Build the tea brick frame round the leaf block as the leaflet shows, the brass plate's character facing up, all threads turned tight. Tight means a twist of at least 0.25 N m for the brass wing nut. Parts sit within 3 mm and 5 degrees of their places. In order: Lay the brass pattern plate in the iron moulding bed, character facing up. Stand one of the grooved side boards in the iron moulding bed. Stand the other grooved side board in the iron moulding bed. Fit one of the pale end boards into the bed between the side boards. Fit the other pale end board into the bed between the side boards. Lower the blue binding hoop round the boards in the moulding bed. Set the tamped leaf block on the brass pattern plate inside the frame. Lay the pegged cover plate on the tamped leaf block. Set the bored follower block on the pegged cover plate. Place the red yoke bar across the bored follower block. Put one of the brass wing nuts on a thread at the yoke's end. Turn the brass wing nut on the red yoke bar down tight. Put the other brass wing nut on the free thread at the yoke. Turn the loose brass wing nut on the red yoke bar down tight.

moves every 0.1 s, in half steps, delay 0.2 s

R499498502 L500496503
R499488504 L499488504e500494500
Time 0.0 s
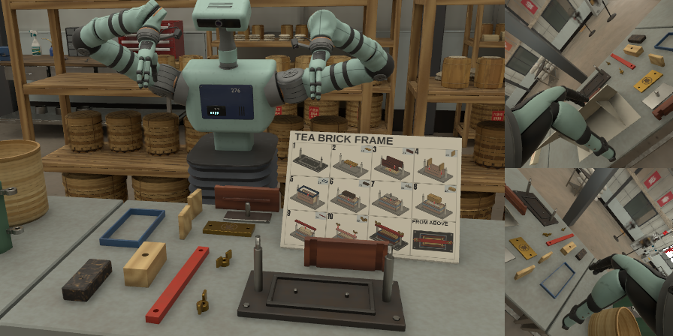C518 R428554617500600500487500401081t513490603i518589604m503590605e369529676 L544561603500600500513500599081t513510603i518411604m503410605e602551664

R499472507e504476508 L499472507e499470507
R501456508497500500500e506460512 L499456507497500500500e499454512
R499452507e506454512 L499452507e497452508
R498460503e505456509 L498460503500500500500e496456502
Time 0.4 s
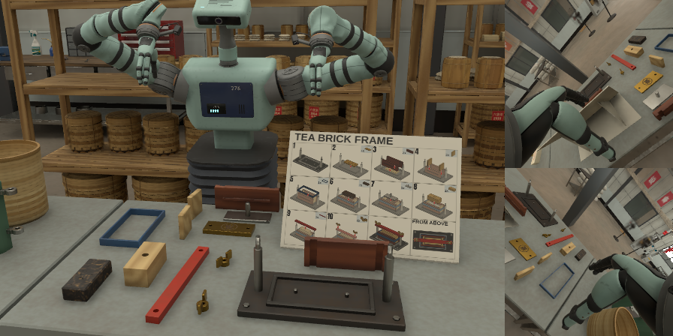C518 R429547617500600499487499401081t513490603i518589604m503590605e369524678 L545554604500600499513501599081t513510603i518411604m503410605e602545667

R498478499e505466504 L497476498e497464500
R499496494503500500500 L499494494e498486499
Le498498499
hold
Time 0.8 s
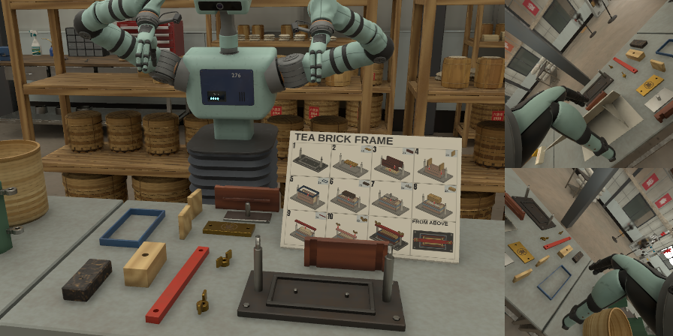C518 R429543617500600500487500401081t513490603i518589604m503590605e370517680 L545550603500600500513500599081t513510603i518411604m503410605e602537668

R499494502 L499494502500500500500
hold
hold
R501498506500500497500
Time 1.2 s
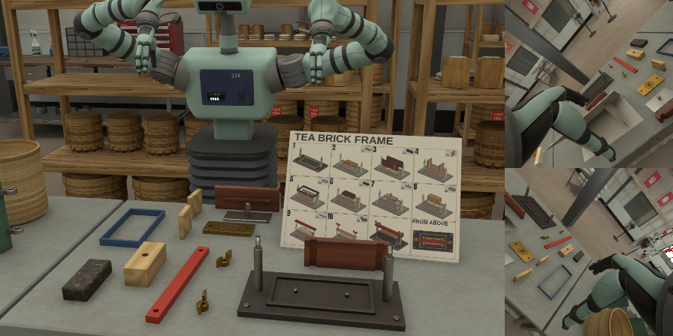C518 R429544616500600501487501401081t513490603i518589604m503590605e370517679 L544551603500600500513500599081t513510603i518411604m503410605e601537668

R506504505503498492500
R514510508507494488500
R523514513510492480500
R531516519514492473500e489520494
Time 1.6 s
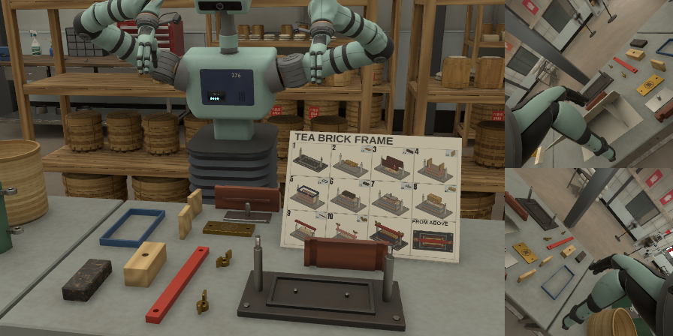C518 R431546618507600504490505401081t513490603i518589604m503590605e369519679 L545551603500600500513500599081t513510603i518411604m503410605e601537668

R539518525517492465500e487522497
R544516532522492456500
R549510535525492448500
R552500538528492441500
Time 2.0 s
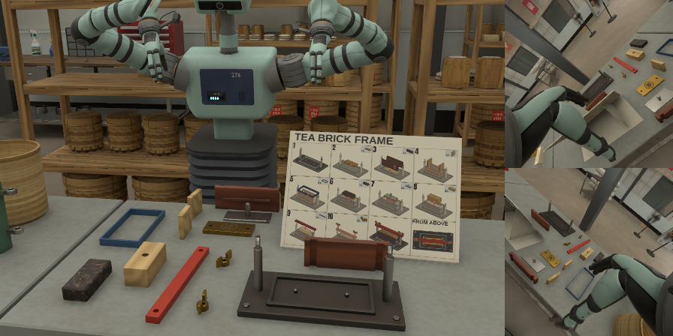C518 R441550624534592520500521402081t513490603i518589604m503590605e367524678 L545551603500600500513500599081t513510603i518411604m503410605e602537668

R552488543533496435500e477548500
R548470545539500427500e476550504
R540452543544504420500e473556509
R526434538549508417500e473560512
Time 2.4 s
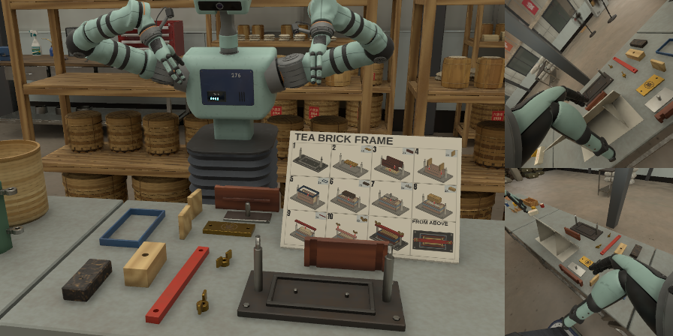C518 R453546632568563538515539409081t513490603i518589604m503590605e362534678 L544551603500600500513500599081t513510603i518411604m503410605e601537668

R508418526555512413500e474558520
R487408510561516408500
R462404493568520406500
R436408475574524408500e473560538
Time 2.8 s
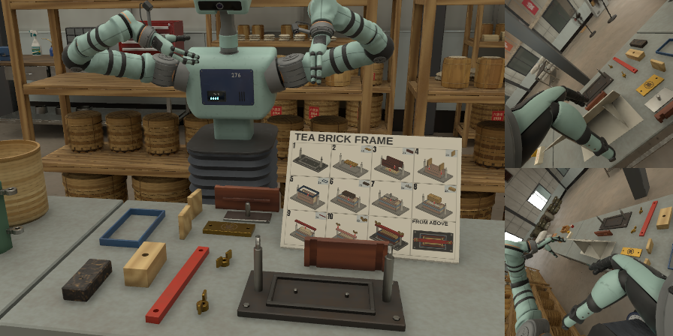C518 R456527638590493542539556427081t513490603i518589604m503590605e356546683 L544551603500600500513500599081t513510603i518411604m503410605e602537668

R412420460580526410500e477550543
R392442447586526409500e479550547
R377468437590526410500e481546551
R370500432592526414500e484544551
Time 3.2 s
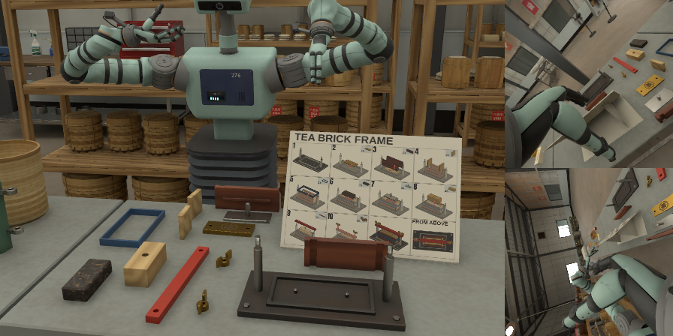C518 R437508627565424498566557452081t513490603i518589604m503590605e350557693 L544551603500600500513500599081t513510603i518411604m503410605e602537668

R369534437594526418500e487538553
R376566447596524422500
R390590463598522426500e490518558
R408610482597522431500e493514555
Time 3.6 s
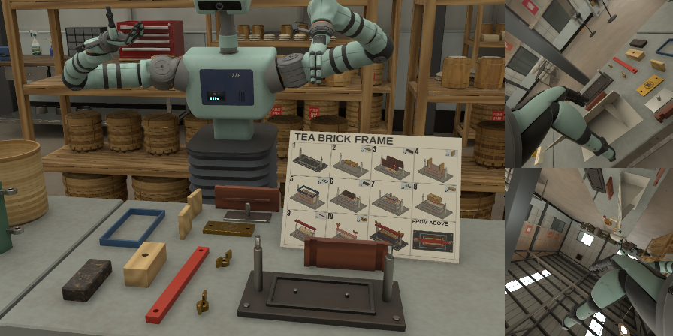C518 R404518610503433426590533473081t513490603i518589604m503590605e346563706 L544551603500600500513500599081t513510603i518411604m503410605e602537668

R426628504597520434500e496514550
R443636524597520436500e498510549
R459638547598518439500e499502550
R474630566596518445500e499494550 L500496503
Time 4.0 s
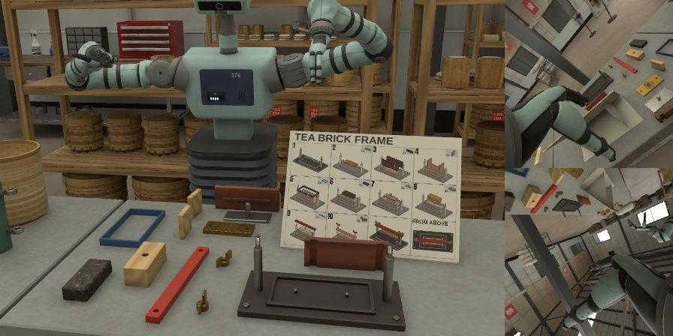C518 R388549611473506404596506474081t513490603i518589604m503590605e345566718 L544551603500600500513500599081t513510603i518411604m503410605e601538667

R491616584592516450500e501486544
R505598595587514456500e501482541
R514578599579510463500e502478537
R517560599573508468500
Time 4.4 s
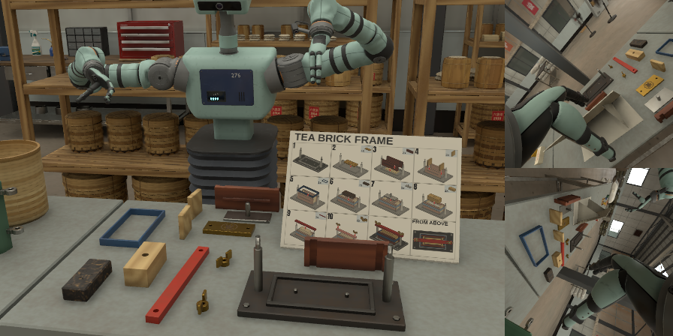C518 R386576630478571433592493462081t513490603i518589604m503590605e345565729 L544551603500600500513500599081t513510603i518411604m503410605e601537668

R519544596568506474500
R520530589559504480500
R519520580552502482500
R517510569544500486500
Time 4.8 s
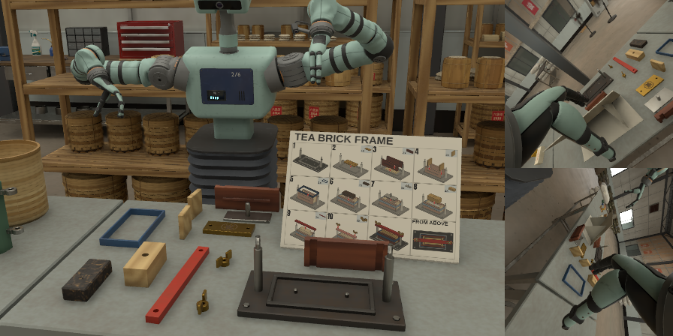C518 R390585649490595469590495456081t513490603i518589604m503590605e346562736 L544551603500600500513500599081t513510603i518411604m503410605e601537668

R514504557536500490500e502478514
R510502546526500492500e504480508
R508500532519500495500
R505496519
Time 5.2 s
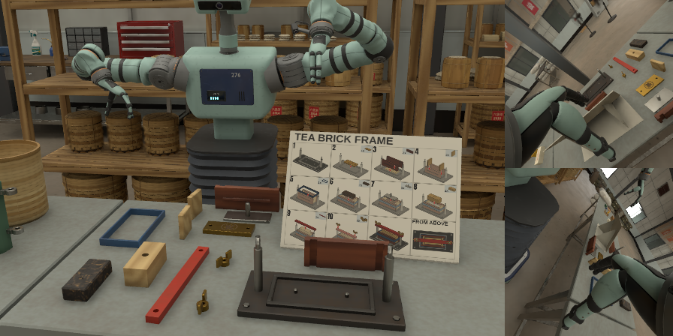C518 R393587662498600495589500455081t513490603i518589604m503590605e347559739 L544551603500600500513500599081t513510603i518411604m503410605e601537667

R501498508504500498500
hold
hold
hold
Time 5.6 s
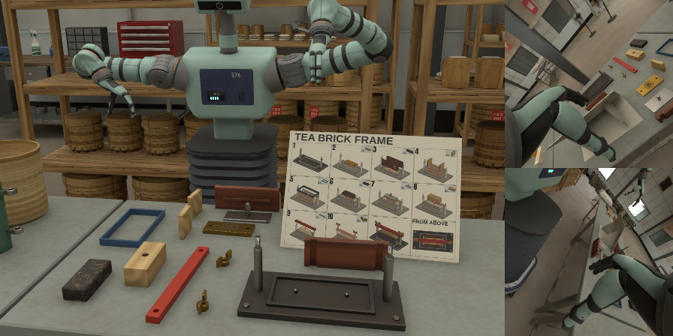C518 R393587665500600500589500455081t513490603i518589604m503590605e347558739 L544551603500600500513500599081t513510603i518411604m503410605e601537668

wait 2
R502494504
hold
R502496504
hold
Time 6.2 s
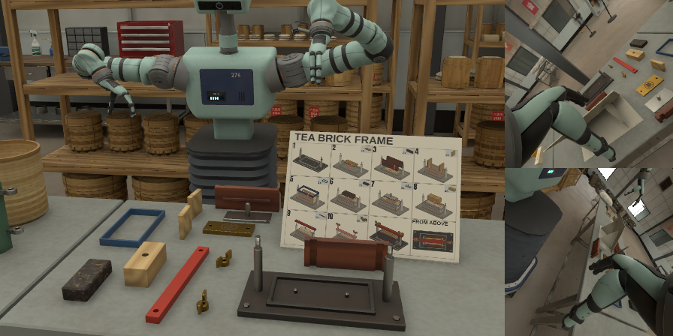C518 R394587665500600500589500455081t513490603i518589604m503590605e347558739 L544551603500600500513500599081t513510603i518411604m503410605e601537668

hold
R486492489500498500500t500502501i500498501m500497500
R468486473500496500500t500505501i500495501m500495500
R450482456500494500500m500495500
R445478447500492500500t500505500i500495500m500495500
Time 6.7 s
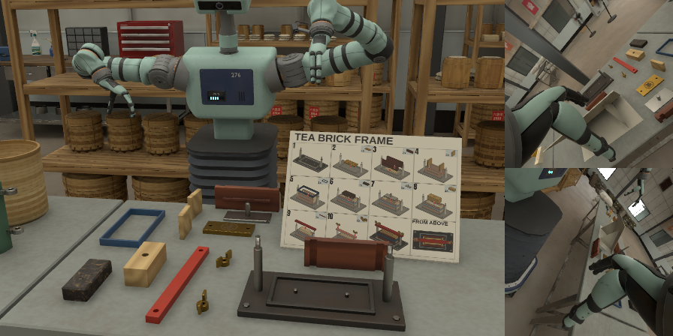C518 R390586662500600500590500456081t513492604i518587605m503587605e347556737 L544551603500600500513500599081t513510603i518411604m503410605e601537668

R459480458499494502500t500505501i500498501m500499500
R478486476499496502500t500513501i500492501m500496500
R489488484499496502500t500501500i500499500m500498500
R491488485
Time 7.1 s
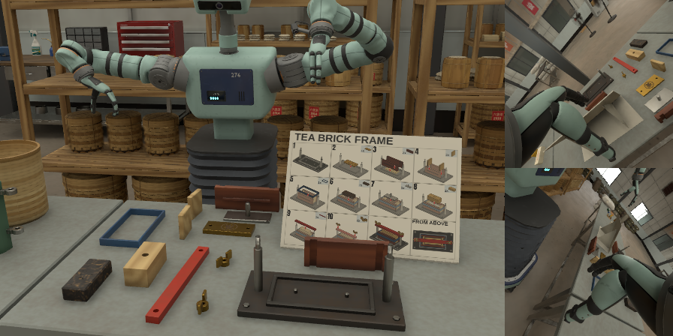C518 R381583652500600501592500461071t513499605i518581606m503583605e347548730 L544551603500600500513500599081t513510603i518411604m503410605e601537668

R491490485499498502500
R489490484
R487490485500498500500e502488481
R488488486500498500500t500499500e496512476
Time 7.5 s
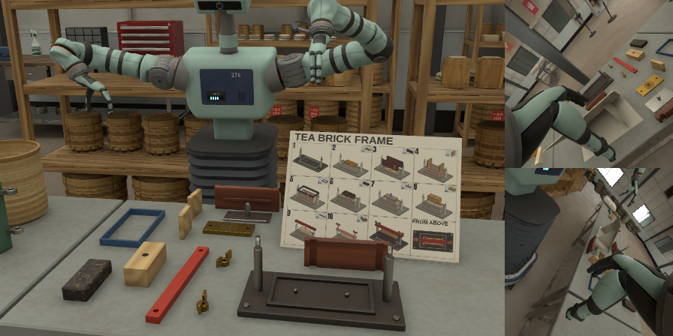C518 R379581649499600500593501462071t513498605i518581606m504582605e348544726 L544551603500600500513500599081t513510603i518411604m503410605e601537668

R496486479500496500500e492526468
R505482471500492500500e494518455
R511478466499492502500e496522444
R514476463499492502500e495542438
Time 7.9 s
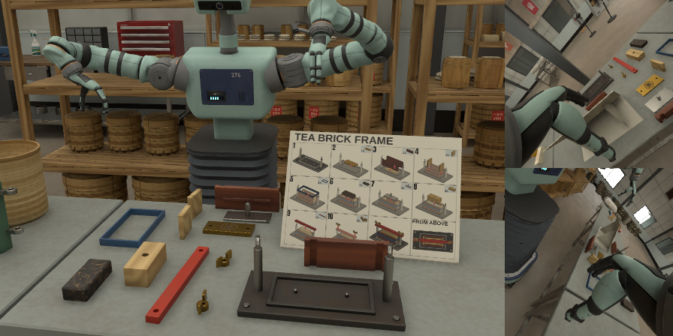C518 R377579644500600501594500465072t513497604i518582606m504582605e347547719 L544551603500600500513500599081t513510603i518411604m503410605e601537668

R526472460497490500500e498550425
R552468459497490500500
R575468462500490500500
R587470469500490500500
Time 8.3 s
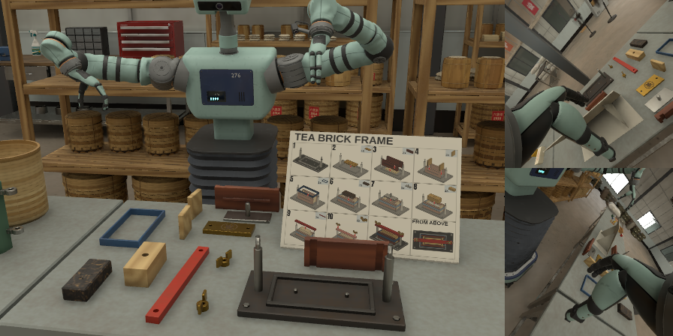C518 R382574635499600500596501472072t513497604i518582606m504582605e347555704 L544551603500600500513500599081t513510603i518411604m503410605e601537668

R583474478498490499500
R564480486498494499500
R541486493498496499500
R517492501
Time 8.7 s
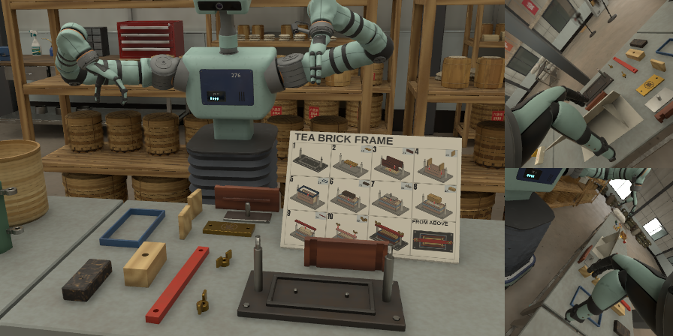C518 R401568628499600501598502479072t513497604i518582606m504582605e351556689 L544551603500600500513500599081t513510603i518411604m503410605e601537668

R505496504498500499500
hold
hold
R499498502 B500500501
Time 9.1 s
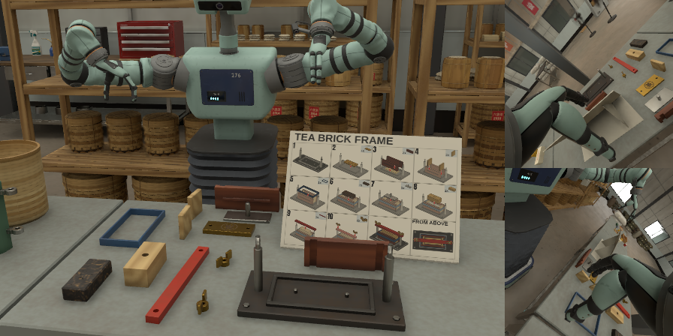C518 R403567628499600500598501480072t513497604i518582606m504582605e352556688 L544551603500600500513500599081t513510603i518411604m503410605e602537668

B501499506
B503497513
B505495521
B507494528
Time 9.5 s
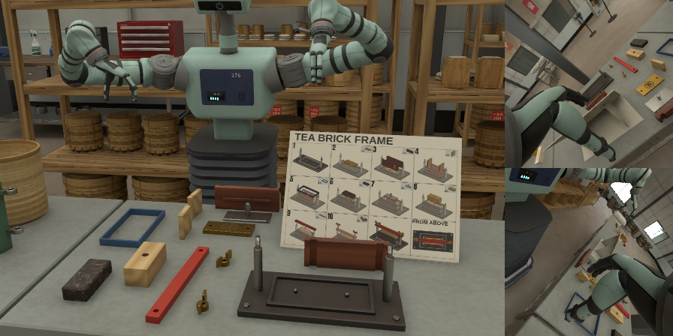C518 R404567627499600500598501481072t513497604i518582606m504582605e352557685 L546551604500600500511500599081t513510603i518411604m503410605e602537670

B508493536
B510492543
B512490549
B513489556
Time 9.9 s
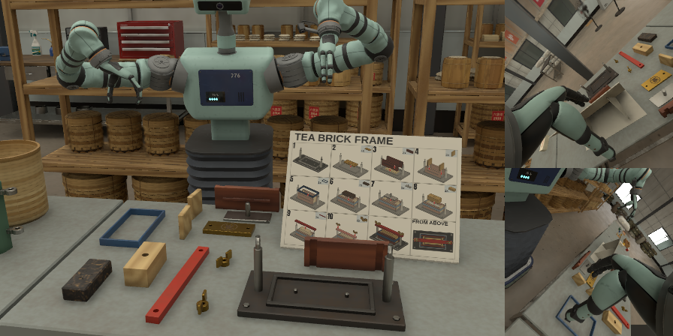C518 R412567615499600500600501493072t513497604i518582606m504582605e354557668 L556551608500600500500500600081t513510603i518411604m503410605e604537679

B514488561
B516487566
B517486571
B518485574
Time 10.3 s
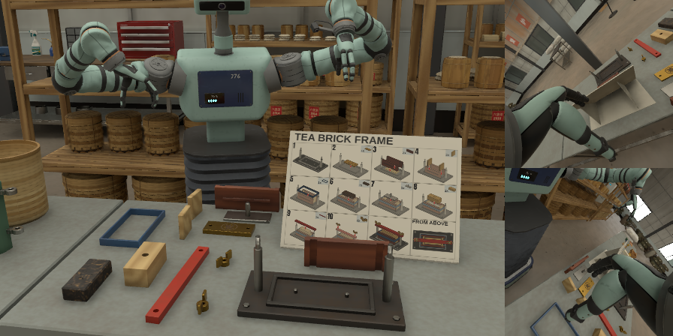C518 R426567601499600500600501509072t513497604i518582606m504582605e362557639 L569551616500600500484500599081t513510603i518411604m503410605e605537697

B518485577
B519485579
B520485581
B520484582
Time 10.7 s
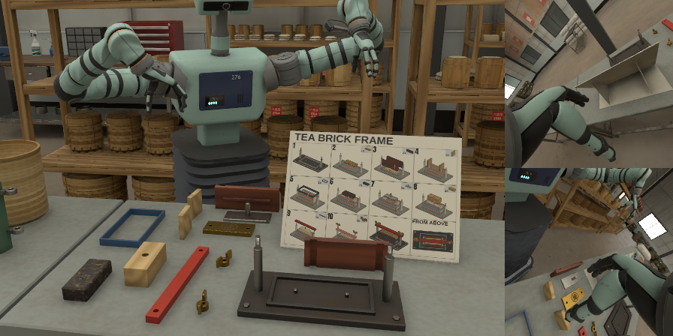C518 R450568584499600500595501531072t513497604i518582606m504582605e379557606 L585551632500600500462500592081t513510603i518411604m503410605e602537719

B519484582
B519485580
B519485579
B518485577
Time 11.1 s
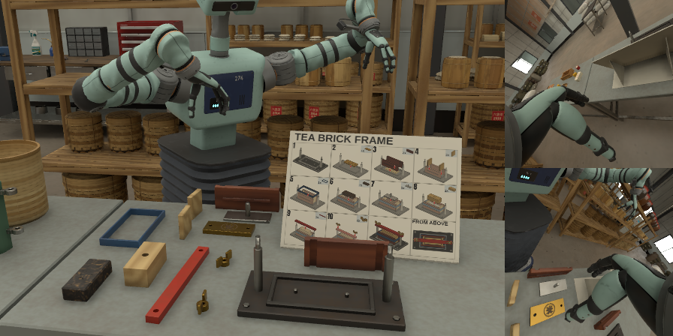C518 R484568571499600500582501557072t513497604i518582606m504582605e405557576 L600551655500600500438500578081t513510603i518411604m503410605e593537742

B518485574
B517486570
B516487566
B514488561
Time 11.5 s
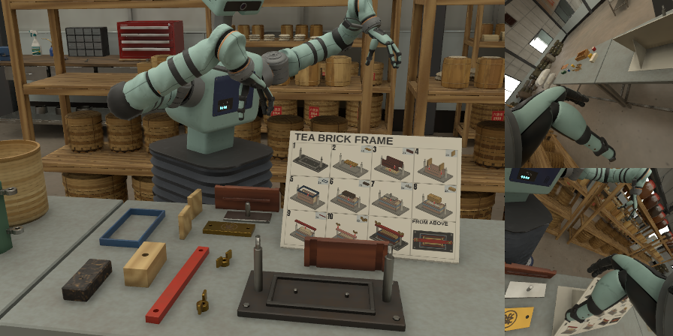C518 R513567568499600500567501574072t513497604i518582606m504582605e435557555 L606551677500600500421500562081t513510603i518411604m503410605e580537759

B513489555
B512491549
B510492543
B508493536
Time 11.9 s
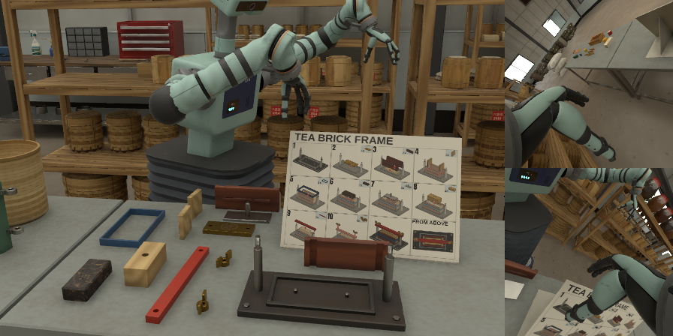C518 R534567571500600499553501585072t513497604i518582606m504582605e460557544 L608551694500600500412500547081t513510603i518411604m503410605e568537770

B506494529
B505495521
B503497513
B501499506
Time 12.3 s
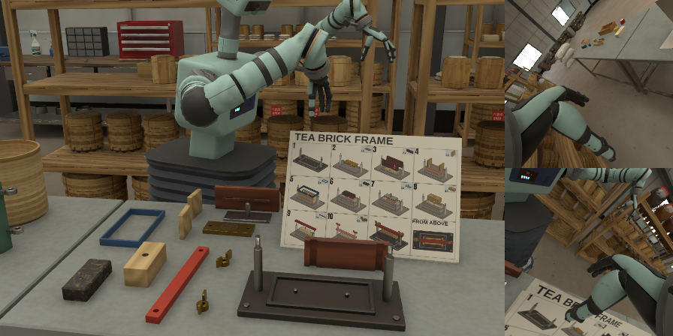C518 R545568573500600499546501589072t513497604i518582606m504582605e474557540 L608551702500600500408500539081t513510603i518411604m503410605e560537775

hold
hold
hold
hold
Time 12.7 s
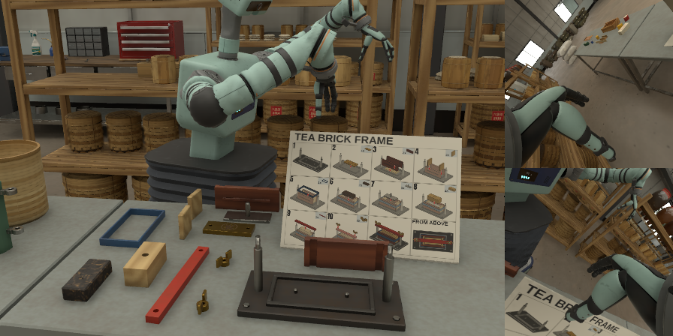C518 R547567574500600499544501590072t513497604i518582606m504582605e476557540 L607551704500600500407500538081t513510603i518411604m503410605e560537776

B499500501
B494495510
B484486526
B474478542
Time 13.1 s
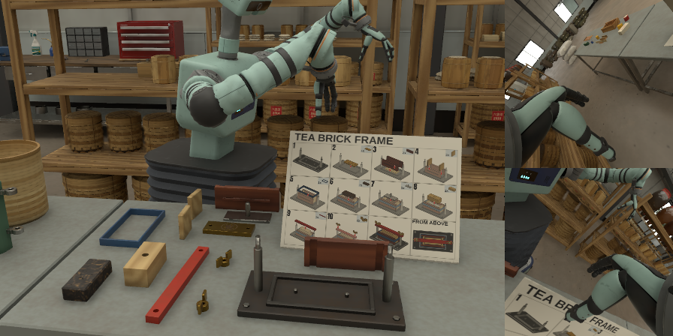C518 R547568574499600499544501590072t513497604i518582606m504582605e476557540 L607551705500600500407500537081t513510603i518411604m503410605e557537777

B469474551
B470474550
B475479539
B486488522
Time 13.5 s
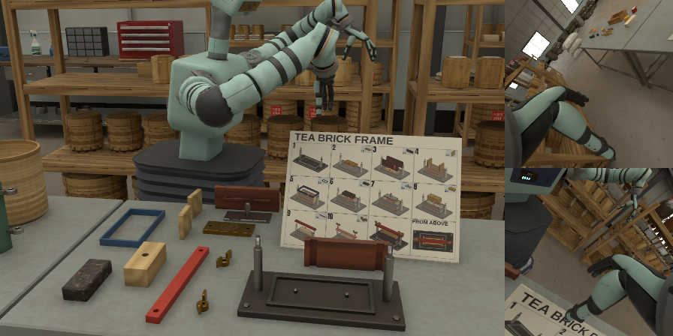C518 R543567581500600499530501595072t513497604i518582606m504582605e480556536 L583550719501600500403501523081t513510603i518411604m503410605e527537783

hold
hold
hold
hold
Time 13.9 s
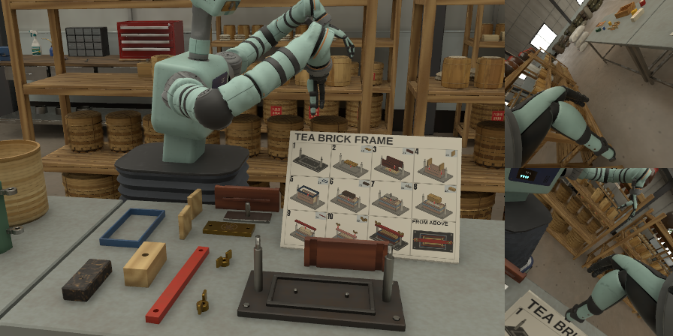C518 R545568582500600499526501596072t513497604i518582606m504582605e482557536 L580551721500600500402500520081t513510603i518411604m503410605e519538783

hold
hold
hold
hold
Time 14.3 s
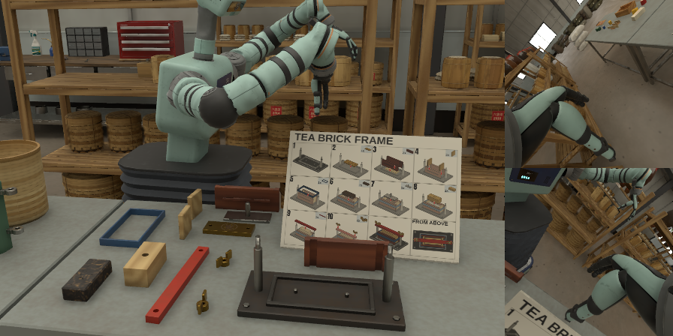C518 R544567583500600499527501596072t513497604i518582606m504582605e481556535 L579550722500600500402500520081t513510603i518411604m503410605e518537783

hold
R495496504
R479492511
R462490523
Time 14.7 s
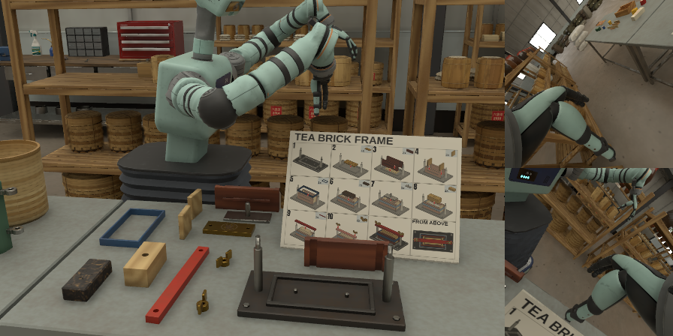C518 R545568583500600499527501596072t513497604i518582606m504582605e481557535 L580551722500600500402500520081t513510603i518411604m503410605e519537783

R441492537500498500500
R423496547
R412498545502498501500
R407504539502496501500
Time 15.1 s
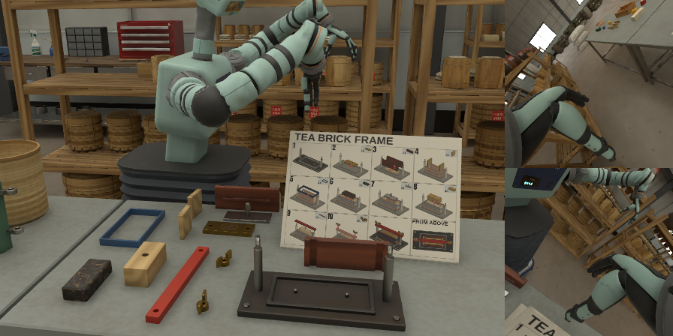C518 R535566589500600499526501597072t513497604i518582606m504582605e474554533 L579551722500600500402500520081t513510603i518411604m503410605e519537783

R410526524e412480492
R419550513502496501500e417502496
R430568502e435552492
R440578489
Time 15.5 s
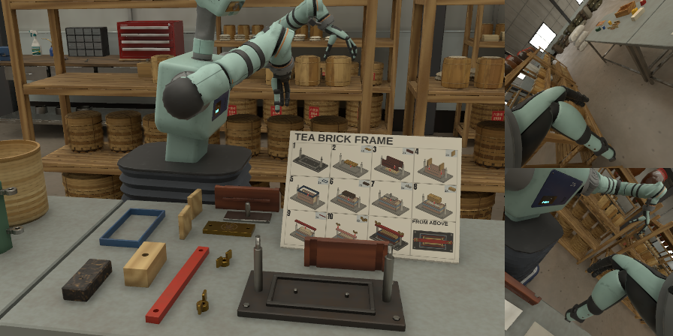C518 R516571596501600499525501597072t513497604i518582606m504582605e455551532 L579551722500600500402500520081t513510603i518411604m503410605e519538783

R444582477502498501500
R446582471
R450580466499498502500
R454578462
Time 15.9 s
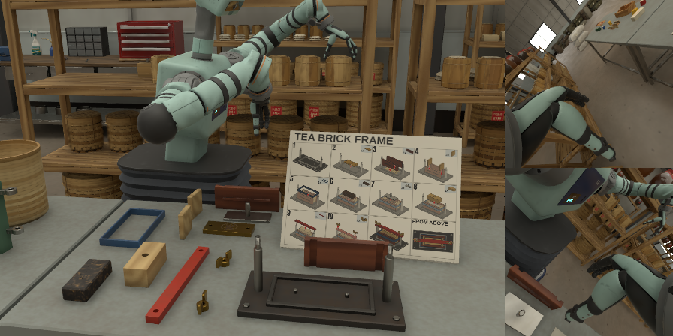C518 R502591592501600501523499597072t513497604i518582606m504582605e442573532 L579551721500600500402500520081t513510603i518411604m503410605e519537783

R456578456499498502500
R458576450e427564545
R462574445497498500500e436554547
R465572440e446540544
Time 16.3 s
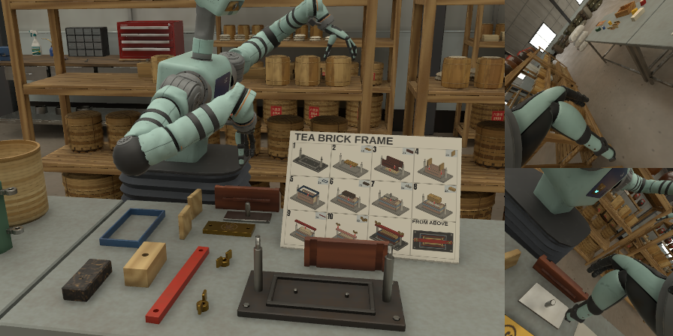C518 R494606584500600501522499598072t513497604i518582606m504582605e425590541 L579551722500600500402500520081t513510603i518411604m503410605e519537783

R465570437499498502500e455532541
R468568440e466528537
R478556457497498500500e481524528
R487542477e492522519
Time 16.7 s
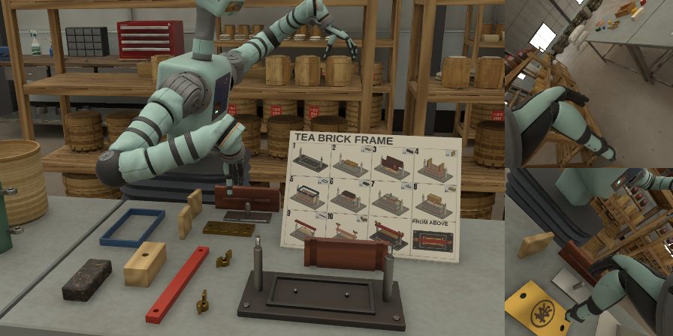C518 R486622571501600501521498598072t513497604i518582606m504582605e414598550 L579551722500600500402500520081t513510603i518411604m503410605e519538783

R495524491
hold
hold
hold
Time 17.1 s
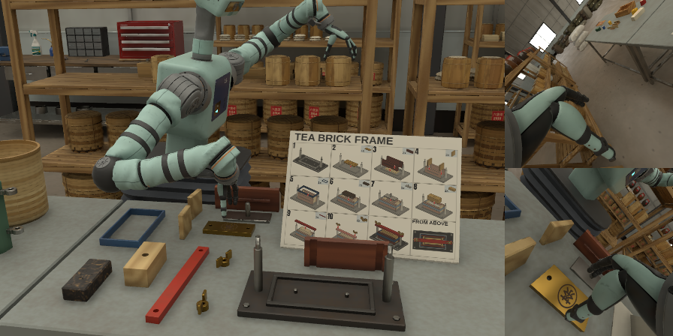C518 R484631566500600501520499598072t513497604i518582606m504582605e413601553 L579551722500600500402500520081t513510603i518411604m503410605e519538783

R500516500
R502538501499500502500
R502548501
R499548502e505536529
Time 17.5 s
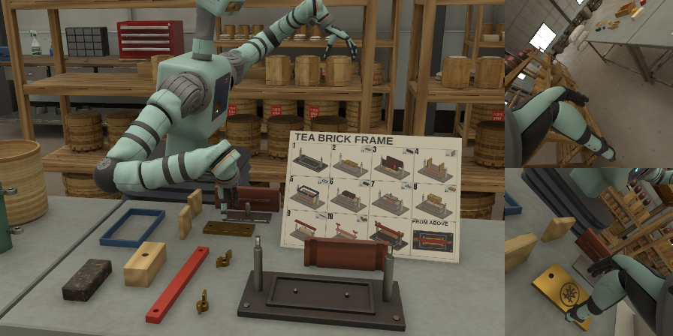C518 R485636566500600500520500598072t513497604i518582606m504582605e413604555 L579551722500600500402500520081t513510603i518411604m503410605e519538783

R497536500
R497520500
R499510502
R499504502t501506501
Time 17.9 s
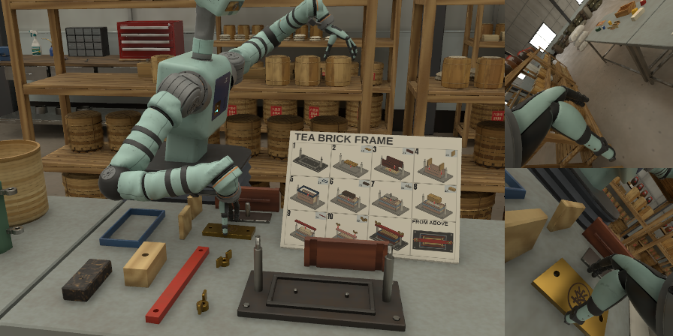C518 R485643566499600499520501598078t512491603i518582606m504582605e414609559 L579551722500600500402500520081t513510603i518411604m503410605e519537783

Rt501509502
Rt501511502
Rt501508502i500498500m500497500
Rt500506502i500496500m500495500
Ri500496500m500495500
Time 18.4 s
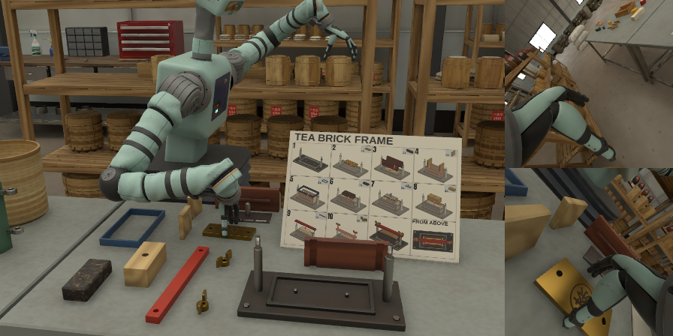C518 R485644565499600499520501598078t512490603i518581606m504581605e414609559 L579551721500600500402500520081t513510603i518411604m503410605e519537783

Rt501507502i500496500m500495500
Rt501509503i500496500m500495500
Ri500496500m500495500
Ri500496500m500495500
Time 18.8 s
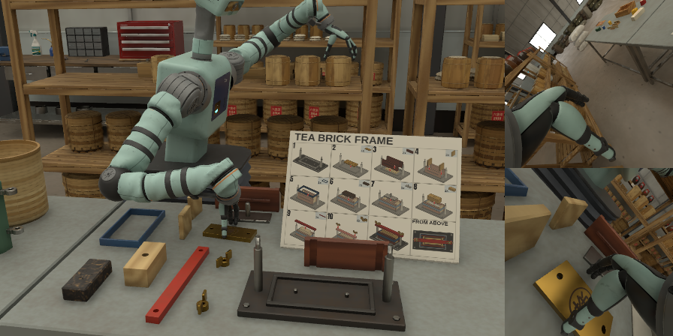C518 R485644565499600499520501598079t512484601i518576606m504575605e414610559 L579551721500600500402500520081t513510603i518411604m503410605e519537783

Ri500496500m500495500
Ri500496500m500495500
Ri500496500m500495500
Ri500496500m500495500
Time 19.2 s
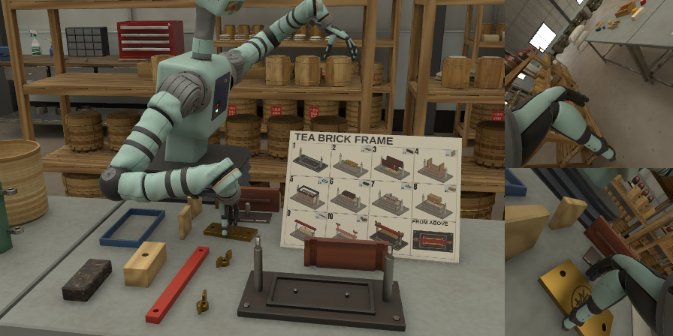C518 R485644566499600499520501598068t512489603i518571606m504569605e414610560 L579551722500600500402500520081t513510603i518411604m503410605e519537783

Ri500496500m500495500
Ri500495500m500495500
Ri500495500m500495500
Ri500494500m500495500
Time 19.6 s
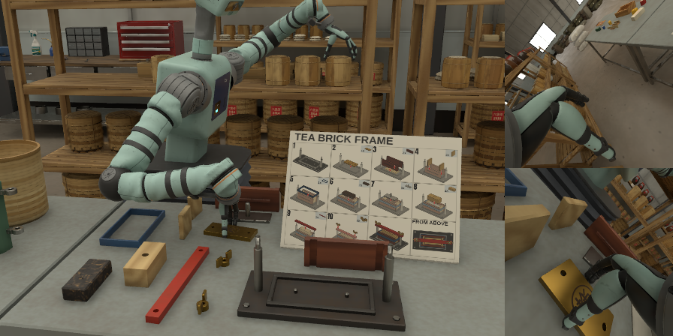C518 R485644566499600499520501598063t512489603i517567606m504563605e414610560 L579551721500600500402500520081t513510603i518411604m503410605e519537783

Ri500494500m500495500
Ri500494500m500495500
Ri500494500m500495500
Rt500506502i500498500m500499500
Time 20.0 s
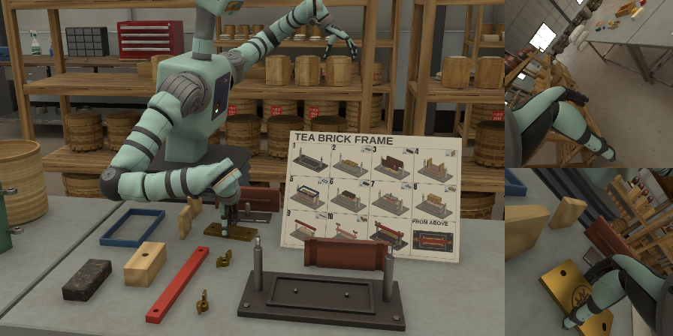C518 R485644566499600499520501598057t512489603i517560606m504557605e414610560 L579551721500600500402500520081t513510603i518411604m503410605e519537783

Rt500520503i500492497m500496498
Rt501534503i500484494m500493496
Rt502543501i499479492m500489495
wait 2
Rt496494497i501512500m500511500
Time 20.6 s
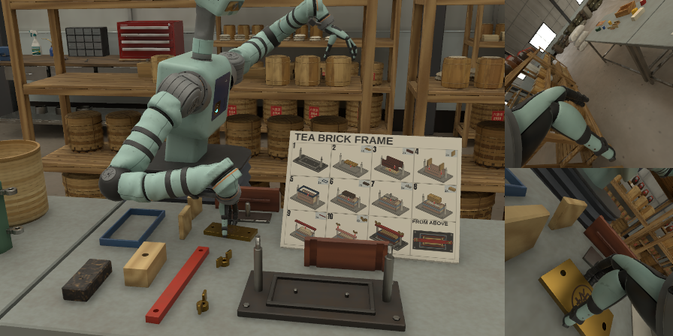C518 R485644566499600499520501598053t513492604i516558605m503556605e414610560 L579551721500600500402500520081t513510603i518411604m503410605e519537783

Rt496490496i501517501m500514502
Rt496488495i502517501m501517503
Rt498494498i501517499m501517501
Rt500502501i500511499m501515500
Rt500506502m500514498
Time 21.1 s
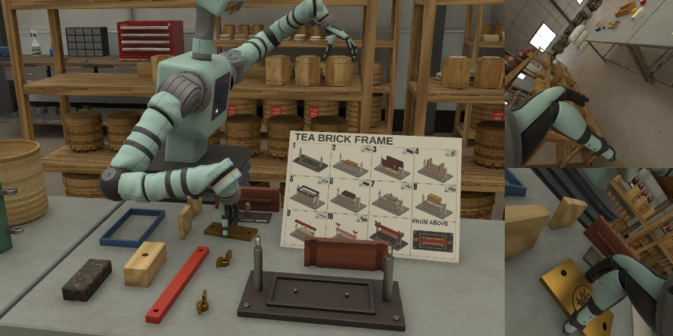C518 R485644566500600500520500598077t509482600i518574606m504570607e414610560 L579551722500600500402500520081t513510603i518411604m503410605e519537783

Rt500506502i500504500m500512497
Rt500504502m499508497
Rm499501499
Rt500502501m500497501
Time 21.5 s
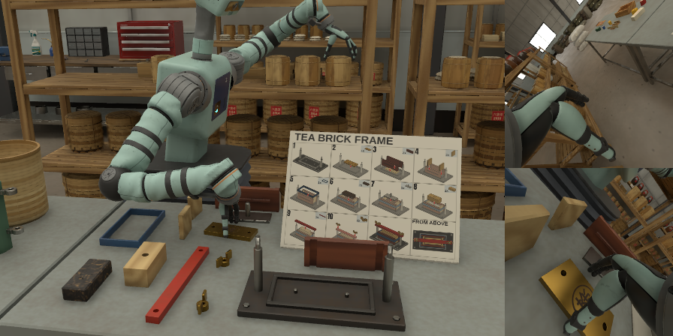C518 R485644566500600500520500598081t509488602i518584605m504588604e414610560 L579551722500600500402500520081t513510603i518411604m503410605e519537783

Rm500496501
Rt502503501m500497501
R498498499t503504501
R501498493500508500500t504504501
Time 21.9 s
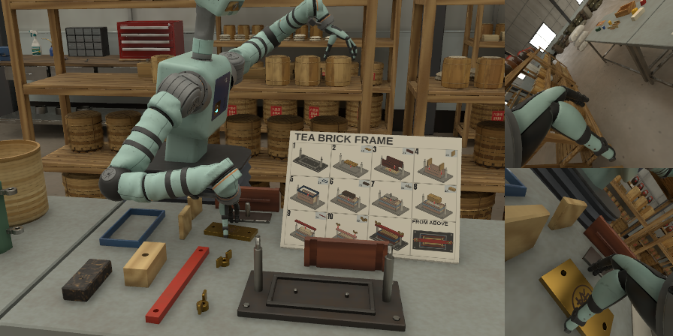C518 R485644566500600500520500598081t509489603i518585605m503585605e414610560 L579551722500600500402500520081t513510603i518411604m503410605e519537783

R504498485500518500500t504503501
R503498482500520500500t502500501
R503500482500520500500t498498500
Rt496498499
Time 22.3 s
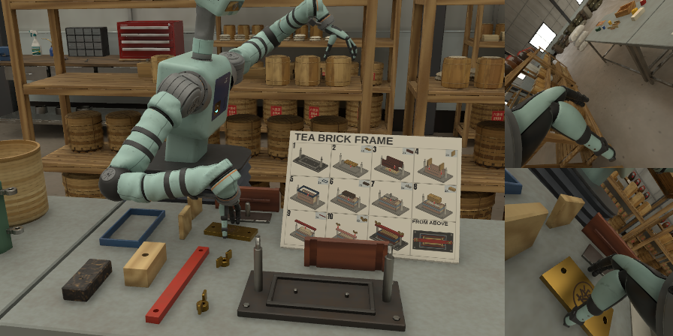C518 R485644564499600500528500596080t513492604i518585605m503584605e413610561 L579551722500600500402500520081t513510603i518411604m503410605e519537783

R500498497
hold
hold
Rt501509502i500497500
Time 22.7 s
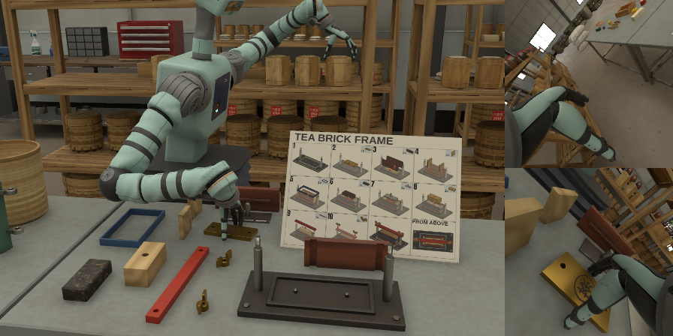C518 R486644562499600500535500594081t510490603i518585605m503584605e413611561 L579551722500600500402500520081t513510603i518411604m503410605e519537783

Rt503521502i500489502m500501500
Rt504532503i501482502
Rt504531500i502482501
Rt504533494i502482500m500494500
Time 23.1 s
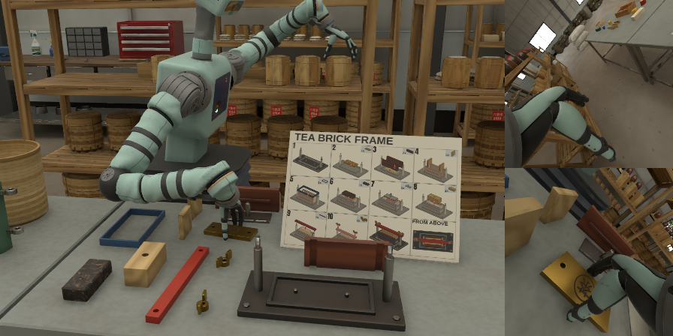C518 R486644562499600500534500594062t512506606i518576607m503585605e413611561 L579551722500600500402500520081t513510603i518411604m503410605e519537783

Rt505534493i503482500m500483500
Ri503482499m499486501
Ri502481500m500483498
Rm500483498
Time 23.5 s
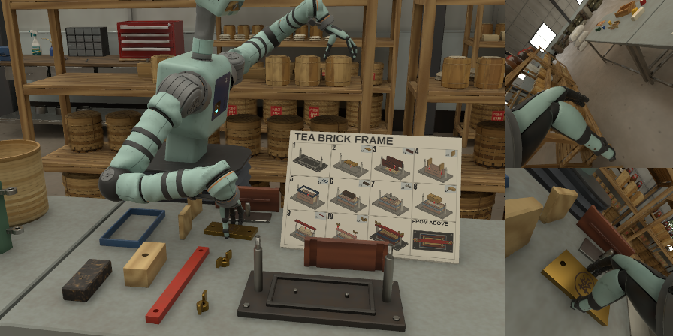C518 R486644562499600500535501594053t513512606i524576607m503578606e413610561 L579551721500600500402500520081t513510603i518411604m503410605e519537783

Ri499482500
Ri498482500
Rt504532492
R497496500
R497478500
R498458499500502500500e498482483
R502438497501506498500
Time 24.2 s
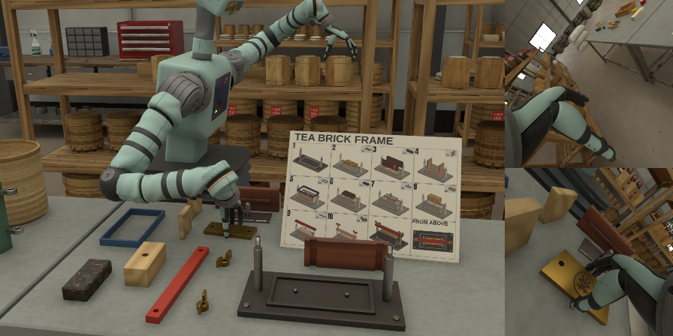C518 R486643562499600500535501594052t514511606i525575607m504576606e413610560 L579551721500600500402500520081t513510603i518411604m503410605e519537783

R505426494501510498500
R507406488500514500500
R511392483500520500500e503444457
R513392477500526500500e503450464
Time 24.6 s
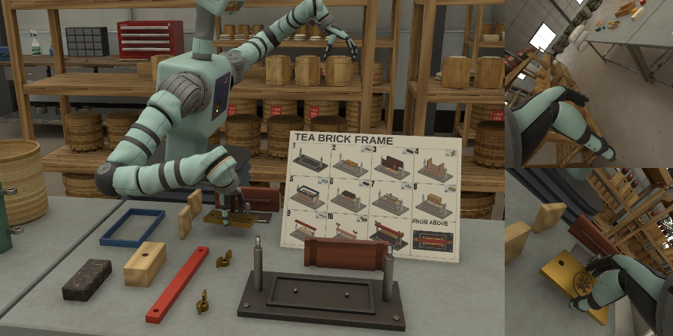C518 R487627560500600500541500591052t515511606i525575607m504576606e412600553 L579551721500600500402500520081t513510603i518411604m503410605e519537783

R515402474501530498500e502448468
R518424471501534498500e503458477
R519446469500536500500
R517462468500536500500
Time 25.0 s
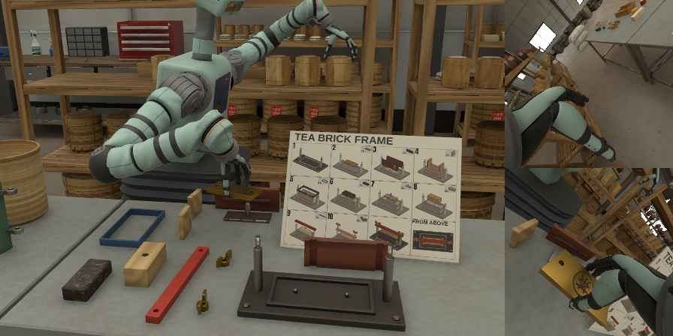C518 R490609555500600500558500581052t515511606i525575607m504576606e413590547 L579551721500600500402500520081t513510603i518411604m503410605e519537783

R517474468501536498500
R519482466500538500500
R519484466500538500500
R519486469500536500500
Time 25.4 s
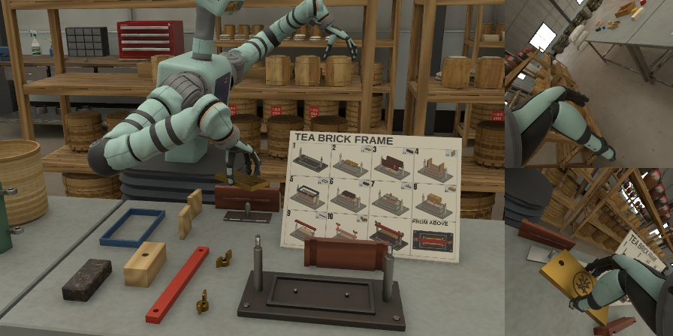C518 R495603547500600501578500562052t515511606i525575607m504576606e414587545 L579551721500600500402500520081t513510603i518411604m503410605e519537783

R519486469500536500500
R517486468498536499500
R517486468498536499500e512502494
R519488469501538498500e512502494
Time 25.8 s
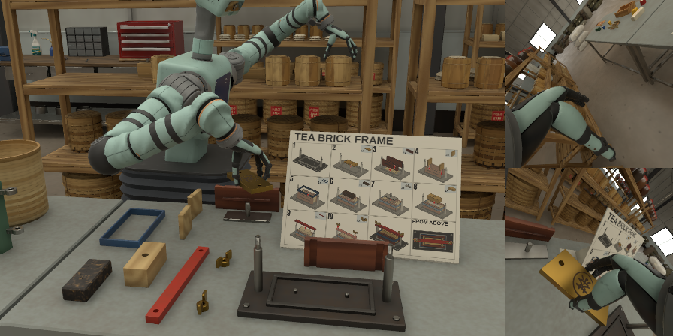C518 R500601539500600501593500537052t515511606i525575607m504576606e415586544 L579551721500600500402500520081t513510603i518411604m503410605e519537783

R519492469500538500500
R519496469498536499500
R517498468498536499500
R517502468500538500500
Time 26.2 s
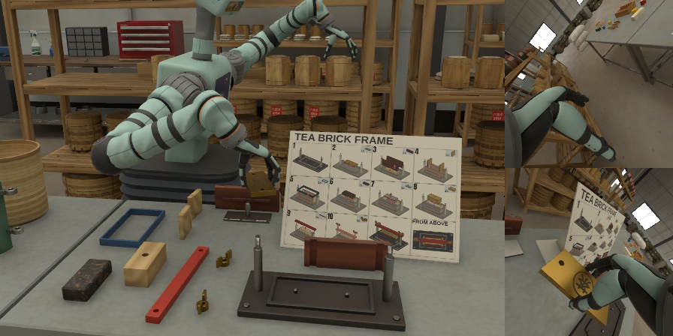C518 R505600531500600502600500506052t515511606i525575607m504576606e417585543 L579551721500600500402500520081t513510603i518411604m503410605e519537783

R519506469500538500500
R519508469498536499500
R517512468498536499500e518506494
R517514468500536500500
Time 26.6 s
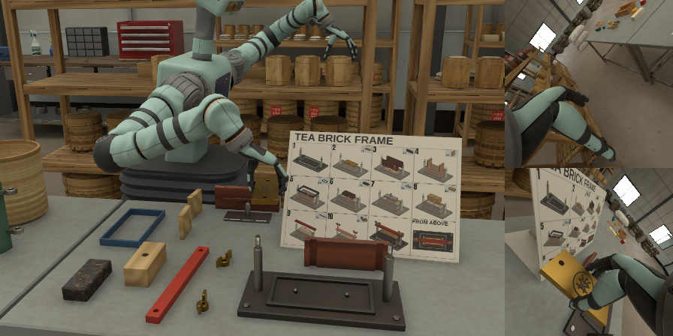C518 R509603524500600502598500481052t515511606i525575607m504576606e419584541 L579551721500600500402500520081t513510603i518411604m503410605e519537783

R519516469500536500500
R519514469498538499500
R519514469498538499500
R519516469500536500500
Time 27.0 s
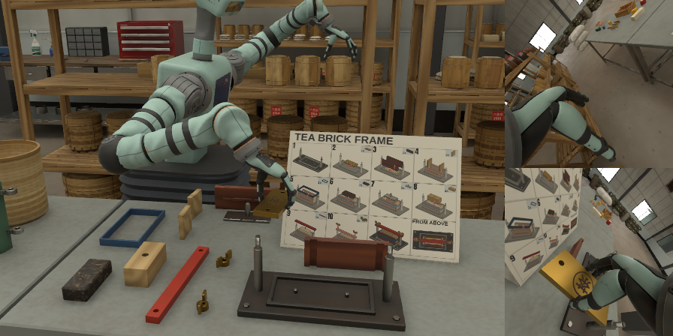C518 R514608515501600503587500451052t515511606i525575607m504576606e423584539 L579551721500600500402500520081t513510603i518411604m503410605e519538783

R517514468499536502500
R517514468499538502500e534496489
R519514469500538500500e536500490
R519514469498536499500e537494488
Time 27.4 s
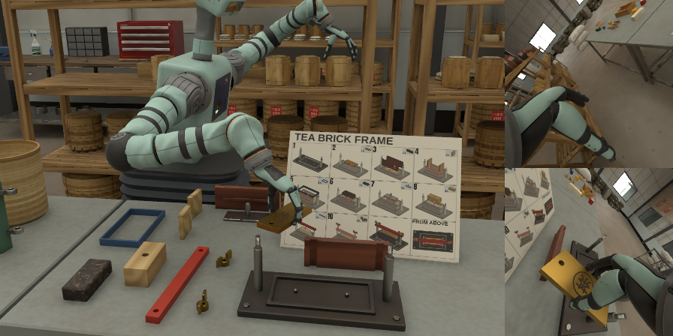C518 R519613508501600503570502429052t515511606i525575607m504576606e430582537 L579551721500600500402500520081t513510603i518411604m503410605e519537783

R517516468498536499500
R519514469500536500500
R519512469499536502500
R519514469499538502500
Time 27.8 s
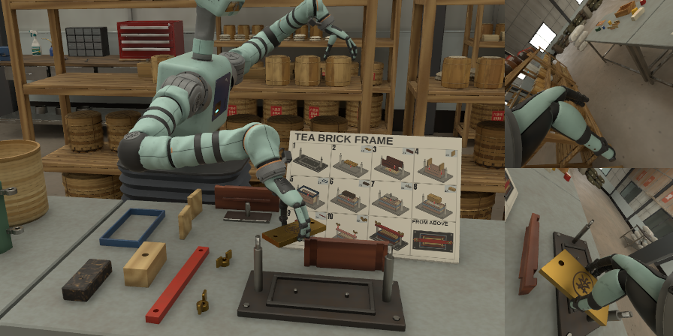C518 R523618501502600503551502414052t515511606i525575607m504576606e438581534 L579551721500600500402500520081t513510603i518411604m503410605e519537783

R519516469500538500500
R519516469500536500500
R517516468499536502500
R518514471499536502500
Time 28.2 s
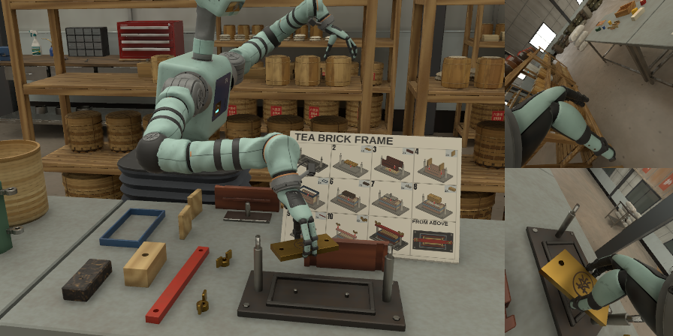C518 R528623493502600504524503403052t515511606i525575607m504576606e450583533 L579551721500600500402500520081t513510603i518411604m503410605e519537783

R518516471497536500500
R519518469498536499500
R518518471500534500500
R513520480499526502500
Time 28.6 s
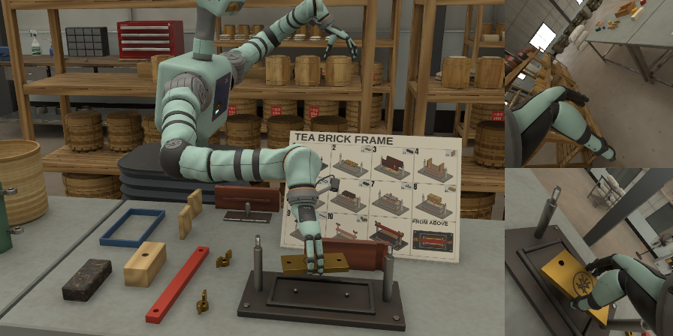C518 R533629485503600504492504400052t515511606i525575607m504576606e463587535 L579551721500600500402500520081t513510603i518411604m503410605e519537783

R507520491497516500500
R503510500497506500500
hold
R498490503
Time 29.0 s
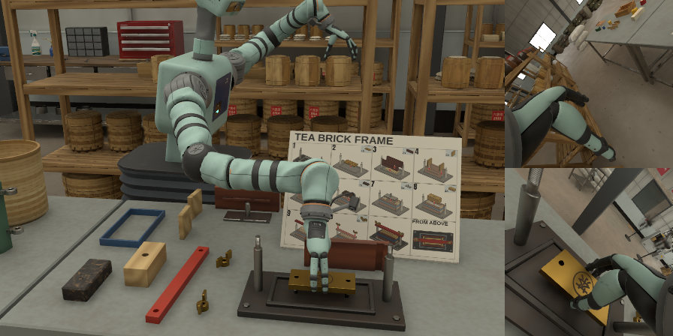C518 R535635481503600504479504402052t515511606i525575607m504576606e471589538 L579551721500600500402500520081t513510603i518411604m503410605e518537783

hold
hold
R496496505497500500500
R495500506496498499500
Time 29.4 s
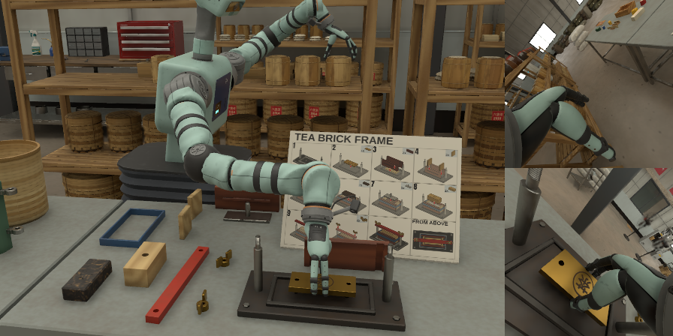C518 R535635481503600503479504402052t515511606i525575607m504576606e472589538 L579551721500600500402500520081t513510603i518411604m503410605e519537783

R495504506497498500500
R495506504497498500500
R498508503
R498506503
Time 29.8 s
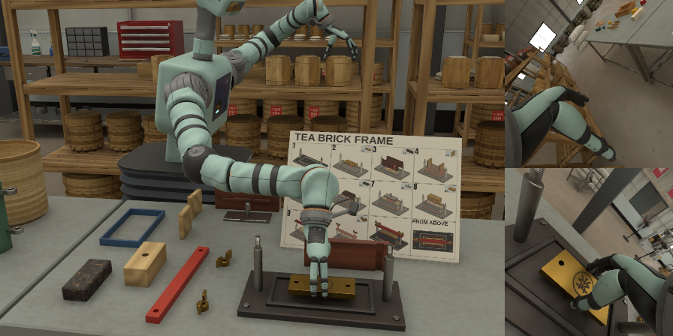C518 R535637481502600502480502402052t515511606i525575607m504576606e470591538 L579551721500600500402500520081t513510603i518411604m503410605e519537783

R498500503
hold
hold
Rt497498501i499499501m500512500
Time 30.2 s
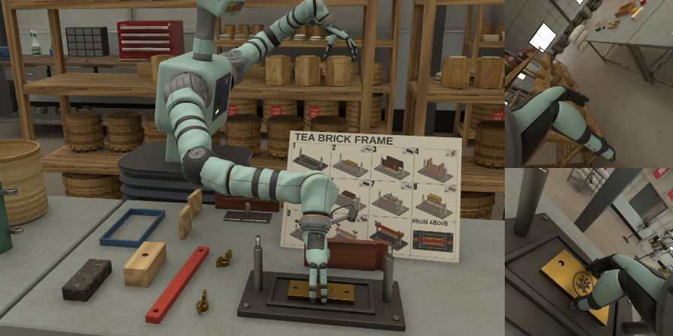C518 R534640481502600501480501402052t515511606i525575607m504576606e470592538 L579551721500600500402500520081t513510603i518411604m503410605e519537783

Rt497500501i499495501m500517498
Rt497504501i498493501m500517498
Rt497502500i499495501m500508499
Rt498500499i500495501m500502500
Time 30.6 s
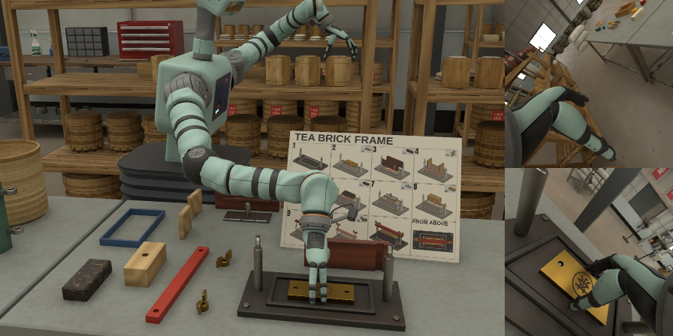C518 R534639481503600501480501402060t513509607i525576608m504587605e470591538 L579551721500600500402500520081t513510603i518411604m503410605e519537783

Rt498497499i501495501m501499501
hold
Rt499494499i501507498m500497500
R499500504t500495500i501511497m499496500
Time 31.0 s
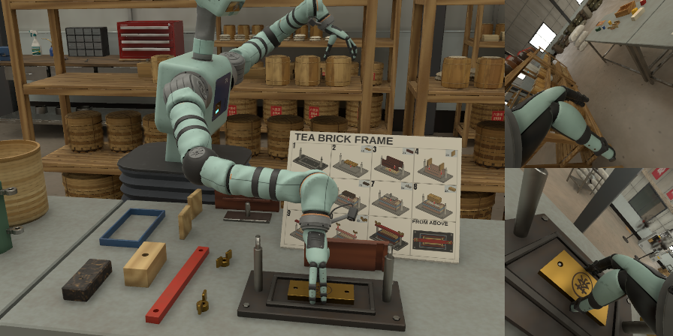C518 R534639481502600501480501402062t511507606i526576608m505586606e470591538 L579551721500600500402500520081t513510603i518411604m503410605e519537783

Ri501514496m499497499
Ri501510497m500499500
Rt500497500i499503500m500502500
R497492500t502492498i492498500m500498499
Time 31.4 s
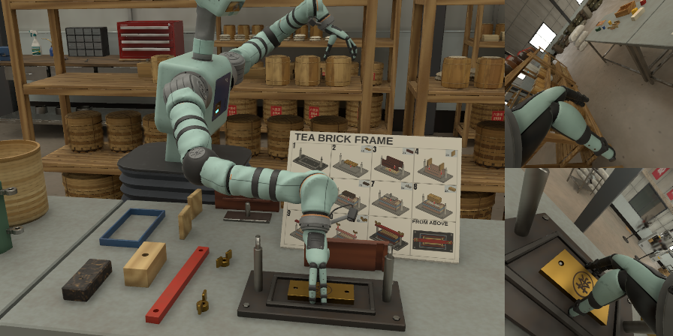C518 R535640482502600501480501402069t511503606i526587605m504583606e470592538 L579551721500600500402500520081t513510603i518411604m503410605e519537783

R497476500t502498498i492492500m499492499
R501458506t501503498i494488500m500489499
R512444524504500501500t500506499i498488500m500488500
R524438544507498501500t500509499i499488500m500488500
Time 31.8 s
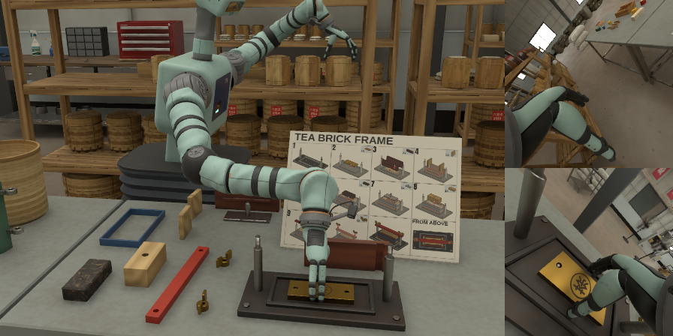C518 R535634482503600501480502402060t513503605i518577605m504575605e470590538 L579551721500600500402500520081t513510603i518411604m503410605e519537783

R534438557510498500500t500510500i500487500m500488500
R540446566513498500500t500510500i500493500m500495500
R544458574513498500500t500504500i500495500m500496500
R545466578514498498500t500503500i500497500
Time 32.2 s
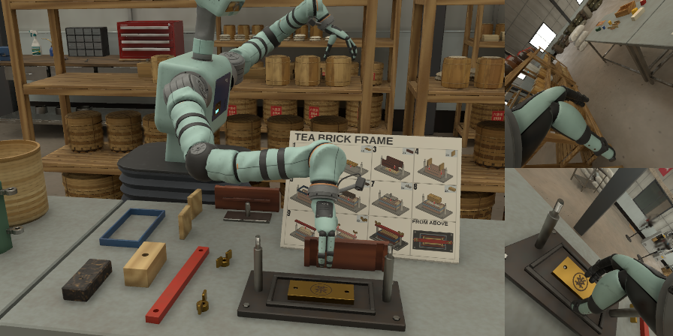C518 R543622496503600509482509402038t513514605i518564605m504564605e474589538 L579551721500600500402500520081t513510603i518411604m503410605e519537783

R545470578514498498500t500504500i500496500
R542474573513498500500t501517497i500488498m500494499
R529490553510498500500t500502500i500498500m500499500
R517506531i500503500m500501500
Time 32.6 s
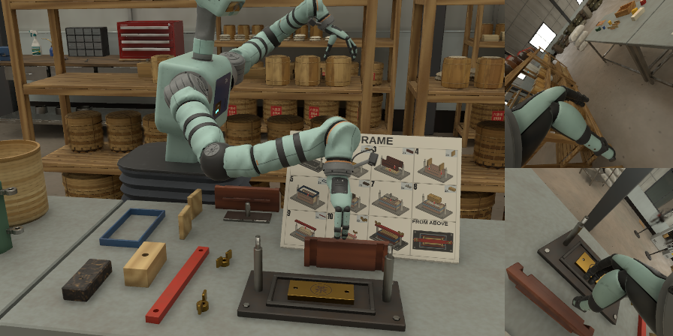C518 R553617512503598518484518403022t513523604i518556605m504560605e483590542 L579551722500600500402500520081t513510603i518411604m503410605e519537783

R506508515503500500500t500493501i500506501
R499500504
Rt500498500
hold
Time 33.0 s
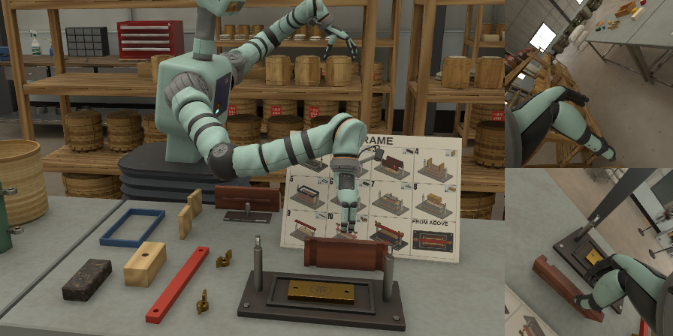C518 R554619514503598520484520403032t513518605i518561605m504562605e485590543 L579551721500600500402500520081t513510603i518411604m503410605e519537783

R499500502
R499518502503500500500
R496538502
R496548502
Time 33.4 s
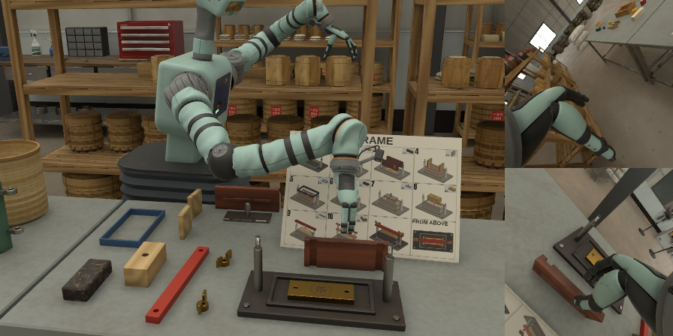C518 R554620515503598521484521404032t513517605i518561605m504562605e485591543 L579551722500600500402500520081t513510603i518411604m503410605e519537783

R497550500
R497536500
R497520500
R499506502
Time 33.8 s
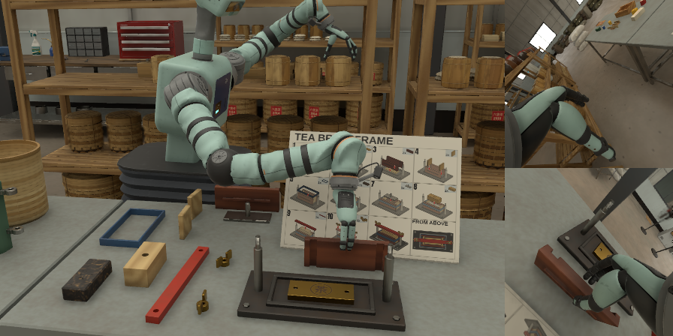C518 R554631515503598521484521404032t513517605i518561605m504562605e484595545 L579551721500600500402500520081t513510603i518411604m503410605e519537783

hold
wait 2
Rt500505500i500495500m500496500
R497498500
Rt500505500i500495500m500496500
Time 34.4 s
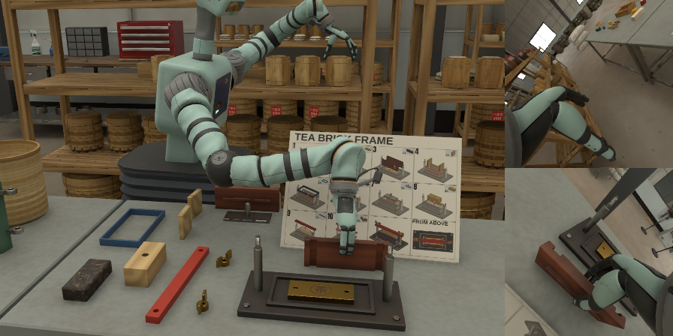C518 R554632515503598521484521404031t513518605i518561605m504561605e484596545 L579551722500600500402500520081t513510603i518411604m503410605e519537783

Rt500505500i500494500m500496500
Rt500504500i500495500m500496500
Rt500504500i500494500m500496500
Rt500502500i500499500m500496500
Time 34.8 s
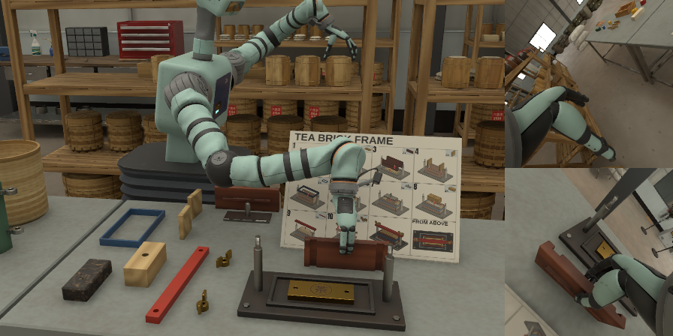C518 R554632515503598521484521404019t513524605i518554606m504556605e484596545 L579551722500600500402500520081t513510603i518411604m503410605e519537783

Rt500499499m500496500
Rm500495500
Rt500507498i500493498m500499499
Rt501515497i499490497m500499499
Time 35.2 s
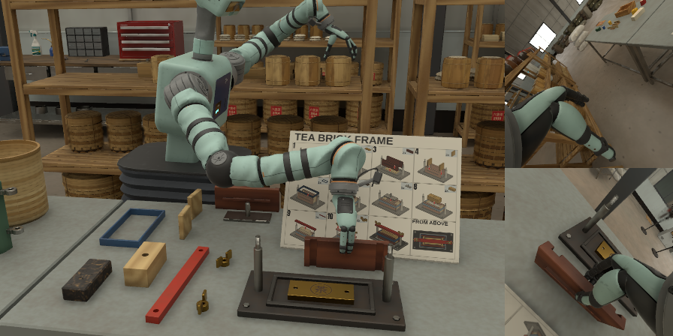C518 R554632514503598521484521404017t513523605i518553606m504553605e484596545 L579551722500600500402500520081t513510603i518411604m503410605e519537783

Rt502520495i499488496m500497498
hold
Rt501516495i499488496
Rm500495498
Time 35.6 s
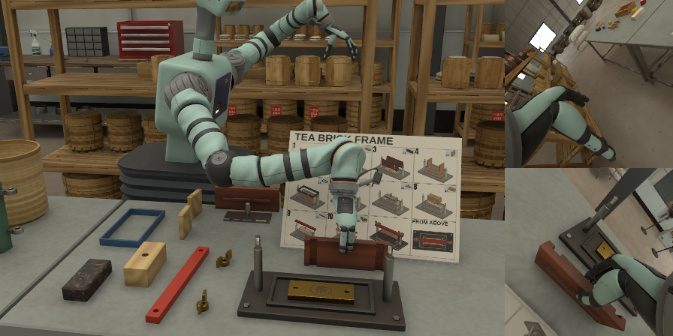C518 R554632515503598521484521404014t513526604i518552606m503553605e484596545 L579551722500600500402500520081t513510603i518411604m503410605e519537783

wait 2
R496478502
R496460499
R486456482
R473460464
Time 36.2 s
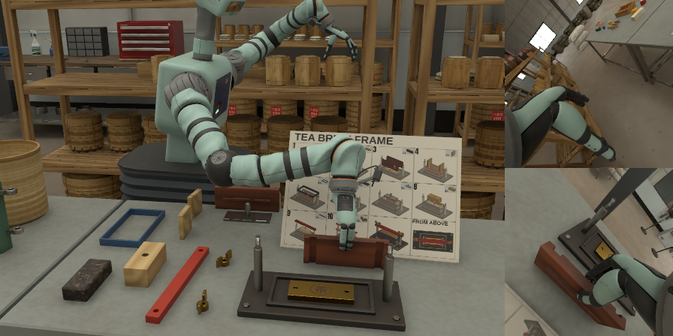C518 R554629514503598521484521404014t512526604i517552606m503553605e484594544 L579551721500600500402500520081t513510603i518411604m503410605e519537783

R457468441
R448476424
R444480419500502500500
R446482423500502500500
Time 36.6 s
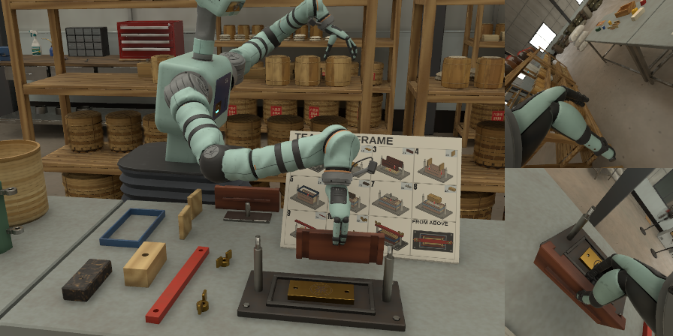C518 R546622502503598521484522404014t512526604i517552606m503553605e478590540 L579551722500600500402500520081t513510603i518411604m503410605e519537783

R461496447
R476510472
R489508489
hold
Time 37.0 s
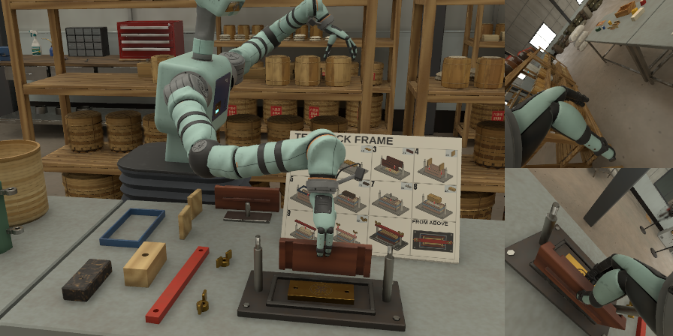C518 R537623489503598522483522404014t512526604i517552606m503553605e474587537 L579551721500600500402500520081t513510603i518411604m503410605e519537783

hold
R499494502
hold
R498496503
R498498506497500500500
R499500507494500501500
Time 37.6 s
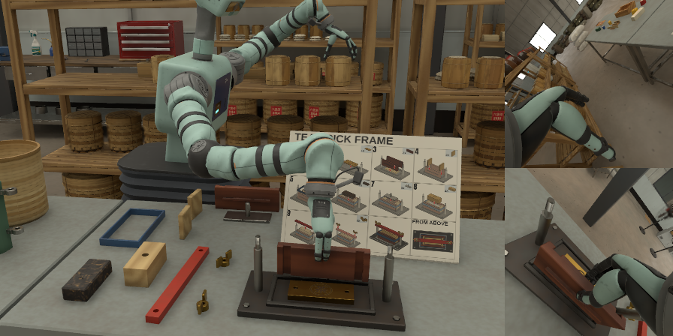C518 R537623489503598521483522404014t512526604i517552606m503553605e474587537 L579551721500600500402500520081t513510603i518411604m503410605e519537783

R500502510492498501500
R498504509492498501500
R498506503
R497510500
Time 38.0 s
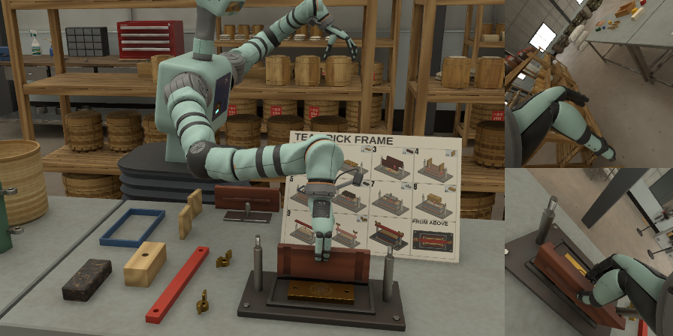C518 R538624490503599517484517403014t512526604i517552606m503553605e472588537 L579551721500600500402500520081t513510603i518411604m503410605e519537783

R498512499
R498512499
hold
R498498503
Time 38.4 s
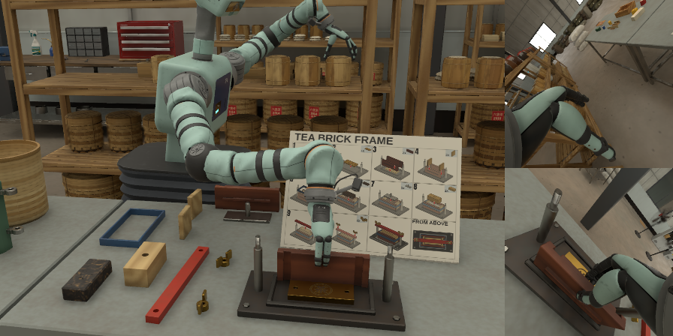C518 R537628489502599516483516403014t512526604i517552606m503553605e473589538 L579551721500600500402500520081t513510603i518411604m503410605e519537783

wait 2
Rt501512497i500490497m500497499
Rt500504499i500497499m500499499
Rt500499500i500501500m500501500
Rt500499500i500501500m500501500
Rt500498500i500502500m500502500
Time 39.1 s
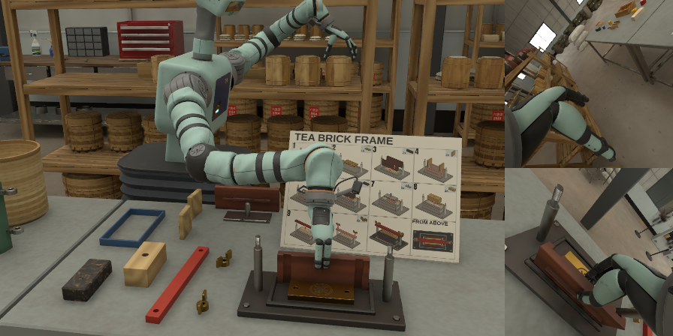C518 R537628489502599516484516403017t512524605i517554606m503554605e472590538 L579551721500600500402500520081t513510603i518411604m503410605e519537783

Rt500498500i500502500m500503500
Rt500495500i500507500m500506500
Rt501493500i500509500m500507501
Rm500506500
Ri500503500
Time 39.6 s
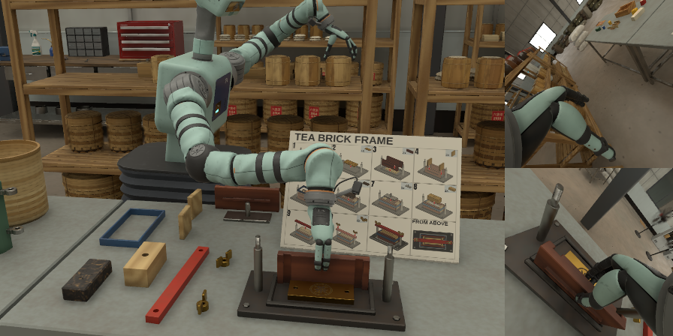C518 R537628489502599516484516403027t512520605i517560606m503559605e472590538 L579551721500600500402500520081t513510603i518411604m503410605e519537783

hold
hold
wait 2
R497478500t500495500i500504499m500504500
R498458503t500494500i500506499m500506500
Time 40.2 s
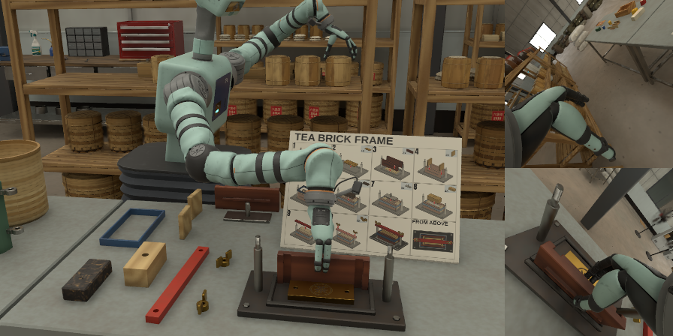C518 R537628489503599516484516403034t513517605i517563606m503563605e472590538 L579551721500600500402500520081t513510603i518411604m503410605e519537783

R498444516498496499500
R500444533500492500500
R503464561500484500500
R506486583500478500500
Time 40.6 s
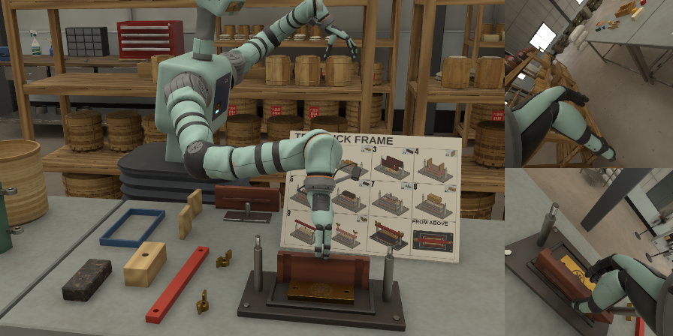C518 R538617494502599515488515402045t513511605i517568605m503568605e471587537 L579551721500600500402500520081t513510603i518411604m503410605e519537783

R506504591502476501500
R507512586502476501500
R504514569502480501500
R502510550502486501500
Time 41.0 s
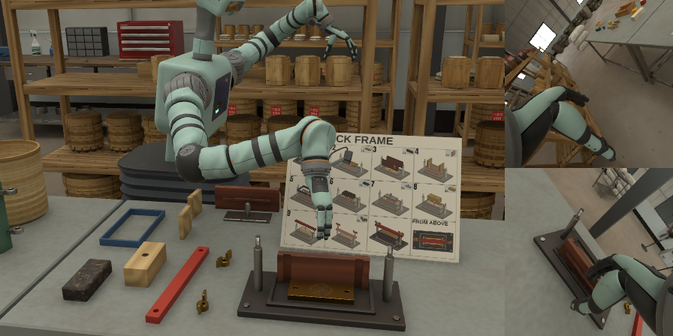C518 R539618511500599514504514401045t513511605i517569605m503569605e466590537 L579551722500600500402500520081t513510603i518411604m503410605e519537783

R500504526
R499500507
R499498502
hold
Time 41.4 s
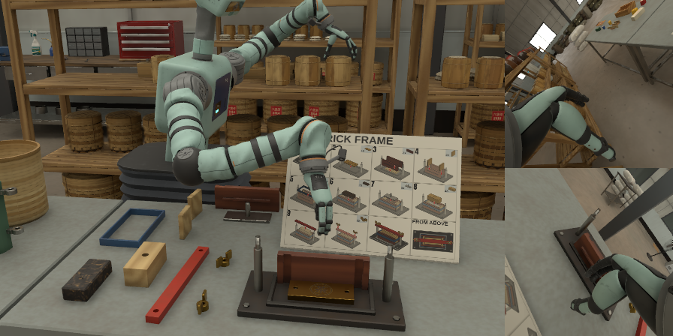C518 R540620517498599515510515402045t513511605i517569605m503569605e465592537 L579551721500600500402500520081t513510603i518411604m503410605e519537783

hold
B500505494
B500513484
B501522472
B501530462
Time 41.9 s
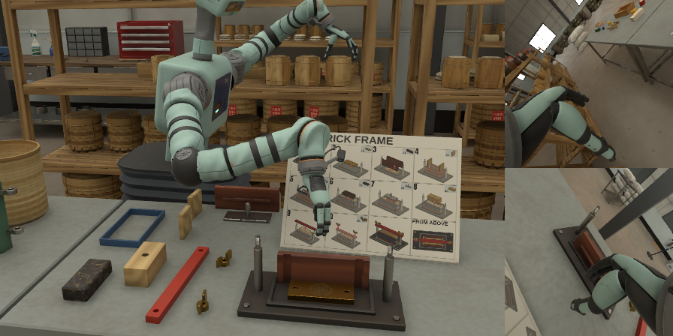C518 R535621517499599516506516401045t513511605i517569605m503569605e462592539 L581550720500600500403500523081t513510603i518411604m503410605e522537784

B502538452
B503545443
B503551436
B504556430
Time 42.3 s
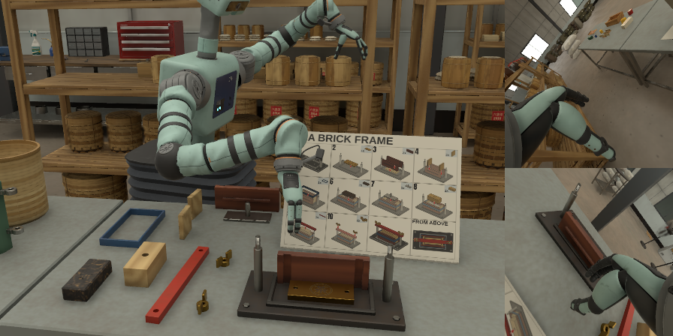C518 R516620524501599515491515402045t513511605i517569605m503569605e449591554 L593551716500600500407500538081t513510603i518411604m503410605e542537788

B505559425
B505560423
B505561423
B505560425
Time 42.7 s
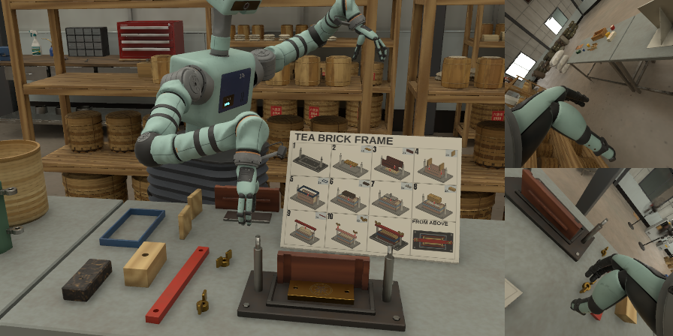C518 R489620537505599515469515406045t513511605i517569605m503569605e431592582 L609551707500600500419500558081t513510603i518411604m503410605e575537788

B505557428
B504552433
B503547440
B502541448
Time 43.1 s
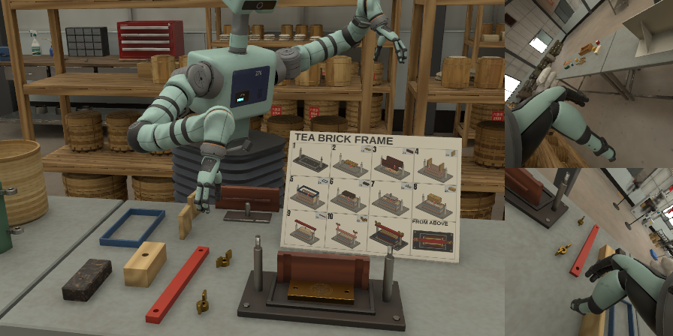C518 R469620555507599513449515415045t513511605i517569605m503569605e421592612 L622551696500600500433500574081t513510603i518411604m503410605e606537782

B502534457
B501526468
B501517479
B500508490
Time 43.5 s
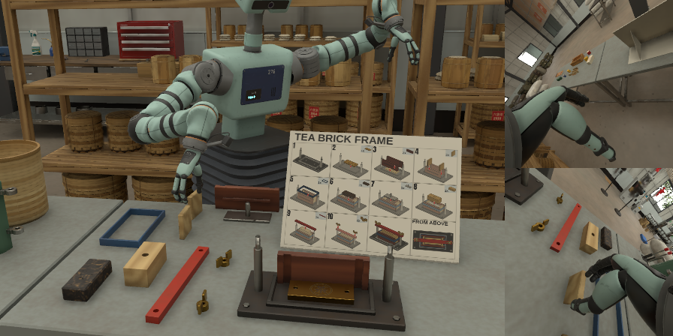C518 R459620566509599512440515421045t513511605i517569605m503569605e418592631 L627551689500600500442500581081t513510603i518411604m503410605e624537774

hold
hold
hold
hold
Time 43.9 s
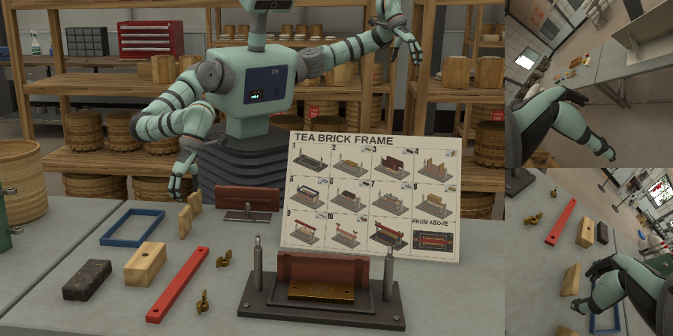C518 R457620568509599512439515422045t513511605i517569605m503569605e417592634 L627550687500600500443500582081t513510603i518411604m503410605e627537773

hold
R518494516497494500500
R534492534496488502500
R552490550494480501500
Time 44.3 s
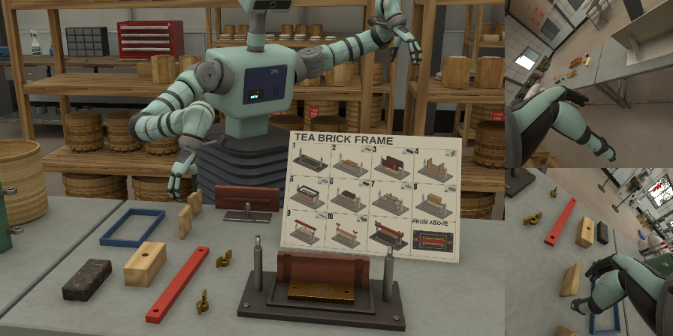C518 R460620570508599511441514420045t513511605i517569605m503569605e417592634 L628551687500600500443500582081t513510603i518411604m503410605e627537773

R566490562494476501500
R574488565493474502500e514508495
R577488567493472502500e520510490
R577488567493472502500e524504486
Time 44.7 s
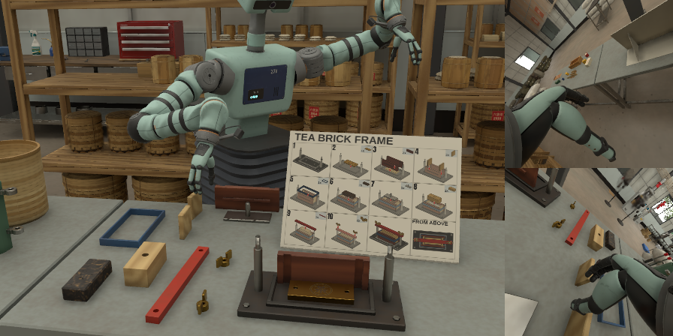C518 R472618581505600507454509412045t513511605i517569605m503569605e417592634 L627551687500600500443500582081t513510603i518411604m503410605e627537773

R577488567493472502500e526486477
R574486568493472502500e529470469
R569490564495474504500e534464466
R550502546498482503500e531482476
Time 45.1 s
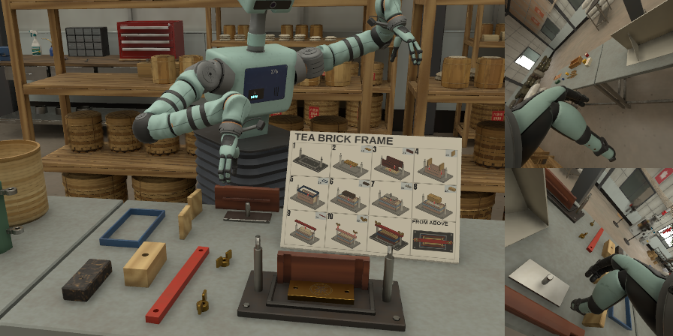C518 R489616595502600502474502404045t513511605i517569605m503569605e422589629 L628551687500600500443500582081t513510603i518411604m503410605e627537773

R529512528499490502500
R512510514
hold
hold
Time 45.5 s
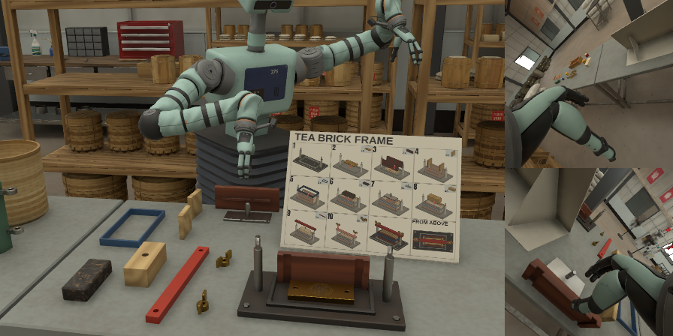C518 R497618602500600500482500402045t513511605i517569605m503569605e427588626 L628551687500600500443500582081t513510603i518411604m503410605e627537773

hold
R499520502500498500500t500504500i500497500m500497500
R497542500t500506500i500495500m500495500
R496550502t500506500i500495500
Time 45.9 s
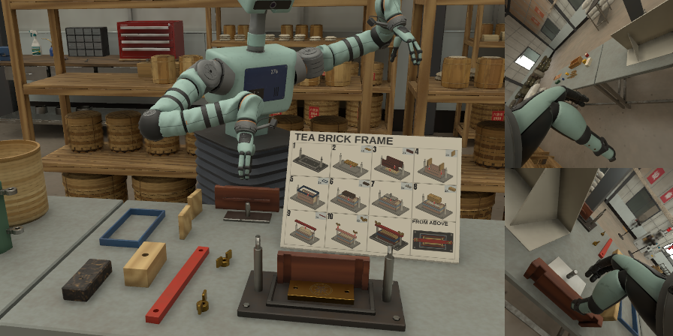C518 R497620602500600500483500401044t513511605i517568605m503568605e427590627 L628551687500600500443500582081t513510603i518411604m503410605e627537773

R498548503t500505500i500495500m500495500
R499536502t500504500i500496500m500495500
R499522502t500504500i500496500m500495500
R499508502t500504500i500496500m500495500
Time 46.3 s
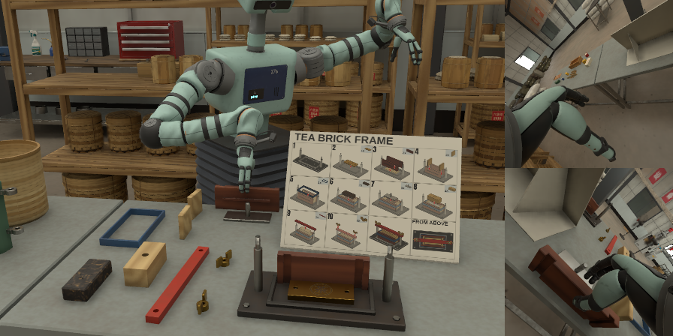C518 R496632602500600500483500401030t513518605i517561605m503561605e426597631 L628551687500600500443500582081t513510603i518411604m503410605e627537773

Rt500504500i500496500m500495500
Rt500505500i500496500m500495500
Rt500505500i500496500m500495500
Rt500505500i500496500m500495500
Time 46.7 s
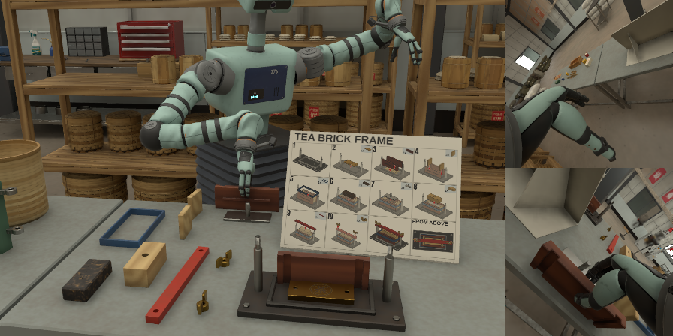C518 R496632602500600500483500401020t513523605i517557605m503555605e426597631 L628551687500600500443500582081t513510603i518411604m503410605e627537773

Rt500505500i501496500m500495500
Rt500500499i501496501m501500500
Rt500500499i500496500
Rt500508498i500498499m500497499
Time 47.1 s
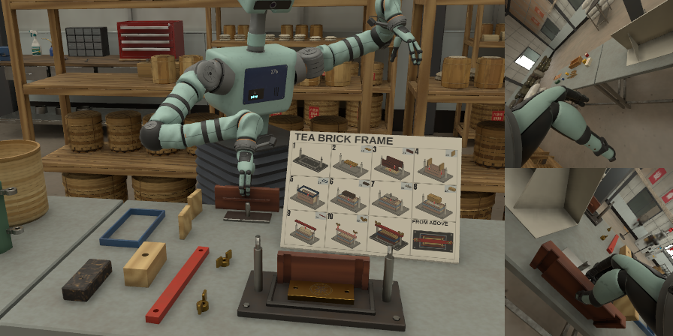C518 R496632602500600500483500401016t513525605i518553606m503553606e426597631 L628551687500600500443500582081t513510603i518411604m503410605e627537773

Rt501515496i499495497m500494498
Rt502520494i499492496m500493497
Rt502517494i499490496
Ri500490497m500492497
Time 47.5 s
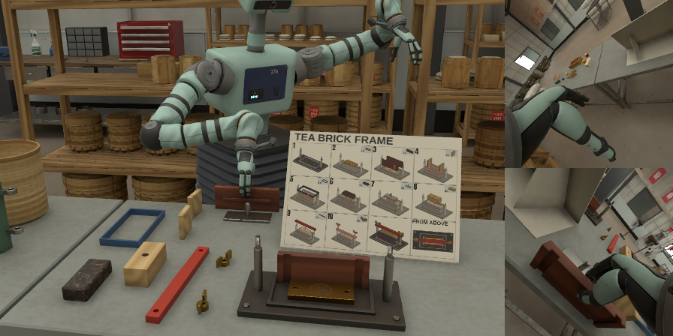C518 R496632602500600500483500401013t513527604i517553605m503553605e426597631 L628551687500600500443500582081t513510603i518411604m503410605e627537773

hold
hold
R499476502
R499454502
R499444502
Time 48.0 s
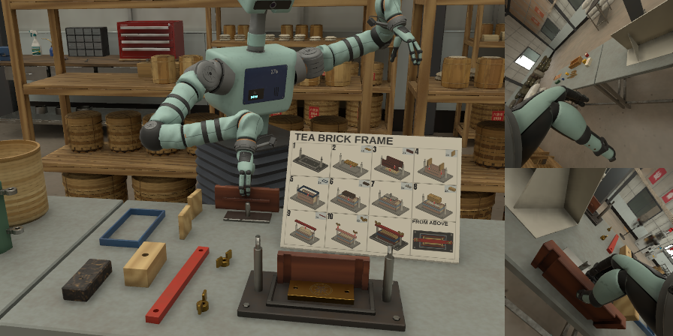C518 R496631602500600500483500401013t514527604i518553605m503552606e426596631 L628551687500600500443500582081t513510603i518411604m503410605e627537773

R499440502e506470482
R499436502
R497438498e500444477
R485446483500502500500t500516495e489438484
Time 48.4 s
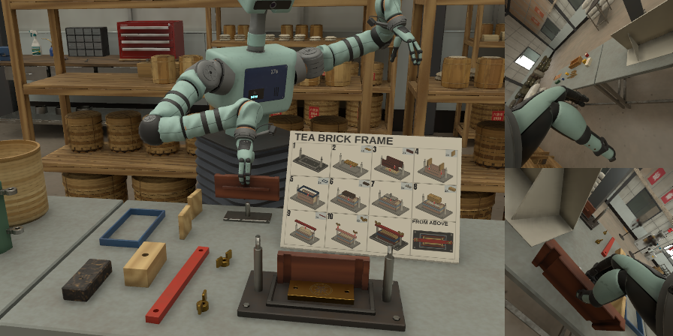C518 R496620602500600500483500401013t514527604i518553605m503552606e427589627 L628551687500600500443500582081t513510603i518411604m503410605e627537773

R471452465500506500500
R453466443501510498500
R439482425500512500500
R434490416499514502500e474508518
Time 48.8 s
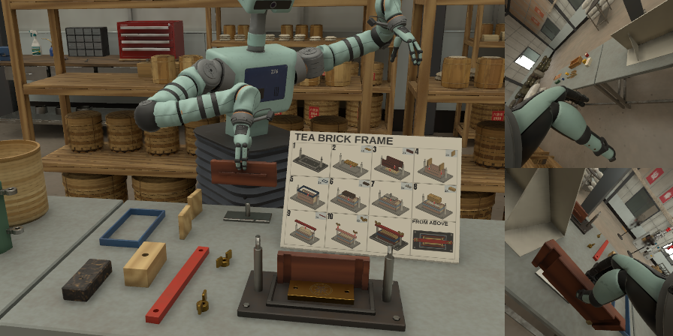C518 R491609594500600500479501402013t513527605i518553605m503552606e422579626 L628551687500600500443500582081t513510603i518411604m503410605e627537773

R432490414500514500500e482510514
R432488414498514499500e487508510
R432488414497514500500
R433490417498514503500
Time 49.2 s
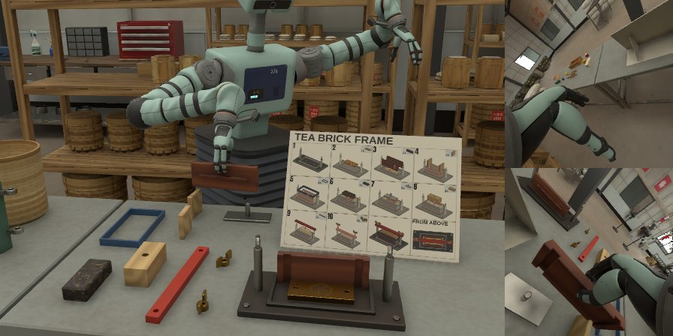C518 R476607575501600501469501405013t513527605i518552605m503552605e417579629 L627551687500600500443500582081t513510603i518411604m503410605e627537773

R436490422497514500500
R448490437497512500500
R462492455499508502500
R480494477
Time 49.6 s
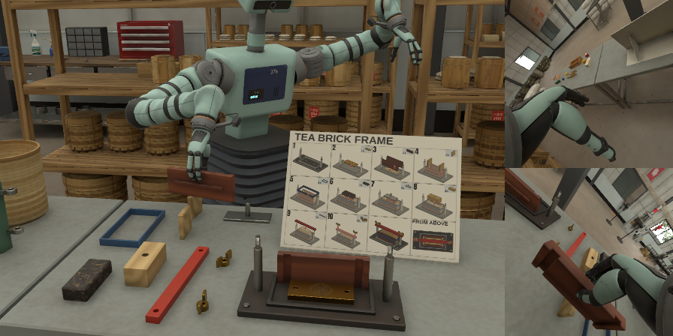C518 R464606559501600501461501408013t513527605i518552605m503552605e418579629 L627551687500600500443500582081t513510603i518411604m503410605e627537773

hold
hold
R499496504497500500500
hold
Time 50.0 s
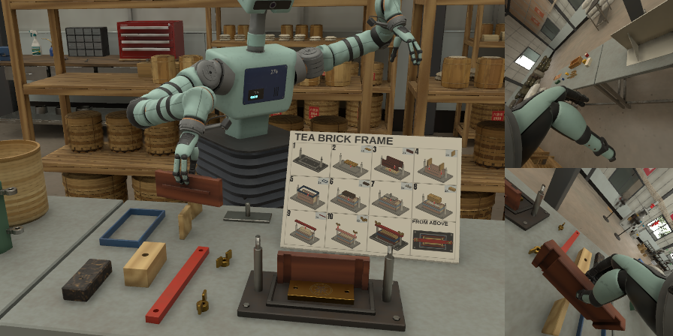C518 R460605554500600501459501409013t513527605i518552605m503552605e419579628 L627551687500600500443500582081t513510603i518411604m503410605e627537773

R500496503
hold
hold
B502498503
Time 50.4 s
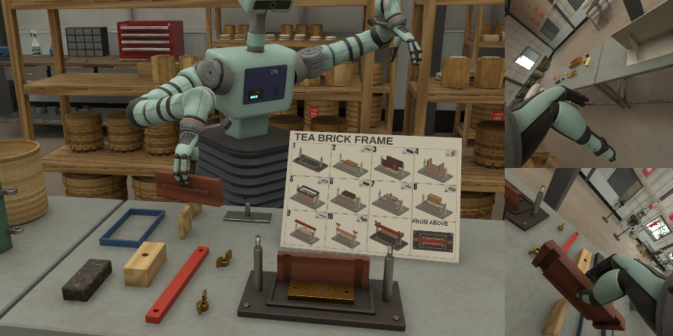C518 R461606555500600500459500409013t513527605i518552605m503552605e418579628 L627551687500600500443500582081t513510603i518411604m503410605e627537773

B510493511
B521486522
B531479534
B539473543
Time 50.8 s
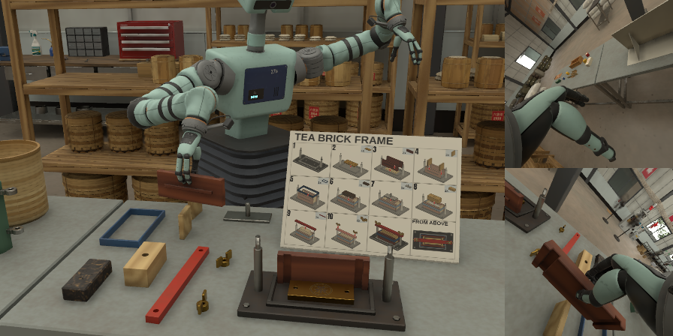C518 R467604549500600499462499408013t513527605i518552605m503552605e423579620 L629550688500600499440501580081t513510603i518411604m503410605e625538772

B546469550
B550467555
B551467556
B550468554
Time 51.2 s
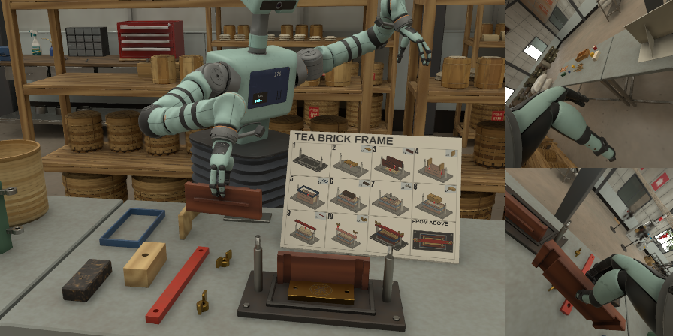C518 R497606522500600500476500403013t513527605i518552605m503552605e442579586 L636551682500600500429500570081t513510603i518411604m503410605e620538767

B546470551
B539473544
B531478534
B522485524
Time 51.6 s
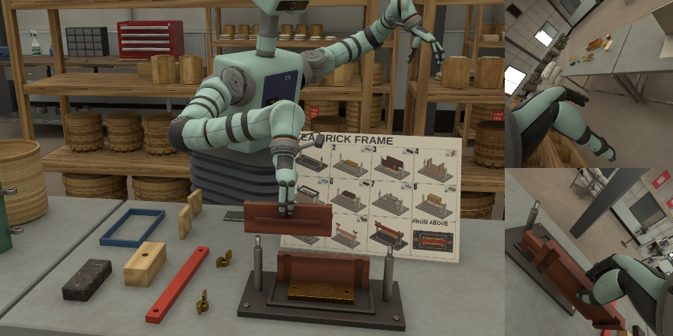C518 R528606502500600500490500401013t513527605i518552605m503552605e467579556 L644551680500600500420500560081t513510603i518411604m503410605e615537762

B511493512
hold
hold
Rt499516495m501492497
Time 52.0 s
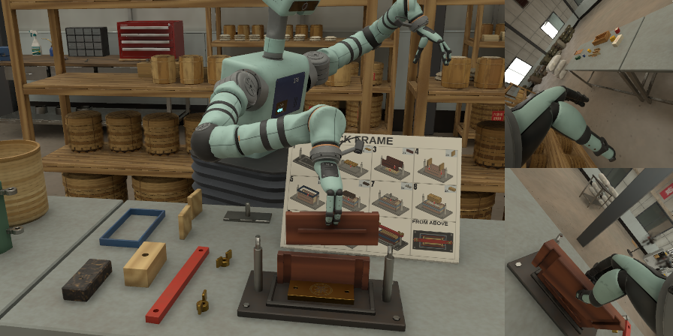C518 R542606494500600500496500400013t513527605i518552605m503552605e475578548 L647551680500600500416500555081t513510603i518411604m503410605e613537761

hold
hold
hold
hold
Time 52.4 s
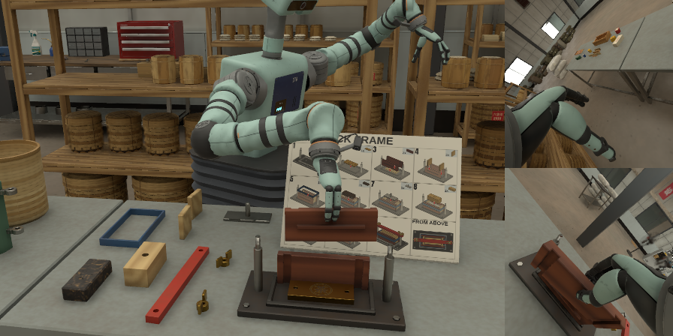C518 R542606495500600500496500400013t512526605i518552605m504552606e475579548 L647551680500600500416500555081t513510603i518411604m503410605e614537760

hold
R493486487500502500500
R485478463500506500500
R480470441500508500500t502517494i499491497
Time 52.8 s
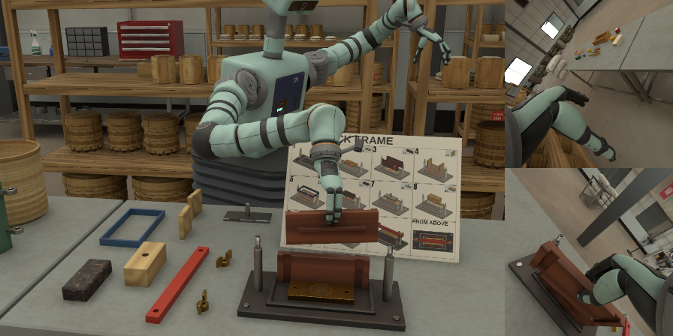C518 R541605494500600500495500400013t512526605i518552605m504552606e476578548 L647551681500600500416500555081t513510603i518411604m503410605e614537760

R475470428499510502500
R476508433497510500500 L499498502
R479554448498508499500
R482576458497506500500
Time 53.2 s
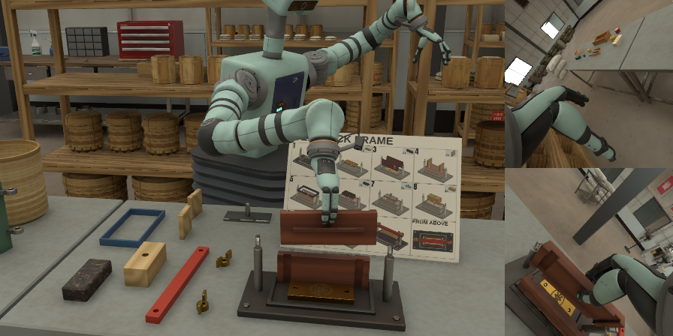C518 R537601481500600501489501401013t513527605i517552605m504552606e481576546 L647551680500600500416500555081t513510603i518411604m503410605e614537760

R486578466497506500500
R492564478
R495544491
R496522499
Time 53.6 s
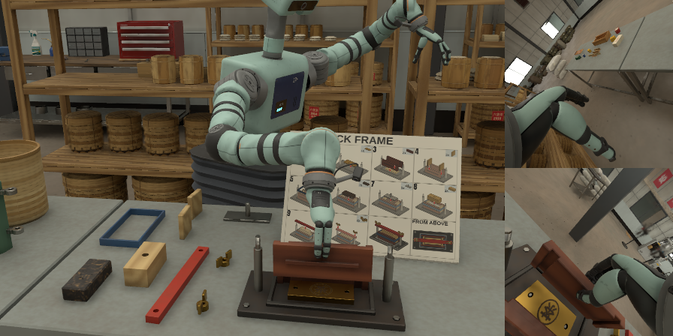C518 R534618472500600501484501401013t513527605i517552605m504552606e485582547 L647551680500600500416500555081t513510603i518411604m503410605e614537760

hold
hold
R500494503
R500496503
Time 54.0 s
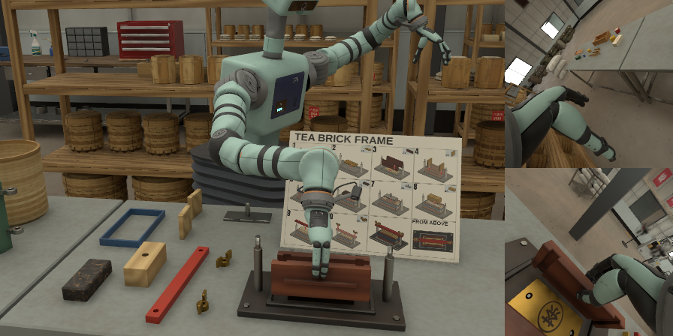C518 R534623471500600500484500401013t513527605i517552605m504552606e485583548 L647551680500600500416500555081t513510603i518411604m503410605e614537760

R500504500502500501500
R501512498503500502500
R502512501
R501510506
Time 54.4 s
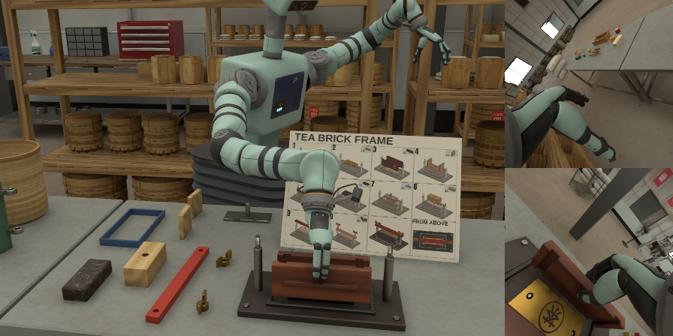C518 R534625470499600502484501401013t513527605i517552605m504552606e487584548 L647551680500600500416500555081t513510603i518411604m503410605e614537760

R499510507
R498512506
hold
hold
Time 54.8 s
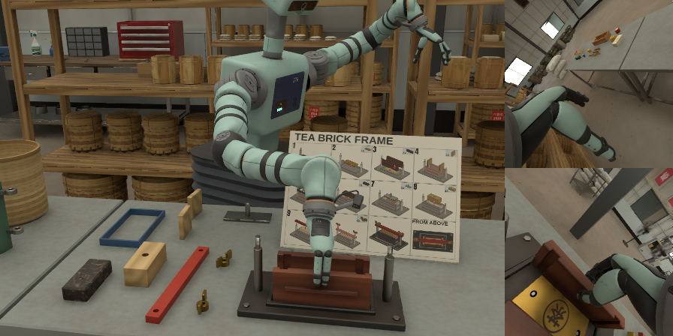C518 R534628471499600501484501401013t513527605i517552605m504552606e487585548 L647551681500600500416500555081t513510603i518411604m503410605e614537760

hold
hold
R499498502t501512496i500493497m500494497
Rt500504499i500498499m500498499
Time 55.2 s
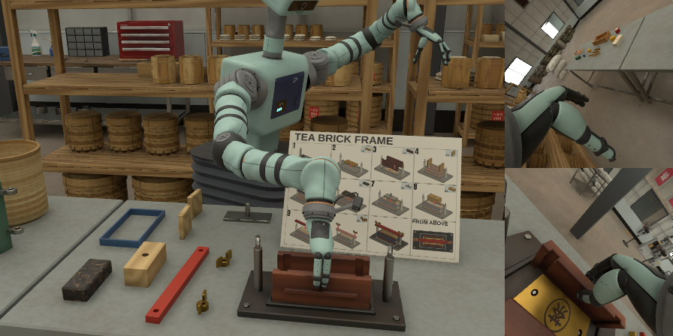C518 R534628471499600501484501401013t513526605i517552605m504552606e487585548 L647551680500600500416500555081t513510603i518411604m503410605e614537760

Rt500499500i500501500m500501500
Rt500499500i500501500m500502500
Rt500498500i500502500m500502500
Rt500498500i500503500m500502500
Rt500494500i500506500m500506500
Rt500492500i500509501m500508500
Ri500506501
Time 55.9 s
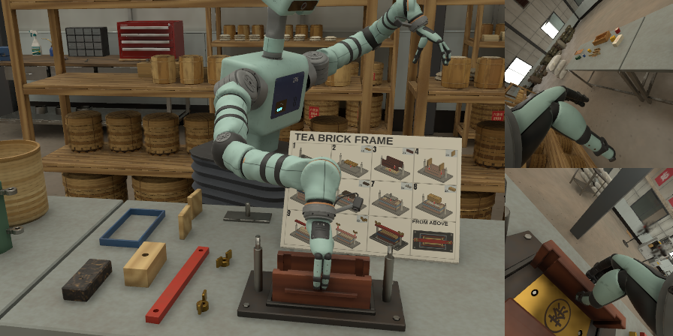C518 R534629471499600501484501401020t512523605i518555605m504555606e487585548 L647551680500600500416500555081t513510603i518411604m503410605e614537760

hold
hold
hold
hold
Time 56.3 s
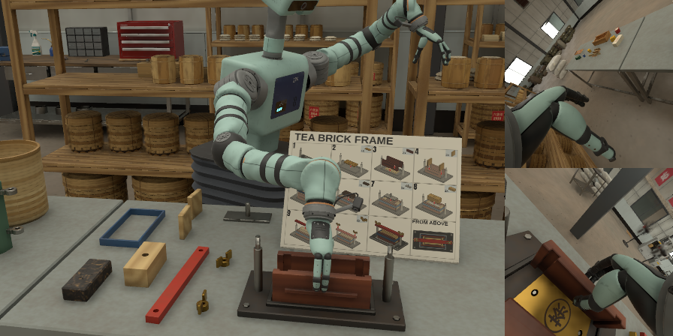C518 R534629471499600501484501401034t512516605i518562606m503563606e487585548 L647551680500600500416500555081t513510603i518411604m503410605e614537760

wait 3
R498472503t500496500i500504500m500504500
R495448506500498500500
R479440524500490500500
R462442546500480500500
R445452561501470498500
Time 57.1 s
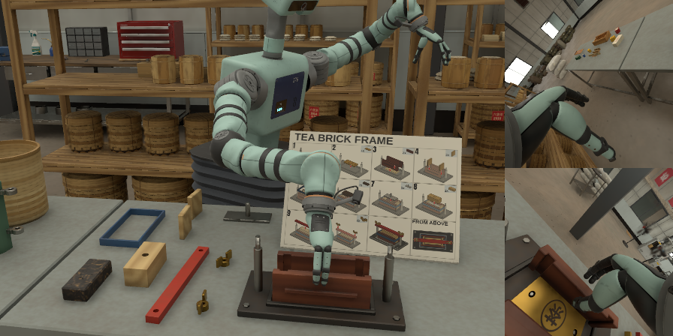C518 R534622472499600501486501401040t512513605i518566606m503566606e482583548 L647551680500600500416500555081t513510603i518411604m503410605e614537760

R436466572501466498500
R434474578503464500500
R436476579504462501500
R439478579504462501500
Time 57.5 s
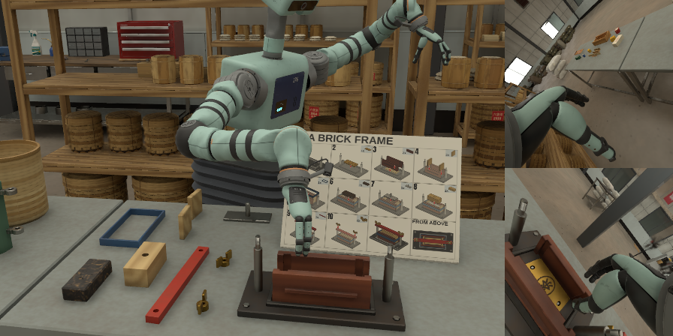C518 R521613485499600500508500400042t512512605i518566606m503567606e455574553 L647551680500600500416500555081t513510603i518411604m503410605e614537760

R439484579503462500500e412514561
R434490578503462500500e423544567
R431496576503464500500
R431502576503464500500
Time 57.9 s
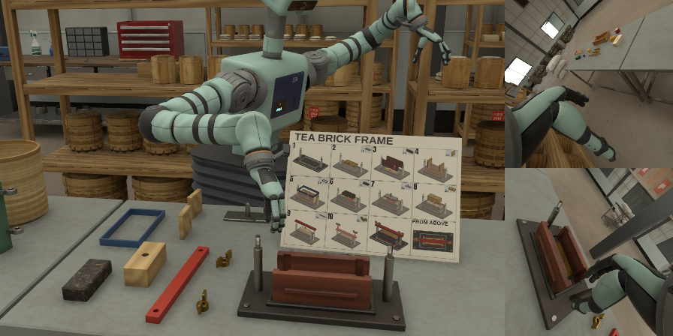C518 R508610502499600500537500407042t512512605i518566606m503567606e436576566 L647551681500600500416500555081t513510603i518411604m503410605e614538760

R433504577502464501500
R433506577502464501500
R433506577503464500500
R434504578503462500500e464524586
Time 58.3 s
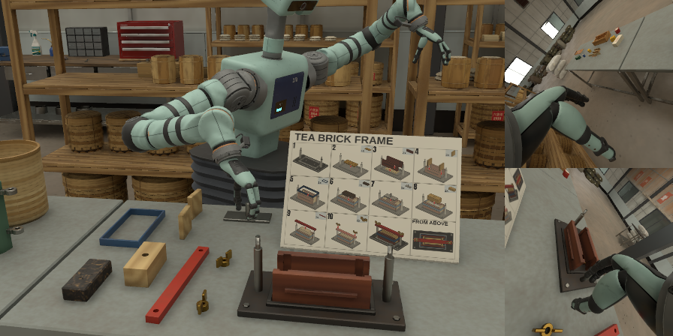C518 R493610519499600500561500421042t512512605i518566606m503567606e423585585 L647551680500600500416500555081t513510603i518411604m503410605e614538760

R435504577502462501500e471524586
R434506575500464500500
R433506577501464498500
R433506577503462500500
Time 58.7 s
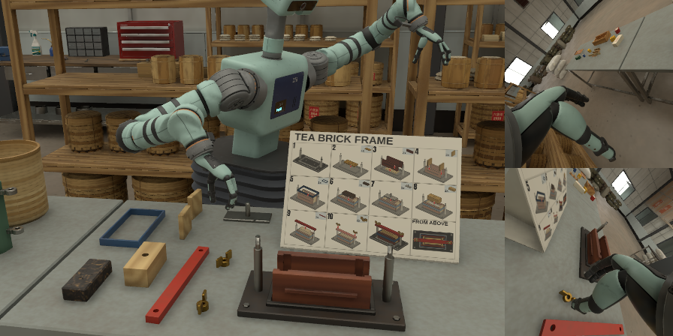C518 R479612535499600499580500441042t512512605i518566606m503567606e416590604 L647551680500600500416500555081t513510603i518411604m503410605e614537760

R433506577503462500500e487496579
R434506575503464500500e492496575
R439508572503466500500e494490569
R453514554501474498500e499494553
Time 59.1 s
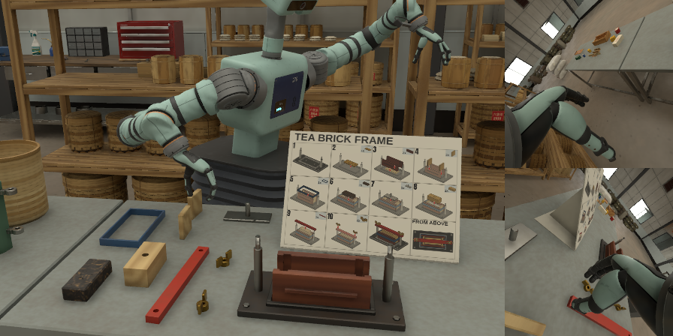C518 R463614554500600499595500468042t512512605i518566606m503567606e413590622 L647551681500600500416500555081t513510603i518411604m503410605e615538760

R469520534501482498500e504504531
R485514516
R496504505502498501500
hold
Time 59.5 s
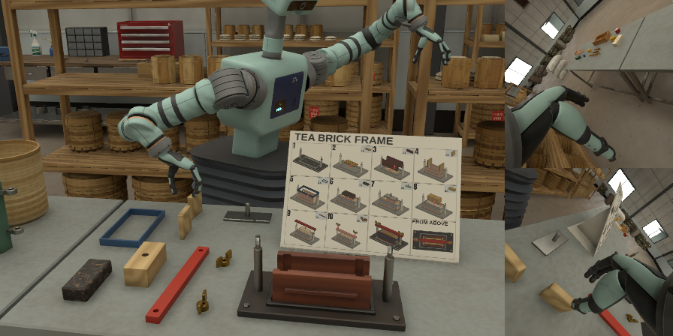C518 R456617562501600500598499482042t512512605i518566606m503567606e413590631 L647551681500600500416500555081t513510603i518411604m503410605e615538760

hold
R497520500t501505500i500496500m500497500
R498542499t501507500i500494500m500494500
R500550500i500494500
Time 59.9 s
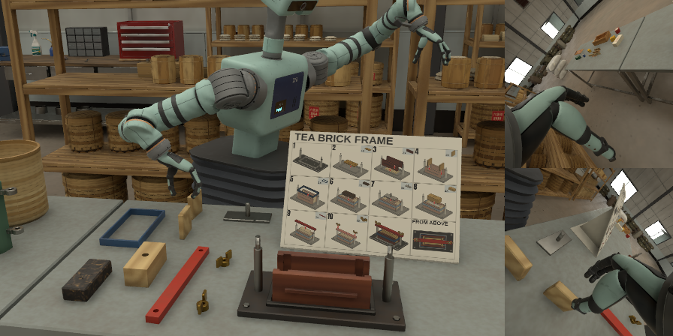C518 R456618562500600500598500482042t512512605i518566606m503567606e414592631 L647551681500600500416500555081t513510603i518411604m503410605e614538760

R500548500500500503500t500505500i500493500m500494500
R499536502t500505500i500493500m500494500
R499520502t500505500i500493500m500494500e513522503
R499508502t500505500i500493500m500494500e509514502
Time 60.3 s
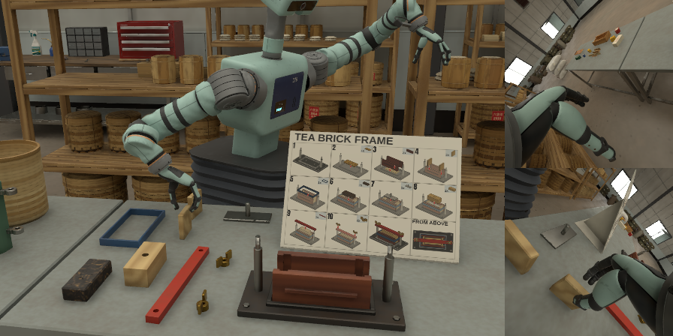C518 R456630562500600501598501482026t513520605i518557606m503559606e417598632 L647551681500600500416500555081t513510603i518411604m503410605e614538760

Rt500505500i500493500m500494500
Rt500506499i500493499m500494499
Rt500506499i500492499m500494499
Rt500501500i500498500m500494500
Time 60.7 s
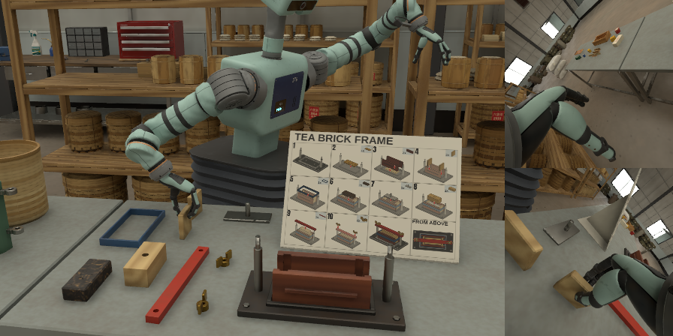C518 R456631562499600500598501482014t513525605i518550606m504552606e418600632 L647551681500600500416500555081t513510603i518411604m503410605e614538760

Rt500503499i500497499m500499500
Rt501510497i499493497m500499499
Rt501517494i499490495m500497497
Rt502518493i499489495m500496497
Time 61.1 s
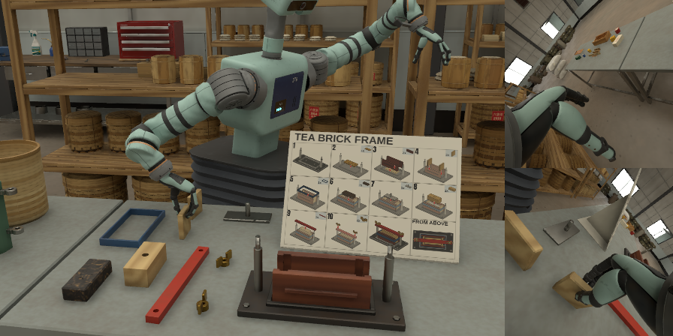C518 R456631562499600500598501482011t513525605i518548606m503549606e418600632 L647551681500600500416500555081t513510603i518411604m503410605e614538760

Rt502518494i499488495m500495497
Rt502517495
hold
Rm501495498
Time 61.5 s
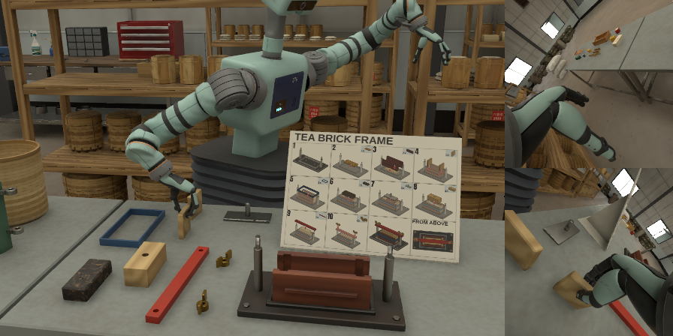C518 R456631562499600500598501482009t513527604i517548605m503549605e418600632 L647551681500600500416500555081t513510603i518411604m503410605e614538760

R500496500
hold
R498498499
hold
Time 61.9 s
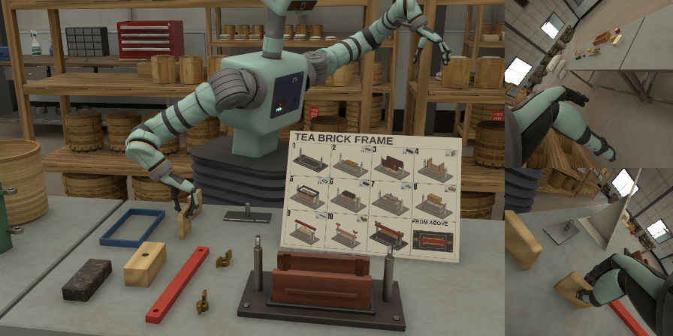C518 R456631562499600500598501482009t513527605i516548605m504549605e418600632 L647551681500600500416500555081t513510603i518411604m503410605e614538760

hold
R499478502
R501458498
R512452484
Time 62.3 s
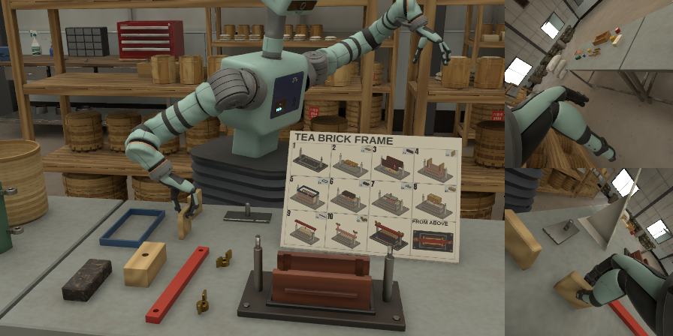C518 R456631561499600500598501482009t513527605i516548605m504549605e417599632 L647551681500600500416500555081t513510603i518411604m503410605e614538760

R526454467
R542456446
R554458431e500488406
R556458425
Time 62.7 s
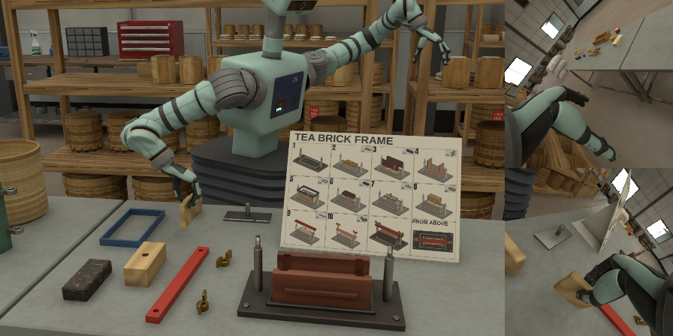C518 R460621556499600501598501482009t513527605i516548605m504549605e414592621 L647551681500600500416500555081t513510603i518411604m503410605e614538760

R559456424
R558456426498500499500
R558456426
R558456426e536472404
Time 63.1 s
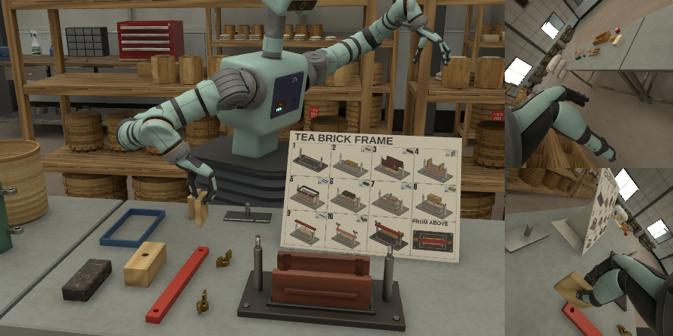C518 R473612539499600501598501483009t513527605i516548605m504549605e416587598 L647551680500600500416500555081t513510603i518411604m503410605e614538760

R558456426e542470411
R558458426e544464418
R558456426e551462421
R558456426
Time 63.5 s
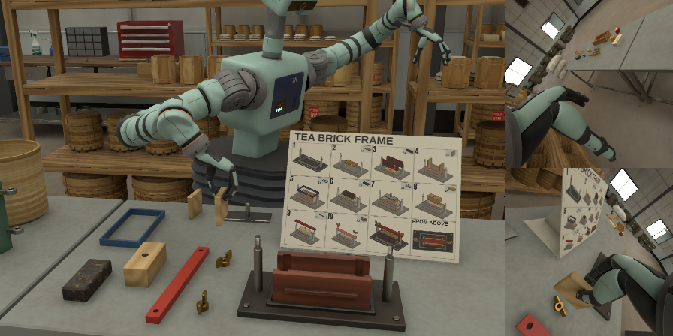C518 R487603523499600501599501483009t513527605i516548605m504549605e425579578 L647551680500600500416500555081t513510603i518411604m503410605e614538760

R558456426498500499500t501516494
R560462425
R562468424
R559486424
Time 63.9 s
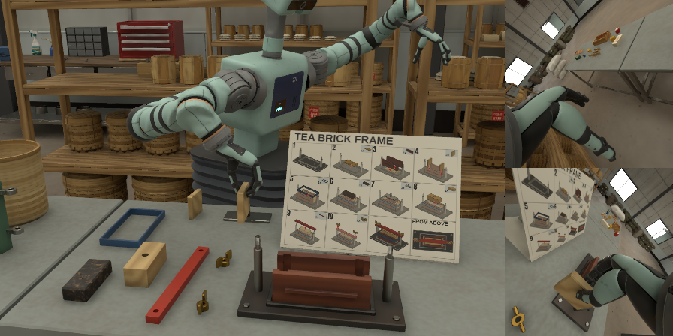C518 R500595506499600502599501483009t513527605i516548605m504549605e439568562 L647551680500600500416500555081t513510603i518411604m503410605e614537760

R554504428
R545530436
R538558448
R529564466
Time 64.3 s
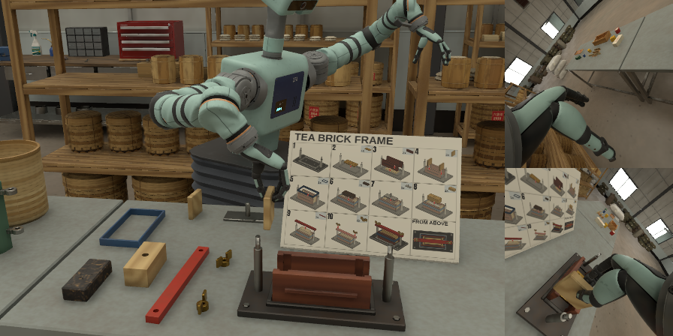C518 R512594490499600502599501483009t513527604i516548605m504549605e457563552 L647551680500600500416500555081t513510603i518411604m503410605e614537760

R516552482
R508532496
R503510502497500500500
hold
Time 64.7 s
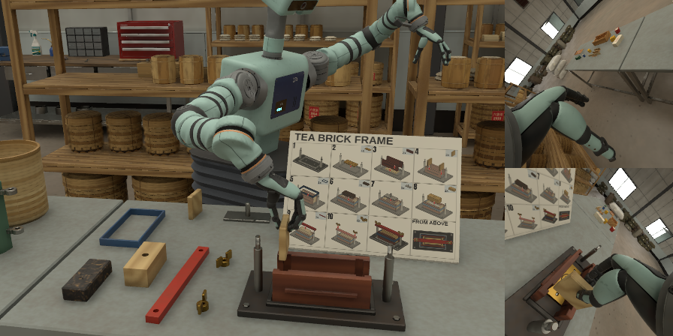C518 R518607482500600502598501483009t513527604i516548605m504549605e465570549 L647551680500600500416500555081t513510603i518411604m503410605e614537760

hold
hold
hold
R499504507
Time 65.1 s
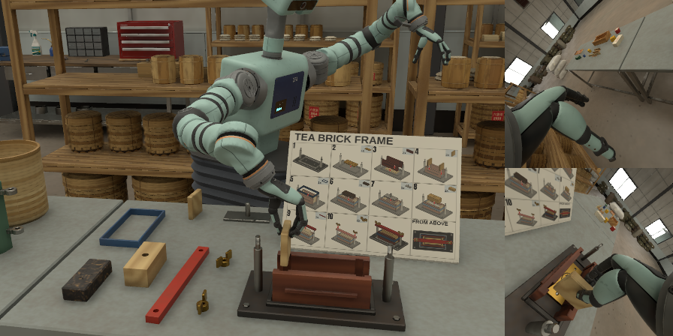C518 R518608483499600501598501483009t513527604i516548605m504549605e465570549 L647551680500600500416500555081t513510603i518411604m503410605e614537760

R497510510501500498500i501487495
R497516508m500496499
R498524506
R499534504t501517494i498490496
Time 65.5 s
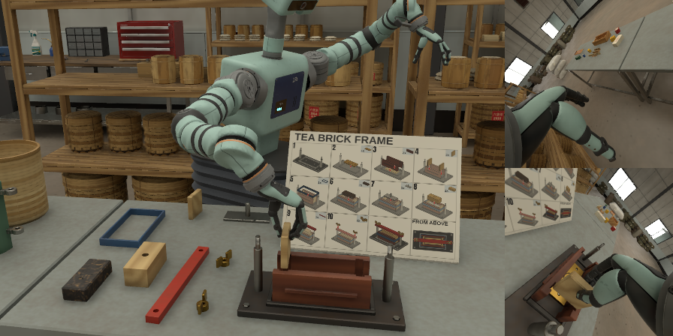C518 R518611483500600501598500483009t512527604i519547605m504549605e463572550 L647551680500600500416500555081t513510603i518411604m503410605e614537760

R500546503
R499552502
R499550502
R499540504i500488496m500495498
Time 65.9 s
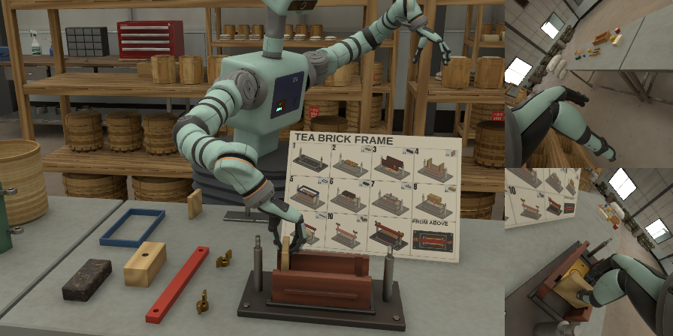C518 R518621483500600501598500483009t512527604i517548605m504550605e464577550 L647551680500600500416500555081t513510603i518411604m503410605e614537760

R499528504500500500500
R499514504
hold
R499498502
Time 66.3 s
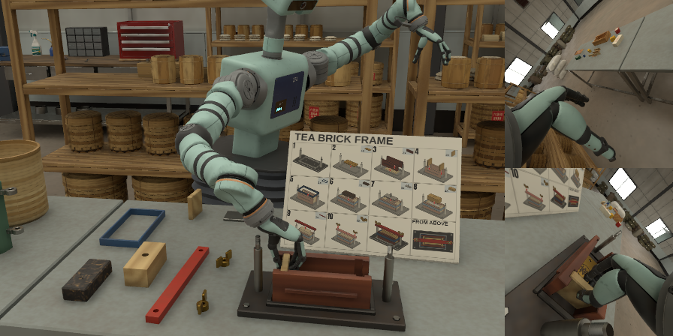C518 R518628484500600502598500483009t512527604i518548606m504549605e465581551 L647551680500600500416500555081t513510603i518411604m503410605e614537760

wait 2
Rt502513496i499491497m500497499
Rt501504499i500497499m500499500
Rt500499500i500501500m500501500
Ri500501500m500501500
Rt500499500i500502500m500502500
Rt500498500i500502500m500503500
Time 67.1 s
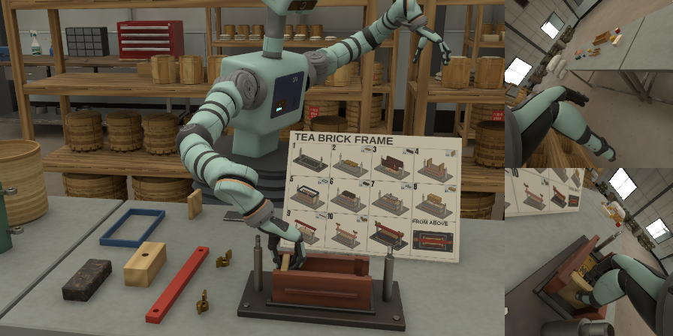C518 R518628484500600502598500483013t513525605i519549606m504550605e466581551 L647551680500600500416500555081t513510603i518411604m503410605e614537760

Rt500495500i500507500m500506500
Rt500491500i499511500m500509500
Rt500494500i499509499
Rt500497500
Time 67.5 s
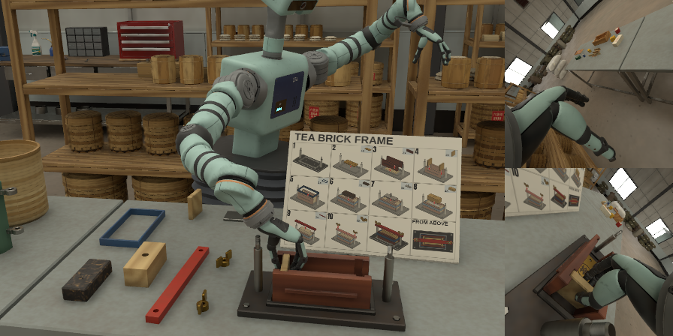C518 R518628484500600502598500483026t513519605i518558606m504558605e466581551 L647551680500600500416500555081t513510603i518411604m503410605e614537760

hold
hold
Rt500501500
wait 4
R499496504
hold
hold
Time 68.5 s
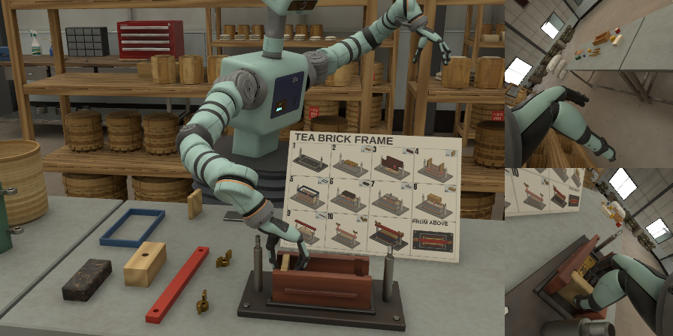C518 R518628484500600502598500483030t513518605i518561605m504560605e465581551 L647551680500600500416500555081t513510603i518411604m503410605e614537760

hold
R500472503t500501500i500499500m500499500
R500446503
R499426504
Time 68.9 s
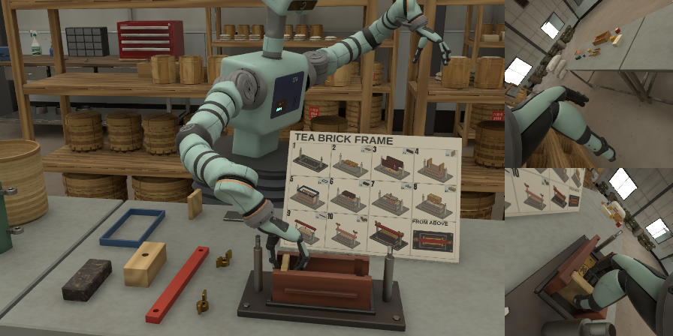C518 R518626484500600502598500483030t513518605i518561605m504560605e465580551 L647551680500600500416500555081t513510603i518411604m503410605e614537760

R495416509
R484422528500496500500
R471440551500490500500
R463484570501488498500
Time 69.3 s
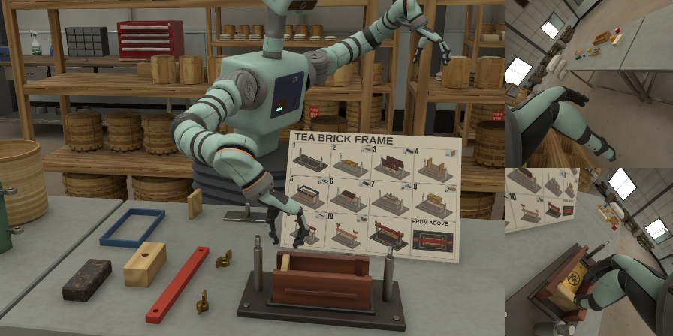C518 R516608488500600501599500485028t513519605i518560605m504560605e460571551 L647551680500600500416500555081t513510603i518411604m503410605e614537760

R459528582503486500500
R458550584503486500500
R460554578503486500500
R465544561503488500500
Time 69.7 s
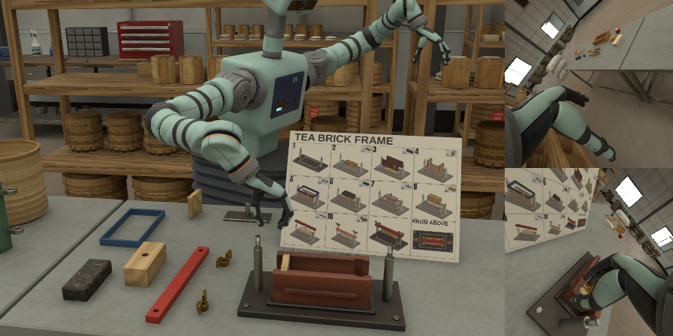C518 R507615504500600501600500495028t513519605i518560605m504560605e443571560 L647551681500600500416500555081t513510603i518411604m503410605e614537760

R474530546501492498500
R486516525
R495504509
hold
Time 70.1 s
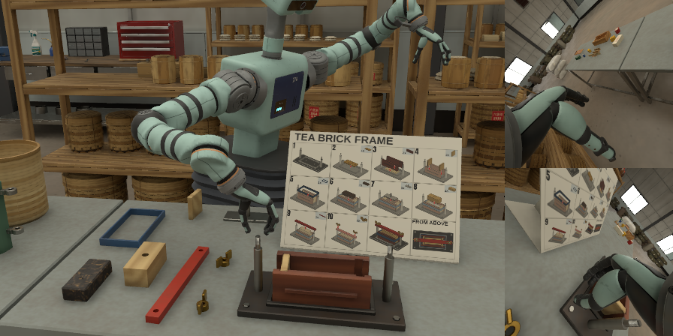C518 R503620512500600501600500499028t513519605i518560605m504560605e435576567 L647551680500600500416500555081t513510603i518411604m503410605e614537760

hold
hold
R498496503 B497506493
B493518481
B488530469
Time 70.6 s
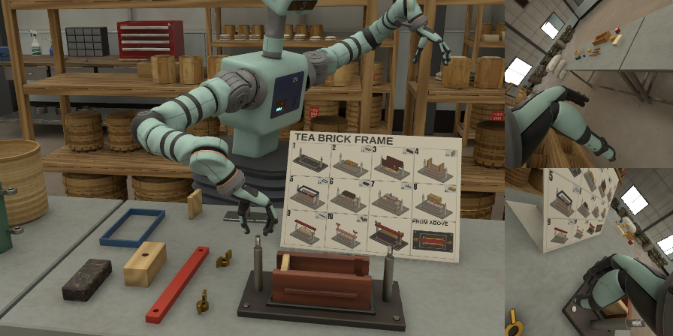C518 R502621512500600502600500499028t513519605i518560605m504560605e435576568 L647551680500600500417500555081t513510603i518411604m503410605e615537760

B484540459
B481548450
B479554444
B479557441
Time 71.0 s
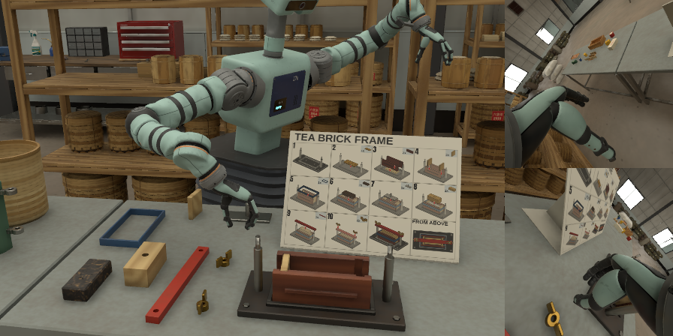C518 R488621529500600502599500489028t513519605i518560605m504560605e425575596 L650550681500600500423500564081t513510603i518411604m503410605e628537765

B479556442
B480552446
B483546453
B486537461
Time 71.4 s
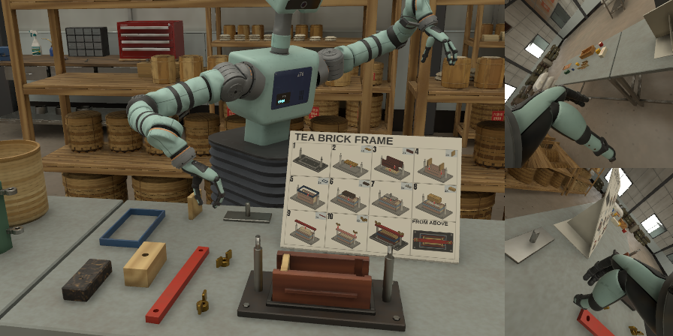C518 R467620564501600501595500470028t513519605i518560605m504560605e419576636 L655551681500600500437500577081t513510603i518411604m503410605e648538766

B489525473
B494513486
R492504494
hold
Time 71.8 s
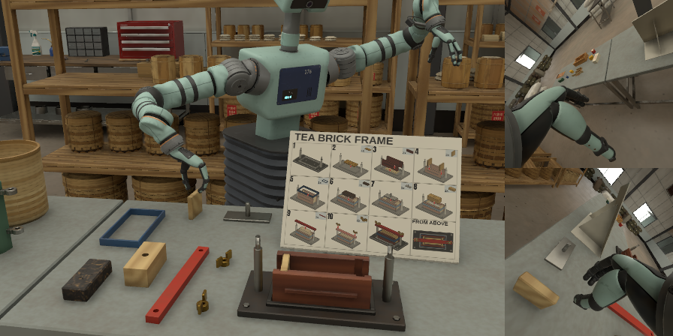C518 R460620581501600501592500462028t513519605i518560605m504559605e418576656 L658551682500600500443500583081t513510603i518411604m503410605e657537766

hold
hold
hold
hold
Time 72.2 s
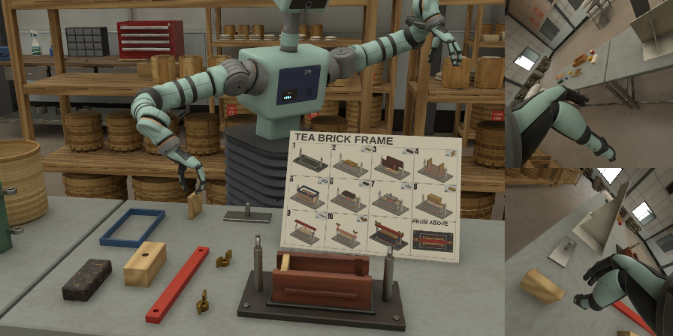C518 R459621579501600502592500461028t513519605i518560605m504559605e418576656 L657551680500600500444500583081t513510603i518411604m503410605e657537767

hold
hold
R499492514498498493500
R497484533493494487500
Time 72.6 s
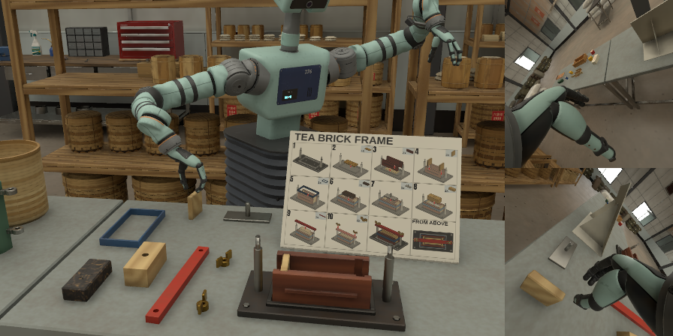C518 R460621580501600502592500461028t513519605i518560605m504559605e418576656 L657551680500600500444500583081t513510603i518411604m503410605e657537767

R495476552490492480500
R495474559490490477500
R496488545492492481500
R498506526496494489500
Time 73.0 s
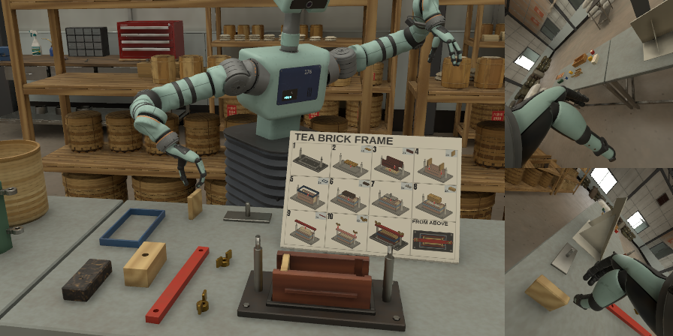C518 R459617588512599496593487466028t513519605i518560605m504559605e415581667 L657551680500600500444500583081t513510603i518411604m503410605e657537767

R500508510
R500502503500500497500
R500498503
hold
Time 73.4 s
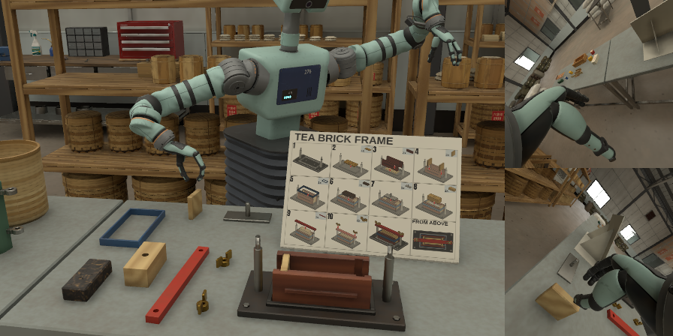C518 R459618592520598493593479469028t513519605i518560605m504559605e415585671 L657551680500600500444500583081t513510603i518411604m503410605e657537767

hold
hold
R503518502
R503538502
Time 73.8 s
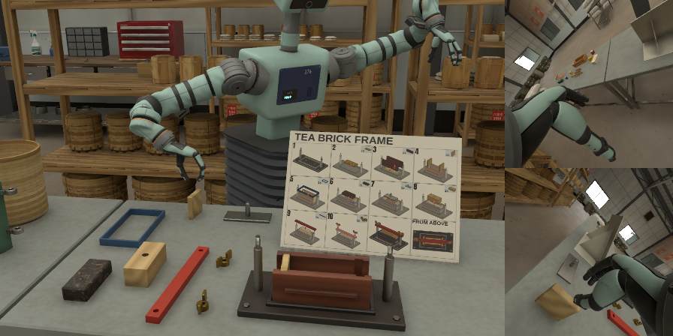C518 R459618593520598493593479469028t513519605i518560605m504559605e415585671 L657551681500600500444500583081t513510603i518411604m503410605e657537767

R502546504500498503500
R502546504
R500536503500500500500
R499520502
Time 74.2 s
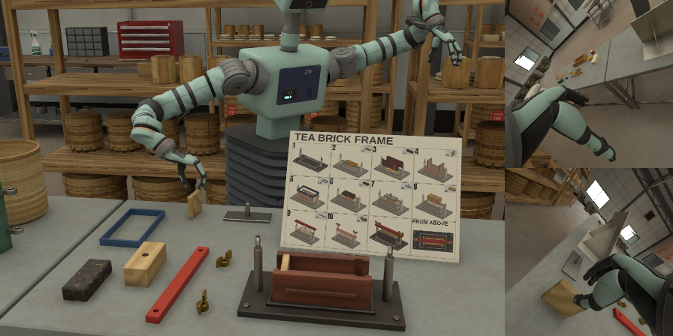C518 R460628593519598494593480470028t513519605i518560605m504559605e417590671 L657551680500600500444500583081t513510603i518411604m503410605e657537767

R499508502
R500500503
hold
hold
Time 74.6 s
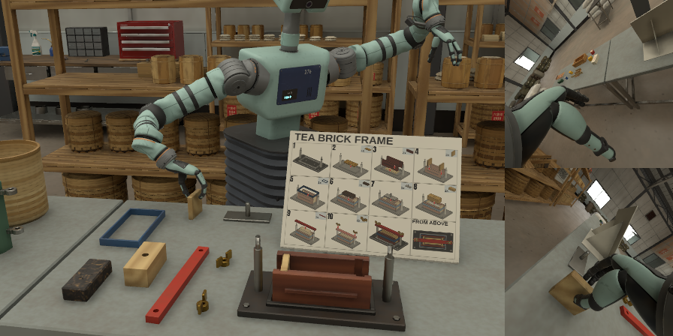C518 R460631593520598494593480470028t513519605i518560605m504559605e417592671 L657551680500600500444500583081t513510603i518411604m503410605e657537767

Rt500503500i500498500m500497500
Rt500505500i500496500m500495500
Rt500505500i500496500m500495500
Rt500505500i500496500m500494500
Rt500504500i500496500m500494500
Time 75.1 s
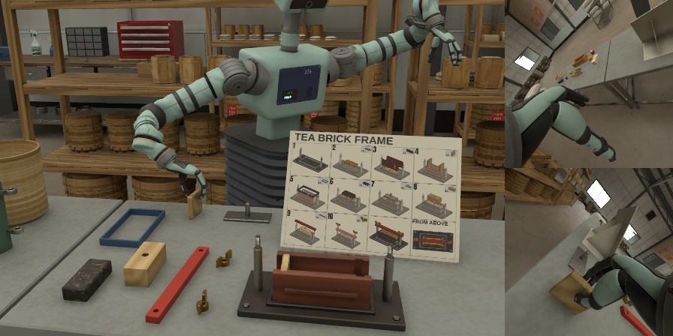C518 R460631593520598494593480470021t513523605i518557605m504555606e417592671 L657551680500600500444500583081t513510603i518411604m503410605e657537767

Rt500505500i500496500m500494500
Rt500505500i500496500m500494500
Rt500500499i500495500m500499499
Rt500499499i500495500
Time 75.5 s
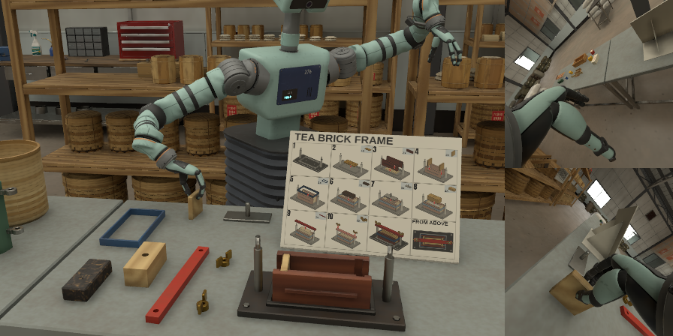C518 R460631593520598494593480470012t513527605i518552605m503550606e417592671 L657551680500600500444500583081t513510603i518411604m503410605e657537767

Rt500505499i500499500m500497499
Rt501513497i500497498m500494498
Rt501519495i500494497m500493498
Rt501519494i499491496m500492497
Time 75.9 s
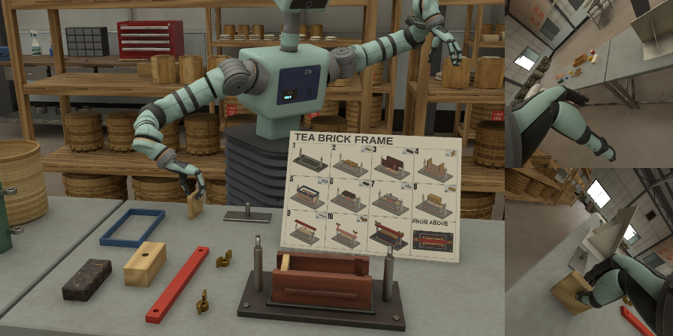C518 R460631593519598494593480470011t513527605i518550605m503549606e417592671 L657551680500600500444500583081t513510603i518411604m503410605e657537767

hold
Rt501517494i499490496
hold
hold
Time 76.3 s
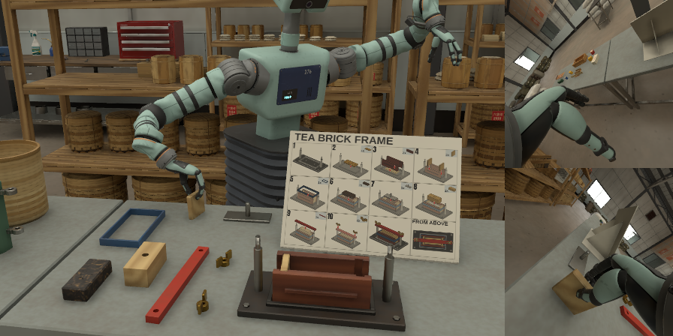C518 R460631593519598494593480470009t514528605i517550605m503549606e417592671 L657551680500600500444500583081t513510603i518411604m503410605e657537767

Ri500492498
hold
Ri500491497
Rt500517494
hold
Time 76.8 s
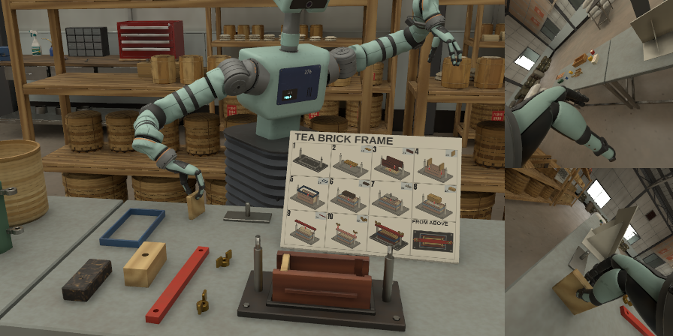C518 R460631593519598494593480470009t514528605i517551605m503549606e417592671 L657551680500600500444500583081t513510603i518411604m503410605e657537767

Rt499517494
hold
hold
hold
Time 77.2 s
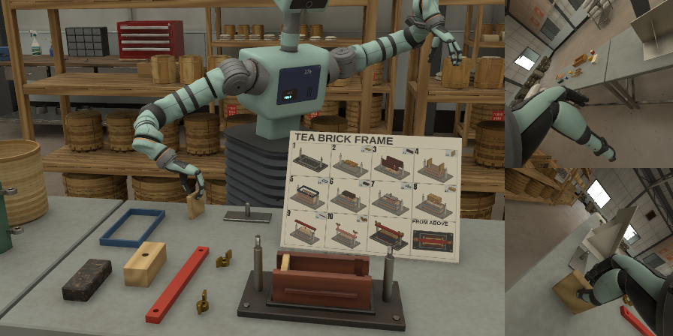C518 R460631593519598494593480470009t513528605i517550605m503549606e417592671 L657551680500600500444500583081t513510603i518411604m503410605e657537767

R499476502
R498456499
R497442488500504500500
R494430475500508500500
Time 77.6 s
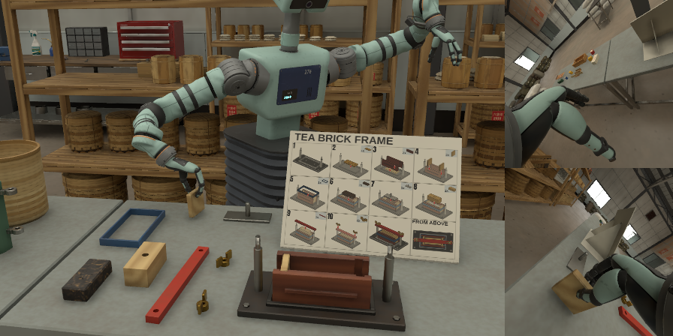C518 R459627592519598494593480470009t513528605i517550605m503549606e416590671 L657551680500600500444500583081t513510603i518411604m503410605e657537767

R489422459500514500500
R488418447498516499500
R489430456498514499500
R493450469500510500500
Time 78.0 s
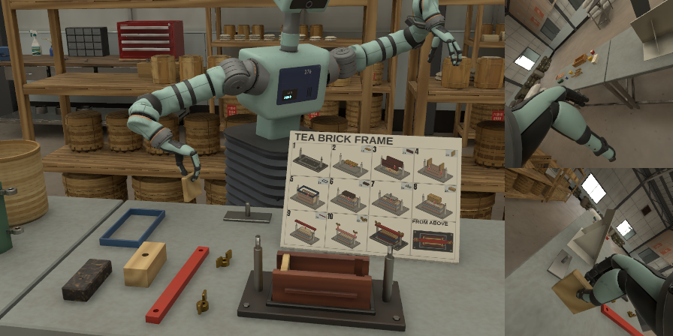C518 R457611583519598492590479461009t513528605i517550605m503549606e416581664 L657551680500600500444500583081t513510603i518411604m503410605e657537767

R497472485
hold
hold
hold
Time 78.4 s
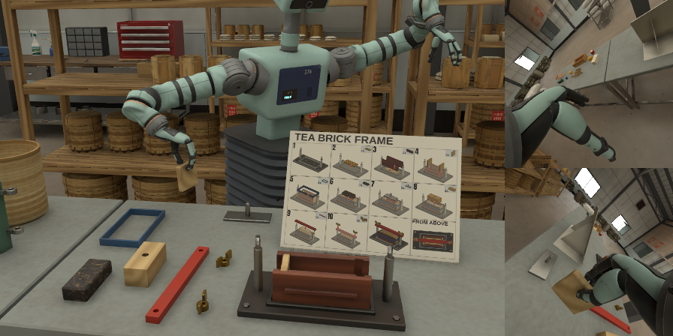C518 R456605579519598492588479457009t513528605i517550605m503549606e416577661 L657551680500600500444500583081t513510603i518411604m503410605e657537767

hold
R500496503
B501496506
B504487518
B507478530
B510471541
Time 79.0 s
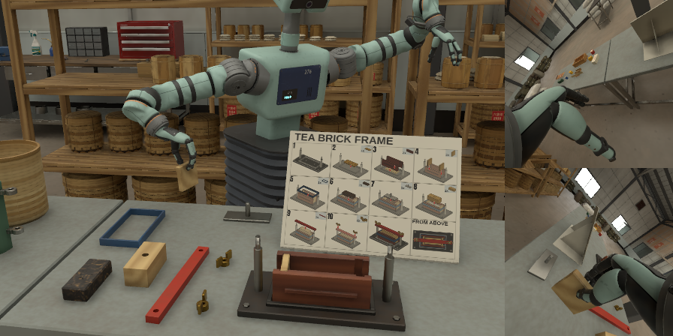C518 R459604576519598491589480460009t513528605i517550605m503549606e416577656 L658551683500600500442500581081t513510603i518411604m503410605e655537768

B512464551
B514457560
B517452567
B518449572
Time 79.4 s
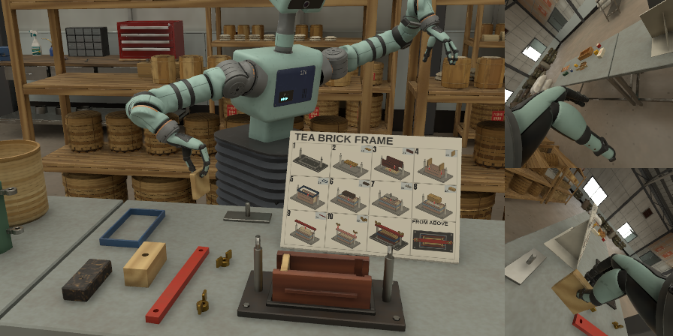C518 R471604557520598494594480471009t513528605i517550605m503549606e420577627 L655551688500600500432500573081t513510603i518411604m503410605e639537773

B519447575
B519447575
B519448573
B518451569
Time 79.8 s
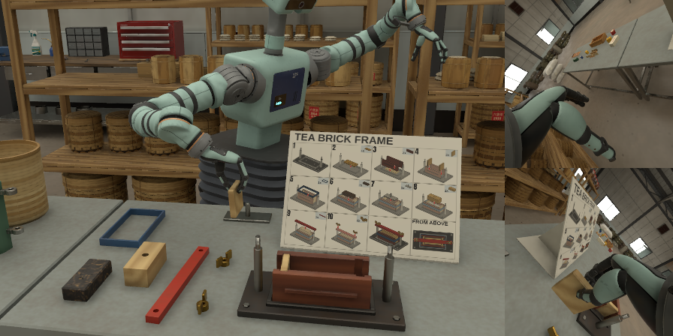C518 R502605525521598500598479496009t513528605i517550605m503549606e433577585 L647551698500600500416500554081t513510603i518411604m503410605e613537777

B516456563
B513461556
B511468546
B508475535
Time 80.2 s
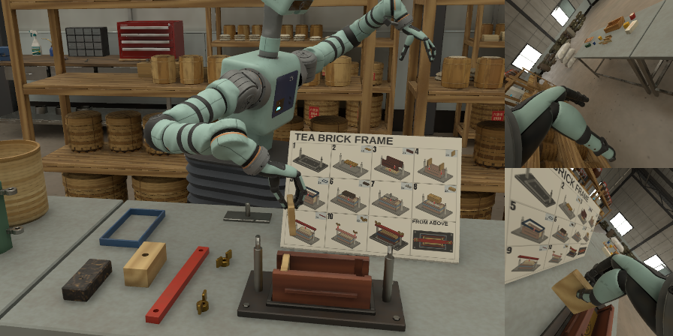C518 R528605508520598503597480513009t513528605i517550605m503549606e452577552 L641551703500600500408500538081t513510603i518411604m503410605e591537776

B505484523
B502492510
hold
R498494506498502499500
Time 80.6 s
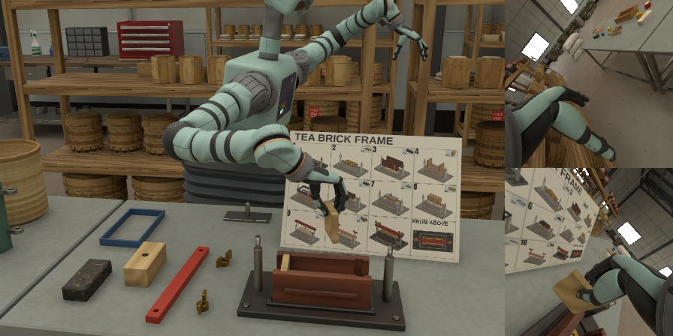C518 R544605501520598505595480522009t513528605i517550605m503549606e461577540 L637551706500600500404500529081t513510603i518411604m503410605e582537774

R498496503
R498498499500500500500
hold
hold
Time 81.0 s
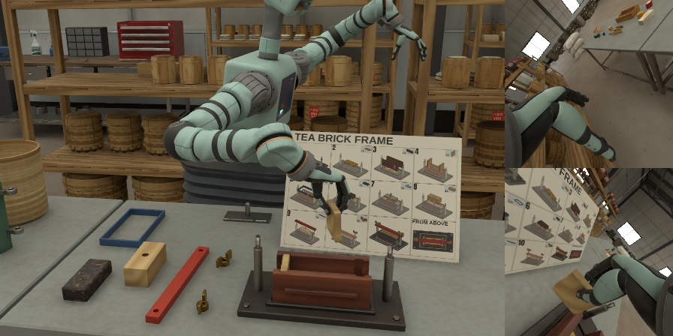C518 R543604502520598504595479521009t513528605i517550605m503549606e460577540 L637551707500600500404500529081t513510603i518411604m503410605e583537774

hold
hold
R505494486500506500500
R514496465500512503500
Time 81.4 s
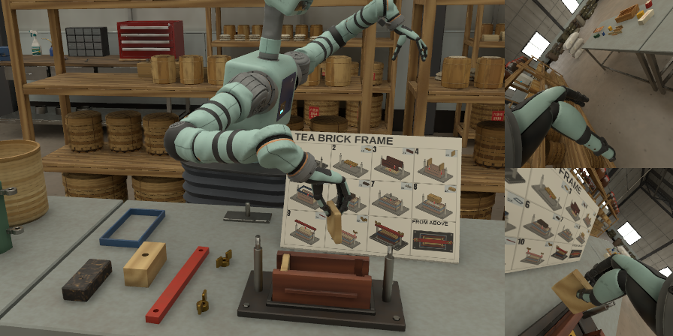C518 R543605501520598505595479522009t513528605i517550605m503549606e460577540 L637551706500600500404500529081t513510603i518411604m503410605e583537774

R523496444499518504500
R528496428499524504500
R530496422499526504500
R529496426499524504500
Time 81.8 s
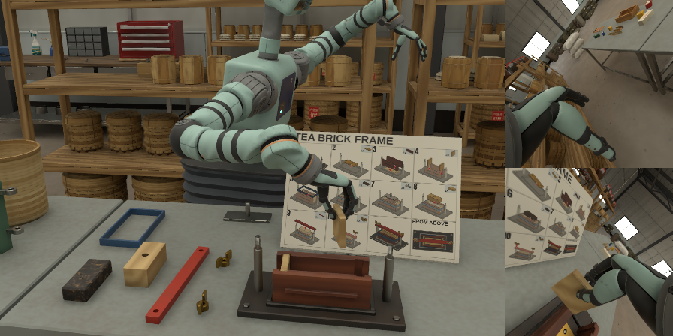C518 R548605490518598503598482509009t513528605i517550605m503549606e468574536 L637551706500600500404500529081t513510603i518411604m503410605e583537774

R519504449498518503500
R508514476496510502500
R502510491497506500500
hold
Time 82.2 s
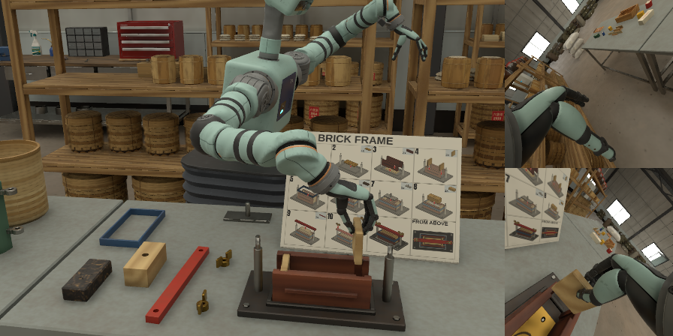C518 R553606478515599501599485497009t513528605i517550605m503549606e478572533 L637551706500600500404500529081t513510603i518411604m503410605e583537774

hold
hold
R502500504497500500500
R502504504496502502500
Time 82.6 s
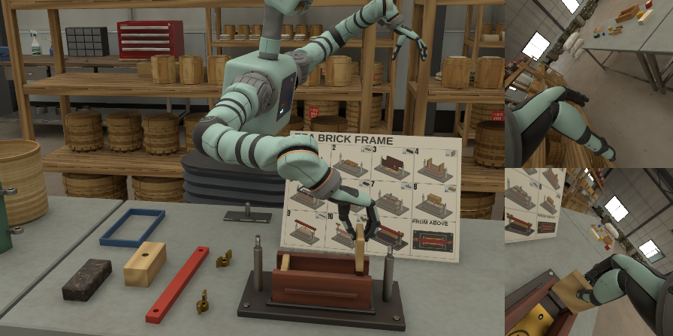C518 R553607477515599500599485495009t513528605i517550605m503549606e478572533 L637551706500600500404500529081t513510603i518411604m503410605e583537774

R501506506496502502500
R501508506496502502500
R499514504497502500500
R498524503
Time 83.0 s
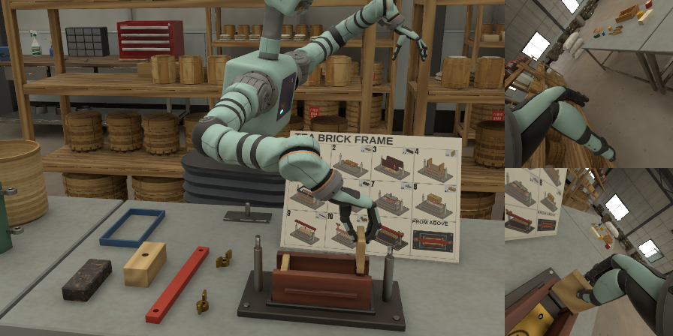C518 R554610478514599497599486494009t513528605i517550605m503549606e477573533 L637551706500600500404500529081t513510603i518411604m503410605e583537774

R499534502
R499544502
R499548502
R499546502
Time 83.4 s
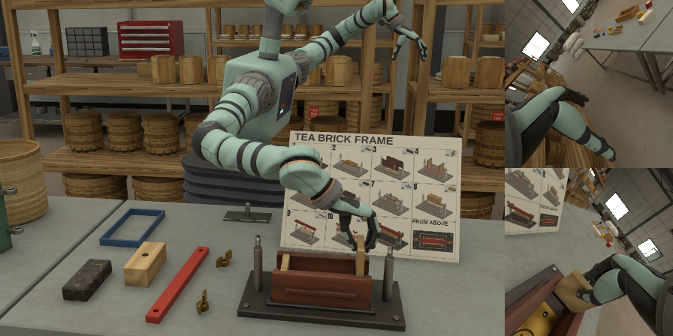C518 R554618478514599497599486494009t513528605i517550605m503549606e478578534 L637551706500600500404500529081t513510603i518411604m503410605e583537774

R498536503
R499524504
R498512503
R499500502
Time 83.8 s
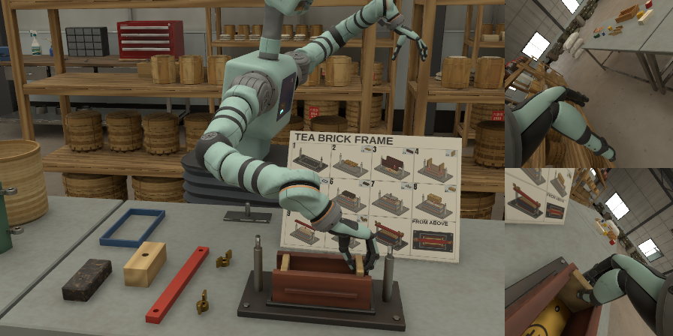C518 R554627478514599497599486494009t513528605i517550605m503549606e479583535 L637551706500600500404500529081t513510603i518411604m503410605e583537774

hold
R499498502
Rt501513496i500493498m501494498
Rt500504499i500498499m500498499
Rt500499500i500501500m500501500
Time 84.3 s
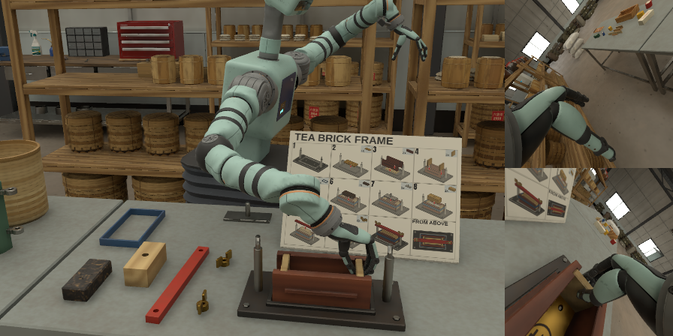C518 R554627478514599497599486494012t513527605i518552605m503550606e479584535 L637551706500600500404500529081t513510603i518411604m503410605e583537774

Rt500499500i500501500m500501500
Rt500498500i500502500m500502500
Rt500498500i500502500m500502500
Rt500495500i500506500m500507500
Rt500492499i500509500m500510499
Ri500506500
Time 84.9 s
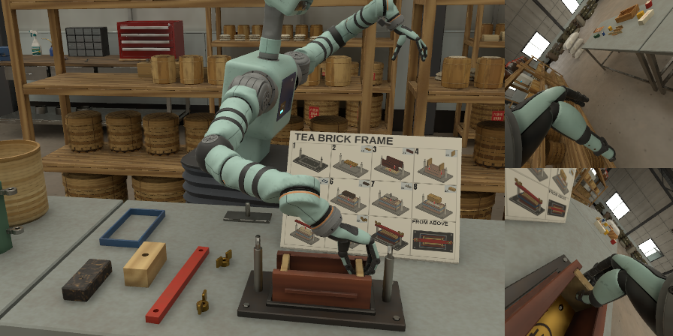C518 R554628478514599497599486494020t513523605i518556605m503555606e479584535 L637551706500600500404500529081t513510603i518411604m503410605e583537774

Rm501504499
hold
hold
hold
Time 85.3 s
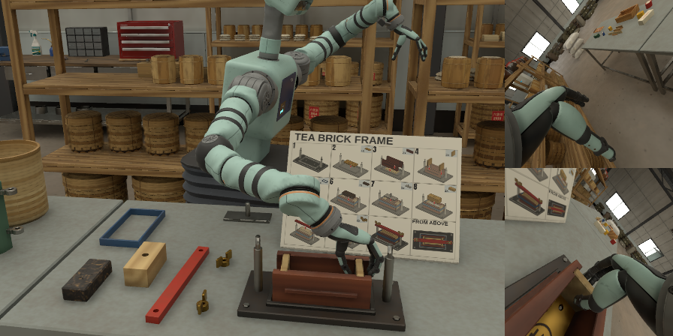C518 R554628478514599497599486494030t513518604i518560605m504560605e479584535 L637551706500600500404500529081t513510603i518411604m503410605e583537774

hold
R499474502
R499450502e492464494
R498432503e491456493
R495424506
R478436518500494500500
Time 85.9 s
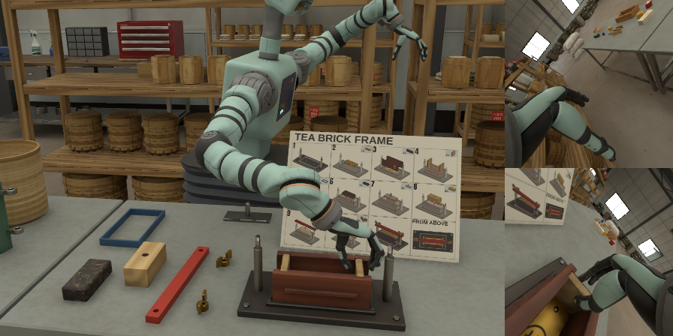C518 R554621478514599496599486494030t513518604i518560605m504560605e477577534 L637551706500600500404500529081t513510603i518411604m503410605e583537774

R457460532500488500500
R438490548500482500500
R425514558501478498500
R421524560503478500500
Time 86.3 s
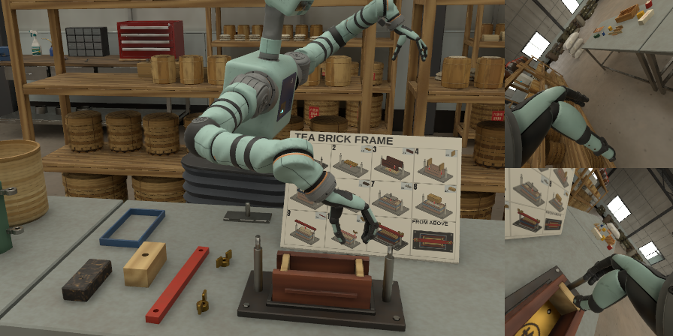C518 R546610484514599497599486502030t513518604i518560605m504560605e468574536 L637551706500600500404500529081t513510603i518411604m503410605e583538774

R425524558502478501500
R440518547502482501500
R457512532502488501500
R477508517502492501500
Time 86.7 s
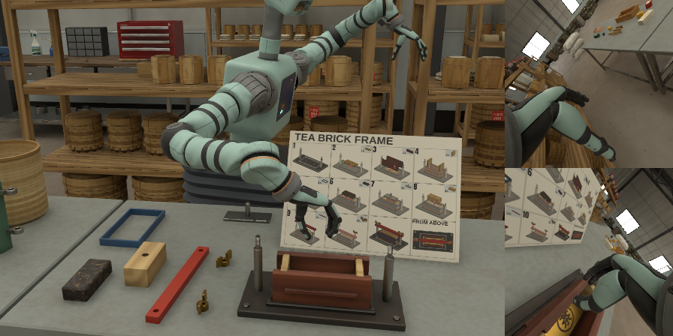C518 R531615495515599499598486515030t513518604i518560605m504560605e455579545 L637551706500600500404500529081t513510603i518411604m503410605e583538774

hold
hold
hold
B499500499
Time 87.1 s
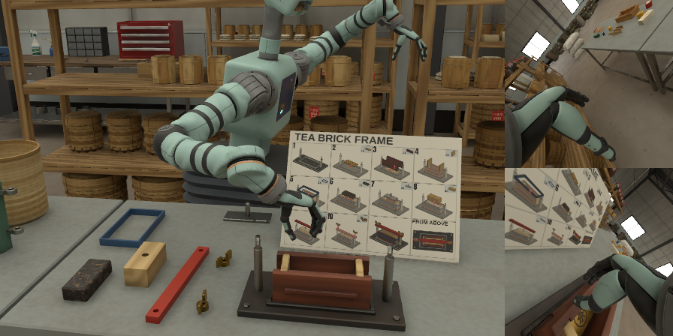C518 R527617498514599500597486520030t513518604i518560605m504560605e453580546 L637551706500600500404500529081t513510603i518411604m503410605e583538774

B495504492
B486511479
B477519464
B469526450
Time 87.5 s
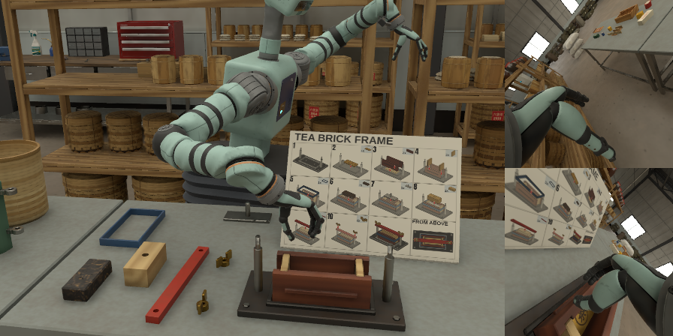C518 R521618499514599500598486517030t513518604i518560605m504560605e447580551 L637551704500600500405500532081t513510603i518411604m503410605e584538774

B462532440
B458536434
B456538430
B456537430
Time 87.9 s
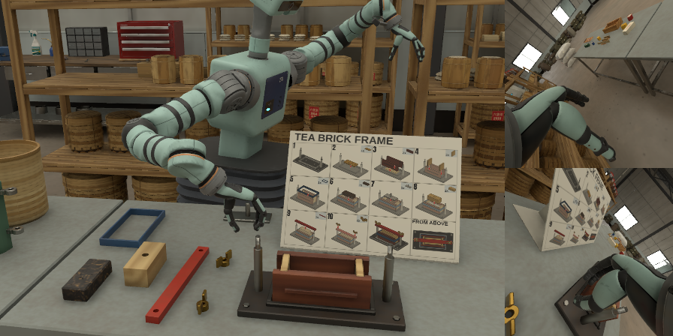C518 R486617514514599498599486502030t513518604i518560605m504560605e417580580 L630550700500600500411500546081t513510603i518411604m503410605e591537777

B459535435
B464531443
B470525453
B479517467
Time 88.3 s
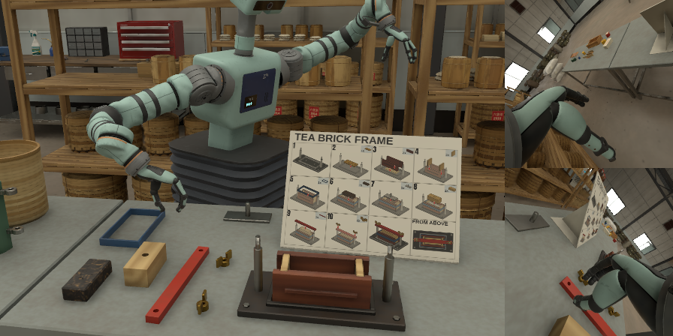C518 R439616546513599494597486480030t513518604i518560605m504560605e390580618 L622551694500600500424500565081t513510603i518411604m503410605e599538776

B489509482
hold
hold
hold
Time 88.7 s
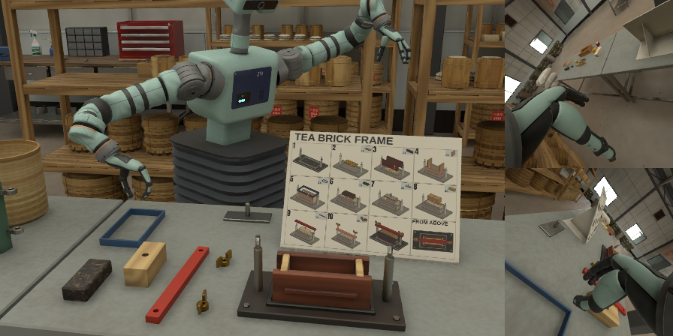C518 R427616557513599493595486474030t513518604i518560605m504560605e383580633 L619551694500600499428500570081t513510603i518411604m503410605e602538776

hold
hold
hold
hold
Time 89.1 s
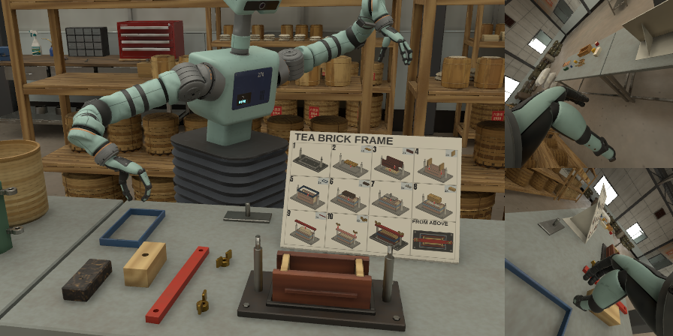C518 R427617555513599494595486474030t513518604i518560605m504560605e383580632 L620551692500600500428500569081t513510603i518411604m503410605e602538776

hold
hold
hold
R491508518502496504500
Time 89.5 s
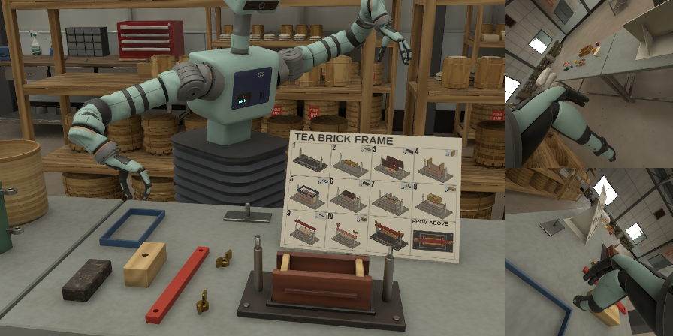C518 R428617555513599494595486474030t513518604i518560605m504560605e383580632 L620551692500600500428500569081t513510603i518411604m503410605e602538776

R482524536503492510500
R474538553505490514500
R468548561508488516500
R476546547507490513500
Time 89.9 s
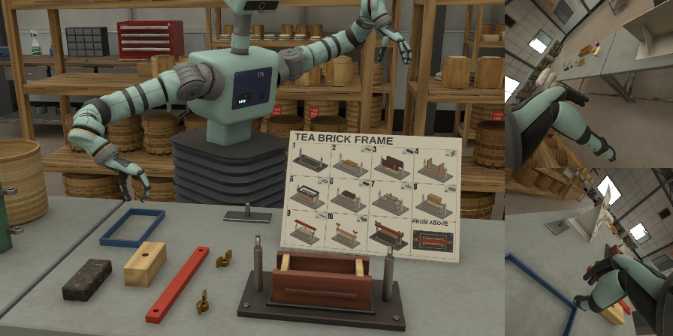C518 R425621561508600496597491477030t513518604i518560605m504560605e381581637 L620551692500600500428500569081t513510603i518411604m503410605e602538776

R488536526505494506500
R494520511
hold
hold
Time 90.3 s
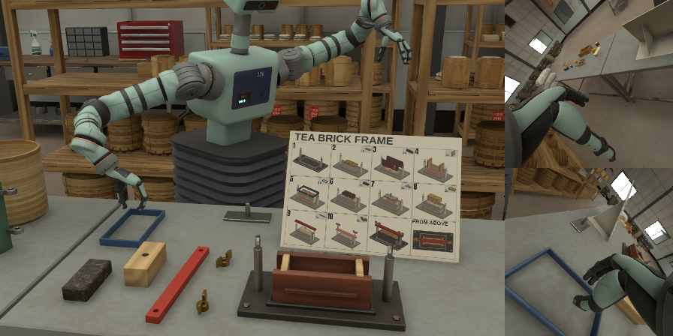C518 R420631569500600500599500483030t513518604i518560605m504560605e380583640 L620551692500600500428500569081t513510603i518411604m503410605e602538776

hold
Ri500501500
Rt500495501i500508500m500503500
Rt500479501i500525498m500517500
Rt499464494i500537492m500530496
Rt499461488i500540485m500541489
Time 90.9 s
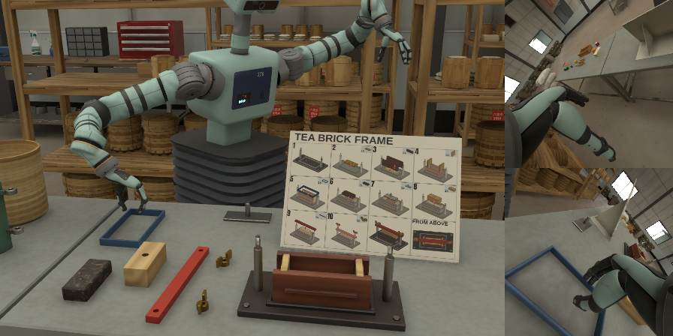C518 R420631569500600500599500483044t513511605i518569605m504565605e380583640 L620551692500600500428500569081t513510603i518411604m503410605e602538776

Rt499471486m500535486
Rt500483488i500514491
Rt501493493i500505496
Rt501497496
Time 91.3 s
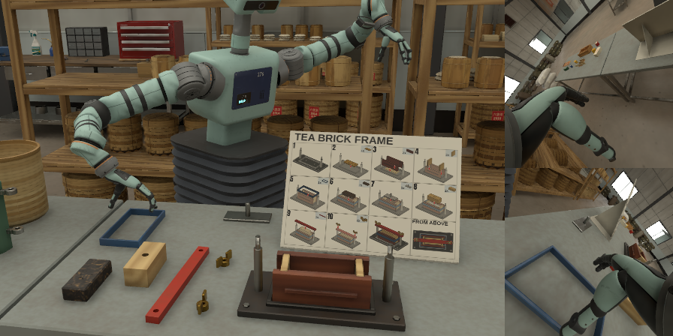C518 R420631569501600500599500483081t512473594i518607592m504605595e380583640 L620551692500600500428500569081t513510603i518411604m503410605e602538776

R500500503499500502500t501502502i500496503m500497503
R503516502t500502502i500497502m500498501
R503534502t500509507i500493505m500495502
R502546501t500502501i500499500m500499500
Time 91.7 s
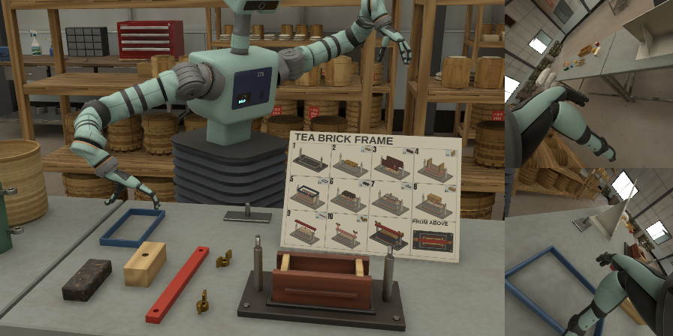C518 R420632569500600500599500483081t513470591i518608591m504609593e380584640 L620551692500600500428500569081t513510603i518411604m503410605e602538776

R502548501t500506504i500495503m500497502
R500536503t500497498i500501500m500500501
R499520502499500502500t500501501i500498502m500499501
R500508503t500509505i500493504m500496502
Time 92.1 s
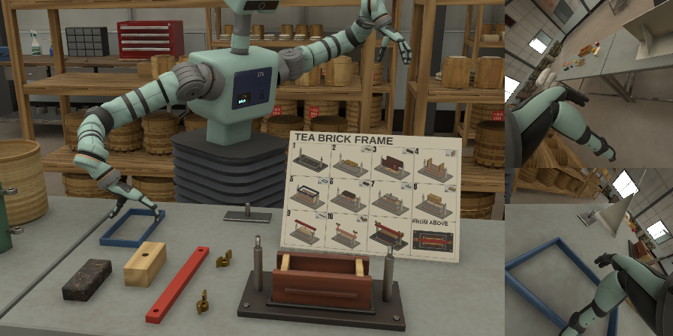C518 R421643569500600500599500483081t513476595i518603594m504606594e383590640 L620551692500600500428500569081t513510603i518411604m503410605e602538776

Rt500498499i500501499m500501500
Rm500501500
Rt500495496
Rt500501500i500498501m500497502
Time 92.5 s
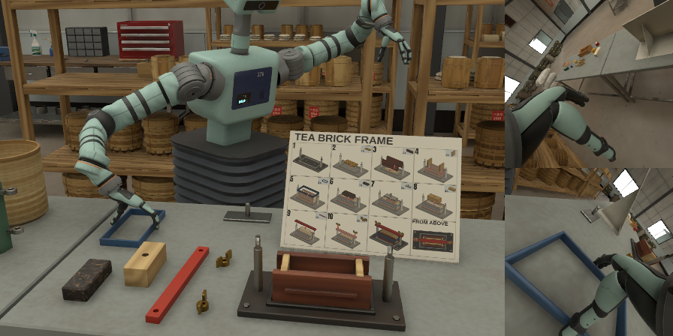C518 R421644569499600500599501483081t513475595i518603595m504606595e383590640 L620551692500600500428500569081t513510603i518411604m503410605e602538776

R499496502t500504503i500496503m500495504
Rt500504503i500497503
Ri500497503m500495504
Rt500502501i500496503m500495503
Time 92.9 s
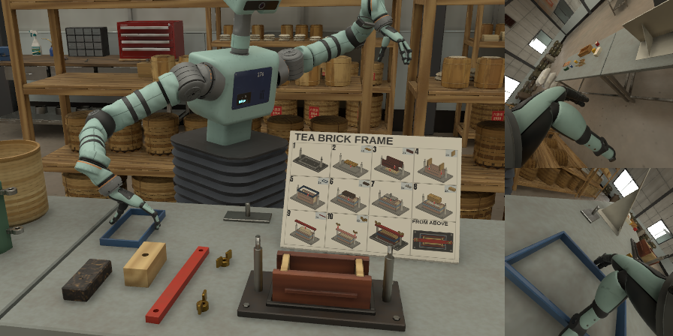C518 R421644569499600500599501483081t513476595i518602596m504602598e383590641 L620551692500600500428500569081t513510603i518411604m503410605e602538776

Rt500502502i500494504m500494504
Rt500503502i500494503m500494503
Rt500499500i500499501m500499500
Rt500510504i500493503m500496500
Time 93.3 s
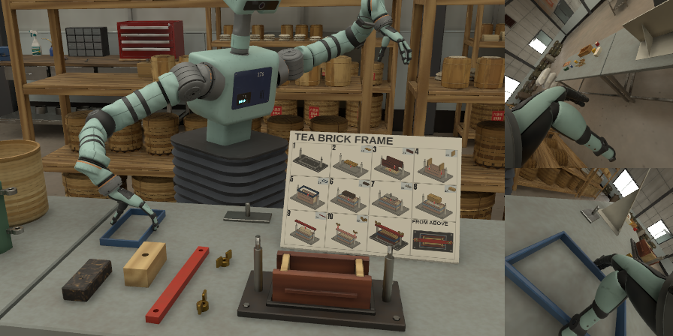C518 R421644569499600500599501483081t513478597i518598599m504597602e383590641 L620551692500600500428500569081t513510603i518411604m503410605e602538776

Rt501522508i500485505m500492501
Rt502531509i499478506m500488502
Ri499479505
Rt501532507i499477506m500486503
hold
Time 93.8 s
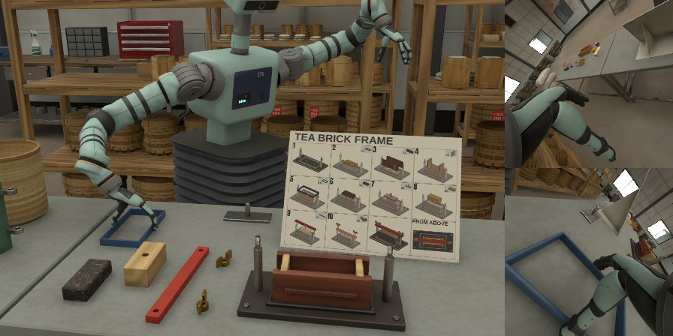C518 R421644569499600500599501483081t513481599i518596600m504595602e383590640 L620551692500600500428500569081t513510603i518411604m503410605e602538776

hold
R499480502
R500460497500502500500
R504452485500512500500
R507450475500520500500
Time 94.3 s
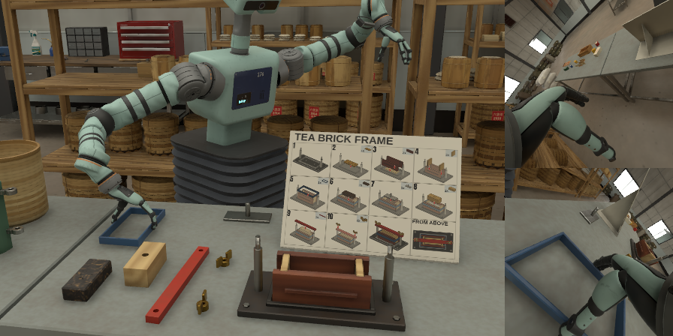C518 R421640569499600500598501483081t514481599i518595601m503595602e382588640 L619551692500600500428500569081t513510603i518411604m503410605e602538776

R511454466498528499500
R514460455498534499500
R514466453500536500500
R514466453500536500500
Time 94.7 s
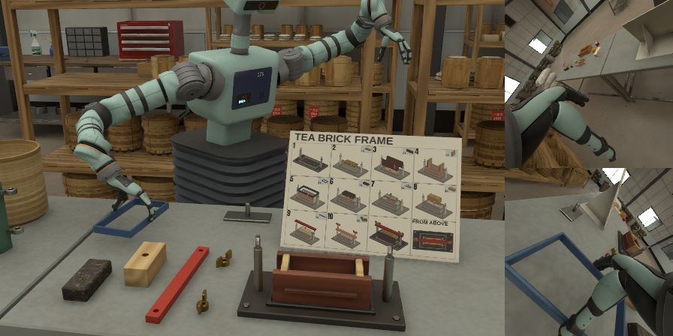C518 R423631559499600500591501460081t514480599i518595601m503595603e382583637 L619551692500600500428500569081t513510603i518411604m503410605e602538776

R514466453498536499500
R514466453497538500500t499531507i500478505
R517470455499538502500
R520472458500536500500
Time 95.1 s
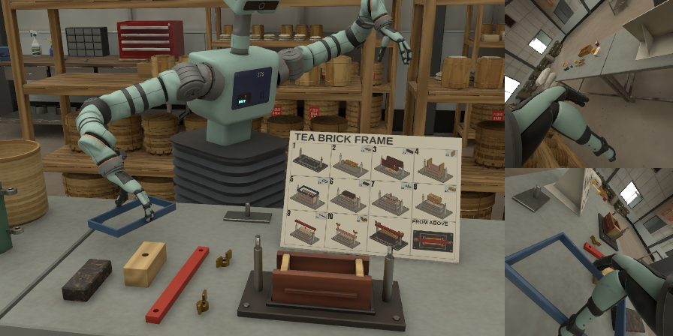C518 R426626549499600501579501438081t513480599i518595601m503595603e383578631 L619551692500600500428500569081t513510603i518411604m503410605e602538776

R523474457497536500500
R525474458497538500500
R525474461497538500500
R527474462500536500500
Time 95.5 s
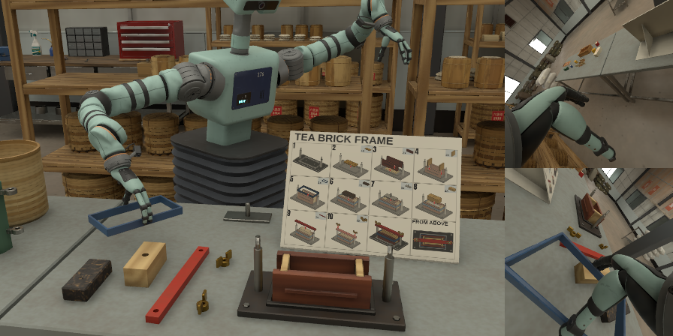C518 R432621538500600501555501417081t513480599i518595601m504594603e386570623 L619551692500600500428500569081t513510603i518411604m503410605e602538776

R528474464500536500500
R531474463499536502500
R531474466499536502500
R535472469497538500500
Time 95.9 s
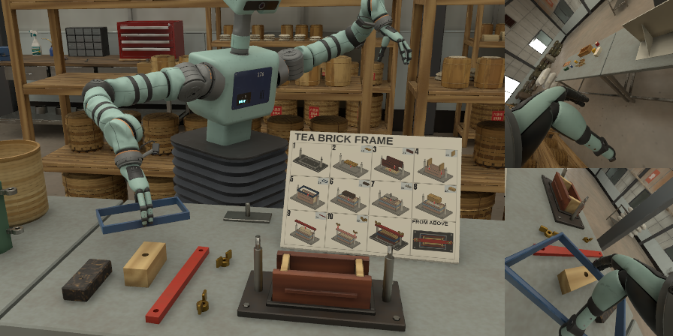C518 R437618531499600502534502406081t513480599i518595601m504594603e393561615 L619551692500600500428500569081t513510603i518411604m503410605e602538777

R536472470498536499500
R533470470500536500500e548478461
R533468470499538502500
R538472471497538500500
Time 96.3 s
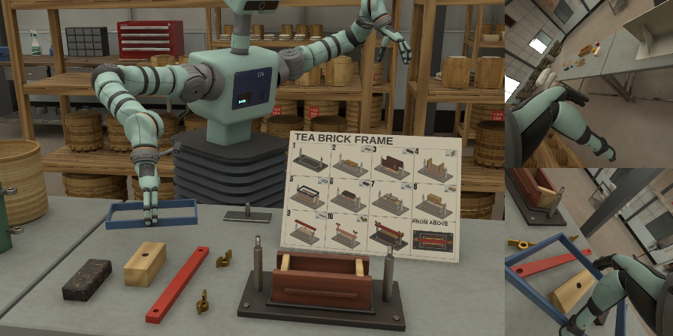C518 R445614523500600502506502400081t513480599i518595601m504594603e403551606 L620551692500600500428500569081t513510603i518411604m503410605e602537777

R542474472497536500500
R544474473499536502500
R546472477500536500500
R547472478500536500500
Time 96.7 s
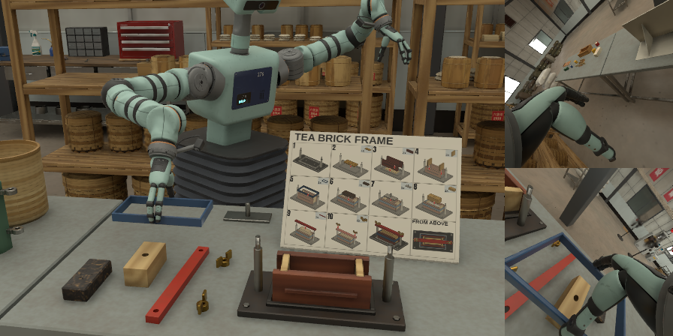C518 R453609516500600502477502403081t513480599i518595601m504594603e413563598 L619551692500600500428500569081t513510603i518411604m503410605e602537777

R547474478499536502500
R546476480499534502500
R538478487499526502500
R529484492499518502500
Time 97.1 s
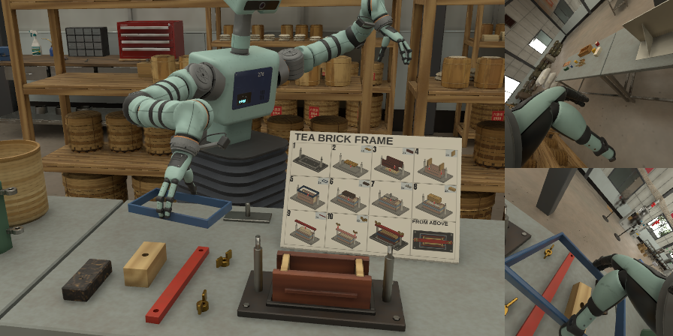C518 R463605510501600502451502413081t513480599i518595601m504594603e430568591 L620551692500600500428500569081t513510603i518411604m503410605e602537777

R514488498500510500500
hold
hold
R499494504
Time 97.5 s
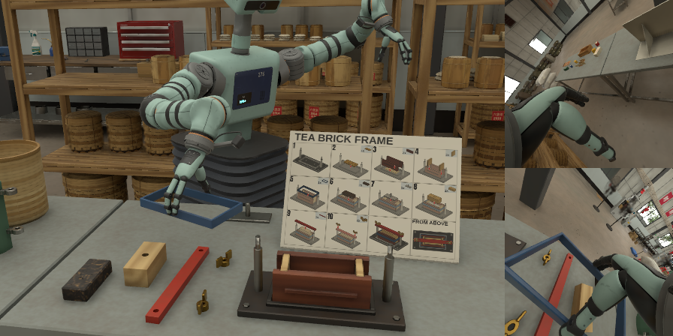C518 R467603509500600502443502418081t513480599i518595601m504594603e437569589 L620551692500600500428500569081t513510603i518411604m503410605e602537777

hold
hold
Rt501531507i498479505
R501492506
hold
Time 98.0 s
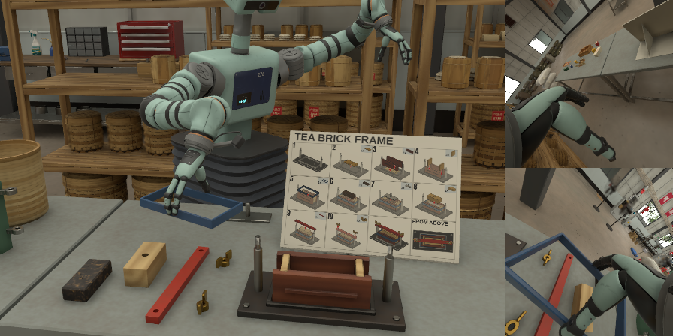C518 R467603509500600502443502418081t513480599i518595601m504594603e437569589 L620551692500600500428500569081t513510603i518411604m503410605e602537777

hold
R499494504
hold
R499484504
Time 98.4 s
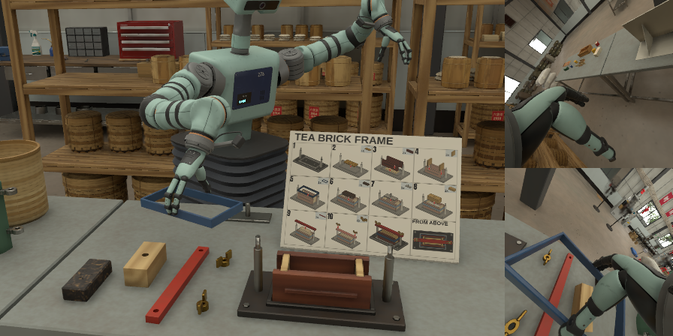C518 R467603509500600502443502418081t513480599i517595601m503594603e437569589 L619551692500600500428500569081t513510603i518411604m503410605e602537777

R499470504
R499460504
R499458504
R501468506
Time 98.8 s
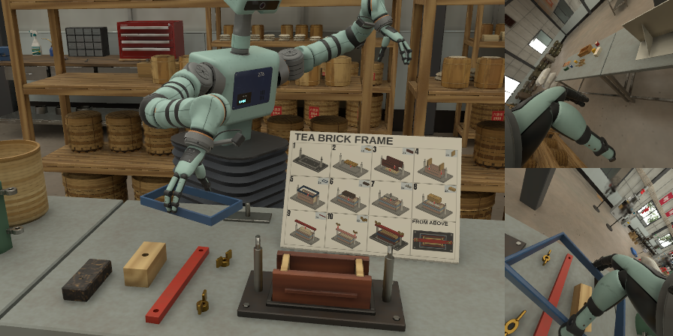C518 R467600509501600502443502418081t513480599i517595601m503594603e437567588 L619551692500600500428500569081t513510603i518411604m503410605e602537777

R499482504
hold
hold
Rt499532507i500480505m501487502
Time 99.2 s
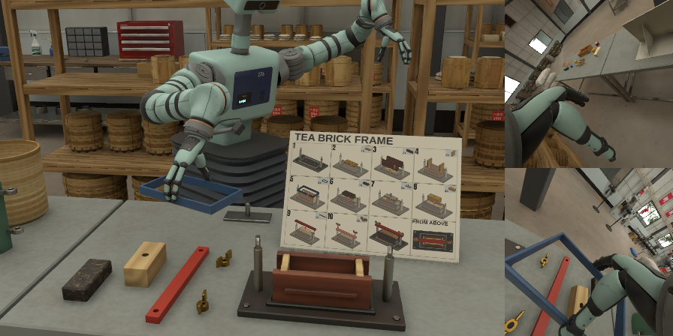C518 R467596509500600502443502418081t513480599i517595601m503594603e438566588 L620551692500600500428500569081t513510603i518411604m503410605e602537777

B500497504
B501489515
B503478530
B505467544
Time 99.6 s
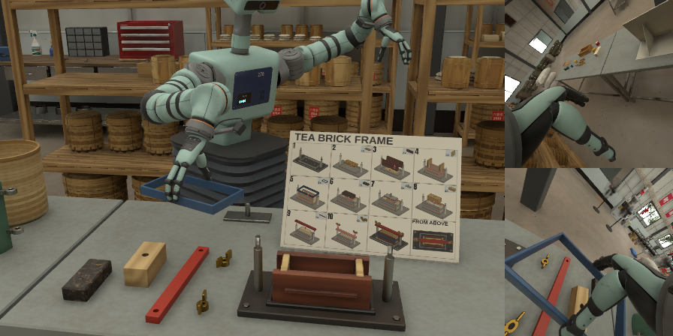C518 R473595507500600501446501416081t513480599i518595601m504594603e439566586 L619551695500600500426500567081t513510603i518411604m503410605e599537778

B507459555
B508453563
B509449568
B509449569
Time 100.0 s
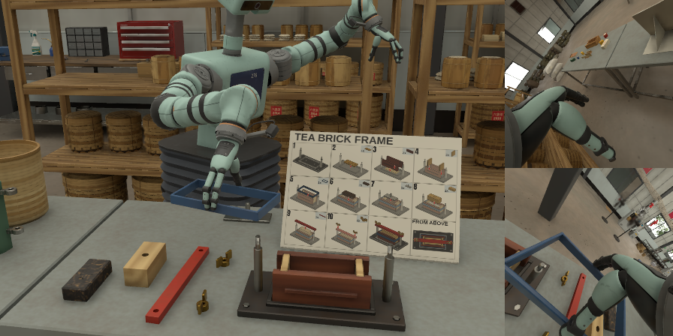C518 R499596491500600502462502408081t512480599i518595601m504594603e451566566 L610551702500600500415500553081t513510603i518411604m503410605e579537781

B508453565
B507459556
B506467545
B503477531
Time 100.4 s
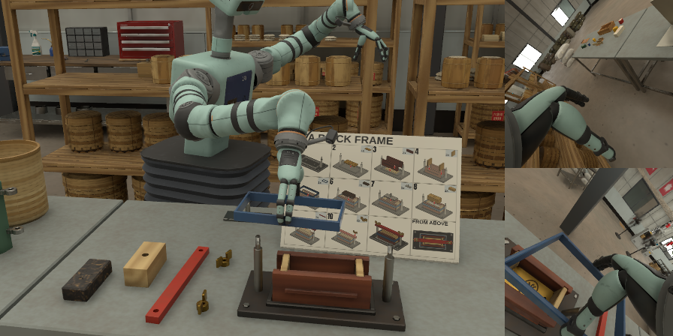C518 R530596481500600502480502402081t512480599i518595601m504594603e470566545 L600551709500600500407500536081t513510603i518411604m503410605e553537781

B501488515
hold
hold
Rt501531507
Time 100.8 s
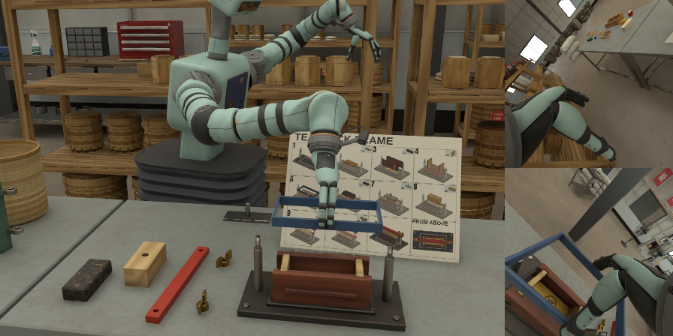C518 R537596480500600502484502401081t512480599i518595601m504594603e476566539 L597551710500600500405500532081t513510603i518411604m503410605e545537780

hold
hold
hold
hold
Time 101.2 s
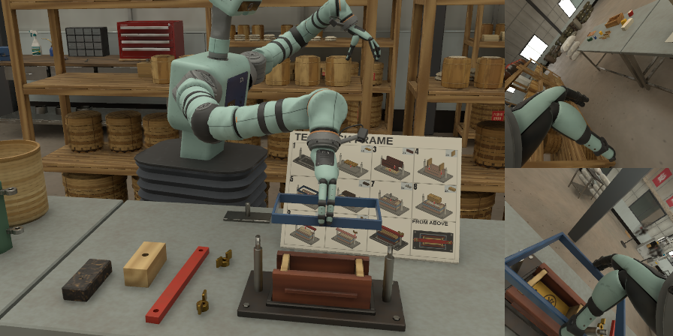C518 R537596480500600502484502401081t513480599i518595601m504594603e476566540 L598551710500600500405500532081t513510603i518411604m503410605e546537780

R498490506
hold
hold
R496510502
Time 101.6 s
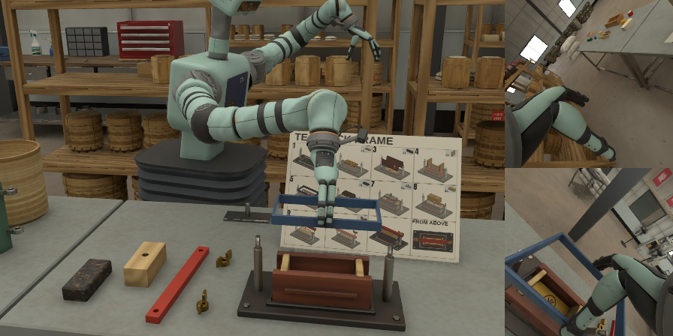C518 R537596480500600502484502401081t513480598i518595601m504594603e476566540 L597551711500600500405500532081t513510603i518411604m503410605e546537780

R494534501
R493562499
R493584499498502499500
R494578501
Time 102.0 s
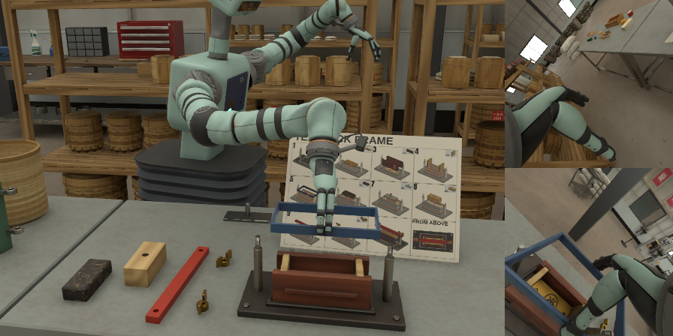C518 R536607479500600502483502401081t513480598i518595601m504594603e475570540 L598551710500600500405500533081t513510603i518411604m503410605e546537780

R496556502
R496530505
hold
hold
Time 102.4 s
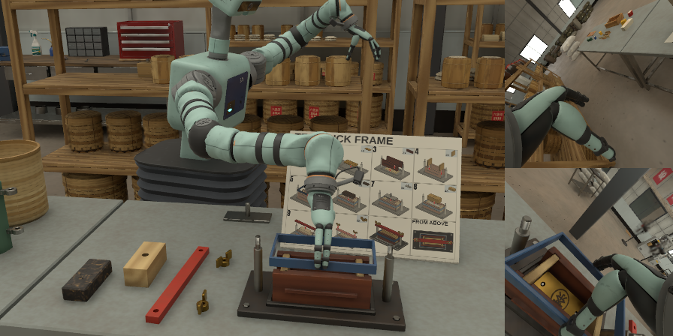C518 R536619479500600501483501402081t513480598i518595601m504594603e474576540 L598551710500600500405500532081t513510603i518411604m503410605e546537780

R498492503
hold
R498498503497500500500
R496504505497498500500
R496508505
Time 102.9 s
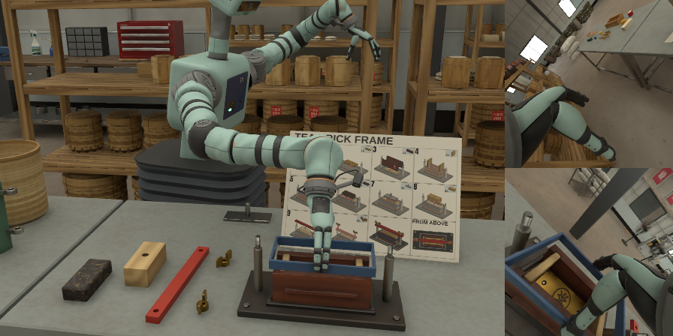C518 R536619479500600501483501402081t513480598i518595601m504594603e474576540 L598551710500600500405500532081t513510603i518411604m503410605e546537780

R496510505
R498518503
R498526503
R499526504
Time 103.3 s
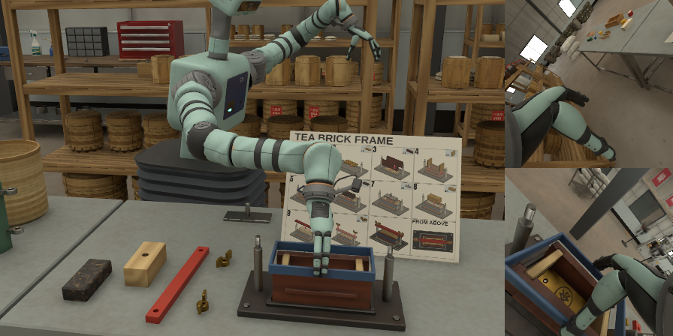C518 R535623480500600500484500401081t513480598i518595601m504594603e473578541 L597551710500600500405500532081t513510603i518411604m503410605e546537780

R498518503
R498506503
R498498503
hold
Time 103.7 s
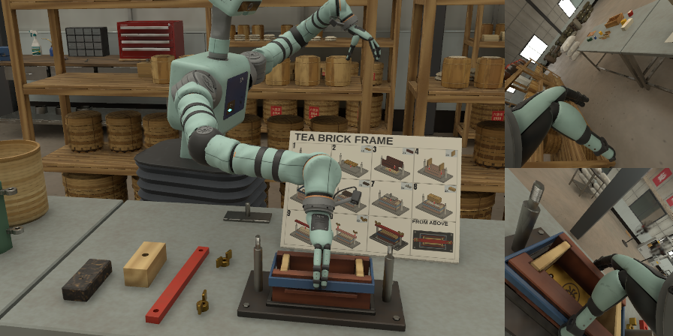C518 R535630480500600500484500401081t513480598i518595601m504594603e474580541 L598551710500600500405500532081t513510603i518411604m503410605e546537780

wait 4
R499492502
hold
hold
R499496502t501530507i499483505m499488502
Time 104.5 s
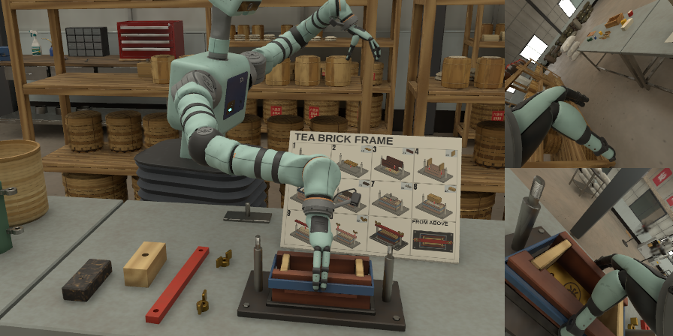C518 R535630480500600500484500401081t513480598i518595601m504594603e474580541 L598551710500600500405500532081t513510603i518411604m503410605e546537780

Rt499512504i500492502m500495501
Rt501500500i500501500m500501500
Rt500499499i500501499m500501499
Rt499498499i500501499m500501499
Rt500497498i500501499m500501498
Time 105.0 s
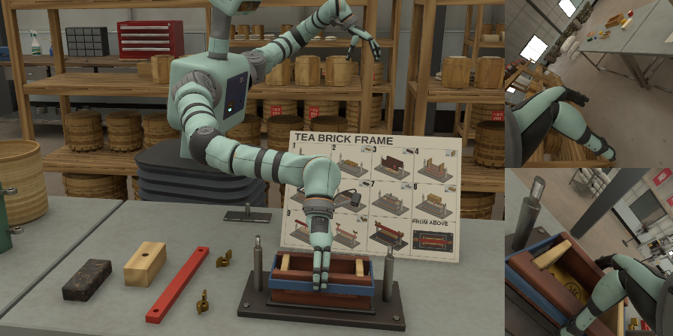C518 R535630480500600500484500401081t514478598i518597600m504596602e474580541 L598551711500600500405500532081t513510603i518411604m503410605e546537780

Rt498497497i500503497m500503497
Rt499492492i500509493m500511492
Ri500508494m500510493
Rt499495493i500506496
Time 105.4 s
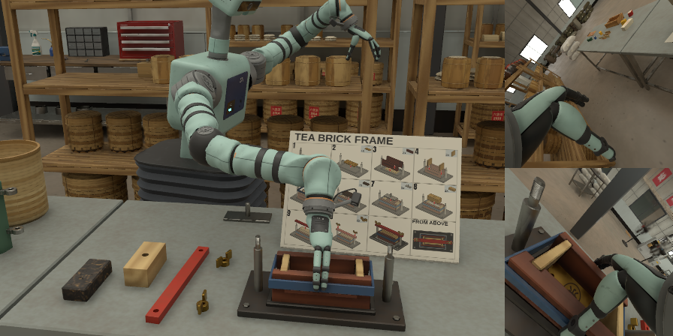C518 R535630480500600500483500401081t512473594i518600597m504600598e474580541 L598551711500600500405500532081t513510603i518411604m503410605e546537780

hold
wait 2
Rt501500500
Re505520506
Rt502501501e510536513
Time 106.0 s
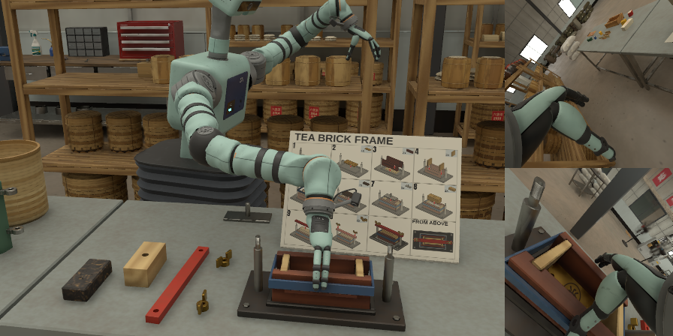C518 R536630480500600500483500401081t511469588i518606593m504607594e474580541 L598551711500600500405500532081t513510603i518411604m503410605e546537780

Rt501501502e512542517
Rt501502503e515542519
R498498503e520542523
Rt500502502e524538524
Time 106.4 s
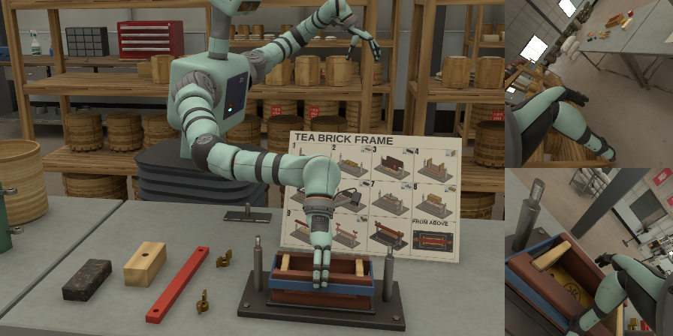C518 R535630479500600500484500401081t513470590i518606593m504607594e476589544 L597551711500600500405500532081t513510603i518411604m503410605e546538780

Rt500501501e521528519
hold
hold
hold
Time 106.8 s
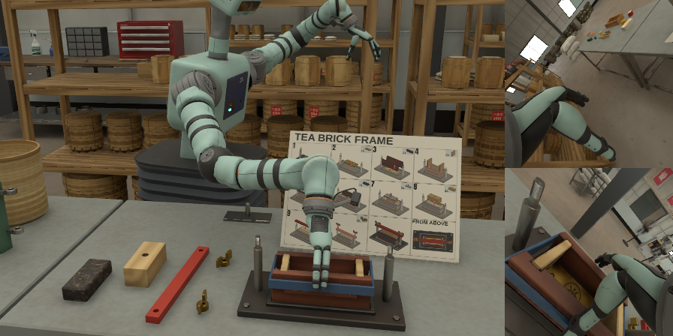C518 R535630480500600500484501401081t513471591i518606593m504607594e479595548 L598551711500600500405500533081t513510603i518411604m503410605e546538780

R497472500i500499501m500499501
R493448502i500494505m500493505
R469442507500490500500i500489508m500488508
R441448510500480500500i500488508m500488508
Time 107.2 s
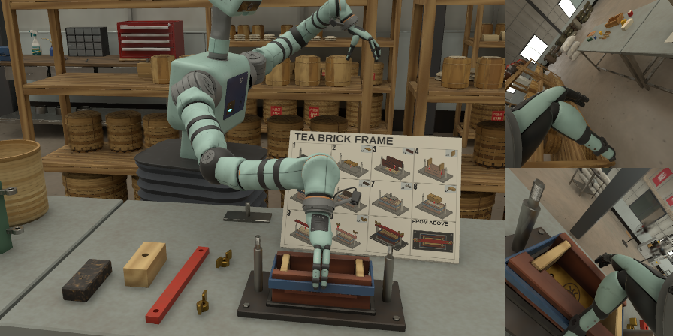C518 R535624480500600500484500401081t513471591i518605594m504606595e479594547 L598551711500600500405500532081t513510603i518411604m503410605e546537780

R415466512500472500500i500487507m500488507
R399484515501464498500i500492504m500495502
R392492518501462498500t500508505i500496501m500499499
R394494519502462501500t500502502i500500501m500499501
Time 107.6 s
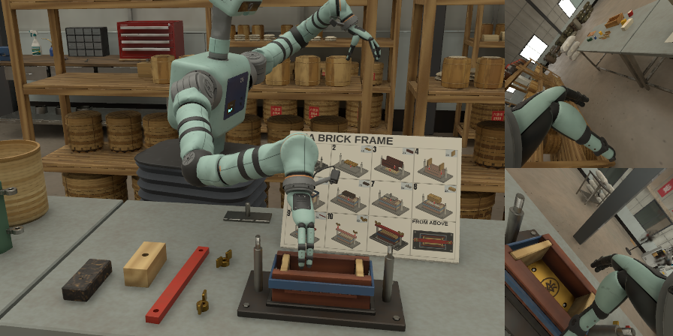C518 R518617482501600499504499400081t513471591i518590603m504592604e458597546 L597551711500600500405500533081t513510603i518411604m503410605e546537780

R395494517502462501500t500506504i500498501m500498502
R395496517502464501500t500509505i500498501
R395500517502464501500t500512507i500497501m500496501
R395502517502462501500t500510506
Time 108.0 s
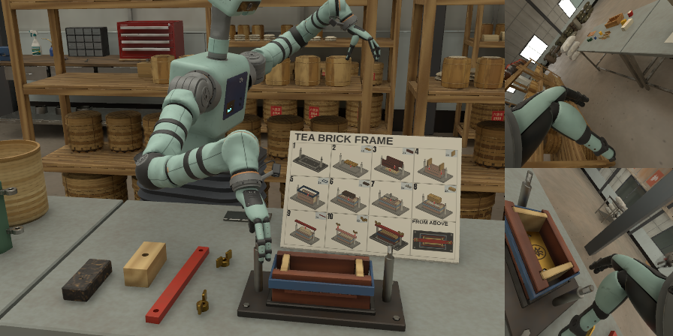C518 R496617485501600499532499405081t513478597i518588604m504590605e432598551 L597551711500600500405500532081t513510603i518411604m503410605e546538780

R394504516502462501500t500508504
R394506516500464500500m500499500e440512547
R395506517500464500500t500506502i500496502m500497501e450512545
R394506519502462501500t500515503i499489503m500493501e455504538
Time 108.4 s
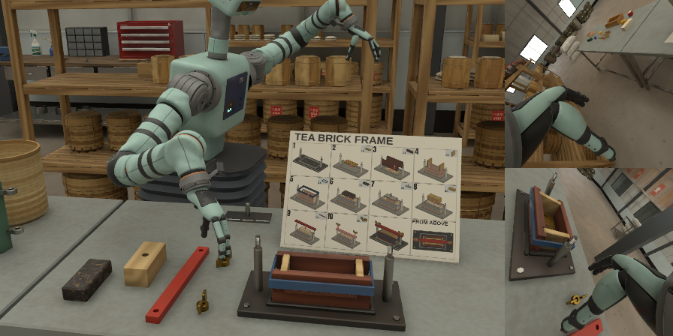C518 R473618489501600499558499418081t513490603i518587605m504588605e416600561 L597551711500600500405500532081t513510603i518411604m503410605e546537780

R394506519502462501500t500501500i500501500m499500500e459498534
R395506517502462501500i500504499m500502500e465492529
R394506516502464501500t500494499e470488522
R394506516500464500500
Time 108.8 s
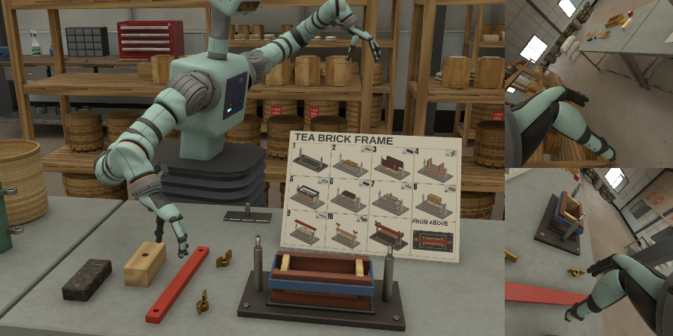C518 R453619492500600500576500435075t513497605i518583606m503584606e407601569 L597551711500600500405500533081t513510603i518411604m503410605e546538780

R395508517501462498500
R395506517502462501500
R395506517502464501500
R401506517500466500500
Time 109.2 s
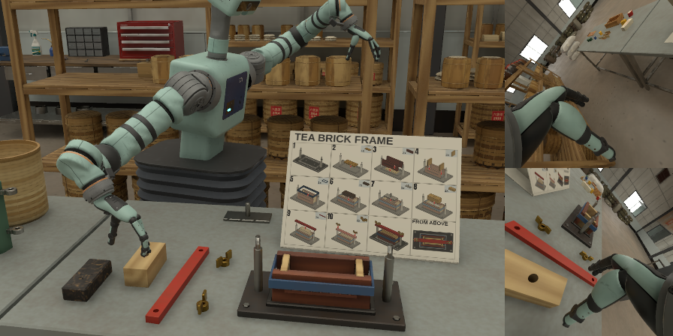C518 R427621496501600500593499463081t513492604i518587605m504587606e401596571 L597551711500600500405500533081t513510603i518411604m503410605e546538780

R426514514500474500500e500482487
R454520507500484503500
R479514504500492503500
R493502502
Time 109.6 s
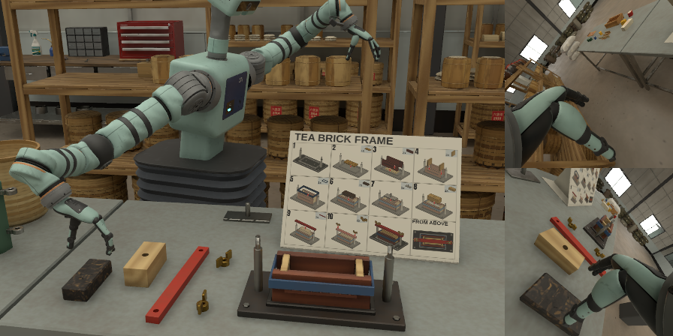C518 R411625498501600500598499482081t513492604i518587605m504587606e400591569 L597551711500600500405500533081t513510603i518411604m503410605e546538779

R498498503
hold
R499500502t500504500i500498500m500498499
R500516503t500506500i500496500m500496499
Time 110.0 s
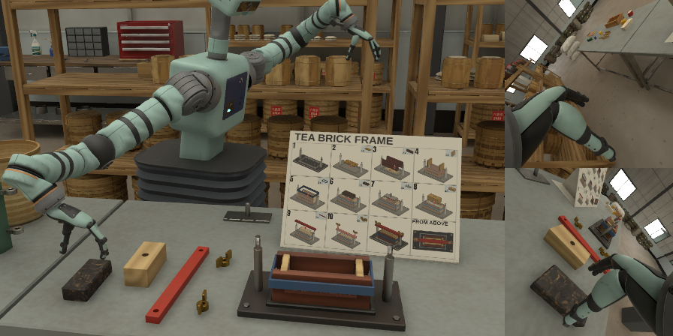C518 R410626498500600500599500483081t513492604i518587605m504587606e400591569 L597551711500600500405500532081t513510603i518411604m503410605e546538779

R505536504t500506500i500495500m500496500
R505548504t500505500i500495500m500494500
R500548503t500506500i500495500m500494500
R499536502t500506500i500495500m500495500
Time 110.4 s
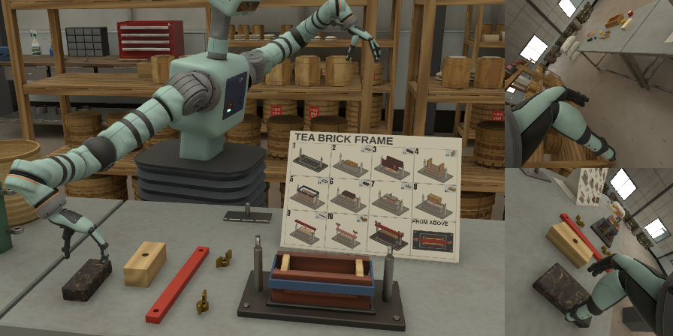C518 R411633499500600500599500483070t513499604i518581605m504582605e402595569 L597551711500600500405500533081t513510603i518411604m503410605e546538779

R499520502t500506500i500495500m500495500
R499508502t500506500i500495500m500495500
Rt500505500i500495500m500495500
Rt499500500i500495500m500495500
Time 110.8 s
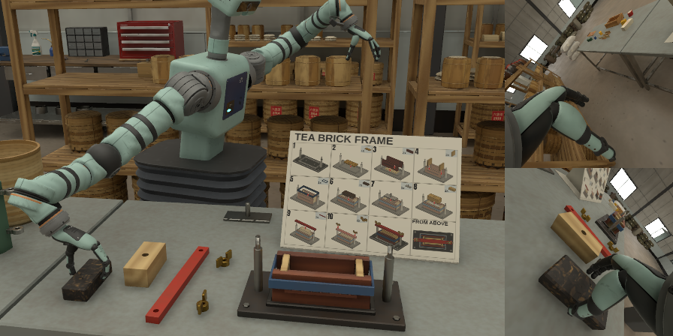C518 R411639498500600500599500483057t513505604i518575605m504575605e404598569 L597551710500600500405500532081t513510603i518411604m503410605e546538779

Rt500499500i500495500m500495500
Rt500502500i500499500m499500500
Rt501508500i500498500m499500500
Rt501512500i500497500
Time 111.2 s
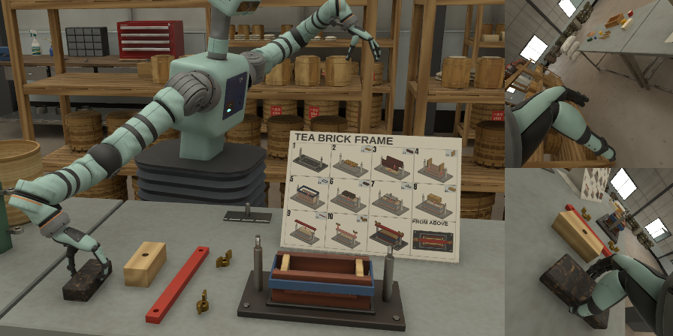C518 R411639498500600500599500483053t513506604i518571605m503571605e404598569 L597551711500600500405500532081t513510603i518411604m503410605e546538779

Rt500510500m500498500
Ri500494500m501496500
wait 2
R499476502
R499456502
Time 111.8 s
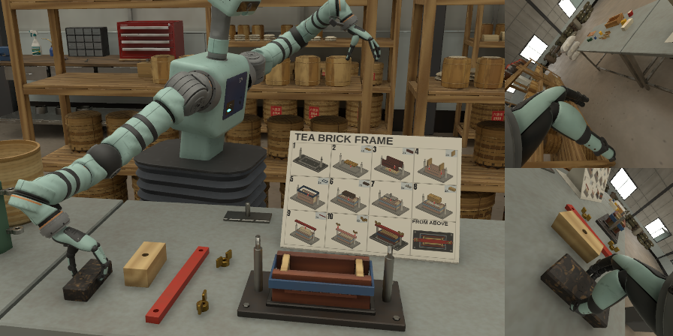C518 R411639498500600500599500483049t513509605i518571605m504571605e404598569 L597551711500600500405500532081t513510603i518411604m503410605e546538779

R503446502
R511442499500504500500
R533438487500512500500
R556440477500522500500e503494492
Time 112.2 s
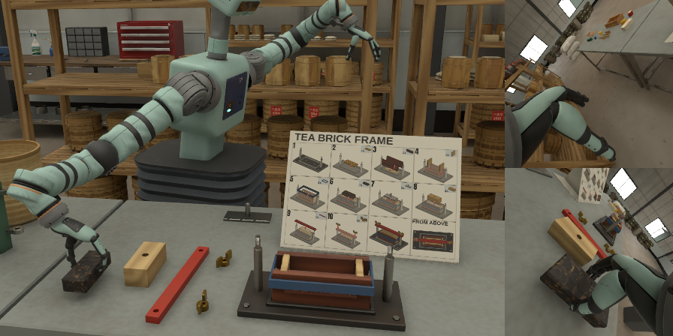C518 R411631498500600500598500482049t513509605i518570605m504571605e401594570 L597551710500600500405500532081t513510603i518411604m503410605e546538779

R575448472498528499500e512506491
R587458469498532499500e516508489
R592462470500534500500e518504484
R593462471500536497500
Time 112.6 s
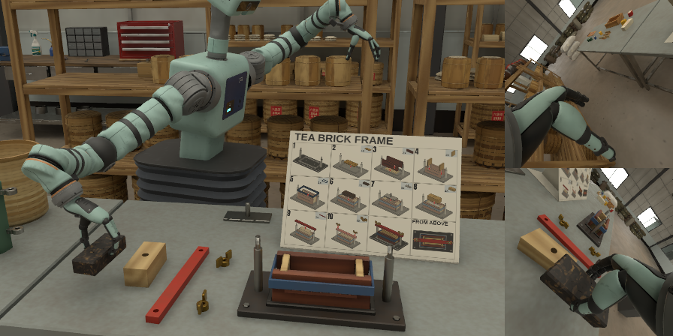C518 R428619492499600500593501462049t513509605i518570605m504571605e403593568 L597551710500600500405500532081t513510603i518411604m503410605e546538780

R591462474500536497500
R592460476498534499500t501508499m499497499
R593462478498534499500
R595462482498536499500e531484466
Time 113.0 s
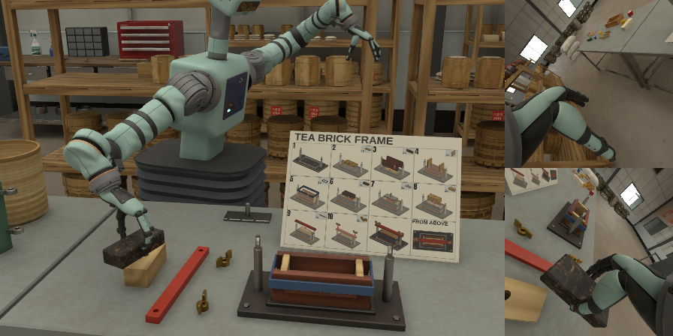C518 R446612486499600501581501441049t513509605i518570605m504571605e407591562 L598551710500600500405500532081t513510603i518411604m503410605e546538779

R596462484498536499500
R596462484498536499500
R595466485498536499500
R595468488498534499500
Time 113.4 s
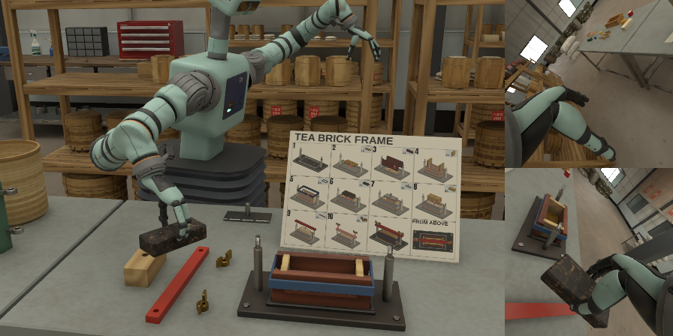C518 R470604481500600501559501420049t513509604i518570605m503571605e414585554 L597551710500600500405500532081t513510603i518411604m503410605e546538780

R596476494498534499500
R596484496498536499500
R598490498498536499500e571452464
R598492500500534500500e585452465
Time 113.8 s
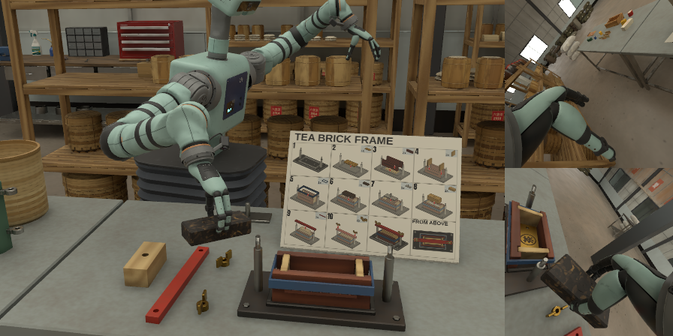C518 R489600479500600501539501408049t513509604i518570605m503571605e426574545 L597551710500600500405500532081t513510603i518411604m503410605e546538780

R596494501500536500500e593460471
R592496498498536499500e603492479
R592504498497536498500
R594518502498534499500
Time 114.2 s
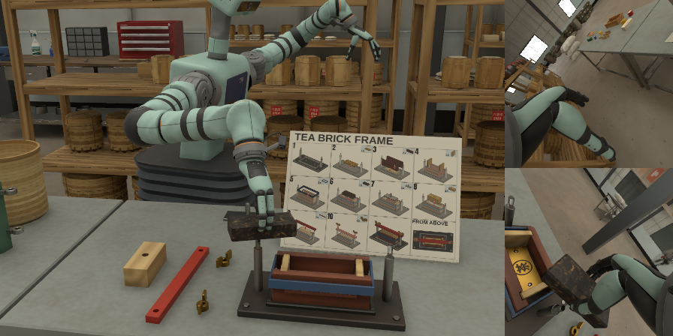C518 R511600479499600501512501401049t513509604i518570605m503571605e447567539 L598551710500600500405500532081t513510603i518411604m503410605e546537780

R588538505498530499500
R574554509498524499500
R547554508498516499500
R522542507497508500500
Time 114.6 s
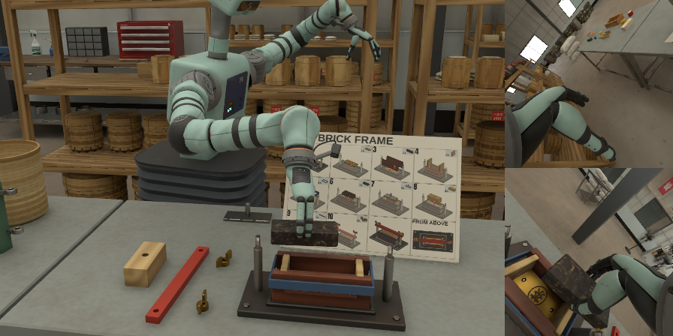C518 R530607479500600501488501401049t513509604i518570605m503571605e471576540 L598551710500600500405500533081t513510603i518411604m503410605e546537780

R506522505
hold
hold
hold
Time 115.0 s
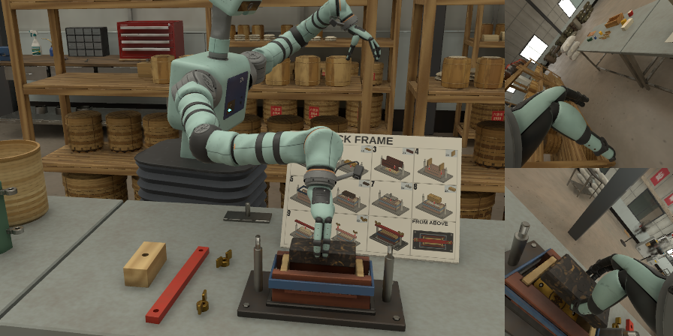C518 R536615480500600500482500402049t513509604i518570605m503571605e475579541 L597551711500600500405500532081t513510603i518411604m503410605e545537780

R499502504501500498500
R499510507500498497500
R498514506500498497500
R496514502
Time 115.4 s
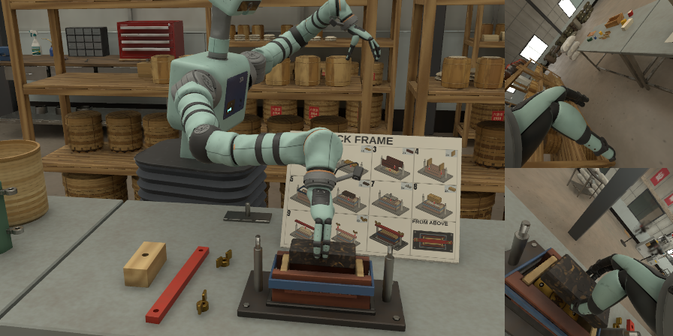C518 R536616480501600500482500402049t513509604i518570605m503571605e474579541 L598551711500600500405500532081t513510603i518411604m503410605e546537780

R497516500
R499514502
R499506504
hold
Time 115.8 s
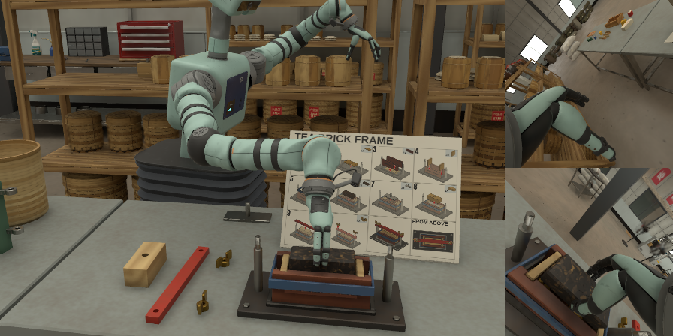C518 R536621480502600500483500401049t513509604i518570605m503571605e474581542 L597551711500600500405500532081t513510603i518411604m503410605e546537780

Rt499508500m501498500
hold
Rt498494500i500505500m500505500
Rt498497500i499501500
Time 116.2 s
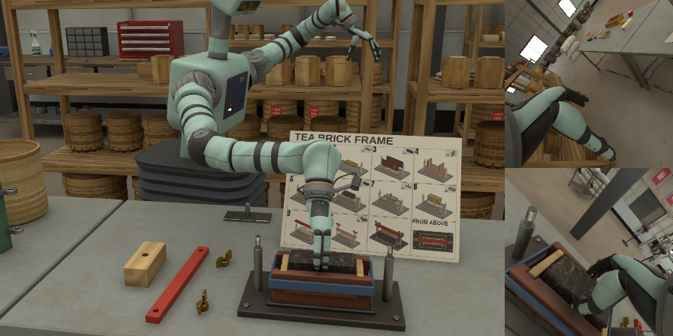C518 R536622480502600500483500401049t513509605i518570605m504571605e473581542 L597551711500600500405500533081t513510603i518411604m503410605e546537780

Rm499505500
R499498502i499499500m500505500
Rt499499501m500505500
Rm500505500
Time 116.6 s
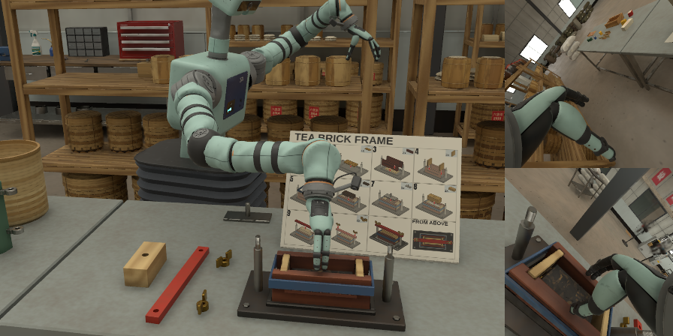C518 R536621480502600500483500401055t511506605i517572605m503576605e474581542 L597551711500600500405500532081t513510603i518411604m503410605e546537780

Rt499498501i500501501m500505500
Rt499496500i501501500m500505500
Rt499494499i501502500m500505499
Rt499494499i500502500m500504500
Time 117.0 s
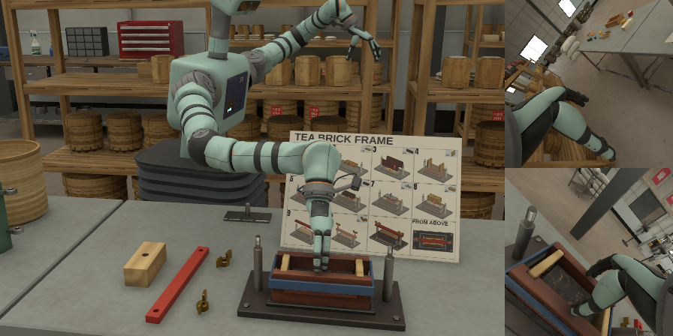C518 R536622480502600500483500401062t510504606i517573606m503583605e474581542 L598551711500600500405500532081t513510603i518411604m503410605e546537780

Rt499495499i500501500m500503500
Ri500501500
Rt500497500i500501500m500502500
R496492502
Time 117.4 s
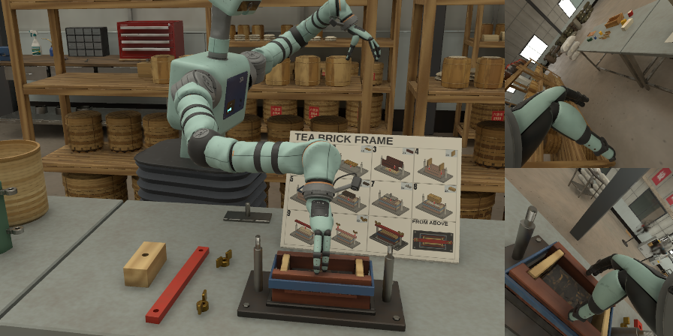C518 R536622480502600500483500401071t509497605i517574606m503587605e474581542 L598551711500600500405500532081t513510603i518411604m503410605e546537780

R498474503t500497499m501502500
R498456509500498500500t499495498
R497446533500490500500m500501500
R497446563500480500500t500498500i500501500
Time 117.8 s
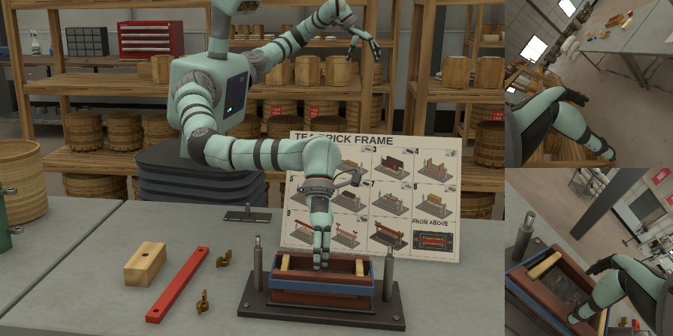C518 R536616482502600500485500401077t508493604i517575606m504589605e473580541 L598551711500600500405500532081t513510603i518411604m503410605e546537780

R495452582500474500500t500501501
R497458586502472501500t500501500
R498468572502478501500t500499499
R496478550503484500500e478482496
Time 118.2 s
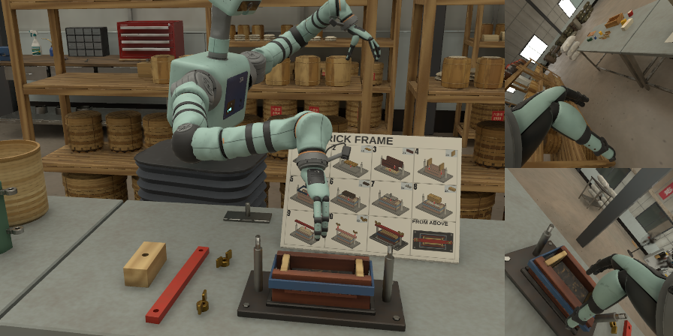C518 R535607497502600499502499400078t508492604i517576606m503590605e462577539 L597551711500600500405500532081t513510603i518411604m503410605e546537780

R498488526t500500501
R498494509
Rt500501501
hold
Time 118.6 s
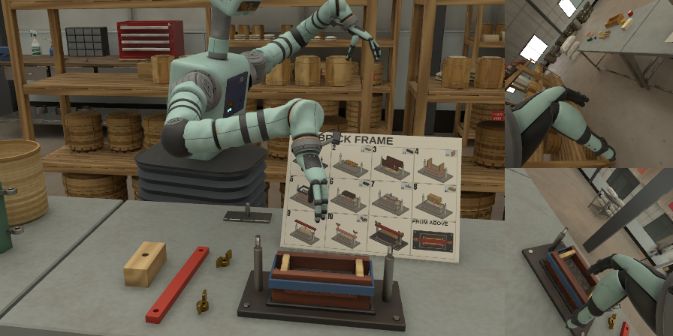C518 R535604503502600500509500400079t508492603i517576606m503590605e459574538 L598551711500600500405500532081t513510603i518411604m503410605e546537780

Rt500499500
Rt500498499 B496506496
B489517488
B482528480
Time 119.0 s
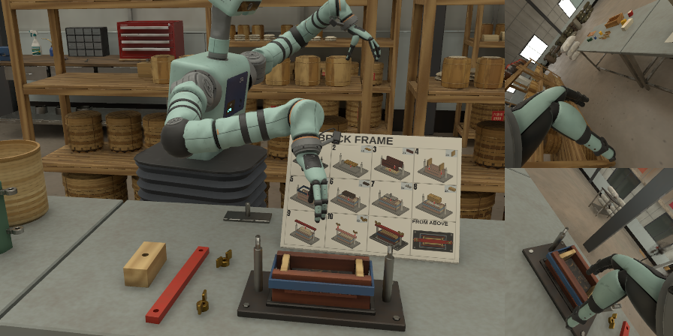C518 R533605504502600501508501400079t508491603i517576606m503590605e458574540 L598551710500600501406500533081t513510603i518411604m503410605e546537781

Rt500500501 B476538474
B471545469
Rt500501500 B469549466
Rt499500500 B469550466
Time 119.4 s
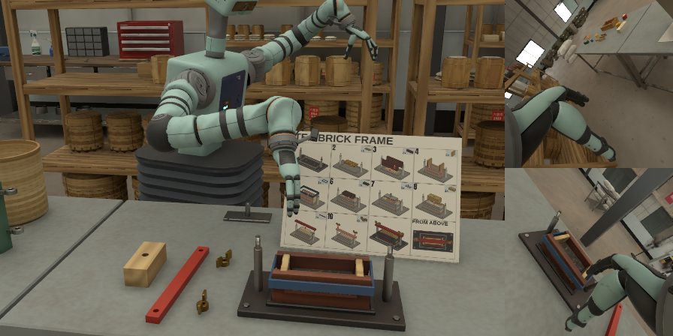C518 R516604518502600500501500400080t508490603i517576606m503590605e443574558 L595551719500600500408500540081t513510603i518411604m503410605e549537793

B470548467
Rt498499500 B473543470
Rt501500500 B478535476
Rt501500500 B485525483
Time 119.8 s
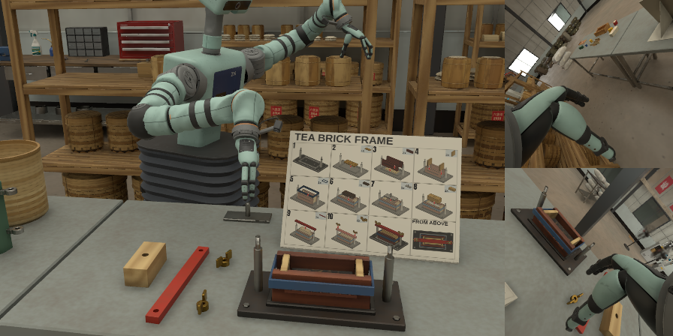C518 R496604537502600500491500400080t507490603i517576606m503590605e427574585 L594551730500600500413500549081t513510603i518411604m503410605e556538806

B492513491
R499506492
hold
hold
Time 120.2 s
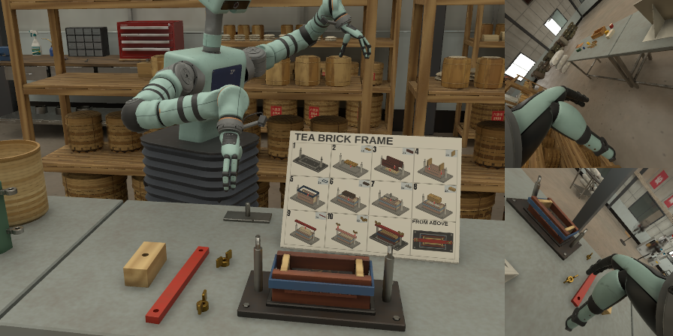C518 R489604544502600500487500401080t508490603i517576606m503590605e423575594 L595551733500600500415500552081t513510603i518411604m503410605e559538811

hold
hold
hold
hold
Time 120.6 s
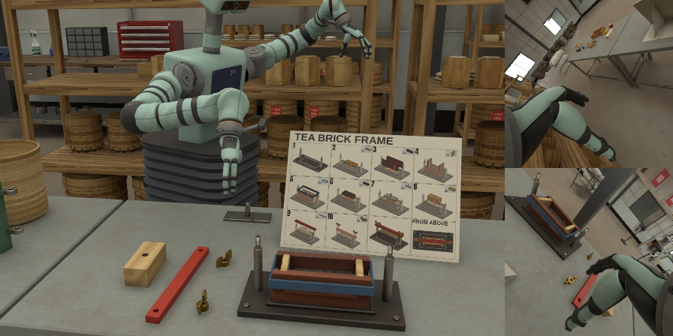C518 R489604543502600500487500401080t508490603i517576606m503590605e422574594 L594551733500600500414500552081t513510603i518411604m503410605e558537811

hold
hold
R499494504
R501478518500494500500
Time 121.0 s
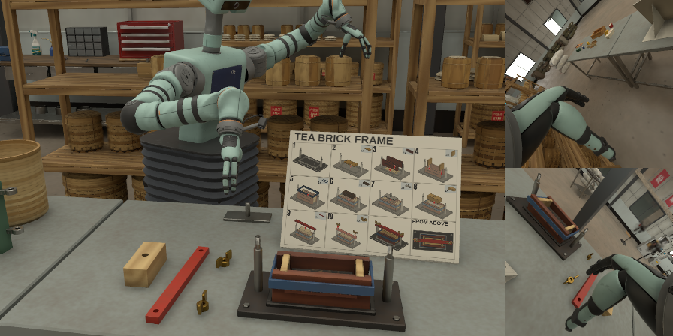C518 R489605543502600500487501401080t508490603i517576606m503590605e422574594 L594551732500600500414500552081t513510603i518411604m503410605e558537811

R503462538500488500500
R508456562499482502500
R513466581499474502500
R514506587500472500500
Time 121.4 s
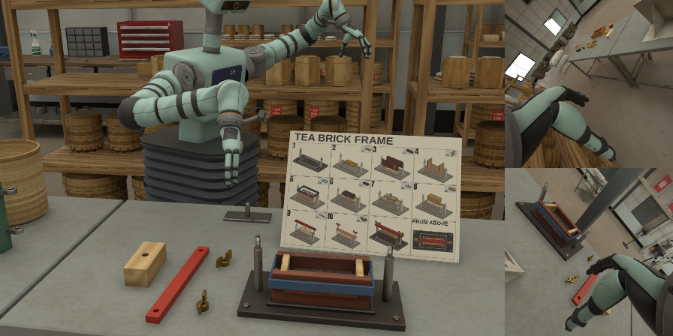C518 R491598551502600500496500400080t508490603i517576606m503590605e420570594 L594551733500600500414500552081t513510603i518411604m503410605e558537811

R513546584502472501500e481526508
R513566581502474501500e488544509
R513572578502474501500
R513570578502474501500
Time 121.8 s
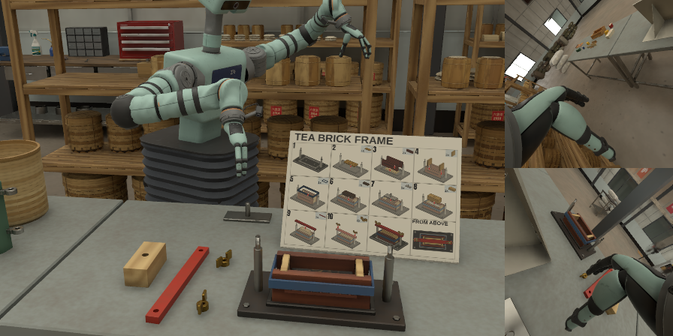C518 R494606570501600499517499401080t508490603i517576606m503590605e415573596 L594551733500600500414500552081t513510603i518411604m503410605e558537811

R512566575502476501500
R507558556503482500500
R504544531501490498500
R502524514
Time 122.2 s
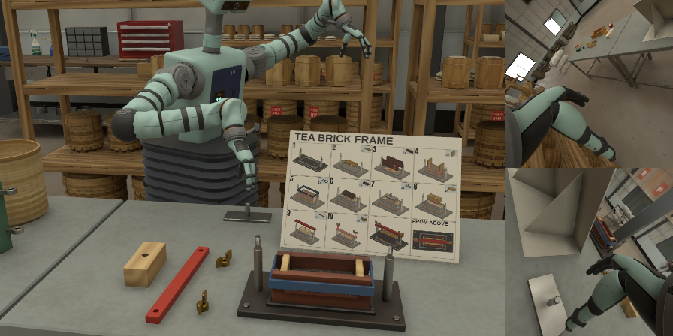C518 R496621584500600499533500406080t508490603i517576606m503590605e414583598 L594551733500600500414500552081t513510603i518411604m503410605e558538811

hold
hold
hold
hold
hold
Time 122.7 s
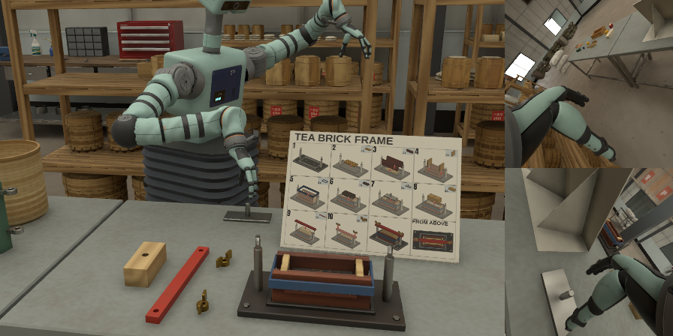C518 R497625586500600500535500406080t508490603i517576606m503590605e414585599 L594551733500600500414500552081t513510603i518411604m503410605e558538811

R497498500
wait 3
Ri500501500
Rt501500500i501504500m501500500
Rt503500500i502508500
Rt504499500i502508499m502500500
Ri502508498
Rt502499500i501506498
Ri501503499
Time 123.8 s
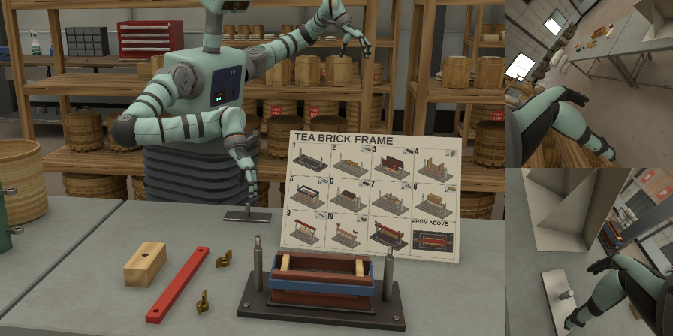C518 R497625586500600500535500406081t511490603i519584606m505590605e414585599 L594551733500600500414500552081t513510603i518411604m503410605e558538811

hold
hold
R497518500t500506501i500497501m500498500
R500538500502500501500t500513501i500489501m500492500
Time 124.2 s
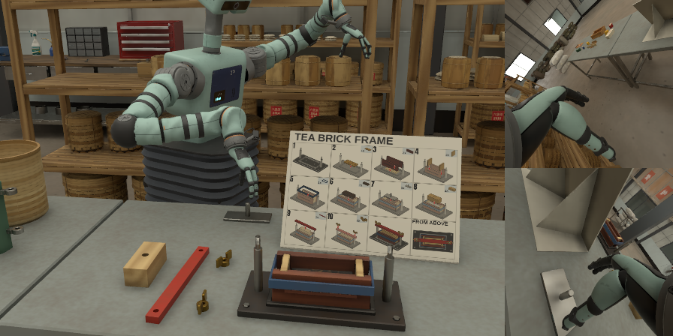C518 R497625586500600500535500406081t512489603i520588604m505589605e414585599 L594551733500600500414500552081t513510603i518411604m503410605e558538811

R500548500t500516501i500485501m500488500
R499548502t500514500i500487500m500488500
R498536503t500513500i500489500m500488500
R497520500t500513500i500488500m500488500
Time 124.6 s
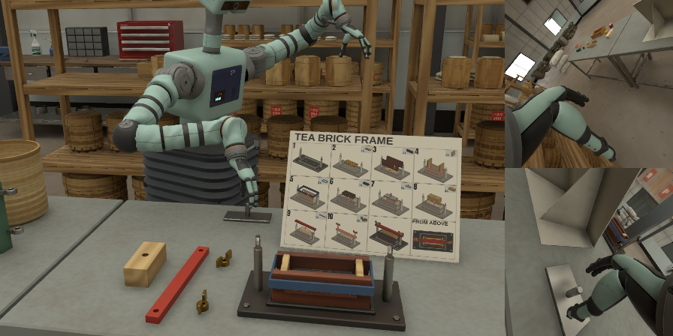C518 R497635586500600501535501406059t513504604i520574605m505578605e414591601 L594551733500600500414500552081t513510603i518411604m503410605e558538811

R499508502t500511500i500488500m500488500
Rt500504500i500495500m500488500
Rt500503500i500496500m500495500
Rt500499500i500499500m500498500
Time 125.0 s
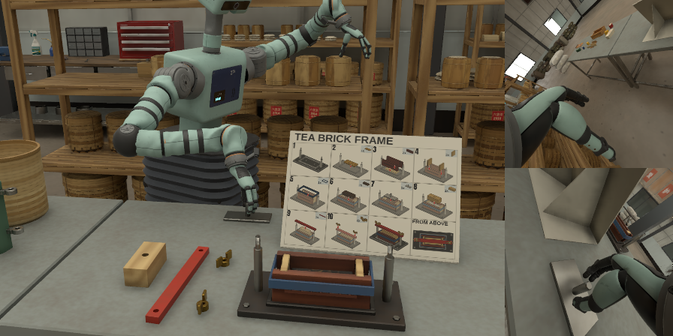C518 R497638586500600500535500406033t512517604i520561605m505562605e413593602 L594551733500600500414500552081t513510603i518411604m503410605e558538811

Rt501505499i499496499m500499499
Rt500503500i500495500m500495500
Rt500504500i500495500
hold
Rt500503500i500495500m500495500
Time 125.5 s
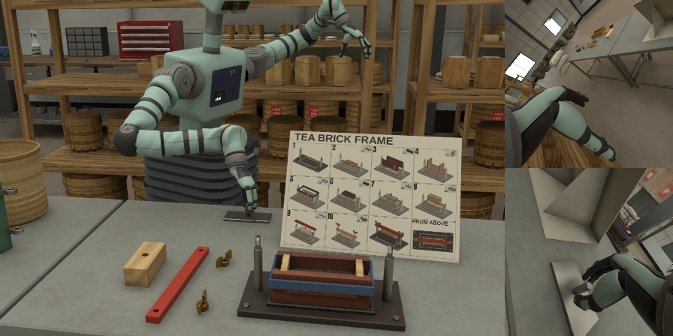C518 R497638586500600500535500406026t513520604i520557605m505559605e413593602 L594551733500600500414500552081t513510603i518411604m503410605e558538811

Rt500503500i500495500m500495500
Rt500503500i500495500m500495500
Rt500504500i500495500m500495500
Ri500495500m500495500
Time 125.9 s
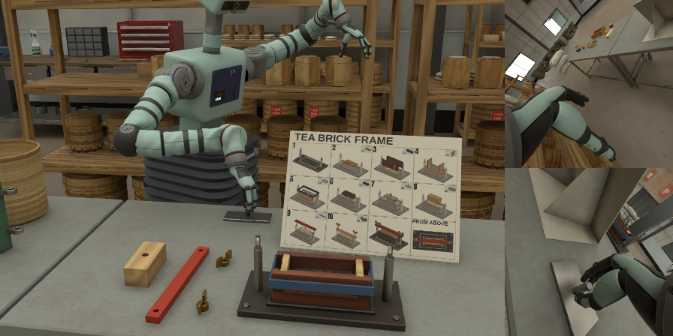C518 R497638586500600500535500406016t513523604i520551605m505553605e413593602 L594551733500600500414500552081t513510603i518411604m503410605e558538811

Rt500504500i500495500m500495500
Rt500504500i500499500m500495500
Rt500502500m500495500
Rt500506498i499494498m500497498
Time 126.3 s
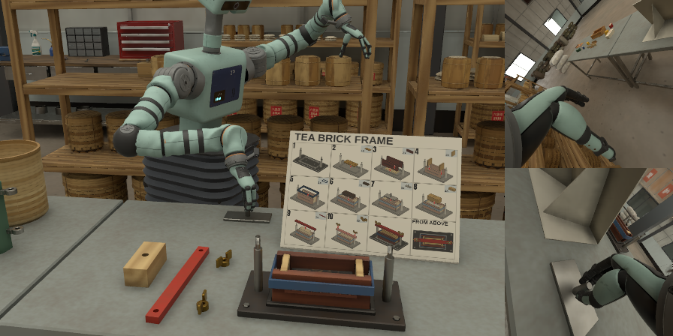C518 R497638586500600500535500406009t513527605i520548606m505547606e414593602 L594551733500600500414500552081t513510603i518411604m503410605e558538811

Rt501513496i498491497m500495496
Rt501514495i498490497m500494496
Rt501515495m499493496
hold
hold
Rt503514495m500493497
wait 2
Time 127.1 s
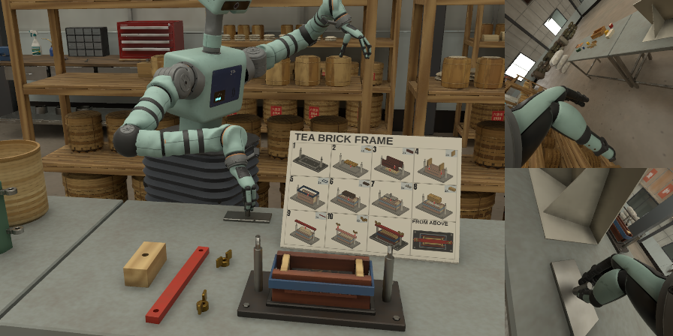C518 R497638586500600500535500406006t513528604i521546606m505547605e413593602 L594551733500600500414500552081t513510603i518411604m503410605e558538811

hold
Rt502513495
Rt501514495m500494497
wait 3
R499480502
R496464499
R487454487
R474448475
R458452457e462454501
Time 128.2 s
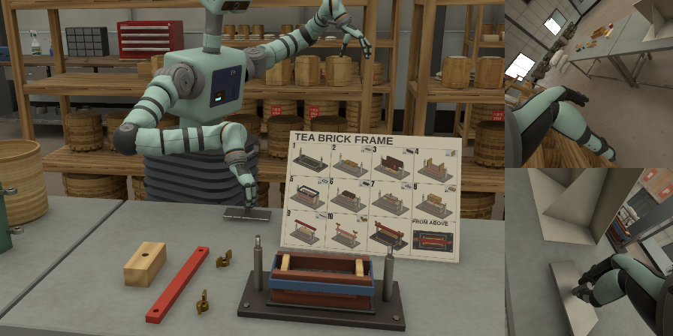C518 R496633585500600500535501406006t513528604i521546606m506547605e412589601 L594551733500600500414500552081t513510603i518411604m503410605e558538811

R447458441
R446458430
R450456424499498502500
R461452419
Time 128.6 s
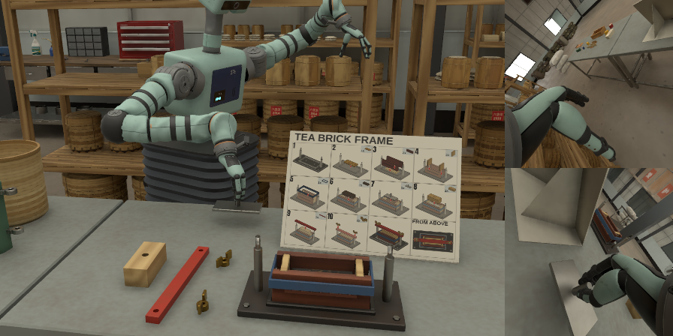C518 R487625574500600501535501406006t513528604i521546606m506547605e402578602 L594551733500600500414500552081t513510603i518411604m503410605e558537811

R475450415
R492446415
R511446417
R530446422
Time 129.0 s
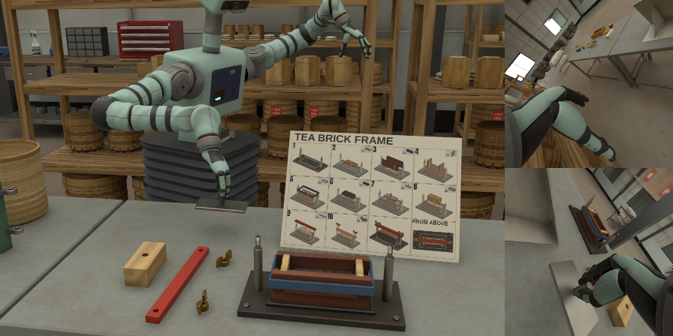C518 R480616555499600501536501407006t513528604i521546606m506547605e402571601 L594551733500600500414500552081t513510603i518411604m503410605e558537811

R546448427
R560450435
R569454444
R572458452497498498500
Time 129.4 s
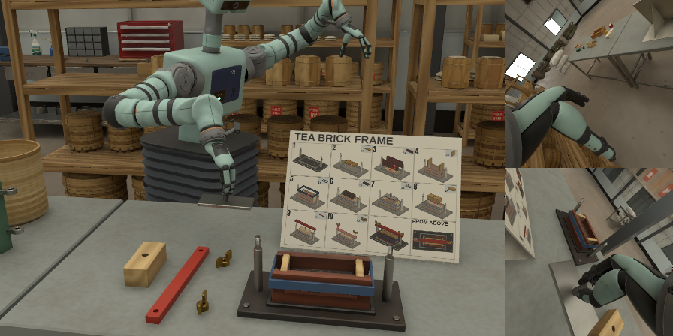C518 R488606538499600501536502407006t513528604i521546606m506547605e418572595 L594551732500600500414500552081t513510603i518411604m503410605e558537811

R569462463
R554470476
R538476487
R519484495497500500500
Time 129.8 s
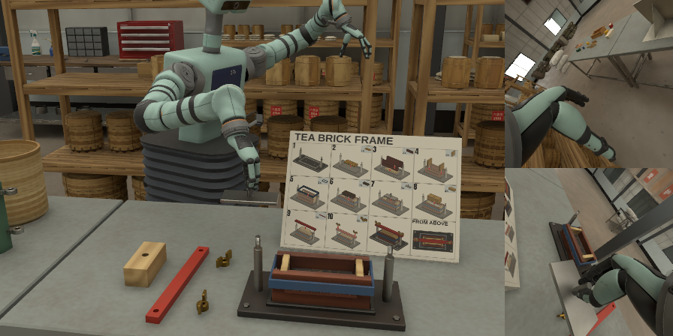C518 R503599527500600502537502407006t513528604i521546606m506547605e438573592 L594551732500600500414500552081t513510603i518411604m503410605e558537811

hold
R501492506
hold
hold
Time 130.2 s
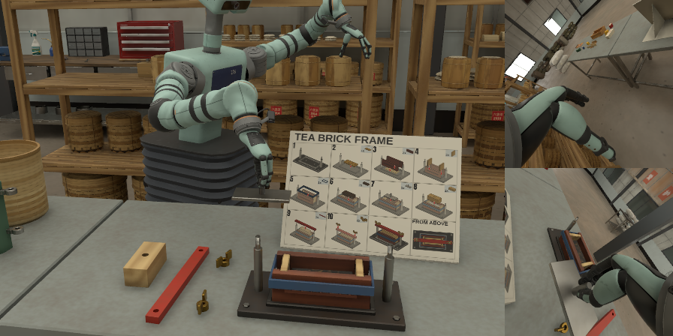C518 R506597525500600501537501407006t513528604i521546606m506547605e441572592 L594551732500600500414500552081t513510603i518411604m503410605e558537811

B507497500
B518493499
B530488498
B540484497
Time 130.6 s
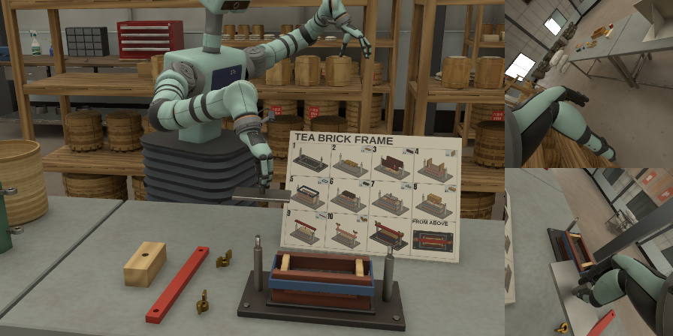C518 R508596524500600500536500407006t513528604i521546606m506547605e444572589 L596550731500600499415501552081t513510603i518411604m503410605e561537808

B548480496
B554478496
B556478496
B554478496
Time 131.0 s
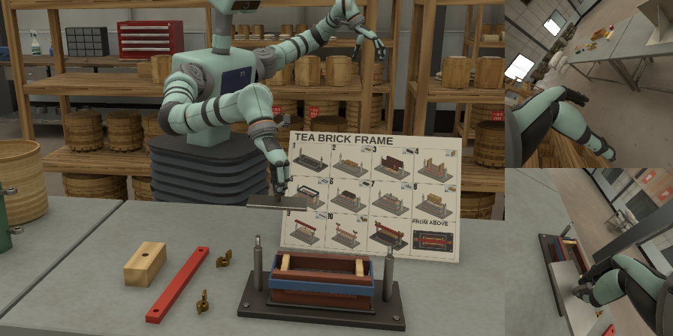C518 R518598507500600501536501407006t513528604i521546606m506547605e456573571 L608551713500600500415500553081t513510603i518411604m503410605e575538789

B550480497
B544483498
B534486498
B522491498
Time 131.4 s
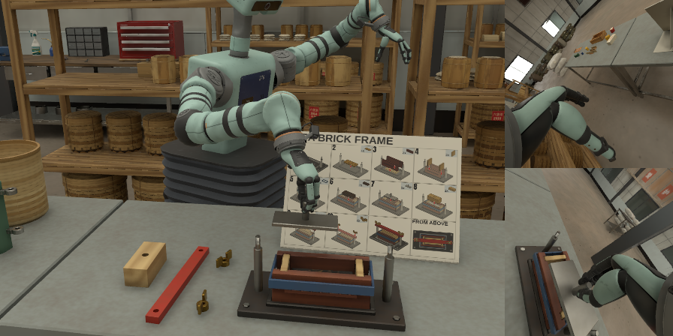C518 R531598486500600501535501406006t513528604i521546606m506547605e467572552 L623551691500600500416500554081t513510603i518411604m503410605e589537769

B510496499
hold
hold
hold
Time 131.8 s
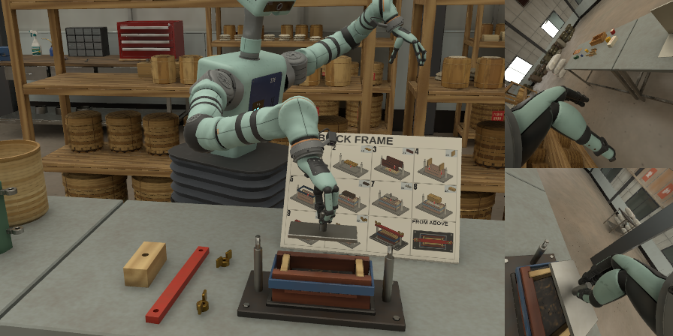C518 R535598478500600501534501406006t513528604i521546606m506547605e470572547 L628551683500600500416500554081t513510603i518411604m503410605e593537764

hold
hold
hold
hold
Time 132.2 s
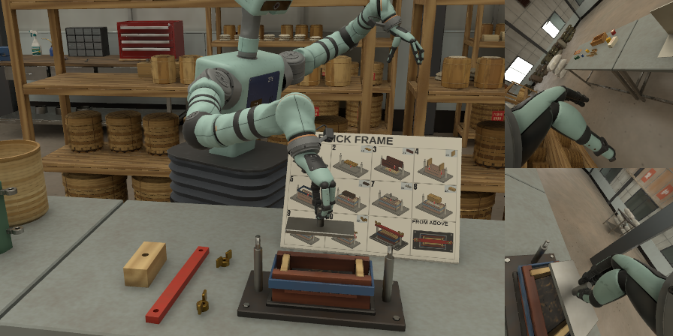C518 R535597479500600501534501406006t513528604i521546606m506547605e471573547 L627551684500600500416500554081t513510603i518411604m503410605e593537763

hold
hold
R501510506
R504530505
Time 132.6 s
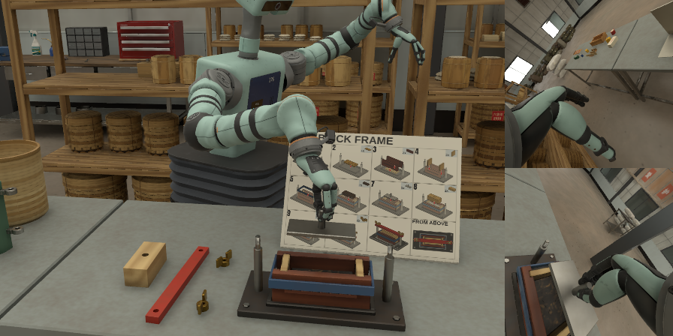C518 R534597479500600500534500406006t513528604i521546606m506547605e471572547 L627551684500600500416500554081t513510603i518411604m503410605e593537764

R504548505
R502556507
R499548507
R498530506
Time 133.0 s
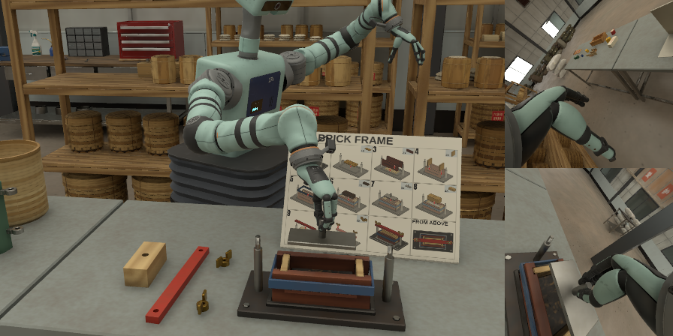C518 R535608480500600501534501406006t513528604i521546606m506547605e470577548 L628551684500600500416500554081t513510603i518411604m503410605e593537764

R499512504
hold
hold
hold
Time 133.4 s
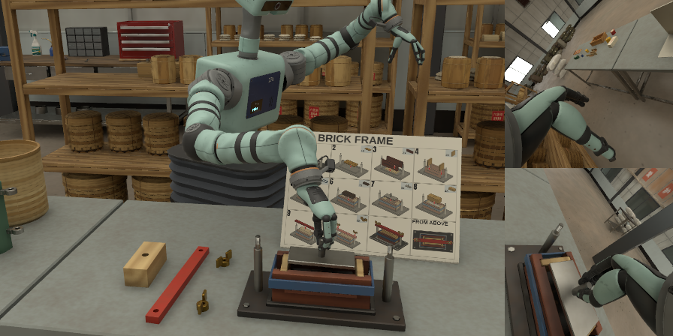C518 R535614480500600500534501406006t513528604i521546606m506547605e470580549 L627551684500600500416500554081t513510603i518411604m503410605e593537764

hold
hold
R498490506
hold
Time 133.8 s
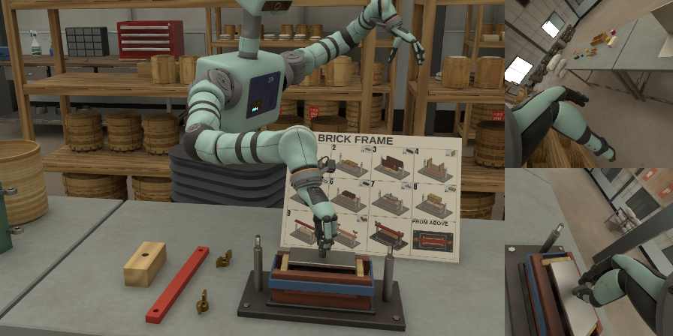C518 R535614480500600500534501406006t513528604i521546606m506547605e470580549 L627551684500600500416500554081t513510603i518411604m503410605e593537764

R499492504
hold
hold
R499496504498500499500
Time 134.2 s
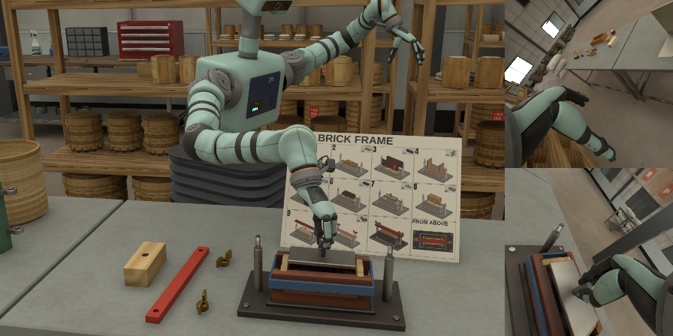C518 R535614480500600500534501406006t513528604i521546606m506547605e470580549 L627551684500600500416500554081t513510603i518411604m503410605e593537764

R499500504494500498500
R498504503494500498500
R498506503496500499500
R499514504
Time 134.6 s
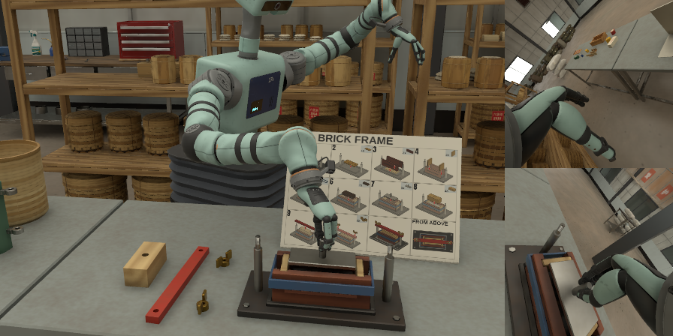C518 R536615480501600498534498406006t513528604i521546606m506547605e468581549 L627551684500600500416500554081t513510603i518411604m503410605e593537764

R499520504498500499500
R498522503
R498520503
R498510503
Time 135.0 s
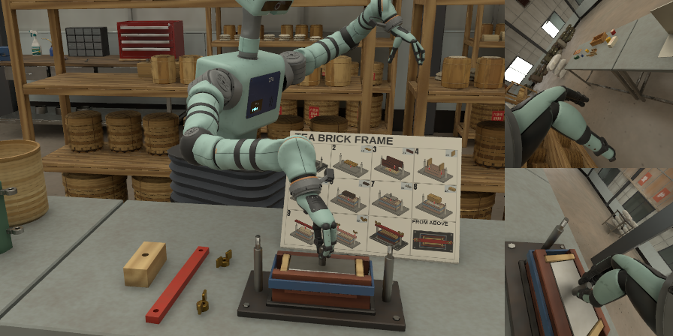C518 R536621480501600497534496406006t513528604i521546606m506547605e468583550 L627551684500600500416500554081t513510603i518411604m503410605e593537764

hold
hold
hold
hold
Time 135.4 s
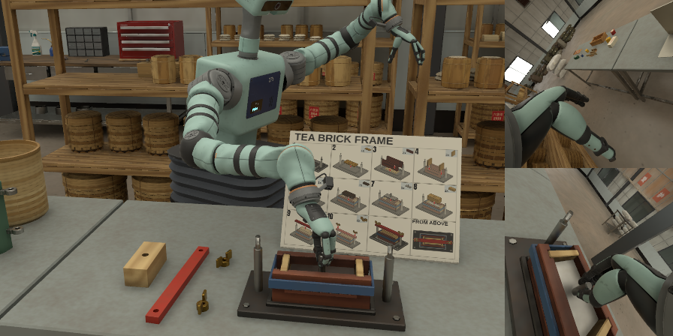C518 R536623480501600496534496406006t513528604i521546606m506547605e468584550 L627551684500600500416500554081t513510603i518411604m503410605e593537764

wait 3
R500498503t501507498i499496499m500497499
Rt500499500i500499500m500499500
R498496503i500501500m500501500
Rt500499500i500502500m500502500
Rt500498500i500502500m500502500
Rt500497500i500503500m500503500
Rt500492500i499513499m500510499
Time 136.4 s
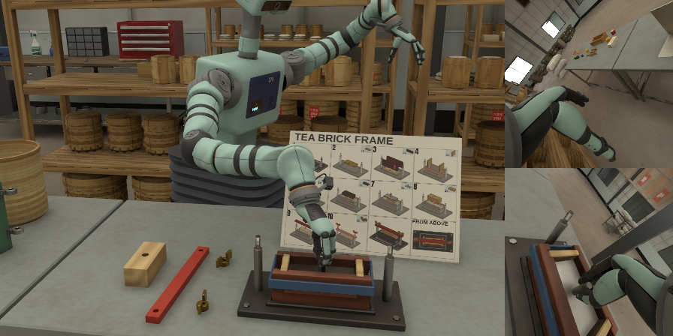C518 R535623480501600496534496406010t513526604i521548606m506549605e468584550 L627551684500600500416500554081t513510603i518411604m503410605e593537764

Rt500494500i499510499m500508499
Rt500497500i499507499m500506500
Ri499501500
Rt500501500
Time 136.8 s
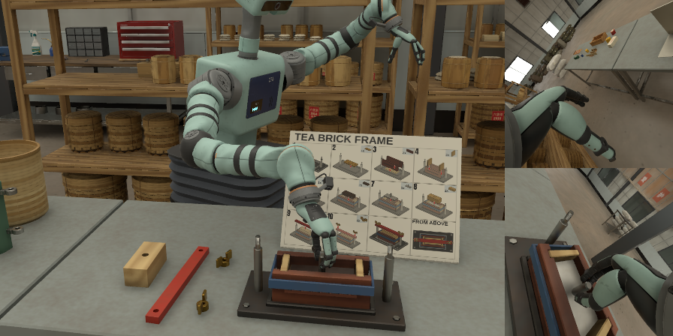C518 R535623480501600496534496406026t513520604i521558605m506557605e468584550 L627551684500600500416500554081t513510603i518411604m503410605e593537764

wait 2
R498474503t500494500i500506500m500506500
R489452504500498500500t500488500i500512500m500511500
R461448515500488500500t500484500i500516500m500516500
R430452524500480500500t500482500i500517500m500517500
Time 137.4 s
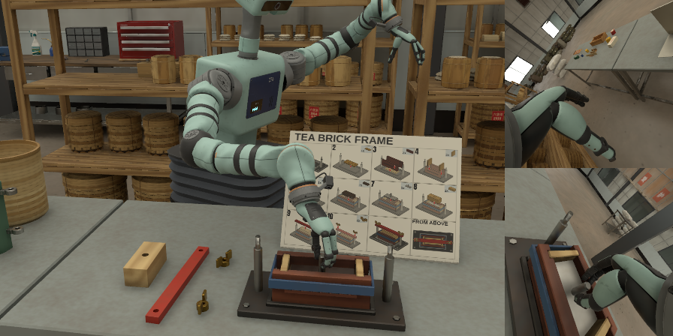C518 R535620480501600496534496406030t513518604i520561606m506561605e467582549 L627551684500600500416500554081t513510603i518411604m503410605e593537764

R413456531500474500500t500482500i500518499m500518500
R404462532502470501500t500487500
R403466534503468502500
R405470535503468502500
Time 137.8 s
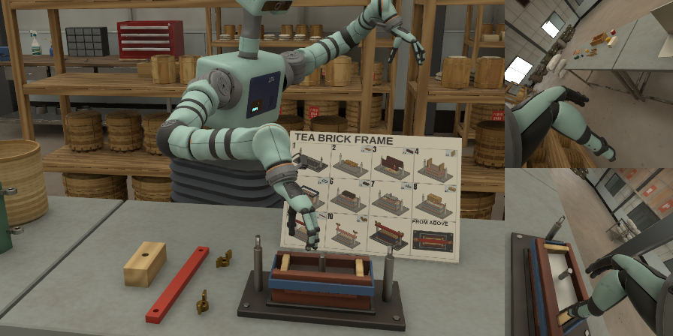C518 R520610485502600496549495413073t513497605i520583606m506582606e445574552 L627551684500600500416500554081t513510603i518411604m503410605e593537764

R405478535502468501500e419480539
R403486536502470501500e424514545
R399496535503470502500
R400506534503468502500
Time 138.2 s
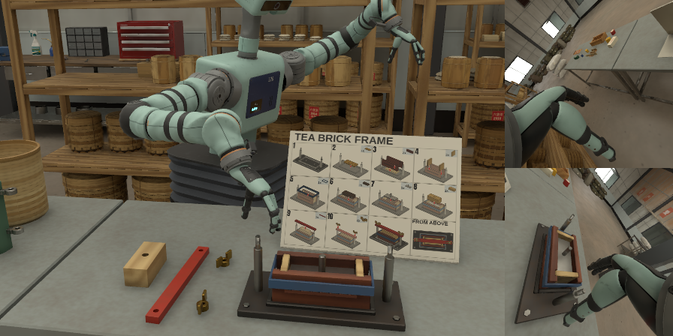C518 R499605492502600496569496427081t512493604i520586605m506586605e425569561 L627551684500600500416500554081t513510603i518411604m503410605e593537763

R401516532502468501500
R402526535503470502500
R403528534503470502500
R403530534503470502500
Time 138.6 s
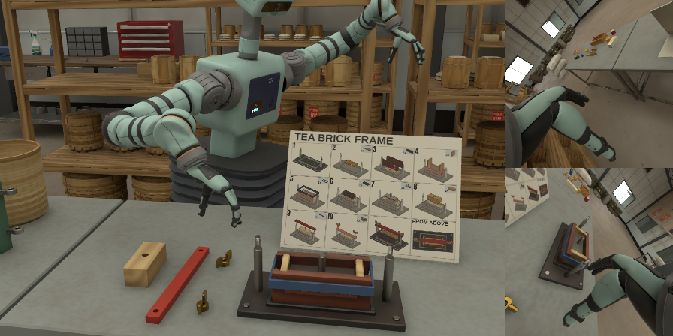C518 R475609500501600498585498448081t513493604i520586605m506586605e414579571 L627551684500600500416500554081t513510603i518411604m503410605e594538763

R403530534503470502500
R405530535502470501500
R406532533502470501500
R410532531503472502500
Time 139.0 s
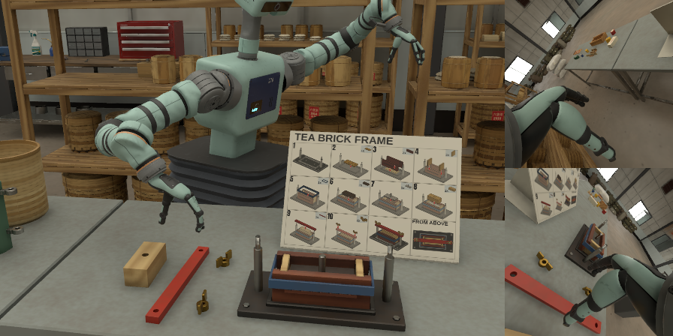C518 R454616507501600499595499469081t513493604i520586605m506586605e408585580 L627551684500600500416500554081t513510603i518411604m503410605e594538763

R436530524502480504500
R463530515500488503500
R482518506
hold
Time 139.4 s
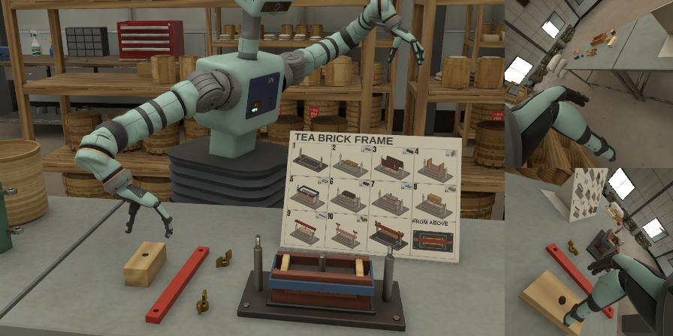C518 R441622512500600499599500483081t513493604i520586605m506586605e406587584 L627551684500600500416500554081t513510603i518411604m503410605e594538763

R498498503
hold
R499500504t500503500i500496500m500498500
R500518503t500506500i500493500m500495500
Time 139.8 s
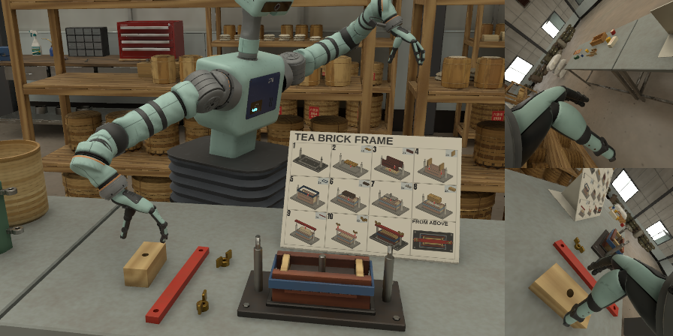C518 R439624512500600500599500484081t513493604i520586605m506586605e406587584 L627551684500600500416500554081t513510603i518411604m503410605e594538763

R503536502
R502546501t500505500i500494500m500495500
R500550503t500505500i500494500m500495500
R500536503t500506500i500493500m500495500
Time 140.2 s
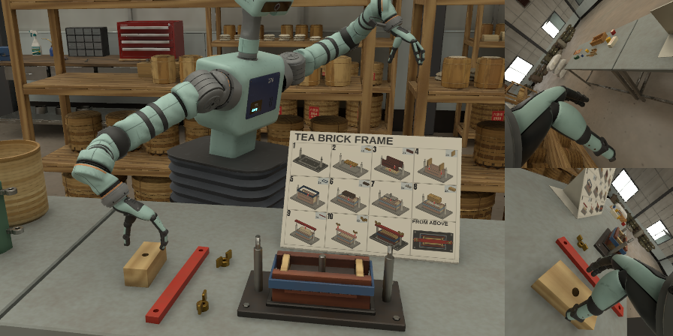C518 R440633512500600500599500484067t513499604i520578605m506580605e407592585 L627551684500600500416500554081t513510603i518411604m503410605e594538763

R499520502t500505500i500494500m500495500
R499508502500500500500t500505500i500494500m500495500
Rt500505500i500494500m500495500
Rt500505500i500494500m500495500
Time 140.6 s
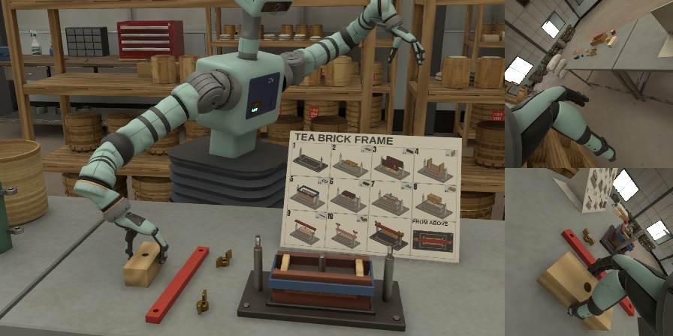C518 R440638512500600500599500484056t513505604i520571605m506575605e409595585 L627551684500600500416500554081t513510603i518411604m503410605e594538763

Rt500499500i500500501m500495500
Rt500499500m500495500
Rm500495500
R498496503t500508500i500496499m500498499
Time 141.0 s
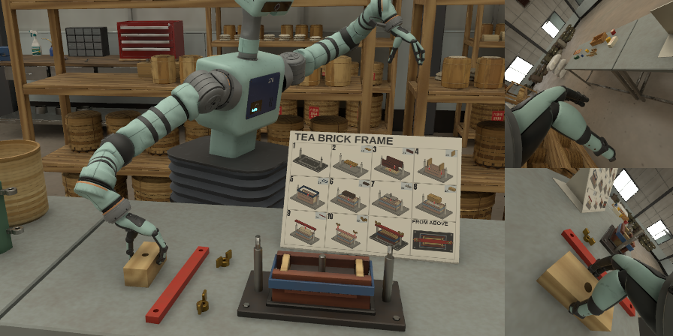C518 R440638512500600500599500484053t513505604i520570606m506569606e409595585 L627551684500600500416500554081t513510603i518411604m503410605e594538763

Rt501516499i500493499m500496499
Rt501521498i499491499m500493498
hold
R502492501t501520498i499490499m499490498
R502476501t501519498
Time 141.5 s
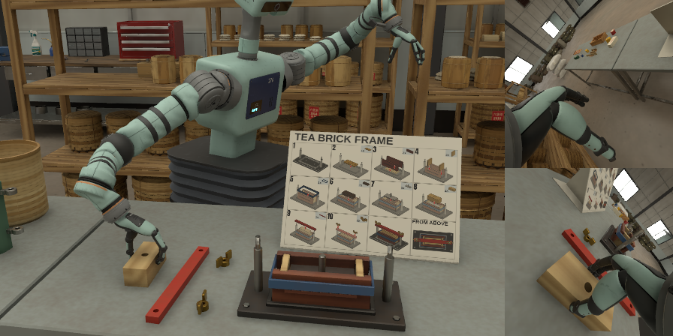C518 R440638512500600500599500484049t513508604i520569605m506569605e409595585 L627551684500600500416500554081t513510603i518411604m503410605e594538763

R504456501500504500500
R519446495500512500500
R540444488500518500500
R560446481500528500500
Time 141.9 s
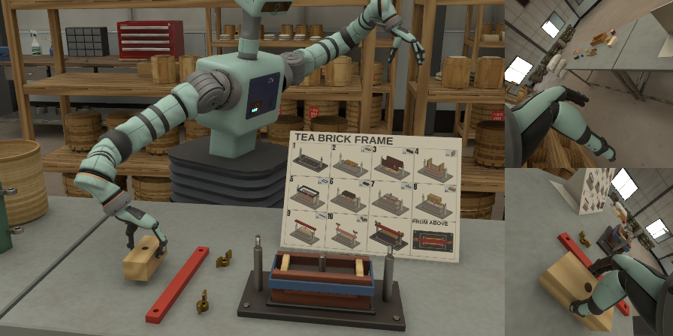C518 R443629511500600500598500478049t513508605i520569605m505569605e407591585 L627551684500600500416500554081t513510603i518411604m503410605e594538763

R573448478498534499500e508488483
R577448476500536497500
R578446475500538497500
R580448476498538499500
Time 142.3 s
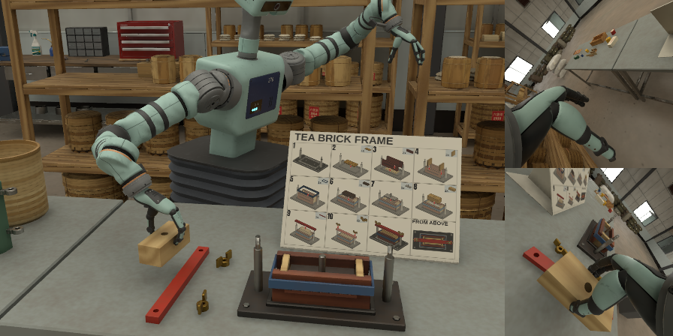C518 R457620506500600501591501458049t513508605i520569605m505569605e409587580 L627551684500600500416500554081t513510603i518411604m503410605e594538763

R580448476498538499500
R578446475498538499500
R578446475498538499500
R580448476498538499500
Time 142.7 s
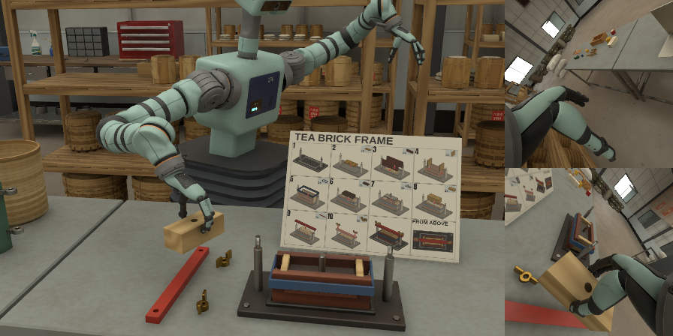C518 R475609500500600501574501433049t513508605i520569605m505569605e413577572 L627551684500600500416500554081t513510603i518411604m503410605e594538763

R580452476500538500500
R580458476500538500500e561426451
R578468475498536499500e569418457
R564478479498530499500e563416471
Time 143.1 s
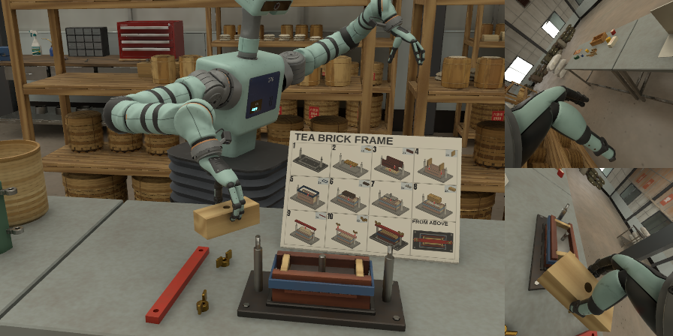C518 R493601495500600502552502415049t513508605i520569605m505569605e424562561 L627551684500600500416500554081t513510603i518411604m503410605e594537763

R548484484498526499500e556444477
R538486484498524499500e547500476
R545488482498526499500
R563494478498530499500
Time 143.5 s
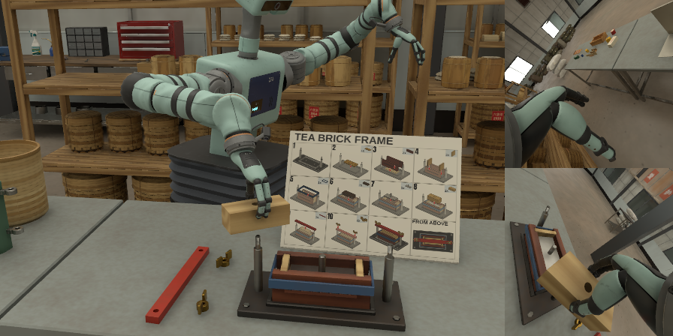C518 R505598490500600501533501406049t513508605i520569605m505569605e436551555 L628551684500600500416500554081t513510603i518411604m503410605e593537763

R578498475497534500500
R584500474497538500500
R584510477499538502500
R580526479499536502500
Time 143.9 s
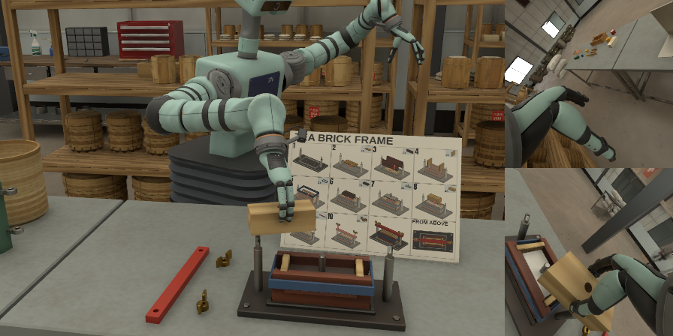C518 R520598484501600501507501400049t513508605i520569605m505569605e456566548 L627551684500600500416500554081t513510603i518411604m503410605e594538763

R566536483497530500500
R542538492497520500500
R520530498497510500500
R504514501
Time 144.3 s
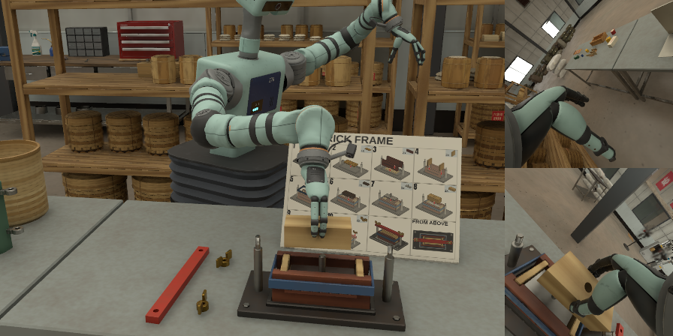C518 R536607480500600501484501401049t513508605i520569605m505569605e478572547 L628551684500600500416500554081t513510603i518411604m503410605e593537764

Rt500519497m501491498
hold
hold
R498504503
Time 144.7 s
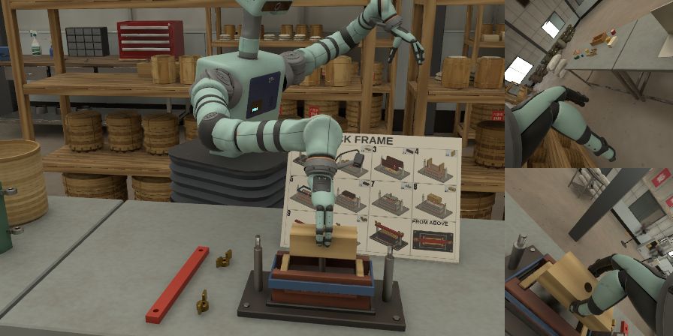C518 R536608480500600500484500401049t512508604i520569605m506569605e479573548 L627551684500600500416500554081t513510603i518411604m503410605e593537764

R496512505
R496514505
R498518503
R499528502
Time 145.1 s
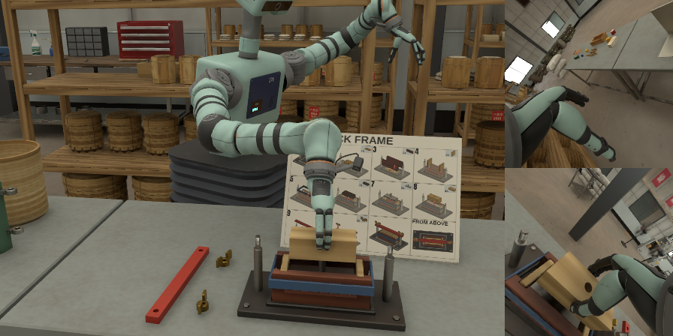C518 R536611480500600500484500401049t512508604i520569605m506569605e479574548 L627551684500600500416500554081t513510603i518411604m503410605e593537764

R499536502
R498532503
R498522503
R498508503
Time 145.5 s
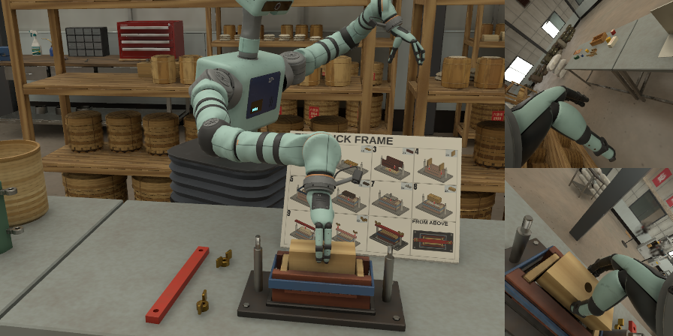C518 R536619480500600500484500401049t512507604i520569605m506569605e479578548 L628551684500600500416500554081t513510603i518411604m503410605e593538764

hold
Rt502519498m499491498
hold
R499496502t502515499i499493500m499493499
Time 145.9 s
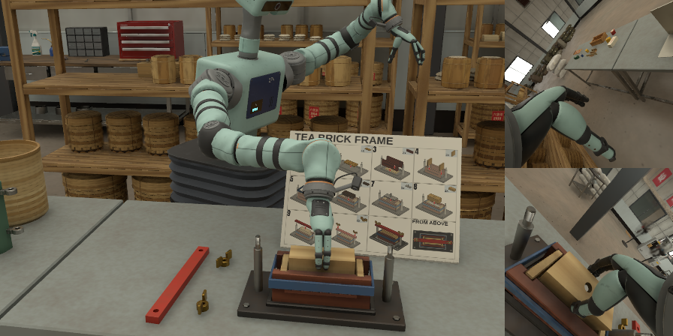C518 R536621480500600500484500401049t512507604i520569605m506569605e479578549 L627551684500600500416500554081t513510603i518411604m503410605e593537764

Rt500505500i500497500m500498500
Rt499500500i500501500m501501500
Rt499499500i500501500m501501500
Rt500499500i500502500m501502500
Rt500498500i500502500m500502500
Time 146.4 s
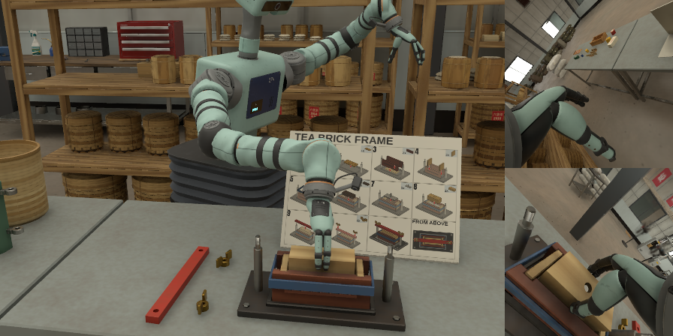C518 R536621480500600500484500401054t512505604i520571606m506571605e479578549 L627551684500600500416500554081t513510603i518411604m503410605e593537764

Rt500495500i500506500m500506500
Rt500492500i500509500m499509500
Rt500494500i500508500
hold
hold
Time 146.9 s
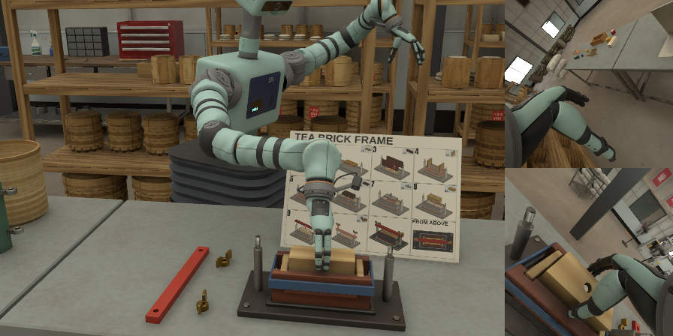C518 R536621480500600500484500401069t512498604i520580606m506579605e479578549 L627551684500600500416500554081t513510603i518411604m503410605e593538764

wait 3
Re511516506
R498492503t501503500i500498500m500497500e514524508
R498472503t501509500i500493500m500492500e509510505
R494454505500496500500t500512500i500489500m500488500e500494497
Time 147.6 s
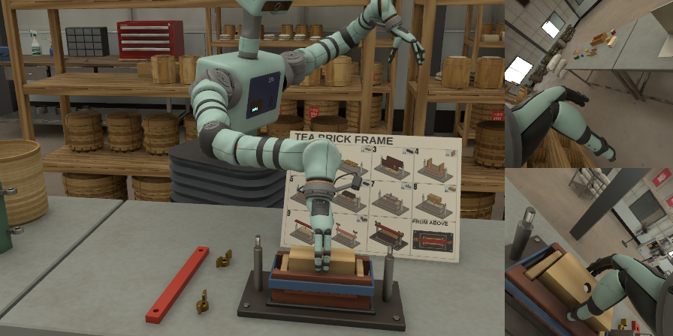C518 R536621480500600500484500401070t512498604i520580606m506580605e480581550 L627551684500600500416500554081t513510603i518411604m503410605e593537764

R471450508500486500500t500511500i500489500m500490500
R449458514500474500500t500505500i500496500m500495500
R435470518500466500500t500504500i500496500m500497500
R431480520501462498500t500504500i500498500m500497500
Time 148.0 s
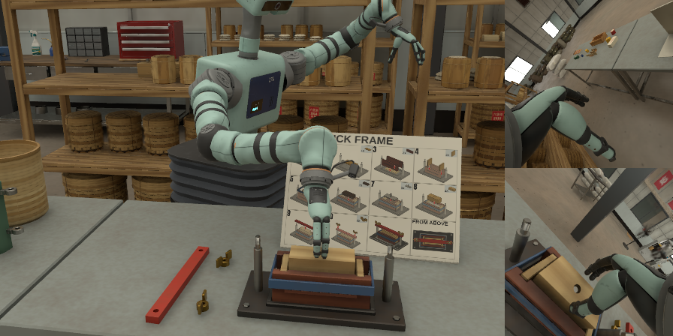C518 R530612481500600500494500400046t513510604i520569606m505568605e471579548 L628551684500600500416500554081t513510603i518411604m503410605e593537764

R432486518503462500500t500501500m500499500
R432488518503462500500t500503500i500498500m500498500
R432488518501462498500t500499500i500499500m500501500
R431486520500462500500
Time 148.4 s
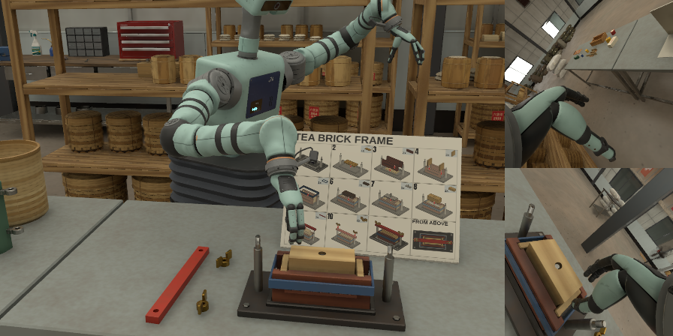C518 R517609484500600500519500402042t513512605i520567606m505566605e449575550 L627551684500600500416500554081t513510603i518411604m503410605e593537764

R431486520502462501500t500499500m500501500
R434486520503462500500
R434486520501462498500e448508528
R432490518500462500500
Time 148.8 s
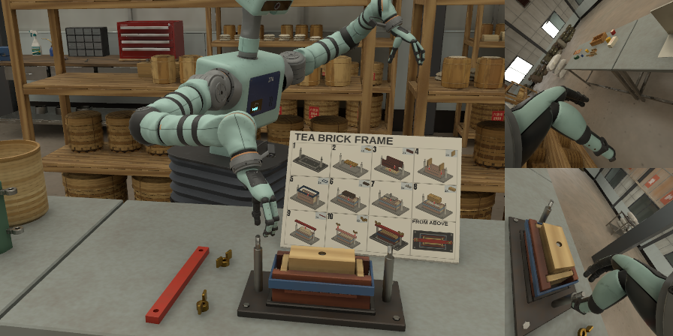C518 R503606488500600500547500412042t513512605i520566606m505567605e433569556 L627551684500600500416500554081t513510603i518411604m503410605e593537764

R432502518500462500500
R431516520502462501500
R431532520502462501500
R432546518500462500500
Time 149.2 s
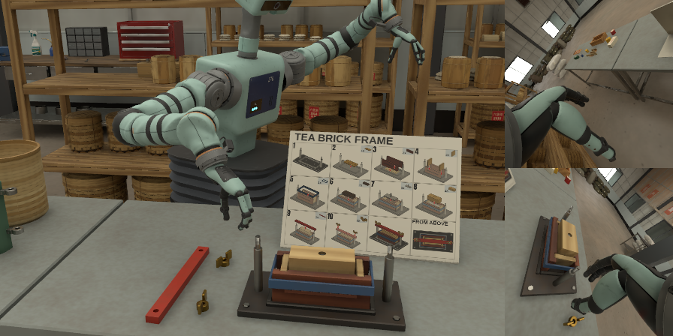C518 R488606492500600500570500429042t513512605i520566606m505567605e423576563 L627551684500600500416500554081t513510603i518411604m503410605e593537763

R432552518500462500500
R432552518502464501500
R434552520502464501500
R437552519500466500500
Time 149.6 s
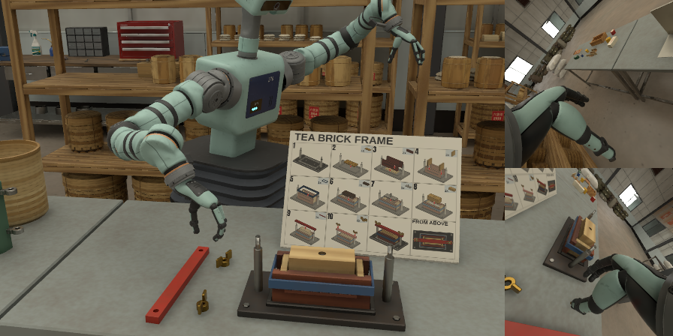C518 R473617496500600500588500452042t513512605i520566606m505567605e419586569 L627551684500600500416500554081t513510603i518411604m503410605e593537763

R453548514500474500500
R473540509500484503500
R488522506500492503500
hold
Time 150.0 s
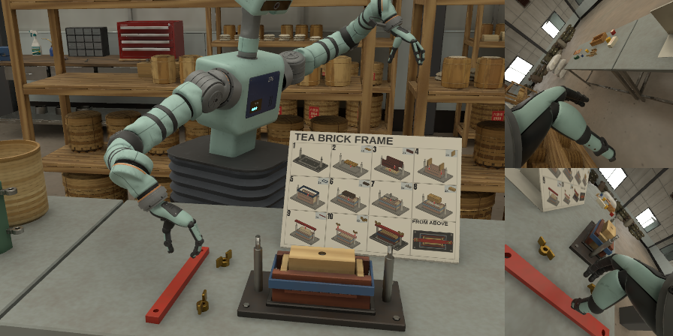C518 R462628499501600500596499473042t513512605i520566606m505567605e419591572 L627551684500600500416500554081t513510603i518411604m503410605e594537763

R499496502
hold
R499498502
R500516503
R504536505
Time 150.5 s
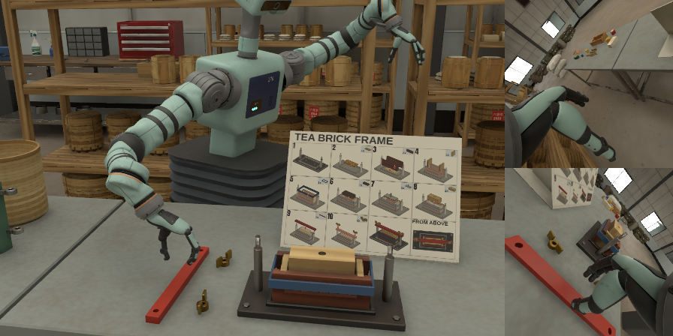C518 R461630499500600500597500475042t513512605i520566606m505567605e419591572 L627551684500600500416500554081t513510603i518411604m503410605e594537763

R502546504
R500546503
R500534503498500499500
R500520503
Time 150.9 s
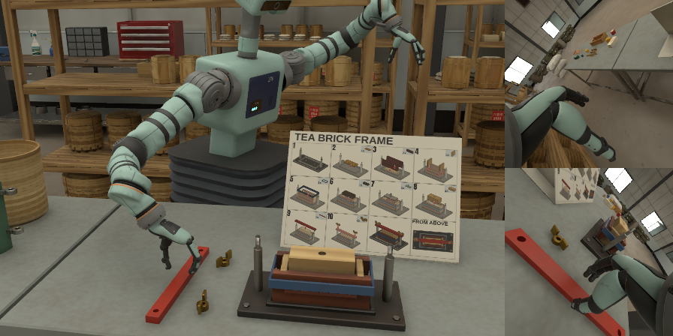C518 R461640499500600500597500475042t513512605i520566606m505567605e422596573 L627551684500600500416500554081t513510603i518411604m503410605e594537763

R499508502
hold
hold
Rt501507500i498494500m498494500
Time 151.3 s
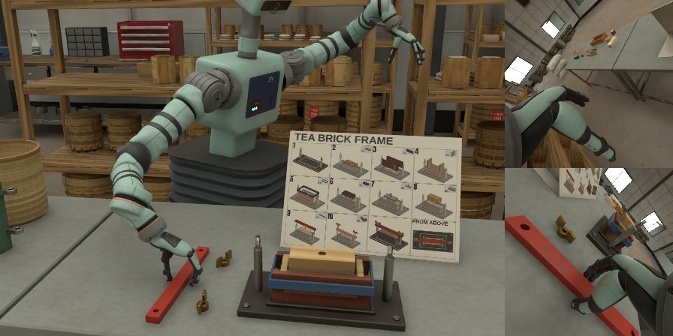C518 R461644499500600500597500475042t513512605i520566606m505567605e423598573 L627551684500600500416500554081t513510603i518411604m503410605e594537763

Rt501516501i499492501m497491502
Rt503525497i499484497m499484495
Rt504530490i499484496m500484494
Rt504531487i499484495m501485493
Ri499484495m501485493
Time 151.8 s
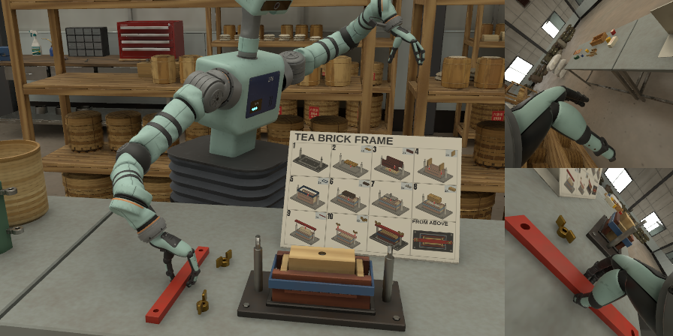C518 R461644499500600500597500475023t514522606i519558606m503558605e422598573 L627551684500600500416500554081t513510603i518411604m503410605e594537763

Rt504530487
Rm500485493
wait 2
R500476503
R502458504
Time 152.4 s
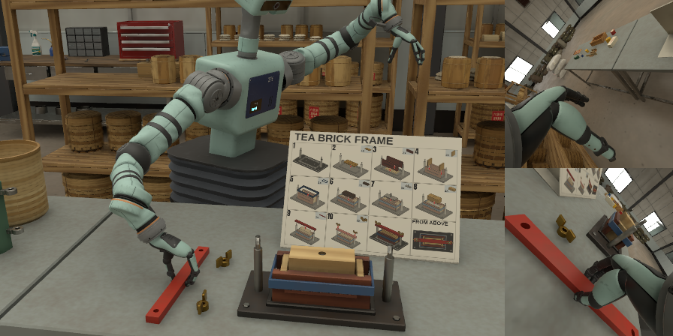C518 R461644499500600500597500475022t514523605i520557605m504557605e423598573 L627551684500600500416500554081t513510603i518411604m503410605e594537763

R506442502498504499500
R509430502500506500500
R522426497500512500500e496476489
R538432494500522500500e500482490
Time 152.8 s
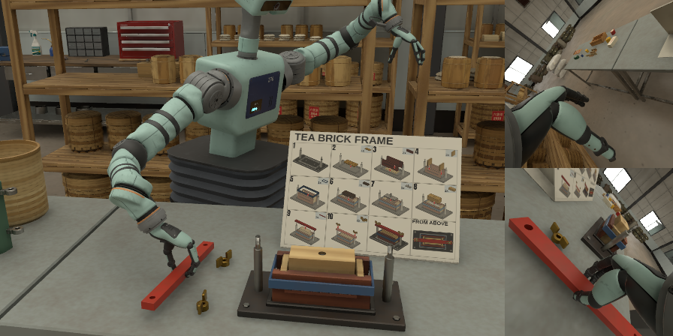C518 R462635499500600500596500473022t516523605i520557606m504557604e420594573 L627551684500600500416500554081t513510603i518411604m503410605e593537764

R549436490500528500500e501474486
R557436489498532499500e503470482
R560434488498536499500e507466478
R560434488498536499500e511458473
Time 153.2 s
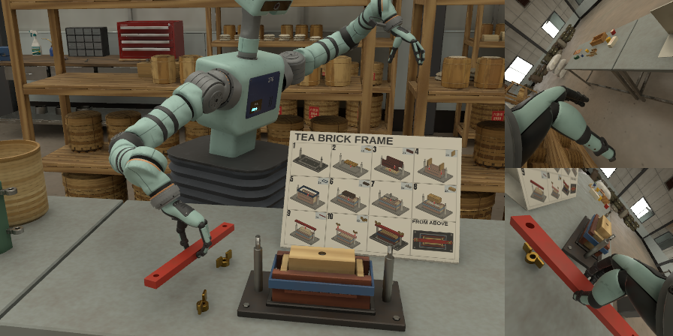C518 R474621496500600500587500451022t516523605i520557606m504557604e420589570 L627551684500600500416500554081t513510603i518411604m503410605e593537763

R560436488498536499500
R561436487500536497500
R561444487500534497500
R560452488500534500500
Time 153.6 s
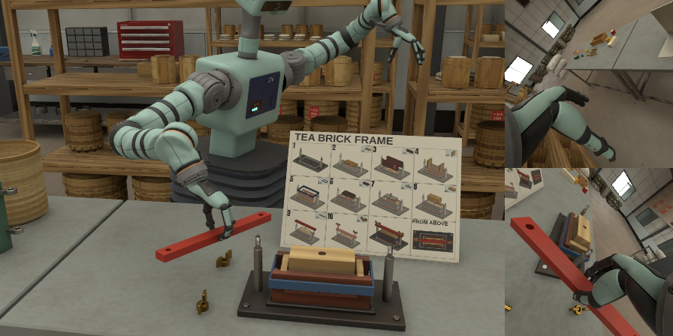C518 R488609492500600500570500429022t516523605i520557606m504556604e423579564 L627551684500600500416500554081t513510603i518411604m503410605e593538763

R560460488500536500500
R560468488498536499500
R560476488498536499500e555474469
R558482487498536499500e561498471
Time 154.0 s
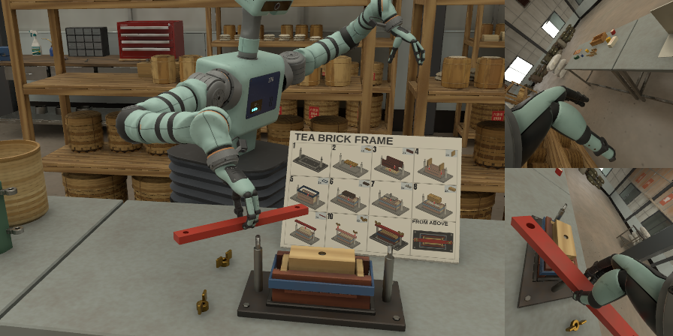C518 R500604489500600501552501414022t517523605i520557606m504556604e431568557 L627551684500600500416500554081t513510603i518411604m503410605e593538764

R558486487498536499500e568510472
R558486487497536500500
R561484487497534500500
R563484488498534499500
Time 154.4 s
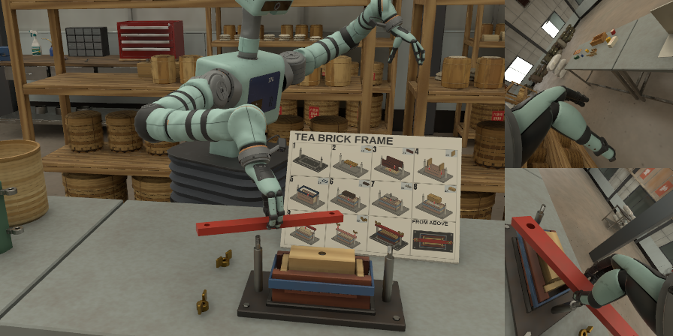C518 R515603485500600500523500403022t517523605i520557606m504556604e446569551 L627551684500600500416500554081t513510603i518411604m503410605e593537764

R561486489498536499500
R561486489499536502500
R557486491499532502500
R553490493497528500500
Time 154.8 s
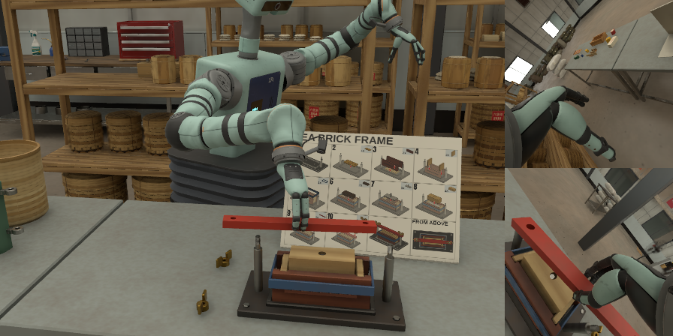C518 R528603481500600501496501400022t517523605i520557606m504556604e466573547 L627551684500600500416500554081t513510603i518411604m503410605e593537764

R537498498497520500500
R519506502499512502500
R506502505
R501492506498500499500
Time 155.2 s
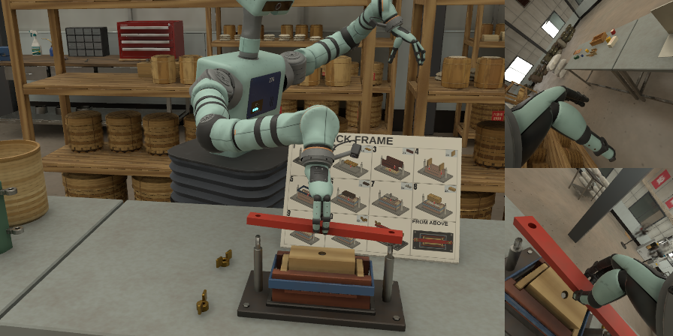C518 R535605480500600500483500402022t517523605i520557606m504556604e479574548 L628551684500600500416500554081t513510603i518411604m503410605e593537764

hold
hold
hold
hold
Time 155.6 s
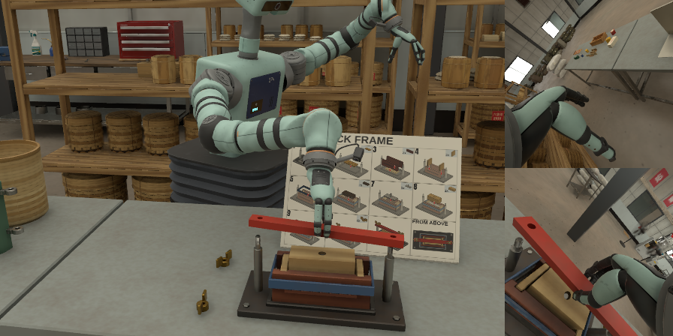C518 R535605480500600500483500402022t517523605i520557606m504556604e480574548 L627551684500600500416500554081t513510603i518411604m503410605e593537764

hold
R499488507
hold
hold
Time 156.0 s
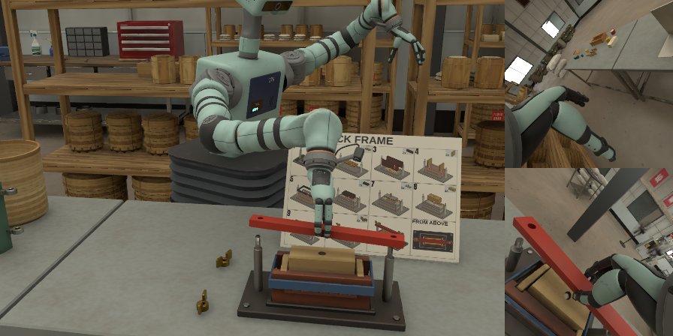C518 R536605480500600500483500402022t517523605i520557606m504556604e480574548 L627551684500600500416500554081t513510603i518411604m503410605e593537764

hold
R498490506498498499500
R496492505500496497500
R496492505500494497500
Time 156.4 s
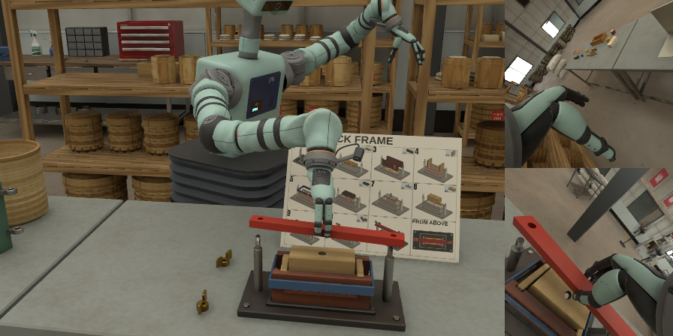C518 R536605480500600499484499401022t517523605i520557606m504556604e479575548 L627551684500600500416500554081t513510603i518411604m503410605e593537764

R496492505500494497500
R496492505500494497500
R497492508500494497500
R497494508500494497500
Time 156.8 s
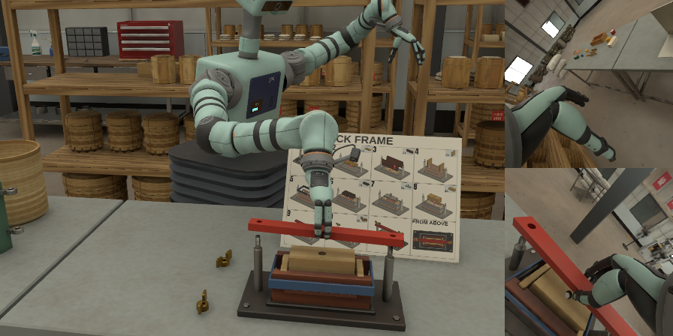C518 R535606480502600500488500401022t517523605i520557606m504556604e477575548 L627551684500600500416500554081t513510603i518411604m503410605e593537764

R496494505500494497500
R496498505500496497500
R498504506500498497500
R498512506
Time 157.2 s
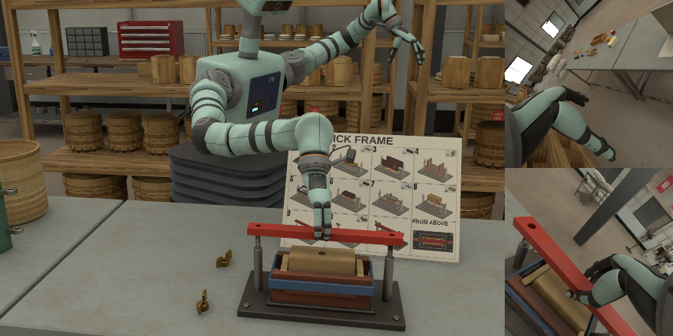C518 R535608480504600500492500400022t517523605i520557606m504556604e474576548 L627551684500600500416500554081t513510603i518411604m503410605e593537764

R499518504
R499520504
R498514506
R498502506
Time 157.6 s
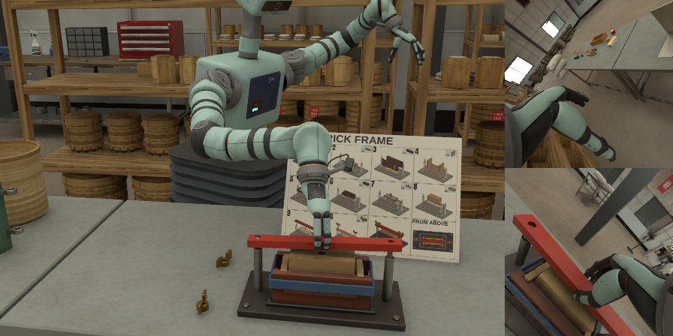C518 R535614480505600500492500400022t517523605i520557606m504556604e474579548 L627551684500600500416500554081t513510603i518411604m503410605e593537764

hold
hold
hold
Rt498511497i500501500m500502500
Rt494480499i501514500m500511500
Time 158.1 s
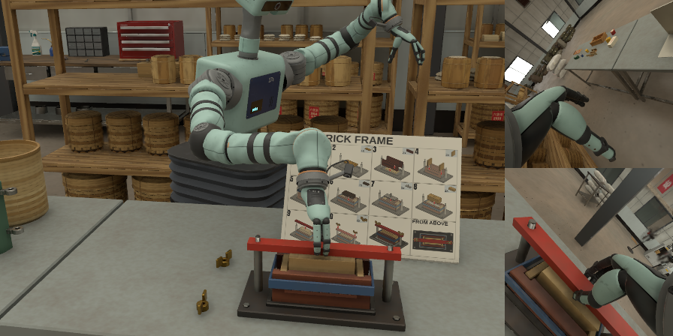C518 R535615480505600500492500400022t517523605i520558606m504556604e474579548 L627551684500600500416500554081t513510603i518411604m503410605e593537764

Rt494476499i500515501
R498494503i500516500m501510499
R499504502t497490499i499508499m500512500
Rt498500500i498501499m500507501
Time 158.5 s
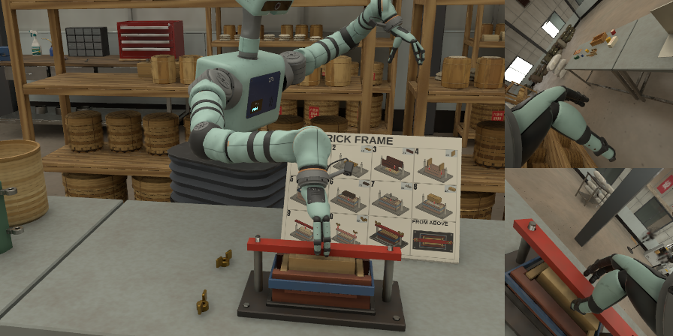C518 R535615481505600500492500400058t511501604i520574606m504568604e474579548 L627551684500600500416500554081t513510603i518411604m503410605e593537764

Rt499504500
Rt500505500
Ri499499500
Rt500502500
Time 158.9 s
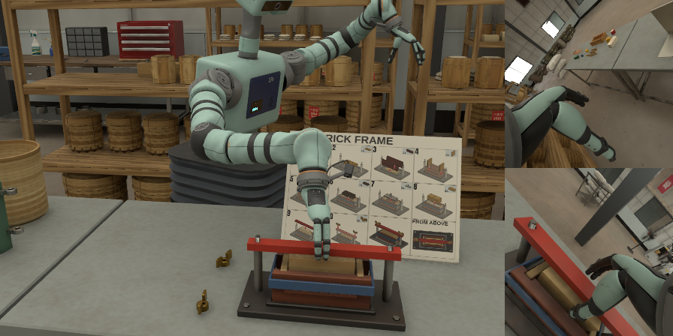C518 R535615481505600500492500400056t510505604i518574605m504574605e474579549 L627551684500600500416500554081t513510603i518411604m503410605e593537764

Rm499499500
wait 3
R497496500
R497498500
hold
hold
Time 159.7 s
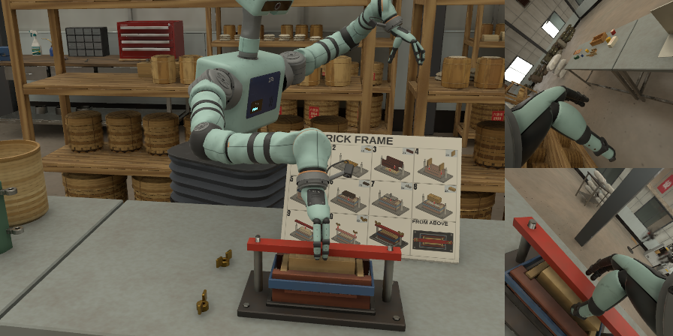C518 R535616480505600500492500400055t510505604i518574605m503573605e474579549 L627551684500600500416500554081t513510603i518411604m503410605e593537764

hold
R498474503500498500500t503501500i502501500m502500500
R494452505500496500500t503508500i502497500m502496500
R477454517500486500500t502502500i502499500m502498500
R457466532500474500500t501505500i500498500m501497500
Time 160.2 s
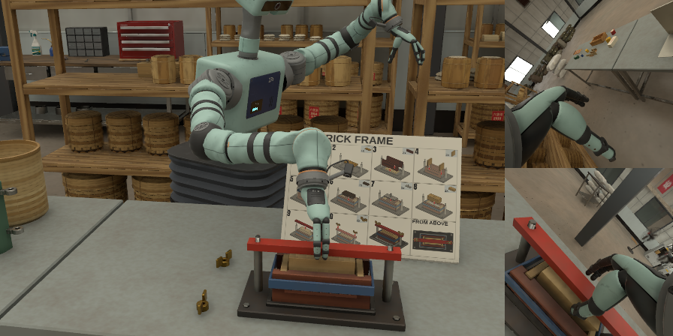C518 R535612480505600500493500400055t511506604i519574605m504573605e473578548 L628551684500600500416500554081t513510603i518411604m503410605e593537764

R444482543499468502500t500499500i500498500m500499500
R440492545499466502500t500499500
R440496545500464500500t500498500
R442498546502464501500
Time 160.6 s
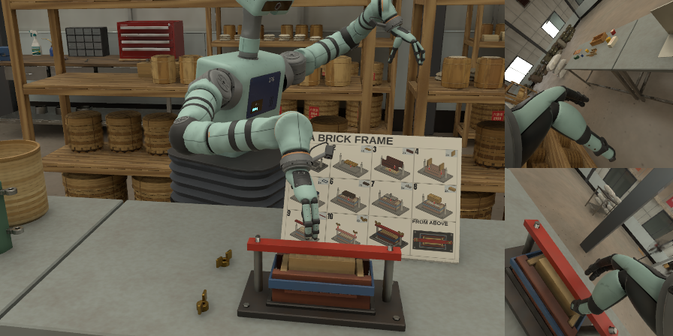C518 R524607488504600499516498401048t513510604i520571605m505570605e453574549 L627551684500600500416500554081t513510603i518411604m503410605e593537764

R442498549502464501500
R442500549502464501500
R443508547502464501500
R443516547502464501500
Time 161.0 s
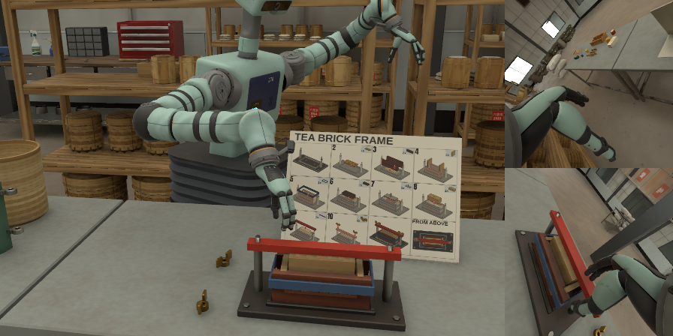C518 R513607497503600499539498408049t513509604i520570605m505570605e434564555 L627551684500600500416500554081t513510603i518411604m503410605e593537763

R443530547502464501500
R442540546500464503500
R440546545500464503500
R440548545500464503500
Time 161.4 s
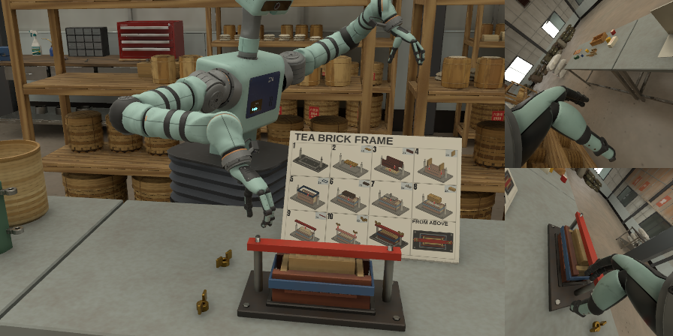C518 R501613507503600500563498422049t513509604i520570605m505570605e420570565 L627551684500600500416500554081t513510603i518411604m503410605e593538763

R442548546500466503500
R446548544500468503500
R460544532502476501500
R477536520502486501500
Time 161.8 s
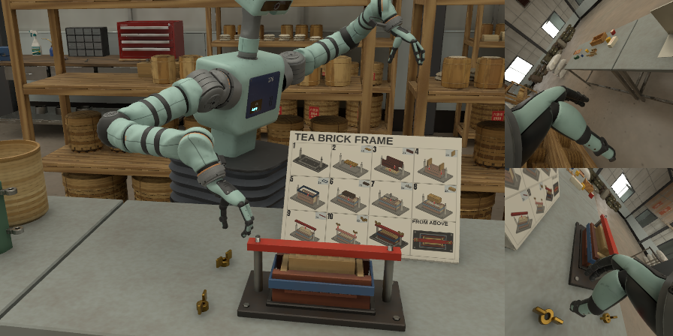C518 R488623516501600500581499441049t513509604i520570605m505570605e410580576 L627551684500600500416500554081t513510603i518411604m503410605e594538763

R488520509
R495506504500498500500
hold
hold
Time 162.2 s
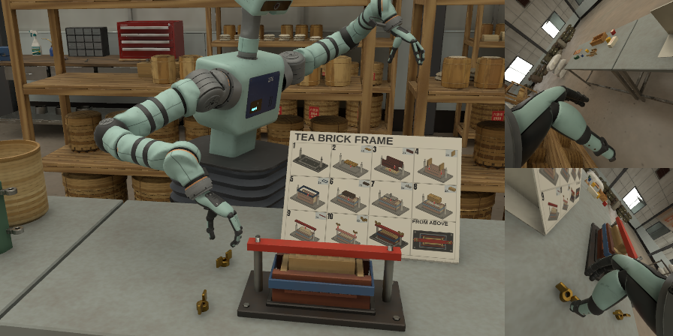C518 R483630520500600500586500449049t513509604i520570605m505570605e408584579 L627551684500600500416500554081t513510603i518411604m503410605e594538763

R500516503500498500500t500503500i500497500m500497500
R503538502t500505500i500495500m500495500
R502548501500498500500t500505500e512536504
R500548503t500505500i500495500m500495500
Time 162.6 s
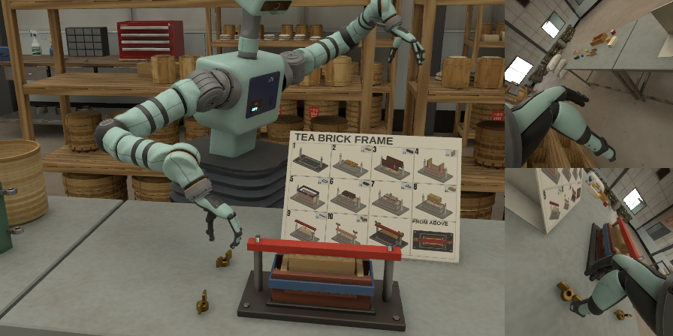C518 R484633520500600500587500450047t513510604i520569605m505569605e409586579 L627551684500600500416500554081t513510603i518411604m503410605e594538763

R500536503t500504500i500495500m500495500
R499520502t500504500i500495500m500495500
R499508502t500504500i500495500m500495500
Rt500504500i500495500m500495500
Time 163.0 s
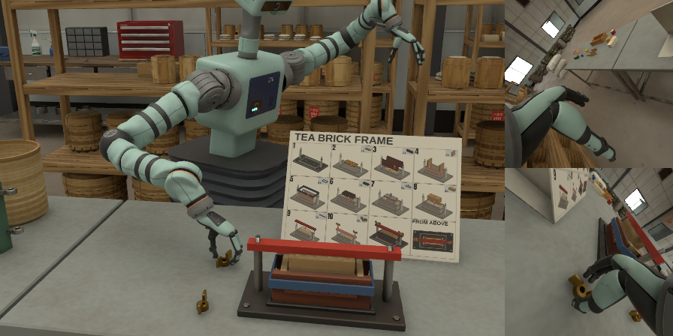C518 R484644520500600500587500451034t513516604i520562605m505562605e411592580 L627551684500600500416500554081t513510603i518411604m503410605e594538763

R499496502t500504500i500495500m500495500
Rt500504500i500494500m501495500
Rt500504500i500494500m501495500
Rt500504500i500494500m500495500
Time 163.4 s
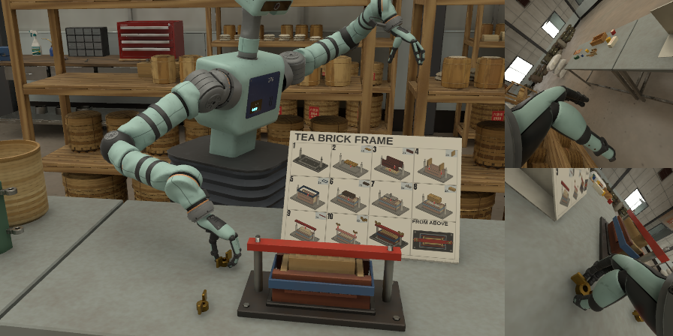C518 R484644520500600500587500451025t513520604i520557606m505556605e411592581 L627551684500600500416500554081t513510603i518411604m503410605e594538763

Rt500499500i500494500m500499500
Rt500504499i500498499m500498499
Rt500510498i499497498m500496498
Rt501512497
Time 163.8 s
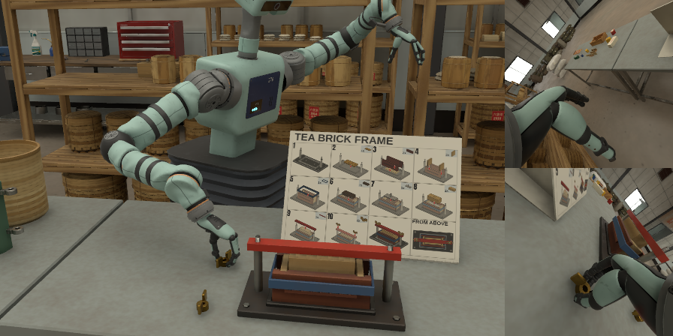C518 R484644520500600500587500451020t513520605i520551606m506553606e411592580 L627551684500600500416500554081t513510603i518411604m503410605e594538763

Ri499497499
Ri499495499m499495498
R499494502t501509498
R499476502
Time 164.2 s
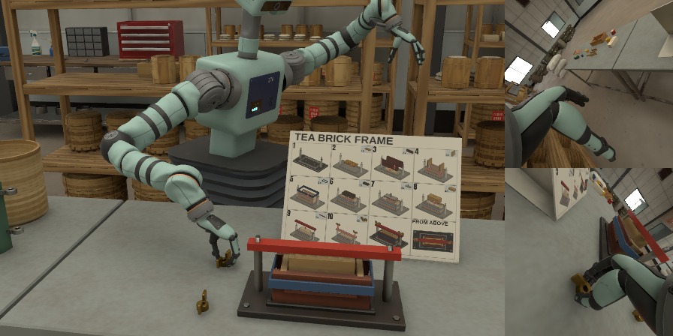C518 R484644520500600500587500451018t513523604i520552605m506553605e411592581 L627551684500600500416500554081t513510603i518411604m503410605e594538763

R500458500500502500500
R501446488500506500500
R505438474500510500500
R509428456500516500500
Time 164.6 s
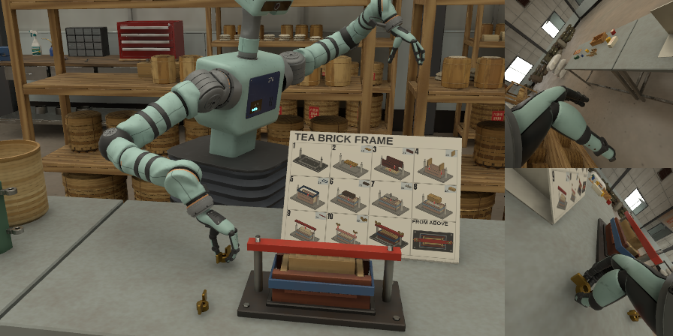C518 R484638519500600500586500450017t513522604i520552605m505553605e410587579 L627551684500600500416500554081t513510603i518411604m503410605e594538763

R513420441500522500500t501512497i499494498m500494498
R515416435499524502500t501513497m500493498
R515416435499524502500i499493498
R514420433498526499500t501513496m500493497
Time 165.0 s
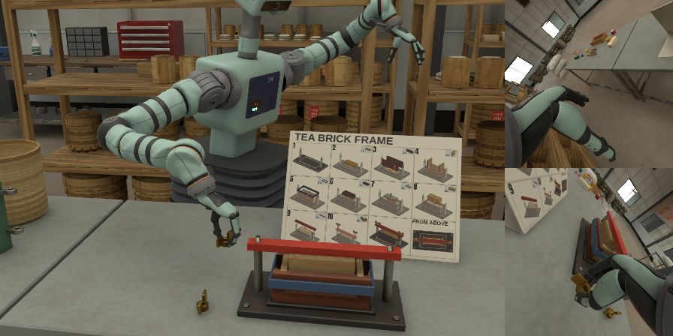C518 R487620507500600501577501437017t513523604i520551605m505553605e415577570 L627551684500600500416500554081t513510603i518411604m503410605e594538763

R516428427498530499500
R518446418499532502500e560450455 Le501500498
R519460416499532502500
R514476430497526500500
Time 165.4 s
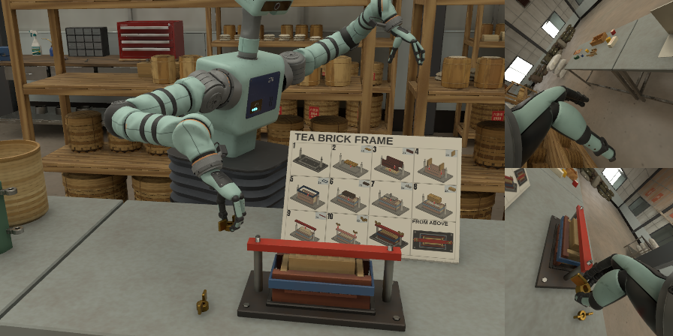C518 R490607492500600501564501423017t513523604i520551605m505552605e425565560 L627551684500600500416500554081t513510603i518411604m503410605e594538763

R508488451496520499500
R504494475
R501496496498504499500
hold
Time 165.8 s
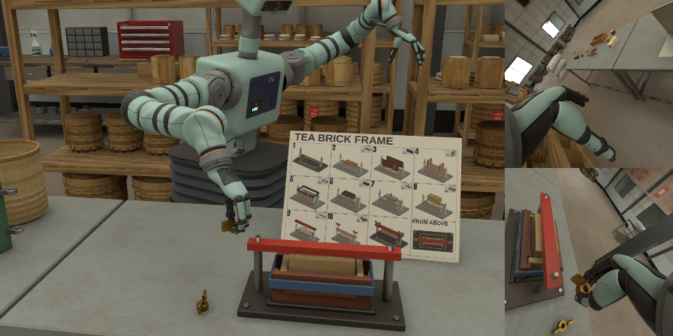C518 R493603478500600500549501413017t513523604i520551605m505552605e435561555 L628551684500600500416500554081t513510603i518411604m503410605e593538763

hold
hold
R499498502
B501499504
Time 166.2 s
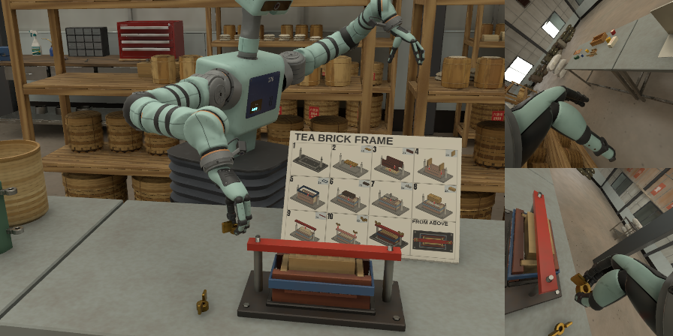C518 R494603478500600500548500413017t513523604i520551605m505552605e435561555 L627551684500600500416500554081t513510603i518411604m503410605e593538763

B503494516
B505489532
B508484547
B510480558
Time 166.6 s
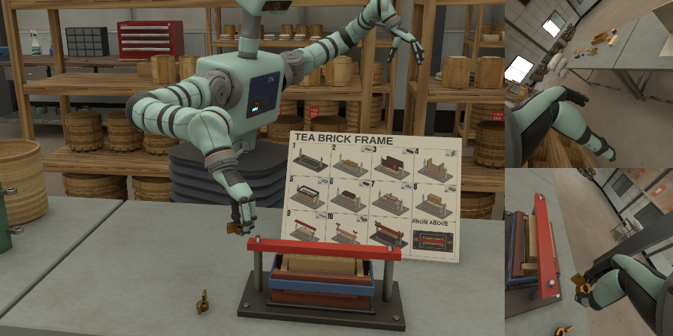C518 R500602477500600500552500414017t513523604i520551605m505552605e441562550 L627551688500600500414500551081t513510603i518411604m503410605e589538766

B511478564
B512479565
B511480561
B509482552
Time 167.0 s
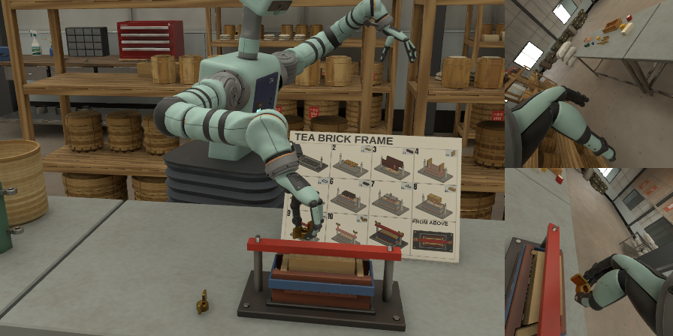C518 R536603472500600501566500425017t513523604i520551605m505552605e466562533 L623551702500600500406500535081t513510603i518411604m503410605e571538773

B507486540
B504492524
hold
hold
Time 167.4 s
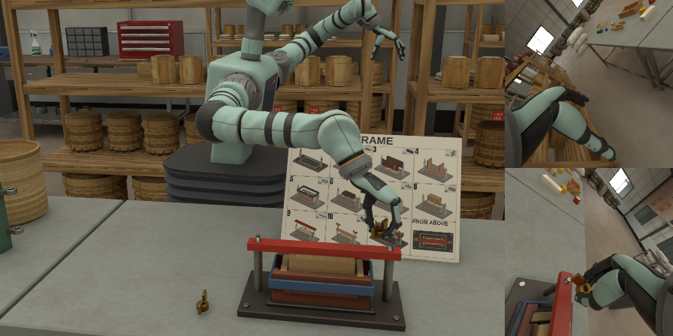C518 R566603473500600500576500435017t513523604i520551605m505552605e484561525 L619551713500600500402500521081t513510603i518411604m503410605e558537776

hold
hold
hold
hold
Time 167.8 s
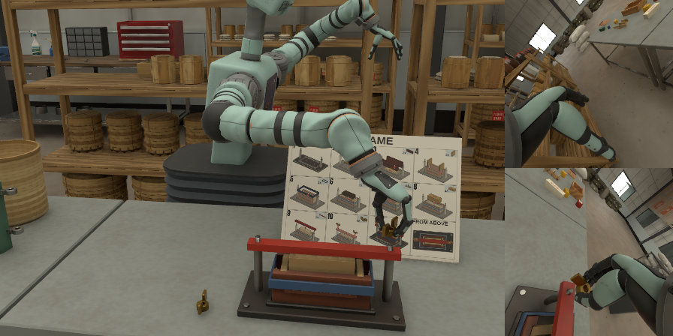C518 R567603474500600500577500436017t513523604i520551605m505552605e484562525 L618551715500600500402500520081t513510603i518411604m503410605e558537776

hold
hold
hold
hold
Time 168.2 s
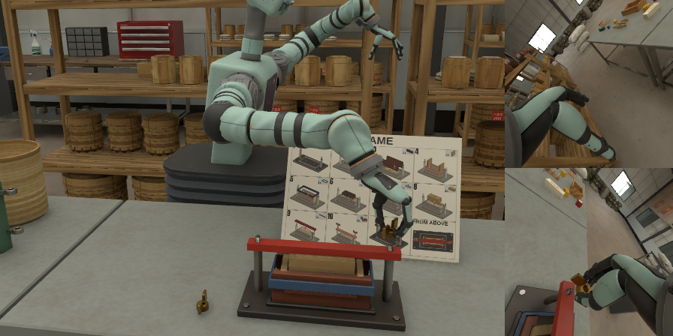C518 R567603473500600500577500436017t513523604i520551605m505552605e484562525 L618551714500600500402500520081t513510603i518411604m503410605e558538776

R502500507
R507504508500498500500
R505508506
R499510504
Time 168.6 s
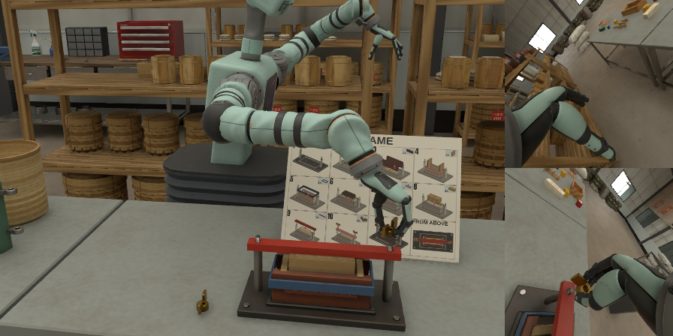C518 R567604474500600500577500436017t513523604i520551605m505552605e485562525 L618551714500600500402500520081t513510603i518411604m503410605e558538776

R498506503
hold
hold
hold
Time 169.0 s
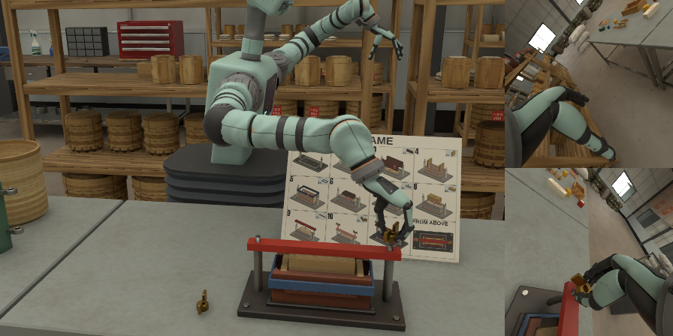C518 R568606475500600500577500436017t513523604i520551605m505552605e485564525 L618551714500600500402500520081t513510603i518411604m503410605e558538776

R498502503497500498500
R498508506496502495500
R498514506
R498516503498502499500
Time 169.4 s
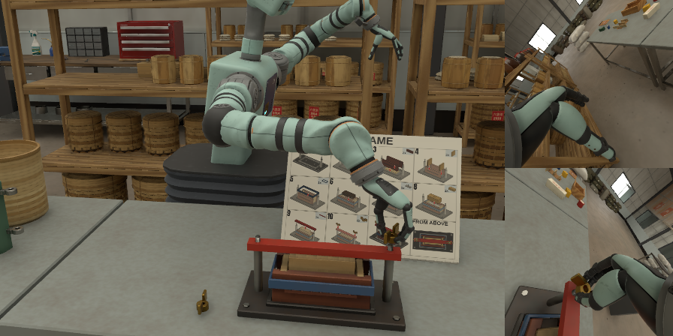C518 R568608475502600499576498436017t513523604i520551605m505552605e484564525 L618551714500600500402500520081t513510603i518411604m503410605e558538776

R499508502500514500500
R499498502500528500500
R499496502500534500500
R497496500500534500500
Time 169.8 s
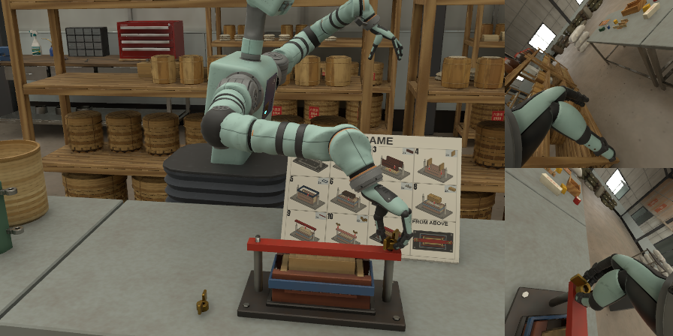C518 R568610475502600499569498428017t512523604i520551605m505553605e484564525 L618551714500600500402500520081t513510603i518411604m503410605e558538776

R497496500500534500500
R499496502500534500500
R499496502500534500500
R497496500500534500500
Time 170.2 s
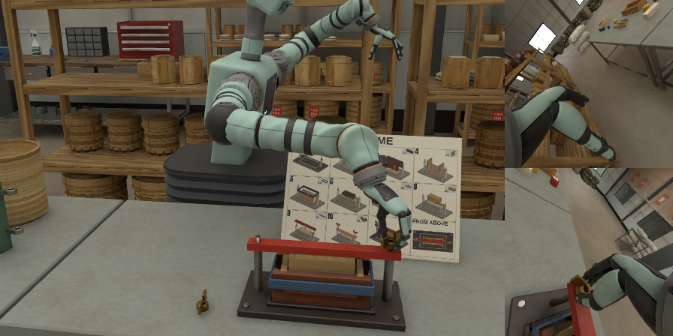C518 R568610475502600498545498411017t511523604i520550605m505553605e487563525 L618551714500600500402500520081t513510603i518411604m503410605e558538776

R497496500499534502500
R499496502499534502500
R499496502500534500500
R497496500498532499500
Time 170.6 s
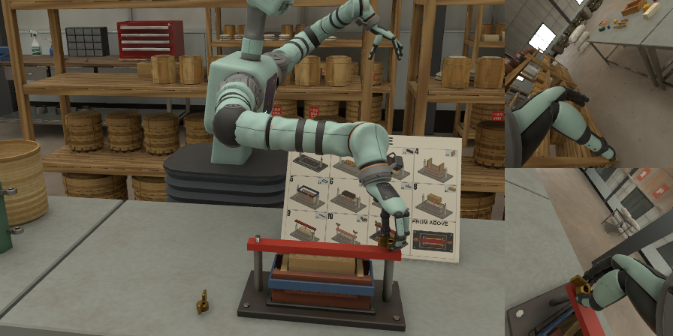C518 R568610475500600498520498402017t511523604i520550605m505553605e491565524 L618551714500600500402500520081t513510603i518411604m503410605e558538776

R498496503498518499500
R498496503500506500500
Rt504513497
hold
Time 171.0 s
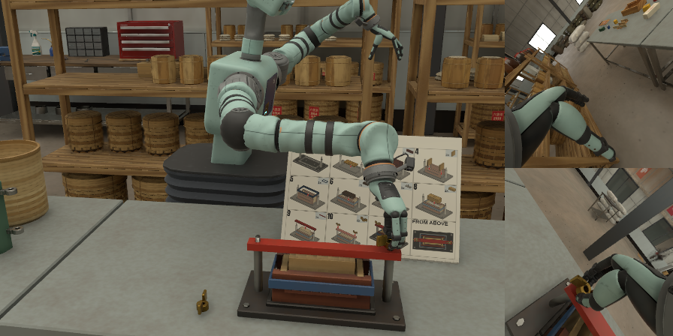C518 R568610475501600497509497400017t511523604i520550605m505553605e494566524 L618551714500600500402500520081t513510603i518411604m503410605e558537776

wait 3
R498498503
hold
hold
Rt502507499i500497499m500496499
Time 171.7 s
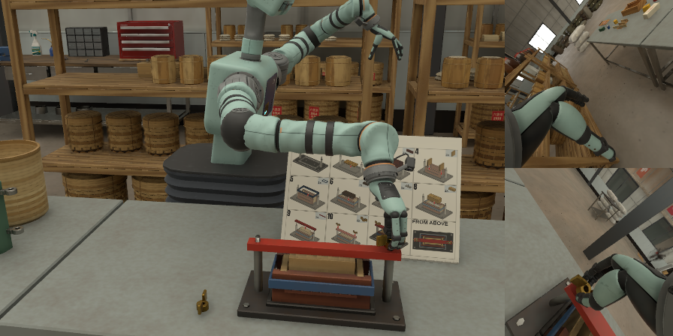C518 R568610475501600497509497400019t511522604i520552606m505554606e494566524 L618551714500600500402500520081t513510603i518411604m503410605e558537776

Rt500499500i500499500m500499500
Ri500501500m500501500
Rt500498500i499502500m500501500
Rt500498500i499502500m500502500
Rt500497500i500503500m500503500
Rt501492500i500512499m500510499
Rt501487500i500516499m500514499
Rt501484500i500518500m500517500
Rt501486500i500515500m500514500
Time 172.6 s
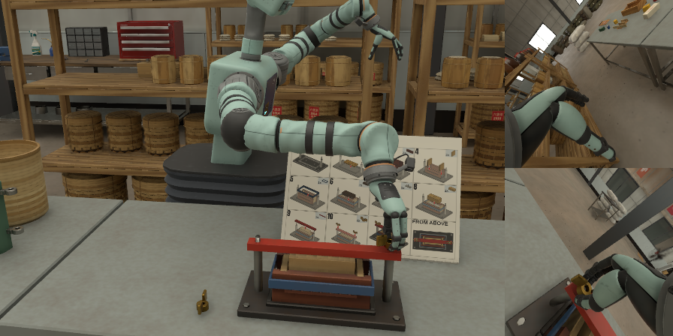C518 R568610475500600498509498400037t512514604i520563605m506564605e494566524 L618551714500600500402500520081t513510603i518411604m503410605e558537776

Rt500492500
hold
Rt500499500
hold
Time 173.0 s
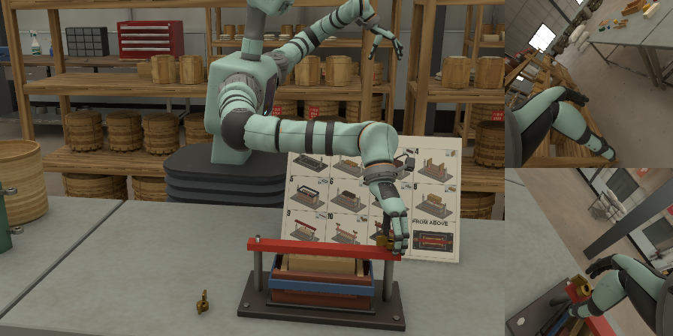C518 R568610475501600498509497400064t512501604i520577605m506577605e494566524 L618551714500600500402500520081t513510603i518411604m503410605e558537776

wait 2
R501490496
R507484488
R515482484
R520482480
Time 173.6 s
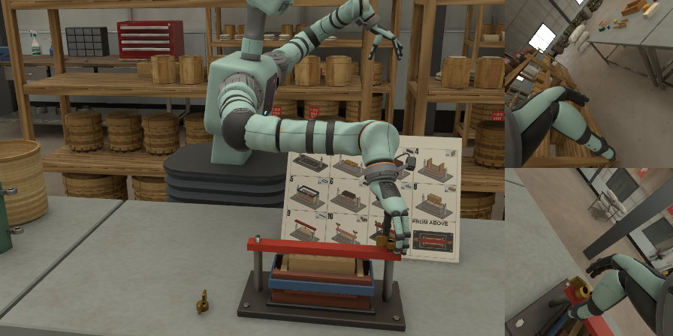C518 R569609473500600498509498400064t513501604i520578605m506578605e496567525 L618551714500600500402500520081t513510603i518411604m503410605e558537776

R522488474
R519494469
R505498458
R490498451
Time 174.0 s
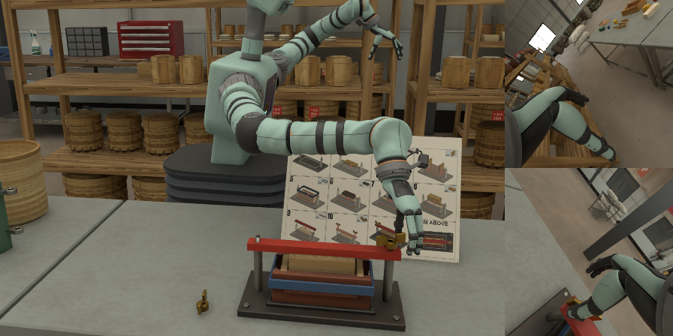C518 R574607466500600498509498400067t512498604i520578605m506578605e504569526 L618551714500600500402500520081t513510603i518411604m503410605e558538776

R468496460t501504500
R450498476t500505501
R442498503
R449496529t497504500
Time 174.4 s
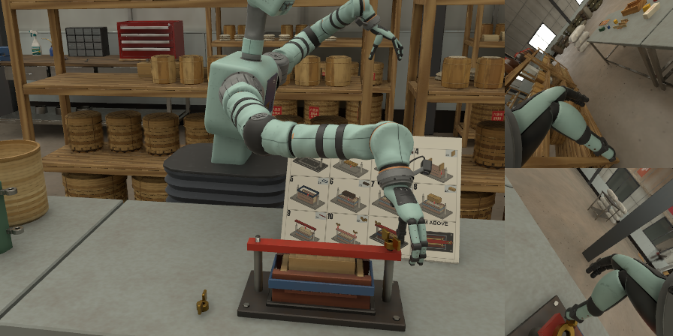C518 R569607459500600498509498400066t516499604i520578605m506578605e504569525 L618551714500600500402500520081t513510603i518411604m503410605e558537776

R471496551t496502500
R496496560t496499499
R525496550t496497500
R545496533t498495500
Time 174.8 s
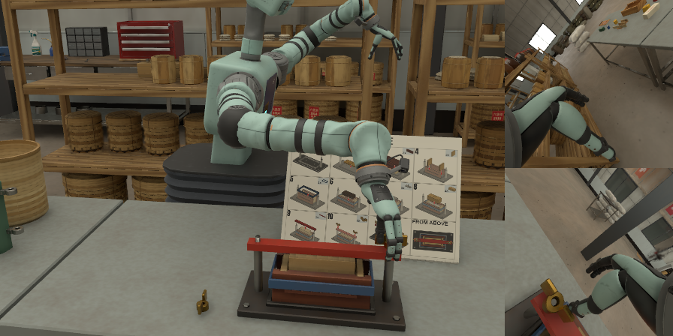C518 R562607467501600497508497400059t512506605i520578605m506578605e492563524 L618550714500600500402500520081t513510603i518411604m503410605e558537776

R554498506t500495500
R549498480t503495500
R531498461t504497500
R506498449t506499500
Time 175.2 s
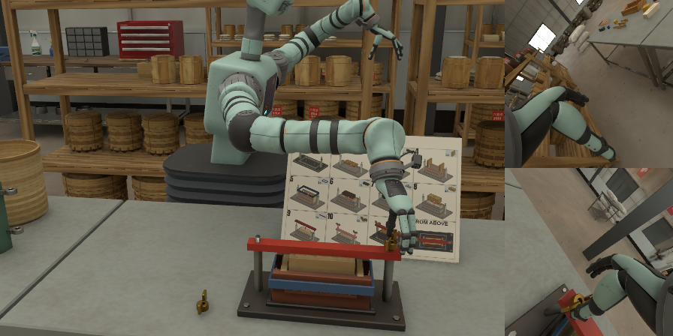C518 R573607469500600498509498400065t508500604i520578605m506578605e502569525 L618551714500600500402500520081t513510603i518411604m503410605e558538776

R478496453t505502500
R456496466t504505500
R443496489
R442498516t498505500
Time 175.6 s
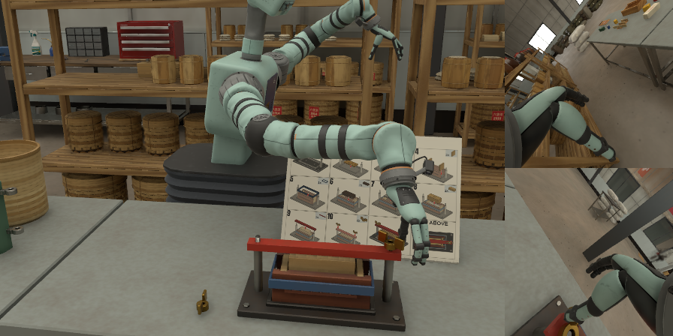C518 R570608459500600498509498400068t516497604i520578605m506578605e505570526 L618551714500600500402500520081t513510603i518411604m503410605e558537776

R458496541t496504501
R483496555t494501500
R511498554t495499500
R534498544t496496500
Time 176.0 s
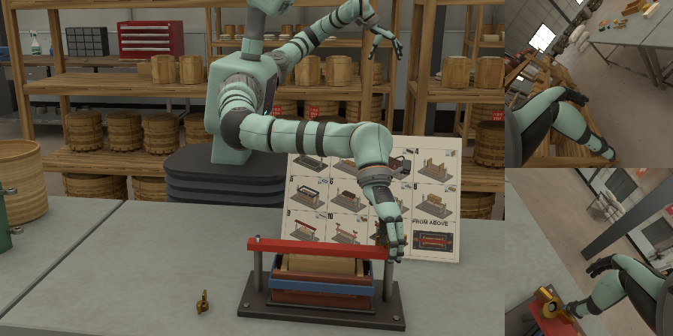C518 R562608467501600497508497400059t513506605i520578605m506578605e492564524 L618550714500600500402500520081t513510603i518411604m503410605e558537776

R550496521t499495500
R554498496t501495500
R541498471t503496500
R520496452t504498500
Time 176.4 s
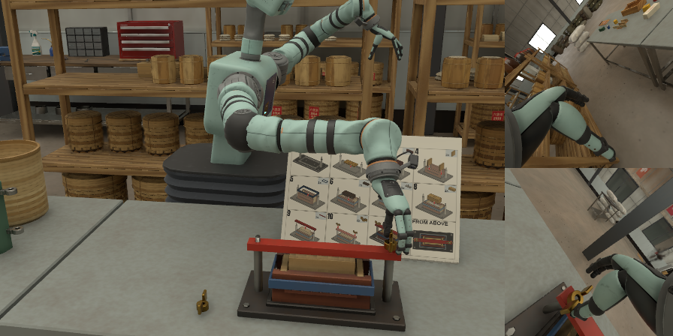C518 R573608469500600498509498400065t508500604i520578605m506578605e500569525 L618551714500600500402500520081t513510603i518411604m503410605e558538776

R492496448t505500500
R466498456t504503501
R447498477t503505501
R440498502t500506501
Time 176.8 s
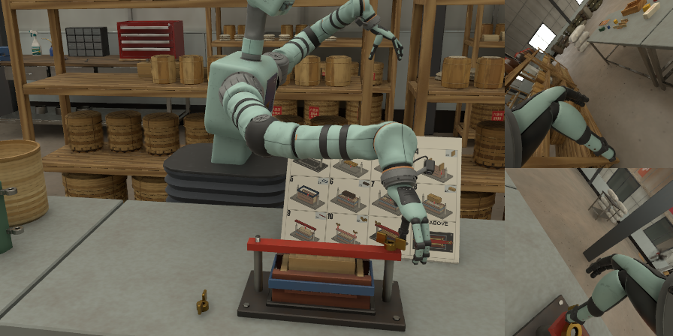C518 R570608459500600498509498400069t515496604i520578605m506578605e507570526 L618551714500600500402500520081t513510603i518411604m503410605e558537776

R451496528
R468496548t495503500
R496496558t494500499
R524496554
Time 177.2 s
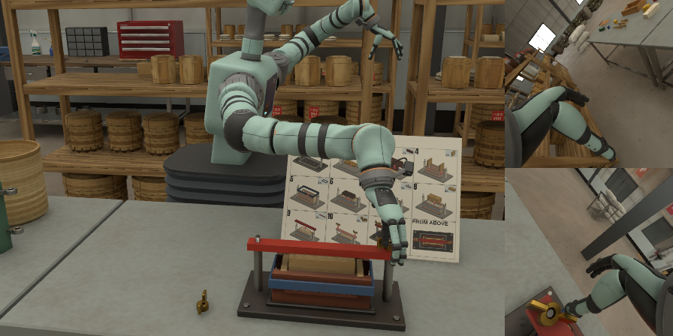C518 R562608464501600497508497400061t516505605i520578605m506578605e493565524 L618551714500600500402500520081t513510603i518411604m503410605e558537776

R544498532t497496499
R555498507t499495500
R548496481t502495500
R533498460t504496500
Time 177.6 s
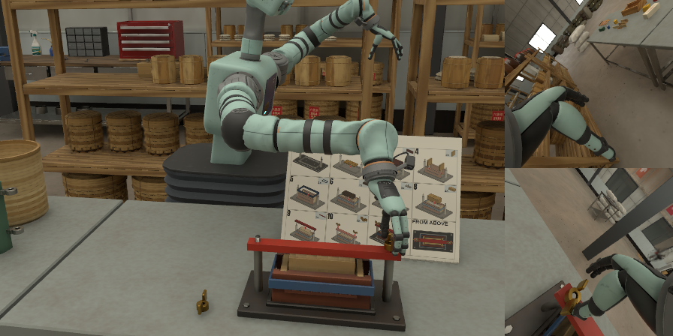C518 R571608470500600498509498400064t508502604i520578605m506578605e498568525 L618551714500600500402500520081t513510603i518411604m503410605e558538776

R508498451t506499500
R480498451t505502501
R456496466t503503501
R441496487t501504501
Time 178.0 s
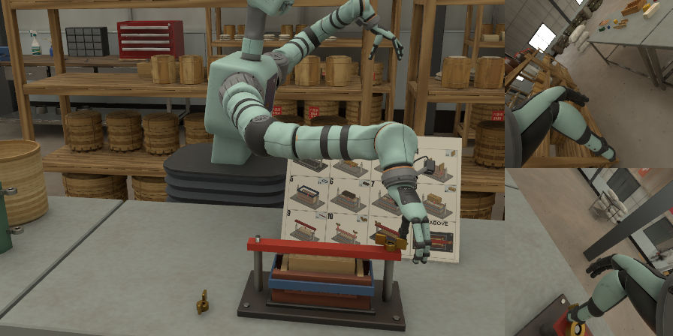C518 R572608460500600498509498400069t515497604i520578605m506578605e507571526 L618551714500600500402500520081t513510603i518411604m503410605e558537776

R445498515t498505501
R457498540t496504500e436468494
R483496555t495501500e460468497
R509496557t495499499
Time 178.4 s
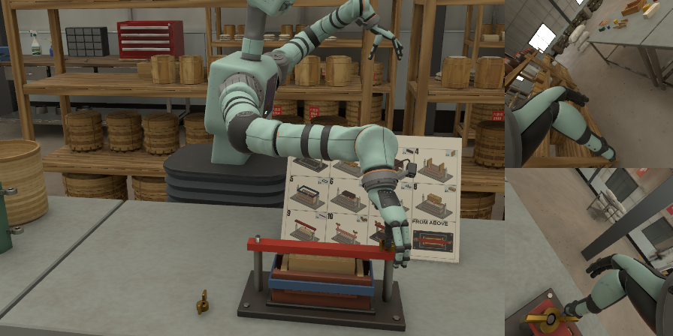C518 R562608464501600497508497400061t515505605i520578605m506578605e494566524 L618550714500600500402500520081t513510603i518411604m503410605e558537776

R535496543t496496499
R550496524
R547498501t501495499
R533496483t503496500
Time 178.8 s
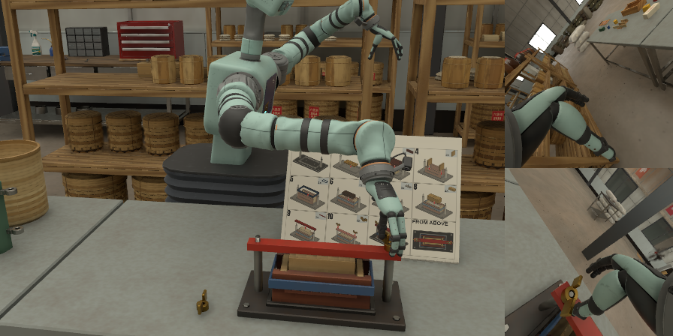C518 R570609471500600497509497400063t508503604i520578605m506578605e496566525 L618551714500600500402500520081t513510603i518411604m503410605e558538776

R520496478t505497500
R512496479t506500501
R505496481t507502501
R499498484t507504501
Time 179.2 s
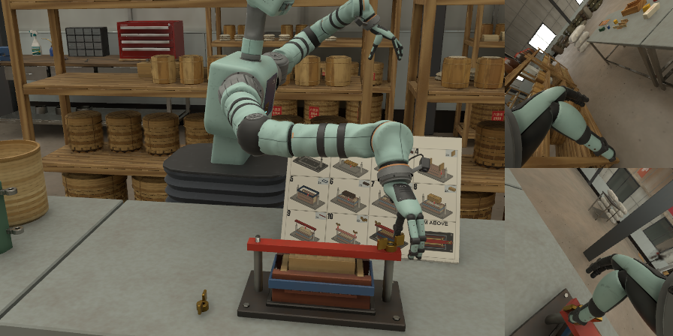C518 R574608467500600498509498400070t509495603i520578605m506578605e505570526 L618551714500600500402500520081t513510603i518411604m503410605e558538776

Rt507507501
R499498494t507509501
R499498494t507511501
Rt508512501
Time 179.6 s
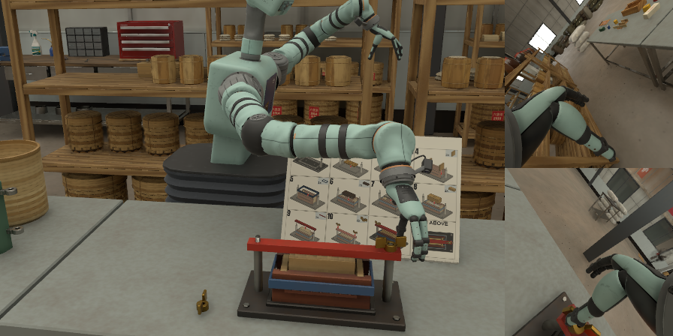C518 R574608466500600498509498400071t510494603i520578605m506578605e506570526 L618551715500600500402500520081t513510603i518411604m503410605e558538776

Rt508513501
R498498499t508514501
R499498507t508515501
R497496513t507515501
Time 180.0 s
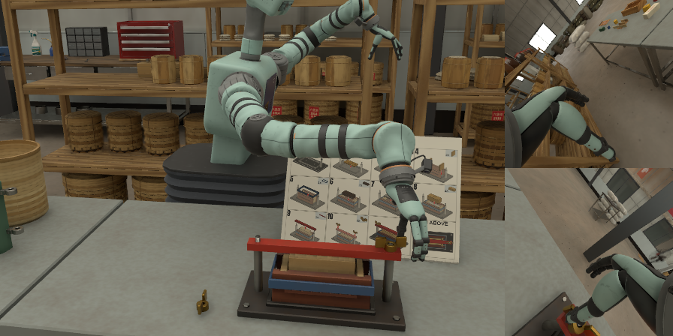C518 R574608466501600497509497400069t512496604i520578605m506578605e506570526 L618551715500600500402500520081t513510603i518411604m503410605e558538776

R495490516
R493476515t503510500
R493454509t501506500
R494450505t499503500
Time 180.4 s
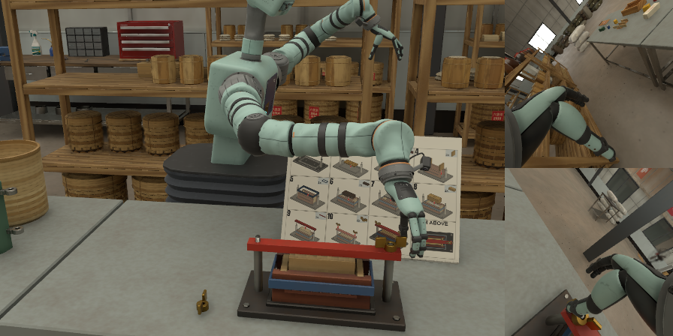C518 R574605469501600497509497400057t518509605i520578605m506578605e503569525 L618551714500600500402500520081t513510603i518411604m503410605e558538776

Rt496495500
R499492502t495492500
R499496502t496492500
hold
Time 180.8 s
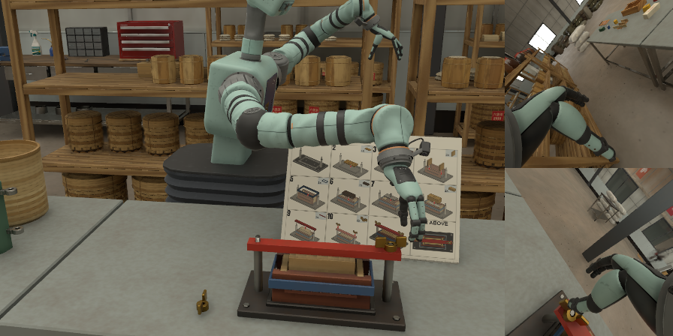C518 R573601469501600497509497400060t515505605i520578605m506578605e503566525 L618551714500600500402500520081t513510603i518411604m503410605e558538776

R496486502t499504500i500494500m500495500
R493466502500498500500t499504500
R475460503500492500500i500494500m500495500
R442476503500480500500t499500500i500499500m500499500
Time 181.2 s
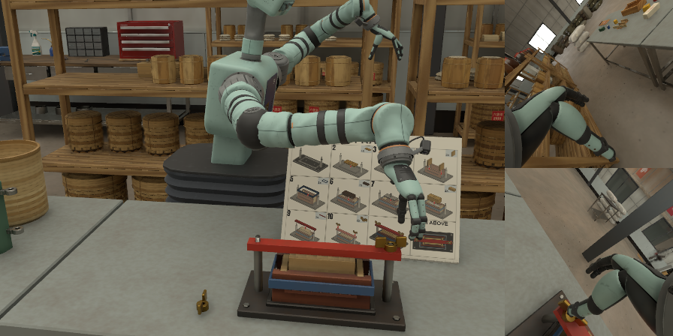C518 R573597469500600498509497400056t513505605i520573605m506574605e503565525 L618551714500600500402500520081t513510603i518411604m503410605e558538776

R424492504500472500500t500506500i500496500m500497500e404426504
R427500506500472500500t500500499i500499500m500498500e424382520
R441506510502474501500t500502500i500498500e476336544
R445508513503474502500i500501500e513342558
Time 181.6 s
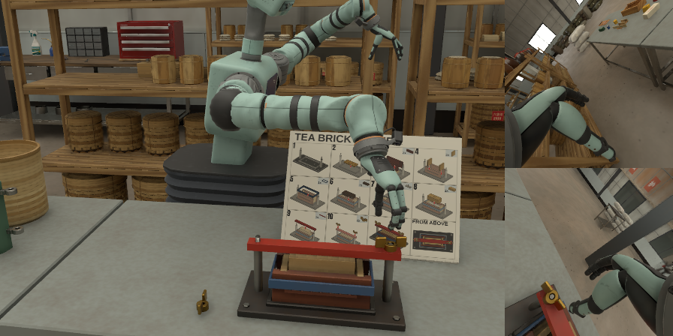C518 R559596470501600497527497404049t513509605i520570605m506571605e485547526 L618551714500600500402500520081t513510603i518411604m503410605e558538776

R427506509503470500500
R411506504501468498500
R402508502500468500500
R402512502502466501500
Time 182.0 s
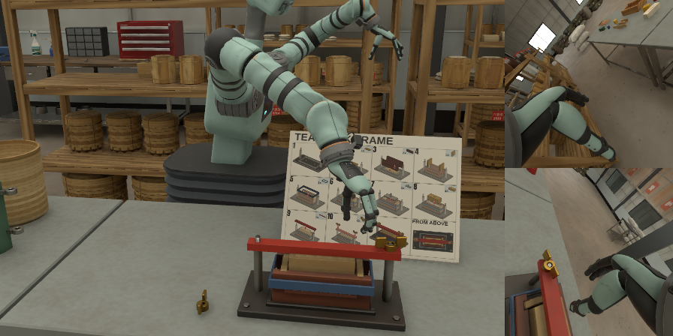C518 R542599472501600497551498414050t513509605i520570605m506571605e484521537 L619551715500600500402500520081t513510603i518411604m503410605e558537776

R405512505502464501500
R409514506502464501500
R411514507502464501500e414546509
R413516508502464501500e412560512
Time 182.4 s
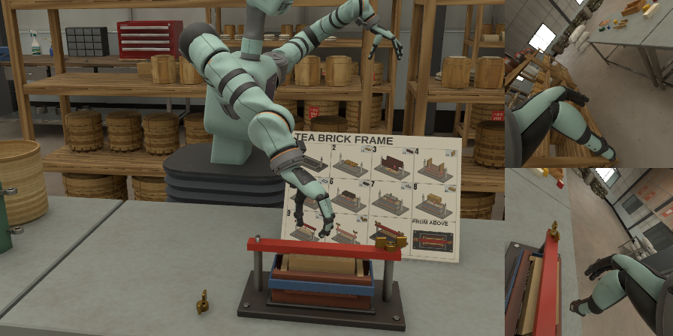C518 R521602472501600498571498430050t513509605i520570605m506571605e468523540 L618551714500600500402500520081t513510603i518411604m503410605e558537776

R411520510502464501500e421568514
R410528508502464501500e439566513
R413540508502466501500e457564510
R417550506502466501500
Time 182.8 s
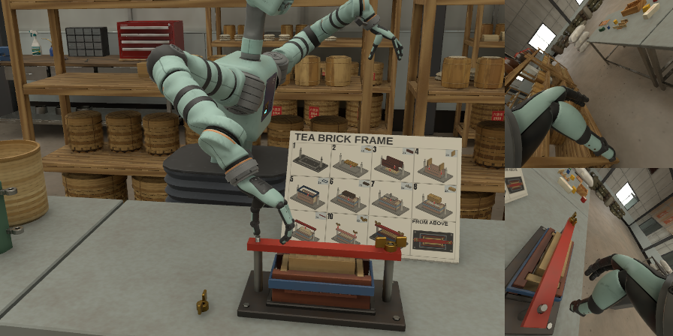C518 R502608474501600499588499452050t513509605i520570605m506571605e450537543 L618551714500600500402500520081t513510603i518411604m503410605e558537776

R417554506500466503500
R417556506499466502500e484572505
R417556506500468500500e493574502
R427554506502472501500e509558492
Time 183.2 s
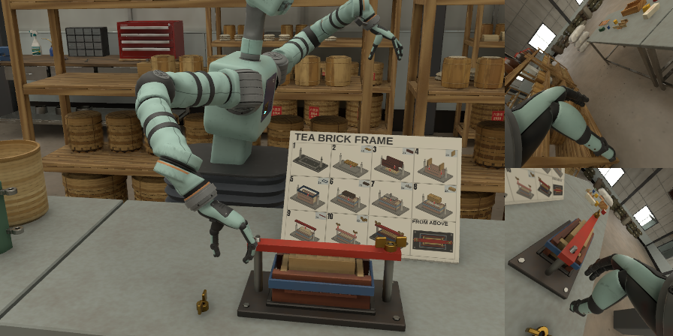C518 R484621475501600499597499477050t513509605i520571605m506571605e445552545 L618551714500600500402500520081t513510603i518411604m503410605e558538776

R452544506500482503500e514536485
R475532503500490503500
hold
R497498500
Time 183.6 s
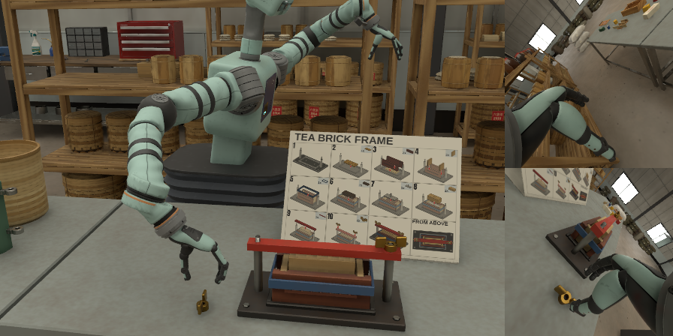C518 R475630475501600500599499489050t513509605i520571605m506571605e447562543 L618551714500600500402500520081t513510603i518411604m503410605e558538776

hold
hold
hold
hold
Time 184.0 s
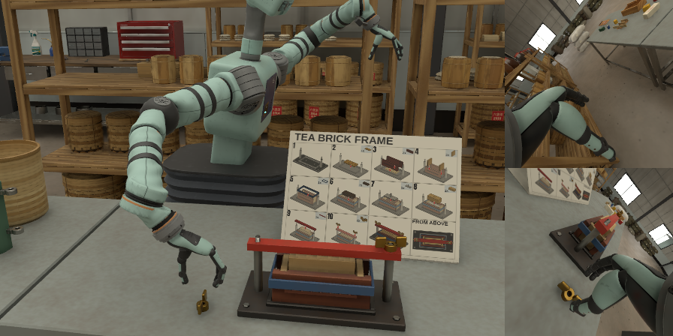C518 R475630475500600500599500489050t513509605i520571605m506571605e447563543 L618551714500600500402500520081t513510603i518411604m503410605e558538776

R500496500
hold
hold
R500512503t500501500i500498500m500498500
R502516501t500504500i500495500m500495500
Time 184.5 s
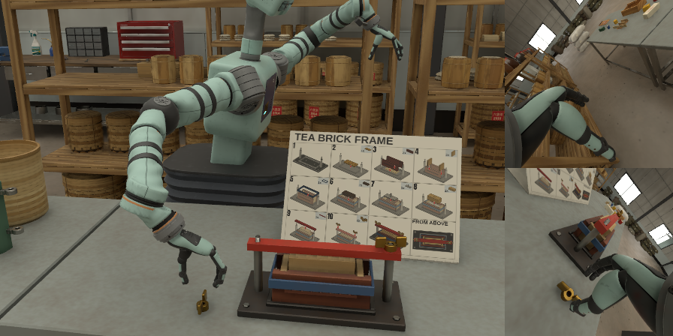C518 R475630475500600500599500489050t513509605i520571605m506571605e447563543 L618551714500600500402500520081t513510603i518411604m503410605e558538776

R500506500
Rt500504500i500495500m500495500
Rt500504500i500495500m500495500
Rt500504500i500495500m500495500
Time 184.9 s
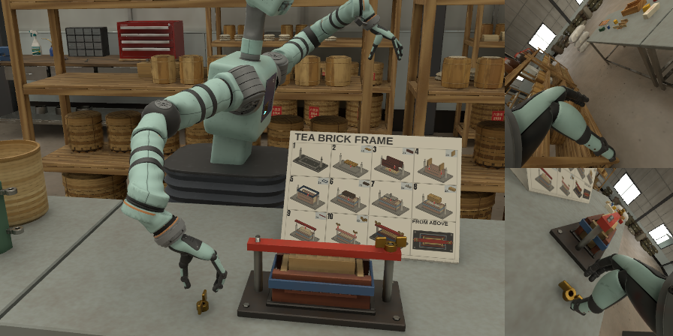C518 R475633475500600500599500489041t513512605i520566605m505566605e448564542 L618551714500600500402500520081t513510603i518411604m503410605e558538776

Rt500504500i500495500m500495500
Rt500505500i500496500m500495500
Rt500505500i500496500m500495500
Rt500506500i500496500m500495500
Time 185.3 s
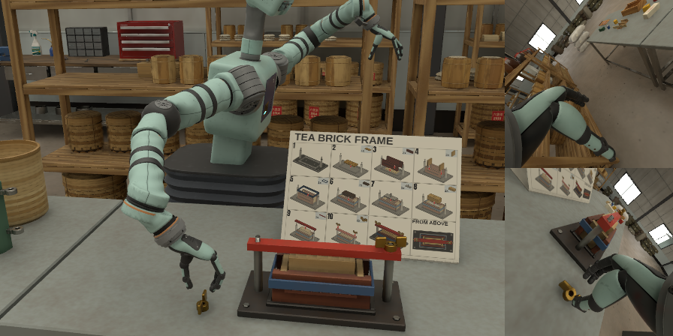C518 R475633475500600500599500489031t513517605i520560605m505560605e448564542 L618551714500600500402500520081t513510603i518411604m503410605e558538776

Rt500505500i500496500m500495500
Rt500506499i500496500m500495500
Rt500506499i500496500m500495500
Rt500505500i500496500m500495500
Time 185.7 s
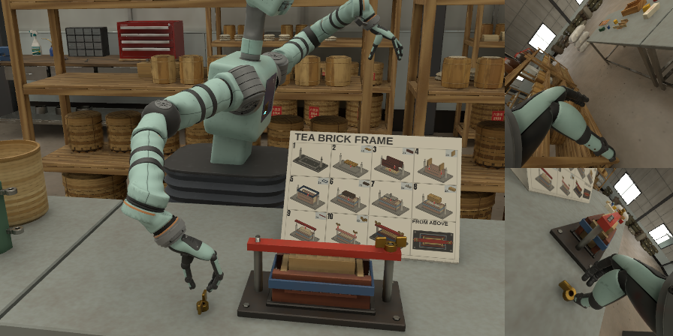C518 R475633475500600500599500489019t513523605i520555605m505554605e448564542 L618551714500600500402500520081t513510603i518411604m503410605e558538776

Ri500495500m500495500
Rt500503500i500495500m500495500
Rt500505500i500495500m500495500
Rt500505500i500495500m500495500
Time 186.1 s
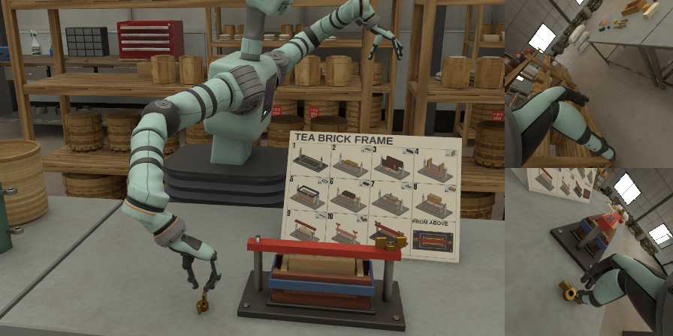C518 R475633475500600500599500489010t513527605i520550605m505548605e448564542 L618551714500600500402500520081t513510603i518411604m503410605e558538776

Rt500505500i500495500m500496500
Rt500505500i500495500
R499492502i500498500
R498484496497500500500t500505498i500497498m500497498
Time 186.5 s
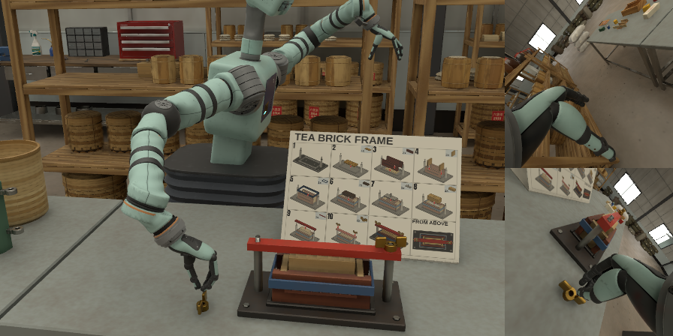C518 R475633475500600500599500489000t513533605i520544606m505543606e448564542 L618551714500600500402500520081t513510603i518411604m503410605e558538776

R499470489495500504500t500510496i499494498m499495497
R500452480492500504500t501511496m499494497
R502438474490498503500t500503499i499498500m500498500
R506424469489498504500t500503499i499498499m500499500
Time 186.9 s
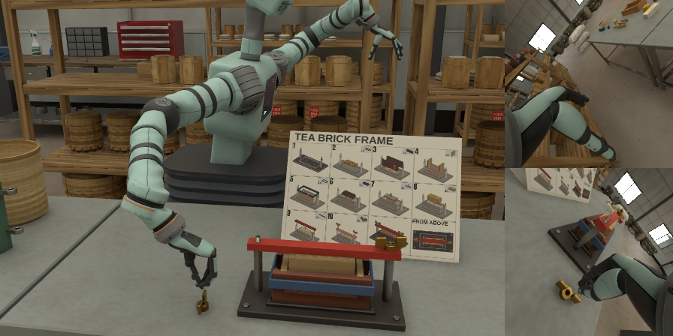C518 R475627472498600496599502489000t513536604i520542605m505541605e448561542 L618551714500600500402500520081t513510603i518411604m503410605e558538776

R512410469487496507500
R520398468484494508500
R533390467484494508500
R546384473484492508500
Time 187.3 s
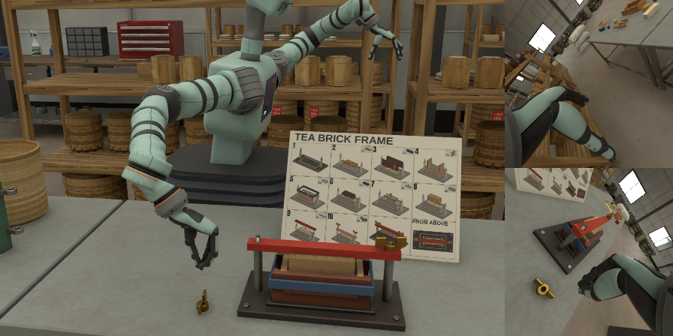C518 R477611465494599488600505491000t513535604i520542605m505541605e450552540 L618551714500600500402500520081t513510603i518411604m503410605e558538776

R561382477483488509500
R576382483481486511500
R592388493483484509500
R604400503485482509500e551456486
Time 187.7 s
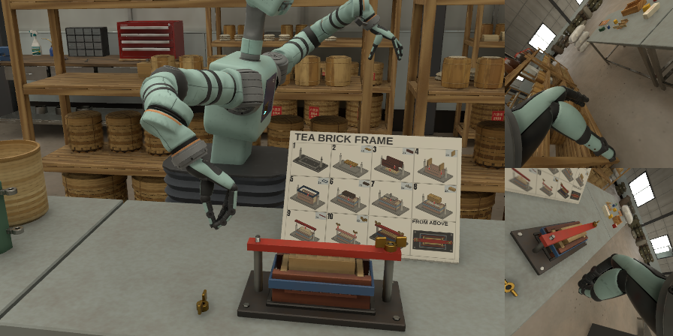C518 R491583458488596473599512499000t513535604i520542605m505541605e457541538 L618551714500600500402500520081t513510603i518411604m503410605e558538776

R616414514487480510500e557458486
R626430524490480510500e561472484
R631448533493480509500e562484482
R629468542497478508500e563494481
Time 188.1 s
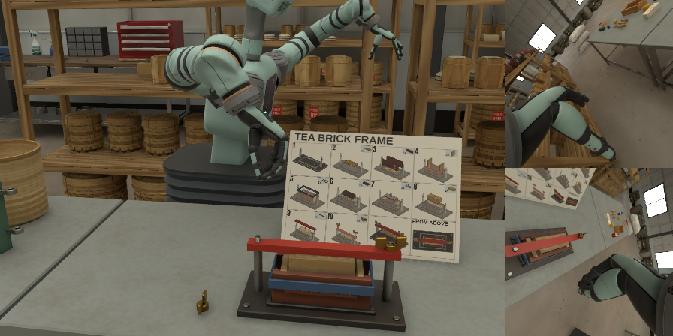C518 R516564460486592463597520512000t513535604i520542605m505541605e469533535 L618551714500600500402500520081t513510603i518411604m503410605e558538776

R623486547501478506500e562504482
R612504552505482504500e560516481
R596516552507484501500
R580526550510488497500
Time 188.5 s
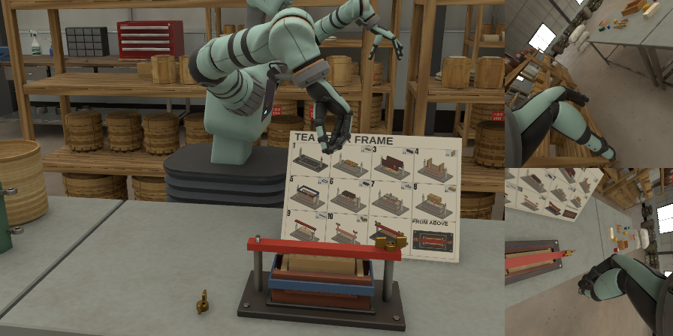C518 R544561470486591461593526526000t513535604i520542605m505541605e483533531 L618551714500600500402500520081t513510603i518411604m503410605e558537776

R566532546512492497500e533546483
R545536540515496497500e528558481
R524540528518500494500e512560484
R505536519516504492500e499560489
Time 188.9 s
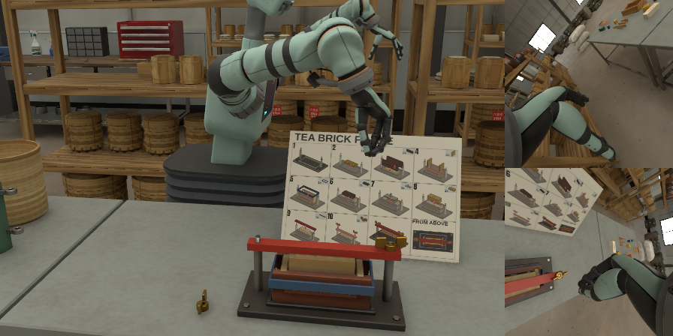C518 R559569480489594469591522534000t513535604i520542605m505541605e490543527 L618551714500600500402500520081t513510603i518411604m503410605e558538776

R487536510516510492500e490558490
R473532502519514492500e485558493
R459528494516516492500e478558496
R447524487513520493500e468548498
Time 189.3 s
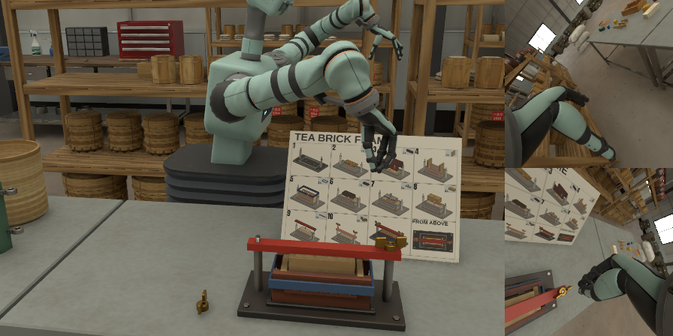C518 R559577483492598480594514532000t513535604i520542605m505541605e487555525 L618551714500600500402500520081t513510603i518411604m503410605e558537776

R438518482513522493500e462540503
R430514479512524494500e462538506
R426510478508524496500
R426506481507524498500
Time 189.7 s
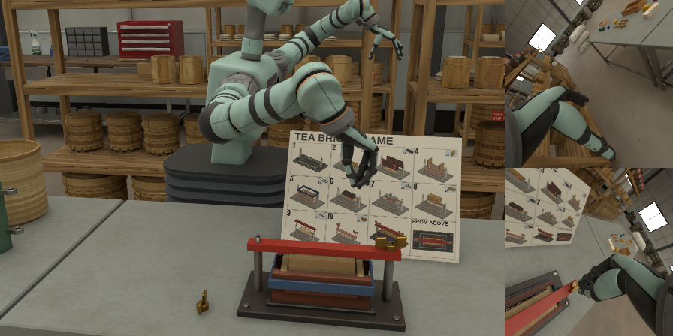C518 R547583479496600492598505517000t513535604i520542605m505541605e479566525 L618551714500600500402500520081t513510603i518411604m503410605e558537776

R428502482507524498500
R434498484504520498500
R440496486502518497500
R450494489501516498500
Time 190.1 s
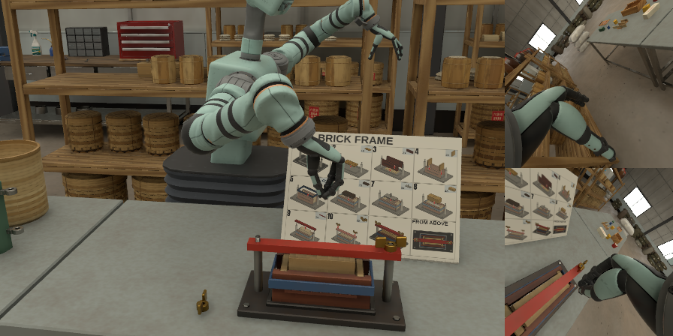C518 R531585474499600499600501499000t513535604i520542605m505541605e470570527 L618551714500600500402500520081t513510603i518411604m503410605e558537776

R459494494500512500500
R470494497500508500500
R483494499
hold
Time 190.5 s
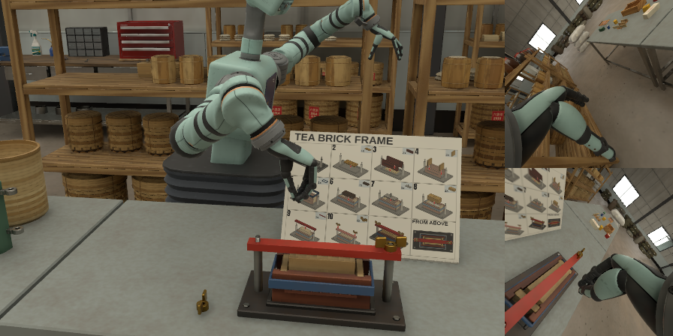C518 R520585472500600500599500487000t513535604i520542605m505541605e465572529 L618551714500600500402500520081t513510603i518411604m503410605e558537776

R499496502500500500500
hold
hold
hold
hold
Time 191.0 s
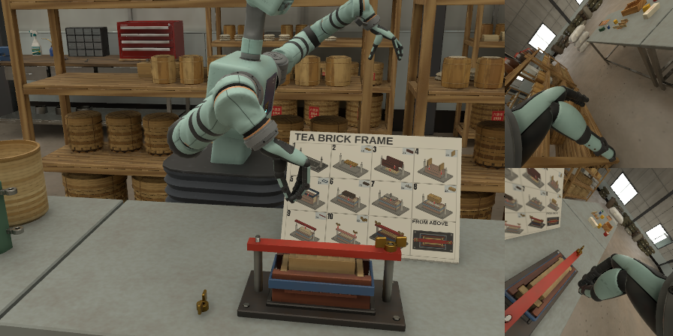C518 R519585471500600500599500487000t513535604i520542605m505541605e464572529 L618551714500600500402500520081t513510603i518411604m503410605e558537776

hold
R499496504
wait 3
R482510504t500501500i500501500m500501500
R465526506t500490501i501510501m501512501
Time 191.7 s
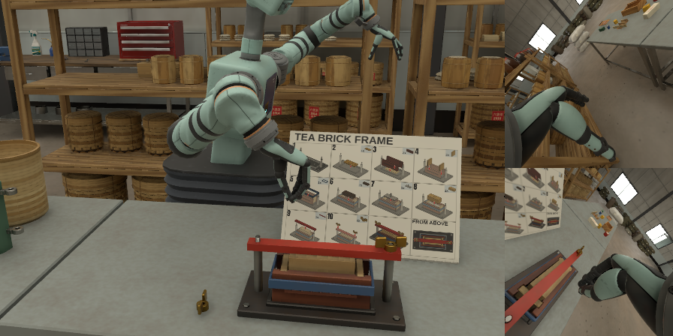C518 R519585472500600500599500487000t513535604i520542605m505541605e464572529 L618551714500600500402500520081t513510603i518411604m503410605e558537776

R449544506t500477501i502523502m501524501
R437558507t500474500i501522500m500526500
R431564507i499515499
R430564509502498501500i498510498
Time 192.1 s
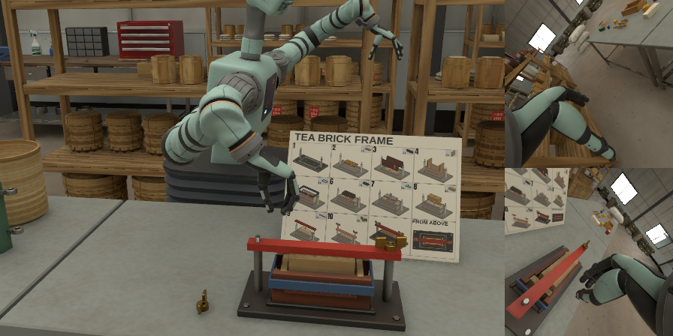C518 R509595472500600500599500487031t513518605i522561607m506562606e458580533 L618551714500600500402500520081t513510603i518411604m503410605e558537776

R430564509i499506499e478542526
R428564508e482544526
R428566508
R430566509
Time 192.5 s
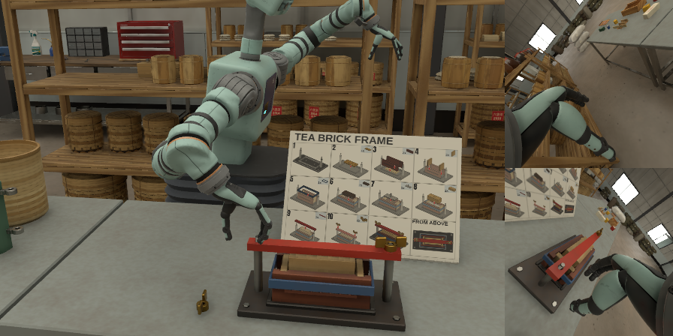C518 R491612474500600500599500488049t513508605i520570605m505570606e452590539 L618551714500600500402500520081t513510603i518411604m503410605e558538776

R431564507499498502500
R435560508
R455550506
R476538504
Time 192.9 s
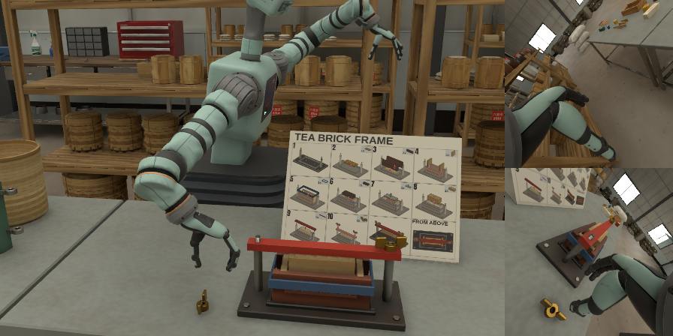C518 R478625475500600500599500489050t513508604i520570605m505570606e449596545 L618551714500600500402500520081t513510603i518411604m503410605e558538776

R490520503
hold
hold
hold
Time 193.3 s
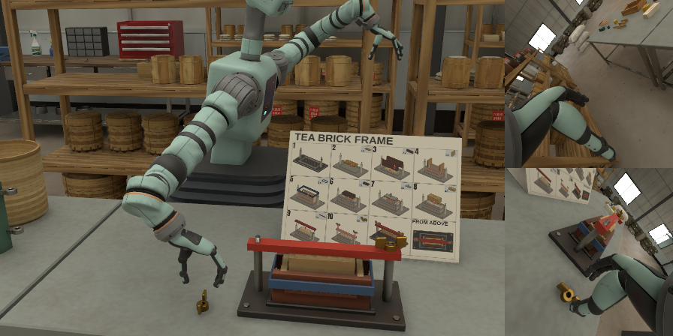C518 R475630475500600500599500489050t513508604i520570605m505570606e449598546 L618551714500600500402500520081t513510603i518411604m503410605e559538776

R499516502t500506500i500494500m500495500
R500538500
R500548500t500506500m500495500
R500548500t500505500i500495500m500494500
R499536502t500504500i500496500m500494500
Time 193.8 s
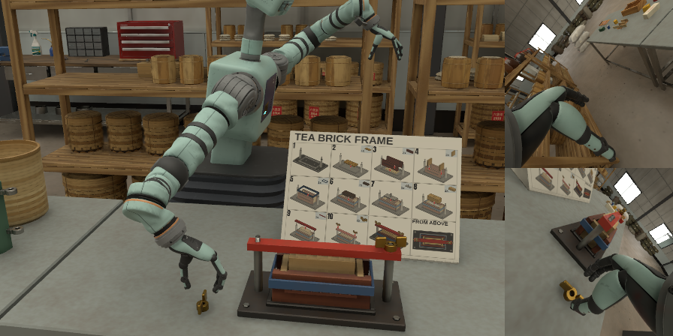C518 R475638475500600500599500489040t513513605i520565605m505566606e452601546 L618551714500600500402500520081t513510603i518411604m503410605e559538776

R498520503t500504500i500496500m500494500e514512501
R498506503500500500500t500504500i500496500m500494500e510506500
Rt500504500i500496500m500494500
Rt500504500i500496500m500494500
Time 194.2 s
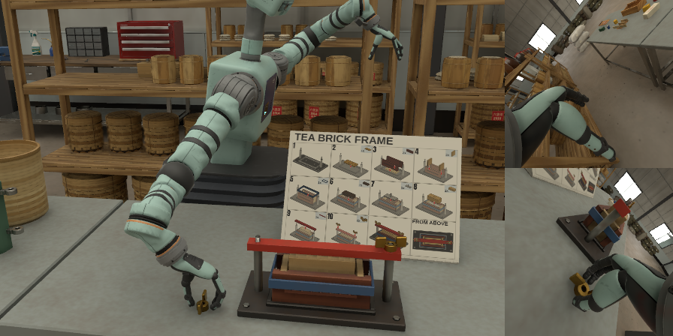C518 R475644475500600500599500489029t513518605i520560605m505558606e454603546 L618551714500600500402500520081t513510603i518411604m503410605e558537776

Rt500504500i500496500m500494500
Rt500505500i500496500m500494500
Rt499500500i500496500m500499499
Ri500496500
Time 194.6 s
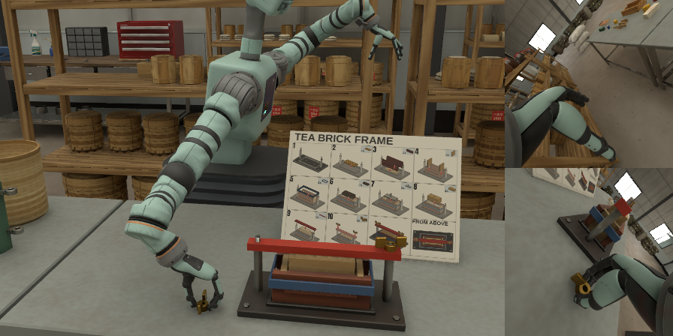C518 R476644475500600500599500489021t513521605i520555605m505553606e454603546 L618551714500600500402500520081t513510603i518411604m503410605e558537776

R499498502i500496500
Ri500495500
Rt500505499i500499500
Rt501510498i499498499m500496499
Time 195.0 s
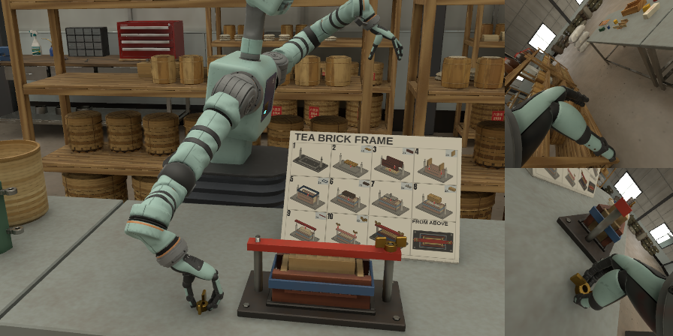C518 R476644475500600500599500489020t513520605i520551605m505553605e454604546 L618551714500600500402500520081t513510603i518411604m503410605e558537776

Rt501515496i499496498m500494498
Rt502516496i499494498m500493497
R498498499
Rm499493497
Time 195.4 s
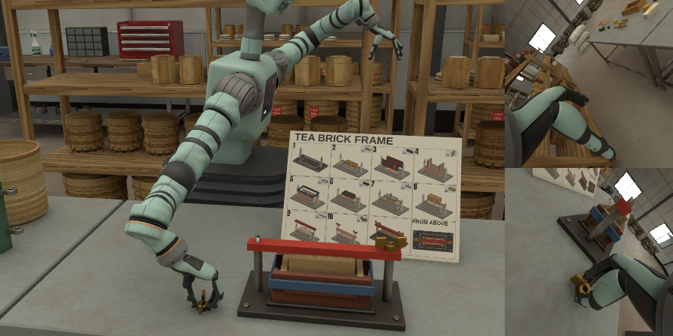C518 R475644475500600500599500489017t513522604i520551605m505553605e454604546 L618551714500600500402500520081t513510603i518411604m503410605e558537776

hold
Rt501514496
hold
R499488502
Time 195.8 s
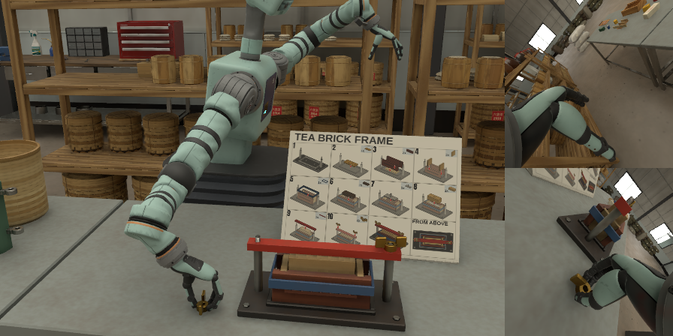C518 R475644475500600500599500489017t513523604i520551605m505553605e455603546 L618551714500600500402500520081t513510603i518411604m503410605e558537776

R499470502
R502454504
R508446506
R514436508
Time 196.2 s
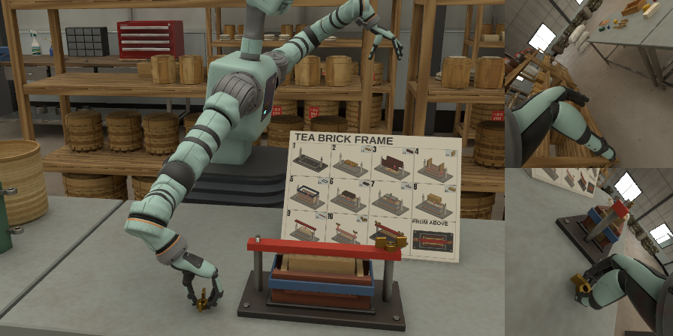C518 R476640475500600500599500489017t513523604i520551605m505553605e453602546 L618551714500600500402500520081t513510603i518411604m503410605e558537776

R525420510501502498500
R533412513
R536410515500502500500e483470492
R542412518500504500500e489472491
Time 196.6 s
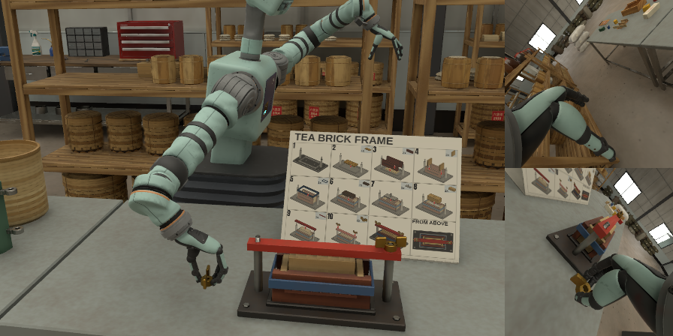C518 R480625476500600500599500488017t513523604i520551605m505553605e448597546 L618551714500600500402500520081t513510603i518411604m503410605e558537776

R551422522
R563438526501504498500
R575458528501504498500
R569480526500504497500
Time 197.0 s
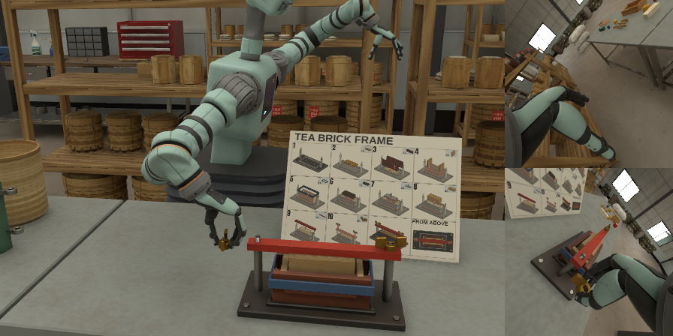C518 R493607481499600500599501485017t513523604i520551605m505553605e446591544 L618551714500600500402500520081t513510603i518411604m503410605e558538776

R545500517
R520508510
R505504504501500498500t500513496i499493497
hold
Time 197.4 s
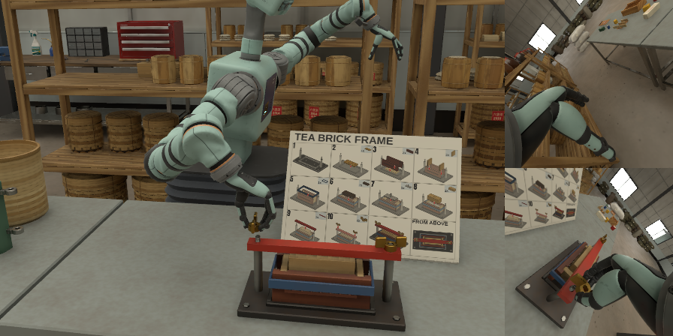C518 R504606485499600500599501483017t513523604i520551605m505553605e448592543 L618551714500600500402500520081t513510603i518411604m503410605e558538776

R499496502
hold
hold
R499498504498502499500
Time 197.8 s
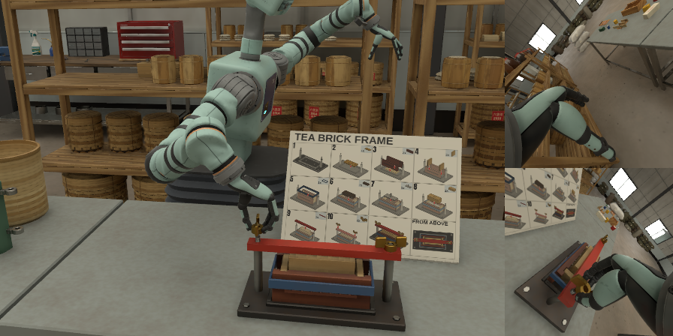C518 R504606485500600501599500483016t512523604i520550604m505553605e448592543 L618551714500600500402500520081t513510603i518411604m503410605e558538776

R499500504498506499500
R498500503498506499500
R498500503497506500500
R499500504497506500500
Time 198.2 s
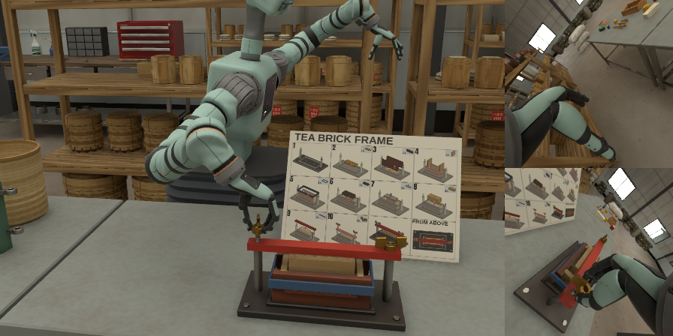C518 R504607485500600500598500480016t512523604i520550604m505553605e447593544 L618551714500600500402500520081t513510603i518411604m503410605e558538776

R499500504497506498500
R499498504497504498500
R498500503497504500500e504514505
R498500503497506500500
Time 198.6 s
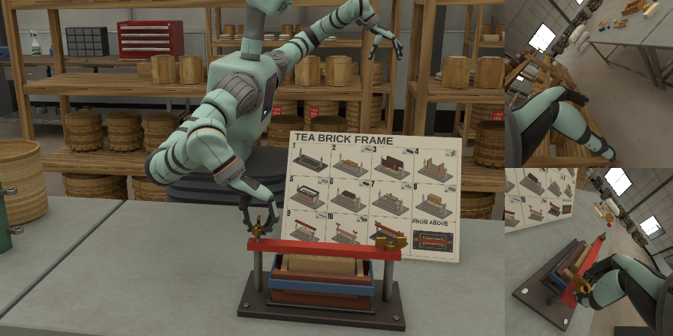C518 R504607486501600497597498476016t512523604i520550604m505553605e447595546 L618551714500600500402500520081t513510603i518411604m503410605e558538776

R500502503498506499500
R499508502
R498512503500504500500t502514497i498494499m500492497
R499508502500514500500
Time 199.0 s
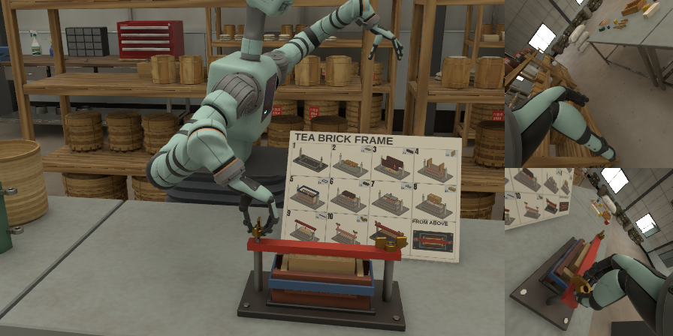C518 R504609486501600496596498473016t512523604i520550604m505553605e447598547 L618551714500600500402500520081t513510603i518411604m503410605e558538776

R500500500498526499500
R499500502499534502500
R500500500500536500500
R500500500500534500500e497510510
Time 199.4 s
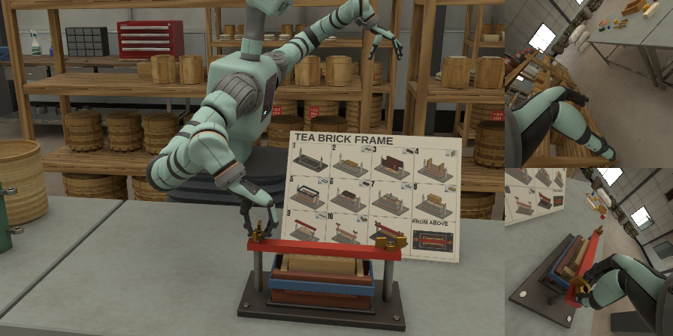C518 R504610486500600495591498459017t512522605i520550605m505552605e446600549 L618551714500600500402500520081t513510603i518411604m503410605e558538776

R498500499500534500500
R498500499500534500500t505515496i499495498
R499500502500534500500
R499498502500534500500
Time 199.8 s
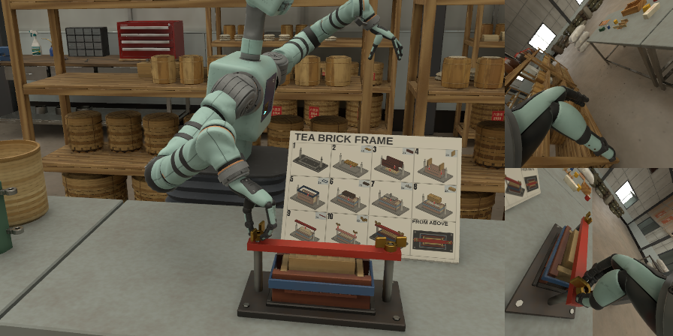C518 R504610486499600496577498437016t511522605i519550605m505552605e445601551 L618551714500600500402500520081t513510603i518411604m503410605e558538776

R500498500500534500500
R500500500500534500500e503502500
R499498502500532500500
R499498502500520500500
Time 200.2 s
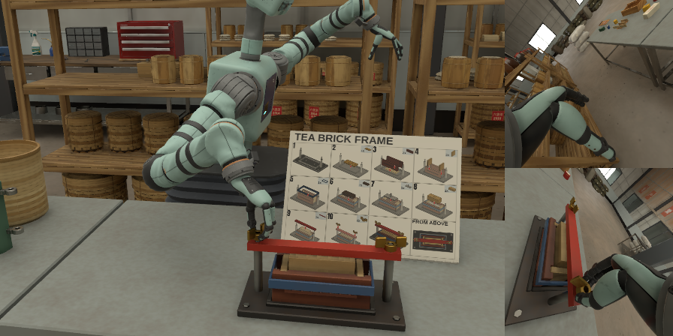C518 R504610486497600496559498419016t512522605i519550605m505552605e444600551 L618551714500600500402500520081t513510603i518411604m503410605e558538776

hold
hold
Rt503511498i500496499m500494498
Rt501504499i500499499m500498499
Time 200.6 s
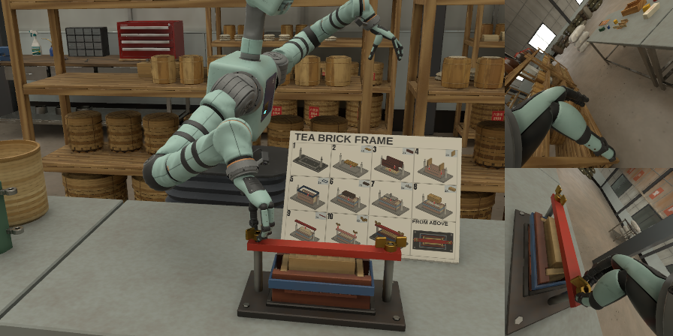C518 R504610486497600496548498413017t512522605i520550605m505553605e444600551 L618551714500600500402500520081t513510603i518411604m503410605e558538776

Rt500499500i500501500m500501500
Rt500499500m500501500
Rt500498500i500502500m500502500
Rt500498500i500503500m500502500
Rt500494500i500508500m500506500
Rt501490500i500513501m500511500
Rt501486500i500517501m500515500
Rt501484500i500518500m500517500
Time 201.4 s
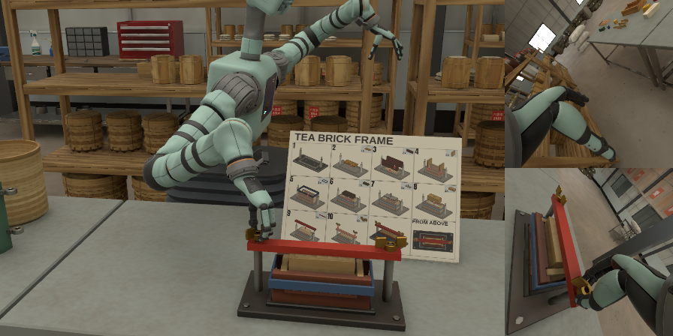C518 R505610486497600496549498413027t512517605i520557605m505558606e444600551 L618551714500600500402500520081t513510603i518411604m503410605e558537776

Rt500489500m500513500
Ri500507499
hold
hold
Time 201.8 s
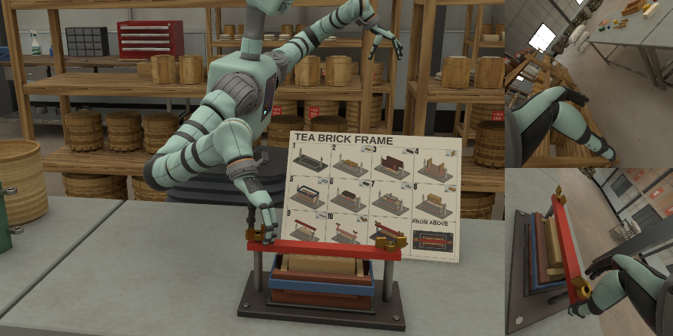C518 R504610486497600496548498413062t512502605i520576605m505576606e444600551 L618551714500600500402500520081t513510603i518411604m503410605e558537776

hold
hold
R505492496
R513484493
R522482492
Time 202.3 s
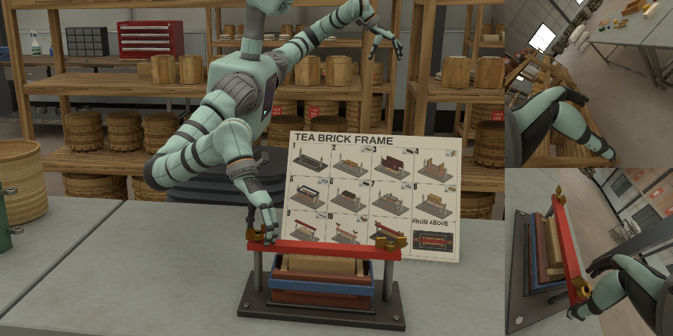C518 R505610485497600497548499413065t512500605i520577605m505578606e445599550 L618551714500600500402500520081t513510603i518411604m503410605e558537776

R526482490
R529488485
R532494479
R523498464
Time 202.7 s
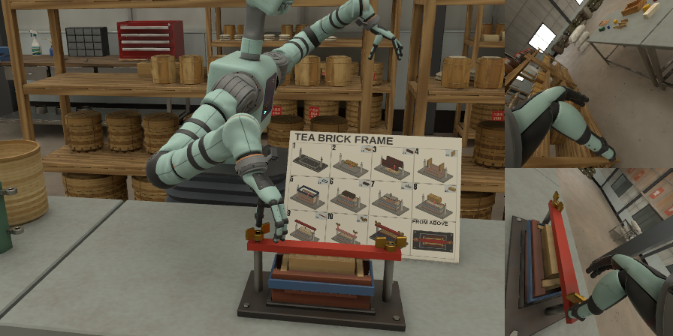C518 R511607483497600497548499413065t512500605i520577605m505578606e449596545 L618551714500600500402500520081t513510603i518411604m503410605e558537776

R511498453t501503500
R490498451t501504500e523502487
R465498460t501505500
R449498484t499505500
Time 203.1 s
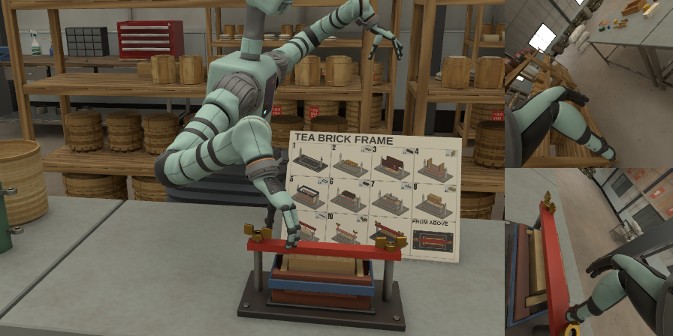C518 R512607472497600497548499413066t514499604i520577605m505578606e455595541 L618551714500600500402500520081t513510603i518411604m503410605e558538776

R443498509
R453498534t496502500
R472496552t496499500
R501496554t497497500
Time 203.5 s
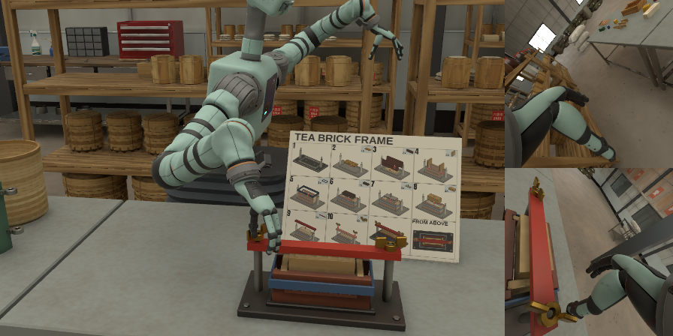C518 R503607474497600496548498412060t514505605i520577605m505578606e449596545 L618551714500600500402500520081t513510603i518411604m503410605e558538776

R529498548t498495500
R548498527t500495500e516502489
R554498502t502495500
R547496476t504497500
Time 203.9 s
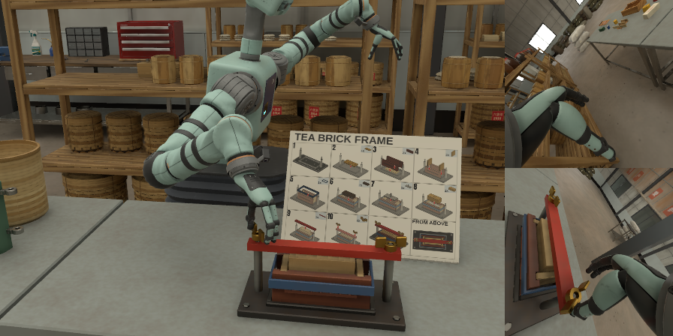C518 R508608483497600496548498413063t508503604i520577605m505578606e447597547 L618551714500600500402500520081t513510603i518411604m503410605e558538776

R529496456t505499500
R501496450t505502500
R477498452t503504500
R455498470t501505500
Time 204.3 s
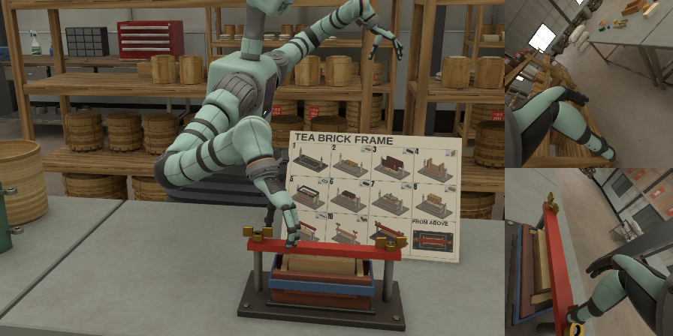C518 R513608474497600497548499413068t515497604i520577605m505578606e454595541 L618551714500600500402500520081t513510603i518411604m503410605e558538776

R442498493t499505500
R447498519t496504501
R461498541
R487498553t495498500e474514528
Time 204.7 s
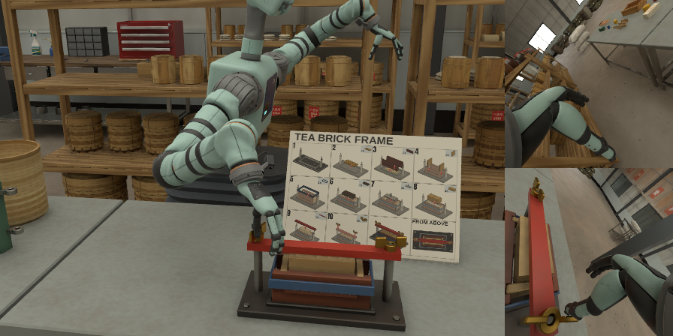C518 R504608473497600497548498412061t517504604i520577605m505578606e450596544 L618551714500600500402500520081t513510603i518411604m503410605e558538776

R513496555t496496500e487512517
R538496539t498495499
R552496518t500494499
R551498489t503495500
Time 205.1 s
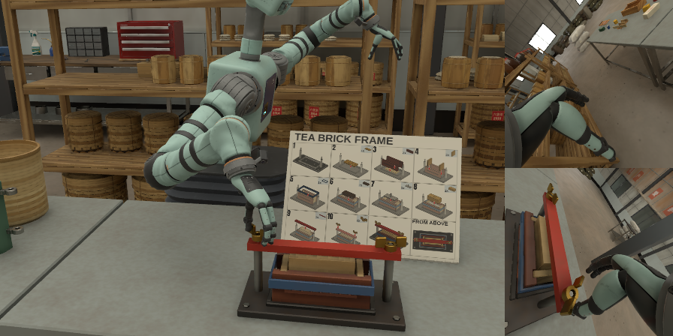C518 R508608483497600496548498413063t508503604i520577605m505578606e446598548 L618551714500600500402500520081t513510603i518411604m503410605e558538776

R540498468t504498500
R517498452t506501501
R491498447t505504501
R466496459t503505501
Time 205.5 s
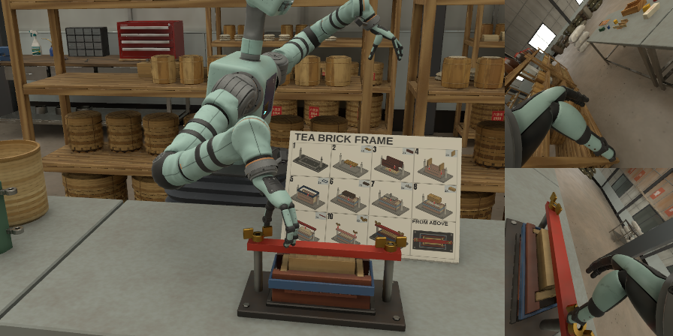C518 R514608477497600497549499413069t512496604i520577605m505578606e453595542 L618551714500600500402500520081t513510603i518411604m503410605e558538776

R449498478t500506501
R445498505t497506500e476512522
R449498529t495503500e468516531
R470496548t494500500e468514531
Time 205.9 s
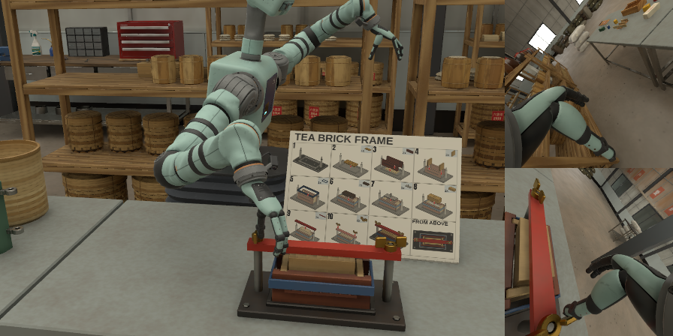C518 R506608472497600497548499412062t518503605i520577605m505578606e451596543 L618551714500600500402500520081t513510603i518411604m503410605e558538776

R497498556t495498500
R526498548t497496499
R545496533t499495499
R554496506t502495499
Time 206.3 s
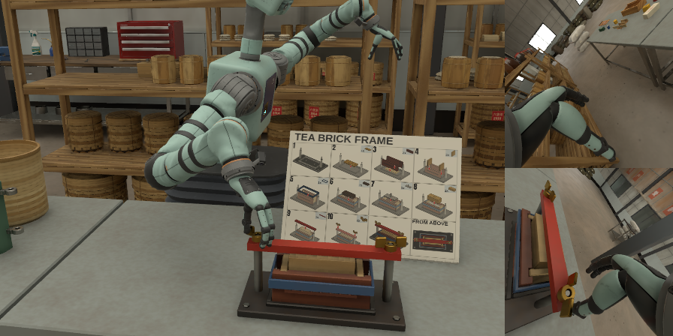C518 R506608483497600496548498412061t509504604i520577605m505578606e446598548 L618551714500600500402500520081t513510603i518411604m503410605e558538776

R549496480t504496500
R531496461t505499501
R508498448t505501501
R480498451
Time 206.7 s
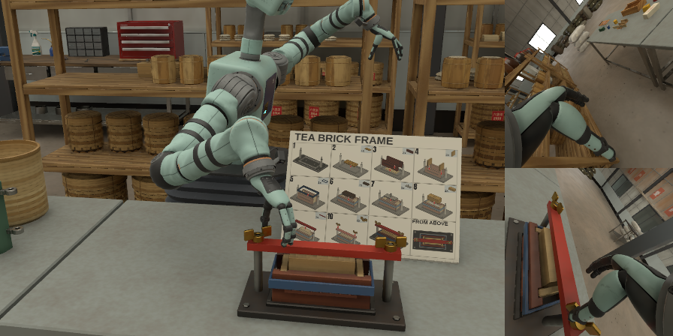C518 R514608477497600497549499413069t512496604i520577605m505578606e452596542 L618551714500600500402500520081t513510603i518411604m503410605e558538776

R457498464t501505501
R445498490t499506501e483510515
R445498515t497505500e472516526
R459498539t495502500
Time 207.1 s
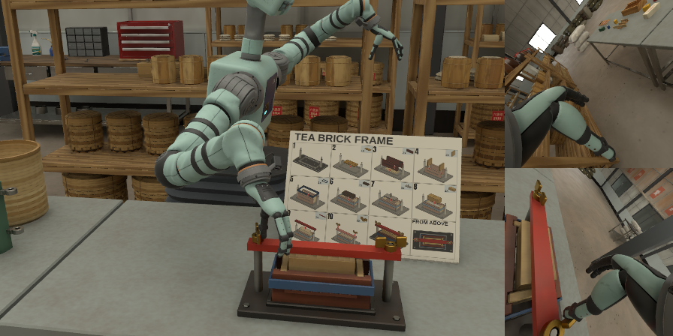C518 R506608472497600497548499412063t517502605i520577605m505578606e452596542 L618551714500600500402500520081t513510603i518411604m503410605e558538776

R481496554t495500499
R509496553t496497499
R531498545t498495499
R541498522
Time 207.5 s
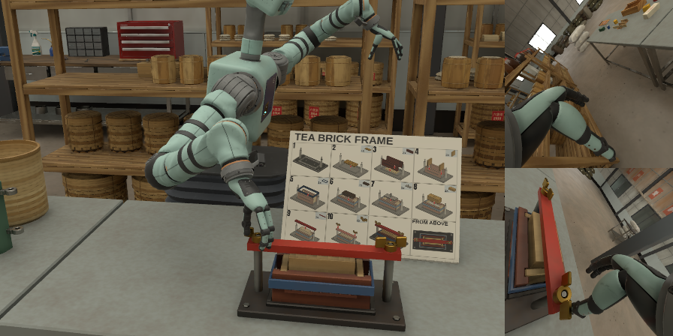C518 R503609480497600496548498413059t511506604i520577605m505578606e446598548 L618551714500600500402500520081t513510603i518411604m503410605e558538776

R542496502t503495500
R532496492
R521496486t505499501
R513496487t506501501e519502489
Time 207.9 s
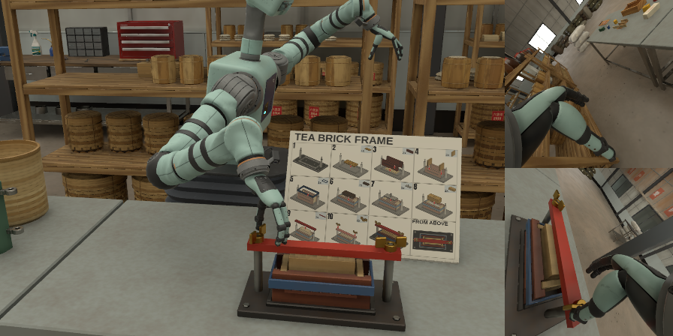C518 R511609482497600497549499413067t508499604i520577605m505578606e449596545 L618551714500600500402500520081t513510603i518411604m503410605e559538776

R509496489t507504501
R506496492t508507501
Rt508509501
Rt508511501
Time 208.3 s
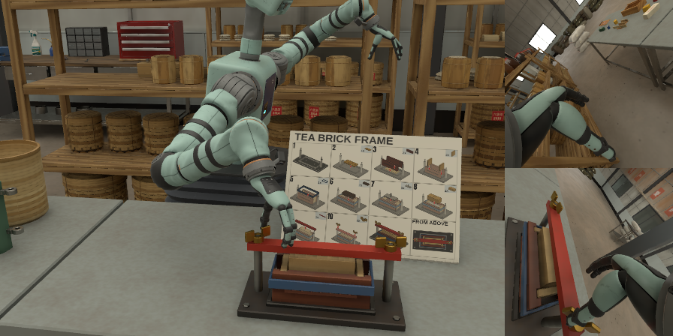C518 R513609480497600496549499413072t510494603i520577605m505578606e451597544 L618551714500600500402500520081t513510603i518411604m503410605e558538776

Rt508512501
Rt508513501
Rt508511501i500503500m500502499
R502498504t509505503i500508501m500508500
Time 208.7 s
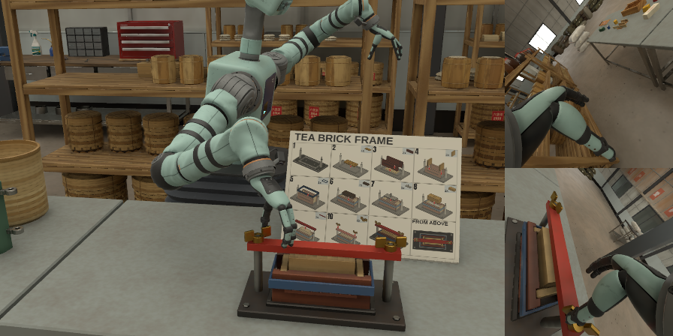C518 R513609480497600496549498413070t511495604i520577605m505578606e451597544 L618551714500600500402500520081t513510603i518411604m503410605e558538776

R496496512t509501502i500511500m500511500
R490492513t507499501m500509500
R486486512t503498500i500504499
R486470512t496495499
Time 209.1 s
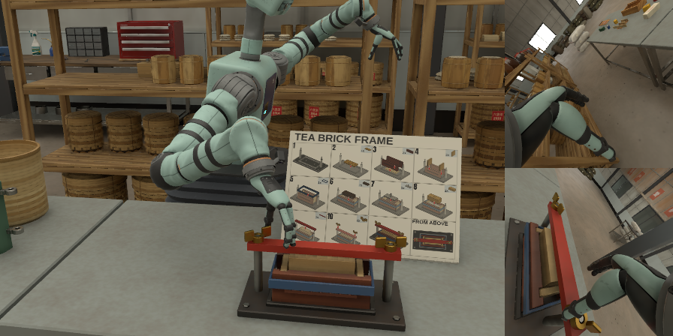C518 R512608482497600496549498413080t520495605i520588605m505589605e450597545 L619551714500600500402500520081t513510603i518411604m503410605e558538776

R491452508t493495498
R495440504t494495498
R496438502
R483432499t499499500e497462485
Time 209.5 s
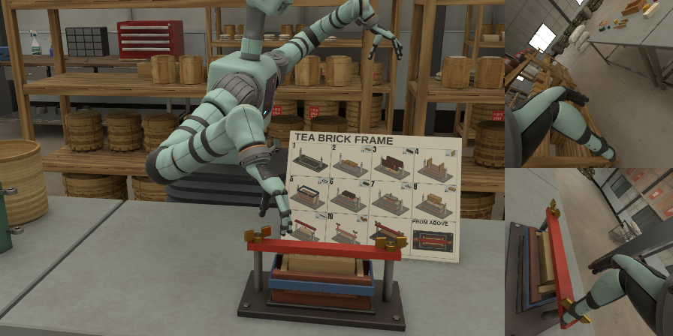C518 R511598483497600496549498413081t514490603i520589604m505589605e448591543 L618551714500600500402500520081t513510603i518411604m503410605e558538776

R464420497t499500500e490458490
R454426497e485462496
R454448497e486476502
R468474498e489490504
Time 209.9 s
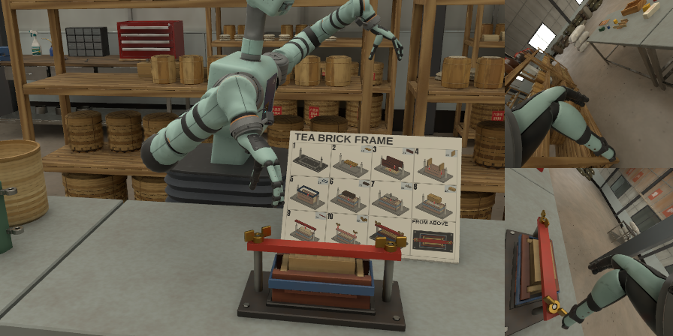C518 R503583483497600496549498413081t513490603i520589604m505589605e445582541 L618551714500600500402500520081t513510603i518411604m503410605e558538776

R487488500e496498502
R497496500
hold
hold
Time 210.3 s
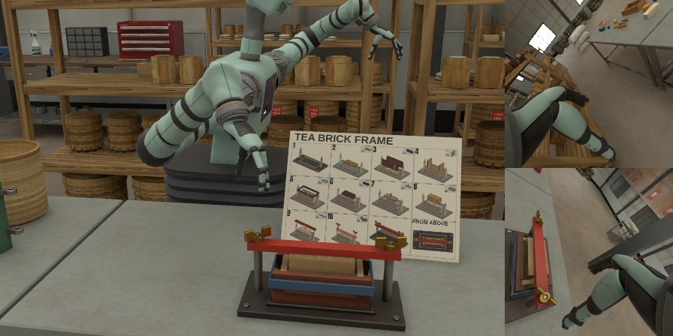C518 R501581482497600497549498413081t513490603i520589604m505589605e444581541 L618551714500600500402500520081t513510603i518411604m503410605e558538776

hold
hold
hold
hold
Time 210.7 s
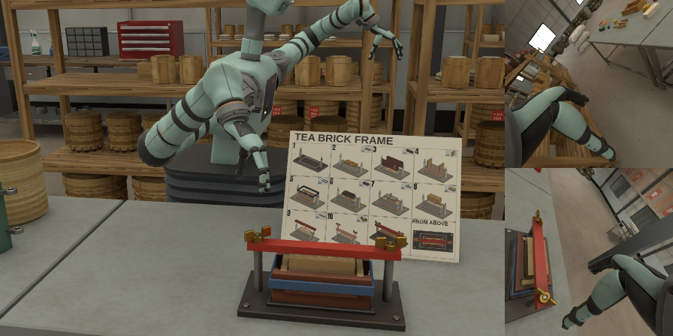C518 R500581482497600496548498413081t513490603i520589604m505589605e444581541 L618551714500600500402500520081t513510603i518411604m503410605e558538776

hold
hold
hold
hold
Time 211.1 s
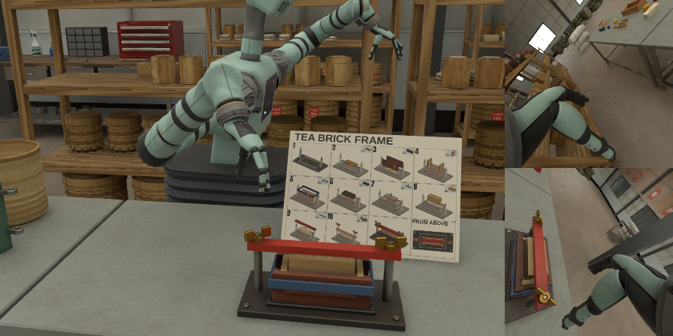C518 R501581482497600497548498413081t513490603i520589604m505589605e444581541 L618551714500600500402500520081t513510603i518411604m503410605e558538776

hold
hold
hold
hold
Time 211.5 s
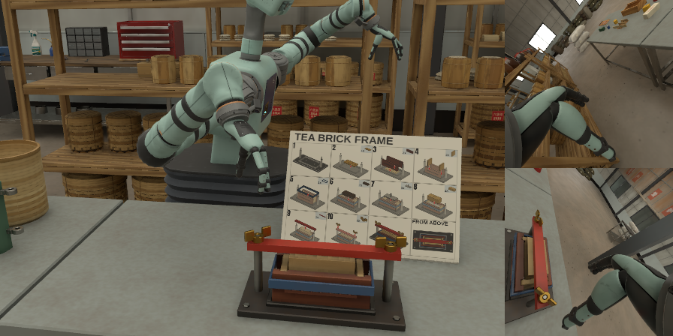C518 R501581482497600496548498413081t513490603i520589604m505589605e444581541 L618551714500600500402500520081t513510603i518411604m503410605e558538776

done
